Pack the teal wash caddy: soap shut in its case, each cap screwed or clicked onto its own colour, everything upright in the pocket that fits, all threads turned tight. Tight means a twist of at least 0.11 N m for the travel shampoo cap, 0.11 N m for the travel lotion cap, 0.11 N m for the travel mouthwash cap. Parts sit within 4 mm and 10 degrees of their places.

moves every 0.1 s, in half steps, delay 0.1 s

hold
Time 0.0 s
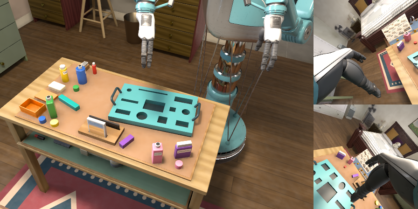C544 R501628447500600500496500400096t515488623i524605624m506606625e491607537 L598622440500600500504500600096t515512623i523394624m506394625e648621490

hold
Li501500500
Li502500500m501500500
Li502500500m502500500
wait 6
Ri501500500
Ri502500500m501500500
Rm502500500
Rm502500500
hold
Ri501500500
hold
hold
B500497499
B500489496
B500478493
B500468490
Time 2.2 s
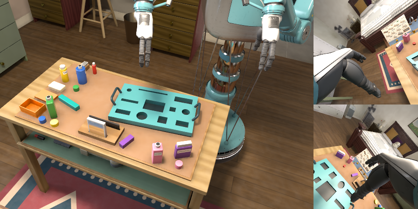C544 R498628448499600500496500400096t515488623i524605624m506606625e489607538 L595622441500600500504500600096t515512623i523394624m506394625e646621490

B500458487
B500450484
B500444482
B499439480
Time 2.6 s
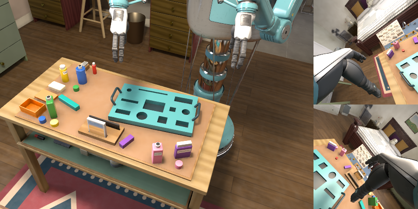C544 R474628454500600500491500400096t515488623i524605624m506606625e471607543 L571622442500600500509500600096t515512623i523394624m506394625e626621489

B499436479
B499434478
B499435479
B500437480
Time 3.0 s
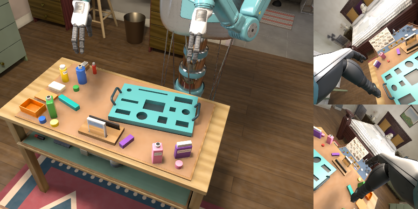C544 R435629466500600500484500401096t515488623i524605624m506606625e436607557 L531622448500600500516500599096t515512623i523394624m506394625e587621491

B500442481
B500448483
B499455485
B500463488
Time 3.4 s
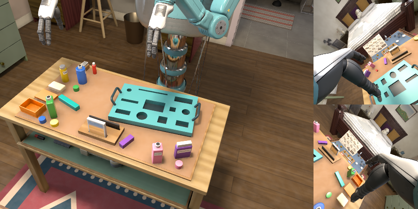C544 R410629476500600500479500402096t515488623i524605624m506606625e418607565 L505622453500600500521500598096t515512623i523394624m506394625e565621493

B500472491
B500483494
hold
hold
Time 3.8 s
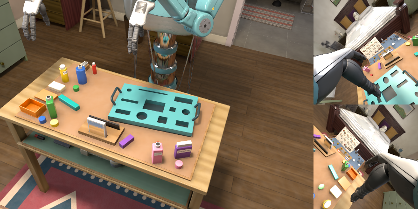C544 R398629481500600500477500403096t515488623i524605624m506606625e406607572 L492622456500600500523500597096t515512623i523394624m506394625e551621495

hold
hold
hold
hold
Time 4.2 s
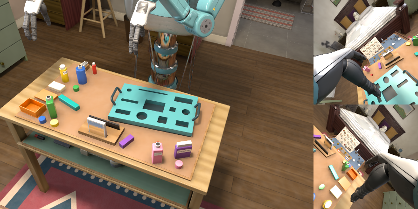C544 R399629481500600500477500403096t515488623i524605624m506606625e406607572 L493622456500600500523500597096t515512623i523394624m506394625e551621495

hold
hold
R500508500e498504500 L500508500e500506496
R500520500e498514502 L500520500e500520498
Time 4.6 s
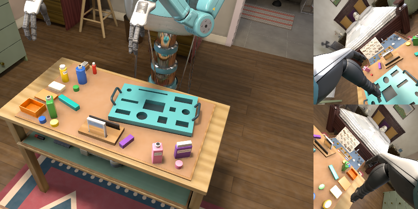C544 R399629481500600500477500403096t515488623i524605624m506606625e406607572 L493622456500600500523500597096t515512623i523394624m506394625e551622494

R500534500e496528502 L500536498502500500500e498536500
R500544500e498538502 L498552496e498546500
R500554500e500544502 L498566496504500498500e502554502
R500556498e502544502 L498568496504500498500e504554502
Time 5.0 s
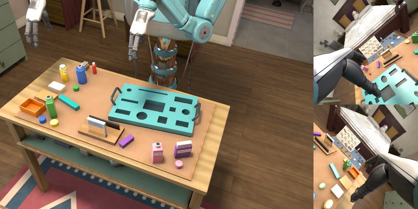C544 R399637481500600500477500403096t515488623i524605624m506606625e406612572 L492631455500600501523499597096t515512623i523394624m506394625e551628495

R500550500e500542500 L500560496504500498500e502550498
R500544500e498542498 L500554496e500548496
R500542500e498542498 L498554496504500500500e498548496
R500542500e498542498 L498554496504500500500e498548496
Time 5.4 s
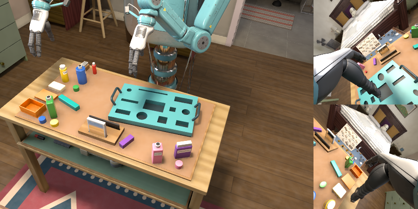C544 R399648481500600500477500403096t515488623i524605624m506606625e406624573 L492645455501600505523495597096t515512623i523394624m506394625e551641494

R500544500502500500500e500542498 L498556496504500498500e498548496
R500544500e500542498 L500556498e498548496
R500542500e500542500 L498556498504500498500e498548496
R500542500e502542500 L498556496e498548496
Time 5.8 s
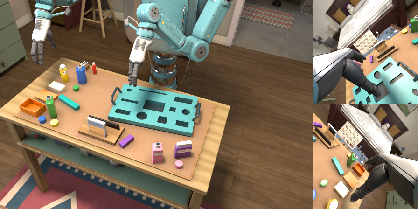C544 R399657481500600501477501403096t515488623i524605624m506606625e406630572 L492656454502600507523493597096t515512623i523394624m506394625e551649494

R500540500e502542500 L498554496504500498500e498548496
R500536500e502542500 L500552498504500498500e498548496
R500528500498500500500e498538500 L500542498504500500500e495544494
R500518500e498526500 L500526498e495532494
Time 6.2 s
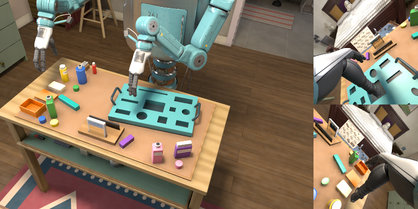C544 R399665481500600501477501403096t515488623i524605624m506606625e406639572 L492667454503599510523490597096t515512623i523394624m506394625e551659493

R500506500
hold
R500500502
hold
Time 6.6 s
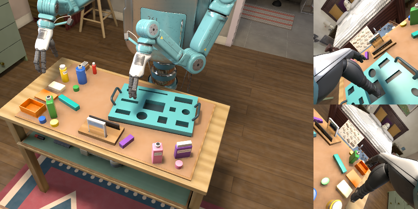C544 R399666481500600500477500403096t515488623i524605624m506606625e406642572 L492669453502599510523490597096t515512623i523394624m506394625e550663492

hold
hold
Re513522489
Re530548475
Re541560463
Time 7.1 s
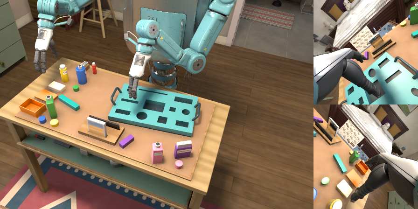C544 R399666481500600500477500403096t515488623i524605624m506606625e407644572 L492669453502599510523489597096t515512623i523394624m506394625e550663492

Re544558458
Re546554454
Re540542457
hold
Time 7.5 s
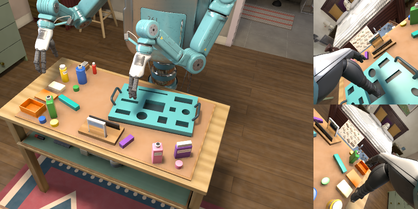C544 R399666481500600500477500403096t515488623i524605624m506606625e416656564 L492669453502599510523489597096t515512623i523394624m506394625e550663492

hold
hold
hold
Re509510487
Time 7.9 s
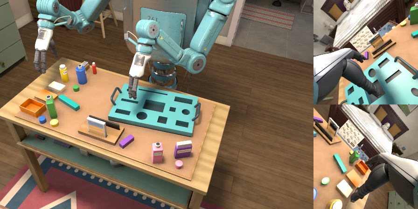C544 R399666481500600500477500403096t515488623i524605624m506606625e419659561 L492669453502599510523489597096t515512623i523394624m506394625e550663492

Re529526466
Re545536448
Re549534440
Re548530436
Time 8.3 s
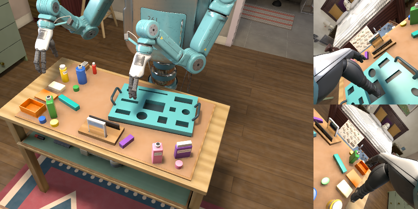C544 R399666481500600500477500403096t515488623i524605624m506606625e424663555 L492669453502599510523489597096t515512623i523394624m506394625e550663492

Re541522441
hold
hold
hold
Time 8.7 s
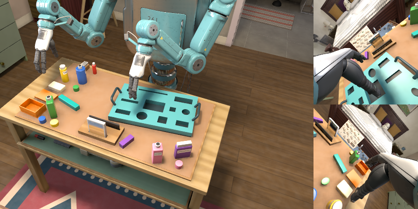C544 R399666481500600500477500403096t515488623i524605624m506606625e432668544 L492669453502599510523489597096t515512623i523394624m506394625e550663492

hold
Re505502494
Re516504479
Re527508462
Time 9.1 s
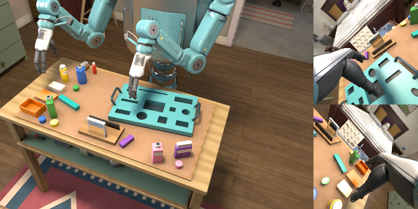C544 R399666481500600500477500403096t515488623i524605624m506606625e432668544 L492669453502599510523489597096t515512623i523394624m506394625e550663492

Re532508451
Re528506456
hold
R500500500
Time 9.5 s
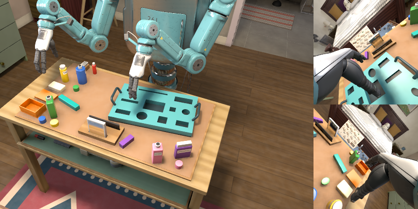C544 R399666481500600500477500403096t515488623i524605624m506606625e439670535 L492669453502599510523489597096t515512623i523394624m506394625e550663492

hold
hold
R491496483500502500500t500504501i500493501m500496500e484494499 L496500482e502492478
R483494466500504500500t500509501i500487501m500490500e466488501 L495496461e508484457
R473504443500508500500t500509501i500493501m500488500e455484504 L517488445500494500500e521480442
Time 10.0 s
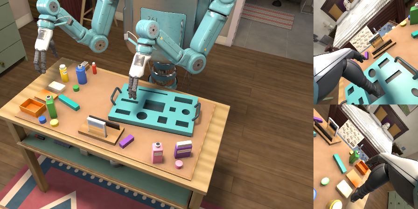C544 R398666480500600500476500403096t515489623i524603625m506605625e438669535 L492669452502599510523489597096t515512623i523394624m506394625e551663490

R466518429500510500500i500496500m500490500e465484489 L541482439498486500500t500498501i500506501m500503500
R461530418500512500500t500505500i500497500m500495500 L560484431496482502500t500492501i500511501m500508500e544488452
R458540412498512500500t500504501i500499500m500499500 L567490426496482502500t500488501i501514501m500512500e561484443
R459554414498514502500t500515501i500494501m500494500 L569494420496482500500t500487501i501512500m500512500e565482447
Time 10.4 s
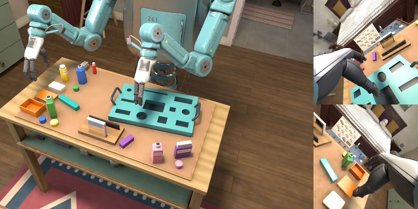C544 R390670464500600501469501405078t515499624i524593626m506593625e430665529 L501666438501600509514491599092t515508624i523404626m506399625e560659476

R465564423498514502500t500502500i500499500m500498500 L569496422494482499500i500511500m500512500e567478450
R473574443498512502500t500510500i500495500m500494500 L569500422494482499500i500511500m500512500e575470446
R481576460498510502500t500495499i500502499m500503500 L571502422496482500500t500497498i500511500m500512500e579464449
R492566479t500495499 L571506422496482500500t500493499i500510500m500512500e565470466
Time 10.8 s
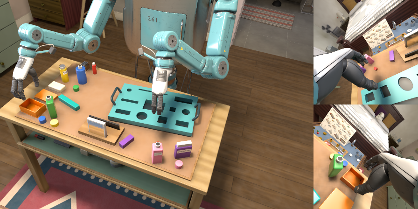C544 R384684449500600500460500408065t515508625i524589626m506588625e432664523 L515666421500600506501494600065t515496625i524418626m506415625e576653466

R497550492500504500500 L569510422496482502500t500490500i500505500m500505500
R498528498m500501500 L567520424496482500500t500489500i500503500m500505500
R500510498 L565528427494482499500t500499500m500501500
L554542438494484499500t500491499i499506499m500507499
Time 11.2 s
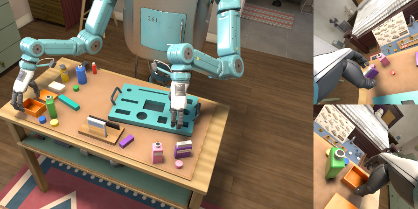C544 R383692447500600500458500409075t515502624i524592625m506592625e433665523 L528668407500600504489496599048t515487625i524425626m506423625e583650464

L542552454496486500500t500499500i500501500m501502500
L525552472496490500500t500495500i500499500
L513542487496494500500t500491499i500502499m500503499
L504524496t500497500i500499500m500499500
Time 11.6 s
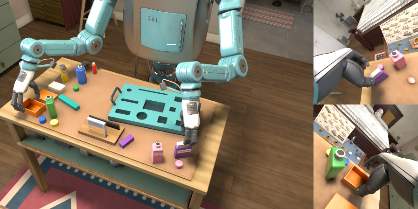C544 R383692447500600500458500409075t515502624i524592625m506592625e433665523 L538678396500600501479499598040t515483624i524428625m507427625e586651465

hold
hold
hold
R500516504t500504500i500497500m500497500 Lt500501500
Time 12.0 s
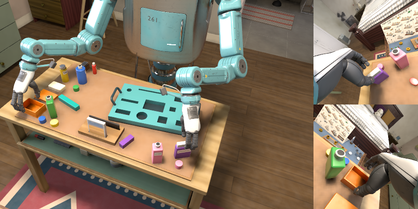C544 R383692447500600500458500409075t515502624i524592625m506592625e433665523 L538681396500600500478500598037t515479624i524427625m507426625e587652466

R499532506t500506500i500494500m500495500
R500530504t500506500m500495500
R500514500t500505500i500494500m500495500
R500506500t500505500i500494500m500495500
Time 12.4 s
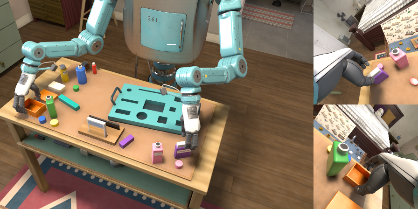C544 R383697448500600500458500409064t515507624i524587625m506587625e434665525 L538681396500600500478500598038t515480624i524427625m507426625e587652466

Rt500505500i500495500m500495500
Rt500505500i500495500m500495500
Rt500499500i500499500m500495500
Rt500501500m500499500
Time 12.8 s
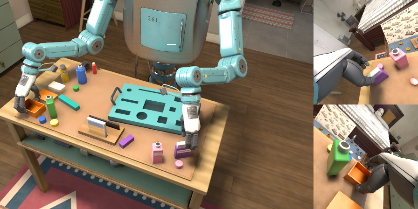C544 R383698448500600500458500409055t515511624i524581625m506582625e434665525 L538681396500600500478500598038t515480624i524427625m507426625e587652466

R500488500t500506500i500498500m500499499
R500468500t500512499i499495500m500497499
R500442500500498502500t501513499i499494500m500495499
R500420500502496502500
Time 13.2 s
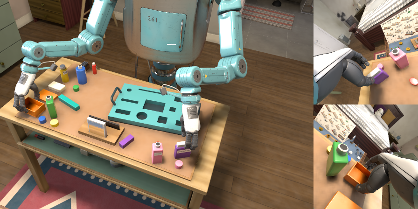C544 R383693448500600500458500409054t515512624i524581625m506581625e433665524 L538681396500600500478500598038t515480624i524427625m507426625e587652466

R502402500502496500500t501512499i500493499m500493499
R504392498502496500500
R526402500504496500500
R558426503504496500500
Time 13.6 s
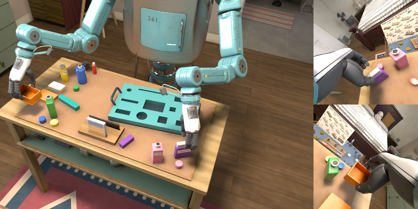C544 R383675448499600501460501408053t515512624i524580625m506581625e429661520 L538681396500600500478500598038t515480624i524427625m507426625e587652466

R588458504504496500500
R606484503504496498500
R612496504504496498500
R614500506502496500500e531520517
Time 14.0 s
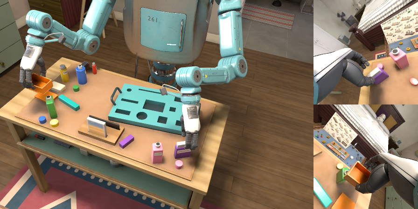C544 R400665449498600504463503407053t515512624i524580625m506581625e433662518 L538681396500600500478500598038t515480624i524427625m507426625e587652466

R614500506502496500500e510514523
R614502506504496498500e511510515
R614502504504496498500e512506505
R614500504504496500500e516504497
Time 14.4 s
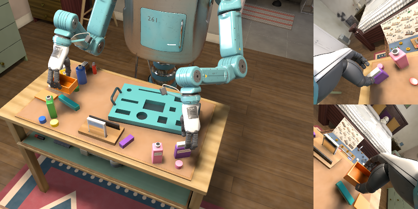C544 R424665451498600505465504406053t515512624i524580625m506581625e437665521 L538681396500600500478500598038t515480624i524427625m507426625e587652466

R608500503502496500500e511500491
R600498503502496498500e495492486
R598498501502496498500e432462474
R602498503502494498500e388424450
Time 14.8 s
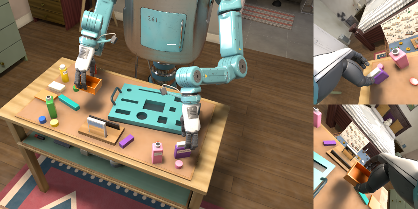C544 R449664452497600507468506405053t515512624i524580625m506581625e434663518 L538681396500600500478500598038t515480624i524427625m507426625e587652466

R602502507504496498500e402404427
R606504507504496498500e448402409
R612502506504496498500e491408401
R614500506504496498500e527418400
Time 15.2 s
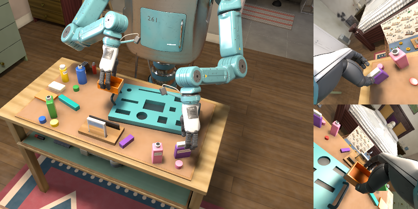C544 R472665453496600509471507404053t515512624i524580625m506581625e422644500 L538681396500600500478500598038t515480624i524427625m507426625e587652466

R614498504504496498500e552430406
R614498504e573444418
R614500504504496498500e584452431
R602522505504496500500e577458446
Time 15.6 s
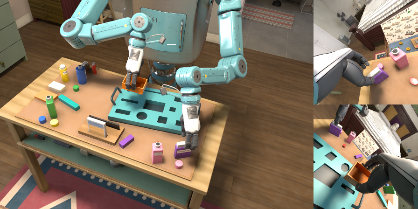C544 R492665455495599511473509404053t515512624i524580625m506581625e432633486 L538681396500600500478500598038t515480624i524427625m507426625e587652466

R584548503502496500500e563464463
R550570500502496500500e536472479
R522580500502496498500e512496495
R504574500e499516506
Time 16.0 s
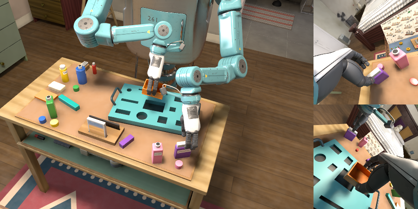C544 R510674456494599513476511404053t515512624i524580625m506581625e446626478 L538680396500600500478500598038t515480624i524427625m507426625e587652466

R500556500
R498530500500498500500
hold
R500500500
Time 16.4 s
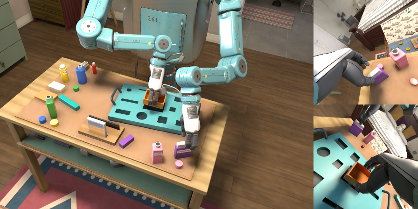C544 R510686456494599514477512403053t515512624i524580625m506581625e446629479 L538681396500600500478500598038t515480624i524427625m507426625e587652466

hold
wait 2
R498508500500502496500
R498516502503504494500
R498518502
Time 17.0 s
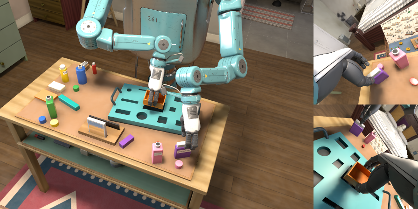C544 R510687456495599514477512403053t515512624i524580625m506581625e445629479 L538681396500600500478500598038t515480624i524427625m507426625e587652466

R500514500500500498500
R505508494
R507506491
R505508494494500497500
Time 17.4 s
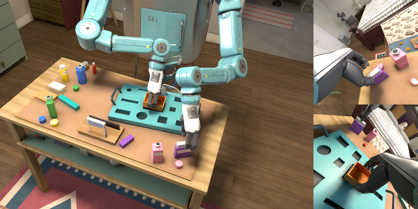C544 R511690455497599515477514404053t515512624i524580625m506581625e445631480 L538681396500600500478500598038t515480624i524427625m507426625e587652466

R500514502488500495500
R497520508486500495500
R497522510486498495500
R495518508486498495500
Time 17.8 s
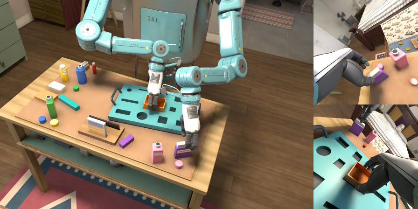C544 R511692455500600508477508403053t515512624i524580625m506580625e444633481 L538681396500600500478500598038t515480624i524427625m507426625e587652466

R495514506490500495500
hold
R500504502498500498500
hold
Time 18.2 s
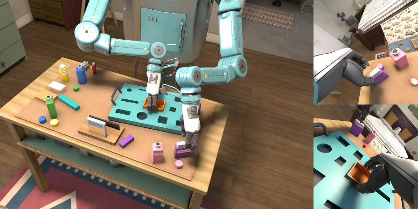C544 R510695456503600502478502403053t515512624i524580625m506580625e442636483 L538681396500600500478500598038t515480624i524427625m507426625e587652466

R500500500500500500500
hold
Rt501507500i500497500m500497500 L498506500
Rt499500500i500499500m500499500 L496518502502502500500
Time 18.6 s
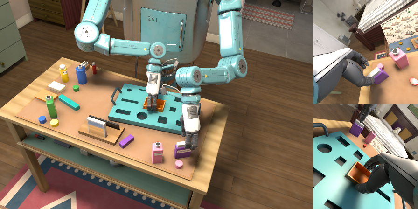C544 R510695456503600501478502403053t515512624i524580625m506580625e442636483 L538681396500600500478500598038t515480624i524427625m507426625e587652466

Rt500499500i500501500m500501500 L494530503t500495500i500505500m500505500
Rt500499500i500502500m500502500 L496540504500502498500
Rt500498500i500503500m500503500 L498540502i500505500m500505500
Rt500498500i500503500m500503500 L500534500t500496500i500505500m500505500e505504506
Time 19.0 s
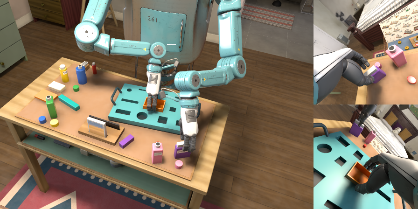C544 R510695456503600501478502403057t515510624i524582625m506582625e442636483 L537686396500600500479500598031t515477624i524430625m507430625e586654468

Rt500494500i500506500m500506500 L500524500t500496500i500505500m500505500
Rt500495500 L500516500t500496500i500505500m500505500
Rt500497500 Lt500496500i500505500m500505500
Lt500496500i500505500m500505500
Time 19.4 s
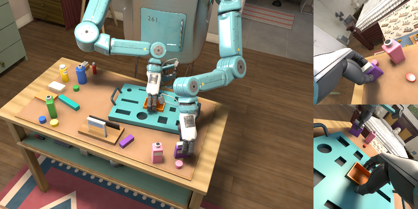C544 R510695456503600501478502403067t515505624i524587625m506587625e442635483 L537692396501600500479500598021t515472624i524436625m507436625e586654469

L500502500t500499500i500501500m500501500
Lt500494498i499503499m500502499
Lt501487496i499505497m499504497
R500496500 Lt501484495i499507497m499507497
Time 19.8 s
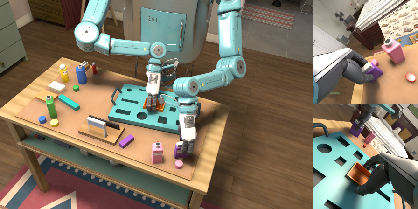C544 R510695456503600501478502403069t515505624i524588625m506588625e442636483 L537692396501600500479500598018t515471624i524438626m507438625e586655469

R500480500
R498462500500498500500e495478488 Li499508498
R490446501500488500500e479462486
R480440500500476502500t500503500i500496500m500497500
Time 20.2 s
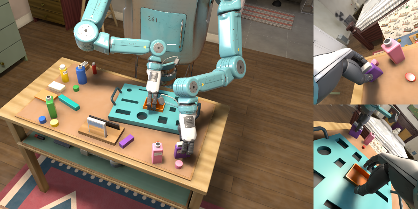C544 R510691456503600501478502402069t515505624i524588625m506588625e441634482 L537692396501600500479500598017t515470624i524438625m506438625e586655469

R460450502500466502500t500508500i500491500m500492500
R441468505500462500500t500512500i500487500m500488500 L500498500
R431484512500462500500t500511500i500488500m500488500 L498482502500502500500
R428494520500464500500t500510500i500495500m500495500e403460550 L494462505500504500500
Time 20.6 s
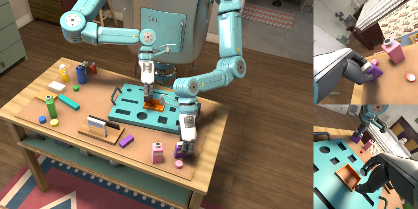C544 R500681457502600501503501400050t515514625i524578625m506579625e423622486 L537692396501600500479500598017t515470624i524438625m506438625e587654468

R429498528500464500500t500503500i500496500m500495500e409460558 L476450522500508500500
R431500536500462500500t500503500e414462567 L455450538500512502500
R432502540500462502500t500501500m500498500 L433460554500514500500
R434502544500464502500t500507499i499496500m500496499 L422472561500516500500
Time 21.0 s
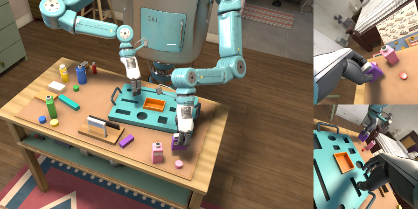C544 R487680462502600501527501404038t515519625i524572625m506573625e408616495 L532683400500600500485500599017t515470624i524439625m506438625e585654468

R438500547500464500500t500502500i500499500m500499500 L420482567500516500500
R438500549502462500500i500501500 L420490569500516500500
R440500549502462500500t500498500 L418496569502516500500e455504508
R442500549500462500500m500501500 L418498567502516500500
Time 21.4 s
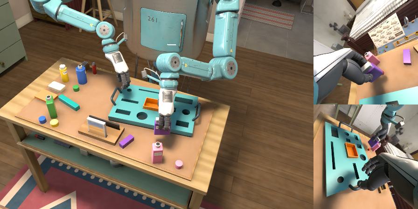C544 R474681472500600501552501415033t515523624i524571625m506571625e394609513 L515679414500600500496500600017t515470624i524439625m506438625e577656469

R441500551500464500500 L418498567500516500500
R441502553500464500500e478478594 L418502569500518500500
R443502553500462502500e486492595 L420504567500518500500
R445500553500462502500e494498592 L420504567500516500500
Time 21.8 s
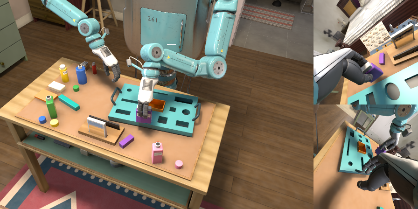C544 R459681484500600501575500434035t515522624i524572625m506572625e386602538 L496679430500600500510500599017t515470624i524439625m506438625e563657473

R447500556500462500500e498500590 L424506562500514502500e455488504
R449500558500460500500 L433508554502514502500e467478489
R452500562500460500500 L452514540502510500500e477478484
R456500564500460500500 L467516529e483484488
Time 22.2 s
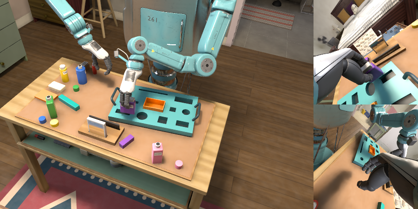C544 R448681496500600500590500457035t515522624i524572625m506572625e386602557 L481680442500600500521500598017t515470624i524439625m506438625e555653472

R460500567500460500500 L483510515e493492493
R462502567500462500500
R467506561500464500500
R473510556500468502500
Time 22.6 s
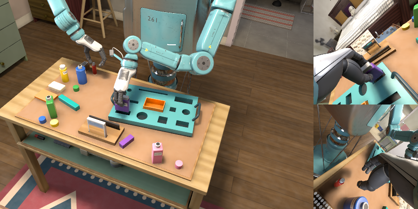C544 R440681510501600500598499482035t515522624i524572625m506572625e390602570 L477682445500600500521500598017t515470624i524439625m506438625e554652471

R478516542502478502500 L500500500
R485520529502488500500
R493514515
hold
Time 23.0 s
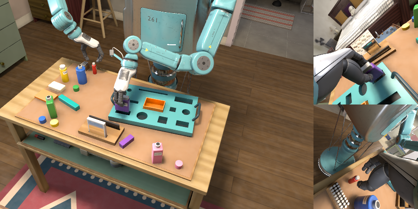C544 R436684517500600500600500496035t515522624i524572625m506572625e391602573 L477682445500600500521500598017t515470624i524439625m506438625e554652471

hold
hold
L502506502498498500500
L504514504496496500500e504498496
L504520502e507494493
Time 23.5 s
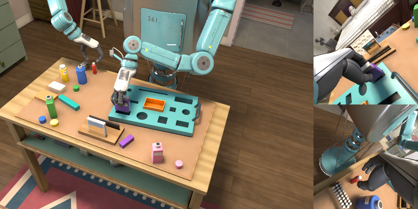C544 R436684518500600500600500496035t515522624i524572625m506572625e391602574 L477683445500600500521500598017t515470624i524439625m506438625e554652471

L502520498e507494491
L500522500e505498492
L498522502e505498494
L500518500e503494492
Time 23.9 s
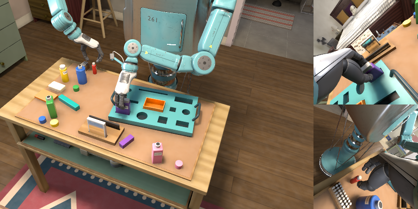C544 R436684518500600500600500496035t515522624i524572625m506572625e391602573 L478688445500600499520501598017t515470624i524439625m506438625e556652470

L500512500e503492492
Le503496494
hold
L500500500
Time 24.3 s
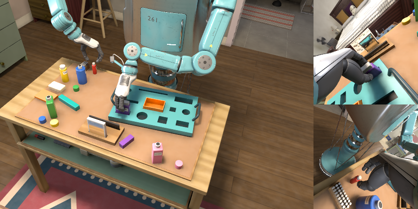C544 R436684518500600500600500496035t515522624i524572625m506572625e391602573 L478690445500600498520501598017t515470624i524439625m506438625e556651469

hold
hold
R500510498 Lt501493499i499504499m500504499
R502522498500500502500t500503500i500497500m500497500 Lt499500500i500501500m500501500
R502534498t500505500i500495500m500495500e487496469 Lt500501500i500499500m500499500
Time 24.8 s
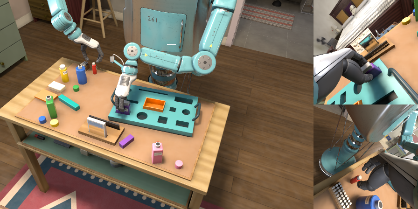C544 R436685518500600500600500496035t515522624i524572625m506572625e390602573 L478690445500600499520501598017t515470624i524438625m506438625e556651468

R502538500i500495500m500495500e487494465 Lt500501500i500498500m500498500
R502532500t500504500i500495500m500495500 Lt500501500i500497500m500497500
R500524500t500504500i500495500m500495500 Lt500502500i500497500m500497500
R500518500i500495500m500495500 Lt500505500i500493500m500494500
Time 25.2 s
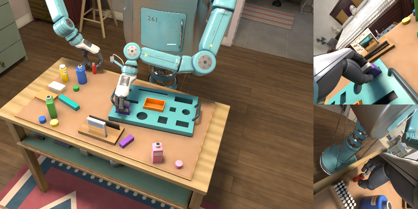C544 R436693517500600500600500496024t515527624i524566625m506566625e388602566 L478690445500600499520501598022t515473624i524436625m506435626e556650469

R500512500t500504500i500495500m500495500
Rt500504500i500495500m500495500
Rt500504500i500495500m500495500
Rt500499500i499500500m500495500
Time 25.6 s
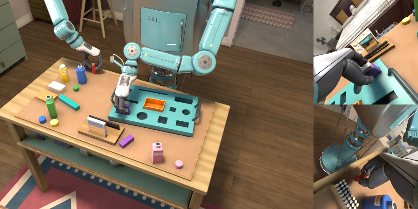C544 R436695517499600500600501496015t515530624i524561626m506560625e388602564 L478690445500600499520501598032t514477624i524430626m506430626e556650469

Rt500502499i499498499m500499499
Rt500507498i499497498m500499498
R500490498t501510498i500496499m500498499 L500490500
R502468498500498500500m500498499 L500470500e498480478
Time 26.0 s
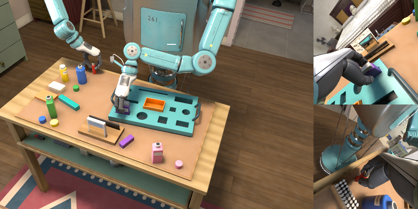C544 R436695517499600500600501496013t515531624i524560625m506558625e388602565 L478690445500600499520501598033t514477624i524429626m506430626e556650469

R517452487i499495499m500497499 L502446498500502500500e499468466
R539446467500498500500m500496498 L509430493500506500500e505466466
R561454449500496500500 L522438478500516500500t501501500i500499500m500498500
R576468436500496500500 L542464455500528500500
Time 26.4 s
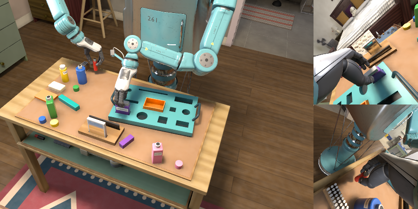C544 R440686514499600500600501497012t515532624i524560626m506558625e388602565 L478680445500600498522502598033t514477624i524429626m506430626e556645463

R586482429500496498500 L558490437502536500500
R591490428500496498500 L564502431502538500500
R591496428500496498500t501509497i499494498 L564508433500538500500
R589500427500496500500t501510497m499496498 L562512435500538500500
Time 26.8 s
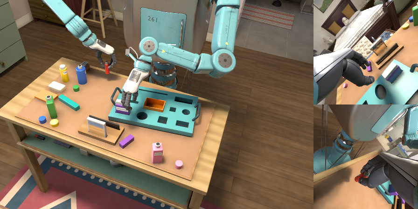C544 R460681498499600500600500501012t515532624i524560626m507558625e387605533 L491676432500600499547501588035t515478624i524428626m506428626e578641456

R584504431498496500500 L562518433502538500500e583474487
R578508437 L562524435502538500500e575472491
R563512449498498498500 L560530437500538500500
R545516464 L555540441500540500500
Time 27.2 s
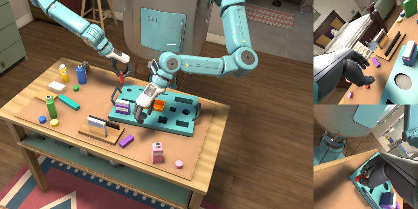C544 R477682485499600500600501504012t515532624i524559626m506558625e395608510 L504680418500600500570500572035t515478624i524428626m506428626e594636454

R526516478 L547548450500538500500
R511508491 L536554461500534500500
R502502498500500500500 L524554476500526500500
L513548487500516500500
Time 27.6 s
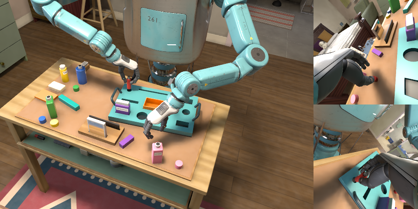C544 R482685481500600500600500504012t515532624i524559626m506558625e398610506 L513691409500600500586500552035t515478624i524428626m506428626e597635455

L504536496498508500500
hold
hold
L500500500
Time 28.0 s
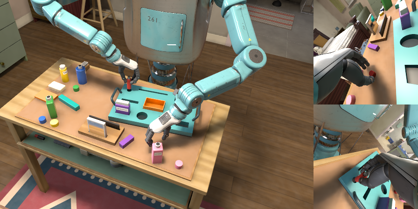C544 R482685481500600500600500504012t515532624i524559626m506558625e398610506 L514697408500600500588501547035t515478624i524428626m506428626e597636456

hold
hold
R500508500506500499500
R498516498510500497500
R498520498
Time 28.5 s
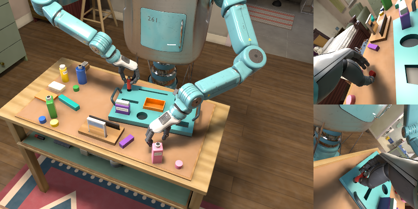C544 R482686481501600503600499504012t515532624i524559626m506558625e399611506 L514697408500600499588501547035t515478624i524428626m506428626e596636456

R500520498
R500522500
R500522500
R500518500
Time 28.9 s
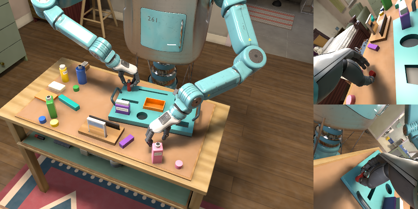C544 R482691481501600505600499504012t515532624i524559626m506558625e400614505 L514697408500600499588501547035t515478624i524428626m506428626e596636456

R500514500
hold
R500502500
hold
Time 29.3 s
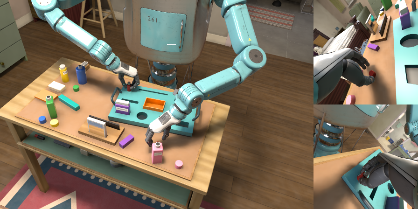C544 R482693481501600504600499504012t515532624i524559626m506558625e400615505 L514697408500600499588501547035t515478624i524428626m506428626e596636456

Rt500510497m500497499
hold
Rt500505499i499497499m500498500 L500508500502502498500t500495500i500506500m500506500
Rt501500500i500499500m500499500 L500524498
Rt501499500i500501500m500501499 L498528498t500495500i500506500m500506500
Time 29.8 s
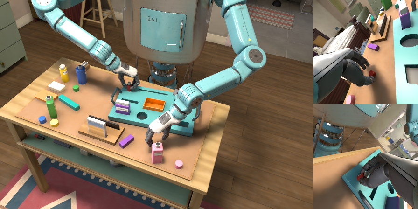C544 R482693481501600504600499504012t514532624i524560626m506559625e400615505 L514697408500600500589500547033t515477624i524430626m506429626e596636455

Rt501498500i500502500m500502499 L500520500t500496500i500506500m500506500
Rt500498500i500502500m500503500 L498508500t500496500i500506500m500506500
Rt500497500i500503500m500503500 L500504500t500496500i500506500m500506500
Rt500494500i500508500m500508501 Lt500496500i500506500m500506500
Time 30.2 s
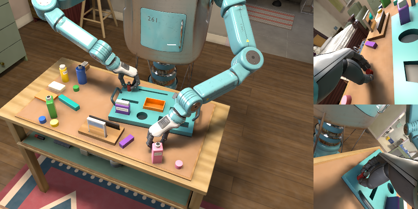C544 R482693481501600504600499504017t515529624i524562626m506561625e400615505 L514701407500600500589499546017t516471624i524439626m506438626e594638456

Rt500496500i500507500m500507500 Lt499501500i500506500m500506500
Lt500498499i500502499m500502499
Ri500501500 Lt500493498i499502499m500502498
Rm501501500 Lt501487497i499502499m500502498
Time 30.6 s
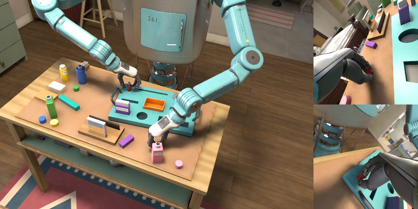C544 R482693481501600504600499504029t515525624i524569626m506568625e400615505 L514701407500600500589499546014t515471625i524443626m506442626e594638456

R500490500 L500490500t501487497i499504499m500504498
R500470500 L498472502500502500500i499506498m500506498
R492450497500496500500 L493450511500506500500
R480440494496492500500e485462513 L487436529500510500500
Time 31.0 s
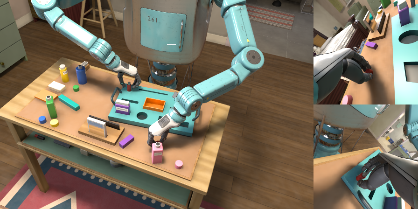C544 R482689481501600504600499504029t515524624i524569626m507569625e399612506 L514698408500600500589499545012t516468624i524442626m507441626e596636455

R457448490492484499500t500495500i500505499m500506500 L480434550500512500500
R427468488486474499500t500494500 L470440570500514500500
R407484486484468499500t500495500i500505500 L465450581500514500500e505486494
R401494485484468497500 L462462589502514500500
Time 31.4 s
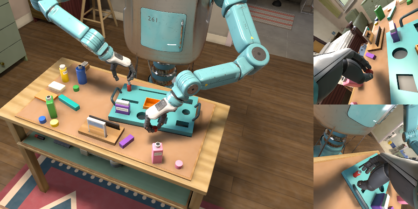C544 R473680478502600498599499516037t515521624i524572625m507573625e395608511 L510686417500600500592500538012t516468624i524442626m507441626e598634454

R403498483482466496500 L460470591502514500500
R403500483482466494500 L460474593500516500500
R401500483482466494500 L460478595500516500500
R399502483484466495500e492494523 L458480595502516500500
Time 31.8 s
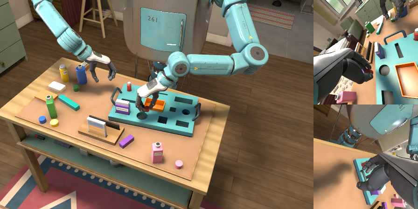C544 R450679474508599486591498542041t515519624i524575626m507575625e389607524 L501678439500600500596500527012t516468624i524442626m507441626e595634454

R401504483485466493500e495494514 L458484595502514500500
R401508481485468491500 L460486595500514500500
R401516481485468491500 L459490597500516500500
R403522482485466491500 L460494595500516500500
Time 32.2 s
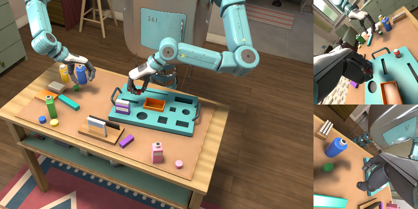C544 R429680470519596478578499562041t515519624i524575626m507575625e389608525 L492675459500600500599500516012t516468624i524442626m507441626e585637454

R413532484487468491500 L462502591502514500500e445514507
R425542485489470491500 L465512583502512500500
R447548489491476493500 L472522564500510500500
R470546493494486497500 L483530539500506502500
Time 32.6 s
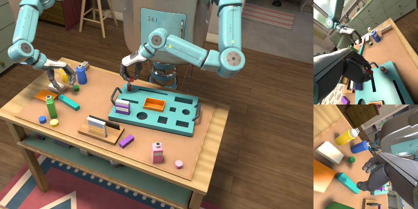C544 R412687466532591475563499578041t515519624i524575626m507575625e392613518 L483676477500600500600500507012t516468624i524442626m507441626e575641456

R488534497496494500500 L492526519
R498516498 L497512508500502500500
hold
hold
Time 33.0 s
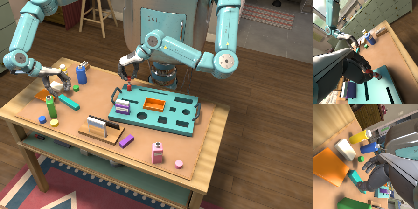C544 R410692466534590475559500581041t515519624i524575626m507575625e394616516 L482680481500600500600500504012t516468624i524442626m507441626e574643457

hold
L500512500
L500522500500500502500
L500526500
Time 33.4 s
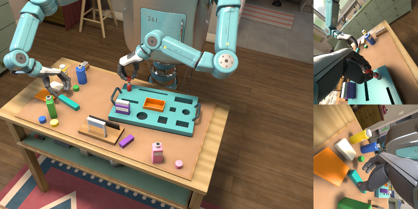C544 R410692466534591475559500581041t515519624i524575626m507575625e394615516 L482681481500600500600500504012t516468624i524442626m507441626e574643458

L500522500
L500518500
L500514500
hold
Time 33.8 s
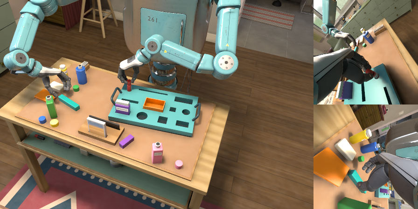C544 R410692466534591475559500581041t515519624i524575626m507575625e394615516 L482686481499600500600501504012t516468624i524442626m507441626e575646459

hold
hold
Lt501495499i499503499m500503499
Lt499500500i500501500m500501500
Lt500501500i500499500m500499500
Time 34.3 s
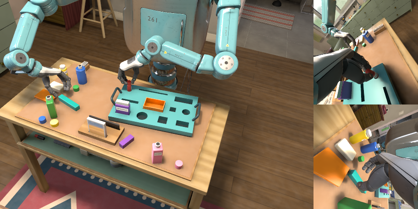C544 R410692466534591475559500581041t515519624i524575626m507575625e394615516 L482686481499600500600501504012t516469624i524442626m507441626e575646459

Lt500501500i500498500m500498500
Lt500501500i500497500m500497500
Lt500502500i500497500m500497500
Lt500505500i500492500m500492500
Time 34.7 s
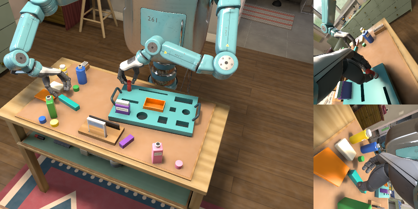C544 R410692466534591475559500581041t515519624i524575626m507575625e394616516 L482686481499600500600501504017t516471625i524439626m507439626e575646459

Lt500503500i500494500m500494500
Lt500501500m500497500
hold
L500492500
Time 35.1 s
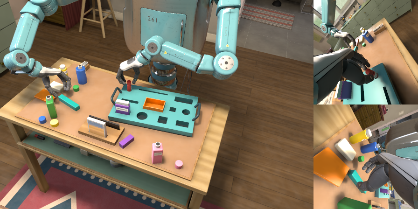C544 R410692466534591475559500581041t515519624i524575626m507575625e394615516 L482686481499600500600501504026t515474625i524433626m507433626e575646459

L500480500500500498500
L492474499t500493500i499507500m500507500
L480480498
L478492498i500507499m500507499
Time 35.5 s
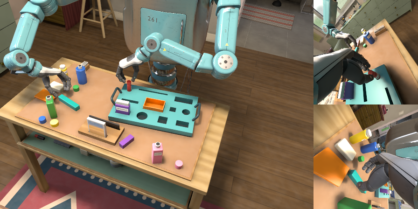C544 R410692466534591475559500581041t515519624i524575626m507575625e394615516 L481683481500600500600500504019t515471625i524436626m507436626e574644458

L488502499t500495500i500505499m500505499
Lt500497499i500503499m500503499
Lt500490497i499506499m499505498
Lt500498499i500501500m500501500
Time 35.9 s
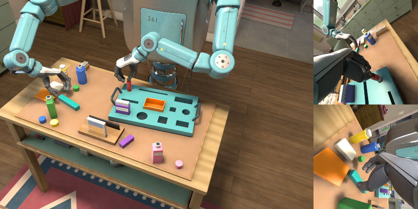C544 R410692466534591475559500581041t515519624i524575626m507575625e394615516 L478683480500600500600500504007t516465624i524443625m507443625e571644458

Lt500492498i499503499m500503499
Lt499503502i501498501m500499501
Lt500499500i500501500m500501500
L500502500t500504502i501498501m500498501
L500506500
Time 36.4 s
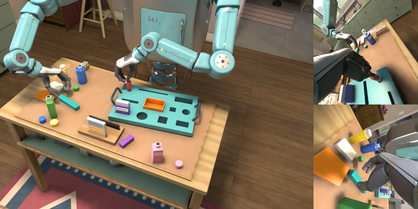C544 R410692466534591475559500581041t515519624i524575626m507575625e394615516 L478683480500600500600500504001t515461624i524445625m506445625e571644458

L500510500
L500516498t500501500
L500524498
L502530498t499503500
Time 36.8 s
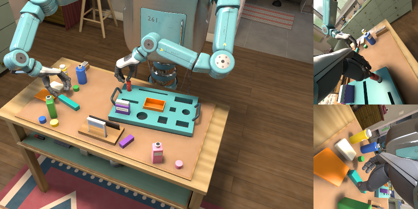C544 R410692466534591475559500581041t515519624i524575626m507575625e394615516 L478683481500600500600500504003t516461624i524443626m506443625e571644459

L502532498
L502534498t499504501
L502530498t499508503
hold
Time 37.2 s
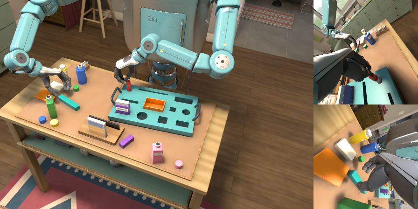C544 R410692466534591475559500581041t515519624i524575626m507575625e394616516 L478686480501600500600499504001t516459623i524443626m506443625e571645459

L504502500t499506502
L508500501
L504494500t500504501
L500488500
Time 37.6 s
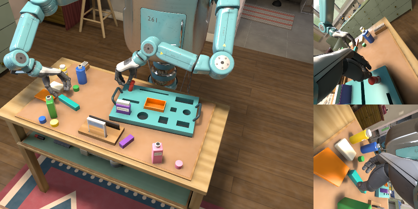C544 R410692466534591475559500581041t515519624i524575626m507575625e394615516 L479688480500600500600500504006t515464625i524443626m506443625e572646460

L498478500t500501500
L500474500i500498500m500498500
L510478501t500505499i500492500m500492500
L520488502t500507499i500491500m500490500
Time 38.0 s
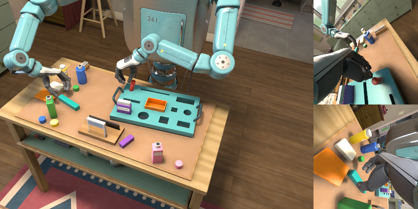C544 R410692466534591475559500581041t515519624i524575626m507575625e394615516 L479683480500600500600500504009t515466625i524442626m506442625e572644459

L518500502i500493500m500493500e516494495
L508508501
L500518500
L500524500t501496500i500504500m500503500
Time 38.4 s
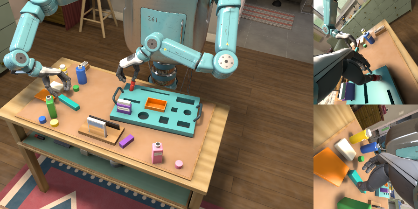C544 R410692466534591475559500581041t515519624i524575626m507575625e394615516 L482683481500600500600500504024t515472624i524434626m507433625e574644458

R500502500 L502528500i500506500m500505500
L502530500m500505500
hold
L504526500t501503502m500502500
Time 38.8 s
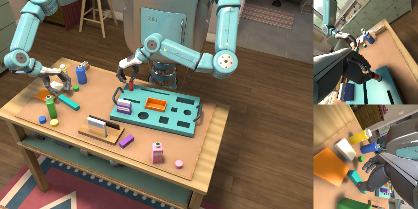C544 R410692466534591475559500581041t515519624i524575626m507575625e394615516 L481684481500600500600500504011t515465622i524439626m507438625e574644459

L504518500
L504512500t501503501i499503499m500503499
Lt501496499i499506498m500506498
Lt502491497i499508497m499508497
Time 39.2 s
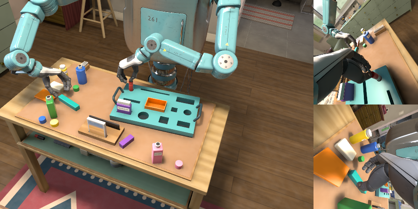C544 R410693466534591475559500581041t515519624i524575626m507575625e394616516 L481684481500600500600500504008t515463622i524440625m506440625e574644458

Lt501493498i499505498m499505498
L500510500t499509504i501494502m500495502
Lt499514505
Lt499516506
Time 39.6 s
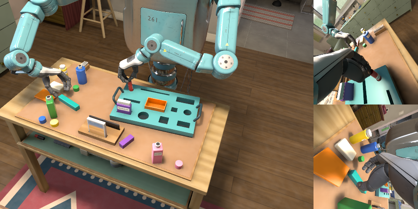C544 R410692466534591475559500581041t515519624i524575626m507575625e394615516 L481684481500600500600500504000t516456620i523444624m506445623e574644459

Lt499514504
Lt500512503
hold
L504512498
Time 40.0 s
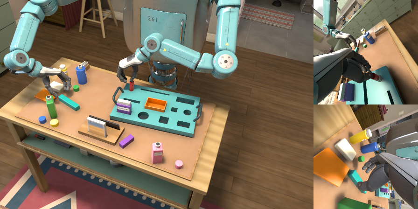C544 R410692466534591475559500581041t515519624i524575626m507575625e394615516 L481683481500600500600500504012t515467624i524439626m506440625e574644458

L504504498
L504498500
L502494500
L504492502t500505500i500495500m500494500
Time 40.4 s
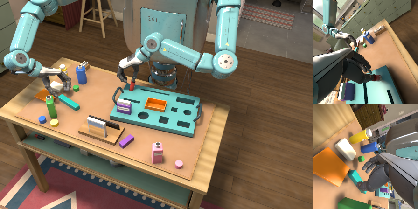C544 R410692466534591475559500581041t515519624i524575626m507575625e394616516 L482683481501600500600499504019t515474626i524439626m506440625e574644458

L512494503t500501499i500494500m500493500
L514498503t500498498
L508500503
hold
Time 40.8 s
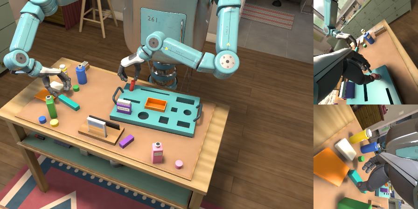C544 R410692466534591475559500581041t515519624i524575626m507575625e394615516 L484682481500600500600500504026t515474625i524434626m506434625e576644458

hold
hold
R500500500 L510500501497500510500t500502500i500498500m500498500
L518500504496500520500
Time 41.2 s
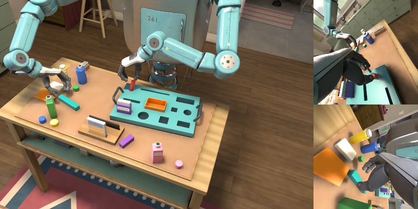C544 R410692466534591475559500581041t515519624i524575626m507575625e394615516 L484682481498600499600502504026t515474624i524433626m506433625e578644459

L520504506496498524500
L514510503496498520500
L506520501497500510500
L500526500t500497500i500504500m500503500
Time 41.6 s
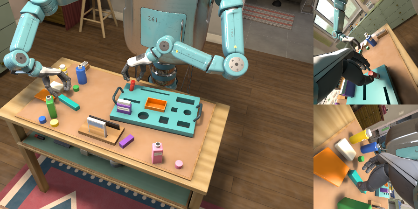C544 R410692466534591475559500581041t515519624i524575626m507575625e394615516 L487683482485599496599515505029t515475624i524432626m506431625e586648462

L496522500t500495500i500506500m500505500
L498514500i500506500m500505500
Lt500496500i500505500m500505500
L500502500t500496500m500504500
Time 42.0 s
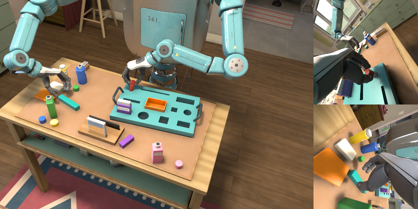C544 R410692466534591475559500581041t515519624i524575626m507575625e394615516 L486687482485599496599515504019t515471624i524438626m506436625e587649463

hold
L498500500t501495499i499504499m500503499
L494496499503500492500t501488496i499507497m500506497
L490494497504500482500t501486495i498508497m500508496
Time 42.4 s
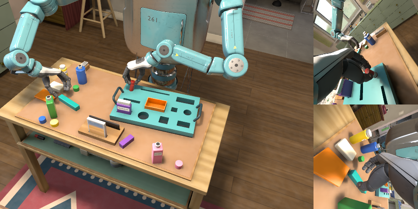C544 R410692466534591475559500581041t515519624i524575626m507575625e394615516 L486687482485599496599515504013t515468624i524440625m506439625e587650464

L486490497504500478500t501489496i499506498m500506497
L486490497504500480500
L492494499503500486500t501489497i499507498m499506498
L498498500t501488497m499507498
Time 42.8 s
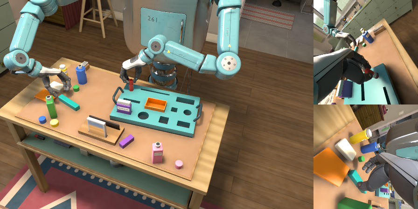C544 R410692466534591475559500581041t515519624i524575626m507575625e394615516 L484685482500600499600500505011t515467623i524442625m506440625e577646460

hold
hold
Lt500491497i499504499m500505498
R504510498500498500500t500506500i500495500m500495500 L500502500t500494498i499503499m500503498
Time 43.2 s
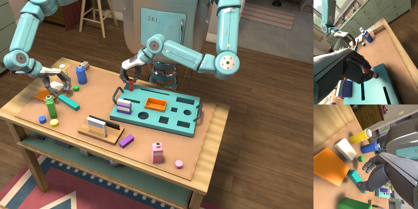C544 R410692466534591475559500581041t515519624i524575626m507575625e394615516 L484685482501600500600499505011t515467624i524442625m506440625e576646459

R513524493502498500500 L500506500t500495499m500502499
R517536489i500494500 L500510498t500496499i499502499
R517540489t500504500i500494500m500495500e516518475 L500510500t500495499
R513532491t500504500i500494500 Lt500497500i500501500m500501500e500496496
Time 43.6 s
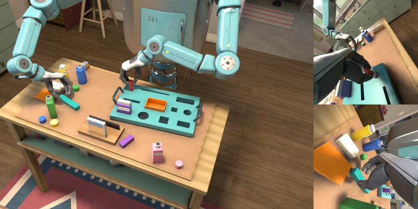C544 R412698464534591476558500581030t515525624i524569626m507570625e396618513 L484687481501600500600499505013t515468624i524441625m506440625e577646460

R506518495t500504500i500494500m500495500 Lt500499500i500501500m500501500
R502510498t500504500i500494500m500495500 Lt500501500i500499500m500499500
Rt500499500i500499500m500495500 Lt500501500i500499500m500498500
Rt500499500m500495500 Lt500502500i500498500m500497500
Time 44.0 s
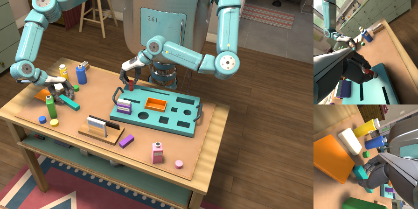C544 R414701463534591476559500581021t515527625i524563626m507563625e398620511 L484687482500600500600500505015t515470624i524440625m506438626e577645459

Rt501506499i499496499m500499500 Lt500503500i500497500m500497500
Rt502513497i499493498m499498498 Lt500506500i500492500m500494500
Rt502517495i499492497m499496497 Lt500504500
Ri499492498
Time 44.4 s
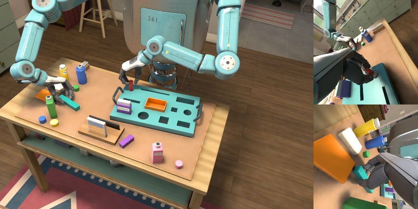C544 R414701463534591476559500581020t515528624i524562626m506563625e398620511 L484687482500600500600500505024t515474625i524435625m506434626e577645459

Rt502515496m500494498 Li500498500
R500498500 L500498500
R500484500502504502500 L500480498
R502466500504510504500 L498458496500498500500m501499500
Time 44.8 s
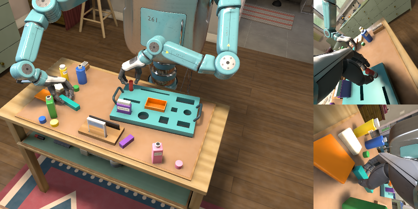C544 R414701463534591476559500581019t515529624i524562626m507563625e398620511 L484687482501600500600499505028t515475624i524431625m506432626e577645459

R504450500505518506500 L498438480500486500500
R506444503509524509500 L498432460500474500500
R508440503511530511500 L498436432500466500500
R510438501513532513500 L498448409500464500500
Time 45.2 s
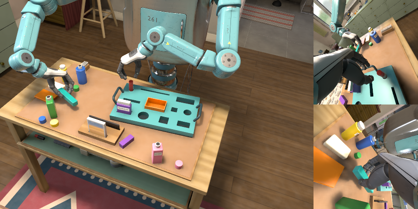C544 R414691464525594476570500572019t515529624i524562626m507563625e394615516 L484674476500600500599500517029t515475624i524431625m507431626e575641456

R514436503515534511500e484460525 L497460397500462500500
R518438506517534510500 L495470393500462500500
R523442508517534510500 L495476391500462500500
R529446511517534510500 L497482391498462500500
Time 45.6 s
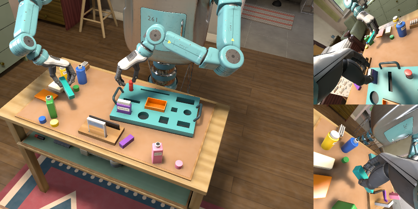C544 R417678465511598482585500552019t515529624i524562626m507563625e390607522 L483666454500600501590499543029t515475624i524431625m507431626e575636453

R539454515517534508500 L497494399498464502500e493482489
R546462520518534506500 L496504411498468502500
R552476521520534504500i498491497 L498518436500478500500
R556488521520534504500 L499526464500488500500
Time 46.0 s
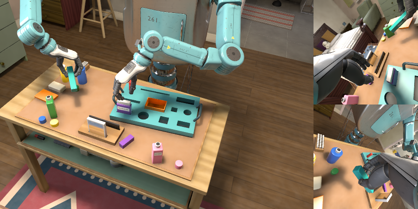C544 R425669469502600493595500530019t515529624i524562626m507563625e388602527 L483665434500600500577500564029t515475624i524431625m507431626e573632451

R560496521520534502500 L499520484
R561498517520534502500e500494498 L500508496
R561500513520534500500e503496490
R564502508518534500500e503498488
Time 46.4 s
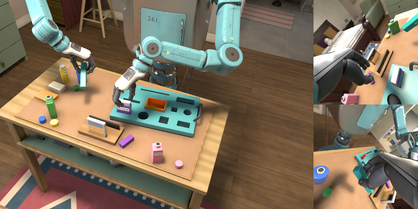C544 R438668473499600507600500505019t514529624i524562626m507563625e388601528 L483668430500600500575500567029t515475624i524431625m507431626e573633452

R564502506518534498500e503500486
R562500503518534496500e506500480
R562500499518534496500
R560500499518534496500
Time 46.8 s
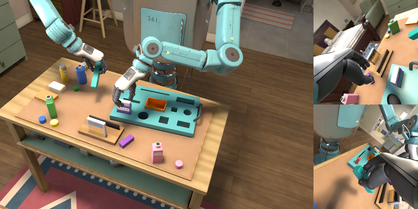C544 R453668475505597522597500478019t514529624i524562626m507563625e389601524 L483668431500600500575500566029t515475624i524431625m507431626e573633452

R562502499519534494500
R560502497519534492500
R561500495517534489500
R561500493517534489500
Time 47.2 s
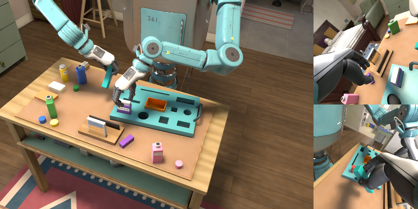C544 R466668475517593532589500454019t514529624i524562626m507563625e391602519 L483668431500600500575500566029t515475624i524431625m507431626e573633452

R561502493515534489500e510498475
R559502493515534489500
R559500493515534487500
R559500491513534485500
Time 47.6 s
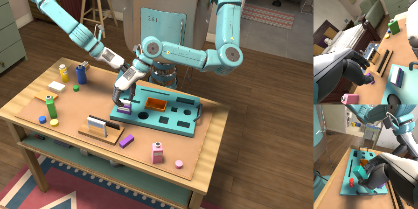C544 R480668474532587537575500434019t514529624i524562626m507563625e393602514 L483668431500600500575500566029t515475624i524431625m507431626e573633452

R559502491513534485500
R559502489511534487500
R557502489511534487500e517494465
R555502491511532485500e514530481
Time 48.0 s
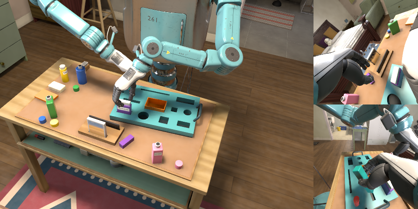C544 R493668472549580534557500418019t514529624i524562626m507563625e397602507 L483668431500600500575500566029t515475624i524431625m507431626e573633452

R555502491510532483500e508578505
R555502487508534481500
R556502481508536481500
R556502479506536482500
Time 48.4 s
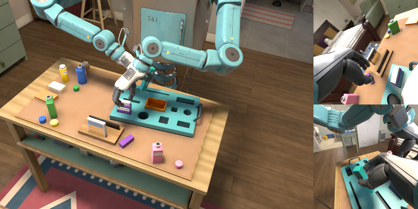C544 R504668470564572528540500408019t514529624i524562626m507563625e398615507 L483668431500600500575500566029t515475624i524431625m507431626e573633452

R554502477504536482500
R553502472504536480500
R549504468504536480500
R547504464502536480500
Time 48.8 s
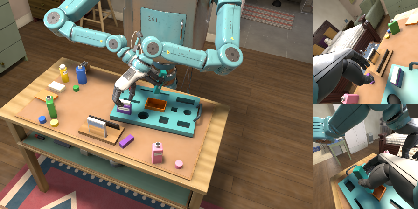C544 R516668464578561512515500401019t514529624i524562626m507563625e406637511 L483668431500600500575500566029t515475624i524431625m507431626e573633452

R545508462500536480500
R544514462498534482500e578580529
R539524467497532484500e577572535
R532530475497530484500
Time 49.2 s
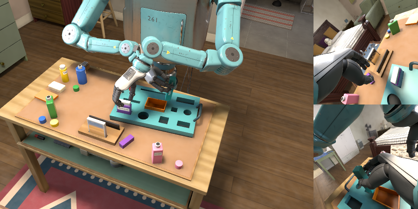C544 R527670455587548489488500401019t514529624i524562626m507563625e424658519 L483668431500600500575500566029t515475624i524431625m507431626e573633452

R523536484497522488500
R515538491499514494500
R506526495
R502512498
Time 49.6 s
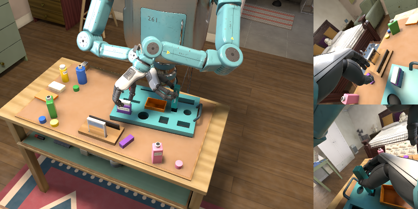C544 R530677452588543479477500403019t514529624i524562626m507563625e434666526 L483668431500600500575500566029t515475624i524431625m507431626e573634452

R500502500498502500500
hold
R500500500500500500500
hold
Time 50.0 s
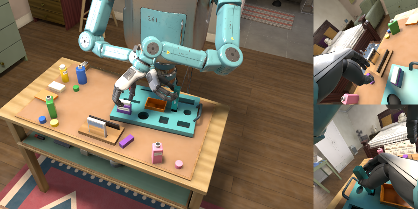C544 R530677452588542478476500403019t514529624i524562626m507563625e435666527 L483668431500600500575500566029t515475624i524431625m507431626e573634452

hold
R500508500500500498500
R500516500500502496500
R500520500
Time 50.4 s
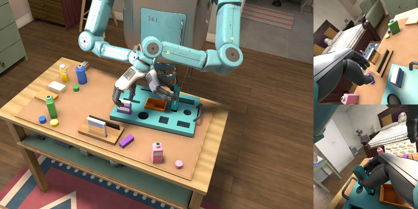C544 R530678452588542478476500403019t514529624i524562626m507563625e435666527 L483668431500600500575500566029t515475624i524431625m507431626e573634452

R500522500500500498500
R500524500
R500522500
R500518500
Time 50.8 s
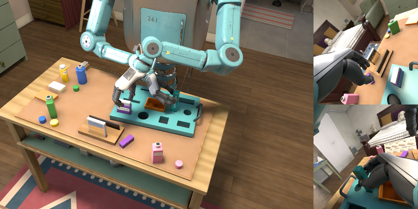C544 R530683452589540478476500403019t514529624i524562626m507563625e436668530 L483668431500600500575500566029t515475624i524431625m507431626e573634452

R498512500
R498506500
hold
hold
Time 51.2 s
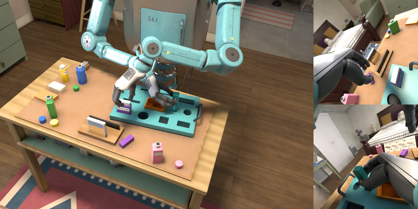C544 R530685452589541478476500403019t514529624i524562626m507563625e437668531 L483668431500600500575500566029t515475624i524431625m507431626e573634452

Rt501507498i499495498m500497499 L487492493500492500500
Rt499500500i500499500m500499500 L471488485500484500500
R500500500t500499500i500501500m500501500 L450492476498476500500
R498500500t500499500i500502500m500502500 L435500466498470500500
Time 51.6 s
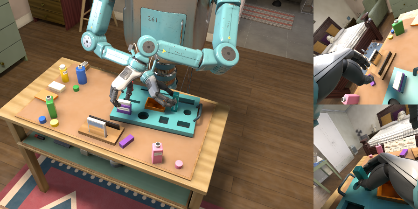C544 R530685452589541478476500403021t514527624i524563626m507563625e437668531 L479667428500600500569500572029t515475624i524431625m507431626e569633452

R482492504t500499500i500503500m500503500e476490498 L423508461500464500500e404470514
R461480511t500498500i500503500m500503500 L419518461500462500500e398450515
R442468517501496506500t501494500i500508500m500506500 L427528463498464500500e402446524
R430458524503492512500t501499500i500503500m500502500 L441536469498468500500e411458532
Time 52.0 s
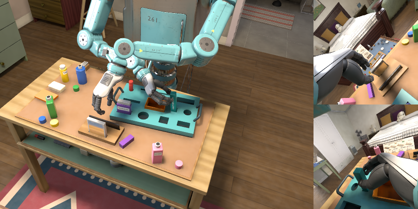C544 R523681454588542479476500403028t514524624i524567626m507568625e428664531 L461671420501600501546499589029t515475624i524431625m507431626e545624455

R413462531504486520500t501495500i500507500m500506500 L462538479498476502500e435474530
R403474536506482527500t500492500i500509500m500509500 L481538488498486502500e462490523
R398482539506480529500 L493522493e485496511
R398488541504480528500t500495500
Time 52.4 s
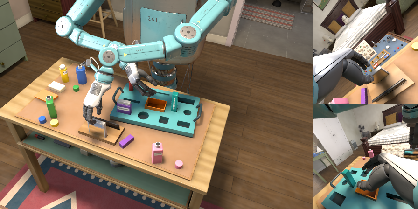C544 R503676461581557490487500401045t515517624i524577626m507577625e405646529 L456677417500600500536500593029t515475624i524431625m507431626e535620460

R396492541503480530500
R396494541501480530500
R396496541501480530500
R396496541499480530500
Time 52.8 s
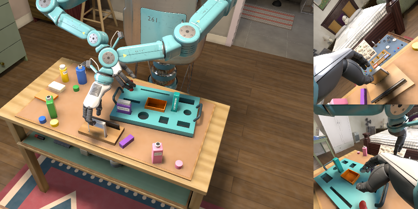C544 R483675469569572499500500400048t515515624i524579626m507578625e393629534 L456677416500600500536500593029t515475624i524431625m507431626e535620460

R398496541499480530500
R398498541499480530500
R398498541497480530500
R398498543495480530500
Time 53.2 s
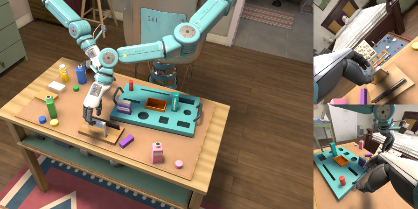C544 R461675478552585507513500401048t515515624i524579626m507578625e386610546 L456677416500600500536500593029t515475624i524431625m507431626e535620460

R400500543495480530500
R400500543493480530500
R400500543493478530500
R398500545491478531500e518468566
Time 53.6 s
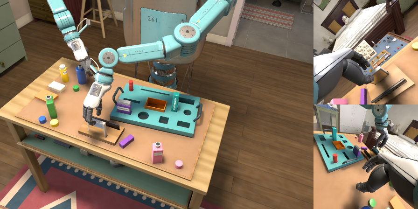C544 R438675486532595508527499404048t515515624i524579626m507578625e387600562 L456677416500600500536500593029t515475624i524431625m507431626e535620460

R400502545491480529500e522478564
R400504545489480529500e523478556
R406508542490480527500e522484548
R417510535490484523500
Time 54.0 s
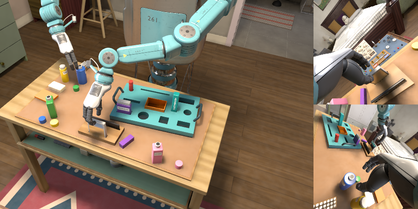C544 R416675496510599504540500408048t515515624i524579626m507578625e392594575 L456678416500600500536500593029t515475624i524431625m507431626e535620460

R437514527493488515500
R456516518497494510500
R477512510
R494504503500498502500
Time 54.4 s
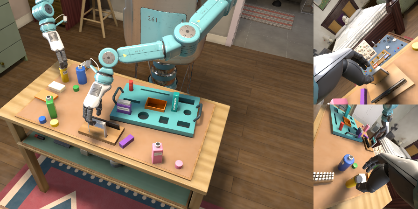C544 R404678500500600500546500411048t515515624i524579626m507578625e394593581 L456677416500600500536500593029t515475624i524431625m507431626e535620460

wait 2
R500500500
hold
L500506500
L500518500500498500500
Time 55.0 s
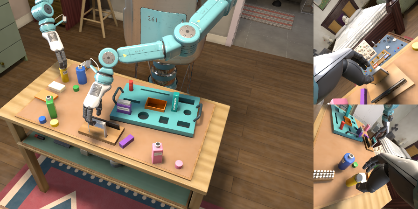C544 R404678501500600500547500412048t515515624i524579626m507578625e394593581 L456677416500600500536500593029t515475624i524431625m507431626e535620460

L500530500t500494500i500505500m500506500
L500538500
L500538500i500505500m500506500
L500534500t500495500i500505500m500506500
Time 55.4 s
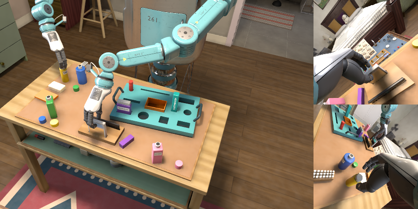C544 R404678501500600500547500412048t515515624i524579626m507578625e394593581 L456684416500600500535500594019t515470625i524436625m507436626e533623463

L500524500t500495500i500505500m500506500
L500514500t500495500i500505500m500506500
L500508500t500495500i500506500m500506500
L500504500t501500500i500506500m500501500
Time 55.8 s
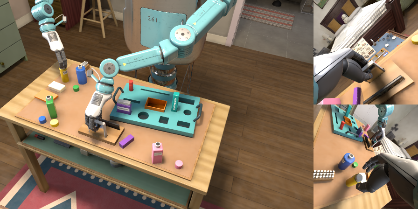C544 R404678501500600500547500412048t515515624i524579626m507578625e394593581 L456688416500600500535500594010t515466625i524441626m507442626e532625465

L500504500502500500500t501495498i499502499m499503498
Lt501488496i499503498m499505497
Lt502482494i498505497m499507497
L500500502t502482494i498507498m499508497
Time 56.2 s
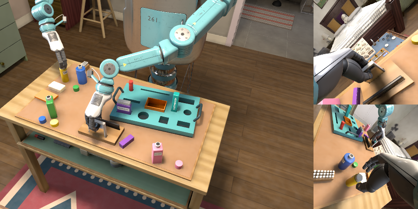C544 R404678501500600500547500412048t515515624i524579626m507578625e394593581 L456688416500600500535500594008t515466625i524443625m506443625e532625465

L500482500
L502460500i499507497
L504432504500498500500m500509496
L507416511
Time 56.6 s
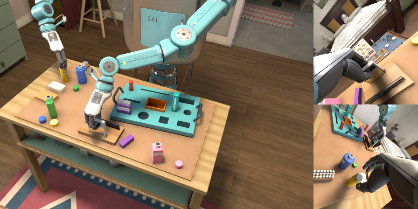C544 R404678501500600500547500412048t515515624i524579626m507578625e394593581 L456683417500600500535500594007t514465624i524443625m506443626e535622461

L516408525500496500500e536460461
L530412543500496500500e544450454
L543430564500496500500e550460458
L553452579500494498500e549480468
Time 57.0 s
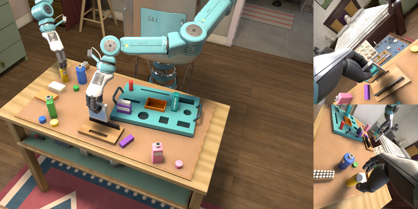C544 R403678501500600500547500412048t515515624i524579626m507578625e394593581 L459666422499600500533501594007t515465624i524443625m506443626e541616455

L559474587502494498500e544496478
L560488592502496498500
L560504594502496498500
L558518591502494498500
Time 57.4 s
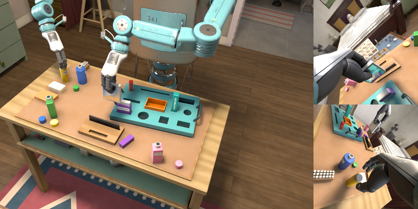C544 R404678501500600500547500412048t515515624i524579626m507578625e394593581 L472659442499600499529501596007t515465624i524443625m506443626e552615449

L555536585e516532501
L550552577500496498500e511536507
L539568560500496498500e507544513
L525574540500496500500e505544514
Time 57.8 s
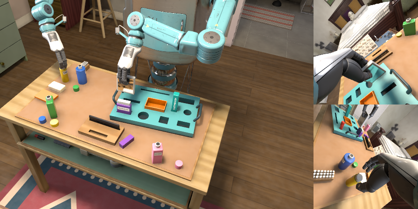C544 R404678501500600500547500412048t515515624i524579626m507578625e394593581 L482666457500600499527501596007t515465624i524443625m506443626e555620450

L512568521502496500500e505536512
L505550508
L502526502
L500510500
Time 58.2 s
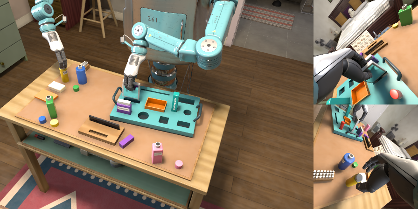C544 R404678501500600500547500412048t515515624i524579626m507578625e394593581 L486680463500600500524500597007t515465624i524443625m506443626e556628453

hold
hold
hold
L500504500496502496500
L498510500493502491500
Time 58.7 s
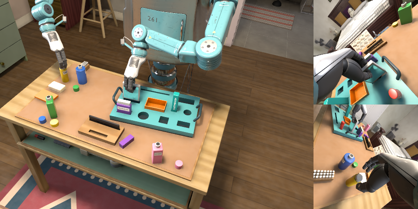C544 R404678501500600500547500412048t515515624i524579626m507578625e394593581 L486680463500600500524500597007t515465624i524443625m506443626e556629453

L498516502t501484495
L500520502
L500522500
L500522500
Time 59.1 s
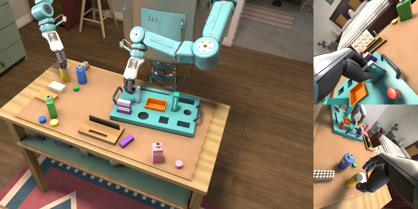C544 R403678501500600500547500412048t515515624i524579626m507578625e394593581 L485684463504600497525502597007t515465624i524443625m506443626e554630454

L500518500
L500512500
L500506500
L500502500
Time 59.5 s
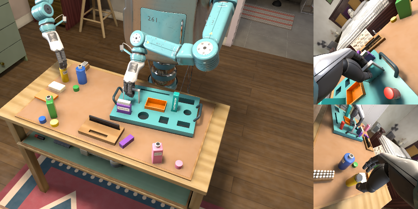C544 R404678501500600500547500412048t515515624i524579626m507578625e394593581 L485687463504600497525502597007t515465624i524443625m506443626e555631455

hold
hold
R500512500 L500500500t500492498i499503499m500505498
R500526500t500504500i500496500m500497500 Lt501500500i500501500m500501500
R500540500t500507500i500494500m500495500 Lt500501500i500499500m500499500
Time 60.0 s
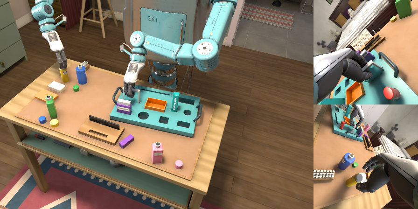C544 R404680501500600500547500412048t515515624i524579626m507578625e394594580 L485688463503600497525502597008t515466625i524442625m507443626e555632455

R500546500i500494500 Lt500501500i500498500m500498500
R500542500t500505500i500493500m500495500 Lt500501500i500497500m500497500
R500532500t500504500i500493500m500495500 Lt500502500i500497500m500497500
R500520500t500504500i500493500m500495500 Lt500506499i500494500m500493499
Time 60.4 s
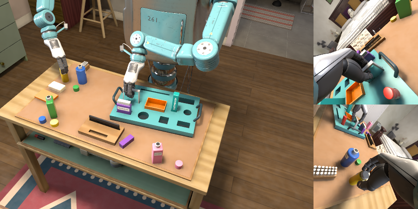C544 R404689501500600500547500412034t515522624i524570626m507572625e391596576 L485688463503600497525502597013t515468625i524440625m507440626e555632455

R500510500t500504500i500493499m500495500 Lt500505499
Rt500499500i500498499m500495500
Rt500499500m500495500 Lt500501500
Rm500495500
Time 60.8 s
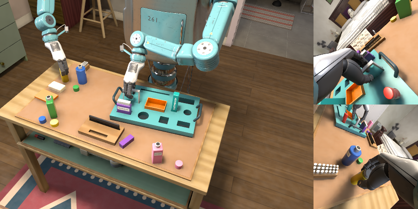C544 R404691501500600500547500412027t515524625i524566626m507566625e391596575 L485688463503600497525502597023t515473624i524435625m507434625e555631455

R500502500t501506499i499498500m500500499
Rt501512497i499495499m499498498
Rt501517496i499493498m499496497 L500488500
Rm500494498 L500468500
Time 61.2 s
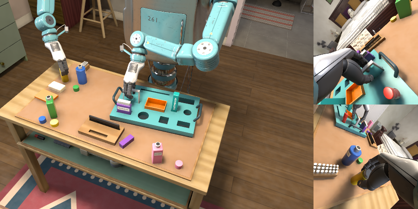C544 R404691501500600500547500412026t515525624i524565625m506565625e391596575 L485687463503600497525502597024t515473624i524434625m507434625e555631455

Rt501514497i499492498m500494498 L500444498500504500500e497468486
L500424496500510500500e502456478
L508422479500520500500e527450470
L522434450502530500500e565448464
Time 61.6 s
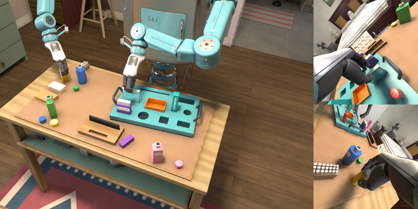C544 R404691501500600500547500412025t515525624i524565625m506565625e391597575 L486675462503600497530502595024t515473624i524434625m507434625e557623450

L535452427502536500500e596448462
L539468417502540502500e609456471
L540482413502540502500e610464482
L542490409502540500500
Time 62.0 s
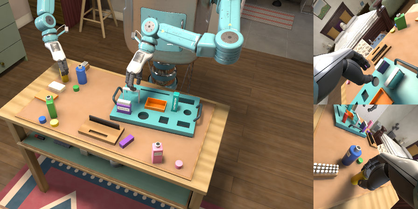C544 R404691501500600500547500412025t515525624i524565625m506565625e391596575 L493665447501600497554502584024t515473624i524434625m507434625e578614444

L542496407502540500500
L542498407502540500500
L542502409502540500500
L542504409502542500500
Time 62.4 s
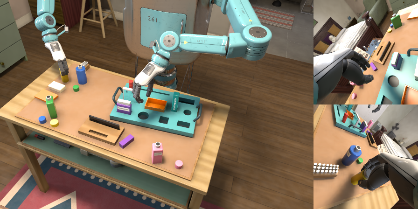C544 R404691501500600500547500412025t515525624i524565625m506565625e391596575 L501665430501600498574500568024t515473624i524434625m507434625e592610445

L540506413502540502500
L537506421502536502500
L530512434500528500500
L520516452500518500500
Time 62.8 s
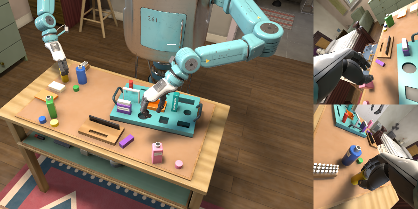C544 R404691501500600500547500412025t515525624i524565625m506565625e391596575 L510666410500600500590500543024t515473624i524434625m507434625e599608446

L512516473500510500500
L505508488
hold
hold
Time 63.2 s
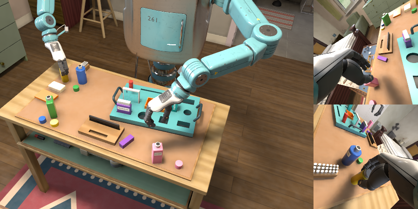C544 R404691501500600500547500412025t515525624i524565625m506565625e391596575 L513668405500600500593500537024t515473624i524434625m507434625e598610446

hold
R500480500
R500456498
R506430495500498500500
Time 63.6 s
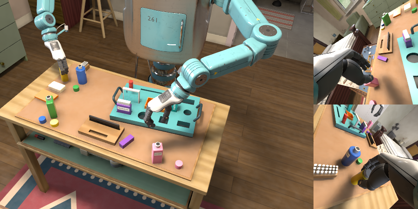C544 R404686500500600500547500412025t515525624i524565625m506565625e392595577 L512668405500600500593500537024t515473624i524434625m507434625e598610446

R513414489500496500500
R526406474500494500500
R540410459500492500500e500498498
R557430443e484510473 Le500492498
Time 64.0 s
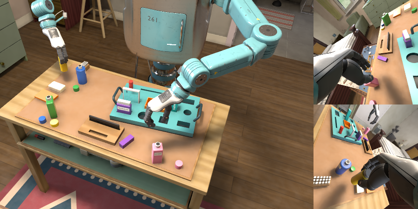C544 R408670497500600500550500413025t515525624i524565625m506565625e394592581 L513668405500600500593500537024t515473624i524434625m507434625e598610446

R572454430500494500500
R583474427500494498500
R590486432500494498500
R596494436
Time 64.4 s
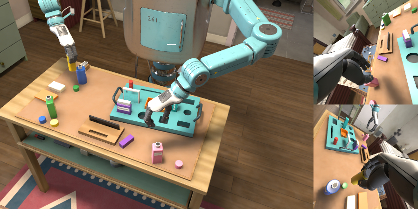C544 R426661481500600501554501416025t515525624i524565625m506565625e388596566 L512668405500600500593500537024t515473624i524434625m507434625e598609446

R598500438498496500500
R598502440
R599504442500496500500
R601506445e509534378
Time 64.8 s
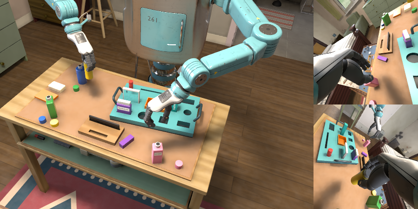C544 R444661470499600500556500417025t515525624i524565625m506565625e386603549 L512668405500600500593500537024t515473624i524434625m507434625e598609446

R601508445500498498500e521532377
R601508445498498498500e533532380
R601510447
R601508449
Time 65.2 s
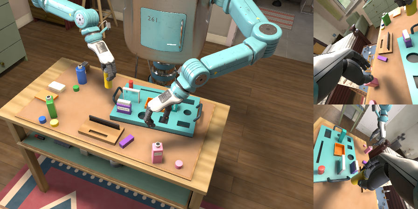C544 R465663459500600500558500418025t515525624i524565625m506565625e390610523 L513668405500600500593500537024t515473624i524434625m507434625e598609446

R603510451
R604510453
R604510455e580522409
R606510457e586516417
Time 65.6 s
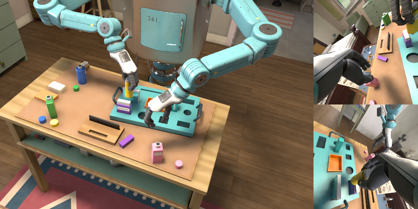C544 R490665447500600500558500418025t515525624i524565625m506565625e408618496 L513668405500600500593500537024t515473624i524434625m507434625e598608446

R608510461e591516426
R609510467500502500500t500513497i498491497m500495499e596516436
R611508476e599516444
R611508488498502500500e600514455
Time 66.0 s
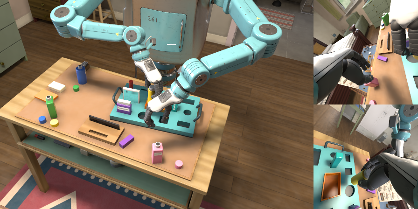C544 R510667441500600501557501418025t514525624i524565625m506565625e424621484 L512668405500600500593500537024t515473624i524434625m507434625e598608446

R612508500498502500500e601514465
R611510518498504500500e599516474
R604518533e594520484
R587534536498502498500e579526497
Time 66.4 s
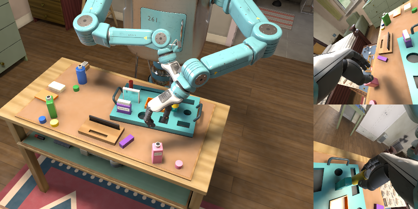C544 R534670443499600500555500417025t514525624i523565625m506565625e445623477 L513668405500600500593500537024t515473624i524434625m507434625e598608446

R566546528500502498500
R539550517500502500500
R517546508t502514497
R506528503
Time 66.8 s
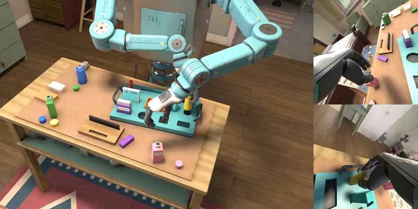C544 R546680448499600500554500416025t514525624i523565625m506565625e460630478 L513668405500600500593500537024t515473624i524434625m507434625e598608446

hold
hold
hold
R500506498498500500500
R502512498496500502500e505516506
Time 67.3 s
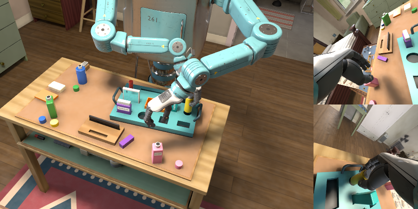C544 R546681448500600500554500416025t514525624i523565625m506565625e460631478 L513668405500600500593500537024t515473624i524434625m507434625e598608446

R502518500e507524511
R500520500e505524512
R498522500
R500522500
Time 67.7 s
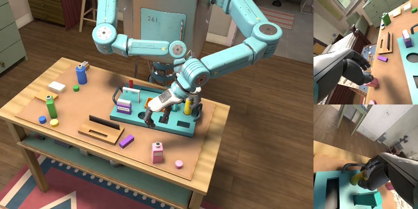C544 R546685448499600498554499416025t514525624i523565625m506565625e461636481 L513668405500600500593500537024t515473624i524434625m507434625e598608446

R500518500
R500512500
hold
hold
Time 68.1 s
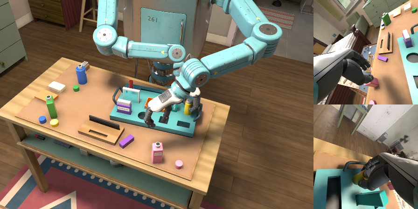C544 R546688448499600498554499416025t514525624i523565625m506565625e461637481 L513668405500600500593500537024t515473624i524434625m507434625e598609446

hold
Rt501507499i500496499m500497499
Rt499500500i500499500m500499500
Rt500499500i500501500m500501500
Rt500499500i500502500m500502500
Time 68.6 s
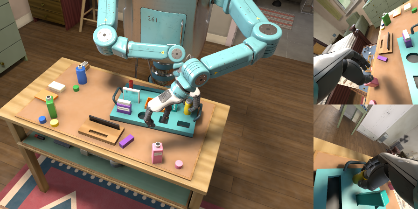C544 R546689448499600498554499416026t514524625i524565625m506565625e461637481 L513668405500600500593500537024t515473624i524434625m507434625e598609446

Rt500499500i500503500m500503500
Rt500498500i500503500m500503500
Rt501494500i500507500m500508500
Rt501496500i500507500
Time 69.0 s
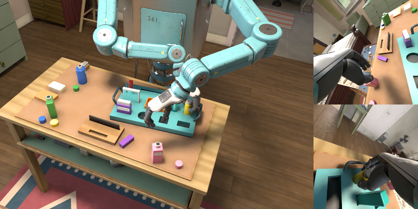C544 R546689448499600498554499416031t514522625i524568625m506568625e461637481 L513668405500600500593500537024t515473624i524434625m507434625e598609446

hold
hold
hold
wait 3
R500490500
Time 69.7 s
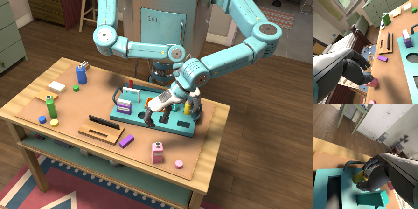C544 R546689448499600498554499416042t514518625i524575625m506575625e461637481 L513668405500600500593500537024t515473624i524434625m507434625e598609446

R502470500
R500446500
R500424502
R481416508t501495500i500505500m500505500
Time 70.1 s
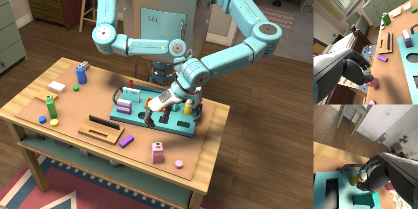C544 R546678448499600498554499416042t514518625i524575625m506575625e460633479 L513668405500600500593500537024t515473624i524434625m507434625e598609446

R454420516t501491500i500509500m500509500e457462484
R428438524
R409460530 L500500500
R399482535
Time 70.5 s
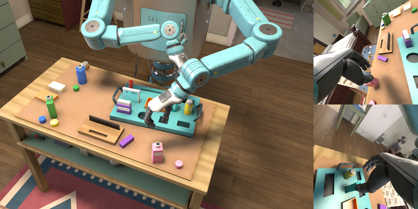C544 R533665453499600498554498416058t515510625i524584625m506584625e447628478 L513668405500600500593500537024t515473624i524434625m507434625e598609446

R396494537
R395502535502498502500e396494541
R393506531502490500500e389486555
R393510525502482500500e384480568 L494494503500496500500
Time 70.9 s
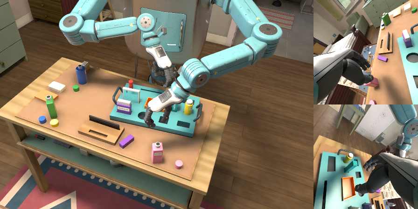C544 R514664459499600498556499417059t515510625i524584625m506584625e431628484 L513668405500600500593500537024t515473624i524434625m507434625e598609446

R392512519502476500500 L481484508500490500500
R392516513502472500500 L460482519500482500500
R393522505502474500500 L439490529500476498500
R393524507502476500500 L423498535500470498500
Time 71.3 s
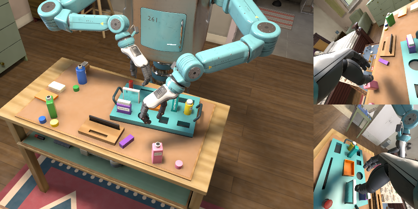C544 R488668462500600498571499430059t515510625i524584625m506584625e402621505 L505666409500600500588500547024t515473624i524434625m507434625e593606445

R394520517502480500500 L414506539500466500500
R397516531500484500500 L410512540500464500500
R402512544500488500500 L410518542500462500500
R405508554 L410520542500462500500e401516507
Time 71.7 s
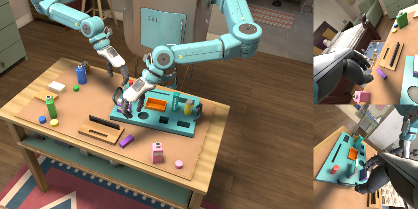C544 R466671468500600499579499439059t515510625i524584625m506584625e390614526 L486668417501600501573499568024t515473624i524434625m507434625e576609443

R408506560 L410526540500464502500e396518517
R412506567502502502500 L414536539500464500500e395524527
R414504569502506502500 L420546537500464500500e398544539
R416504569502510500500 L433556532500464500500e411566550
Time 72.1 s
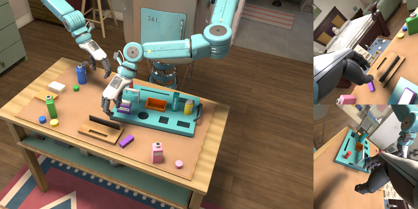C544 R450672479500600499579500438059t515510625i524584625m506584625e386607544 L470674424501600501556499583024t515473624i524434625m507434625e559612446

R416504567502514500500 L450564524500468502500e427570556
R420508565500516500500 L469564515498476500500e448554548
R425512560500516500500 L485554507498486500500e469532531
R440516549502512500500 L496536502500492500500
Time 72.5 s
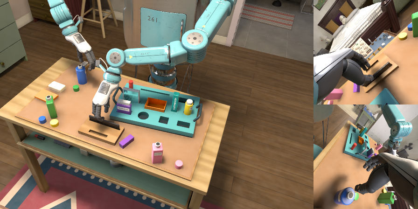C544 R430674495500600499571499429059t515510625i524584625m506584625e390594570 L461688429501600501536499593024t515473624i524434625m507434625e542626458

R457520534502508500500 L498516500
R474518520
hold
R498502502
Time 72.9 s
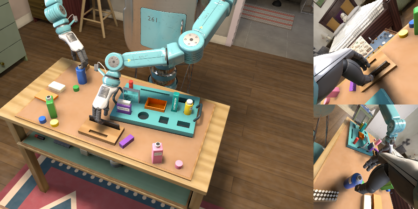C544 R424677500500600500568500427059t515510625i524584625m506584625e391592575 L460690429501600501535499594024t515473624i524434625m507434625e541627459

R500500500 L502500498
hold
hold
hold
L500508500t500495500i500505500m500505500
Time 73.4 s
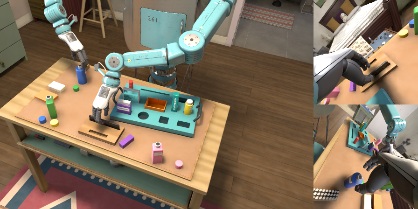C544 R424677500500600500568500427059t515510625i524584625m506584625e391592575 L460690428501600501535499594024t515473624i524434625m507434625e541627459

L500518498
L500524500t500495500i500505500m500505500
L500522500t500496500i500505500m500505500
L500516502t500496500i500505500m500505500
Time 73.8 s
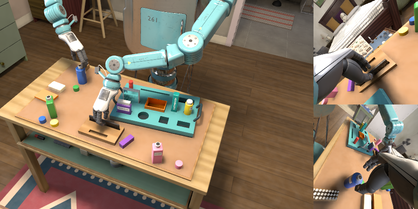C544 R424677500500600500568500427059t515510625i524584625m506584625e391592575 L460693428501600501535499594014t515468624i524440625m507439625e540628460

L500510500t500496500i500505500m500505500
L500506500498500502500t500496500i500505500m500505500
Lt500496500i500505500m500505500
L500500500t500499500i500503500m500501500
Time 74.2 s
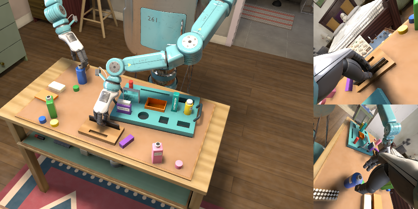C544 R424677500500600500568500427059t515510625i524584625m506584625e391592575 L460695428500600500535500594004t515464625i524446626m507445626e540630461

Lt501495498i499502499m499502499
Lt501490497i498503498m499503498
Lt501487495i498505497m499505497
Lt501489496
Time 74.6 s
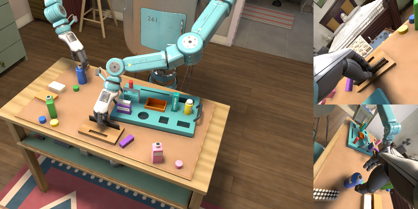C544 R424677500500600500568500427059t515510625i524584625m506584625e391592575 L460695428500600500535500594002t515463624i523446625m506446625e540630461

L500488500t501489496i499506498m500506497
L500468500
L500454500502508498500
L502454500502520498500
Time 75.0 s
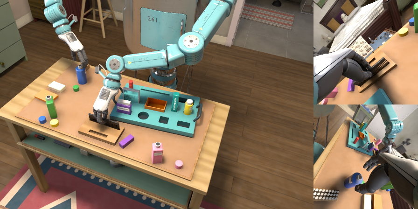C544 R424677500500600500568500427059t515510625i524584625m506584625e391592575 L460690428500600501537499593002t515462624i524446625m507446625e542627459

L504458502502530498500
L506458505502536498500
L507458507502540496500
L509460511504540496500
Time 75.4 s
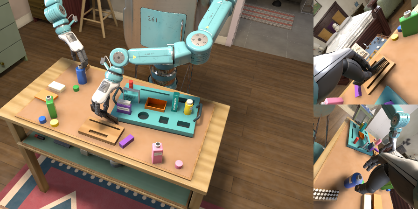C544 R424677500500600500568500427059t515510625i524584625m506584625e391592575 L462681429502600502559497581002t515462624i524446625m507446625e548623454

L513462513504538496500
L517466518502538496500
L518468520502540496500
L522472522502540496500
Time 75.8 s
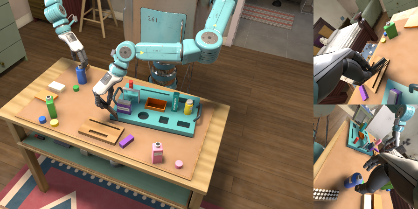C544 R424677500500600500568500427059t515510625i524584625m506584625e391592575 L465673433506600503579494561002t515462624i524446625m507446625e555619450

L524474524502540496500
L524478526502538496500
L526482528502538496500
L528484529501540494500
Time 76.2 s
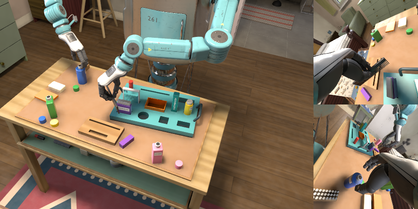C544 R424677500500600500568500427059t515510625i524584625m506584625e391592575 L470669439509600501593491536002t515462624i524446625m507446625e561617447

L530486529501540494500
L527490531500538496500e523486492
L527492531500538496500
L529492531500540496500
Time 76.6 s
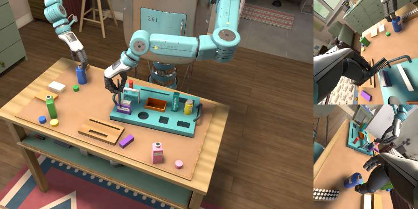C544 R424677500500600500568500427059t515510625i524584625m506584625e391592575 L475666444512599498599488511002t515462624i524446625m507446625e565615446

L529494531500540496500
L529496531499540494500
L529498533499538494500
L529498533498538496500
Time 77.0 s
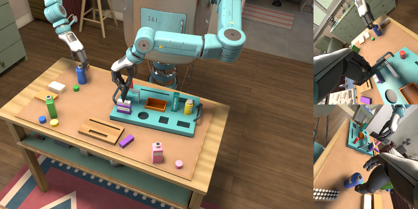C544 R424677500500600500568500427059t515510625i524584625m506584625e391592575 L482665451514599493597485479002t515462624i524446625m507446625e570614445

L531500531498540496500
L531500531498540496500
L529502533498538496500
L531502533498538496500
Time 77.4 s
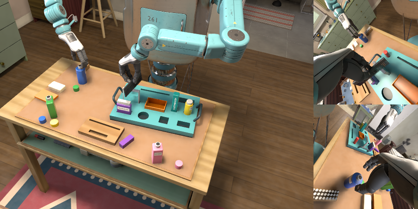C544 R424677500500600500568500427059t515510625i524584625m506584625e391592575 L489665458514598487586482453002t515462624i524446625m507446625e573614445

L531504531498540496500
L531504531496540498500
L529506531496538498500e506496499
L531506533498538498500e504494498
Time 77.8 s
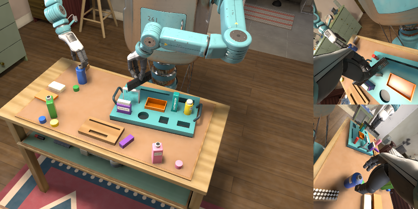C544 R424677500500600500568500427059t515510625i524584625m506584625e391592575 L494666464511598482571479433002t515462624i524446625m507446625e574614445

L529508531498540498500
L529510531496540498500
L529512531496538498500
L529514531496538498500
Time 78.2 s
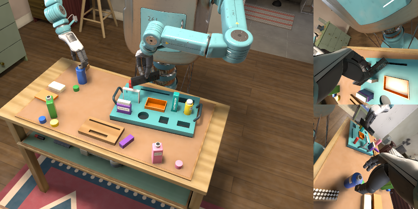C544 R424677500500600500568500427059t515510625i524584625m506584625e391592575 L501668471506597476546476415002t515462624i524446625m507446625e575614444

L530518529496540498500
L528522527496540500500
L526524526496538500500
L526528524496538500500
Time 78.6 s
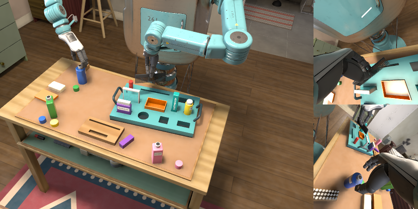C544 R424677500500600500568500427059t515510625i524584625m506584625e391592575 L506672476500596473523473406002t515462624i524446625m507446625e576616445

L522532520496540500500
L519534518496540500500
L515534513498536500500
L511534509498534502500
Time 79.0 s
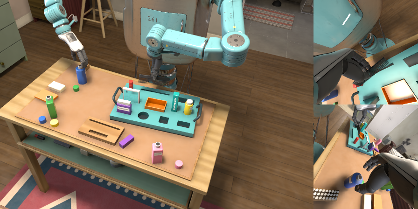C544 R424677500500600500568500427059t515510625i524584625m506584625e391592575 L511679481491595471493471405002t515462624i524446625m507446625e575619446

L507534507498526502500
L504534504498516500500
L502526502498508500500
Le498498500
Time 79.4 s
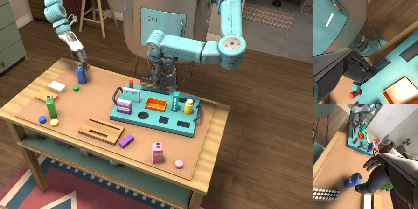C544 R424677500500600500568500427059t515510625i524584625m506584625e391592575 L512686482487595471480469407002t515462624i524446625m507446625e574622447

hold
hold
hold
L500508500506500499500
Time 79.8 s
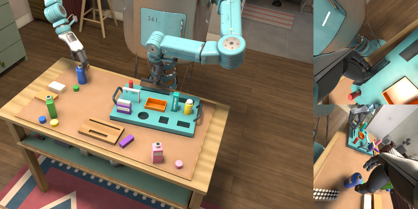C544 R424677500500600500568500427059t515510625i524584625m506584625e391592575 L512686482486595471479469407002t515462624i524446625m507446625e574622447

L502516500512500497500
L502518498
L502514500504500498500
L506510505
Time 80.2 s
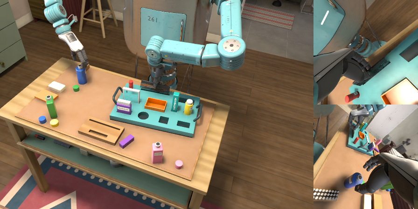C544 R424677500500600500568500427059t515510625i524584625m506584625e391592575 L512690482488597477479475406002t515462624i524446625m507446625e574624447

L510506505502500498500
L506506499511500493500
L499510490521500488500
L491514483527502486500
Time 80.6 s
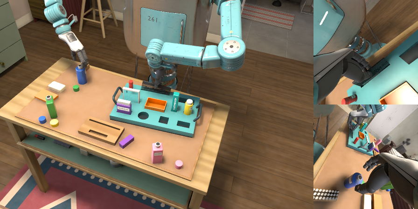C544 R424677500500600500568500427059t515510625i524584625m506584625e391592575 L513691482491598482478481404002t515462624i524446625m507446625e575625448

L491518485529502486500
L491516487525500488500
L493512491521500490500
L497506494
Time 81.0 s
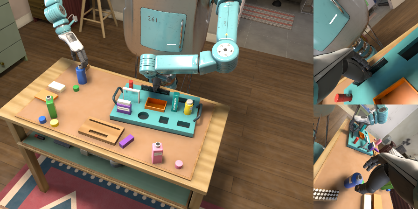C544 R424677500500600500568500427059t515510625i524584625m506584625e391592575 L512694480500600502477502403002t515462624i524446625m507446625e570629450

L498502498
L500502500500500500500
hold
L500500500
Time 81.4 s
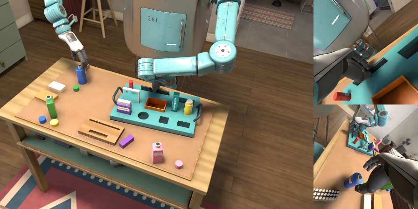C544 R424677500500600500568500427059t515510625i524584625m506584625e391592575 L512695480502600506477506403002t515462624i524446625m507446625e569630451

R500508500 Lt500495499i499503499m499503499
R502520498 Lt499500500i500501500m500501500
R502534498t500506500i500495500m500495500 Lt500501500i500499500m500499500
R502546500 Lt500501500i500498500m500498500
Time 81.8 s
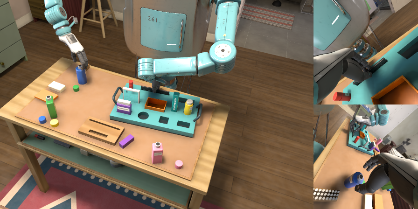C544 R424680499500600500568500427059t515510625i524584625m506584625e391592574 L512695480502600506477506403004t514464624i524446626m507445626e569630451

R500546500500502502500i500495500m500495500 Lt500501500i500497500m500497500
R500540500t500504500i500495500m500495500 Lt500502500i500497500m500497500
R500528500t500504500i500495500m500495500 Lt500505500i500493500m500494500
R500516500i500495500m500495500 Lt501504500
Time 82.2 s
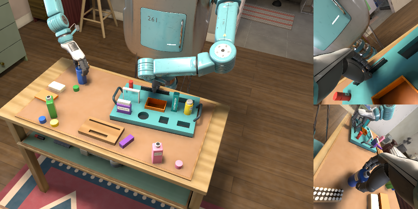C544 R424689499500600500568500426044t516517625i524576625m506576625e389596568 L512695480502600505477506403011t514467624i524441626m507441626e569630451

R500508500t500504500i500495500m500495500 Li500496500
Rt499504500i500495500m500495500
Rt499500500i499500500m500498500
Rt500507499i499498500m500497499
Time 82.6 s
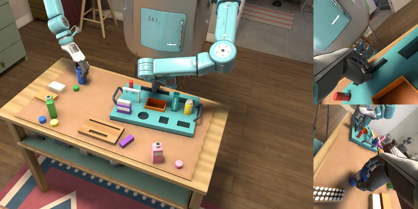C544 R424690499499600500568500426039t515518625i524572625m506572626e389596567 L512695480502600505477506403017t515469624i524437626m507437626e569630450

Rt501515497i499494499m500494498
Rt502521495i499491498m500491497 L500496500
L500480498
R500496500t502520496i499489498m499489497 L500464496500498500500
R500480500 L500456498500488500500e515474487
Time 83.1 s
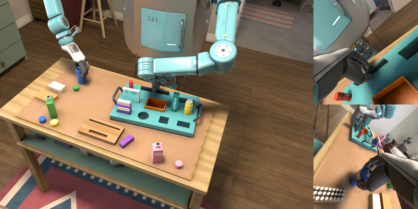C544 R424690500499600500568500426036t515521624i523572625m507572625e389596568 L512692479502600505477506403017t515469624i524437626m507437626e569629450

R502458498500498500500 L502456498498476500500t500503500i500498500m500497500
R504434496t501520495m500490497e513486533 L508456499498468500500t500508500i500492500m500492500
R508416495500498500500e517482540 L514456497498464500500t500513500i500487500m500487500
R517406487 L518458496498464500500t500516500i500484500m500484500
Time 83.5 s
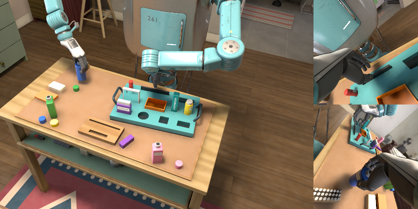C544 R425682499499600500568501427035t515521624i523571625m506571625e390594572 L512684479501600504491504400023t515472624i524435626m507434626e575625448

R530406477500498500500 L523460492498464500500t500515500i500486500m500486500
R547420462 L527464490498462500500
R565442447500498498500 L531468489498462500500
R576468438500498498500 L533470489498464500500
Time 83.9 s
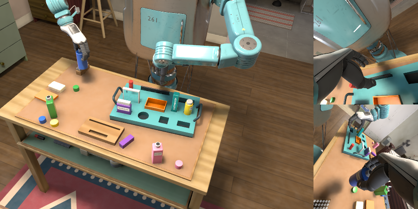C544 R433662493499600500569501428035t515521624i524571625m506571625e390593571 L518675477500600502522502402059t515490624i524417626m507416626e591620447

R582488433500498500500 L533472489498464500500
R586498433500498500500 L533476489498466500500e563476512
R586498433 L531482489498470500500
R584498431498498498500e505544372 L529490490498480500500
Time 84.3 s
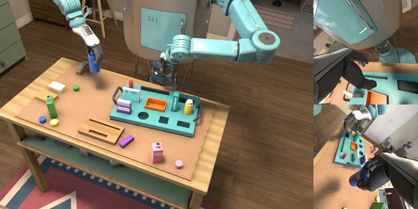C544 R450659479499600500571501429035t515521624i524571625m506571625e386604546 L525669475500600500546500411060t515491624i524416626m507416626e605615449

R584500431e517538371 L525498492500490500500
R586500433500498500500e529534372 L514502495
R586500433500498500500
R584498433 L500500500500500498500
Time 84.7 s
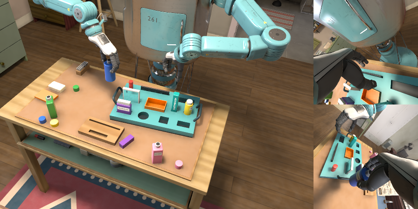C544 R466659467500600500571501430035t515521624i524571625m506571625e389610525 L529668474500600500552500415060t515491624i524416626m507416626e609615451

R584500433498498500500
R584504433
R584510435498498500500
R577530441498496498500e566520430
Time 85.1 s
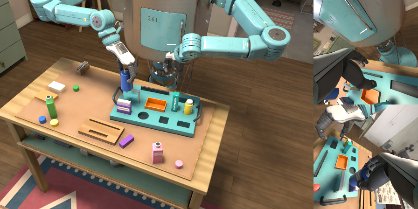C544 R486660451499600500572501431035t515521624i524571625m506571625e406617498 L529668473500600500552500415060t515491624i524416626m507416626e609614451

R565554449
R543572464
R526578480500498500500
R511568491
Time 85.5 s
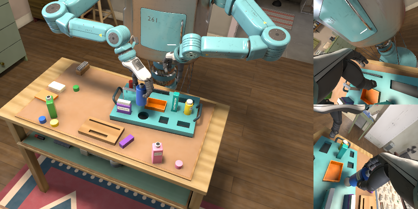C544 R498669442500600500573500432035t515521624i524571625m506571625e415622491 L529668473500600500552500415060t515491624i524416626m507416626e609614451

R502550496
R500528500
hold
hold
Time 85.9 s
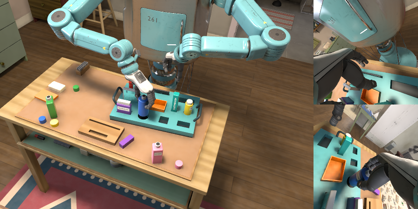C544 R499680441500600500574500433035t515521624i524571625m506571625e418627491 L529668473500600500552500415060t515491624i524416626m507416626e609614451

hold
R500508500498500500500
R500516502496500498500
R498520502
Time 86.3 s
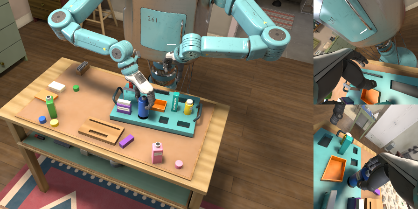C544 R499681441500600499574499433035t515521624i524571625m506571625e418628492 L529668474500600500552500415060t515491624i524416626m507416626e609614451

R498520500
R500522498
R502522500
R500518502
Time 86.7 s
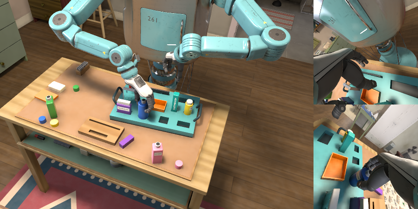C544 R499686441501600498574498433035t515521624i524571625m506571625e418631493 L529668473500600500552500415060t515491624i524416626m507416626e609614451

R500512500
R500506500
R500502500
hold
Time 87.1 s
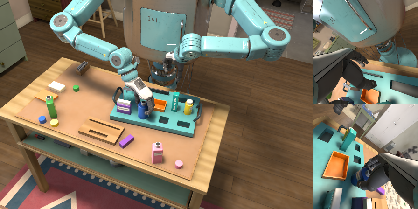C544 R499688441501600498574498433035t515521624i524571625m506571625e418632494 L529668474500600500552500415060t515491624i524416626m507416626e609614451

hold
Rt501510498i500495499m500495499
Rt500499500i500499500m500499500
Ri500501500m500501500
Rt500499500i500502500m500502500
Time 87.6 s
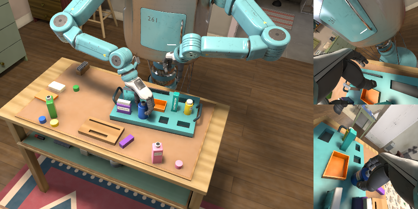C544 R499688441501600498574498433038t515518625i524571626m506571626e418632494 L529668474500600500552500415060t515491624i524416626m507416626e609614451

Rt500499500i500503500m500502500
Rt500498500i500503500m500503500
Rt500493500i500508500m500508500
Rt500495500
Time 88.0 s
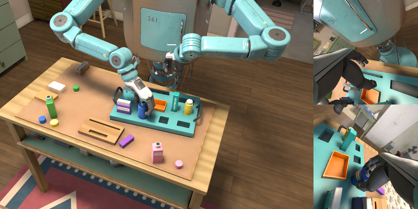C544 R499688441501600498574498433043t515517625i524575626m506575626e418632494 L529668474500600500552500415060t515491624i524416626m507416626e609614451

hold
Ri500501500
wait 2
R500490500
R500472500
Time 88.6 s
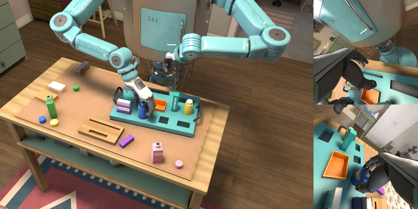C544 R499688441501600498574498433054t515512625i524581626m506581626e418632494 L529668474500600500552500415060t515491624i524416626m507416626e609614451

R500450500
R498430500e489460487
R490438479t500505500i500495500m500494500
R473472443
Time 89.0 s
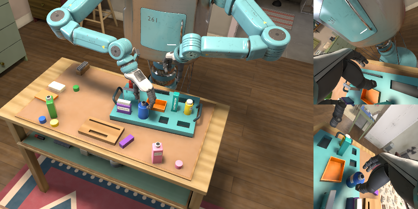C544 R498675440501600498574498433052t515513625i524580626m506580626e416625491 L529668474500600500552500415060t515491624i524416626m507416626e609614451

R461504418t500505500i500495500m500494500
R458520410t500504500i500496500
R459532412500498502500t500505499i500497499m500497499
R461544418t500501500i500499500m500499500
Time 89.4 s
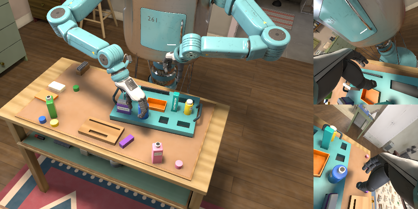C544 R490679422500600499574499433040t515519624i524574625m506574626e421624488 L529668474500600500552500415060t515491624i524416626m507416626e609614451

R468556431500500500500t500501500
R474564448500500500500m500501500
R485564467
R491552483500500502500
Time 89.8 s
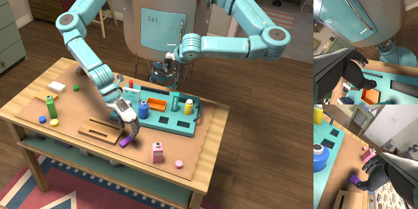C544 R485689411500600500575500433039t515520624i524574626m506574626e427627485 L529668474500600500552500415060t515491624i524416626m507416626e609614451

R497536494
hold
hold
R500500500
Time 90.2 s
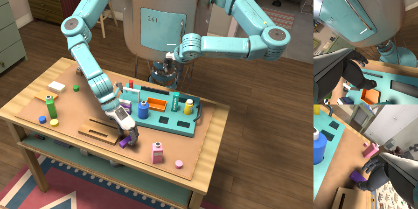C544 R485696409500600500575500433039t515520624i524574626m506574625e432631484 L529668474500600500552500415060t515491624i524416626m507416626e609614451

hold
R500504500t500503500i500496500m500497500
R500518500t500505500i500494500m500495500
R500530500t500505500i500494500m500495500
R500526500t500504500i500494500m500495500
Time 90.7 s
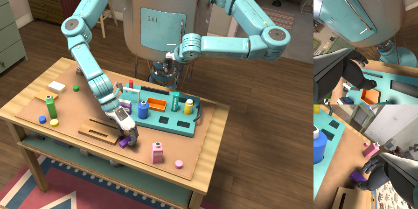C544 R484697409500600500575500433034t515522624i524571626m506571625e432631485 L529668474500600500552500415060t515491624i524416626m507416626e609614451

R500516500t500504500i500494500m500495500
Rt500504500i500494500m500495500
Rt500504500i500494500m500495500
Rt500505500i500493500m500495500
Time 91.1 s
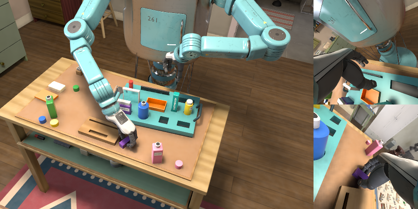C544 R485701409500600500575500433021t515528625i524563626m506564626e434633485 L529668474500600500552500415060t515491624i524416626m507416626e609614451

Rt500499500i500499500m500495500
Rt500503499i499497499m500499499
R498492500500502500500t501509498i499495498m500498498
R498478500500506500500t501515496i499493498m500496498e486482499
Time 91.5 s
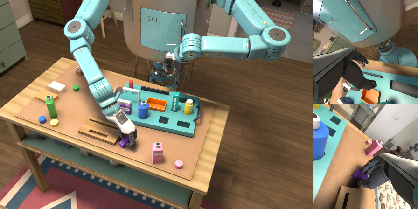C544 R485701409500600500575500433019t515527625i524561626m506561626e434633485 L529668474500600500552500415060t515491624i524416626m507416626e609614451

R498464502500512500500t501516496i499492498m500495498e476476500
R499458508500522500500i498492497m500494498e468474503
R499456514500530500500i498491497
R498454522500534500500t502514496
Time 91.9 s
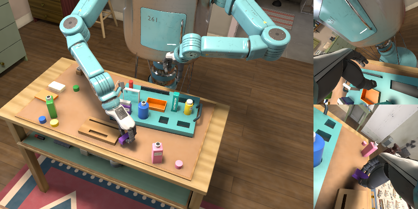C544 R484694410500600500568500427017t515529624i524560626m506562625e429629485 L529668474500600500552500415060t515491624i524416626m507416626e609614451

R497456530502536498500
R495458536502538498500
R493462539500538500500
R494468544500538500500
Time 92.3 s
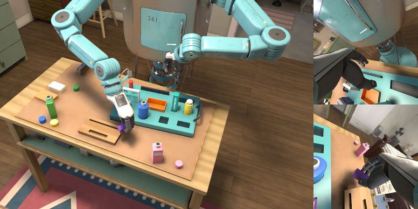C544 R483684417500600500544500410017t515529624i524560626m506562625e420626489 L529668474500600500552500415060t515491624i524416626m507416626e609614451

R494470546500538500500
R494474550502536500500
R494478550502536500500e485502511
R494478550500536500500e489502509
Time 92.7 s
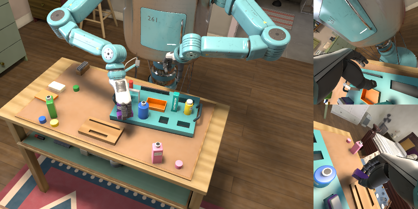C544 R482678427500600500519500402017t515529624i524560626m506562625e416627493 L529668474500600500552500415060t515491624i524416626m507416626e609614451

R494480550500538500500e495506508
R493482552500538500500e499508506
R493488552502536500500
R492492547502532500500
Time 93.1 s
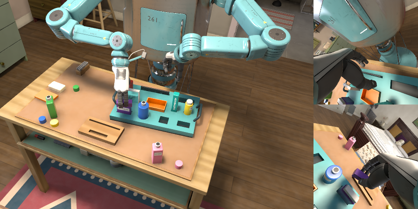C544 R480674438500600499492499400017t515529624i524560626m506562625e415629494 L529668474500600500552500415060t515491624i524416626m507416626e609614451

R495500540500524500500
R497512530500514500500
R498514518502508500500
R499508508
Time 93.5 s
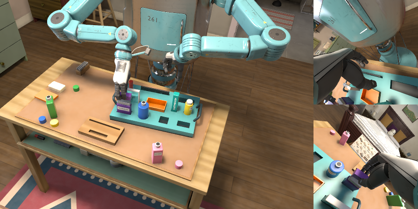C544 R479675445500600499476499403017t515529624i524560626m506562625e416632496 L529668474500600500552500415060t515491624i524416626m507416626e609614451

hold
hold
R500512500498506500500
R502522500498512498500
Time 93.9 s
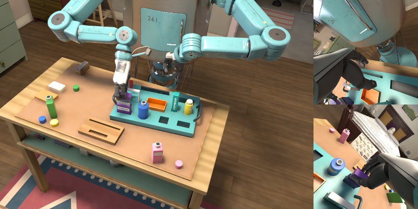C544 R479675446500600500475500403017t515529624i524560626m506562625e416632496 L529668474500600500552500415060t515491624i524416626m507416626e609614451

R502524500498508498500t503514496
R500518498
R498516500
R500516500
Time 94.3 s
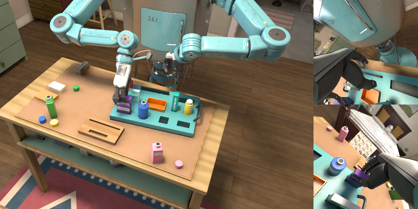C544 R479679446501600499470499405017t515529624i524560626m506561625e417635497 L529668474500600500552500415060t515491624i524416626m507416626e609614451

R500514500
R500512500
hold
hold
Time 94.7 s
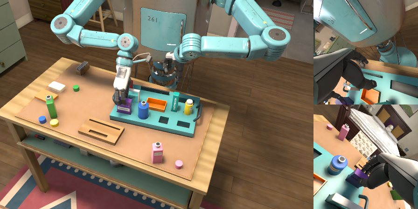C544 R479683446501600499470499404017t516529624i524560626m506561625e417636497 L529668474500600500552500415060t515491624i524416626m507416626e609614451

hold
Rt501507498i499496499m500497499
Rt499500500i500499500m500499500
Rt500499500i500501500m500501500
Rt500499500i500502500m500502500
Rt500499500i500503500m500503500
Rt500498500i500503500m500503500
Rt500495500i500507500m500505500
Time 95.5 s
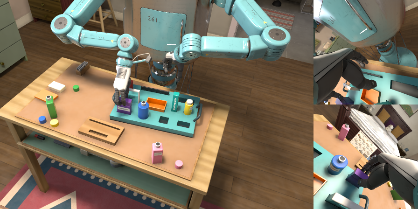C544 R479683446501600499470499404021t515527625i524563626m507564625e417636498 L529668474500600500552500415060t515491624i524416626m507416626e609614451

Rt500498500i500506499
Ri500504499
Rt500501500
R500492500
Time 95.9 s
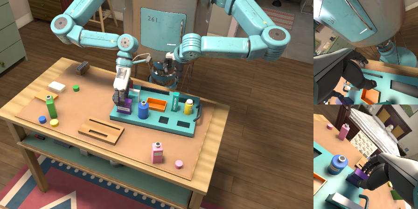C544 R479683446501600499470499404030t515524625i524569625m507568625e417636498 L529668474500600500552500415060t515491624i524416626m507416626e609614451

R500476502502502502500e501484488
R502472502t500507500i500495500m500494500
R502480502502500502500t500512500i500489500m500488500
Ri500489500m500492500
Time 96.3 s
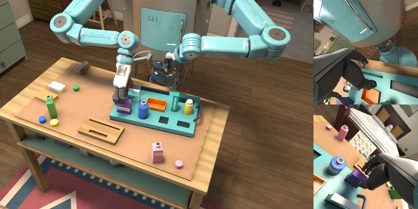C544 R479679446500600499470499405027t515526625i524568625m507567625e418634496 L529668473500600500552500415060t515491624i524416626m507416626e609614451

R500500502t500507498i499497499m500497498
R500508500t500501500i499498500m500498500
R500518500t500504499i499498500m500497500
R500522500t501511496i499493498m499493498
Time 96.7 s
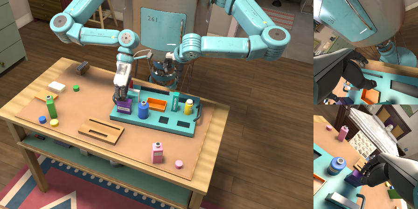C544 R479678446500600500470500405008t515536624i524560625m507559625e418634496 L529668474500600500552500415060t515491624i524416626m507416626e609614451

R502524504t502520492i498490496m499492496
R500528504t502514495i499494498m500496498
R498530502t502513495m500498499
Rt502513495i499493498
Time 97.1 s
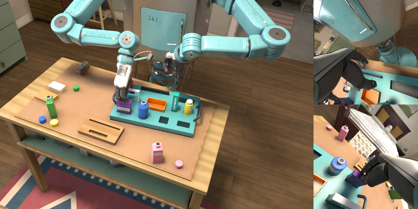C544 R479680446500600498470499405000t515539623i523558625m506551621e418635496 L529668474500600500552500415060t515491624i524416626m507416626e609614451

R498528500
R498528502t502513496m500500501
R499528506t502512496m500501501
R499526508i500494498
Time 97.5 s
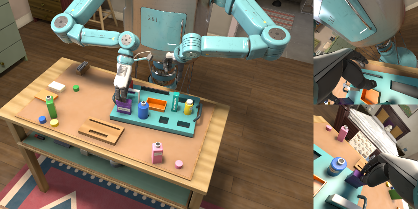C544 R479680446500600498469498405000t514539623i523557625m506551622e418635496 L529668474500600500552500415060t515491624i524416626m507416626e609614451

R500518504t502510496
R498510502t502510497i500495499m500501500 L500500498
R500498502t501509497
R500490502t501507498i499497499m500502501
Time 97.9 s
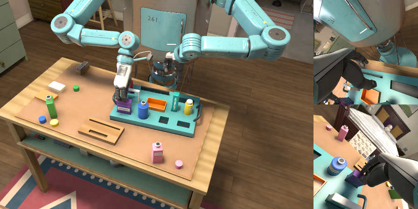C544 R479680446500600499469499405001t515538623i523557625m506552622e418635496 L529668474500600500552500415060t515491624i524416626m507416626e609614451

R500488500t500498500i500502500m500508502
R500492498t500488501i500508500m501514502
R500502498t500485501i500510500m501514502
R500514498t500488501
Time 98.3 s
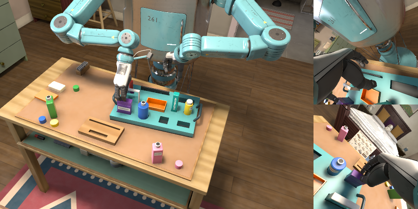C544 R479678446500600500470500405008t515537623i524560625m506559624e418634496 L529668474500600500552500415060t515491624i524416626m507416626e609614451

R500524500i500504500
R500524502t500504500i500496500m500495500e498504504
R500516500i500496500m500495500
R498508498t500505500i500496500m500495500
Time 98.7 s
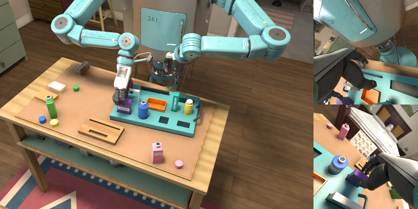C544 R479682446500600500470500405023t515528624i524566625m507565625e418635496 L529668474500600500552500415060t515491624i524416626m507416626e609614451

R500504500t500504499m499498499
R500500502t501512496i499496498m499495497
R500492500t502520493i499492497m499491496
R500488500t502520493i499491497m500490496
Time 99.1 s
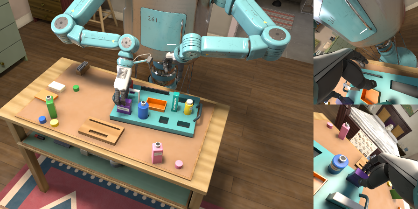C544 R479683446500600500470500405017t515531623i523563625m506564625e418635496 L529668474500600500552500415060t515491624i524416626m507416626e609614451

Rm500489496
Rt502519493i499490497
hold
hold
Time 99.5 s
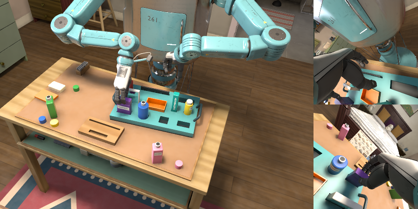C544 R479681446500600500470500405016t515532623i524563625m507563625e418635496 L529668474500600500552500415060t515491624i524416626m507416626e609614451

R500502500
R500506500t501518494i498492498m499490496
R500510500
R500508500t501513496i499494498m499492497
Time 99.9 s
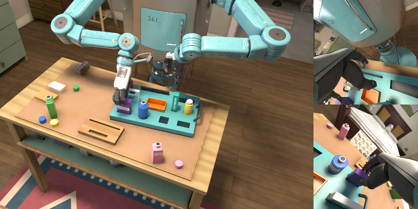C544 R479682446500600500470500405016t515532623i523563625m507564625e418635496 L529668474500600500552500415060t515491624i524416626m507416626e609614451

R500504500t500505499i500498499m500497499
Rt500499500i501500500m501500500
Ri501501500m500501500
Rt500499500i500502500m500502500
Rt500499500i500503500m500503500
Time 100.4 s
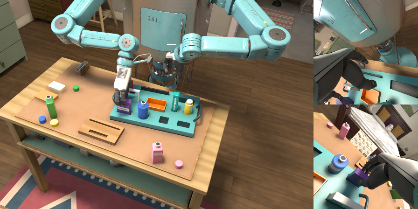C544 R479683446500600500470500405020t515529624i524564625m507565625e418635497 L529668474500600500552500415060t515491624i524416626m507416626e609614451

Rt500495500i500505500m500506500
Rt500494500
Ri500503500
hold
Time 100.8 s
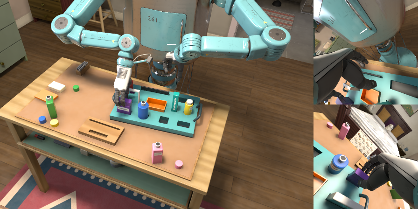C544 R479683446500600500470500405031t515524624i524569625m507571625e418636497 L529668474500600500552500415060t515491624i524416626m507416626e609614451

R500498500
R500480500
R494462499500498500500i500501500
R470456495500492500500
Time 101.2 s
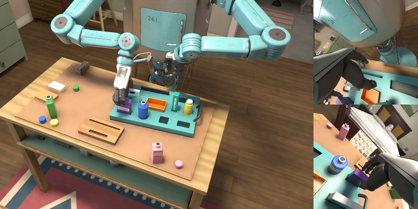C544 R479680446500600500470500405032t515524624i524570625m507571625e418635496 L529668474500600500552500415060t515491624i524416626m507416626e609614451

R440464493500484500500t500496500i500504500m500503500
R415478489500478500500t500494500i500505500m500505500e423454554
R399492485500476500500e420452569
R393498485500476498500e429456576
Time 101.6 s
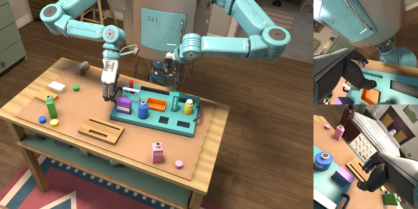C544 R465674444500600500482500402040t515519624i524574625m507575625e407628502 L529668474500600500552500415060t515491624i524416626m507416626e609614451

R391500484500476500500e441458577
R391500486500476500500e454460570
R393500487500476500500e462462563
R393500485500476500500
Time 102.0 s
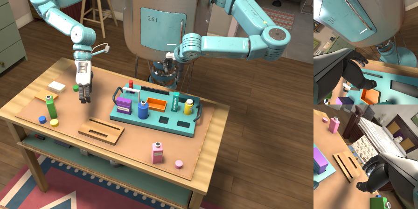C544 R440674440500600500502500400043t515518624i524575625m507576625e392617521 L529668474500600500552500415060t515491624i524416626m507416626e609614451

R391500484500476500500
R391500484500474500500
R393500485498474500500
R393502485498476500500
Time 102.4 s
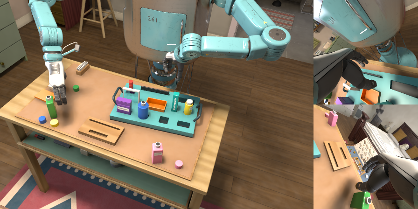C544 R420674437500600500518500402043t515518624i524575625m507576625e390613527 L529668474500600500552500415060t515491624i524416626m507416626e609614451

R395506485500476502500
R413532488500474502500
R436562492500474500500
R466582495500476500500
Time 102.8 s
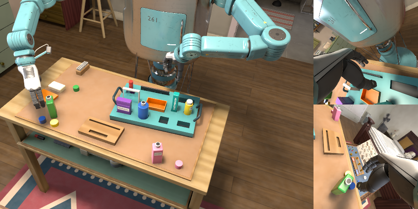C544 R400678434500600500535500406043t515518624i524575625m507576625e390613526 L529668474500600500552500415060t515491624i524416626m507416626e609614451

R488584497500480502500
R498570500500486502500
R500550500500492502500
R500526500
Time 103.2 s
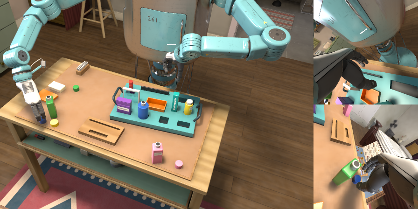C544 R397694434500600500546500411043t515518624i524575625m507576625e394622520 L529668474500600500552500415060t515491624i524416626m507416626e609614451

hold
hold
hold
R500510500t500505500i500496500m500495500
R500518500e505502494
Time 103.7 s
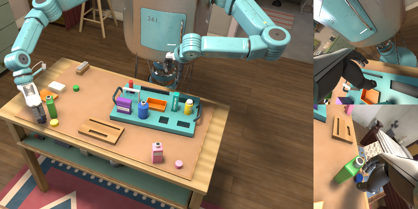C544 R397696434500600500547500412043t515518624i524575625m507576625e395624519 L529668474500600500552500415060t515491624i524416626m507416626e609614451

R500522500i500496500m500495500
R500520500t500503500i500496500m500495500
R502518502m500495500
R500510500t500503500i500496500m500495500
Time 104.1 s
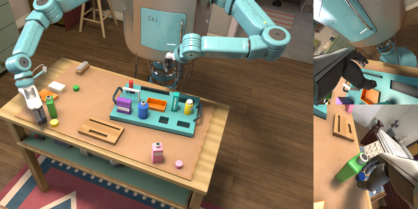C544 R397700434500600500547500412031t515523624i524570625m507569625e397626518 L529668474500600500552500415060t515491624i524416626m507416626e609614451

Ri500496500m500495500
R500502500t500503500m500495500
Rt500503500i500496500m500495500
Rt500498501m499500500
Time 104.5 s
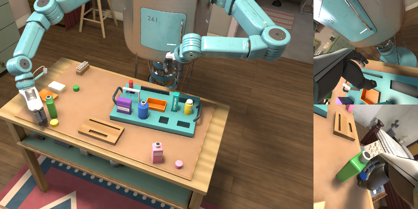C544 R397701434500600500547500412025t515525624i524566625m507564625e397626518 L529668474500600500552500415060t515491624i524416626m507416626e609614451

Ri500496500
Rt500499500i500496500 L498496498500496500500t500499500
Ri500496500 L496492496502490496500
Rt500507499i499500500m500498499 L493490489505484492500
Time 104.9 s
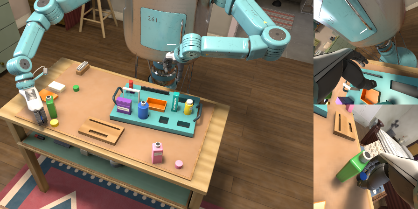C544 R397701434500600500547500412025t515523625i524562625m506563625e397626518 L529668473500600500553500415060t515491624i524416626m507416626e609614451

Rt501512498i499499499m500495498 L488490481509478491500
Rt501516496i499496498m500494497 L484492473511472489500
Rt502513497i499493498m500494498 L483494468511468487500
Rt501508498i499494498m500496499 L481498466511466487500
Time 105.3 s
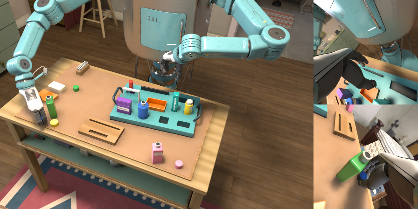C544 R397701434500600500547500412020t515527624i524563625m506562624e397626518 L526666469508599508568501426059t515490624i524416626m507416626e607613450

L481500466513466487500
R500488500500498500500 L483502468515466489500
R500470500500496500500i499495499 L483504466515466491500
R500444500500488500500 L483504466515466491500
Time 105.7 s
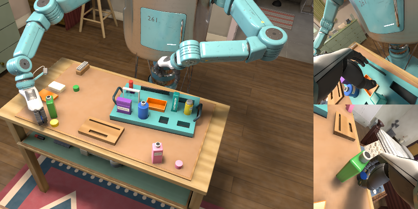C544 R397700434500600500548500412021t515526624i524563625m506562625e396625518 L523666463513597521584500446059t515490624i524416626m507416626e605614449

R500422500500478500500 L483506466515468491500e490498495
R500406500500472500500 L483506466515468491500
R504396500500468498500 L483506466517466493500
R522402502500466498500t501511498i499494498m500495498e493460489 L485506469516466495500
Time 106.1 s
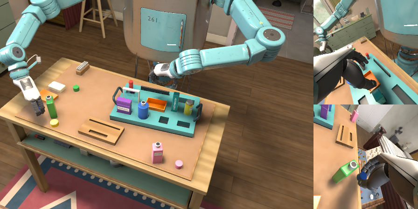C544 R397686434499600500559500419021t515526624i524563625m506562625e394620519 L520667457513594533593500464059t515490624i524416626m507416626e603614449

R550422502500466500500t501512498i499493498 L485508467516466497500
R578450505502466500500t501511498 L485508467518466498500
R598478505502466500500t501509498i499494498m500496498 L487510469518466498500
R608496505500466500500i499495499m500496499 L487510469518466500500
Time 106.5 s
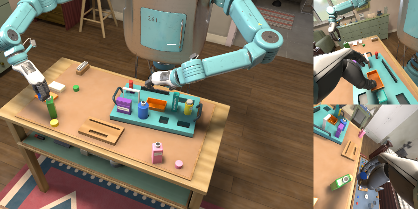C544 R406669435500600500577500436021t515527624i524563625m506562625e393613517 L516668450505588547599500489059t515490624i524416626m507416626e602616449

R610502508500466498500 L487510469518466500500
R610500508500466498500e515504471 L487512469518466502500
R610500506500466500500e517502465 L487514469518468504500
R610500506500466500500e522504460 L489516469516468503500
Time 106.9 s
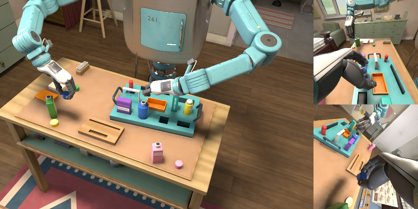C544 R432668436500600500592500460021t515526624i524563626m506562625e396615511 L512670443490580560599500516059t515490624i524416626m507416626e603621450

R610502508500466498500 L488518473516466503500
R610500508500466498500 L490520473516466505500
R610500508500466500500 L490524475517466508500e509520511
R610500506500466500500 L492526477517466510500
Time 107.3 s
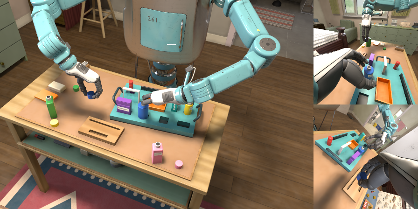C544 R455669438500600500599500484021t515526624i524563626m506562625e403617502 L509674437472571564592500540059t515490624i524416626m507416626e604625452

R610500506500466500500 L494528481515466509500
R610500506500466498500 L495530486513468509500
R610500506500466498500e565502441 L497530490511470509500
R606502507500468500500 L499530492509476507500
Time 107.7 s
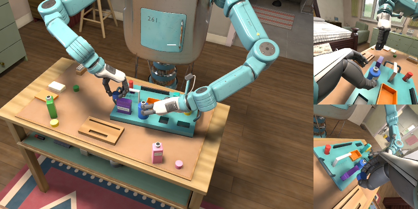C544 R476668439500600500600500506021t515526624i524563626m506562625e412619493 L507679434455563563581500558059t515490624i524416626m507416626e606629455

R596502506500470500500 L498528496506486505500
R576510505500476500500 L498524498504494502500
R548520502500486500500
R524522502500494500500 L500502500
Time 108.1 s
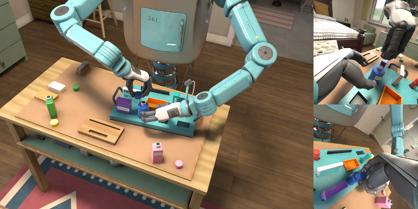C544 R496669441500600500596500527021t515526624i524563626m506562625e426620483 L507684433445557561574500567059t515490624i524416626m507416626e607634458

R510512501
hold
hold
hold
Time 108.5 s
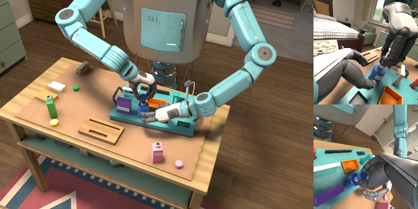C544 R499672441500600500595500530021t515526624i524563626m506562625e429621482 L507685433445557561574500568059t515490624i524416626m507416626e607635459

L493506509498498502500
L484514517t500497500i500502500m500503500
L478522524t500491500i500508500m500509500
L475526528t500488500i500512500m500512500
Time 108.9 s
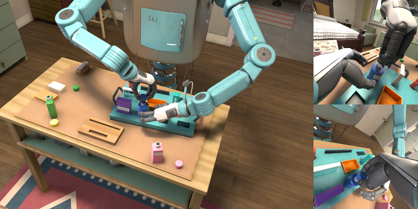C544 R499672441500600500595500530021t515526624i524563626m506562625e429621482 L504687436444557560573501568053t515487624i524419626m507419626e606637459

L478524526t500493500i500508500m500508500
L482518521t500492499i499504499m500504499
L489512513t502480495i499509498m499510497
L493510509t503468489i498516496m499515494
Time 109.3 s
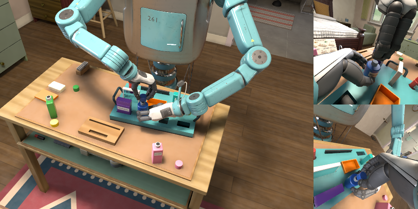C544 R499672441500600500595500530021t515526624i524563626m506562625e429621482 L500691439444557559573501568035t516478624i524426625m506429625e604639460

Lt502467489i498518496m499515495
Li498519495m500515494
Lt501472491i499517496m500515495
Lt501475493i499515497m500513496
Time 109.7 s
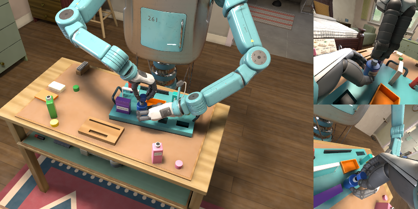C544 R499672441500600500595500530021t515526624i524563626m506562625e429621482 L500691440444557559573501568033t516476624i524427625m507429625e603639460

Lt500478494i499512498m499511497
R498506502 Lt499483496i499509498m499508497
R498514504t501508498i499494498m500496498 L497506506t499486497i499508499m499506498
R498520504 Lt499488498i499507499m500505498
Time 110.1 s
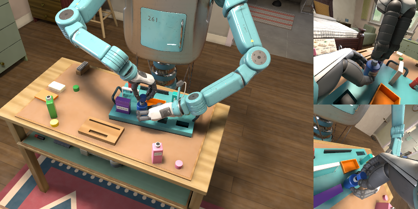C544 R499674442500600500595500530021t515526624i524563626m506562625e429622482 L500691440443557559573501568034t516477624i524427625m506430625e603639460

R498520502 Lt499489498
R498518500 Lt499488498
R498514500 Lt499486497i499508498
R500508500 Lt499484496i499509498m500506498
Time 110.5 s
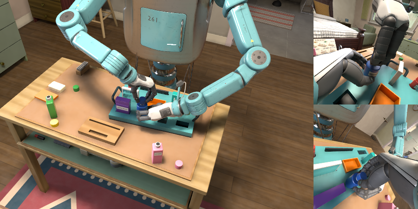C544 R499677442500600500595500530021t515526624i524562625m506561625e429624483 L500691440444557559573501568034t516478624i524427625m507430625e603639460

R500504500
Lt500482496i499509498m499507498
Lt500481495i499510498m499508497
hold
R500500500500504500500t502511498 Lt500480495i499511498
R500500500500528500500t502512498i499494498m500496499e475496512 Lm500509497
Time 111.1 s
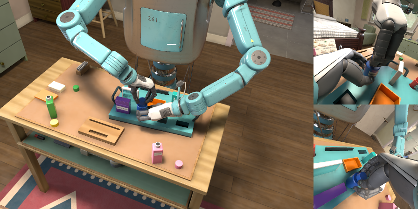C544 R499678442500600500596500530021t515525624i524562625m506561624e429624483 L500691440444557559573501568034t516477624i524427625m506430625e603639460

R500500500500558500500
R500502500500578500500t502512497
R500502500500588500500t502514497i499494498m499495498
R500502500500592498500t502516496i498493498e463508531
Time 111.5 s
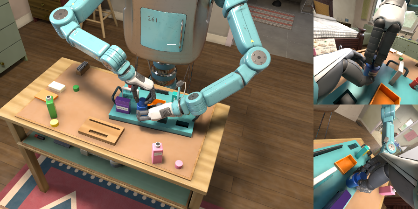C544 R498678442499600500599501487020t515526625i524562625m506560625e422624487 L500691440444557559573501568034t516477624i524427625m507430625e603639460

R500502500500592498500t503517495i498492497m500494497
R500502500500594500500
R500502500500600500500
R500502498500604498500 Lt500481495i498510498m499508497
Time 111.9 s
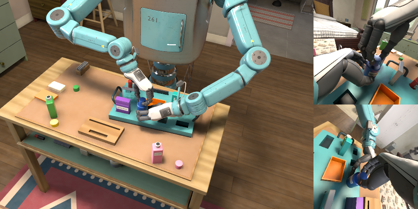C544 R498678442499600500562501422020t514526624i524561625m506560624e418629492 L500691440444557559573501568034t515477624i524428625m507430625e604639460

R500502498500606498500
R500500498500606500500
R500500500500606502500
R500500500500606502500e596536476
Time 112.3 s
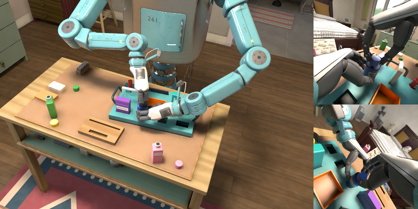C544 R498678441500600500491500400020t514526624i524561625m506560624e431639490 L500691440444557559573501568034t515477624i523428625m506430624e604639460

R502502500500606500500e600526477
R504502500502598500500e578470453
R504502502502582500500e552412430
R500502500502570502500e542396433 Lt501479495
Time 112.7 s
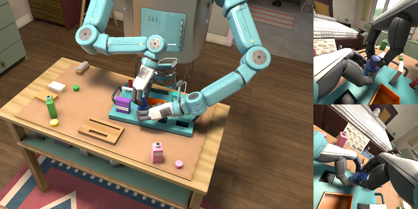C544 R498678441501600499430500428020t513527624i524562625m506561624e446634481 L500691440444557559573501568034t515478624i523428625m506430624e604639460

R498500500502568502500t506516496m499493498e546416452 Lm500508498
R500500500502566502500e549438468
R500500500502554500500e542452480
R502500500502530500500e525460486 Lt500480495
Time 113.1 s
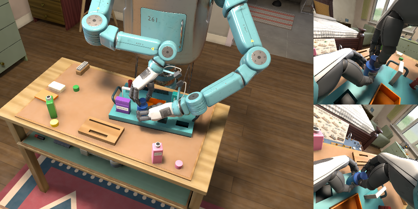C544 R498678442500600499408499462020t514527624i524562625m505561624e453622475 L500691440444557559573501568034t515477624i523427625m506430625e604639460

Re513464489
R500500498502506500500t502509498i499495499m500497499e509472491 Lt500481495
R500500498502510500500t500501500i500499500m500499500e508486497
Rt500499500i500501500m500501500
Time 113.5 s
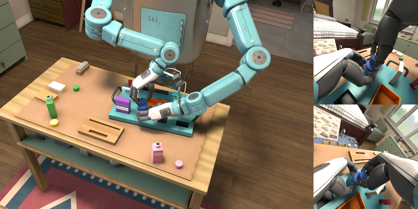C544 R498678442500600499404499471020t514527624i524563625m505561625e456615472 L500691440444557559573501568034t515477624i523427625m506430625e603639460

R502500500502498500500t501498500i500501500m500501500 Lt500482496
R502500498502474500500t501498500i500502500m500502500
R502500498502438500500t501497500i500502500m500502500
R500500498502408500500t500496500i500506500m500508500e444464501
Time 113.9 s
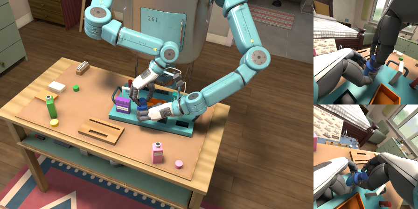C544 R498678441500600499408500461025t514524624i524565625m505564625e456614472 L500691440444557559573501568034t515477624i523427625m506430625e603639460

R500500500502394500500t500498500i500506500m501509500 Lt499483496i500509498
R498500500502388500500i500505500e421454513 Lm500507497
R498500502500388500500t501500500m501502500
R498500502500388500500e417456527
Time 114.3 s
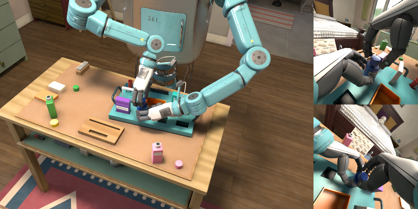C544 R498678441499600500471500404036t514521624i524571625m506573625e437604475 L500691440444557559573501568034t515477624i524427625m506430625e603639460

R500500500502388500500 Lt499482496m500508498
R500500498502388500500e435456530 Lt499481495i499510498
R498502498502388498500e460444523
R498500498500406498500
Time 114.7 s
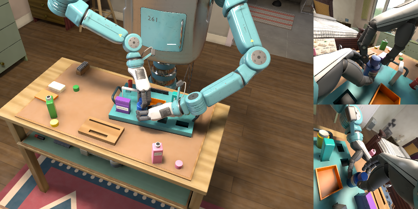C544 R498679442499600500542501409035t515521624i524572625m506572625e426597479 L500691440444557559573501568034t515477624i524427625m507430625e603639460

R498496496500444498500
R498498496500474498500
R500500498500484498500
R500500498500484500500
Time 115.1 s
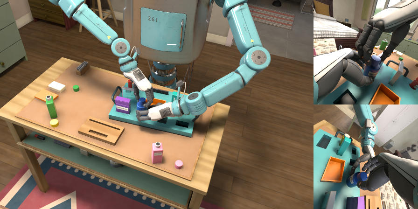C544 R498678442500600500573500432035t515521624i524572625m506572625e425588480 L500691440444557559573501568034t515477624i524427625m507430625e603639460

R500500498500484500500
R500500500500486500500
R498500500502486500500 Lt500482496
R498500500502484500500
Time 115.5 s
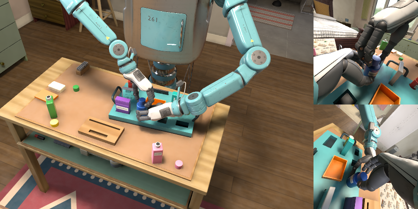C544 R498678442500600500581500442035t515521624i524572625m506572625e430582479 L500691440444557559573501568034t515477624i524427625m507430625e603639460

R500500498500484500500
R500502500500484500500
R500500500500484500500
R502498496498486498500
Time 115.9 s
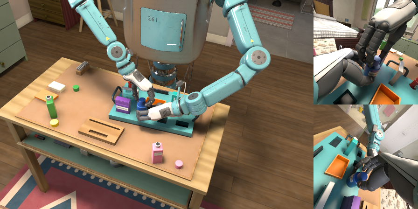C544 R498678442500600500587500450035t515521624i524572625m506572625e435577478 L500691440444557559573501568034t515477624i524427625m507430625e603639460

R500498496498484498500e512494497 Le498502500
R500500502500476500500e502504498 Le498504500
R498502504502462502500e502512496 Lt499483496
R498502502502450502500
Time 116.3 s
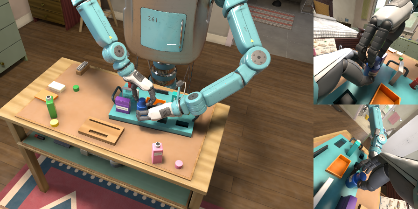C544 R498678442501600499595499468035t515521624i524572625m506572625e439576477 L500691440444557559573501568034t515477624i524427625m507430625e603639460

R498502500500448502500e501526492
R500500500500440500500e495538492
R500500500500418500500e495562488
R500500500500400500500e508584483
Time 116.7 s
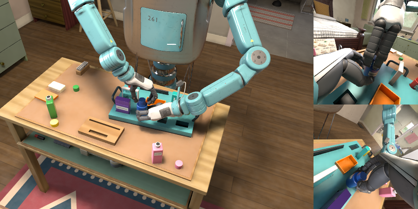C544 R498678442500600500600500506035t515521624i524572625m506572625e439580476 L500691440444557559573501568034t515477624i524427625m507430625e603639460

R498502500500396502500e526592482
R496502500500408502500t500504500i500497500m500497500e539582485
R498502502500440500500t500505500i500496500m500491500
R498502502500472500500t500505500i500496500m500496500e516524495
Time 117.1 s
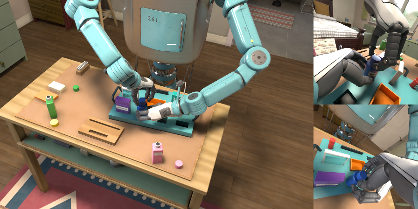C544 R498678441501600500571500570030t515524624i524569625m506569625e445600472 L500691440444557559573501568034t515477624i524427625m507430625e603639460

Rt500504500i500496500m500496500
R500500500t500504500i500496500m500497500
Rt500504500i500501500
Rt500503499i500498499m500499499
Rt501509497i499495498m500497498
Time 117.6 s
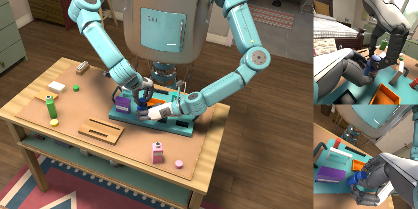C544 R498678442500600499569500573023t515528624i524567625m506565625e445601472 L500691440444557559573501568034t515477624i524427625m507430625e603639460

R500500500500522500500t501512496i499493498m500495497
R500500500500552500500t501510498i499494499m500496499
R498500500500578500500e426484524
R500500500500596500500t501509498
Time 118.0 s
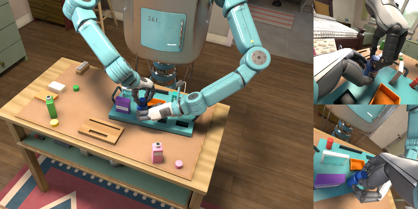C544 R498678441500600499584501554021t515529624i524566625m506564624e441599473 L500691440444557559573501568034t515477624i524427625m507430625e603639460

R500500500500606498500m500496499
R502500500500608498500t501512496i499494498m500495498 Li499509499
R502500500500584498500t502514496i499493498
R502498500500550498500t502516495m499495498
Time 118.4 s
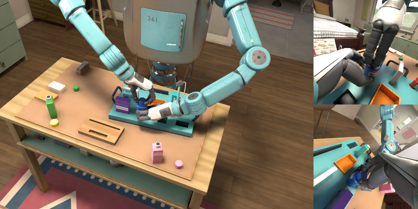C544 R498678442499600500599501483020t514529624i524565625m507563624e429589478 L500691440444557559573501568034t515477624i524427625m507430625e603639460

R500498498500530498500
R502500498500524500500 Lt499485496i499508498m499507497
R502500498500522500500t504515495 Lt499485497
R502498498500522500500
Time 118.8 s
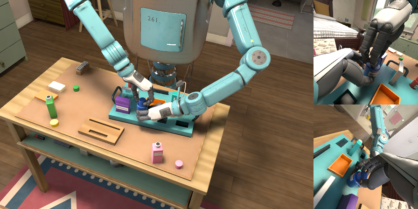C544 R498679442500600500591500459020t514529624i524565625m506563624e435578478 L500691440444557559573501568034t515478624i524428625m506430625e603639460

R502498498500522498500 Lt500483496i499508499m500507498
R502498498498522500500e528476496 Lt500480495i499509498m500508497
R502498498498522500500e518482498
R502498496500538500500e510492499 L498506504
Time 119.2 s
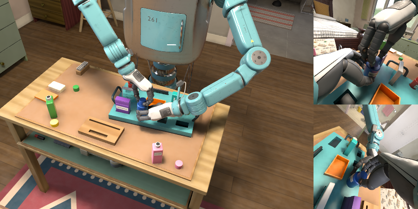C544 R498678442500600500583499444020t515529623i524565625m506563624e440574478 L500691440444557560573501568034t515478624i524428625m507430624e604639460

R502498496500572500500e506502497
R502500498500596500500e497520494 Lt500480495m499509497
R500500500500606502500e483556488 Lt500479495i498510499
R500500500500608500500e481592484
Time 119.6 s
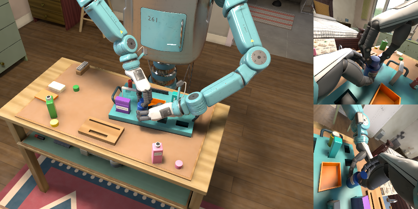C544 R498679441501600499544499410020t515529623i524565625m506563624e440575477 L500691440444557559573501568034t515478624i524428625m506430624e603639460

R500500498500608500500e491616483 Lt501479495
R502500498500608500500e522614482
R502500498500610500500 Lt500482496i499510498m500508497
R502500498500610500500 Lt500483496
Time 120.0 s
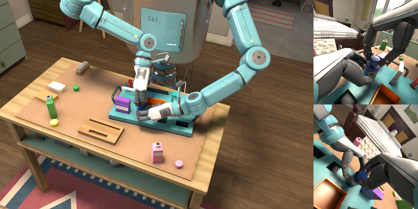C544 R497679442499600500468500405020t515529623i524565625m506563624e439596474 L500691440444557559573501568034t515477624i523427626m506430625e603639460

R504500496498608498500 Lt500484496i499509498
R504498496498600498500e558560497 Lm500507498
R502498496498584500500e546572506 Lt499485497
R502500496500560500500 Lt499484496m500508497
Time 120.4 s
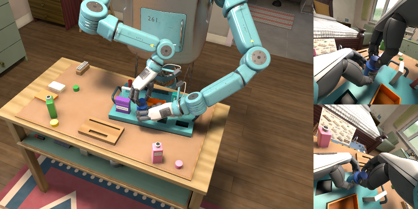C544 R498679442500600500413500451020t514529623i524565625m506563624e452609472 L500691440444557559573501568034t515477624i523427625m506429625e603639460

R502500498500530500500
Re508484495
R500498496498506498500t502507498i499496499m500497499
R501498494498510498500t500499500i500499500m500499500 Lt499483496i499510498
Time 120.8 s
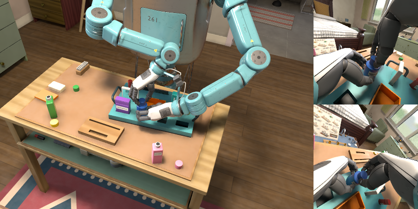C544 R498679442499600500405499469020t514529623i524565625m506563624e456614472 L500691440444557559573501568034t515477624i523427625m506429625e603639460

Ri500501500m500501500
R502500496500498498500t500499500i500502500m500502500e498510504
R502500496500470498500t501499500i500503500m500502500e482504502
R500500496498434500500t501498500i500503500m500503500
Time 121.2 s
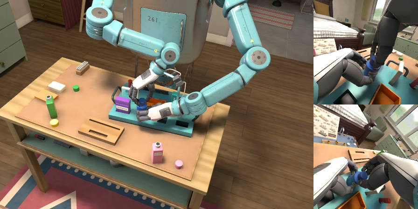C544 R498679442500600501405500470024t514527624i524567625m506566625e457614472 L500691440444557559573501568034t515477624i523427625m507429625e603639460

R500500498498406500500t501497500i500503500m500504500
R500500500500394500500
R498500500502390500500t500498500m500503500
R498500500502388500500t500498500i500501500
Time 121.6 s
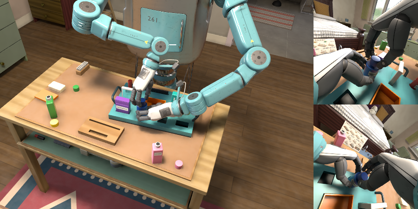C544 R498679442499600500454500411031t514524624i524570625m506570625e441608474 L500691440444557559573501568034t515477624i523427625m507430625e603639460

R500500500500388498500i500501500m501502500e413460529
R500500500500388498500i500501500
R500500500500390498500e437454531
R500502498502394500500t501499500i500501500e466438519
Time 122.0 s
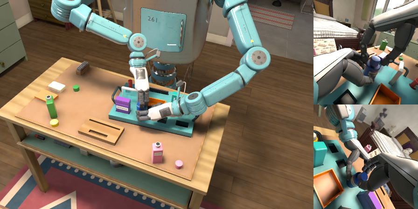C544 R498679442499600500533500406034t514523624i524571625m506572625e425599480 L500691440444557559573501568034t515477624i523427625m507430624e603639460

R498500498502410500500t501499501e493430507
R498498496500444498500
R498498496500472498500
R500500498500484498500
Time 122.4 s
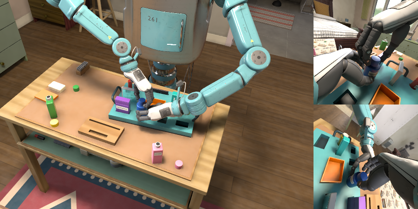C544 R498679442499600499571500429035t515522624i524572625m507572625e425590480 L500691440444557559573501568034t515477624i523427625m507430624e603639460

R500500498500486500500
R500502500500486500500
R500500500502486500500
R500500500502484500500
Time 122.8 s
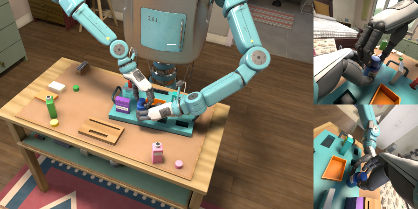C544 R498679442500600500578500437035t515522625i524572625m507572625e427586480 L500691440444557559573501568034t515477624i523427625m507430624e603639460

R500500498500484500500
R500500500500486500500
R500500500500486500500
R500500500500484500500
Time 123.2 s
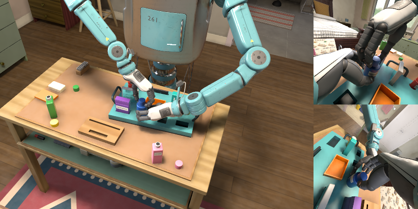C544 R498679442500600500584500446035t515522625i524572625m507572625e432580479 L500691440444557559573501568034t515477624i523427625m507430624e603639460

R500500498500484500500
R500498496498486498500e522486496 Le500504502
R500500498500484498500e506500499 Le498498498
R498502502502470500500e504508498
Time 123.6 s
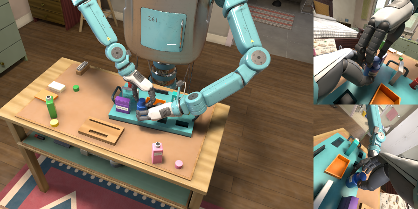C544 R498678441501600499590499456035t515522625i524572625m507572625e439575477 L500691440444557559573501568034t515477624i523427625m507430624e603639460

R498502502502452502500
R498502502500442502500e507518493
R500500500500434500500e499536490
R502500500500416500500e495560488
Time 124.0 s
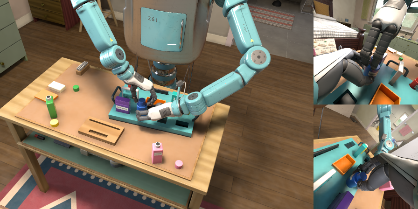C544 R498679442500600500600500497035t515522625i524572625m507572625e440580476 L500691440444557559573501568034t515477624i523427625m507430624e603639460

R500500500500400500500e508580483
R498502500500396502500e524590482
R496502500500406502500t500504500i500498500m500497500e535584485
R496500500500438500500t500506500i500492500m500496500
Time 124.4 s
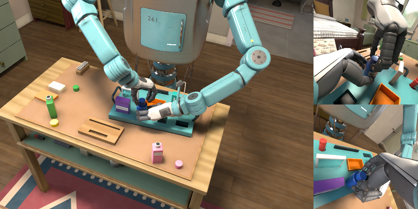C544 R498679441500600500578500563034t515523625i524572625m507571625e444597472 L500691440444557559573501568034t515477624i523427625m507430624e603639460

R498500502500470500500i500494501m500496501e516526495
R500500502500488500500t500505500i500496500m500496500
Rt500504500i500496500m500495500
Rt500503499m500499499
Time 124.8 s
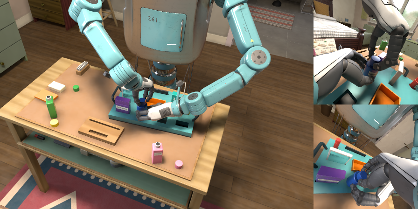C544 R498679442501600500568500573024t515528625i524566626m507567625e446600472 L500691440444557559573501568034t515477624i523427625m507430624e603639460

Rt501509497i499494498m500497498
Rt501515495i498491497m500495497
R500502500500520500500t502519494i498489497m499493498e477502506
R500500500500550500500t502524492i498486496m499491497
R500500500500578500500t503525491i498485495m499491497
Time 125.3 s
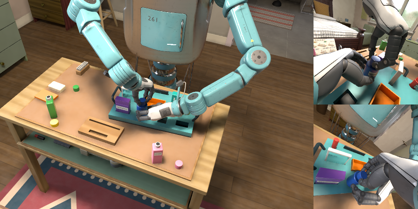C544 R498679442500600500579500561019t514530624i524565626m506563624e441600473 L500691440444557559573501568034t515477624i524427625m507430624e603639460

R500500498500596500500t504526491i498484495m500491497
R500500500500604500500t504518494i498488496m500494498
R502500500500606500500t504518495i498489497m500495499
R502500500500588498500m500495498
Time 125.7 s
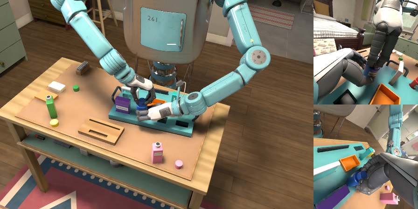C544 R498679442499600500600501503019t514530624i524564625m506563624e431593477 L500691440444557560573501568034t515477624i524427625m507430624e603639460

R502500500500556498500
R502500498498534498500t505517495i498491497m500496498
R502500498498528500500t505515496m500497499
R502500498500526500500t505514496i498492498
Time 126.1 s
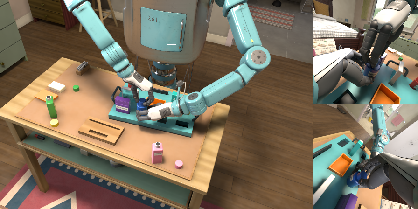C544 R498679442500600500592500461020t514529624i524564625m506563624e435579478 L500691440444557560573501568034t515477624i524427625m507430624e603639460

R504500498500526498500m500498499
R504500498500526498500t503513496i499492498e526478498
R504500498500526500500e522482498
R504500496500546500500t503514496m500497499e514488497
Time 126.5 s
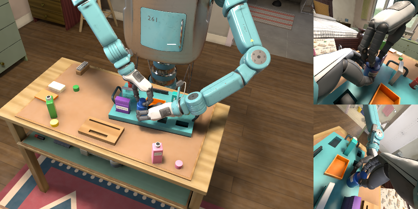C544 R498679442501600500583500444020t514529624i524564626m506563624e440574478 L500691440444557560573501568034t515477624i524428625m507430624e603639460

R504500496500578500500t504515496e506502497 Lt499481495i500509498
R502500498500600502500t504517495i498491497m500496499e497530492
R502502500500606502500e483564486
R502502498500608500500e483598482
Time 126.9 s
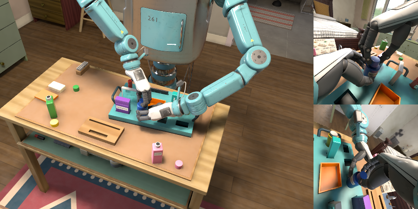C544 R498679442500600500531500405020t514528624i524564625m506562624e439580476 L500691440444557559573501568034t514477624i524427625m507430624e603639460

R502500498500608500500e495622484
R502500498500608500500e519622486 Li499510498
R502502498500608500500 Lt500481495
R502502496500608500500 Lm499509497
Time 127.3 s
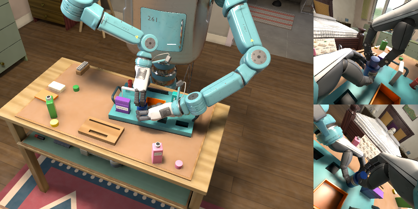C544 R497679442500600500464500407020t514528624i523564625m506562624e439598474 L500691440444557560573501568034t515477624i524427625m507429624e603639460

R504500496500608500500
R504500496498598498500e558566499
R504500498498582498500e544572506
R502502498500554500500
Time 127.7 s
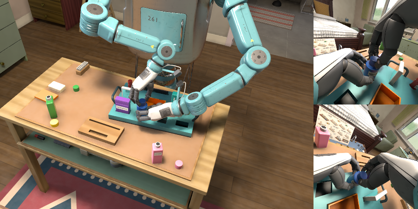C544 R498679442500600500411500454020t514529624i523564625m506563624e452611472 L500691440444557560573501568034t515477624i524427625m506429625e603639460

R502502496500524500500t506517495e520500498
R502500496t505515496i499492498e511472493
R502500496500506498500t502507498i500496499m500498499e506480497
R502500496500510498500t499500500i500501500m500501500e506502501
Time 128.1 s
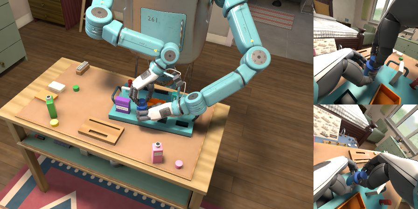C544 R497679442499600500405499470020t515529624i524564626m506563624e456614472 L500691440444557559573501568034t515477624i524427625m506429625e603639459

R502500496500506498500t500499500m500501500
R502500496500494498500t500499500i499502500m500502500e498492498
R503502494500462498500t501498500i500502500m500502500e482478496
R503502494500426498500t501496500i500504500m500504500
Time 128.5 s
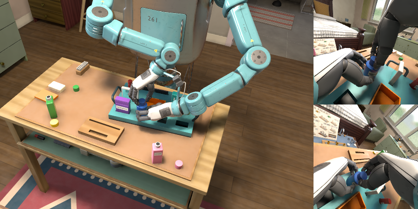C544 R498679442499600500405499469024t513526624i523566626m506565625e457613472 L500691440444557560573501568034t515477624i524427625m506429624e603639460

R500500498502402498500t502494500i500505500m500507500
R500500500502392500500t501496500e429454508
R502502500500388500500
R502500500500388498500m500501501e420454521
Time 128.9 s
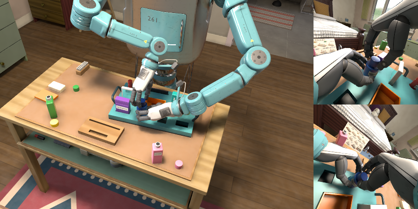C544 R498679441499600500458499409035t514521624i523571626m506572625e442603473 L500691440444557560573501568034t515477624i524427625m506429625e603639460

R500500500502390498500
R498500500502390500500e429458530
R500500500500388500500t501500500
R500500498500388498500e470442519
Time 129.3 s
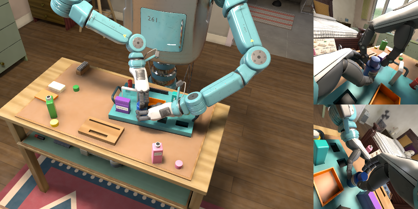C544 R498679442499600500527500404036t514521624i523571626m506572626e430597477 L500691440444557560573501568034t515477624i524427625m506429624e603639460

R500500496500414498500 Li498511498
R501498494500450498500
R500498496502472498500
R500500498502478498500
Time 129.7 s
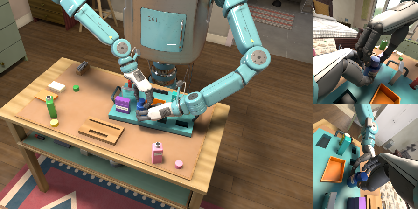C544 R498679442500600500574500433036t515521624i523571626m506572626e428585479 L500691440444557560573501568034t515477624i524427625m506429624e603639460

R500500498500478500500
R500500498500478500500
R500500498500478500500
R500500500500478500500
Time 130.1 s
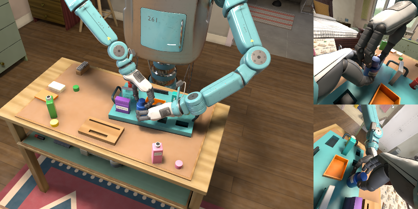C544 R498679442500600500583500445036t515521624i523571626m506572626e433580478 L500691440444557560573501568034t515477624i524427625m506429625e603639460

R500500498498478500500
R500498498500476498500e522488496 Le500502502
R500500500500470500500e512500497
R496502502502462502500e506506497
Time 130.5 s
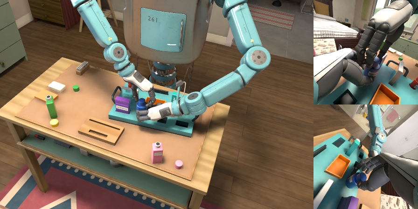C544 R498679441501600499593499463036t515521624i523571626m506572626e439576477 L500691440444557559573501568034t515477624i524427625m506429625e603639460

R498502502502458502500
R498502500500458500500e501520494
R500502500500456500500e497526494
R500500498500436500500e495544492
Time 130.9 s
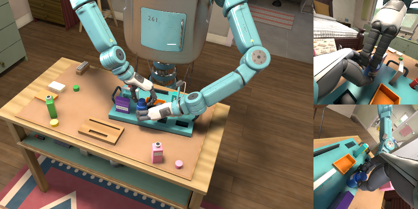C544 R498679442500600500599500489036t515521624i523571626m506572626e440578476 L500691440444557559573501568034t515477624i524427625m506429624e603639460

R504498500500410500500e505568484
R500500500500398500500e518588481
R498502500500398500500t500501500i500498500m500498500e534592483
R496502500500424502500t500506500i500494500m500494500e535568489
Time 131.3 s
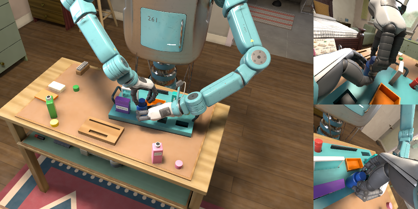C544 R498679442501600500586500551036t515521624i523571626m506572626e441591473 L500691440444557559573501568034t515477624i524427625m506429624e603639460

R496502500500458502500t500510500
R498500502500484500500t500504501i500494500m500494500
Rt500503500i500498499m500495499
R500500500t500505499i500495499
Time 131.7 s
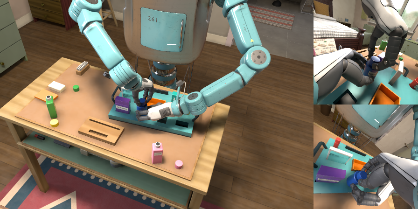C544 R498679442501600500569500573023t515527625i523566626m506564625e446600472 L500691440444557560573501568034t515477624i524427625m506429624e603639460

Rt501517495i499491498m500494497
Rt502524491i499487496m500490495
R500500500500508500500t502521493i498488496m500492496e488504503
R500500500500534500500t502517495i498488497m500493498e461504509
R500500500500562500500t502513497i498490498m500495499
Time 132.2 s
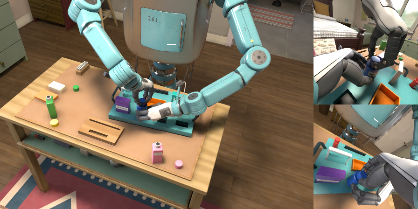C544 R498679441500600500572500569019t514530624i524565625m506562624e445601472 L500691440444557560573501568034t515477624i524427625m506429624e603639460

R500500500500584500500t503512497i499491498
R500500500500596500500t503511497i499492498m499496499
R500500500500600500500i499493498m499497499
R500500500500594498500t502511497
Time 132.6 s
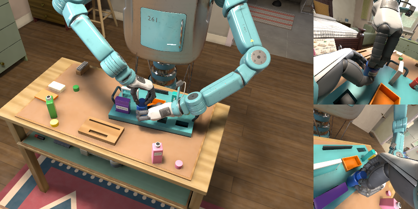C544 R498679441499600499599501514020t515528624i524564626m506562625e432596476 L500691440444557560573501568034t515477624i524427625m506429624e603639460

R502500500500570498500i499494498m500498499
R502500500500548498500t503510497
R502500500500538500500
R502500500500536500500t504512497
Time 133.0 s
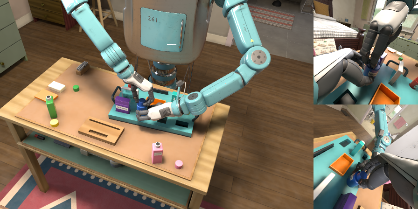C544 R498679442500600500593500464020t514528624i524564625m506562625e434581478 L500691440444557560573501568034t515477624i524427625m506430624e603639460

R504500498500536498500t504515496i499493498m500497499
R504498498498532498500t504517496i499492498m500496499e532472499
R502500498500526500500e518484500
R500502498500520502500t504516496e502498500
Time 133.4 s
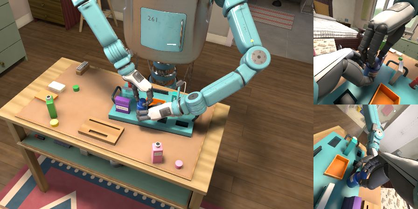C544 R498679442500600500582499443019t515529624i524564626m506562625e440575478 L500691440444557560573501568034t514477624i524428625m506430624e603639460

R502500498500518502500t504513496
R504500500500518500500t504512497i498493498m500497499
R504500500500520500500t504511497m500498499e502504498
R504500498500520500500t503510497
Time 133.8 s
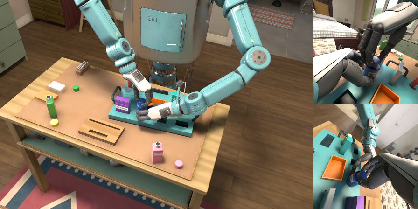C544 R497679442500600500573500432020t515529624i524565626m506562625e440574478 L500691440444557560573501568034t514477624i524428625m506430624e603639460

R502500498500518500500i499494498m500499499
R504500498500518500500
R504500500500520500500t503514497i499493498m500498499e498510498
R504500498500530498500t503517496i499491498m500496499e486516499
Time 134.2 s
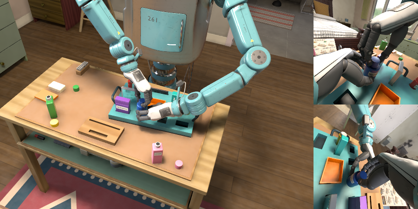C544 R498679442499600500564500424020t515528624i524564625m506562624e440574477 L500691440444557560573501568034t514477624i524428625m506430624e603639460

R502500498500546498500t504519494i499490497m500495498e482532496
R502500498500542500500e482534496
Rt504516496i498491498m500496499
Rt504514496m500497499
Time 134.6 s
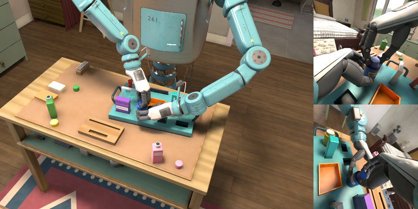C544 R497679442500600500542500409019t515529624i524564626m506562624e437579477 L500691440444557560573501568034t514477624i524428625m506430624e603639460

Rt504513496i498492497
Rt504512497i499493498m500498500
R502500498500508500500t504510498i499494498m500499500
R504500498498540498500t504512497e488542495
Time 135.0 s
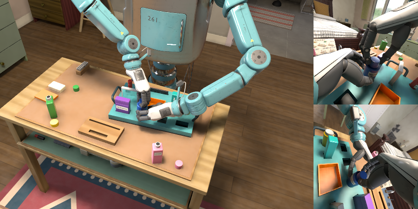C544 R497679442499600500540500408020t516528624i524564626m506562625e437580477 L500691440444557560573501568034t514477624i524428625m506430624e603639460

R504500498498564498500t503512497i499493498e489572491
R500502500500548500500e493556493
hold
R504500498
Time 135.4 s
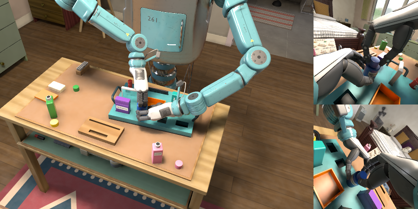C544 R497679442499600500510500401020t515528624i524564626m506562625e435590476 L500691440444557560573501568034t514477624i524428625m506430624e603639460

hold
R504500496500500498500
R504500496500524498500e502530496
R502500496500558498500e511570493
R502500498500560500500
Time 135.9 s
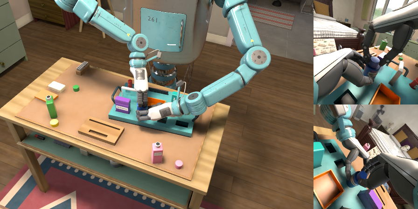C544 R498679442500600500504500400020t515528624i524564626m506562625e435592475 L500691440444557560573501568034t514477624i524428625m506430624e603639460

R502500498500532500500
hold
hold
R502500496498536498500
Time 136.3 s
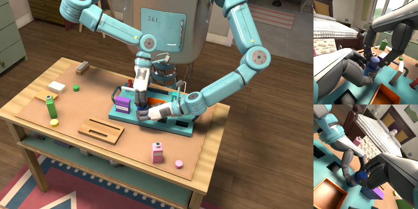C544 R497679442499600500477500403020t515528624i524564626m506562625e438600474 L500691440444557560573501568034t514477624i524428625m506430624e603639460

R504500496498568500500
R504500498500554500500
hold
hold
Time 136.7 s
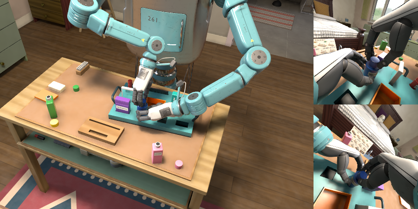C544 R498679442499600500447500415020t515528624i524564626m506562625e444604473 L500691440444557560573501568034t514477624i524428625m506430624e603639460

hold
hold
R502500496500538498500
R502500496500568498500e551526492
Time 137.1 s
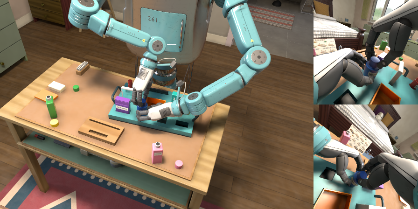C544 R497679442499600500444500417020t515528624i524564626m506562625e446606472 L500691440444557559573501568034t514477624i524427625m506430624e603639460

R504500496500554500500 Lt501481496i499511498m500508498
Rt506512497
hold
hold
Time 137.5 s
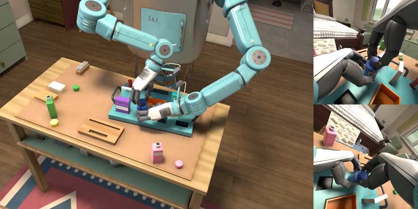C544 R498679442499600501422500437020t513528624i524564626m506563625e451608472 L500691440444557560573501568034t515477624i524427625m506429625e603639460

Lt501483496
R502500496498520500500 Lt501485497i498510498m500507498
R503500494498556498500t507513497m500496499e530544505
R502500496500562498500e529558509
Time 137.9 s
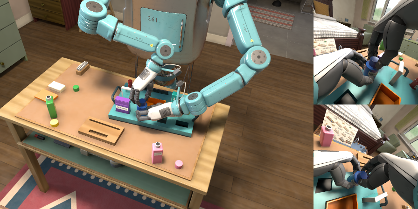C544 R498679442500600500412500452020t514529624i524564626m506564626e453612472 L500691440444557559573501568034t515477624i523427625m506429625e603639460

R500500498500536500500 Lt500486497i499510498
hold
Rt507510497
Ri499494498
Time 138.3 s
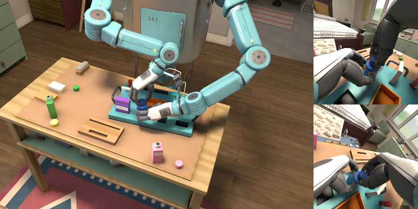C544 R498679442499600500406500466020t513529624i524564626m506564626e455616473 L500691440444557560573501568034t515477624i523427625m506429625e603639460

R500500496498504498500t505507499i499495499m500497499
R500500496500508498500t502503500i500499500m500499500
R500500496500510500500t501500500i500501500m500501500
R502500496500504500500t501499500i500502500m500502500
R502500496498488500500t502499500i500503500m500502500e492508501
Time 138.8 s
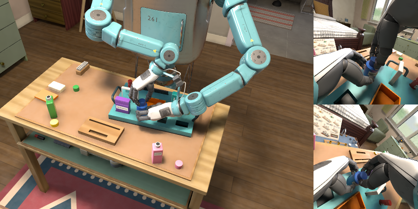C544 R498679442500600500405500469022t511528624i524564626m507564626e456616473 L500691440444557560573501568034t515477624i523427625m506429625e603639460

R500500496498456498500t502498500i500503500m500502500
R500502498500426498500t501495500i500505500m500506500
R500500498500408500500t501495500i500505500m500508499
R500500500500402500500t501497500m500505499
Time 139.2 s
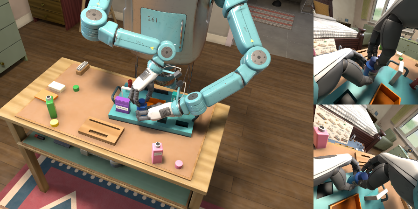C544 R498679441500600500423500437031t513524624i524569626m506570626e447614473 L500691440444557559573501568034t515477624i523427625m506430625e603639459

R498500500500404500500t501499500m500501500
R498500500500414500500t501505500i499495500m500497500
R500500502500442500500t501506500i499494500m500491500
R500500500500470500500i500494500m500494500
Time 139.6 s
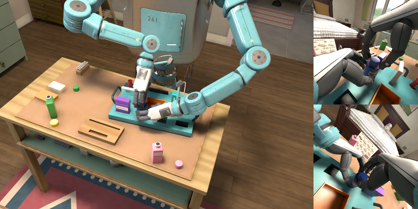C544 R498679441500600499477499403031t514524624i524569626m506571625e434609476 L500691440444557559573501568034t515477624i523427625m506430625e603639460

R500500500500488500500t501499500i500495500m500495500
R498500498t500503499i500498499m500499499
Rt501513497i499495498m500496498
Rt502523493i499491497m499491496
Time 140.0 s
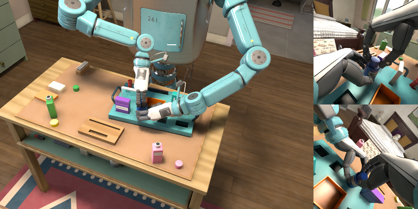C544 R498679442500600499486499401024t515526624i524563625m506565625e432608477 L500691440444557559573501568034t515477624i523427625m506430625e603639460

Rt503528490i498488496m499489495
R500500498500520500500m499489495e517500493
R500500498500556500500i498488496m500488495
R500498498500564500500
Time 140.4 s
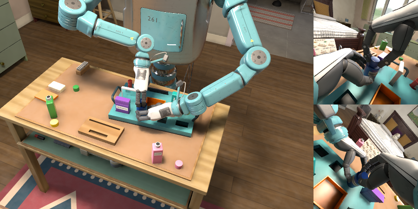C544 R498679442500600500476500403019t514529624i523562625m506564624e436610476 L500691440444557559573501568034t515477624i523427625m506429625e603639460

R498500498500538500500t505525492i498490497m500488496
Rt506522493i499492498m499489496
Rt507520493i499494498
R498500500t508518495i499496498m499492497
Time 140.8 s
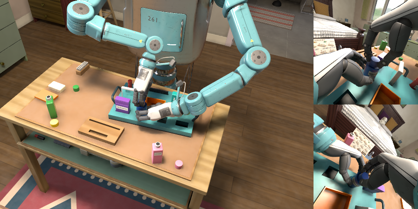C544 R498679442500600500454500411019t511529624i524560624m507565625e440612475 L500691440444557560573501568034t515477624i523427625m507429625e603639459

R498500500500504500500t508514496i499497499m500493498
R498500500500526500500i499497499e520504496
R498500500500544500500m500492497
R498500500500536500500
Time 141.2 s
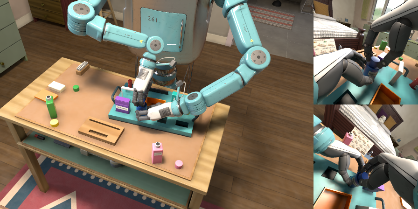C544 R498679442500600500444500417019t513529624i524561625m507565625e443613474 L500691440444557560573501568034t515477624i523427625m507429625e603639460

R498500500t508515496i499496499
Rt509516496m499491497
Ri499496499
hold
R498500500502514500500t510516496
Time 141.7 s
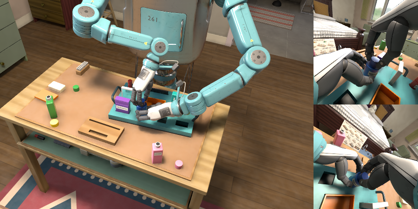C544 R498679442500600499435500424019t512529624i524560625m507566625e445614474 L500691440444557560573501568034t515477624i523427625m507429625e603639460

R498500500502538500500
R498500500500542500500t511514496
R500500500500526500500i498498499
hold
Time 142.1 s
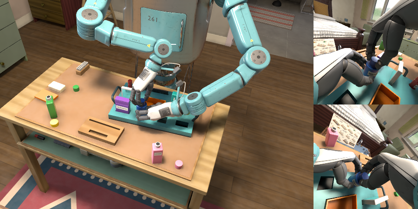C544 R498679442500600500422500437019t511529624i524560624m507566625e448617474 L500691440444557560574501568034t514476624i524427626m507429625e603639460

Rt511513496 Lt501486497m500509496
hold
Rt509511498m499493498
Rt503504500i500499500m500498499 Lt502485497i499511497m499509497
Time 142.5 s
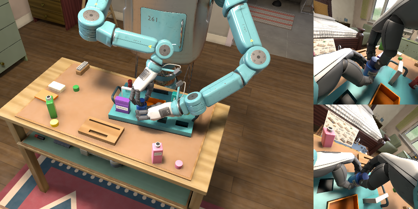C544 R498679441500600500420500440020t511528624i523560624m507566625e449617474 L500691440444557560574501568034t514476624i524427626m507429625e603639460

Rt500499500i500501500m500501500
Rt500499500i500502500m500501500
Rt501498500i500503500m500502500 Lt501483496i498512497m499509497
Rt501498500i500504500m500502500 Lt500482496
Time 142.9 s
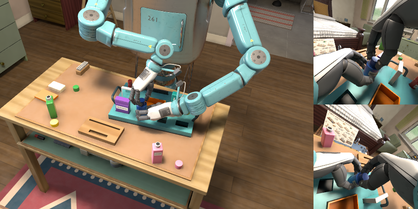C544 R498679441500600500419500441023t510526624i523561624m507567625e449617474 L500691440444557560574501568034t516477624i524427625m507430625e603639460

Rt501495500i500508501m500505500
Rt502495500i500511501m499505500 Li499511498
Rt503496500
hold
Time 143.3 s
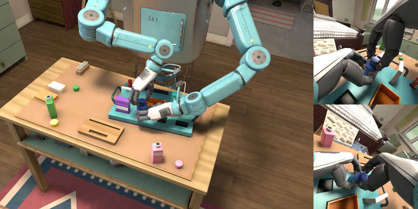C544 R498679442500600500420500441037t513521624i523572625m507573625e449617474 L500691440444557560573501568034t515477624i524427625m506430624e603639460

Rt502500500 Lt500486497i499508498m500506498
Lt500495499i500503499m500502499
Lt500501500i500499500m500499500
Lt500501500i500499500m500499500
Lt500502500i500498500m500498500
Lt500502500i500498500m500497500
Lt499506500i500495500m500493500
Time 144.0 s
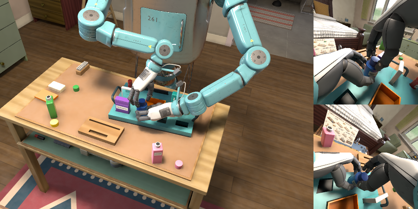C544 R498679442500600500420500441038t515521624i523573625m507573625e449617474 L500691440444557560573501568039t516480624i524425625m507428624e603639460

Lt499508500i500493500m500491500
Li500495500m500494500
Lt500503500i500499500m500497500
R500498500 Lm500500501
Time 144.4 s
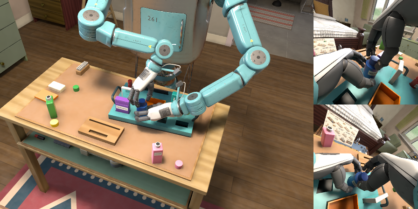C544 R498679442500600500420500441038t515521624i523573625m507573625e449617474 L500692440444557560573501568053t515487624i524419625m507419624e603639460

R500482500e499482494 Lm500500501
R494462499e493460491 L502498498
R470454495500496502500e470446495 L511488487
R442458493500492500500t501497500i500503500m500503500e443450505 L522474476
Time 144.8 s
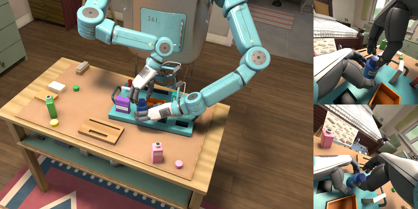C544 R498676441500600500420500441038t515521624i523573625m507573625e449613473 L500692440444558560573501568053t515487624i524419625m507419625e603639460

R416474491500490500500t501495500i500505500m500505500e418464519 L531460465498500498500
R401490489500488500500e407476530 L534448461495498494500t500499500
R395500487500488500500t500497500e404482540 L528438460485494485500
R395506487502488500500e410486546 L519436462478490478500
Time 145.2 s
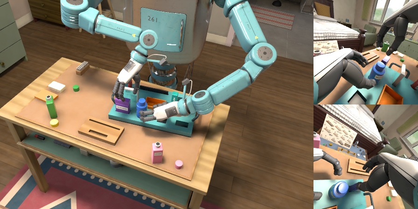C544 R479670439500600500425500434046t515517624i523578625m507578625e428604478 L507682432445561557572500569053t515487624i524419625m507419625e609628456

R395510487500490500500e415488551 L516440455476488476500
R395514489500490500500e421492555 L519452447476488474500
R395514487500488500500e427492560 L521462440476488474500
R395512487500488500500e432492562 L522466436476488474500
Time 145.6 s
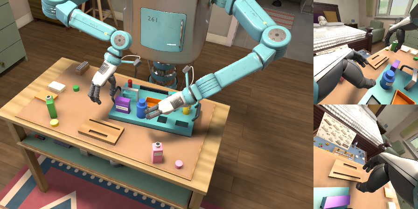C544 R459672437500600500429500429047t515516624i523578625m507578625e415603487 L510673424453577543567500574053t515487624i524419625m507419625e610612451

R395516489500488500500e440494561 L524472436476488472500
R395520489500490500500 L524476432479486470500
R397526487498490502500 L524478430479486470500
R399532487498488502500 L524482430479486470500e465454491
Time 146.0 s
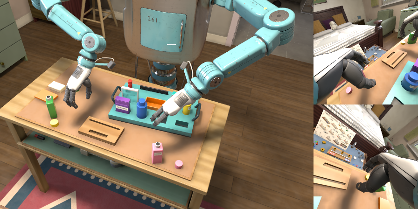C544 R434675433500600500437500423047t515516624i523578625m507578625e400602502 L517666407469592523559500581053t515487624i524419625m507419625e605594447

R405542490500488500500 L522486432479488470500e459462490
R411552490500490500500 L520490431481488470500
R430562492498490500500 L520498437482488472500
R450568494498490500500 L519510445484490475500
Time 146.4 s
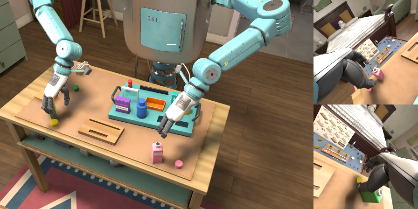C544 R417683431500600500443500418047t515516624i523578625m507578625e396604508 L522664394486599509552500585053t515487624i524419625m507419625e598588446

R470560495500494500500 L513520461490494481500
R486546499e509516489 L508524477495496490500
R498524500 L505518488496498496500
hold
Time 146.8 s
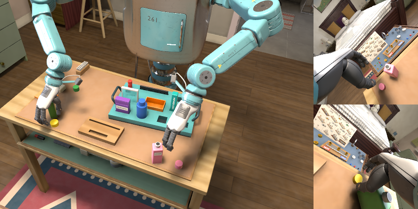C544 R409697430500600500446500416047t515516624i523578625m507578625e397610508 L526668385500600500548500588053t515487624i524419625m507419625e592590444

R500500500
hold
hold
R502516502500498500500t500505500i500495500m500495500
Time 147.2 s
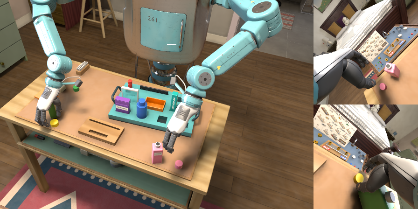C544 R409697430500600500446500416047t515516624i523578625m507578625e397610508 L526668384500600500547500588053t515487624i524419625m507419625e592590444

R502530504
R502526502t500505500m500495500
R500514500t500504500i500496500m500495500
Rt500503500i500496500m500495500 L500500500
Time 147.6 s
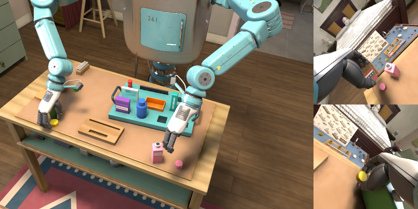C544 R410701430500600500447500415036t515521624i523573625m507572625e398612507 L526668384500600500547500588053t515487624i524419625m507419625e592590444

Rt500503500i500496500m500495500
Rt500503500i500496500m500495500
Rt500504500i500496500m500495500
Ri500496500m500494500
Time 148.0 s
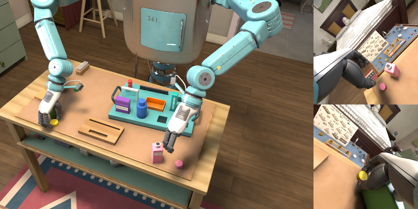C544 R410702430500600500447500415029t516524624i523568625m507567626e398613507 L526668384500600500547500588053t515487624i524419625m507419625e592590444

Rt500499500i500498500m500500499
Rt500505499m500498499
R500490500t500510498i500498499m500496498
R502470500500498500500t501513497i500496499m500494498
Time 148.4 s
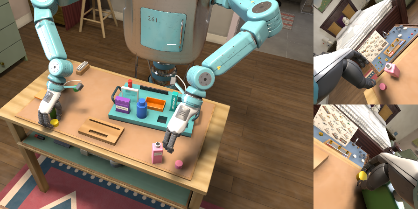C544 R410702430500600500447500415027t515524624i523567625m507566625e398613507 L526668384500600500547500588053t515487624i524419625m507419625e592590444

R506446499500494500500
R514424495500488500500i499494499m499493498
R535418487500484500500e492456503
R560426479500482500500e503460486
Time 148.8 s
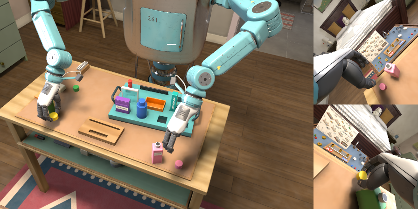C544 R412689430500600500452500412025t516526624i524567625m506565625e396607510 L526668384500600500547500588053t515487624i524419625m507419625e592590444

R584446475500482500500e517472467
R600466477500482500500
R608480483500482500500
R609486489500482500500
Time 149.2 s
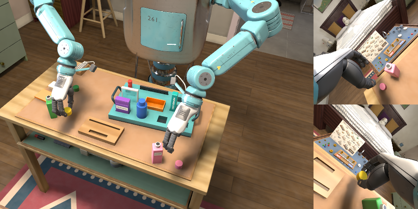C544 R430679425500600499464499407025t516526624i524567626m506565625e398601504 L526668384500600500547500588053t515487624i524419625m507419625e592590444

R611486498500482500500e536494453
R610486502500482500500e538492453
R610486506500482500500e540494455
R610486508500482498500e544498456
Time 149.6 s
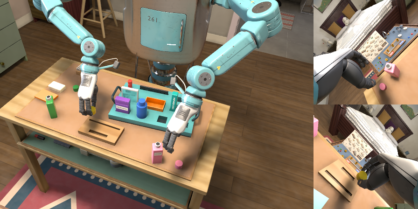C544 R456675425499600499479499402025t516526624i524567626m506565625e408601492 L526668384500600500547500588053t515487624i524419625m507419625e592590444

R610484510500482498500e548498456
R609486512502482500500e552500456
R609486514500482500500e558500457
R611486516500482500500e562498459
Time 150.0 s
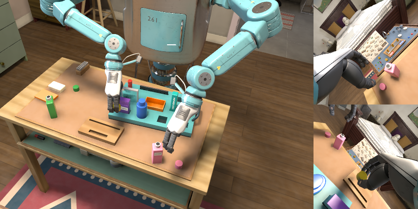C544 R480672428500600500492500400025t516526624i524567626m506565625e419600483 L526668384500600500547500588053t515487624i524419625m507419625e592590444

R609486518500482500500e566498462
R609486520500482498500e569500464
R609488522500482498500e569500468
R608486524500482500500e573500470
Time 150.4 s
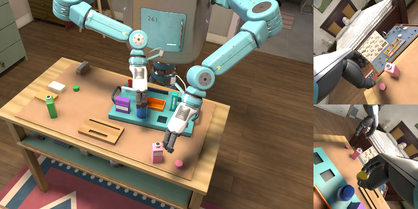C544 R500670432500600500503500400025t516526624i524567626m506565625e430600477 L526668384500600500547500588053t515487624i524419625m507419625e592590444

R606486527500482500500e577500475
R606486531500482500500e578500479
R603490537500482500500
R603494543500482498500e571532490
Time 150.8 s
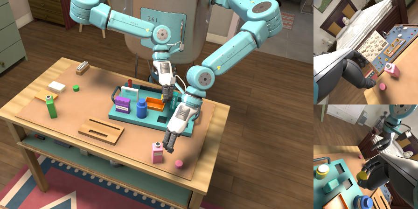C544 R525667439499600500518500402025t516526624i524567626m506565625e450600471 L526668384500600500547500588053t515487624i524419625m507419625e592590444

R595504542500482498500e562560497
R581520539500484500500e556576505
R558532527498488500500e543574512
R535538515498492498500t500511498i499494498m501495498e523564514
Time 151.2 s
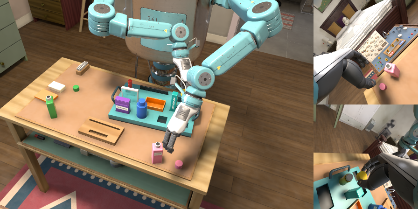C544 R541669447500600500528500404025t516526624i524567626m506565625e460610471 L526668384500600500547500588053t515487624i524419625m507419625e592590444

R513532507e509546511
R504518502e503524506
R500504500500500500500
hold
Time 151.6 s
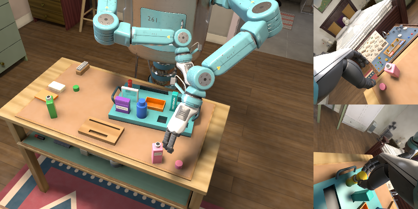C544 R544674448500600499530499405025t515525624i523566625m507565625e463620474 L526668384500600500547500588053t515487624i524419625m507419625e592590444

hold
R502510498498500502500
R504520498494500503500e509522507
R504524500e507532511
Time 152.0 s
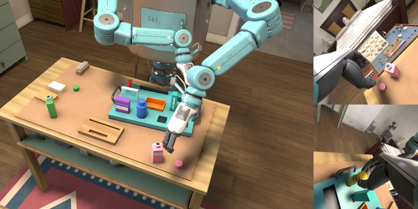C544 R544676448499600497530498405025t515525624i523566625m507565625e464622474 L526668384500600500547500588053t515487624i524419625m507419625e592590444

R500524502e503530510
R500518500e501524510
R500514500e501522508
Re499514506
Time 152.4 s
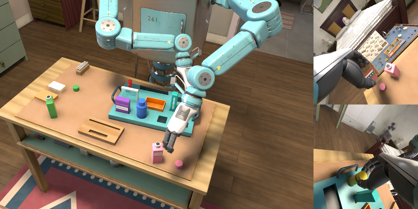C544 R545680448499600497530497405025t515525624i523566625m507565625e464627476 L526668384500600500547500588053t515487624i524419625m507419625e592590444

hold
hold
hold
Rt501509498i499496499m499496499
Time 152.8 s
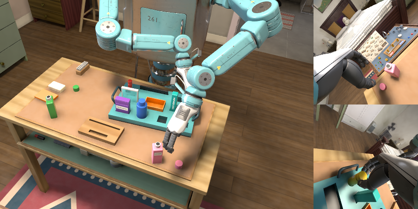C544 R544681448499600497530497405025t515525624i523566625m507565625e464628477 L526668384500600500547500588053t515487624i524419625m507419625e592590444

Rt500503500i500499500m500499500
Rt500499500i500501500m500501500
Rt500499500i500501500
Rt500498500i500502500m500502500
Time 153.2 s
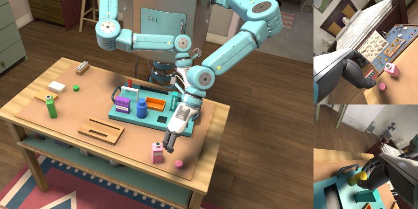C544 R544681448499600497530497405028t515524625i524567625m507566626e464628477 L526668384500600500547500588053t515487624i524419625m507419625e592590444

Rt500498500i500502500m500502500
Rt500496500i500505500m500507500
Rt500497500i500504500
Rt500499500
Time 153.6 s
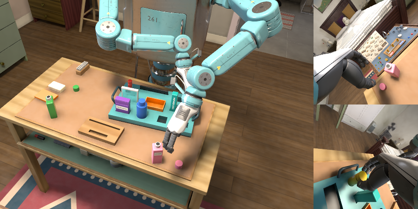C544 R544681448499600497530497405035t515521625i524571625m507571626e464628477 L526668384500600500547500588053t515487624i524419625m507419625e592590444

hold
R500498500
R500486500504500498500e498506502
R500474500506500499500t500504500i500498500m500496500e497512506
R500476500506500499500t500510500i500492500m500491500e498510504
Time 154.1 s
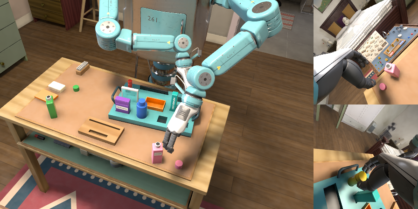C544 R544679448499600499530499405037t515520625i524572625m507573626e464629477 L526668384500600500547500588053t515487624i524419625m507419625e592590444

R500486502t500513500i500488500m500487500
R500498502t500511500i500488500m500489500
R500506500t501506498i500498499m499496498
R498514500t500501500i500498500m500497500
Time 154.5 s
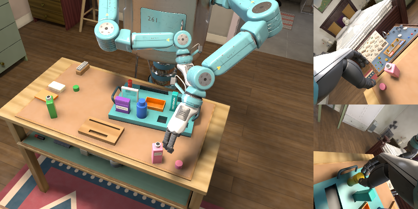C544 R545676448500600500530501405012t515533625i524560625m507560626e464630477 L526668384500600500547500588053t515487624i524419625m507419625e592590444

R500520500t500503499i500498500m500497499e499520510
R500524500t501511497i499493499m500493498e501528514
R498532502t501513496i499494498e501530516
R496534502t501509497i499496499m500498499
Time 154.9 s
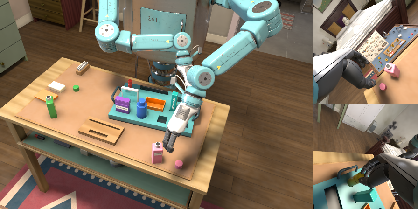C544 R545678448501600500530499405008t515534624i524559625m507556624e464632479 L526668385500600500547500588053t515487624i524419625m507419625e592590444

R496536498t502509497
R496534496t503510497m499500500
Rt503511497i500500501m500499500
R494532499t503512497m500499500
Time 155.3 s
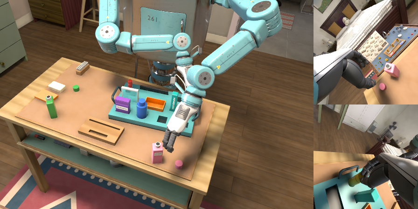C544 R545678448501600500531499405002t513536623i522553623m506553623e464634480 L526668385500600500547500588053t515487624i524419625m507419625e591590444

R494532503t504513496i501500500
R494526501
R494518497t503510497i500501500
R496506496t502508498i500501501m500501501
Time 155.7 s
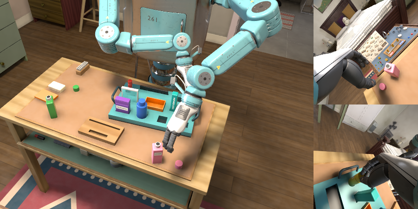C544 R545678449501600500530500405001t514537623i523554623m506552623e464634479 L526668385500600500547500588053t515487624i524419625m507419625e592590444

R496492498i500501501
R498488498t502501499i500505501m500506501
R500490498t501488502i501512502m500514502
R502498500t500479503i501517502m500518502
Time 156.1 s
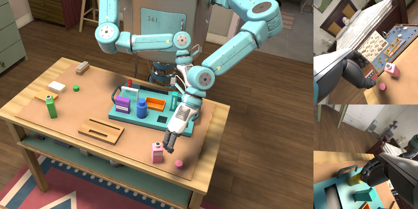C544 R544677448500600501530501405001t515541622i523557624m506556624e464633479 L526668384500600500547500588053t515487624i524419625m507419625e592590444

R500508500m500514501
R500518500i500507500
R500524500t500502500i500496500m500496500
R500522500
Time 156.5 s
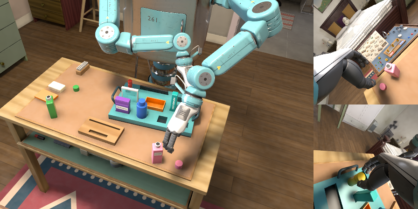C544 R545679448500600500530501405035t515522625i524572626m506572625e464634479 L526668384500600500547500588053t515487624i524419625m507419625e592590444

R500514498
Rt500503500m500500499
Rt500507498i500497499m500499499
R498496500t500510498i499496499m500498499
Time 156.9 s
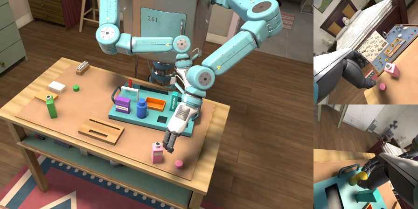C544 R545681448500600500530500405027t515525625i524567626m506568625e464635480 L526668384500600500547500588053t515487624i524419625m507419625e592590444

R498490500t500508498i499497499
R500490500t501508498i499496498m500497499
hold
Ri499495499m500496499
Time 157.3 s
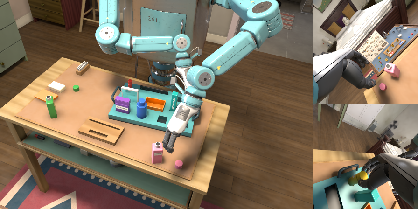C544 R544679448500600500530501405026t515527624i524568625m506568625e464634480 L526668384500600500547500588053t515487624i524419625m507419625e592590444

Rt501511498i499493499m500495499
Rt501514496i499492498m500493498
R500502500t501514497i499492498m500494498
R500508500t501512497i499493498m500495498
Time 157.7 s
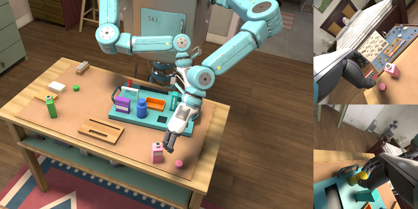C544 R545679448500600500530500405025t515527624i524567625m506567625e464634480 L526668384500600500547500588053t515487624i524419625m507419625e592590444

R500510500t501510498i499494499m500496499
R500508500t501509498i499495499
R500504500t501505499i500497499m500498499
Rt500501500i500499500m500499500
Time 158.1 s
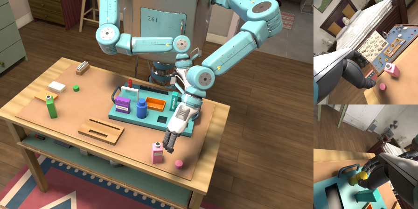C544 R545681448500600500530500405026t515527624i524567625m506567625e464635480 L526668384500600500547500588053t515487624i524419625m507419625e592590444

Rt500499500i500501500m500501500
Rt500499500i500502500m500502500
Rt500498500i500503500m500503500
Rt500498500i500503500m500503500
R500502500t500494500i500505500m500506500
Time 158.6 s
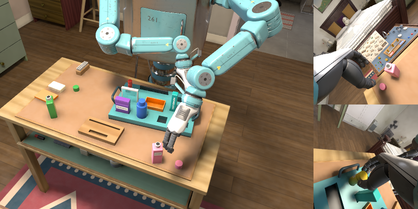C544 R544681448500600500530501405032t515524625i524570625m506570625e464635480 L526668384500600500547500588053t515487624i524419625m507419625e592590444

hold
Ri500503500
hold
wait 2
L496500502500496500500
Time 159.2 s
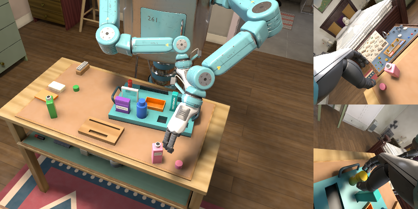C544 R544681448500600500530501405041t515519624i524575625m506575625e464635480 L526668384500600500547500588053t515487624i524419625m507419625e592590444

L492498503500490500500
R500488500 L485498509500482500500
R500468500500498500500e497482490 L479500512500474500500
R488454503500490500500t500496500i500504500m500504500e477474486 L473506514500468500500
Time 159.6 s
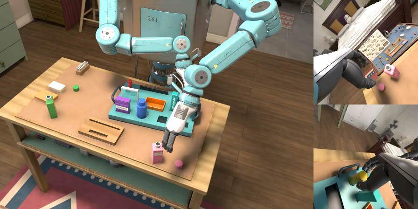C544 R545679448500600500530501405041t515519624i524575625m506575625e464634479 L524668386500600500539500592053t515487624i524419625m507419625e589589444

R465452509500480498500e447476489 L471510514500466500500
R443460513500470496500t500497500e418480497 L469512515500464500500
R426470518502464496500 L471516515500462500500
R418480521504462496500 L475520514500464500500
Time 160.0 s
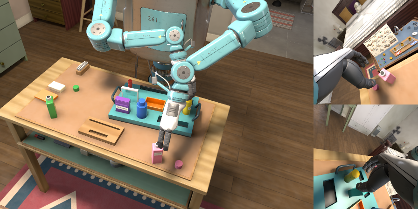C544 R538671450501600500543500410048t515515624i524578625m506579625e454630478 L518670388500600500518500598053t515487624i524419625m507419625e582590443

R416488521504462496500 L481522510500468500500
R414492521502462496500 L485524509500474500500
R414496521502460496500 L492524505500484500500
R414498523504460498500e404468546 L496520504500492500500
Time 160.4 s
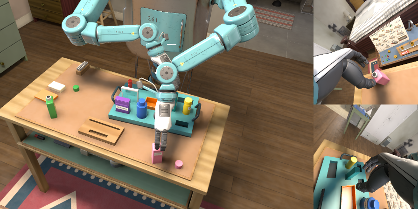C544 R520668454503600503566500425049t515515624i524578625m506579625e431627483 L514674390500600500494500600053t515487624i524419625m507419625e573594443

R414498521504462498500e414464547
R414500521506462499500 L500504500
R414502521506462499500
R414500521504462498500
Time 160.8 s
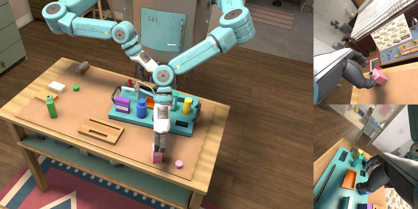C544 R500668459504600507586500449049t515515624i524578625m506579625e408619496 L513677391500600500490500600053t515487624i524419625m507419625e571596443

R414500521504460498500
R414502521506460499500
R414502521506460499500
R414500523506460501500
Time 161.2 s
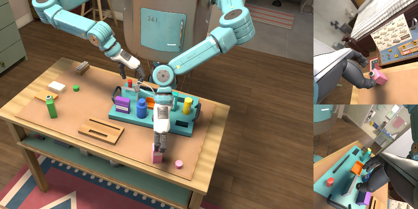C544 R481668463503599511597500475049t515515624i524578625m506579625e399617507 L513677391500600500491500600053t515487624i524419625m507419625e571596443

R414500523504460500500
R416500521504460500500
R416502521506460501500
R416502523506460503500e491488513
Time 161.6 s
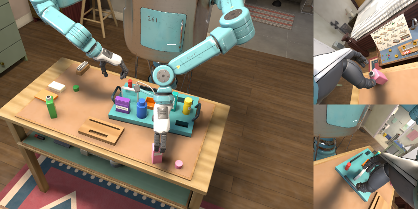C544 R463667468500599514600500503049t515515624i524578625m506579625e396615513 L513677391500600500491500600053t515487624i524419625m507419625e571596443

R414502523506460503500e491484511
R414500521504460502500
R414502521504462502500 L500500500
R416504521506462505500
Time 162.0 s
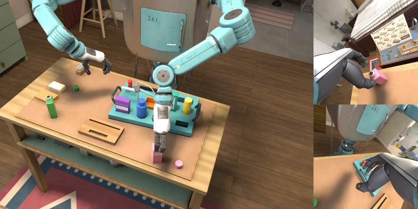C544 R447667472496599517596499528049t515515624i524578625m506579625e394613515 L513677391500600500491500600053t515487624i524419625m507419625e571596443

R416508523506460505500
R416512521504460504500
R416518521504460504500
R420528521503460506500
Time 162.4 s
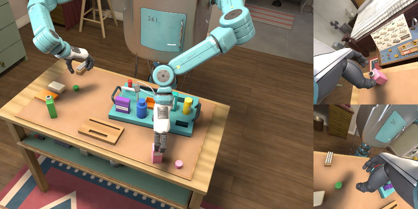C544 R429669476490598517584499554049t515515624i524578625m506579625e393613517 L513677391500600500491500600053t515487624i524419625m507419625e571596443

R424538521503460506500e500500500
R430548518503460506500
R438558515504462504500
R455568512504462504500
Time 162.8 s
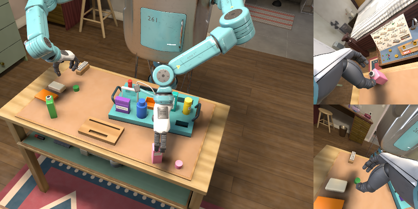C544 R411678481481597515563500578049t515515624i524578625m506579625e393614517 L513677391500600500491500600053t515487624i524419625m507419625e571596443

R469570509502464504500
R484564505500472504500
R492552503500484504500
R496534500500492502500
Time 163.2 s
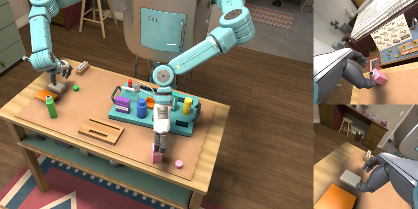C544 R405692482476596512544500590049t515515624i524578625m506579625e396619515 L513677391500600500491500600053t515487624i524419625m507419625e571596443

R500516500
R500504500
hold
R500500500
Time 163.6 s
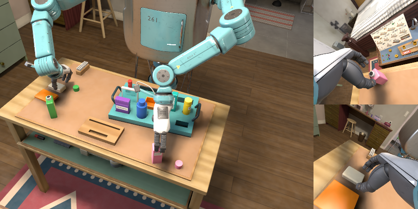C544 R404695482475596511542500591049t515515624i524578625m506579625e396620514 L513677391500600500491500600053t515487624i524419625m507419625e571596443

L500502500
L500514500500498498500
L500528498500496498500t500497500i500503500m500503500e494536499
L500540498t500495500i500505500m500505500
L502548498m500505500e502546504
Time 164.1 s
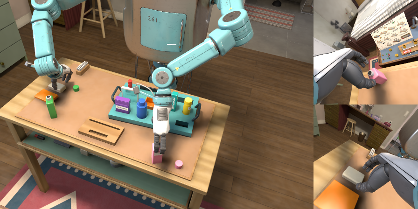C544 R404695482475596511542500591049t515515624i524578625m506579625e396621514 L513681391501600500489500599050t515485624i524421625m507421625e570602443

L500542500t500496500i500505500m500505500e500544504
L500534500t500496500i500505500m500505500
L500522500m500505500
L500512500t500497500i500504500m500505500
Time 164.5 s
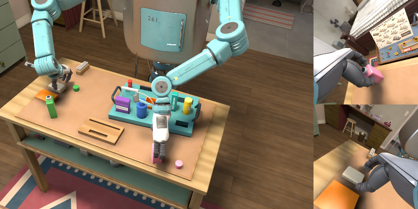C544 R404695482475596511542500591049t515515624i524578625m506579625e396620514 L513689391501600500489500599038t515480624i524427625m507427625e570609444

Lt500497500i500504500m500505500
L500502500t500496500i500504500m500505500
Lt500501500i500504500m500500499
Lt500497500i499501500m500502499
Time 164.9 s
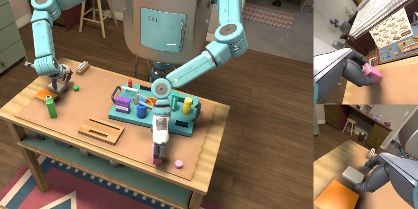C544 R404695482475596511542500591049t515515624i524578625m506579625e396620514 L513690390501600500489500599033t515479624i524431625m507432626e570609444

Lt500490498i499503499m500505498
L502490502t501482496i499506498m499508497
L501470506500502500500t501482495i499507498m499509497
L502454522500508502500t501482496i499508498m499510497
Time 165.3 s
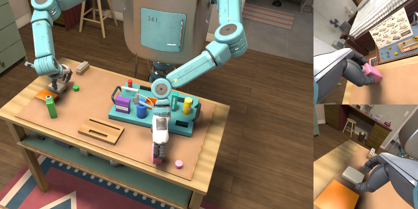C544 R404695482475596511542500591049t515515624i524578625m506579625e396620514 L513689391501600500489500599030t515477624i524432625m506432625e570609444

L505448553500516500500
L511454581500520500500e553454495
L513464600500524500500m500509497e552458499
L515476610502524500500e548470502
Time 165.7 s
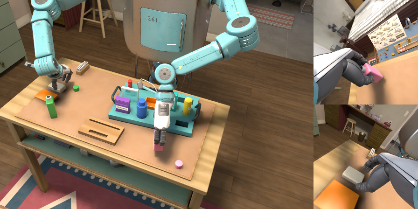C544 R404695482475596511542500591049t515515624i524578625m506579625e396620514 L514680401500600499499501600029t515477624i523432625m506433625e579601443

L514484612502524500500e540480503
L515494610502524498500e528490502
L513502600500522498500e518498502
L511514579502516500500e510508501
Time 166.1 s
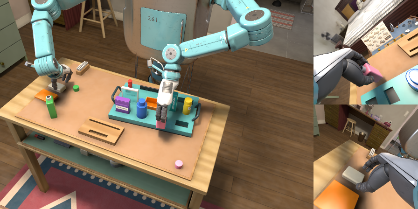C544 R404695482475596511542500591049t515515624i524578625m506579625e396620514 L517676424500600499516501599029t515477624i523432625m506433625e587596443

L507526553502510500500
L504526528502506500500
hold
hold
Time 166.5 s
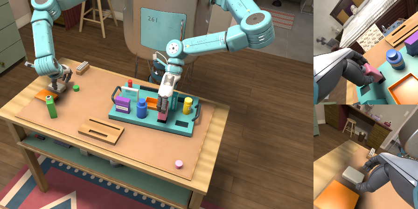C544 R404695482475596511542500591049t515515624i524578625m506579625e396620514 L519680436500600500525500597029t515477624i523432625m506433625e589599443

hold
L500508500500502498500
L500516500498502496500
L500520500
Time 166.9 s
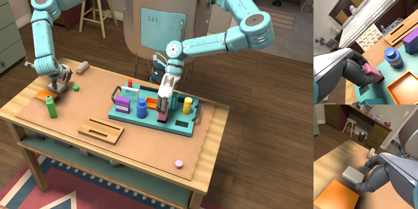C544 R404695482475596511542500591049t515515624i524578625m506579625e396620514 L519681436501600500526500597029t515477624i523432625m506433625e588599443

L500520500
L500522500
L500522500
L500518500
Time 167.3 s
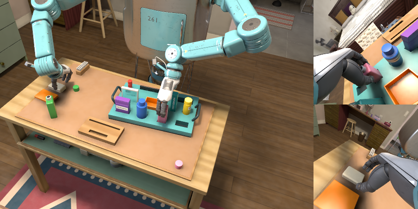C544 R404695482475596511542500591049t515515624i524578625m506579625e396620514 L519686436501600499526500597029t515477624i523432625m506433625e587603443

L500512500
L500506500
hold
hold
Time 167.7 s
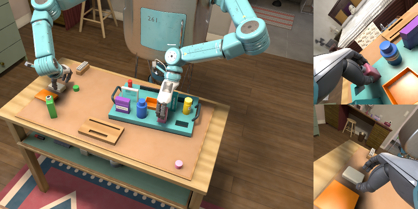C544 R404695482475596511542500591049t515515624i524578625m506579625e396620514 L519688436501600500526500597029t515477624i523432625m506433625e587605443

hold
R500512504 Lt500491498i500504499m500505499
R499522506500498502500 Lt500499500i500501500m500501500
R497526506 Lt500501500i500499500m500499500
R494524503t500504500i500497500m500498500 Lt500501500i500498500m500498500
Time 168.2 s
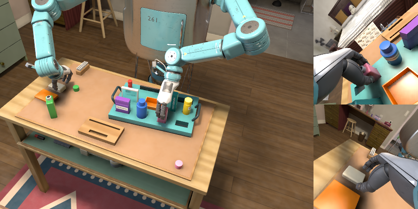C544 R404697483475596511542500591049t515515624i524578625m506579625e397621514 L519688436501600499526500597031t515478624i524432625m506432626e587605443

R496518502t500506500i500495500m500496500 Lt500501500i500497500m500498500
R498510502i500495500m500495500 Lt500502500i500497500m500497500
Rt500505500i500495500m500496500 Lt500506500i500494500m500493500
Rt500499500i500499500m500496500 Lt500505500
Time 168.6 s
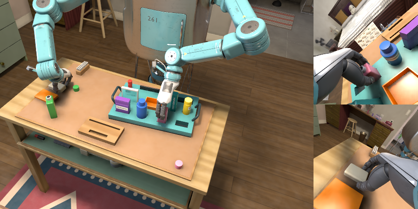C544 R403701484474596511542500591040t515520625i524574625m506575625e397623514 L519688436501600499526500597037t515480624i524428625m506428626e587605443

Rt500501500i499499500m500499500 Lt500503500i500496500
Rt500506499i499497500m500498500
Rt501512498i499495499m500497499
R500490500500500498500t501513498i500494499m500496499 L500490500e496488500
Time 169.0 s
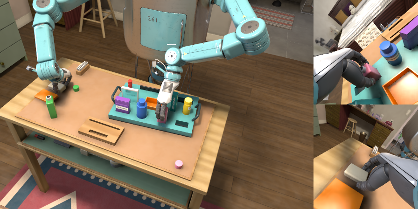C544 R403701484474596511542501591038t515520625i524573626m506574625e397623514 L519688436501600499526500597046t515484624i524423625m506423626e587605443

R500470500t501513498i500493499m500494499 L500470500e502472498
R502444498498500496500 L500444498e510458499
R504422498497498492500e478458520 L501424492500498500500e514448501
R510404499495496490500 L509432467500490500500t500498500i500501500m500501499
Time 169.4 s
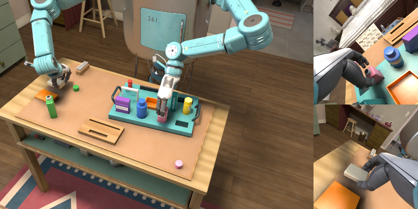C544 R404690483478597510541500591037t515521625i524573626m507573625e394618517 L519678435501600499525500597046t515484624i524423625m506423626e588597443

R520396496495496490500 L518462429500482500500
R539402491495496488500e487454507 L527492400500476500500m500501500
R560416485495496488500e495452490 L530508390500474500500
R578440479495496488500e504464476 L532518390500474502500
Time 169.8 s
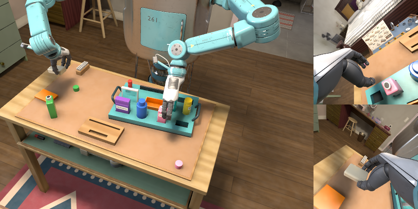C544 R410672482485599505539501592037t515521625i524573626m507573625e392610519 L523673420501600500512500599043t515482624i524424625m506424625e592594444

R594470476497496486500e515488461 L530524392500476502500
R605490473497496486500e522504452 L529534396500476500500
R607498471495496486500e526510450 L527544400498474500500
R607500471495496486500e531512448 L523558416498474502500
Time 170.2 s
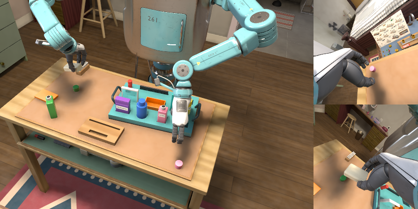C544 R431666477494600502536500593037t515521625i524573626m507573625e394606512 L530679398501600501494499600043t515482624i524424625m506424625e591597444

R607500473495496486500e535512447 L518568435498478502500
R607502473495496488500e539514447 L512568459498484500500
R607502473495496488500e543514448 L506558478498490500500
R607500473495496486500e547514448 L501540492498494500500
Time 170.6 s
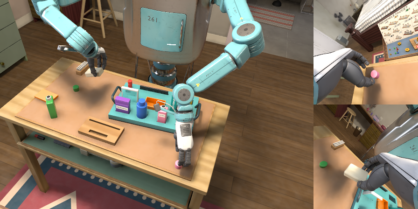C544 R457666470504600498532500595037t515521625i524573626m507573625e404610498 L533693385500600500479500598043t515482624i524424625m506424625e582609444

R607498473495496486500e551516450
R605500473495496486500e555516451
R605500473495496486500e558514453
R605500473495498486500e564522455
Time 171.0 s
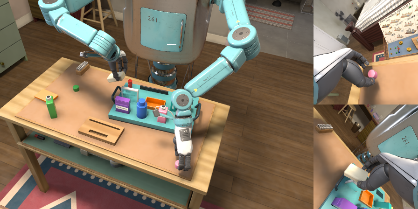C544 R477666466513599496530500595037t515521625i524573626m507573625e413612490 L533696385500600500478500597043t515482624i524424625m506424625e581611444

R607500471495498486500 L500500500
R605506473495496486500
R603516473495496486500
R590534478495496488500
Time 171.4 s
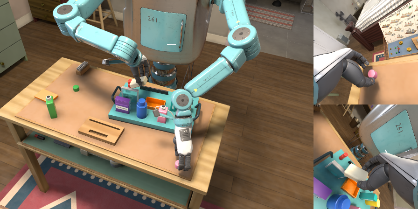C544 R502668459524597494527499596037t515521625i524573626m507573625e432618479 L533696385500600500478500597043t515482624i524424625m506424625e581611444

R568554484495496490500
R541562490495498490500e534530499
R519556494
R506536497
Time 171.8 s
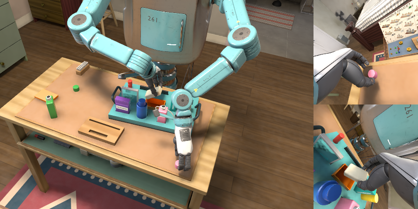C544 R513679457531595492525500597037t515521625i524573626m507573625e441624478 L533696385500600500478500597043t515482624i524424625m506424625e581611444

R500516500
hold
R498500500
R500500500
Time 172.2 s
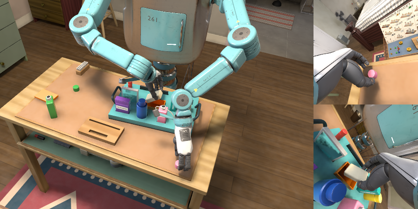C544 R513681457531595491525500597037t515521625i524573626m507573625e441625479 L533696385500600500478500597043t515482624i524424625m506424625e581611444

R502500500
R508506499506500503500
R514512497509500507500
R512516497
R506518499
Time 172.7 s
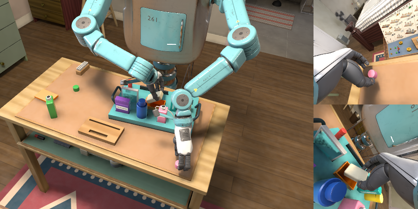C544 R515683456528596495525497597037t515521625i524573626m507573625e446626478 L533696385500600500478500597043t515482624i524424625m506424625e581611444

R500524500
R498528500
R498526500
R496520500
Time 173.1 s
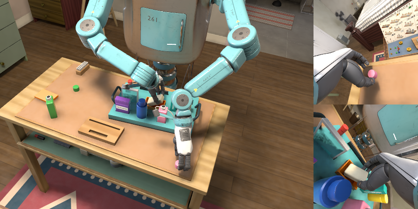C544 R515688456528596496525497597037t515521625i524573626m507573625e447628478 L533696385500600500478500597043t515482624i524424625m506424625e581611444

R496516502
R496512502t501509498i499495499m500495498
R496506500t500503500i500498500m500498500
Rt500499500i500501500m500501500
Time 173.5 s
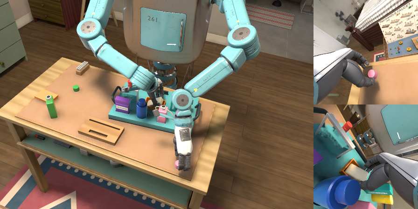C544 R514691456528596495525497597037t515521625i524573626m507573625e447630479 L533696385500600500478500597043t515482624i524424625m506424625e581611444

Rt500499500i500502500m500502500
Rt500499500i500502500m500502500
Rt500498500i500503500m500502500
Rt500495500i500506500m500505500
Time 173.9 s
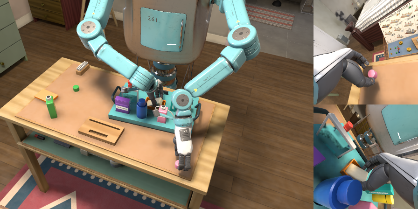C544 R514691456528596495525497597041t515519625i524575626m507575626e447630479 L533696385500600500478500597043t515482624i524424625m506424625e581611444

Rt500494500i500506500m500505500
hold
hold
hold
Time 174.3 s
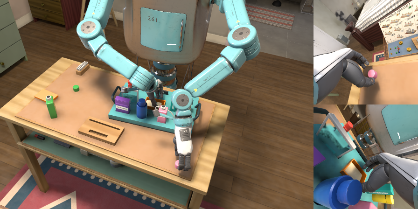C544 R514691456528596495525497597052t515514625i524581626m507580626e447630479 L533696385500600500478500597043t515482624i524424625m506424625e581611444

Ri499500500
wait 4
R498496502501500506500
R496492502503500512500t500503500i500497500m500497500
R492492501502500518500t500508500i500492500m500491500
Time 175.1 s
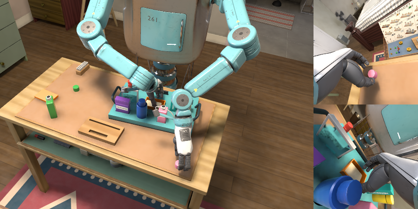C544 R513691457525597496525497597053t515513625i523581626m507581626e448629478 L533696385500600500478500597043t515482624i524424625m506424625e581611444

R490494501504498524500t500512500i500488500m500487500
R488498501504498526500t500511500i500487500m500487500e525478484
R490500503504500526500t500511500i500487500m500488500
R490502501502500520500t500510499i500493499m500494499
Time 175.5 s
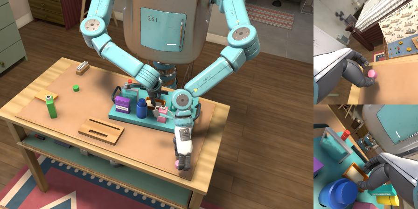C544 R511690457511599498525499597031t515523625i524569626m507568626e452626476 L533696385500600500478500597043t515482624i524424625m506424625e581611444

R492504501503500514500t500505499i500495499m500496499
Rt500504500
Rt500501500i500498500m500498500
Ri500499500m500499500
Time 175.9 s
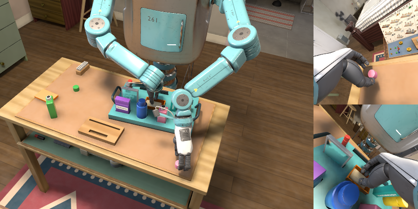C544 R509691457500600500525500597014t515532624i524561625m507561625e455625475 L533696385500600500478500597043t515482624i524424625m506424625e581611444

Rt500502499
Rt500501500
R500506500
R502518502
R504522502e509520509
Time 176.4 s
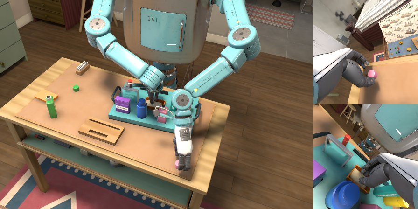C544 R509692457500600500525500597012t515533624i524560625m507560625e455625476 L533696385500600500478500597043t515482624i524424625m506424625e581611444

R502520502e509522509
R502512500e507514507
R506508501
R508508499
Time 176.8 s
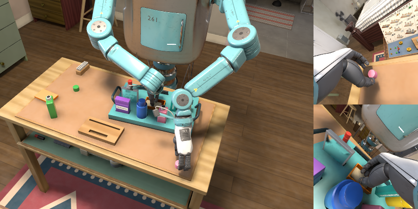C544 R510694457500600499525501597011t516534624i524560625m507560625e457628477 L533696385500600500478500597043t515482624i524424625m506424625e581611444

R510508499i500501500
hold
Rt498499501
R500500500t498498501i501501501
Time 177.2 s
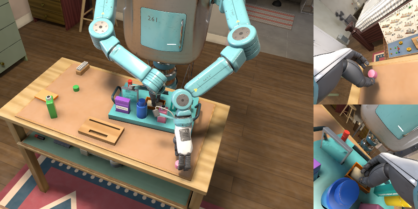C544 R511694457500600499525501597011t516535624i524560625m507560625e458628477 L533696385500600500478500597043t515482624i524424625m506424625e581611444

R500486500
R500480500t498498500
Ri500499500
Rt500500499
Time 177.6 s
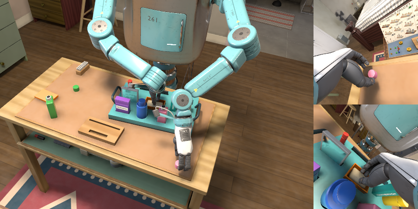C544 R511692457500600499525501597013t514533625i524561626m507560625e457627477 L533696385500600500478500597043t515482624i524424625m506424625e581611444

Rt501501500
hold
L500502500t500497500i500502500m500503500
L500510500t500495500i500504500m500505500
L500518500502500502500i500504500m500505500
L500522500t500496500i500504500m500505500
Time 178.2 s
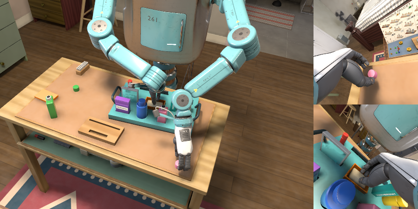C544 R511692457500600500525500597012t515534625i524560626m507560625e457627477 L533697385500600500478500597037t515479624i524427625m506428625e581612444

L500522502t500496500i500504500m500505500
L500516500t500496500i500504500m500505500
L500510500t500496500i500504500m500505500
L500506500t500496500i500504500m500505500
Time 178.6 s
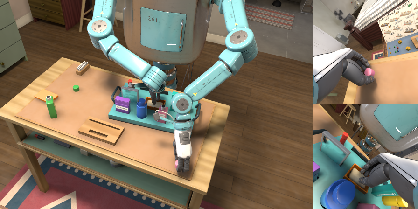C544 R511692457500600500525500597012t515534625i524560626m507560625e457627477 L533701385499600500478499597028t515475624i524431625m506433625e580614444

Lt500501500i500504500m500501500
Lt500501500i500504501
Li500504500
Li500505500
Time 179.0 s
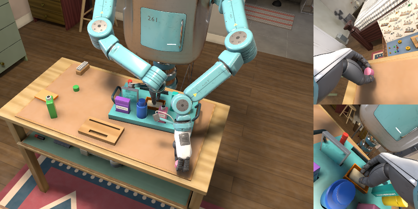C544 R511692457500600500525500597012t515534625i524560626m507560625e457627477 L533701385499600500478499597024t515475625i524436626m506435626e580615445

R500488500 Lt500498500i500502500m500501500
R500470500 Lt500493499i500502499m500503499
R492448501t500495500i499505500m500505501 L500490500i499502499
R480430502500502500500t500489500i499511500m500511501 L500472502t501493499i499503499
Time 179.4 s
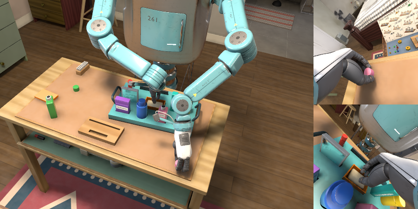C544 R511687457500600499525500597012t515533625i524560626m507560625e455625476 L533701385499600501478499597022t515474625i524438626m506436625e580614445

R459424504500504500500t500485500i500515500m500515500e442462495 L497450508t501492498i499504499m500503499e515462493
R437430507t500483500i500517500m500517500 L494432520500498500500t501491498m500504499e519450492
R415442511502504500500t500482500i500517500m500517500 L491424537500496498500i499505499e523446494
R403458512502504500500t500483500i500516500m500516500 L485426557500496498500m500505498e520450496
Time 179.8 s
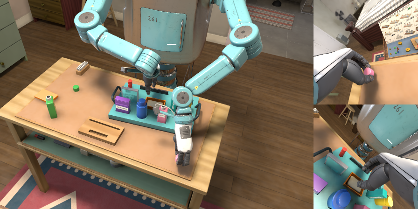C544 R503674458500600499527501596042t515519625i524576626m507576626e445619475 L533692387499600500477500597021t515473624i524438626m506436625e583608443

R399472511502504500500 L480434572500496500500t501491498i499506498e518454500
R397484511500504500500 L477444582500496500500t501489497m500506498e510462501
R394490513500504500500 L474452588502496500500e498470500
R392496513502504500500 L474460592502496500500e490476499
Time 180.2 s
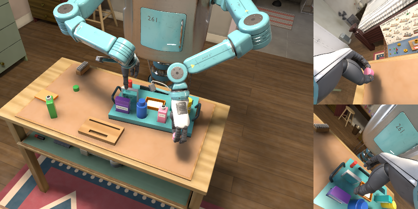C544 R482667460500600499530501595073t515503625i524591626m507591626e426615482 L529678401500600499474501597021t515473624i524438625m507437625e587598443

R393498511502504500500 L474466596502496498500e482480498
R393500511502504502500 L473472598500496498500e474486498
R393500511500504502500 L472480594e464492499
R392500513500504502500e447474550 L474490586502496500500e462500499
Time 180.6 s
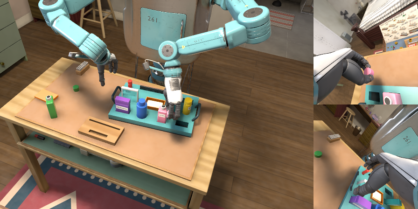C544 R456666463500600500533500594075t515502625i524591626m507591626e408613494 L523670423500600499472501596021t515473624i524438625m507437625e582594443

R394500513500506500500e454470548 L480504569e464508499
R395502511e460480547 L488520545t501492498i500504499m499504498
R395502511500504500500e468490543 L494522524
R395504511500504502500e472492540
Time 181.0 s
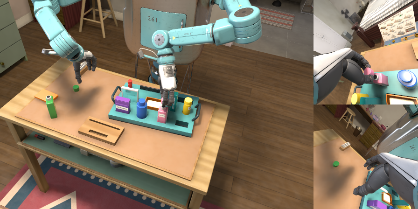C544 R434667465501600500536500593075t515502625i524591626m507591626e399609504 L519671436500600500470500595021t515473624i524438625m506437625e576596443

R395508511500504502500 Li499504499
R395516511500504502500
R399528511500504500500
R403540512500504502500
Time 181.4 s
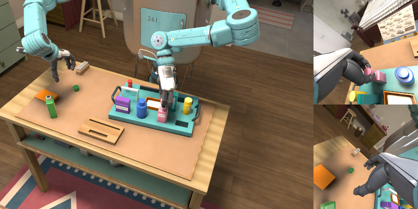C544 R414668467500600500539500592075t515502625i524591626m507591626e396608510 L519672436500600500470500595021t515473624i524438625m506437625e576596443

R413556510500504502500
R425572508500504502500
R445584505500504502500
R466586503500504502500e522532474
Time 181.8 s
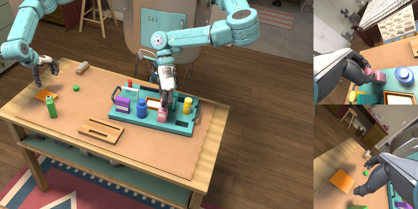C544 R396679469501600500542500591075t515502625i524591626m507591626e396612511 L519672436500600500470500595021t515473624i524438625m506437625e576596443

R482576500
R490558499
R496538500
R500518498
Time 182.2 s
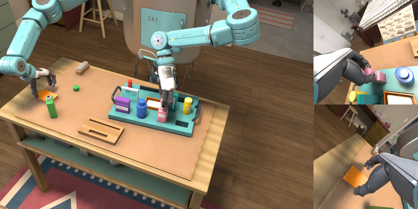C544 R390695470500600500544500590075t515502625i524591626m507591626e401619506 L519672436500600500470500595021t515473624i524438625m506437625e576596443

hold
hold
R500500500500502500500
hold
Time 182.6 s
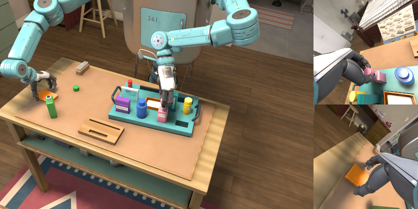C544 R390697469500600500544500590075t515502625i524591626m507591626e402620505 L519672436500600500470500595021t515473624i524438625m506437625e576596443

hold
L500512500
L500522500
L500524498
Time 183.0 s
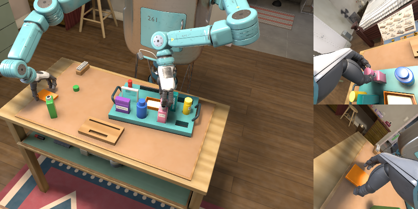C544 R390697469500600500544500590075t515502625i524591626m507591626e402620505 L519674436500600500470500595021t515473624i524438625m506437625e576598443

L500520500
L500516500
L500510500
L500506500
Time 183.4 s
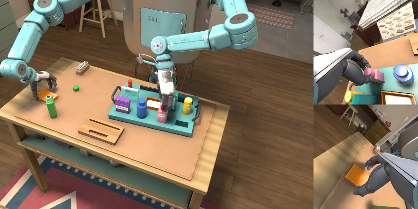C544 R390697469500600500544500590075t515502625i524591626m507591626e402620505 L519677436500600500470500595021t515473624i524438625m506437625e575600443

hold
hold
R500500500 L500502500500530500500t500488497i499506498m500505498
L500502500500564500500t501484496i498508497m500507497e540474499
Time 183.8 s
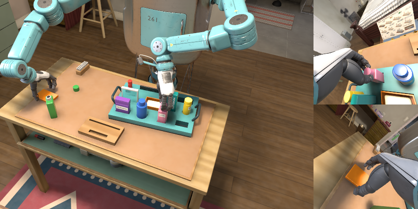C544 R390697469500600500544500590075t515502625i524591626m507591626e402620505 L519678436500600500477500597021t515473624i524438625m506437625e577599443

L500502500500592500500
L500502502500604500500t501483495m500508497e578466507
L502502502500610500500i499508498e591476512
L502502502500612500500e591494518
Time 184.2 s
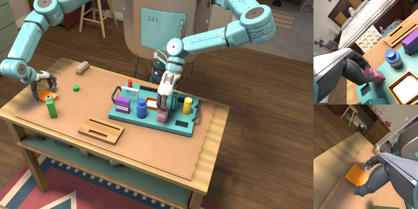C544 R390697469500600500544500590075t515502625i524591626m507591626e401620505 L518678436500600500547500588020t516472624i523439625m506437625e592593444

L502502502502614500500
L502502500502608500500
L500500498500574502500
L500500498500536502500e488476501
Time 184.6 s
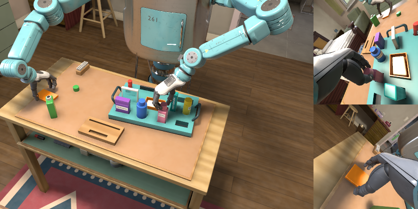C544 R390697469500600500544500590075t515502625i524591626m507591626e402620505 L519678437501600500592499540020t516472624i524439625m506437625e599587446

L500502498500518500500t500486497i499507498m500507498
L500502498500516500500t499488497i499506498m500506498
L500500500500516500500e480480500
L500502500500516500500t500486497i499507498
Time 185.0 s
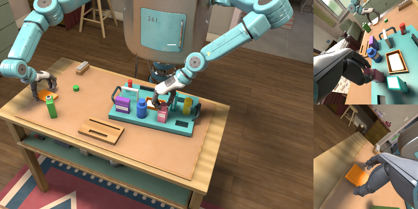C544 R390697469500600500544500590075t515502625i524591626m507591626e401620505 L519678437500600500597500523020t515473624i524439625m506437625e595581446

L502502500502516498500t500488497i499506498e476480500
L502502500502516498500e478484500
Re502496498 L500502500500516500500t500486496i498507498e484490501
L494502499498516502500t500484495m500507497e518528498
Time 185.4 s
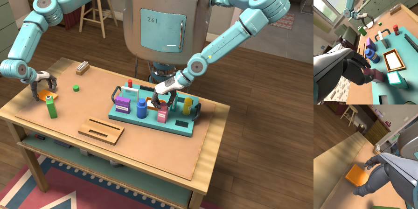C544 R390697469500600500545500590075t515502625i524591626m507591626e401621506 L519678437500600501599500513020t515473624i524439625m506437625e592578446

L496502500498516500500t500483495i499508497m500508497e562574497
L504502498500516500500t500485496i499507498m500507497e568584502
L506502497500516500500t501484496i499508498m500508497
L502502498500526500500e522552502
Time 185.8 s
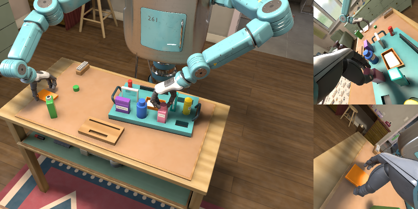C544 R390697469500600500544500590075t515502625i524591626m507591626e402620505 L519678437500600500600500502020t515472624i524439625m506437625e600589446

L500502500500546498500e520574504
L502502498500562498500t500485496i498507498m500507498e508584503
L504502498500574500500t501483495i498507497m499508497
L502502500500590500500
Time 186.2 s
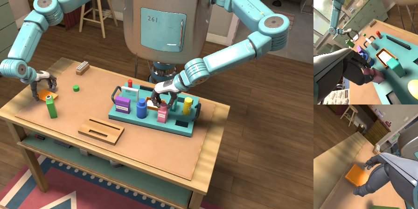C544 R390697469500600500544500590075t515502625i524591626m507591626e401620505 L519678437500600500592500461020t515473624i524439625m506437625e602605447

L502502500500604500500e423530485
L500502500500612500500m500508497
L500502498500614500500e393508489
L500502498498614500500
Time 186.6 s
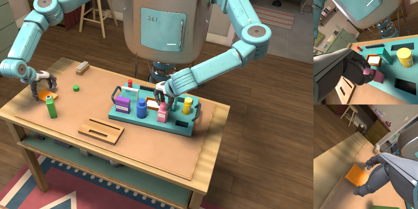C544 R390697469500600500544500590075t515502625i524591626m507591626e402620505 L519678437499600501538501408019t515472624i524439625m506437625e585610444

R500500500 L500502498498612498500
L500502498498612498500e401490507
L500502496498610498500
L500502496496594498500e435482508
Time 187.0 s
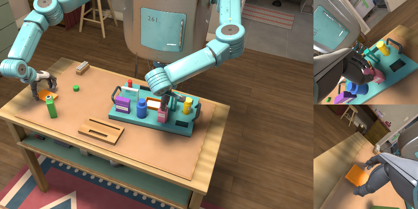C544 R390697469500600500544500590075t515502625i524591626m507591626e402620505 L519678437499600501460501408019t516472624i524439625m506437625e565609445

L500500496496572498500t500489497i499506499m500506498
L500500498498546498500t500497499i500502499m500502499
L500500498498524500500t500501500i500499500m500499500
L500502498498504500500t500501500
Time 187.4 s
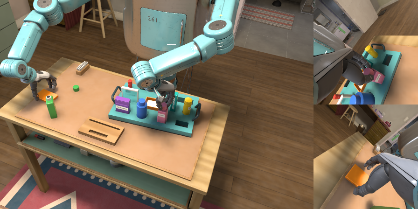C544 R390697469500600500544500590075t515502625i524591626m507591626e401620505 L519678436500600501431501428021t516473624i524438625m506437625e560607445

L500502498500484500500t500501500i500498500m500498500
L500500500500450500500t500502500i500498500m500497500
L500500500500420500500t500506500i500492500m500493500e539506491
L500500500500402500500t500505500i500491500m500493500
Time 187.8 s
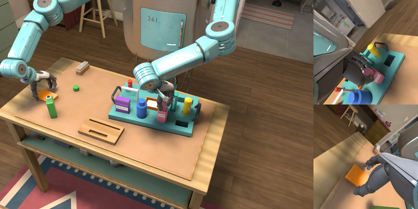C544 R390697469500600500544500590075t515502625i524591626m507591626e401620505 L519678436500600500448500414026t516475624i524435625m506433625e561608445

L500500500500396500500t500502500i500494500m500496500
L500500500500394500500e589502494
L500500498500394500500
L500500500500394500500e600492503
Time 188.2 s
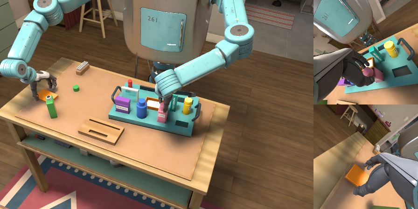C544 R390697469500600500545500590075t515502625i524591626m507591626e402620505 L519678436501600500531499405036t516479624i524428625m506428625e581609444

L500500500500394502500
L500498500500394502500e595478514
L500498500500396502500
L500500502500412502500
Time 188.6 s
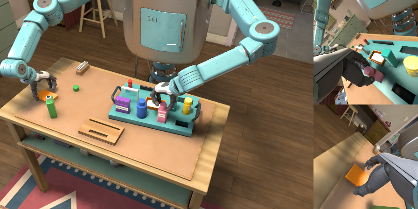C544 R390697469500600500544500590075t515502625i524591626m507591626e401620505 L519678436501600500584499445035t516478624i524428625m506428625e596607445

L500500502500426502500e530452507
L498500500500434500500e504428500
L500498500500442500500
L500498502502452500500e488452499
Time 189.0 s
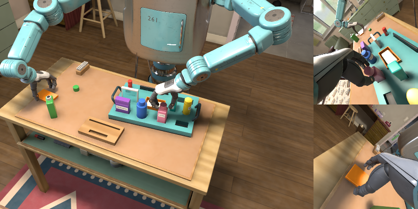C544 R390697469500600500544500590075t515502625i524591626m507591626e401620505 L519679436501600499600499495035t516478624i524428625m506428625e603596447

L500500504502458502500e510500503
L498500502502458502500e528540506
L498500500500456500500e537566511
L500500500500436498500e533592515
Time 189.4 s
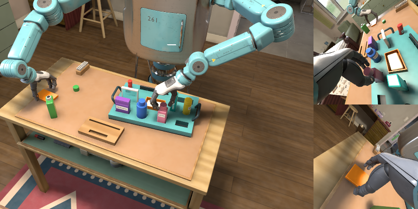C544 R390697469500600500544500590075t515502625i524591626m507591626e401620505 L519678437500600501595499530035t516478624i524428625m506428625e607598448

L500500498498412500500
L501498494498400502500
L498496496498402502500t499499500i500501500m500501500
L498498498498428500500t499495500i500505500m500505500
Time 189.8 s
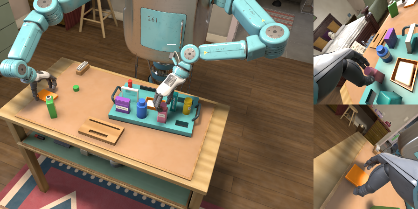C544 R390697469500600500544500590075t515502625i524591626m507591626e401620505 L519678436500600501563500577035t516478624i524428625m506428625e607611449

L498500500498462500500
L500502500500486500500t500496500i500505500m500505500
L500502502500496500500t500496500i500505500m500505500
Li500504500
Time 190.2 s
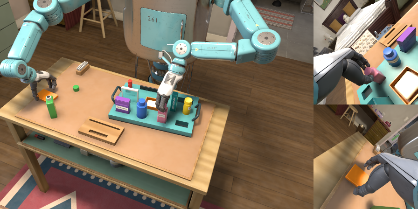C544 R390697469500600500544500590075t515502625i524591626m507591626e401620505 L519678436500600500541500591025t515474624i524434625m506434625e601616448

Lt500499500i500501500m501500500
Lt501493498i499503499m500502499
L500500500500512500500t502487496i499506498m500505497e506490501
L500500500500538500500t502484495i499507497m499507497
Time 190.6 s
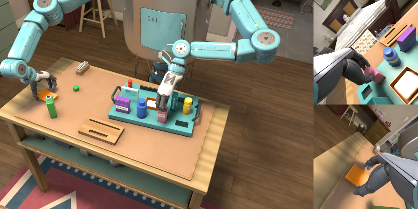C544 R390697469500600500544500590075t515502625i524591626m507591626e401620505 L519678436500600500542500591022t515472624i524435625m506436625e601616448

L500500500500566500500t501486496i499508498
L502502500502586500500t501486496i499509498m500507498e541454508
L500502500502592500500
L500500500500580500500e505438494
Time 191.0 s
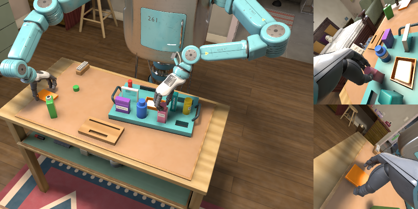C544 R390697469500600500544500590075t515502625i524591626m507591626e401620505 L519678437500600500585499553019t516471624i524436625m506437625e609607450

L500500500500568500500
L500500500500562500500
L500500498500558500500
L500500498500552500500e490506497
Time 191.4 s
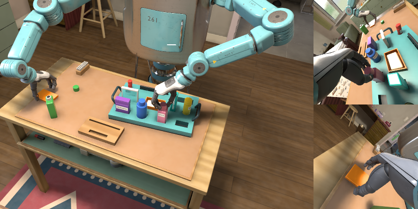C544 R390697469500600500544500590075t515502625i524591626m507591626e401620505 L519678436500600500600500510020t516471624i524436625m506437625e605596447

L500500500500552500500e504548502
L500500502500556500500e504568504
L500500500500574500500e482572500
L500500500500592500500
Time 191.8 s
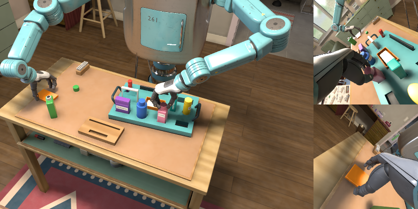C544 R390697469500600500544500590075t515502625i524591626m507591626e401620505 L519678436501600500595499467020t516471624i524436625m506437625e604608448

L500500500500602500500
L500500502500602500500
L500500502500602500500e405506486
L500502500500604500500
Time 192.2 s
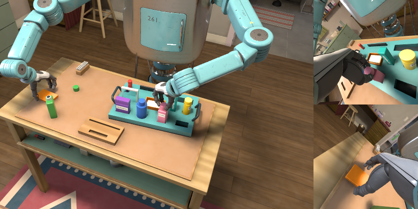C544 R390697469500600500544500590075t515502625i524591626m507591626e401620505 L519678436500600500556501417020t516471624i524436625m506437625e593613446

L500500498498604500500
L500500500498604498500e404484500
L502500500496602498500
L500500498496600498500e427482508
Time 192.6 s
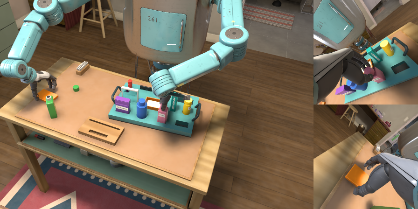C544 R390697469500600500544500590075t515502625i524591626m507591626e401620505 L519679437500600501476501403020t516471624i524436625m506437625e568611444

L500500498498586500500
L500500498500568500500t500489497i498507498m500505498
L502500498500544500500t500496499i499502499m500502499
L500500500498524500500t500501500i500499500m500499500
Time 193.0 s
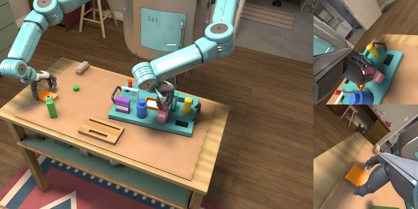C544 R390697469500600500544500590075t515502625i524591626m507591626e401620505 L519679436500600501432500427020t516471624i524435625m506437625e560610446

L500500500498504500500t500501500i501499500
L500500500500486500500t500501500i500498500m500498500
L500500498500452500500t500502500i500498500m500497500e516502497
L500502500500422500500t500505500i500494500m500493500
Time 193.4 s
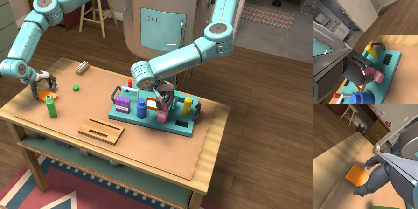C544 R390697469500600500544500590075t515502625i524591626m507591626e401620505 L519679436500600500436500424024t516473624i524433625m506435625e560610446

L500502500500404500500t500505500i500495500
L502502500500396500500e577508489
L500498498500394500500
L500498500500394500500e600500499
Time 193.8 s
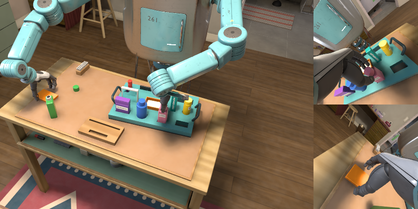C544 R390697469500600500544500590075t515502625i524591626m507591626e401620505 L519679436500600500500500400035t516478624i524428625m506429625e571612444

L500500500500394502500t499500500
L502500500500394502500e603492511
L502500500500394502500
L500498502500396502500i499500500
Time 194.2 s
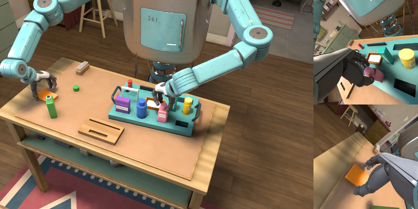C544 R390697469500600500544500590075t515502625i524591626m507591626e401620505 L519679436501600499570499429035t515478624i524428625m506428625e592611445

L500500502500408502500e563468514
L500500500500422502500e536452505
L500500500502430500500
L500500502502436500500
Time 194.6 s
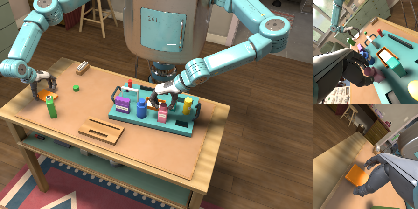C544 R390697469500600500544500590075t515502625i524591626m507591626e401620505 L519679436501600499600499491035t515478624i523428625m506428625e606602448

L500500504502442502500e515496507
L498500504502442502500e527540514
L500500500500436500500e526572518
L500500498498418498500e514586519
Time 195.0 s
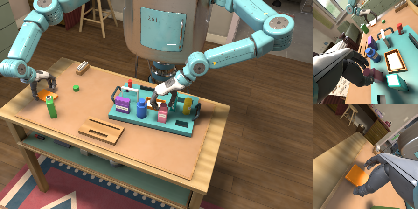C544 R390697469500600500544500590075t515502625i524591626m507591626e402620505 L519679437500600501594499533035t515478624i523428625m506428625e610607450

L500500496498402500500
L498498496498398502500
L498498498498410502500t500497500i500504500m500503500
L498498498498442500500t500492500i500505500m500504500
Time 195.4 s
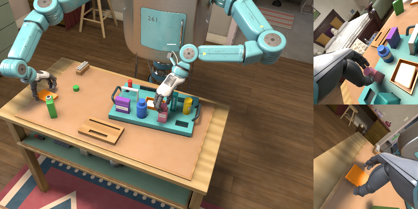C544 R390697469500600500544500590075t515502625i524591626m507591626e402620505 L519679436500600500552500585034t515478624i523429625m506429625e605621452

L500500500500472500500t500496500i500505500m500504500
L500500500500490500500t500497500i500505500m500504500
L500502500t500497500i500505500m500504500
Lt500502500m500504500
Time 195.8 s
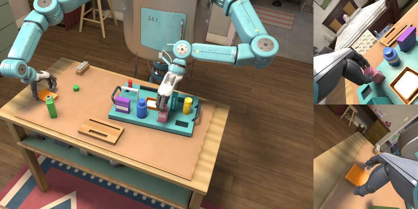C544 R390697469500600500544500590075t515502625i524591626m507591626e402620505 L519678436499600500541500591024t515473624i524435626m506434625e602623451

Lt501496499i500501499m500501499
Lt501489497i500503498m500503498
Lt502482495i499506498m500504498
Lt501485496m500505498
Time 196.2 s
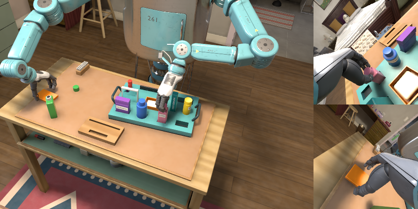C544 R390697469500600500544500590075t515502625i524591626m507591626e402620505 L519679436500600500541500591022t515472624i524436625m506435624e602623451

Lt501486496i499507498m500507498
L500500500500508500500t502481494i499510497m499510496e504490496
L500500500500534500500t502476491i498513496m499512495e524478500
L500500500500564500500t502475491
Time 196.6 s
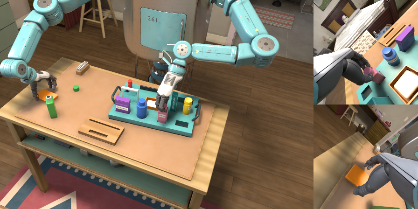C544 R390697469500600500544500590075t515502625i524591626m507591626e401620505 L519679436500600500546500589020t515471623i524436625m506435624e603623451

L502500500500586500500i498513496m500512496
L502502500500594500500
L500502500500586500500e513440491
L500500500502576500500t502477492i498511496m500510496
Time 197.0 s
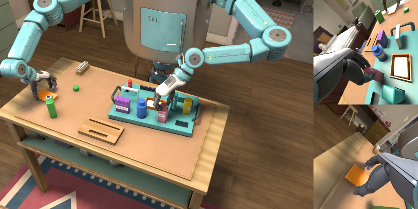C544 R390697469500600500544500590075t515502625i524591626m507591626e401620505 L519679437500600500588500547019t515470623i524437625m506436624e611615452

L500500498502570500500t502479493i498510497m500509496
L500500496500568500500t501480493
L500500498500566500500t501481494i498509497m499508497
L500502500500570500500t500482494m499507497e473512492
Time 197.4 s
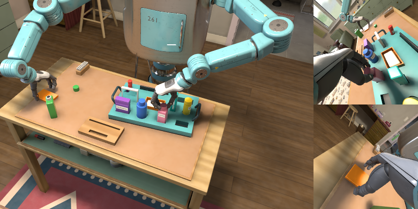C544 R390697469500600500544500590075t515502625i524591626m507591626e401620505 L519679436501600500600499499019t516471624i524437625m507436624e609605449

L498502502500582500500
L498500502500594500500t500482495
L500502502500600500500t500481494m500508497e423524481
L500502500500604500500t501479493i498510497m500509497
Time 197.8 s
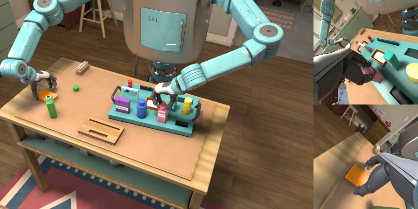C544 R390697469500600500544500590075t515502625i524591626m507591626e402620505 L519679436500600500581500442020t516471624i524436625m506436624e601610447

L500500500500604500500
L500502500500604500500e398502491
L500502500498604500500
L498500500498604498500
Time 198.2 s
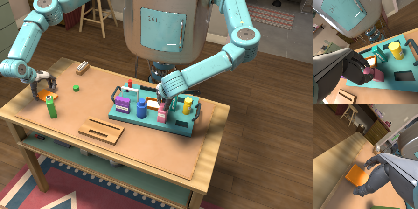C544 R390697469500600500544500590075t515502625i524591626m507591626e401620505 L519679436499600501520501402019t516470624i523436625m506436625e582612444

L500500500498602498500t500480494e411492506
L500500500498600498500
L500502498498586498500
L500502498498566500500t499486496i499507498m500506498
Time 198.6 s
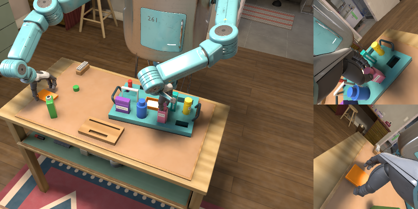C544 R390697469500600500544500590075t515502625i524591626m507591626e401620505 L519679437500600501451501413020t516470624i523436625m506436625e564611445

L502500498498542500500t500496499i500502500m500502500
L500500500498522500500t500501500i500499500m500499500
L500500500498504500500t500501500i500499500m500499500e496492500
L500502500498484500500t500501500i500498500m500498500e502496498
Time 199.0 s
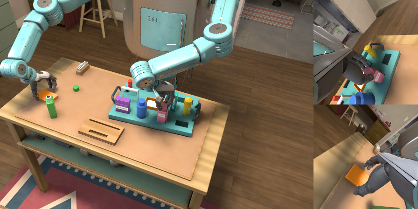C544 R390697469500600500544500590075t515502625i524591626m507591626e401620505 L519679436500600500430500429023t516473624i523434625m506435625e560610446

L500502500500450500500t500502500i500498500m500497500
L500502500500418500500t499506500i500494500m500494500
L502500498500402500500i500494500m500494500e561510489
L502500500500396500500i500496500m501497500
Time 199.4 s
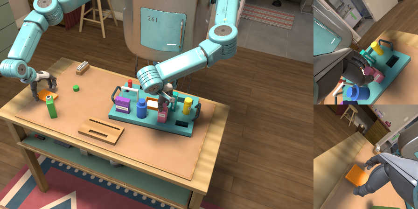C544 R390697469500600500544500590075t515502625i524591626m507591626e402620505 L519679436500600500465500406031t516476624i523430625m506430625e564611445

L500498500500394500500i500499500e589504494
L500500500500394500500
L500500500500394502500e602498505
L500500500500394502500
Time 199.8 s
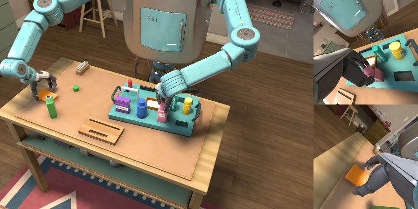C544 R390697469500600500544500590075t515502625i524591626m507591626e402620505 L519679436501600499540499408036t515479624i524428625m507428625e582612444

L502498500500394502500e597486515
L502500500500398502500
L500500500500410502500e561466513
L500500500500424502500e536454507
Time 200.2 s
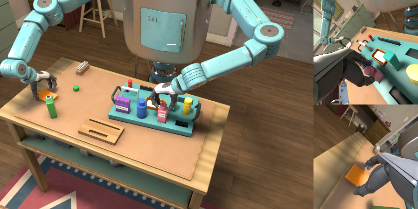C544 R390697469500600500544500590075t515502625i524591626m507591626e401620505 L519679436501600499592499460036t515479624i524428625m507428625e601610447

L500500500500430500500
L500500502502436500500
L500500504502440502500e519506508
L500500504502440502500e529552517
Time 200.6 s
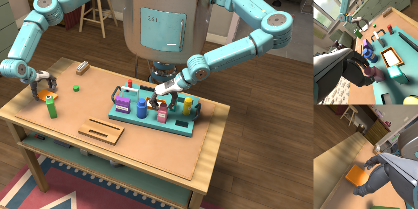C544 R390697469500600500544500590075t515502625i524591626m507591626e401620505 L519679437501600500599499513036t515479624i524428625m507428625e608601449

L500500500500432500500e528582523
L500500496500414500500
L498500496498400500500
L498498496498398502500
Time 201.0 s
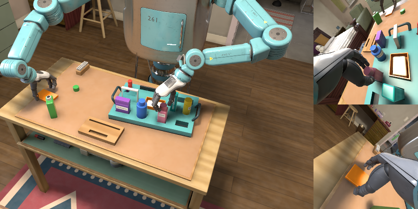C544 R390697469500600500544500590075t515502625i524591626m507591626e401620505 L519680437501600501581499559036t515479624i523428625m507428625e611614452

L498498498498416502500t500495500i500505500m500505500
L500500500498448500500
L500500500498476498500t500495500i500505500m500505500
Lt500496500i500505500m500505500
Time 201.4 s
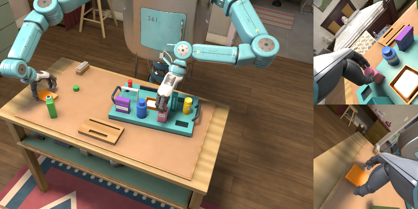C544 R390697469500600500544500590075t515502625i524591626m507591626e401620505 L519679436500600500542500591027t515475624i524432625m507432625e603623452

Lt500496500i500505500m500504500
Lt500501500i500501500m500501500
Lt501490497i500504498m500503498
L500500500500504500500t502480494i499508497m499508496
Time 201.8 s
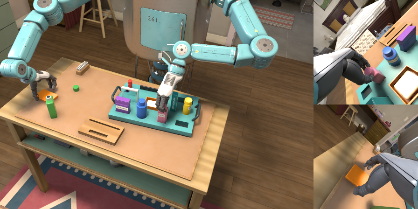C544 R390697469500600500544500590075t515502625i524591626m507591626e401620505 L519679436500600500541500591024t515474625i524435626m507436625e602624451

L500500500502526500500t502474491i498511496m499511495
L500500500502554500500t502475491i498512496
L500500500500578500500t502475491i498514496m500512496e546460504
L500500500500590500500
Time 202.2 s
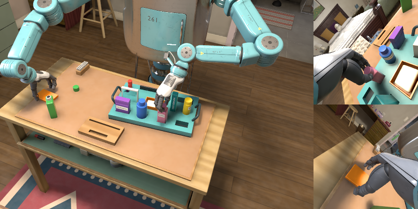C544 R390697469500600500544500590075t515502625i524591626m507591626e401620505 L519679436501600500569500572019t515470624i524436625m506437624e608619452

L500500500502588500500e522444496
L502500500502582500500t502478492i498512496m499510496e503438488
L502500500500574500500t502481494i498510497m499508497
L500500498500570500500t501483495i498509497m500507497
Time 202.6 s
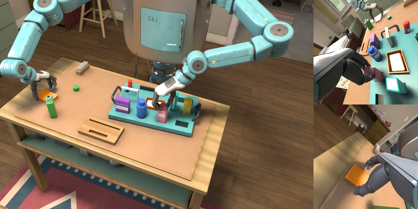C544 R390697469500600500544500590075t515502625i524591626m507591626e401620505 L519679437501600500596499526019t515471624i524436625m506437625e611610451

L500500498500568500500t501485496i499508498
L498500500500572500500m500506498e478528496
L500500502502584500500t501485496i499507498e466552497
L500500502502596500500t501486496m500505498
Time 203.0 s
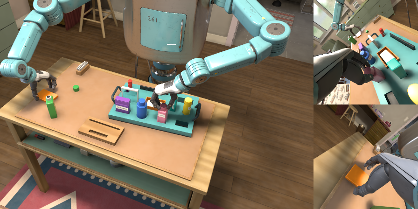C544 R390697469500600500545500590075t515502625i524591626m507591626e402620505 L519679436501600500595499468020t515471624i524436625m506437625e605612449

L500500502500600500500
L498500500500602500500t501487496
L500500500500602500500e405502484
L500500500500596500500t501486496
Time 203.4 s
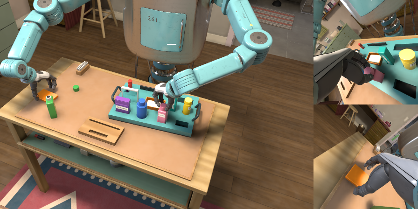C544 R390697469500600500544500590075t515502625i524591626m507591626e401620505 L519679436500600501549501413020t516471624i524436625m506437625e588616445

L500500500498580500500t500485496i499508498m500506498
L500500500498560500500t499483495i498509497m500507497
L502500500498532498500
L502500500500512498500m500505498
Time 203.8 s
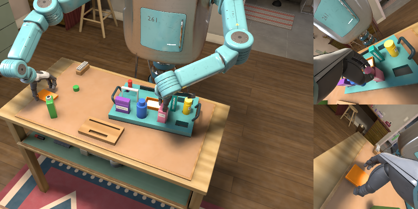C544 R390697469500600500544500590075t515502625i524591626m507591626e401620505 L519679436500600500507500400020t518471624i523435625m506438624e576615445

Li499510497
Lt497482494i499511497m500506498
hold
L500500500498518500500
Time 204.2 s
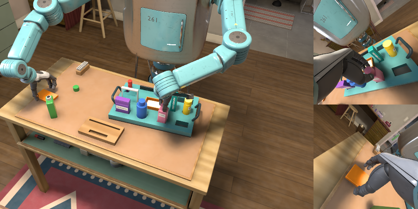C544 R390697469500600500544500590075t515502625i524591626m507591626e401620505 L519679436500600501506501400020t518471624i523435625m506438625e575616445

L500500500498542500500e466488501
L500500500500540500500
L500500498500520500500t496483495
hold
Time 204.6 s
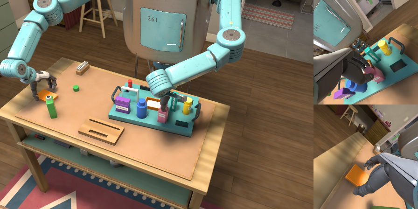C544 R390697469500600500544500590075t515502625i524591626m507591626e401620505 L519679436500600501485501401020t518471624i523435625m506438625e570614445

hold
Lt495484495i499510497m500505498
L502500500500510500500
L502500500500532500500t494485495m500504498
L500500500500546500500
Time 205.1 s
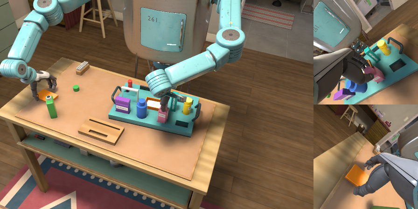C544 R390697469500600500544500590075t515502625i524591626m507591626e401620505 L519679436500600500482500402020t518471624i523435625m506438625e570614445

L500500500498532500500
Lt492484495i499511497m500504499
Lt491483494i499512497m500505499
Lt490482494
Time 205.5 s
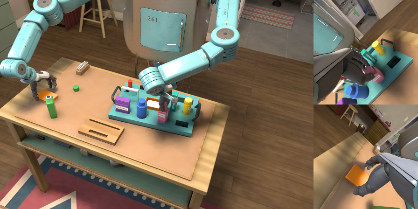C544 R390697469500600500544500590075t515502625i524591626m507591626e401620505 L519679436500600500462500407019t520471624i523434625m506438624e566614445

Rt500499500i500501500m500499500 Lt495485495i499510497m501504498
R502510500t500503500i500497500m500495500 Lt496493498i500505499m500502499
R506524501 Lt500501500i500499500m500499500
R506528501m500495500 Li500499500
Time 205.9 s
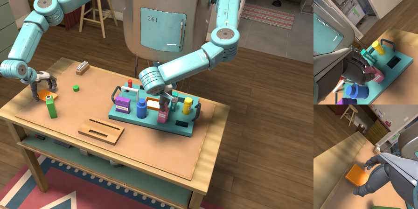C544 R390699470500600500545500590072t515503625i524590626m507589626e402620505 L519679436500600500462500407020t521471624i523434626m506439624e566614445

R502518500t500503500i500497500m500495500 Lt498501500i500498500m500497500
R500508500t500503500m500495500 L500500500t498502500i500498500m500497500
R500502500t500503500i500497500m500495500 Lt498504500i500497500m500495500
Rt500503500i500497500m500495500 Lt497507500i500495500m500491501
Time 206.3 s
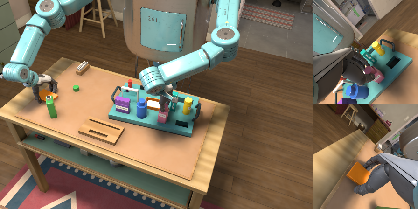C544 R391702470500600500544500590063t515506625i524587626m507583626e403623504 L519679436500600500462500407025t520473624i523431626m505436624e566614445

Rt500503500m500495500 Lt496505500m501492501
Rt500504500i500497500m500494500
Rt500499500i500496500m500499500 L498494500
L500476500t499501500
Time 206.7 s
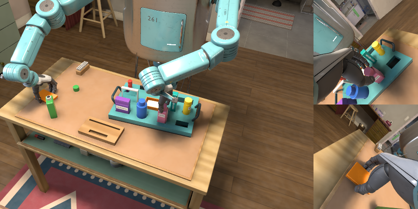C544 R391702470500600500544500590058t515508625i524583626m507578626e403623504 L519679436500600500462500408037t516479624i523427626m506428625e566614445

R500494500i500496499 L502460500500496500500t499501500
R502474500500498500500i500495500 L506456503500484500500
R502452500i500495500 L509464507502474500500t499504500i501497499m500496500e535478491
R506428501500498500500i500495500 L519472514502466500500t499509500i501492499m500491500
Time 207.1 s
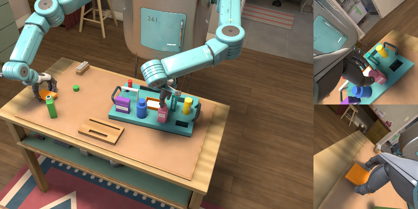C544 R391698469500600500544500590057t515507625i524578626m507578626e402621505 L519672437500600500469500405038t516480624i523427626m506427625e568611444

R516412499500496500500t500503500i500499500m500498500 L528478519500464500500t500511500i500490500m500489500
R534404497502496500500t500509500i500498500m500495499 L532484521500462500500t500508500
R557412493502496500500t501514499i499495499m499493498e485460513 L534490523500462500500
R581438491500496498500t501514499i499494499e494472503 L534494523502462500500
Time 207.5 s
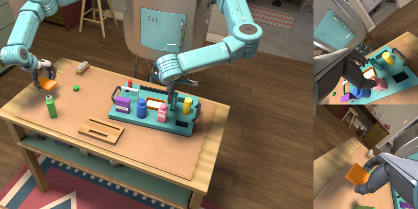C544 R396680469499600500542500591054t515508625i524577626m507577626e396613510 L525667441500600500495500400059t515490624i524417626m506416625e581608443

R599464489500496498500t501515499i499492499m500492498 L536494523502462500500
R610484487500496498500 L536494525502462500500
R612496486502496500500 L534494525500464500500
R614500486502494498500 L534492523500464500500
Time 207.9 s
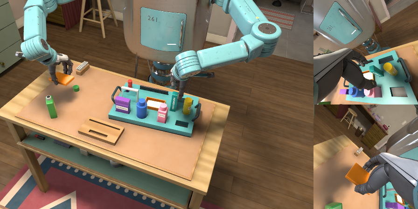C544 R417673467500600500538501592053t515508625i524576626m507576625e396610509 L533666446500600500523500403060t515491624i523416626m506416625e597608446

R613500488500494498500e528508458 L534494523502464500500
R611500488e532506455 L532500521502466500500
R611500488500496500500e538508451 L526506518500472500500
R611500488500496498500e547512448 L521514514500482500500
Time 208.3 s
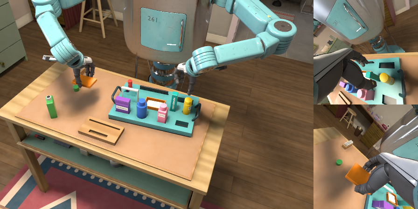C544 R444673464499600500535500594053t515508625i524576626m507576625e405613498 L540666451500600500548500412060t515491624i523416626m506416625e614608452

R614500486500496498500e553512448 L513520507500490500500
R614500486500496498500e559512447 L506514503
R612500486500496498500
R612500486500496500500
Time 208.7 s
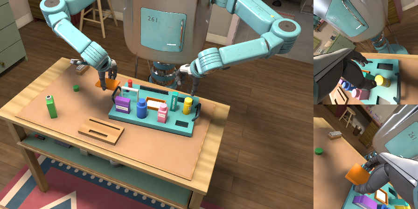C544 R465673462500600500532500595053t515508625i524576626m507576625e414615490 L542668452500600500552500415060t515491624i523416626m506416625e616608454

R611500488500494500500
R611500488e584506457
R611502488498496498500e586502461
R610512487498496498500e593506466
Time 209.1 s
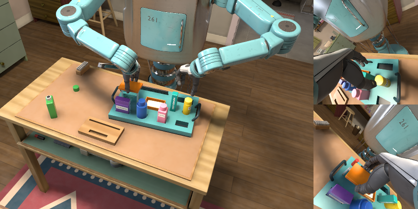C544 R492673459500600500529500596053t515508625i524576626m507576625e435617478 L542668452500600500552500415060t515491624i523416626m506416625e616608454

R602526487500496498500
R581548491500496500500
R555562495498496500500
R528558496
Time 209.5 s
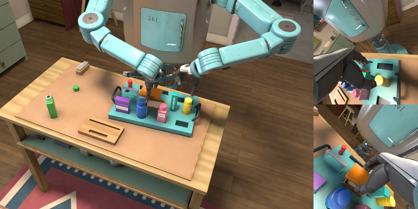C544 R508681458500600501526499597053t515508625i524576626m507576625e450620475 L542668452500600500552500415060t515491624i523416626m506416625e616608454

R510544497
R502524500
hold
hold
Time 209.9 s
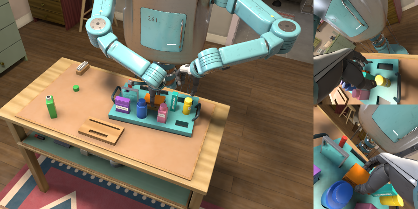C544 R511688457500600500525500597053t515508625i524576626m507576625e456625476 L542668452500600500552500415060t515491624i523416626m506416625e616608454

R504508504504498504500
R505516506507498507500
R505516506
R502510502502500502500
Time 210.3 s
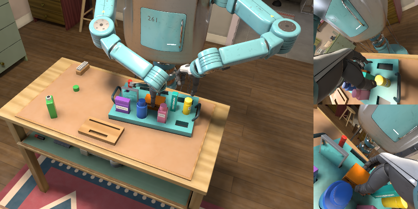C544 R512691458497600503524497597053t515508625i524576626m507576625e460626476 L542668452500600500552500415060t515491624i523416626m506416625e616608454

R500508500
R500510500
hold
hold
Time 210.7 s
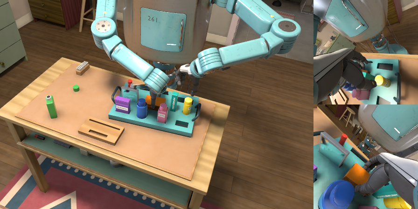C544 R512692458497600503524497597053t515508625i524576626m507576625e461627476 L542668452500600500552500415060t515491624i523416626m506416625e616608454

hold
Rt500507500i500496500m500497500
Rt500501500i500499500m500499500
Rt500499500i500501500m500501500
Rt500499500i500502500m500502500
Rt500498500i500503500m500502500
Rt500498500i500503500m500503500
Rt500496500i500509500m500508500
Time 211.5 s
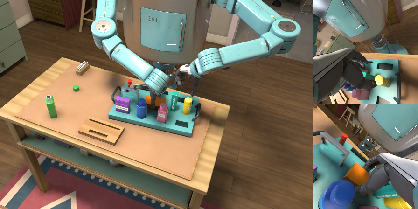C544 R512692458497600503524498597059t515505625i524580626m507579626e461627476 L542668452500600500552500415060t515491624i523416626m506416625e616608454

Rt500498500i500507500
Rt500501500
Rt500503500
R498492498498500498500t500503500
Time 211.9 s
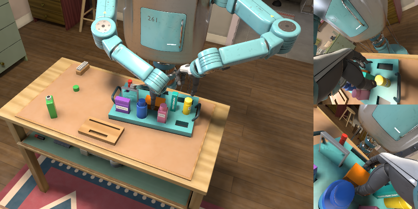C544 R512692458497600503524498597067t515505625i524586626m507586626e461627476 L542668452500600500552500415060t515491624i523416626m506416625e616608454

R497480494494500495500
R497476494495500494500t500505500i500496500m499494500
R498482496t500510500i500491500m499489500e484486495
R498492498t500511500i500490500m500488500
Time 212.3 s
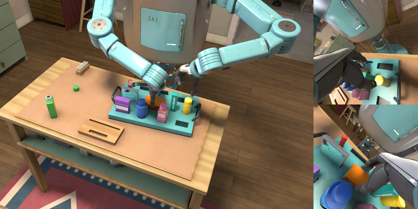C544 R511689457500600501525500597060t515508625i524584626m506583626e457626476 L542668452500600500552500415060t515491624i523416626m506416625e616608454

R500500498500500500500t500511500i500489500m500494500
R500508498t500503500i500494500m500495500
R500516500t500503500i500496500
R500520500t500499500m500499500
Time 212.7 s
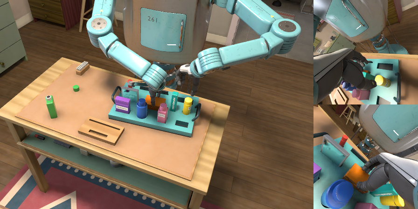C544 R511689457500600500524500597039t515519625i524573626m506573626e457625475 L542668452500600500552500415060t515491624i523416626m506416625e616609454

R500524500t500506499i500496499m500497499
R498528500t500511498i499494499m500494499
R498530498t501513498i499494499m500494499
R498526498t501514498i499493499m500495499
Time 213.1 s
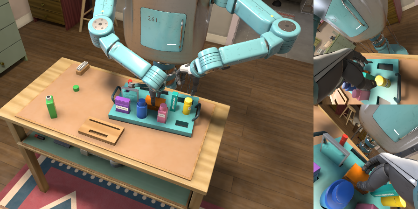C544 R511690457500600502524498597035t515520624i524571625m506568624e458625476 L542668453500600500552500415060t515491624i523416626m506416625e616609454

R498518498t501512498i499492499m500498499
R498510500t500509499i499493500m500501500
R498498500t500506499i499494500m500503501
R498492500t500504499i499496500m500504501
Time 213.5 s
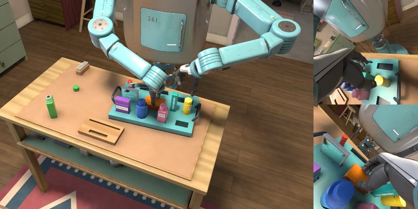C544 R511690457500600502524499597033t515521624i524571625m506566624e458626476 L542668452500600500552500415060t515491624i523416626m506416625e616609454

R500490502t500495500i500507500m500510501
Rt500486501i500517501m500516501
R502502500t500484500i500517500m500516500
R500512500t500489500m500510500
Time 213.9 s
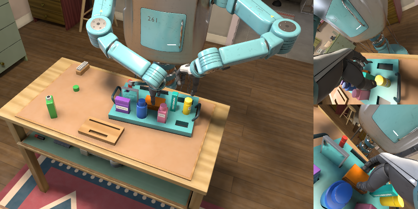C544 R511688457500600500525500597050t515515625i524579626m506580625e457625475 L542668452500600500552500415060t515491624i523416626m506416625e616609454

R500520500
R500522500t500504500i500495500m500495500
R502516500
R500508500
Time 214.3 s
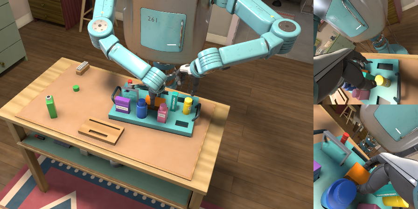C544 R511693457500600501525499597056t515511624i523582625m506582625e458627476 L542668452500600500552500415060t515491624i523416626m506416625e616609454

Rt500503500i500499500m500499500
R498498500t501512499i500495499m500496499
R500492500t501520497i500491499m500492498
R500490500t501520497m500491498
R500492500t501517498i499490499
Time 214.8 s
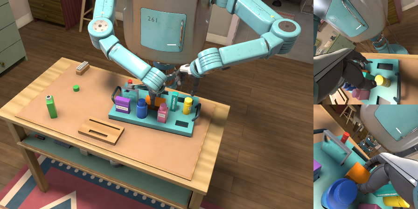C544 R511692457500600500524500597053t515514624i524581625m507581625e458627476 L542668452500600500552500415060t515491624i523416626m506416625e616609454

Rt501513499i499493500m500493499
Rt501510500i499494500m500494500
Rt501508500i500495500m500496500
Rt501507500i500496500
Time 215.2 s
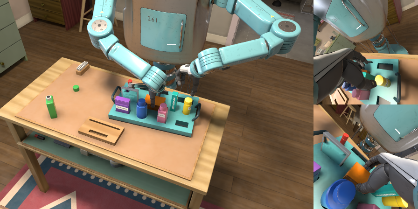C544 R511691457500600500524500597053t515513624i524581625m507581625e457626476 L542668452500600500552500415060t515491624i523416626m506416625e616609454

Rt500506500i500497500m500497500
R500504500t500506499
R500508500t500507499
R500508500t500508499i499496499m499496499
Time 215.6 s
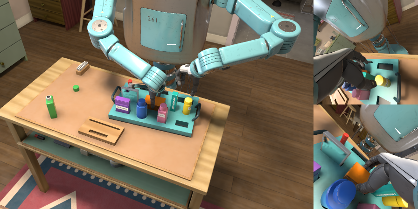C544 R511692457500600500525500597054t515512625i524581626m507581626e457627476 L542668452500600500552500415060t515491624i523416626m506416625e616609454

R500506500t500506500i500497500m500497499
R500504500t500502500i500499500m500499500
Rt500499500i500501500m500501500
Rt500499500i500502500m500502500
Rt500498500i500502500m500502500
Rt500497500i500503500m500503500
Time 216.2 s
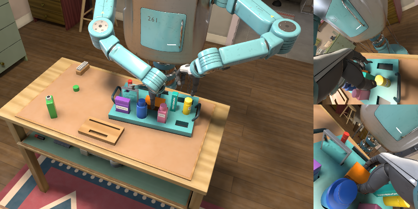C544 R511693457500600500524500597057t515510624i524583625m507583625e458627476 L542668452500600500552500415060t515491624i523416626m506416625e616609454

Rt500494500i500506500m500506500
Rt500495500m500506500
Rm500504500
Rm500501500
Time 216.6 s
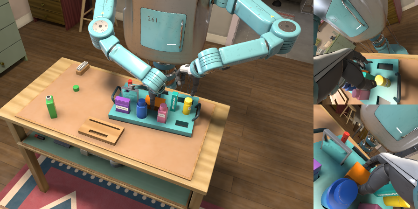C544 R511693457500600500524500597067t515506625i524588626m507588626e458627476 L542668452500600500552500415060t515491624i523416626m506416625e616609454

R500496500
R500478500500502500500
R498460500500506500500t500503500i500498500m500497500e481476492
R496448500500516500500t500508500i500492500m500492500
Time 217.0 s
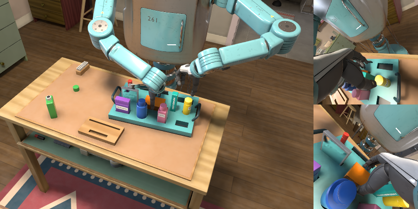C544 R511691457500600500525500597069t515505624i524589626m507589626e457627476 L542668452500600500552500415060t515491624i523416626m506416625e616609454

R496446502500526500500t500512500i500489500m500488500
R492444501500534500500t500502500i500499500m500499500
R486442501500540500500t501510499i500496500m500496499
R478442502500540500500t500502500i500496500m500496500
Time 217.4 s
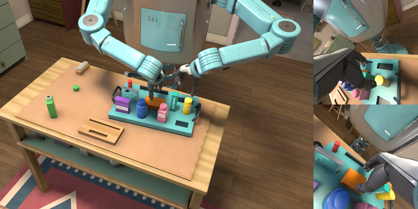C544 R510678457500600500544500590054t515513625i524582626m507581626e445621476 L542668452500600500552500415060t515491624i523416626m506416625e616609454

R470444503502540498500t500503500m500495500
R463450505502540498500t500505500i500497500m500497500e428476520
R457456504500540500500t501515498i499493499m500493498
R453462506500540500500t500499500i500499500m499500500
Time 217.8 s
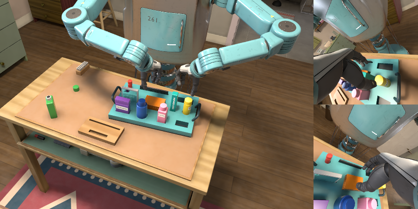C544 R503667458500600500569500573042t515519624i524576626m507576625e430616480 L542668452500600500552500415060t515491624i523416626m506416625e616608454

R447468505500538500500t500495500i500501500m500502500
R443474505502538500500t499492501
R441478505502540500500
R441482507500540500500i500501500
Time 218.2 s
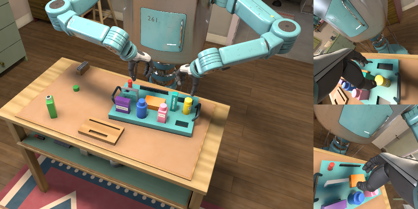C544 R492660459500600500587500550043t515518624i524575625m506576625e415613488 L542668452500600500552500415060t515491624i523416626m506416625e616608454

R439488507500540500500e437486557
R439492507500538500500e441486559
R437494507500538500500e446488562
R437496507500540500500e450490564
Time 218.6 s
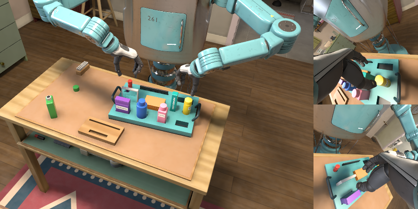C544 R479658460500600499597500523044t515517625i524576625m507576625e402611501 L542668452500600500552500415060t515491624i523416626m506416625e616608454

R437498507502540500500e454490566
R437500507502538500500e460490565
R437500507500538500500
R439500507500540500500
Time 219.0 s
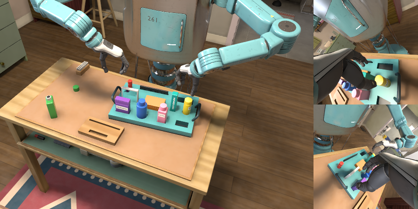C544 R466657462500600500600500494044t515517625i524576625m507576625e393609515 L542668452500600500552500415060t515491624i523416626m506416625e616609454

R439500507500540500500
R437500507500540500500
R437500507500540500500
R439500507500538500500
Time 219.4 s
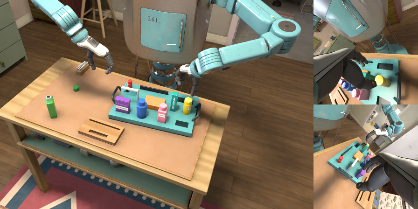C544 R454657463500600500595500469044t515517625i524576625m507576625e389607525 L542668452500600500552500415060t515491624i523416626m506416625e616609454

R437500507500538500500
R437500507500540500500
R437500507500540500500
R439500507500540500500
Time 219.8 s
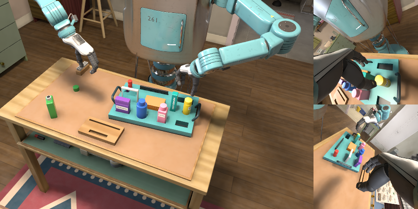C544 R441657464500600500582499443044t515517625i524576625m507576625e386604539 L542668452500600500552500415060t515491624i523416626m506416625e616609454

R439500507500540500500
R437500507500538502500
R437500507500538502500
R437500507500540500500
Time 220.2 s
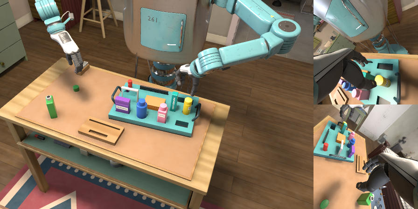C544 R428657465500600500562500422044t515517625i524576625m507576625e386602549 L542668452500600500552500415060t515491624i523416626m506416625e616609454

R437500507500540500500
R437500507500540500500
R439500507500540500500
R439500507500540500500
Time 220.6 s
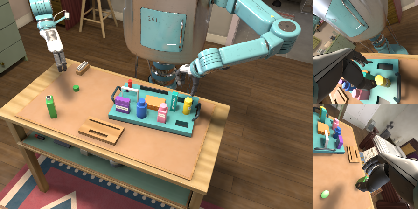C544 R414657466500600500537500407044t515517625i524576625m507576625e386599557 L542668452500600500552500415060t515491624i523416626m506416625e616609454

R437500507500538502500
R437502507500538502500
R441502505500538500500
R463500505500524500500
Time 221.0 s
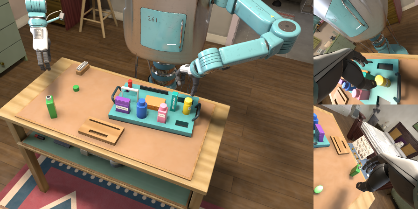C544 R401657468500600500509500400044t515517625i524576625m507576625e387597562 L542668452500600500552500415060t515491624i523416626m506416625e616609454

hold
R500500500
hold
hold
hold
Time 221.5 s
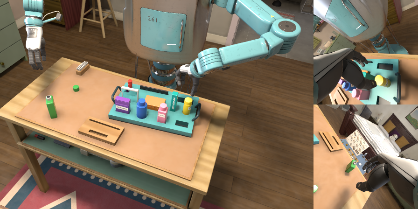C544 R397657468500600500498500400044t515517625i524576625m507576625e387597563 L542668452500600500552500415060t515491624i523416626m506416625e616609454

hold
hold
R502500500
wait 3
R474502502500518500500
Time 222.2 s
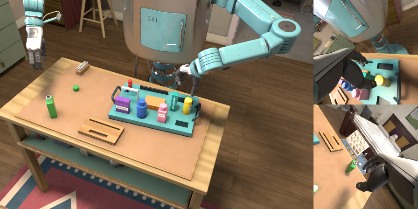C544 R397657468500600500498500400044t515517625i524576625m507576625e387597563 L542668452500600500552500415060t515491624i523416626m506416625e616609454

R447502505500534500500
R437504507500540500500
R437504507500540500500
R437506507500540500500
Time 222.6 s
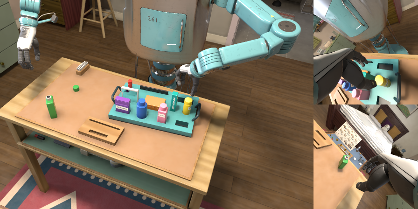C544 R387658469500600500476500403044t515517625i524576625m507576625e388596564 L542668452500600500552500415060t515491624i523416626m506416625e616609454

R437506507500540500500
R439510507500540500500
R441512507500538500500
R445518505500536502500
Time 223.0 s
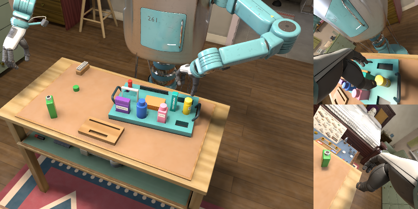C544 R374660470501600500449500414044t515517625i524576625m507576625e388596563 L542668452500600500552500415060t515491624i523416626m506416625e616609454

R453520504500532502500
R466526503502524500500
R478528502500514500500
R490518501
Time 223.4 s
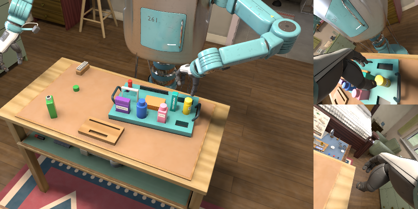C544 R365664471500600500432500426044t515517625i524576625m507576625e387598560 L542668452500600500552500415060t515491624i523416626m506416625e616609454

R496506502
hold
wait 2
B501504502
B502515506
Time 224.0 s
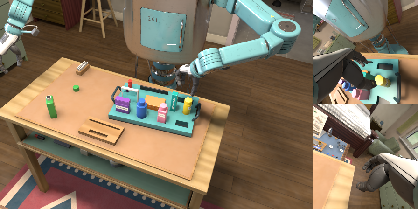C544 R364666471500600500432500427044t515517625i524576625m507576625e387598559 L542668452500600500552500415060t515491624i523416626m506416625e617609454

B505530511
L506502499 B507543517
B508551521
B508554522
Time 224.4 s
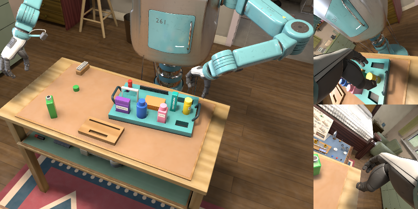C544 R381666459500600500435500424044t515517625i524576625m507576625e403598546 L560668447500600500556500417060t515491624i523416626m506416625e638609452

B508552520
B507545517
B506533513
B503518508
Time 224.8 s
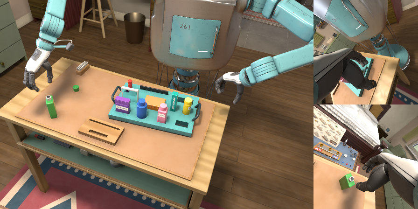C544 R408666443500600500439500421044t515517625i524576625m507576625e423598532 L587669442500600500560500420060t515491624i523416626m506416625e662609450

hold
hold
hold
hold
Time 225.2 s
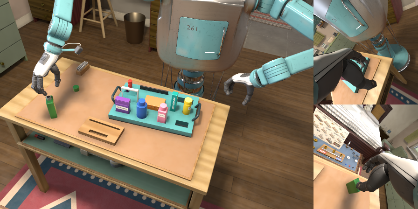C544 R410666441500600500440500420044t515517625i524576625m507576625e424598531 L589668441500600500561500421060t515491624i523416626m506416625e663609451

hold
hold
hold
R499500510500506500500
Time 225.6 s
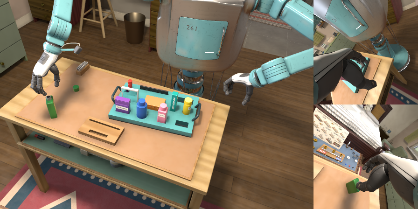C544 R410666441500600500440500420044t515517625i524576625m507576625e424598531 L589668441500600500561500421060t515491624i523416626m506416625e663609451

R500498524500514500500
R499502540500524500500
R500506548500530500500
R495510554500534500500
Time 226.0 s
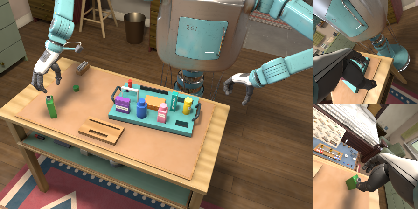C544 R410666447500600499430499428044t515517625i524576625m507576625e424596536 L590668441500600500561500421060t515491624i523416626m506416625e664609451

R492514549502534500500
R485516513502536500500
R478516472500536500500
R480518452500534500500
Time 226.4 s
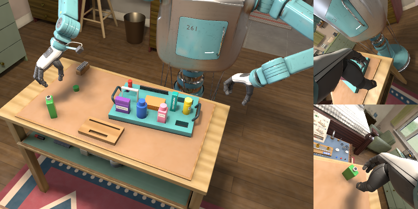C544 R408669454500600500416500446044t515517625i524576625m507576625e424596536 L590668441500600500561500421060t515491624i523416626m506416625e664609451

R484522456500530500500
R490526471500520500500
R493528483500510500500
R497518492500504500500
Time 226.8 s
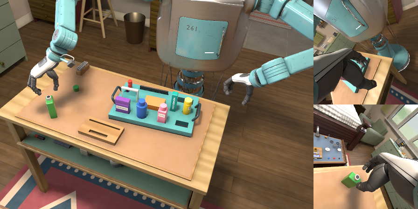C544 R405673445500600500407500464044t515517625i524576625m507576625e424603524 L590668441500600500561500421060t515491624i523416626m506416625e664609451

hold
hold
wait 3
R498500500
hold
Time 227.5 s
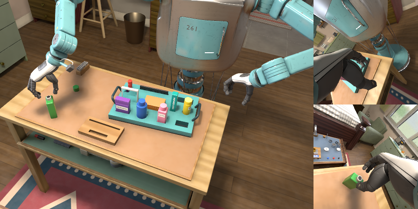C544 R405675444500600500406500466044t515517625i524576625m507576625e424604522 L590668441500600500561500421060t515491624i523416626m506416625e664609451

hold
hold
R502514502
R502530502502500500500t500504500i500497500m500498501
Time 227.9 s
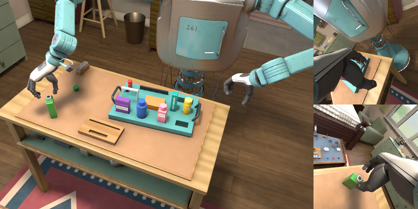C544 R404676444500600500406500466044t515517625i524576625m507576625e424604522 L590668441500600500561500421060t515491624i523416626m506416625e664609451

R502544502t500506500i500495500m500496501
R500550500t500506500i500495500m500495500
R500544500t500505500i500495500m500494500
R500534500t500505500i500495500m500494500
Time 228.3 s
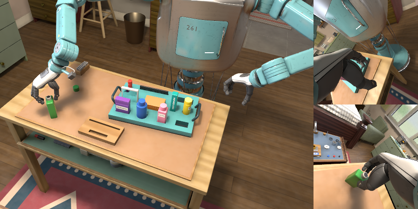C544 R405685444500600501406500466034t515522625i524571625m507572626e424606520 L590668441500600500561500421060t515491624i523416626m506416625e664609451

R500522502t500505500i500495500m500495500
R500512500t500505500i500495500m500494500
R500506500t500500499i500495500m500494500
Rt500501500i500499500m500499500
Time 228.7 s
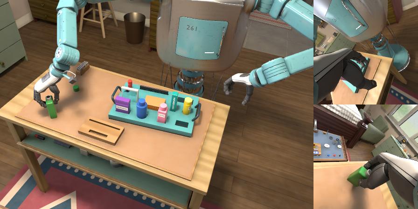C544 R405689444500600501406500466024t515526625i524565626m507565626e425608519 L590668441500600500561500421060t515491624i523416626m506416625e664609451

Rt501509498i500497499m500497498
Rt501517496i499495498m500495497
Rt502521494i499492498m499492497
R504492498500498500500m499492497
R508474497500496500500i499491498m499491497
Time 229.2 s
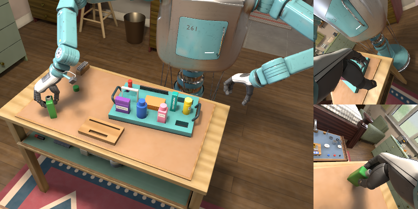C544 R405689444500600501406500465022t515528624i524565626m506565625e425608519 L590668441500600500561500421060t515491624i523416626m506416625e664609451

R529460490500490500500t501518495
R560460483500482500500
R585470473498478500500
R599482469500474500500
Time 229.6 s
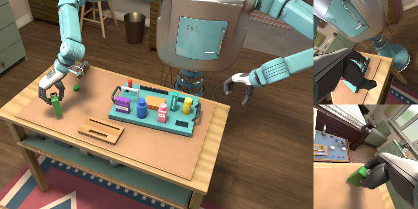C544 R414682442500600500410500457022t515528624i524565626m506565625e424607520 L590668441500600500561500421060t515491624i523416626m506416625e664609451

R607488467500472500500e505510468
R609490465500472500500e505510462
R607490465500474500500
R607492465500474498500
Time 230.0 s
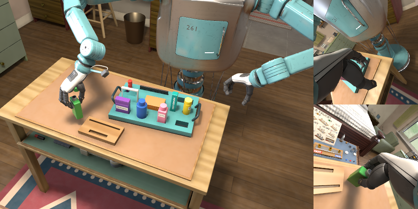C544 R436679435499600500420500440022t515528624i524565626m506565625e425608514 L590668441500600500561500421060t515491624i523416626m506416625e663609451

R608492463500474498500
R608492463500474500500
R608490461500476500500
R608490461500478500500e532520429
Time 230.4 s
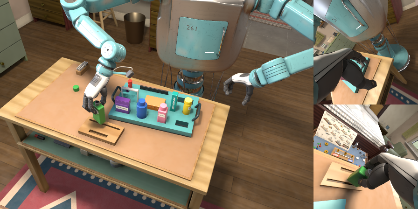C544 R462678427500600500434500425022t515528624i524565626m506565625e430615500 L590668441500600500561500421060t515491624i523416626m506416625e664609451

R608492463500478498500e536518429
R608492463500478498500e542518429
R607492465500478500500e548518430
R607490465500480500500e554516430
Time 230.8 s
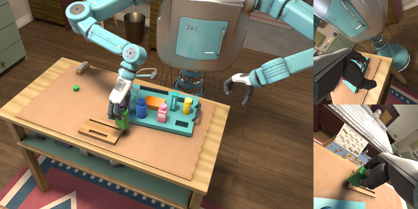C544 R482676420500600500445500416022t515528624i524565626m506565625e437618488 L590668441500600500561500421060t515491624i523416626m506416625e664609451

R609492471500480500500e558516433
R610492478498482500500e562514437
R611492488498482500500e565514443
R612494502500484498500e567514450
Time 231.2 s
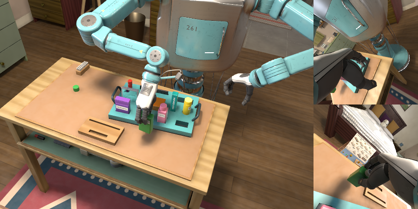C544 R505675415500600500457500410022t515528624i524565626m506565625e449622474 L590668441500600500561500421060t515491624i523416626m506416625e663609451

R609498522500484498500e564514457
R601500543500484500500
R589502558500484500500
R575510563500486500500
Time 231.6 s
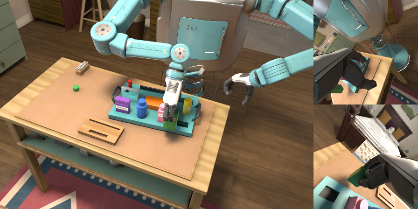C544 R529674423500600500470500405022t515528624i524565626m506565625e465626464 L590668441500600500561500421060t515491624i523416626m506416625e664609451

R558518553500490498500
R539524536500494498500
R520522520500496500500
hold
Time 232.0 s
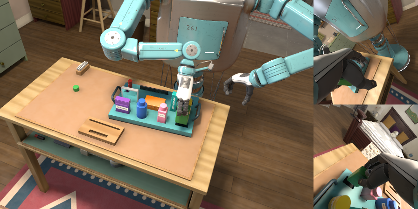C544 R538678431500600500475500403022t515528624i524565626m506565625e471630463 L590668441500600500561500421060t515491624i523416626m506416625e664609451

R502502502
Ri498490497
hold
R500500500
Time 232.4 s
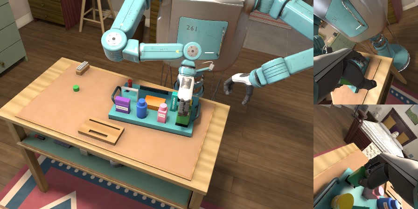C544 R538679431500600500475500403022t515528624i523565626m506565625e472631463 L590668441500600500561500421060t515491624i523416626m506416625e664609451

R500506502e502498498
R502514502496502502500e504502500
R502518502e504506502
R500522502
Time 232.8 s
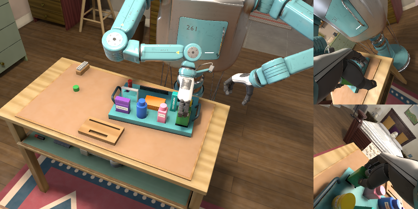C544 R539682432499600498474498403022t515528624i523565626m506565625e472632464 L590668441500600500561500421060t515491624i523416626m506416625e664608451

R500522500
R500520500
R500516500
R500512500
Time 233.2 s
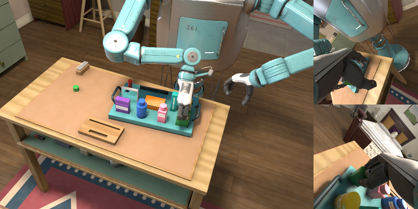C544 R539686432499600498474498403022t515528624i523565626m506565625e472634465 L590668441500600500561500421060t515491624i523416626m506416625e664609451

hold
hold
hold
R500500500t500509498i500495499m500496499
Rt500501500i500499500m500499500
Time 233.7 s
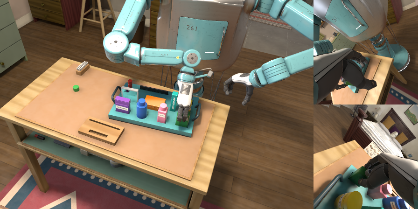C544 R539687432499600498474498403022t515528624i523565626m506565625e472634465 L590668441500600500561500421060t515491624i523416626m506416625e664608451

Rt500499500i500501500m500501500
Rt500499500i500502500m500502500
Rt500499500i500502500m500502500
Rt500498500i500503500m500503500
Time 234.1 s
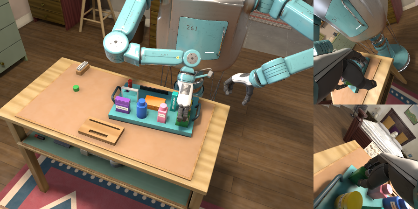C544 R539687432499600498474498403026t515526625i523567626m506567626e472634465 L590668441500600500561500421060t515491624i523416626m506416625e664608451

Rt500494500i500506500m500506500
Rm500505499
hold
hold
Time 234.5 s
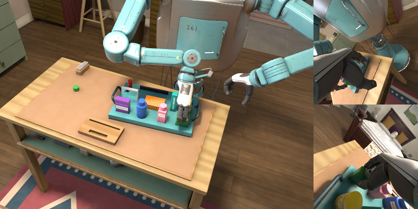C544 R539687432499600498474498403035t515522625i523572626m506572626e472634465 L590668441500600500561500421060t515491624i523416626m506416625e664609451

hold
Ri500500499
R500488500
R500468500
R498444500500498500500
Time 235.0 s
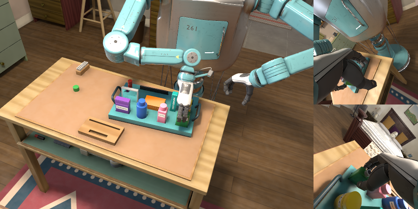C544 R539684432499600498474498403038t515520625i523573625m506573625e472633464 L590668441500600500561500421060t515491624i523416626m506416625e664609451

R492426501500496500500e487462485
R466430497500490500500m500501500e458454496
R427454488500482500500e413454527
R397478489502476500500e384458560
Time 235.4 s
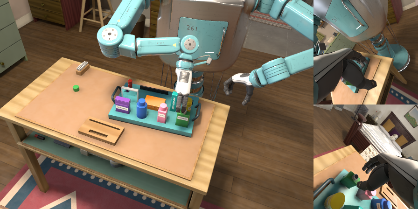C544 R531671430500600498482498402038t515520625i524573625m506574625e463625465 L590668441500600500561500421060t515491624i523416626m506416625e664609451

R386492498502474500500e378460582
R388498514500472500500e385460598
R393502531500472500500
R396500545500474500500
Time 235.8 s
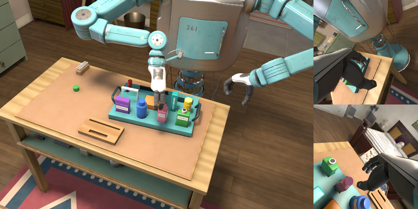C544 R511670432500600498499498400039t515520625i524573625m506574625e444618478 L590668441500600500561500421060t515491624i523416626m506416625e664609451

R397500555502474500500
R400500560502474500500
R404502564502474500500
R406500566500472500500
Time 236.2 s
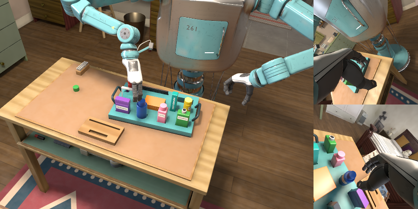C544 R487670445500600499521499402039t515520625i524573625m506574625e425607514 L590668441500600500561500421060t515491624i523416626m506416625e664609451

R408500568500472500500
R408502570502472500500
R409502572502472500500
R413500573500474500500e524456596
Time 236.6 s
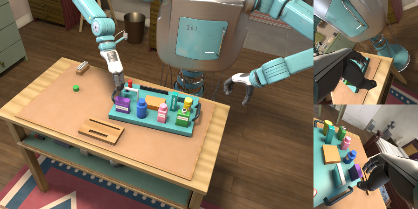C544 R467670460501600499540499408039t515520625i524573625m506574625e425595541 L590668441500600500561500421060t515491624i523416626m506416625e664609451

R419498571500474500500e525462578
R421500571502474502500e526474569
R423500578502474502500e529486563
R425500582500472500500e531502563
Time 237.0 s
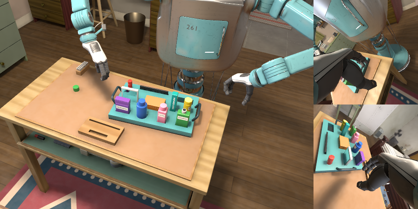C544 R452670473500600500554500416039t515520625i524573625m506574625e429590553 L590669441500600500561500421060t515491624i523416626m506416625e663608451

R428498586500470500500e531510559
R434500591500470500500
R437500595500472500500
R441502597502472500500
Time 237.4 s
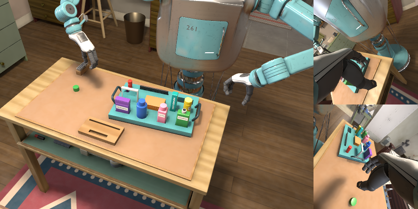C544 R437670491500600499570499428039t515520625i524573625m506574625e436591566 L590668441500600500561500421060t515491624i523416626m506416625e664609451

R447504600502472500500
R449514598502470500500
R454538592502470502500
R461560575502472502500
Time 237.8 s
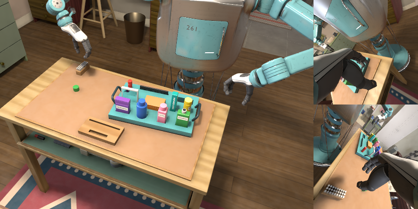C544 R424673514501600499584499446039t515520625i524573625m506574625e440593573 L590668441500600500561500421060t515491624i523416626m506416625e664609451

R474576550502476502500
R486578527502480502500
R493566511502486502500
R498544504502492502500
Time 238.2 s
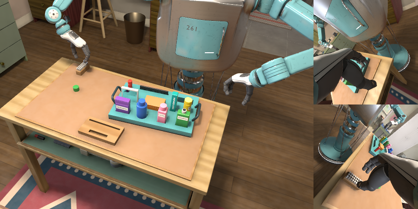C544 R421687521500600499591499458039t515520625i524573625m506574625e437598569 L590668441500600500561500421060t515491624i523416626m506416625e664609451

R500520502
hold
R500500500
hold
Rt500503499m500499500
R500508498t500506499i500496500m500495500
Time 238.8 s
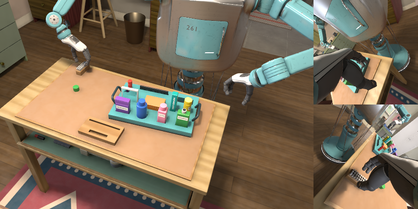C544 R420691522500600500592500460039t515520625i524573625m506574625e436600567 L590668441500600500561500421060t515491624i523416626m506416625e664609451

R502518496t500505500
R502524496500500498500t500504500i500496500m500495500
R502524498t500503500i500496500m500495500
R500518500t500504500i500496500m500496500
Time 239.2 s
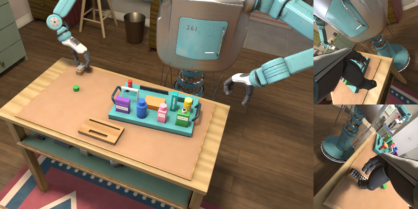C544 R421695521500600500592500460028t515526624i523569625m506568625e434602564 L590668441500600500561500421060t515491624i523416626m506416625e664609451

R500510500i500496500m500495500
R500506500t500504500i500496500m500495500
Rt500499500i500496500m500495500
Ri500496500m500495500
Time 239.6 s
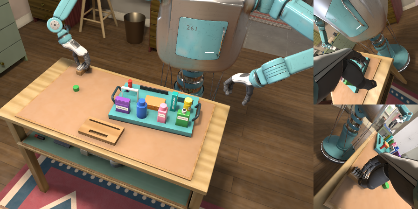C544 R421697521501600500592500460021t515528625i524564625m506564625e434603564 L590668441500600500561500421060t515491624i523416626m506416625e664609451

Ri500496500m500495500
Ri500495500m500494500
Ri500501500m500494500
Rm500494500
R498496502m500493499
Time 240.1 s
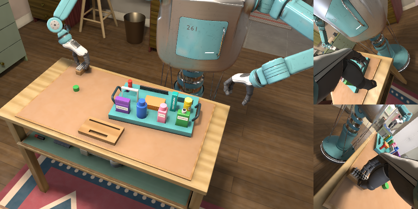C544 R421697521501600500592499460021t515525625i524561625m507560626e434603564 L590668441500600500561500421060t515491624i523416626m506416625e664609451

R498478502502496502500m500492499
R506456499500490500500t500505499i500499500m500497498
R519434492500480500500t500510498i500497499m499496497
R535424485500472500500t500515497i499495499m499494496
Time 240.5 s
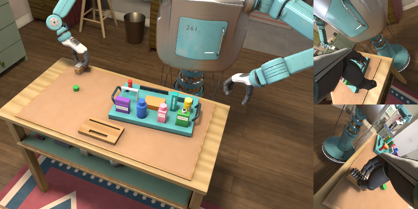C544 R421692521500600500593500463021t515524625i524562625m507558627e435600566 L589668441500600500561500421060t515491624i523416626m506416625e664609451

R556426475500466500500t500515497i499495499m499491496
R573438466500464500500t500513497
R586456459500464500500
R594470458500464498500
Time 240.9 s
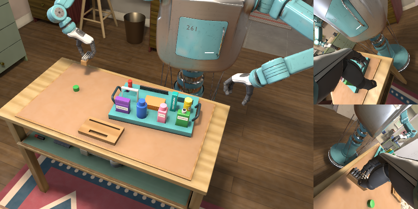C544 R435676515499600500599501489018t515527625i523561625m506560627e437593568 L590668441500600500561500421060t515491624i523416626m506416625e664609451

R596482456500464498500e482504474
R598490456500464498500e475514462
R598494454500464500500
R598498454500464500500
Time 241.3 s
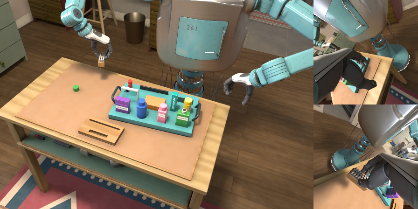C544 R453673507500600500599500512018t515527625i523561625m506559627e434594563 L590668441500600500561500421060t515491624i523416626m506416625e664609451

R598500454500464498500
R598500454500466498500
R598498456500466498500
R600498457498464498500
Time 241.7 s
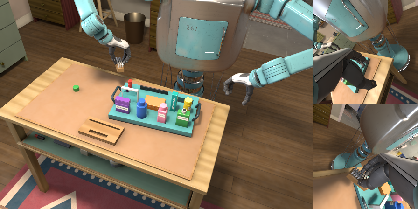C544 R473672498499600501593500537018t515527625i523561625m506559627e426598544 L590668441500600500561500421060t515491624i523416626m506416625e664609451

R598500456498464498500
R598500454500464500500e512532340
R598500454500464500500e530526336
R598500454500464498500e550522342
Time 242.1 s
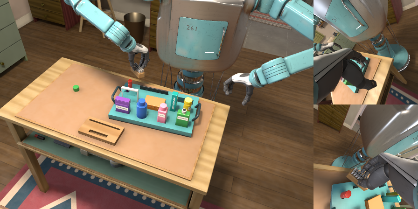C544 R497672488499600500578500563018t515527625i523560625m506559627e427606504 L590668441500600500561500421060t515491624i523416626m506416625e664609451

R600502457500464498500
R600502457498464498500
R600506457498464498500
R598512454500464500500e606520389
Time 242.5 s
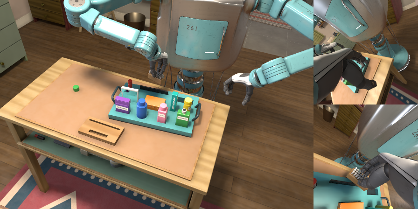C544 R515673480500600500561500579018t515527625i523560625m506559627e439610482 L590668441500600500561500421060t515491624i523416626m506416625e663608451

R596522456500464500500e615520404
R590532460498466500500e613524426
R577542467498468498500e601530449
R556548477498474498500e581530469
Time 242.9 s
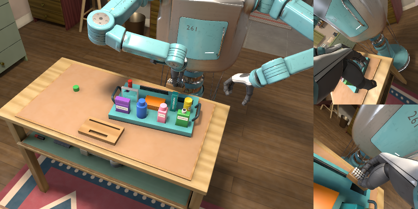C544 R536677471499600501539500592018t515527625i523560625m506559627e463615461 L590668441500600500561500421060t515491624i523416626m506416625e664609451

R531548487498482500500e551526486
R513538493t499512497i500496498e526520496
R504518498500498498500e508510501
hold
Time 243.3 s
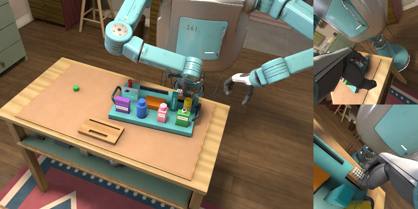C544 R544687467499600500525500597018t515527625i523560625m506559627e476620457 L590668441500600500561500421060t515491624i523416626m506416625e664609451

R500500500
R500500500498500500500
hold
hold
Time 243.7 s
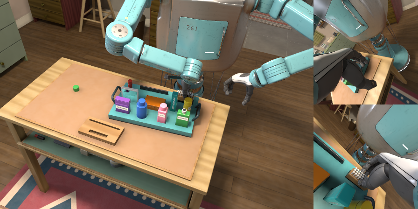C544 R544688467500600500525500597018t515527625i524560625m506560627e476621457 L590668441500600500561500421060t515491624i523416626m506416625e664609451

R502504500508496503500
R504510500514494505500
R506516501512494505500
R502520500506498503500
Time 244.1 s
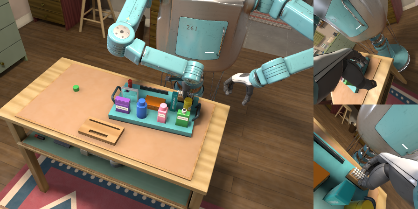C544 R544688467498600505523496597018t515527625i524560625m506560627e478622457 L590668441500600500561500421060t515491624i523416626m506416625e664609451

R500522502
R498522500
R500518500
R500514500
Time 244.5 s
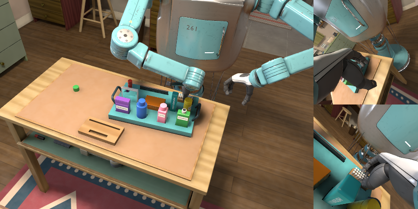C544 R544693468497600507522493597018t515527625i524560625m506560627e480625458 L590668441500600500561500421060t515491624i523416626m506416625e664609451

hold
R500502500
hold
hold
Rt500508498i499498499m500494497
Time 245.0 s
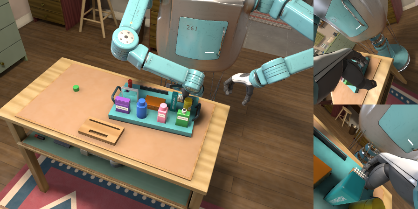C544 R544695468497600507522494597018t515527625i524560625m506560627e480626458 L590668441500600500561500421060t515491624i523416626m506416625e664609451

Rt500501500i500499500m500499500
Rt500499500i500501500m500501500
Rt500499500i500502500m500502500
Rt500498500i500503500m500502500
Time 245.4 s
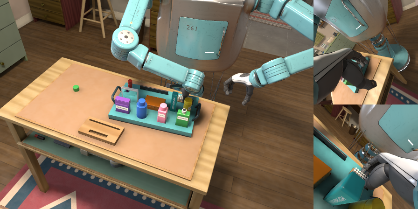C544 R544695468497600507522494597021t515525625i524561625m507561627e480626458 L590668441500600500561500421060t515491624i523416626m506416625e664609451

Rt500498500i500503500m500503500
Rt500494499i500507500m500509499
Rt500497500m500510499
Rt501500500i500505501m500507499
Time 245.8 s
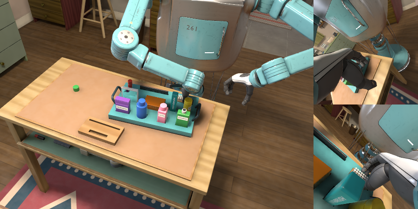C544 R544695468497600507522494597031t515521624i524567625m507567626e480626458 L590668441500600500561500421060t515491624i523416626m506416625e664609451

Rm500502499
R500494498
R500474498t500501500
R498450498
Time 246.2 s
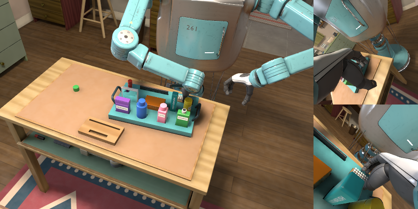C544 R544694467497600507522494597034t515522625i524570626m507571625e480626458 L590668441500600500561500421060t515491624i523416626m506416625e664609451

R488430501500506500500e472458494
R472420504500510500500t500496500i500504500m500504500e452450502
R445422507498512500500t500495500i500506500m500505500e426450516
R423434513498512500500e409456532
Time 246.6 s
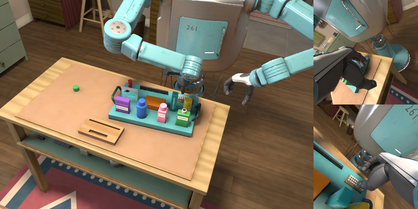C544 R538677468498600506528495596039t515520625i524574626m507574625e470615458 L590668441500600500561500421060t515491624i523416626m506416625e664608451

R406450516500512500500e399464547
R398466517500512500500e400472562
R394480517500512500500e403478574
R392488517500512500500e410480583
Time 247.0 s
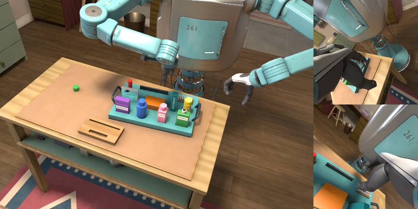C544 R520669471499600505536496593043t515518625i524576626m507576625e454610466 L590668441500600500561500421060t515491624i523416626m506416625e664609451

R390494516500512500500e418482589
R390498518500512500500e428484594
R392500519500514502500
R392500517498514502500
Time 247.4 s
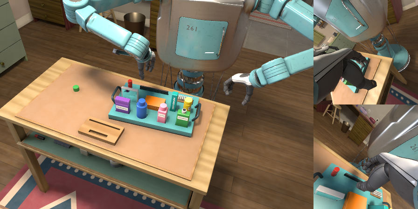C544 R497668474500600505544496590043t515518625i524576626m507576625e436606485 L590668441500600500561500421060t515491624i523416626m506416625e664609451

R390500516498512502500
R390500516500512502500
R390500516500512502500
R392502517498512502500
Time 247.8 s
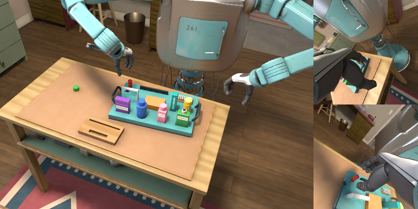C544 R471668478500600503554497584043t515518625i524576626m507576625e425603510 L590668441500600500561500421060t515491624i523416626m506416625e664609451

R392502519498512502500
R392504517500512500500
R392510517500512500500
R392518517498514502500
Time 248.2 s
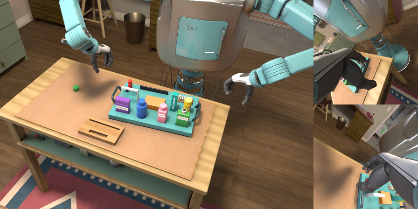C544 R448669481501600502561497579043t515518625i524576626m507576625e424601523 L590668441500600500561500421060t515491624i523416626m506416625e664609451

R396530517498514504500
R402544514498512502500
R413562512498512502500
R429574510498512502500
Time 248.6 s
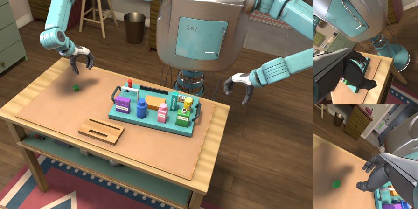C544 R430676484501600501568499573043t515518625i524576626m507576625e424601526 L590668441500600500561500421060t515491624i523416626m506416625e664609451

R451580508500510502500
R472578504500508502500e503516464
R486564501498506502500
R494542499
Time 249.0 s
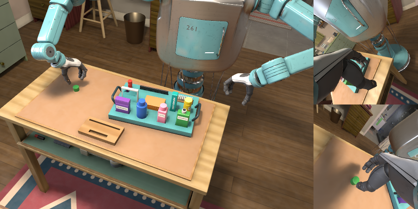C544 R420693485501600500573499568043t515518625i524576626m507576625e424606519 L590668441500600500561500421060t515491624i523416626m506416625e664609451

R498520502500502502500
hold
hold
R502500500
hold
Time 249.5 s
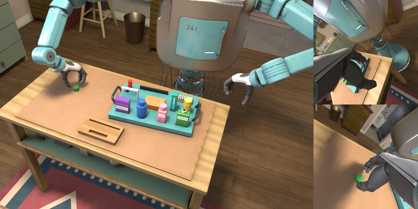C544 R420696485500600500574500567043t515518625i524576626m507576625e425606518 L590668441500600500561500421060t515491624i523416626m506416625e664609451

R502504500t500506500i500495500m500495500
R502512498t500507500i500494500
R502520496i500494500m500495500
R502522496t500505500i500494500m500495500
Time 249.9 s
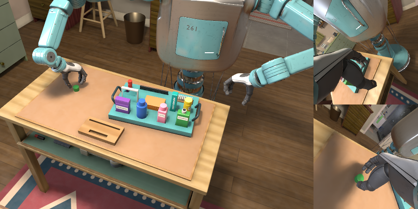C544 R420697485500600500574500567035t515522625i524572626m507572625e425607517 L590668441500600500561500421060t515491624i523416626m506416625e664609451

R502520498t500504500i500494500m500495500
R500514500t500504500i500494500m500495500
R500508500t500505500i500494500m500495500
Rt500500499i500499500m500495500
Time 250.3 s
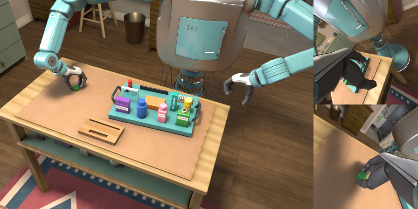C544 R420701485500600500574500567024t515527625i524566626m507566625e425609515 L590668441500600500561500421060t515491624i523416626m506416625e664609451

Rt500499500m500495500
Rt500505499i499495499m500499499
Rt501511498i499493498m500499498
R500500500500498500500t501515497i499492498m500497498
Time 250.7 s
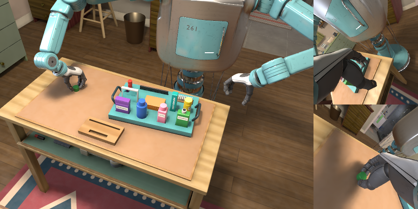C544 R420701485500600500574500567023t515526625i524564626m507563626e425609515 L590668441500600500561500421060t515491624i523416626m506416625e664609451

R500486500
R502464498500496500500m499495499
R515442493500490500500
R531426487500486500500
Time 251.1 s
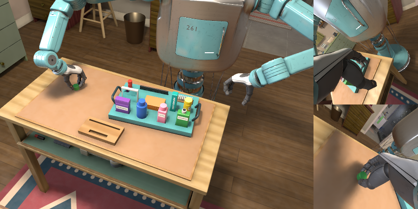C544 R420698485500600500573500569020t514528625i524564626m507563625e425607516 L590668441500600500561500421060t515491624i523416626m506416625e664609451

R552426476500482500500
R571434466500480500500
R586446459500480498500
R592458458502480498500
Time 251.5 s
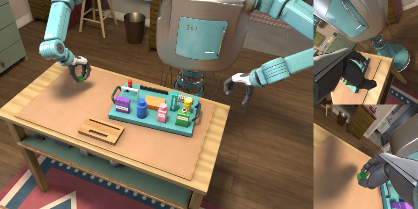C544 R431683480499600499564501577020t514528625i524564626m506563625e424603520 L590668441500600500561500421060t515491624i523416626m506416625e664609451

R596468456502480498500e507500448
R596474454500480500500e509498439
R598478454500480500500e514500431
R600482455500480498500e521506422
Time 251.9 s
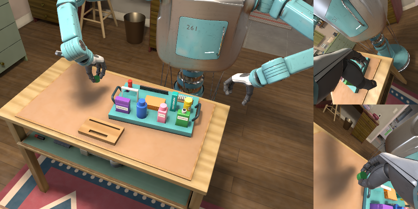C544 R451675471499600500551500586020t514528625i524564626m506563625e425603511 L590668441500600500561500421060t515491624i523416626m506416625e663608451

R601484453500480498500e527504416
R598484454500478498500t503513497i498491498
R598484454500478498500
R600484455500480500500
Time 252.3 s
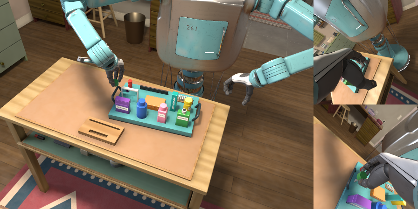C544 R475671460500600500535500594020t515528625i524564626m506563625e434604489 L590668441500600500561500421060t515491624i523416626m506416625e664609451

R601484453498480500500
R598484454498480498500e566498415
R598484454500480498500e576494416
R599484452500480500500e583496423
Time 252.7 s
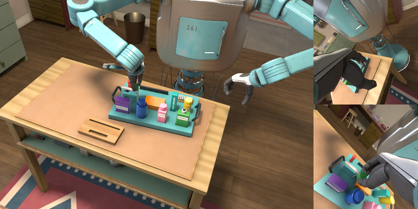C544 R493668452500600500523500597020t515528625i524564626m506563625e444605475 L590668441500600500561500421060t515491624i523416626m506416625e664609451

R600486455500480500500e590500430
R600488455500480500500e598500436
R600492455498478500500e603502443
R601496453498478498500e611502451
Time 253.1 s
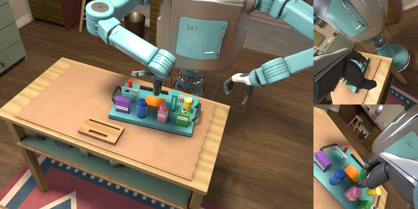C544 R517665441499600501506499600020t515528625i524564626m506563625e469605457 L590668441500600500561500421060t515491624i523416626m506416625e663609451

R592506456500482498500e610506463
R582516463500484500500
R558528475498488500500
R534532483498492500500
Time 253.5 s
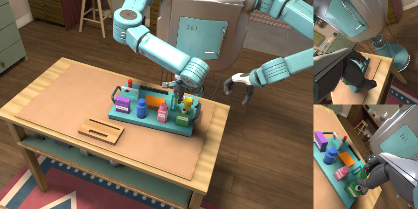C544 R536667433500600501493499600020t515528625i524564626m506563625e490607451 L590668441500600500561500421060t515491624i523416626m506416625e663608451

R515524491
hold
Rt501513496i499491497
hold
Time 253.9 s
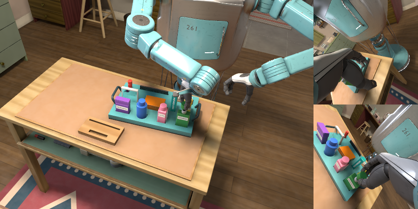C544 R539671432500600500490499600020t515528625i524564626m506563625e494609451 L590668441500600500561500421060t515491624i523416626m506416625e663608451

hold
R500508500
R502518498
R502522498
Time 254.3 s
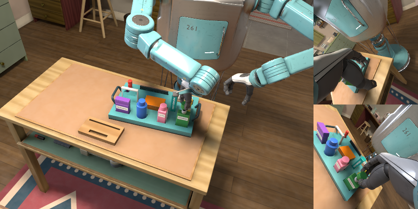C544 R539672432500600500491500600020t514528624i524563626m506563625e494610451 L590668441500600500561500421060t515491624i523416626m506416625e663608451

R500518500
R500514500
R500512500
hold
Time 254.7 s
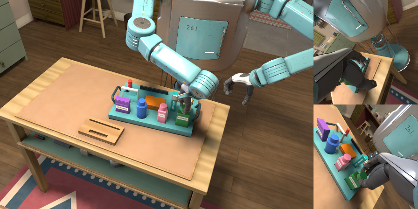C544 R539675431500600500491500600020t514528624i524563626m506563625e495611451 L590668441500600500561500421060t515491624i523416626m506416625e663608451

hold
hold
R500500500500532500500t503517495i498490496m500494497
R500500500500564500500t503518495i498489496e449502506
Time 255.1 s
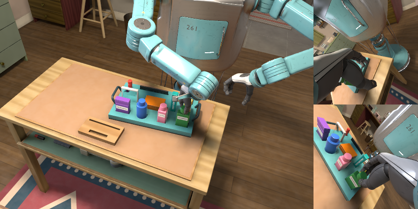C544 R539676431500600500491500600020t514528624i524563626m506563625e495612451 L590668441500600500561500421060t515491624i523416626m506416625e663608451

R498500500500590500500
R500500500500604500500t504518495
R500500500500612498500e397504531
R498500500500612498500
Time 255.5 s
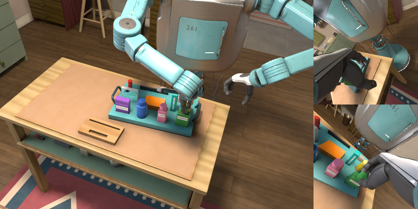C544 R539676431499600500556501583019t514528624i524563625m506562625e475613456 L590668441500600500561500421060t515491624i523416626m506416625e664609451

R498500500500612500500
R500500500500610500500e416480541
R500500500500594498500e439460529
R500500500498576498500e465440515
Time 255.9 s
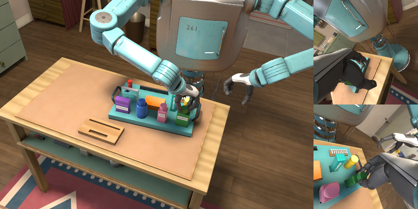C544 R539676431498600500597501526019t514528624i524563625m506562625e461611462 L590668441500600500561500421060t515491624i523416626m506416625e664609451

R500500500498568500500e488422501
R500500500500564500500
R500500502502558498500
R500500502502554498500
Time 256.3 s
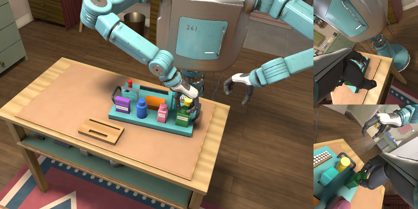C544 R539677431499600500595501470019t514528624i524563625m506562625e457596463 L590668441500600500561500421060t515491624i523416626m506416625e664609451

R500500502500552498500
R500502500500564500500
R500502498500584500500
R500500496498602500500e521564492
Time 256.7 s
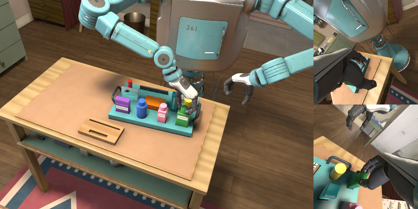C544 R539677432499600501579501439019t514528624i524563625m506562625e455601465 L590668441500600500561500421060t515491624i523416626m506416625e664609451

R500500498498610500500
R500500498498614500500e571552468
R500500500500614500500
R500500500500612502500e595548468
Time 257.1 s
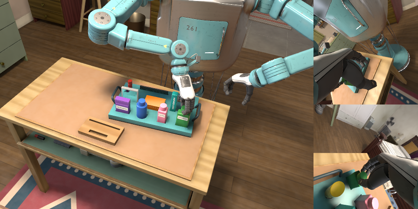C544 R539677431500600501514500401019t514528624i524563625m506562625e463614461 L590668441500600500561500421060t515491624i523416626m506416625e664609451

R500500500500612502500t505518495e601522467
R502500500500606502500e597488466
R502500502500590502500e581468471
R500500502500566502500e558462479
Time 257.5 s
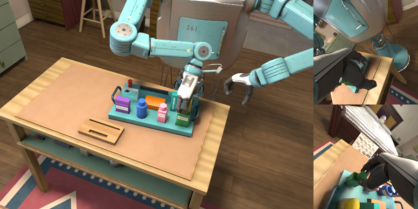C544 R539677431501600500440501420019t515528624i524563625m506562624e482618455 L590668441500600500561500421060t515491624i523416626m506416625e663608451

R500500500500534502500e533456485
Re521446488
Re517442489
R500498500502502500500t503512497i498493498m500496499e517450491
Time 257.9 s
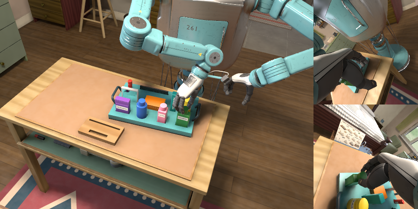C544 R539677431500600499419500442019t515528624i524563625m506562624e492606451 L590668441500600500561500421060t515491624i523416626m506416625e663608451

R500498500502508500500t501503500i500498500m500499500e514472495
R500500500500508500500t500499500i500501500m500501500e506494499
R500500500500500500500t500499500i500501500m500501500
R500500500500480500500t500499500i500502500m500502500
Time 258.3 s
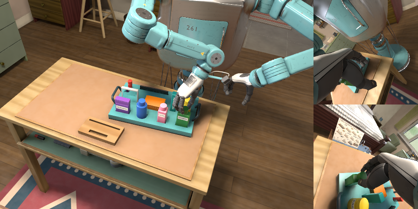C544 R539677431500600500416500445023t515526625i525565626m506563625e493603450 L590668441500600500561500421060t515491624i523416626m506416625e664609451

R500500498500448500500t500498500i500502500m500503500
R498500500500418500500t500494500i500508500m500507500e453466506
R500500500500402500500i499507500m500507500
R500500500500396500500t501497500i499504500
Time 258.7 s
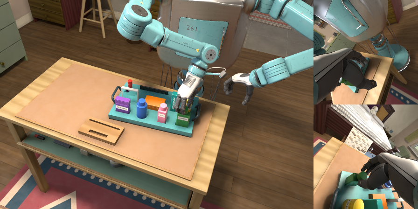C544 R539677431500600500440500420029t514524625i525568626m506567625e488599451 L590668441500600500561500421060t515491624i523416626m506416625e664609451

R500500500500396500500
R500500500500396500500
R500500500502394500500e429464532
R500500500502394498500e443454531
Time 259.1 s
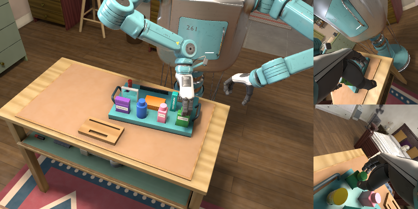C544 R539677431499600500511500401036t515521625i524572626m506572625e473593455 L590668441500600500561500421060t515491624i523416626m506416625e664609451

R500500500500396498500
R498500498500406498500e505438510
R498498498500438498500
R500498498500470500500
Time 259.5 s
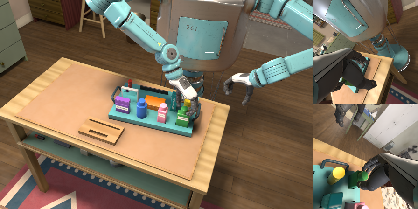C544 R539677432500600500576500434036t515521625i524572626m506572625e466582460 L590668441500600500561500421060t515491624i523416626m506416625e664608451

R502500500502484500500
R500500500502486500500
R502500500500486500500
R502500500500486500500
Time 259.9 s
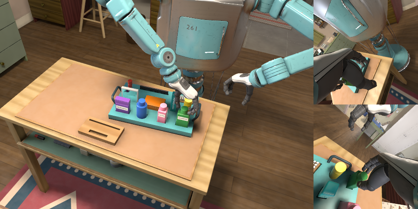C544 R539677431500600500586500449036t515521625i524572626m506572625e470577459 L590668441500600500561500421060t515491624i523416626m506416625e663608451

R500500498500486500500
R500500498500486500500
R500500500500486500500
R502498500500486498500
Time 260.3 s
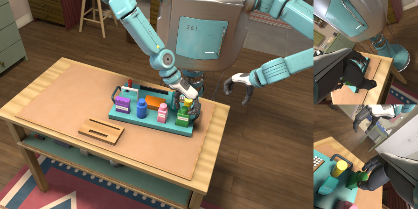C544 R539677431500600500591500458036t515521625i524572626m506572625e473575459 L590668441500600500561500421060t515491624i523416626m506416625e663608451

R502498498500486498500
R498500500500486500500e512494497
R498502502500486502500e506498497
R500502502500478502500e496510498 Le500502500
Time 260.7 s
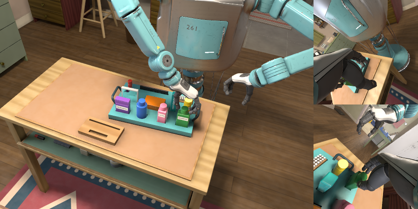C544 R539677431500600500595500468036t515521625i524572626m506572625e476573458 L590668441500600500561500421060t515491624i523416626m506416625e663609451

R502500500500448500500
R500502500500416500500
R500500498500398500500e508554483
R502500500500396500500e512574479
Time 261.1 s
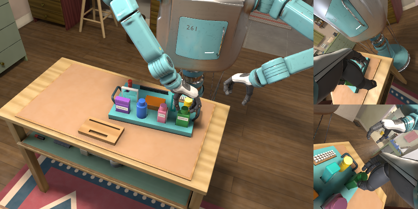C544 R539677431500600499599500514036t515521625i524572626m506572625e476581456 L590668441500600500561500421060t515491624i523416626m506416625e664609451

R498500502502400500500e520582480
R498500502502408502500t500505499i500495499m500498500e530576483
R498500502500438502500t500507499i500493499m500495500
R498502502500468500500t500506500e514526495
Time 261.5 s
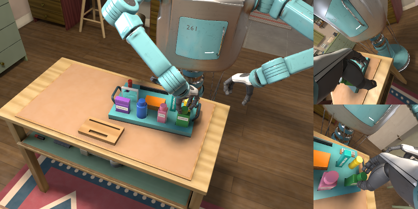C544 R539677431500600500572500569034t515522624i524571626m506572625e480593453 L590668441500600500561500421060t515491624i523416626m506416625e664609451

Ri500496500m500495500
Rt500498500i500496500m500495500
Rt499500500i500501500m501500500
Rt500507498i500499499m500499499
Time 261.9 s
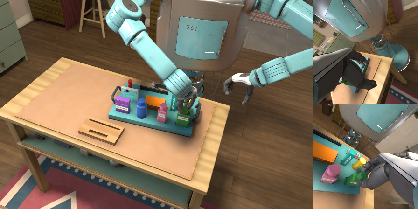C544 R539677431501600500561500579024t515526624i524565625m506565625e481597452 L590668441500600500561500421060t515491624i523416626m506416625e663609451

R500500500t501514497i499496499m500497498
Rt501515496i499494498m500494497
Ri499493498m500493498e510488497
Ri499492498e516478495
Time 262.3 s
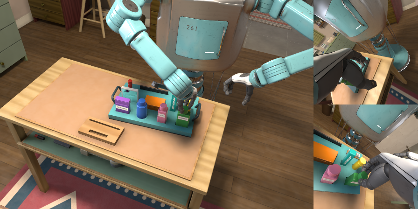C544 R539677431500600500562500579021t515529624i524565625m506565624e482596452 L590668441500600500561500421060t515491624i523416626m506416625e663609451

R500500500500514502500
R500500500500544502500e461494511
R498500500500576500500t501511497i499495499m500495498
R500500500500598498500t501510498
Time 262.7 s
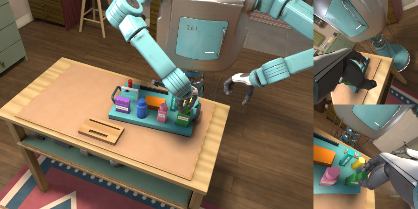C544 R539677431499600500572501570021t515529624i524564625m507565625e480593453 L590668441500600500561500421060t515491624i523416626m506416625e664609451

R500500500500608500500t501511497
R502500500500612500500t501513496i499494498m499494497
R502500498498596498500t502515496i499493498m499493498
R500500498498560498500
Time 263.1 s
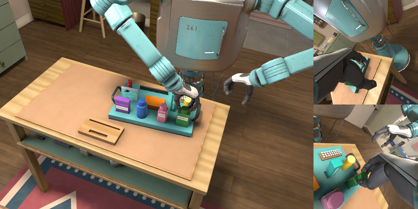C544 R539677432499600500600501493021t515529624i524564625m506565624e471579458 L590668441500600500561500421060t515491624i523416626m506416625e664609451

R500500498500530500500m500493498
R500500498500518500500t502512497i499495499m500494498
R500498498500516500500t501509498i499496499m500495498
R504498498498516498500
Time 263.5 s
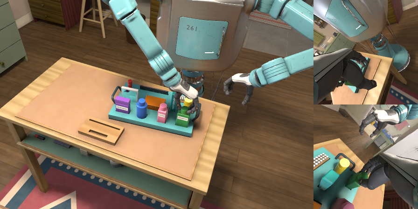C544 R539677431500600500595500469021t515529624i524564625m506565625e475574458 L590668441500600500561500421060t515491624i523416626m506416625e664609451

R502500498498516500500e510488499
R498500500500516502500e502496500
R496500500502516502500
R498500502502518500500
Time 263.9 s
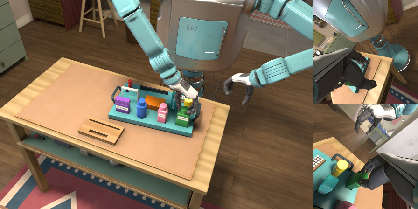C544 R539677431500600499591500460021t515528624i524564625m506565625e476573458 L590668441500600500561500421060t515491624i523416626m506416625e664609451

R500500500500518500500
R500500500500516500500
R500500500500516500500
R500500500500522500500
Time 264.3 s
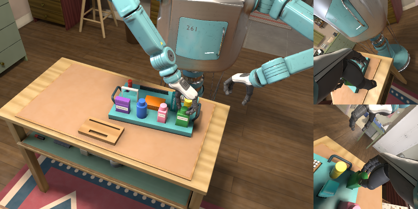C544 R539677431500600500586501449021t515528624i524564625m506565625e476573458 L590668441500600500561500421060t515491624i523416626m506416625e664609451

R502500500500552500500
R502500498498588498500e501532490
R502500500498608500500t502511497e485568485
R498500500500614500500t502513497i499494499m500494498e494592479
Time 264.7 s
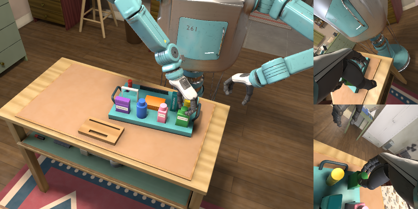C544 R539677431501600500561500421021t515528624i524564625m506565625e476575457 L590668441500600500561500421060t515491624i523416626m506416625e664609451

R496502500500614502500t502515496i499493498
R500502500500612502500m500493498e544594476
R500500500500614502500e548600482
R496500500500612500500m500493497
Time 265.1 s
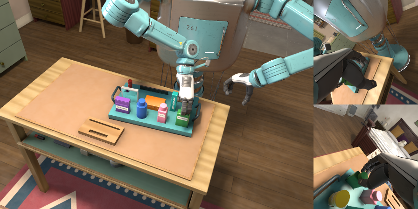C544 R539677431500600500483500401020t515529624i524563625m506565625e479594453 L590668441500600500561500421060t515491624i523416626m506416625e663609451

R500500500498596502500e567538488
R502500500498576502500
R502500498500546502500e537498495
Rt502513497i499495499m499494498e522476496
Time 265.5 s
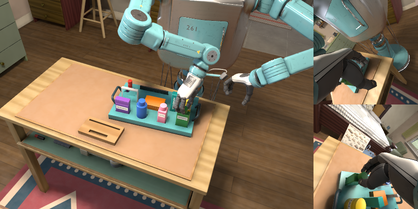C544 R539677432500600500421500439020t515529624i524563625m507565625e492605451 L590668441500600500561500421060t515491624i523416626m506416625e664609451

Rt501508498i499497499m500496499e514464497
R498500500500504500500t501503499i500499499m500498499
R500500500500510500500t500499500i500500499m501500500
R500500500500504500500t500499500i500501500m500501500
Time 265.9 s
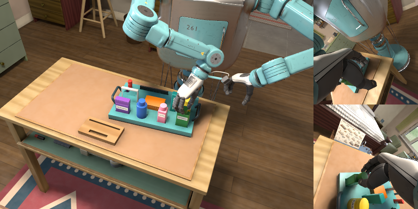C544 R539677431500600500418500443022t515528624i524564625m507565625e494601450 L590668441500600500561500421060t515491624i523416626m506416625e664609451

R500500500500488500500t500499500i500502500m500502500
R498500500500458500500t500498500i500502501m500503500
R498500500500426500500t500495500i500506500m500505500
R500500500500406500500e431484510
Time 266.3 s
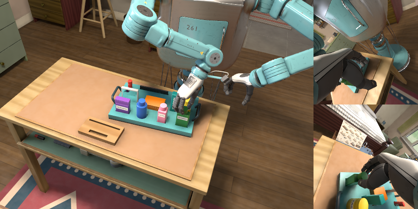C544 R539677431500600500424500435026t515526624i524566625m507568625e493600450 L590668441500600500561500421060t515491624i523416626m506416625e664609451

R500500500500398500500i500504500
R500500500500396498500
R500498500500394498500
R500500500500394500500t501500500e427462530
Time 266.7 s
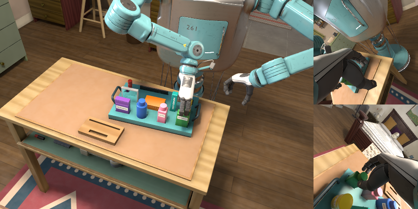C544 R539677431500600500496500400035t514522624i524571625m507572625e473594455 L590668441500600500561500421060t515491624i523416626m506416625e664609451

R500500500500394500500e449446528
R500500500500394500500e474436522
R498498500502400498500
R498498498502428498500
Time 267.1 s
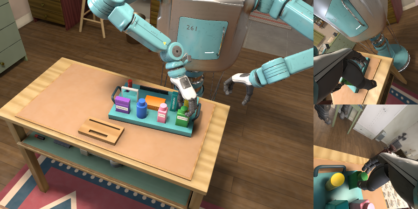C544 R539677432499600499560500420035t515522624i524571625m507572625e467585459 L590668441500600500561500421060t515491624i523416626m506416625e664609451

R500498496500460498500
R500500498500478500500
R500500500500484500500
R500500500500484500500
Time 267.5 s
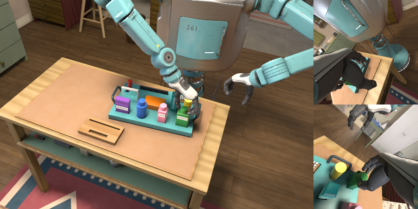C544 R539677431500600500586500449035t515522624i524571625m507572625e470577459 L590668441500600500561500421060t515491624i523416626m506416625e663609451

R500500498500484500500
R500500498500482500500
R502498498500482500500
R502498500500484498500
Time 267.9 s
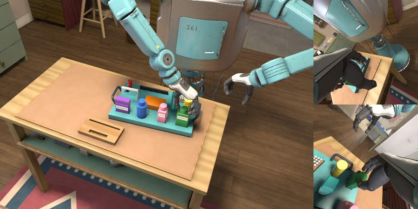C544 R539677431500600499591500459035t515522624i524571625m507572625e473575459 L590668441500600500561500421060t515491624i523416626m506416625e663609451

R500500500500484500500
R498502500502482502500e514492495
R500502500500474502500e502506496 Le500502500
R500502500500444500500
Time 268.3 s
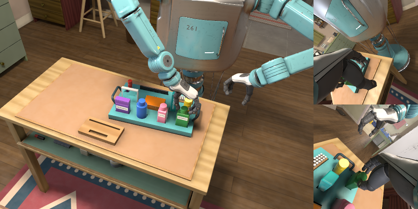C544 R539677431500600500596500471035t515522624i524571625m507572625e476574458 L590668441500600500561500421060t515491624i523416626m506416625e664609451

R500500500500412500500
R502500500500396500500e512556481
R502500502500396500500e510572481
R496500502500400500500e516580481
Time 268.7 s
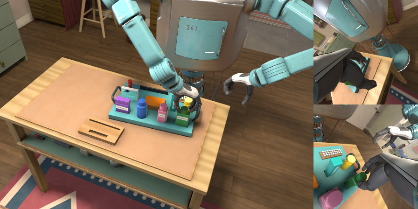C544 R540677431500600500597500526035t515522624i524571625m507572625e477581455 L590668441500600500561500421060t515491624i523416626m506416625e664609451

R496500502502410502500t500503500i500497500m500497500e530574483
R498500500502442502500t500505500i500496500m500495500
R500500500500472502500i500495500e514524495
R500500502500490500500t500504500i500495500m500495500
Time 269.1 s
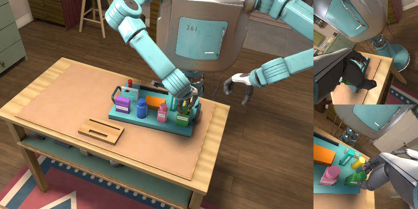C544 R539677431500600500563500577028t515525624i524568625m507568625e482596452 L590668441500600500561500421060t515491624i523416626m506416625e664609451

Rt500504500i500495500m500495500
Rt500499500i499500500m499500500
Rt500506498i499498499m500499499
Rt501513496i499495498m500496497
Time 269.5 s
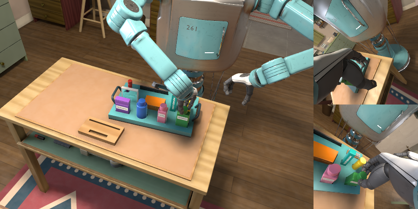C544 R539677431500600500561500579024t515526624i524566625m506565625e482597452 L590668441500600500561500421060t515491624i523416626m506416625e664609451

Rt502520494i499491497m500492497
Rt502521493i499489496m499491496e510484499
Rt502521493i498488496m499491496e516474497
R500498500500520500500t502522493i498487497m499490497e490484503
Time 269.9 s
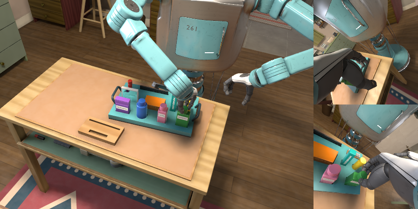C544 R539677431500600500561500579020t515530623i524565625m506564624e483596452 L590668441500600500561500421060t515491624i523416626m506416625e664609451

R500500500500550500500m500490497
R498498500500580500500t503523492i498487496m500490496
R498500500500602500500
R500500500500612500500t503521493i498488496m500491496
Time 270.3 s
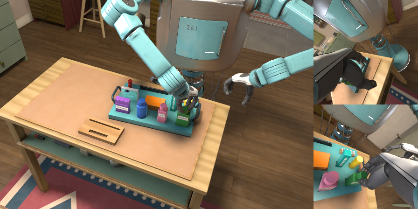C544 R539677431500600500588500547019t515530624i524565625m506563624e473589455 L590668441500600500561500421060t515491624i523416626m506416625e664609451

R502500500500614500500t503519494i498489497m500492497
R500500500500588500500i498490497
R498500500498552500500t503518494m500493497
R500500498498526500500t503517495i499490497
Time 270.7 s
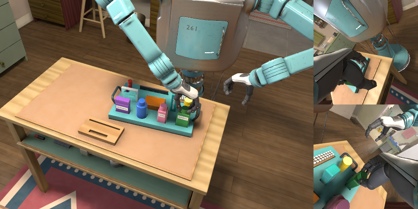C544 R539677432500600500598501479019t515530624i524565625m506563624e473577458 L590668441500600500561500421060t515491624i523416626m506416625e664609451

R500500498500518500500t503516495i499491497m500494498
R502498500500516498500
R502498500500518498500
R500500500500518500500e510490499
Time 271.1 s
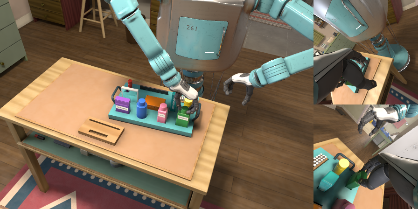C544 R539677431501600500594499465020t515530624i524565625m507563625e475574458 L590668441500600500561500421060t515491624i523416626m506416625e664609451

R498500500500518502500t502517495i498490497m499492497e502496500
R498500500500516502500t502518494
R498500500500518500500e492504501
R500500500500518500500
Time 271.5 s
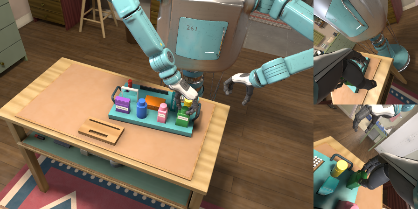C544 R539678431500600500589500455019t515530624i524565625m506563625e476573458 L590668441500600500561500421060t515491624i523416626m506416625e664609451

R500500502500518500500
R502500502500520500500
R502500498500550500500e492516497
R502500498500586500500e485542493
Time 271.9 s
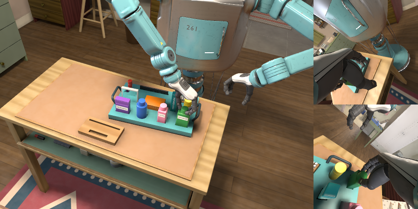C544 R539678431500600500580500440019t515530624i524565625m506563625e474575458 L590668441500600500561500421060t515491624i523416626m506416625e664609451

R500500500500606500500e479578488
R498500502500612500500
R498500500500614500500
R502500500500614500500
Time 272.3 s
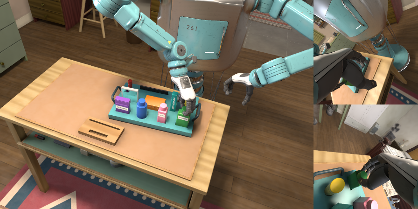C544 R539678431500600500526500403019t515530624i524565625m506563625e473587456 L589668441500600500561500421060t515491624i523416626m506416625e663609451

R502500500500614500500
R500500500498612502500
R502500498498600502500e565544488
R504500498500580500500t503516495i498491497m500493497
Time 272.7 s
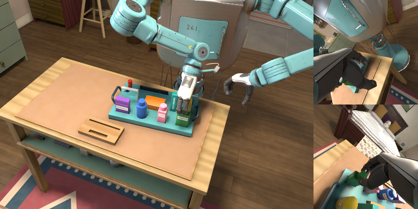C544 R539678431500600500447500415019t515530624i524565625m506563625e486599451 L590668441500600500561500421060t515491624i523416626m506416625e663609451

R502498500500554500500t501507498i499496499m500497499
R500500500500530500500t500499500i500501500m500501500
R500500500498508500500
R500498498498490500500t500499500i500502500m500502500
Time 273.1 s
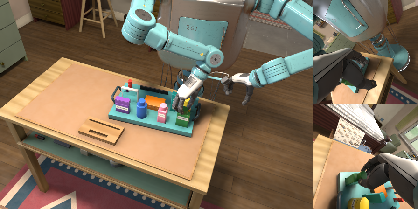C544 R539678432500600501417500445021t515528624i524566625m506564625e493604450 L590668441500600500561500421060t515491624i523416626m506416625e664609451

R500500498500460500500t500499500i500502500m500502500e484478501
R500500498500428500500t500496500i500504500m500505500
R500500500500406500500t500494500i500504500m500506500
R498500500500398500500e424480515
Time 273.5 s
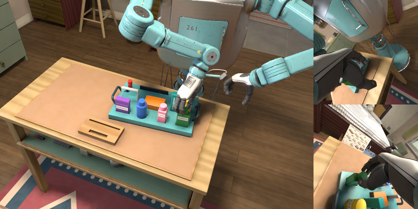C544 R539678431500600500434500425027t515526624i524569625m506567625e490600451 L590668441500600500561500421060t515491624i523416626m506416625e664609451

R500500500500396500500
R500500500500396500500m501501500
R500498500500394500500e425462532
R500500500500394500500e437454531
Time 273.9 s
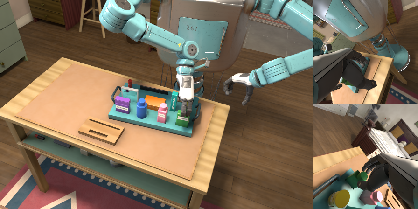C544 R539678431499600500513500401035t515521624i524571625m506572625e470593456 L590668441500600500561500421060t515491624i523416626m506416625e664609451

R500500500502394498500e468440523
R500500500502398498500
R498496498500424498500
R498498498500458500500
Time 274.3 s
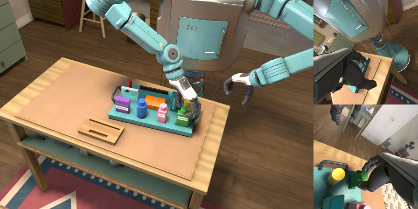C544 R539678432500600500577500436035t515521624i524571625m507572625e467581459 L590668441500600500561500421060t515491624i523416626m506416625e664609451

R500500498500478500500
R502500500502484500500
R500500500500484500500
R500500500500482500500
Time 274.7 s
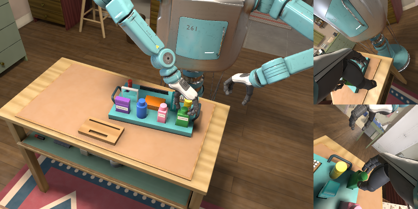C544 R539678431500600500586500450035t515521624i524571625m507572625e470578459 L590668441500600500561500421060t515491624i523416626m506416625e664609451

R500500500500482500500
R500500498500484500500
R504500498500484498500
R502500498500482500500
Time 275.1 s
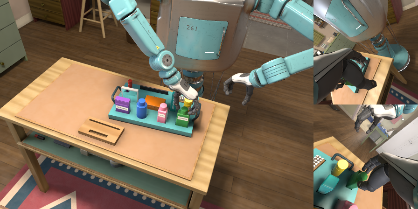C544 R539678431500600500592500461035t515521624i524571625m507572625e473575458 L590668441500600500561500421060t515491624i523416626m506416625e664609451

R498500500500482500500e516490495
R498500502500480500500e510498499
R500500502500450500500e497520494 Le500500500
R500500500500416502500e499540488
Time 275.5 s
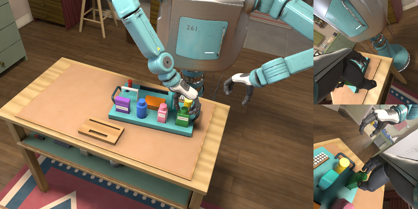C544 R539677431501600499598499478035t515521624i524571625m507572625e476575457 L590668441500600500561500421060t515491624i523416626m506416625e664609451

R496502500500394502500e502562482
R496502500500392502500e508576481
R498502502500398502500e518582479
R498500500500408502500t501501500i500498500m500499500e530576483
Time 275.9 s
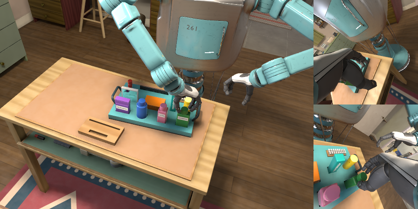C544 R540678431501600500592499540035t515521624i524571625m507572625e477585455 L590668441500600500561500421060t515491624i523416626m506416625e663609451

R498500500500436502500t501507500i500495500m500496500e527554488
R498500502500466500500t500509500
R500500502500486500500t500503500i500495500m500496500
R500500502t500503500i500495500m500496500
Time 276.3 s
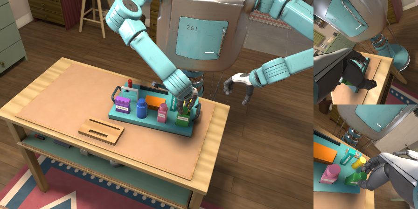C544 R539678431500600500563500578027t515527624i524567625m507569625e481597452 L590668441500600500561500421060t515491624i523416626m506416625e664609451

Rt500498500i499500500m500496500
Ri500499500m500501500
Rt501509498i499495499m500498499
R500502500502514500500t502519495i499490497m499493497
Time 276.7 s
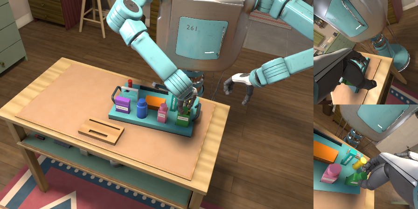C544 R539678431500600500561500579024t515527624i524565625m507566625e482597452 L590668441500600500561500421060t515491624i523416626m506416625e664609451

R500502500500540500500t501515496i499492498m499494498
R500500500500566500500t501516495i499491497m499493497
R500500500500584500500t502517495i498491497m500493497
R500500498500594500500t503519495i498490497m500491497
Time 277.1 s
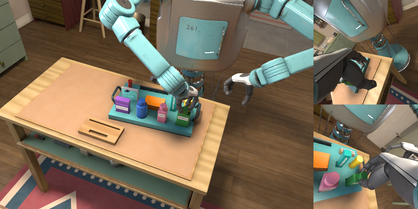C544 R539678431500600500588500547020t514529624i524563625m506565624e473593455 L590668441500600500561500421060t515491624i523416626m506416625e663609451

R500500500500598500500t503521493i498489497m500490497
R500500500500584498500t504524491i498487496m500489496
R500500498500554498500t504525491
R500500498500530500500t504524492
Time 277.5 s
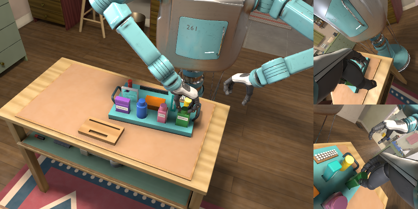C544 R539678431500600500600500491020t514530624i524563625m507565624e469583458 L590668441500600500561500421060t515491624i523416626m506416625e664609451

R500500498500522500500t504521493i498489496m499490496
R500500500498520500500t503514496i498492498m499494498
R500500500500518500500t503513496i498493498
R500500500500518500500t503512497m500495498
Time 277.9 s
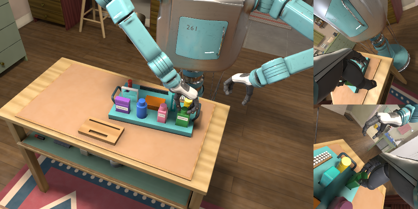C544 R539678431500600500598500478020t514529624i524564625m506565625e471579458 L590668441500600500561500421060t515491624i523416626m506416625e664609451

R504500500500518500500i499493498
R502498498500518500500
R502498498500520500500e510488501 Le500502500
R498500498500530500500t502514496e496496502
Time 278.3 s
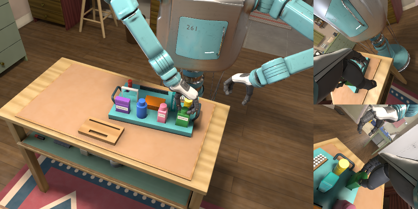C544 R539678431501600500594500466021t515528624i524564625m506565624e475575458 L590668441500600500561500421060t515491624i523416626m506416625e663609451

R498502500500560502500
R496500502500590502500t502514496i499492497m500494498e474528502
R498500502500600502500t502516495i498491497m500493497e458566498
R498502500500600500500t503520494i498489497m500491497e471592491
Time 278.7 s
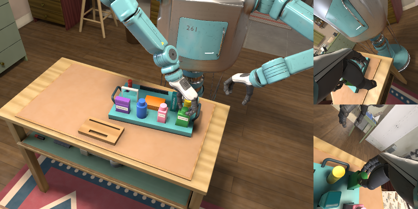C544 R540678431500600499561499421020t514529624i524563625m506565624e470581458 L590668441500600500561500421060t515491624i523416626m506416625e664609451

R496502500502600500500t504523492i498488496m499490496
R498500500500594500500
R500500500498580502500
R500498500498560502500t506521493
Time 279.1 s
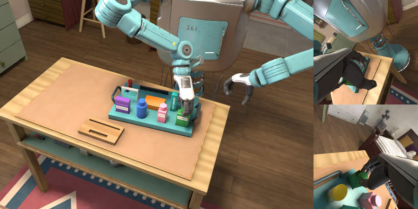C544 R539678432500600501506501400019t512530624i524563625m506565624e473592455 L590668441500600500561500421060t515491624i523416626m506416625e664609451

R498498498500532500500e527508492
Rt508519494i498491497
Rm500491497
Rt509518495
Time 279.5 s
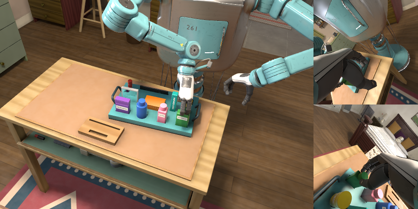C544 R539678431500600500486500401019t511529624i524562625m506565625e478595453 L590668441500600500561500421060t515491624i523416626m506416625e664609451

Ri498492498
Rt509517495
R500500500500502500500i498493498m500492497
R500498498t509516495
hold
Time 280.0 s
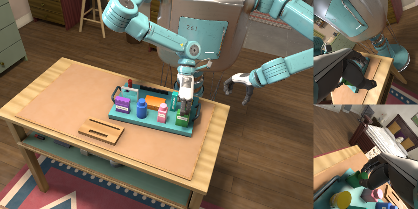C544 R539678431500600500486500401020t512529624i524562625m507565625e478595453 L590668441500600500561500421060t515491624i523416626m506416625e663609451

Rt509515496
hold
Rt509516495
hold
R500500500500522500500
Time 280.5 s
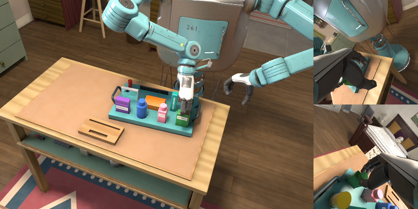C544 R539678431500600500486500401020t513529624i524562625m507565625e478595453 L590668441500600500561500421060t515491624i523416626m506416625e664609451

R500498500500550500500e527542492
R500498500500546502500t509517495i498492497
R500500500500524502500
Rt511518495m499491497
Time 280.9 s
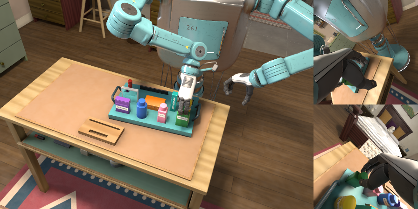C544 R539678431500600500463500407019t512529624i524562625m507565625e482600452 L590668441500600500561500421060t515491624i523416626m506416625e664609451

hold
Rt512518495
R500498500500508500500t513518495
R498498500500532500500
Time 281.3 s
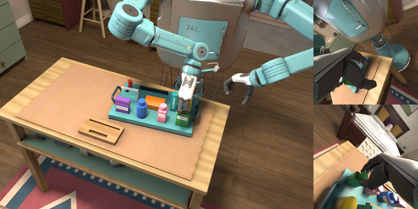C544 R539678431500600500460500408019t511529624i524561625m506565625e482601452 L590668441500600500561500421060t515491624i523416626m506416625e664609451

R500500500500546500500
R500500500500532500500
Rt514516495i498494498m499490496
R498498500500504500500
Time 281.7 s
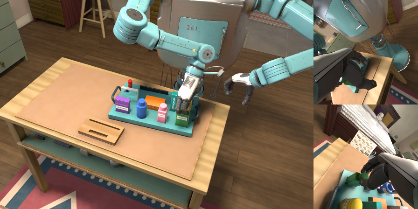C544 R539678431500600500442500419019t511530624i524560624m506566625e486604451 L590668441500600500561500421060t515491624i523416626m506416625e664609451

hold
Rt511514496i499496499m499491496
Rt505506499i499498500m500496499
Rt499500500i500501500m501500500
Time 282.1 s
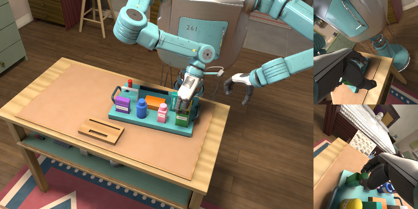C544 R539678431500600500441500419019t513530624i524560625m506567625e486604451 L590668441500600500561500421060t515491624i523416626m506416625e664609451

R500500502t499499500m500501500
Rt499498500i500502500m500501500
Rt501498500i500503500m500502500
Rt501496500i500505500m500503500
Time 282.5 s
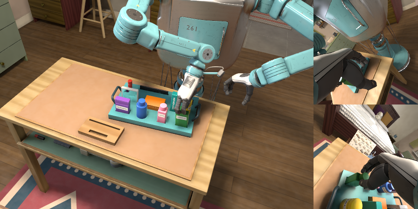C544 R539678431500600500441500419023t512527624i524562624m506569626e486604451 L590668441500600500561500421060t515491624i523416626m506416625e664609451

R500500500t502494500i500510500m500507499
Ri500509501m500505500
Rt502496500m500501500
hold
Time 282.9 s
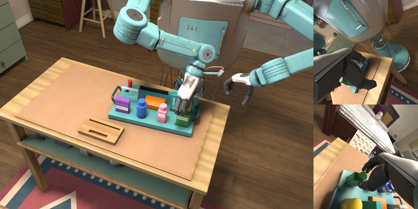C544 R539678431500600500441500420037t514522624i524572625m507575625e486604451 L590668441500600500561500421060t515491624i523416626m506416625e664609451

R500486500
R500466500
R490442499500492500500
R474428498500482500500t501499500i500502500m500501500
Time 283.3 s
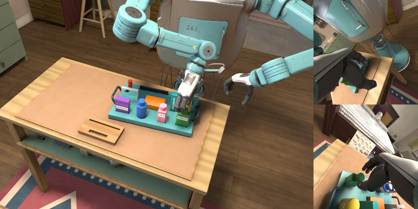C544 R539673431500600500441500419037t514521624i524572625m507573625e486602451 L590668441500600500561500421060t515491624i523416626m506416625e664609451

R448426495500474500500t501493500i500508500m500507500e424438523
R424434495500470500500t501488500i500513500m500512500e398438541
R408448494500468500500t500484500i500516500m500516500e380450560
R400460493500466500500t500482500i500517500m500517500e375468577
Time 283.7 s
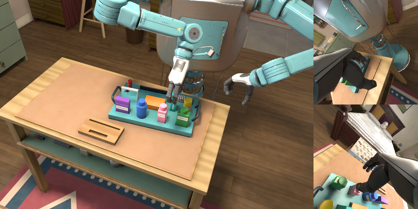C544 R527658430500600500458500409055t515512624i524582626m507582625e470591456 L590668441500600500561500421060t515491624i523416626m506416625e664609451

R396470493500468500500t500485500i500514500m500515500e380478592
R394474493500468500500m500509500
R392478493500468500500
R392482493500468500500
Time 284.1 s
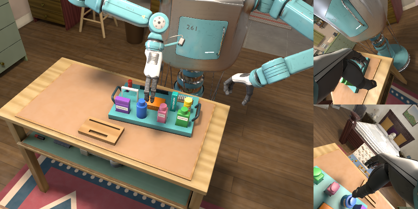C544 R505652428500600500481500402089t515495624i524599626m507599626e445586475 L590668441500600500561500421060t515491624i523416626m506416625e664609451

R390484492500468502500
R390484492500468502500
R392486493500468500500
R392488493500468500500
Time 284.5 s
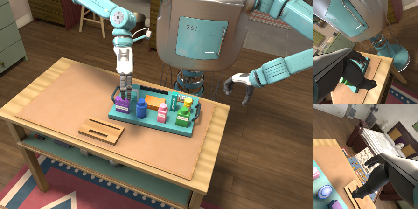C544 R479648426500600500507500400090t515495624i524599626m507599626e427590504 L590668441500600500561500421060t515491624i523416626m506416625e664609451

R390492492500466502500
R390494492500466502500
R398504493500468502500
R408516494500472502500
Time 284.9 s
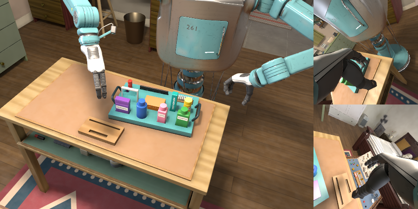C544 R457647425500600500530500405090t515495624i524599626m507599626e425594515 L590668441500600500561500421060t515491624i523416626m506416625e664609451

R434526496500478502500
R460530499500486500500
R482524498
R494512499
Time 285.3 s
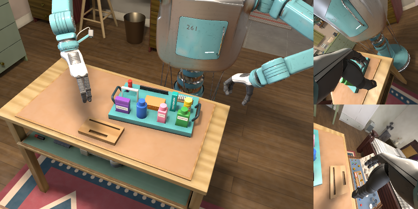C544 R447652424501600500540500408090t515495624i524599626m507599626e424595516 L590668441500600500561500421060t515491624i523416626m506416625e664609451

R500502500500500502500
hold
R500500500
hold
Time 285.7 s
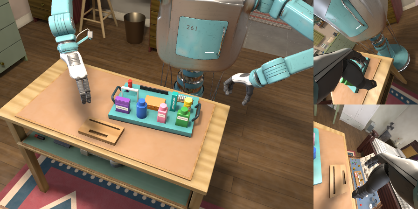C544 R446653424500600500540500408090t515495624i524599626m507599626e424595515 L590668441500600500561500421060t515491624i523416626m506416625e663609451

hold
hold
R500502500
hold
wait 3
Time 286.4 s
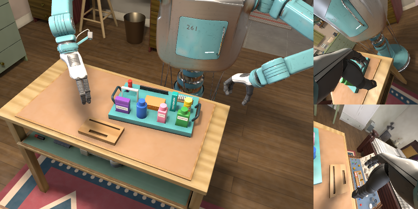C544 R446653424500600500540500408090t515495624i524599626m507599626e424596515 L590668441500600500561500421060t515491624i523416626m506416625e663609451

hold
hold
hold
hold
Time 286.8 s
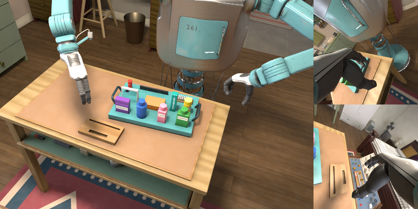C544 R446653424500600500540500408090t515495624i524599626m507599626e424596515 L590668441500600500561500421060t515491624i523416626m506416625e663609451

hold
hold
hold
hold
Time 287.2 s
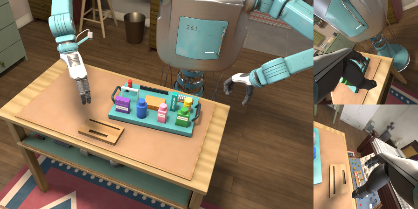C544 R446653424500600500540500408090t515495624i524599626m507599626e424596515 L590668441500600500561500421060t515491624i523416626m506416625e663609451

done
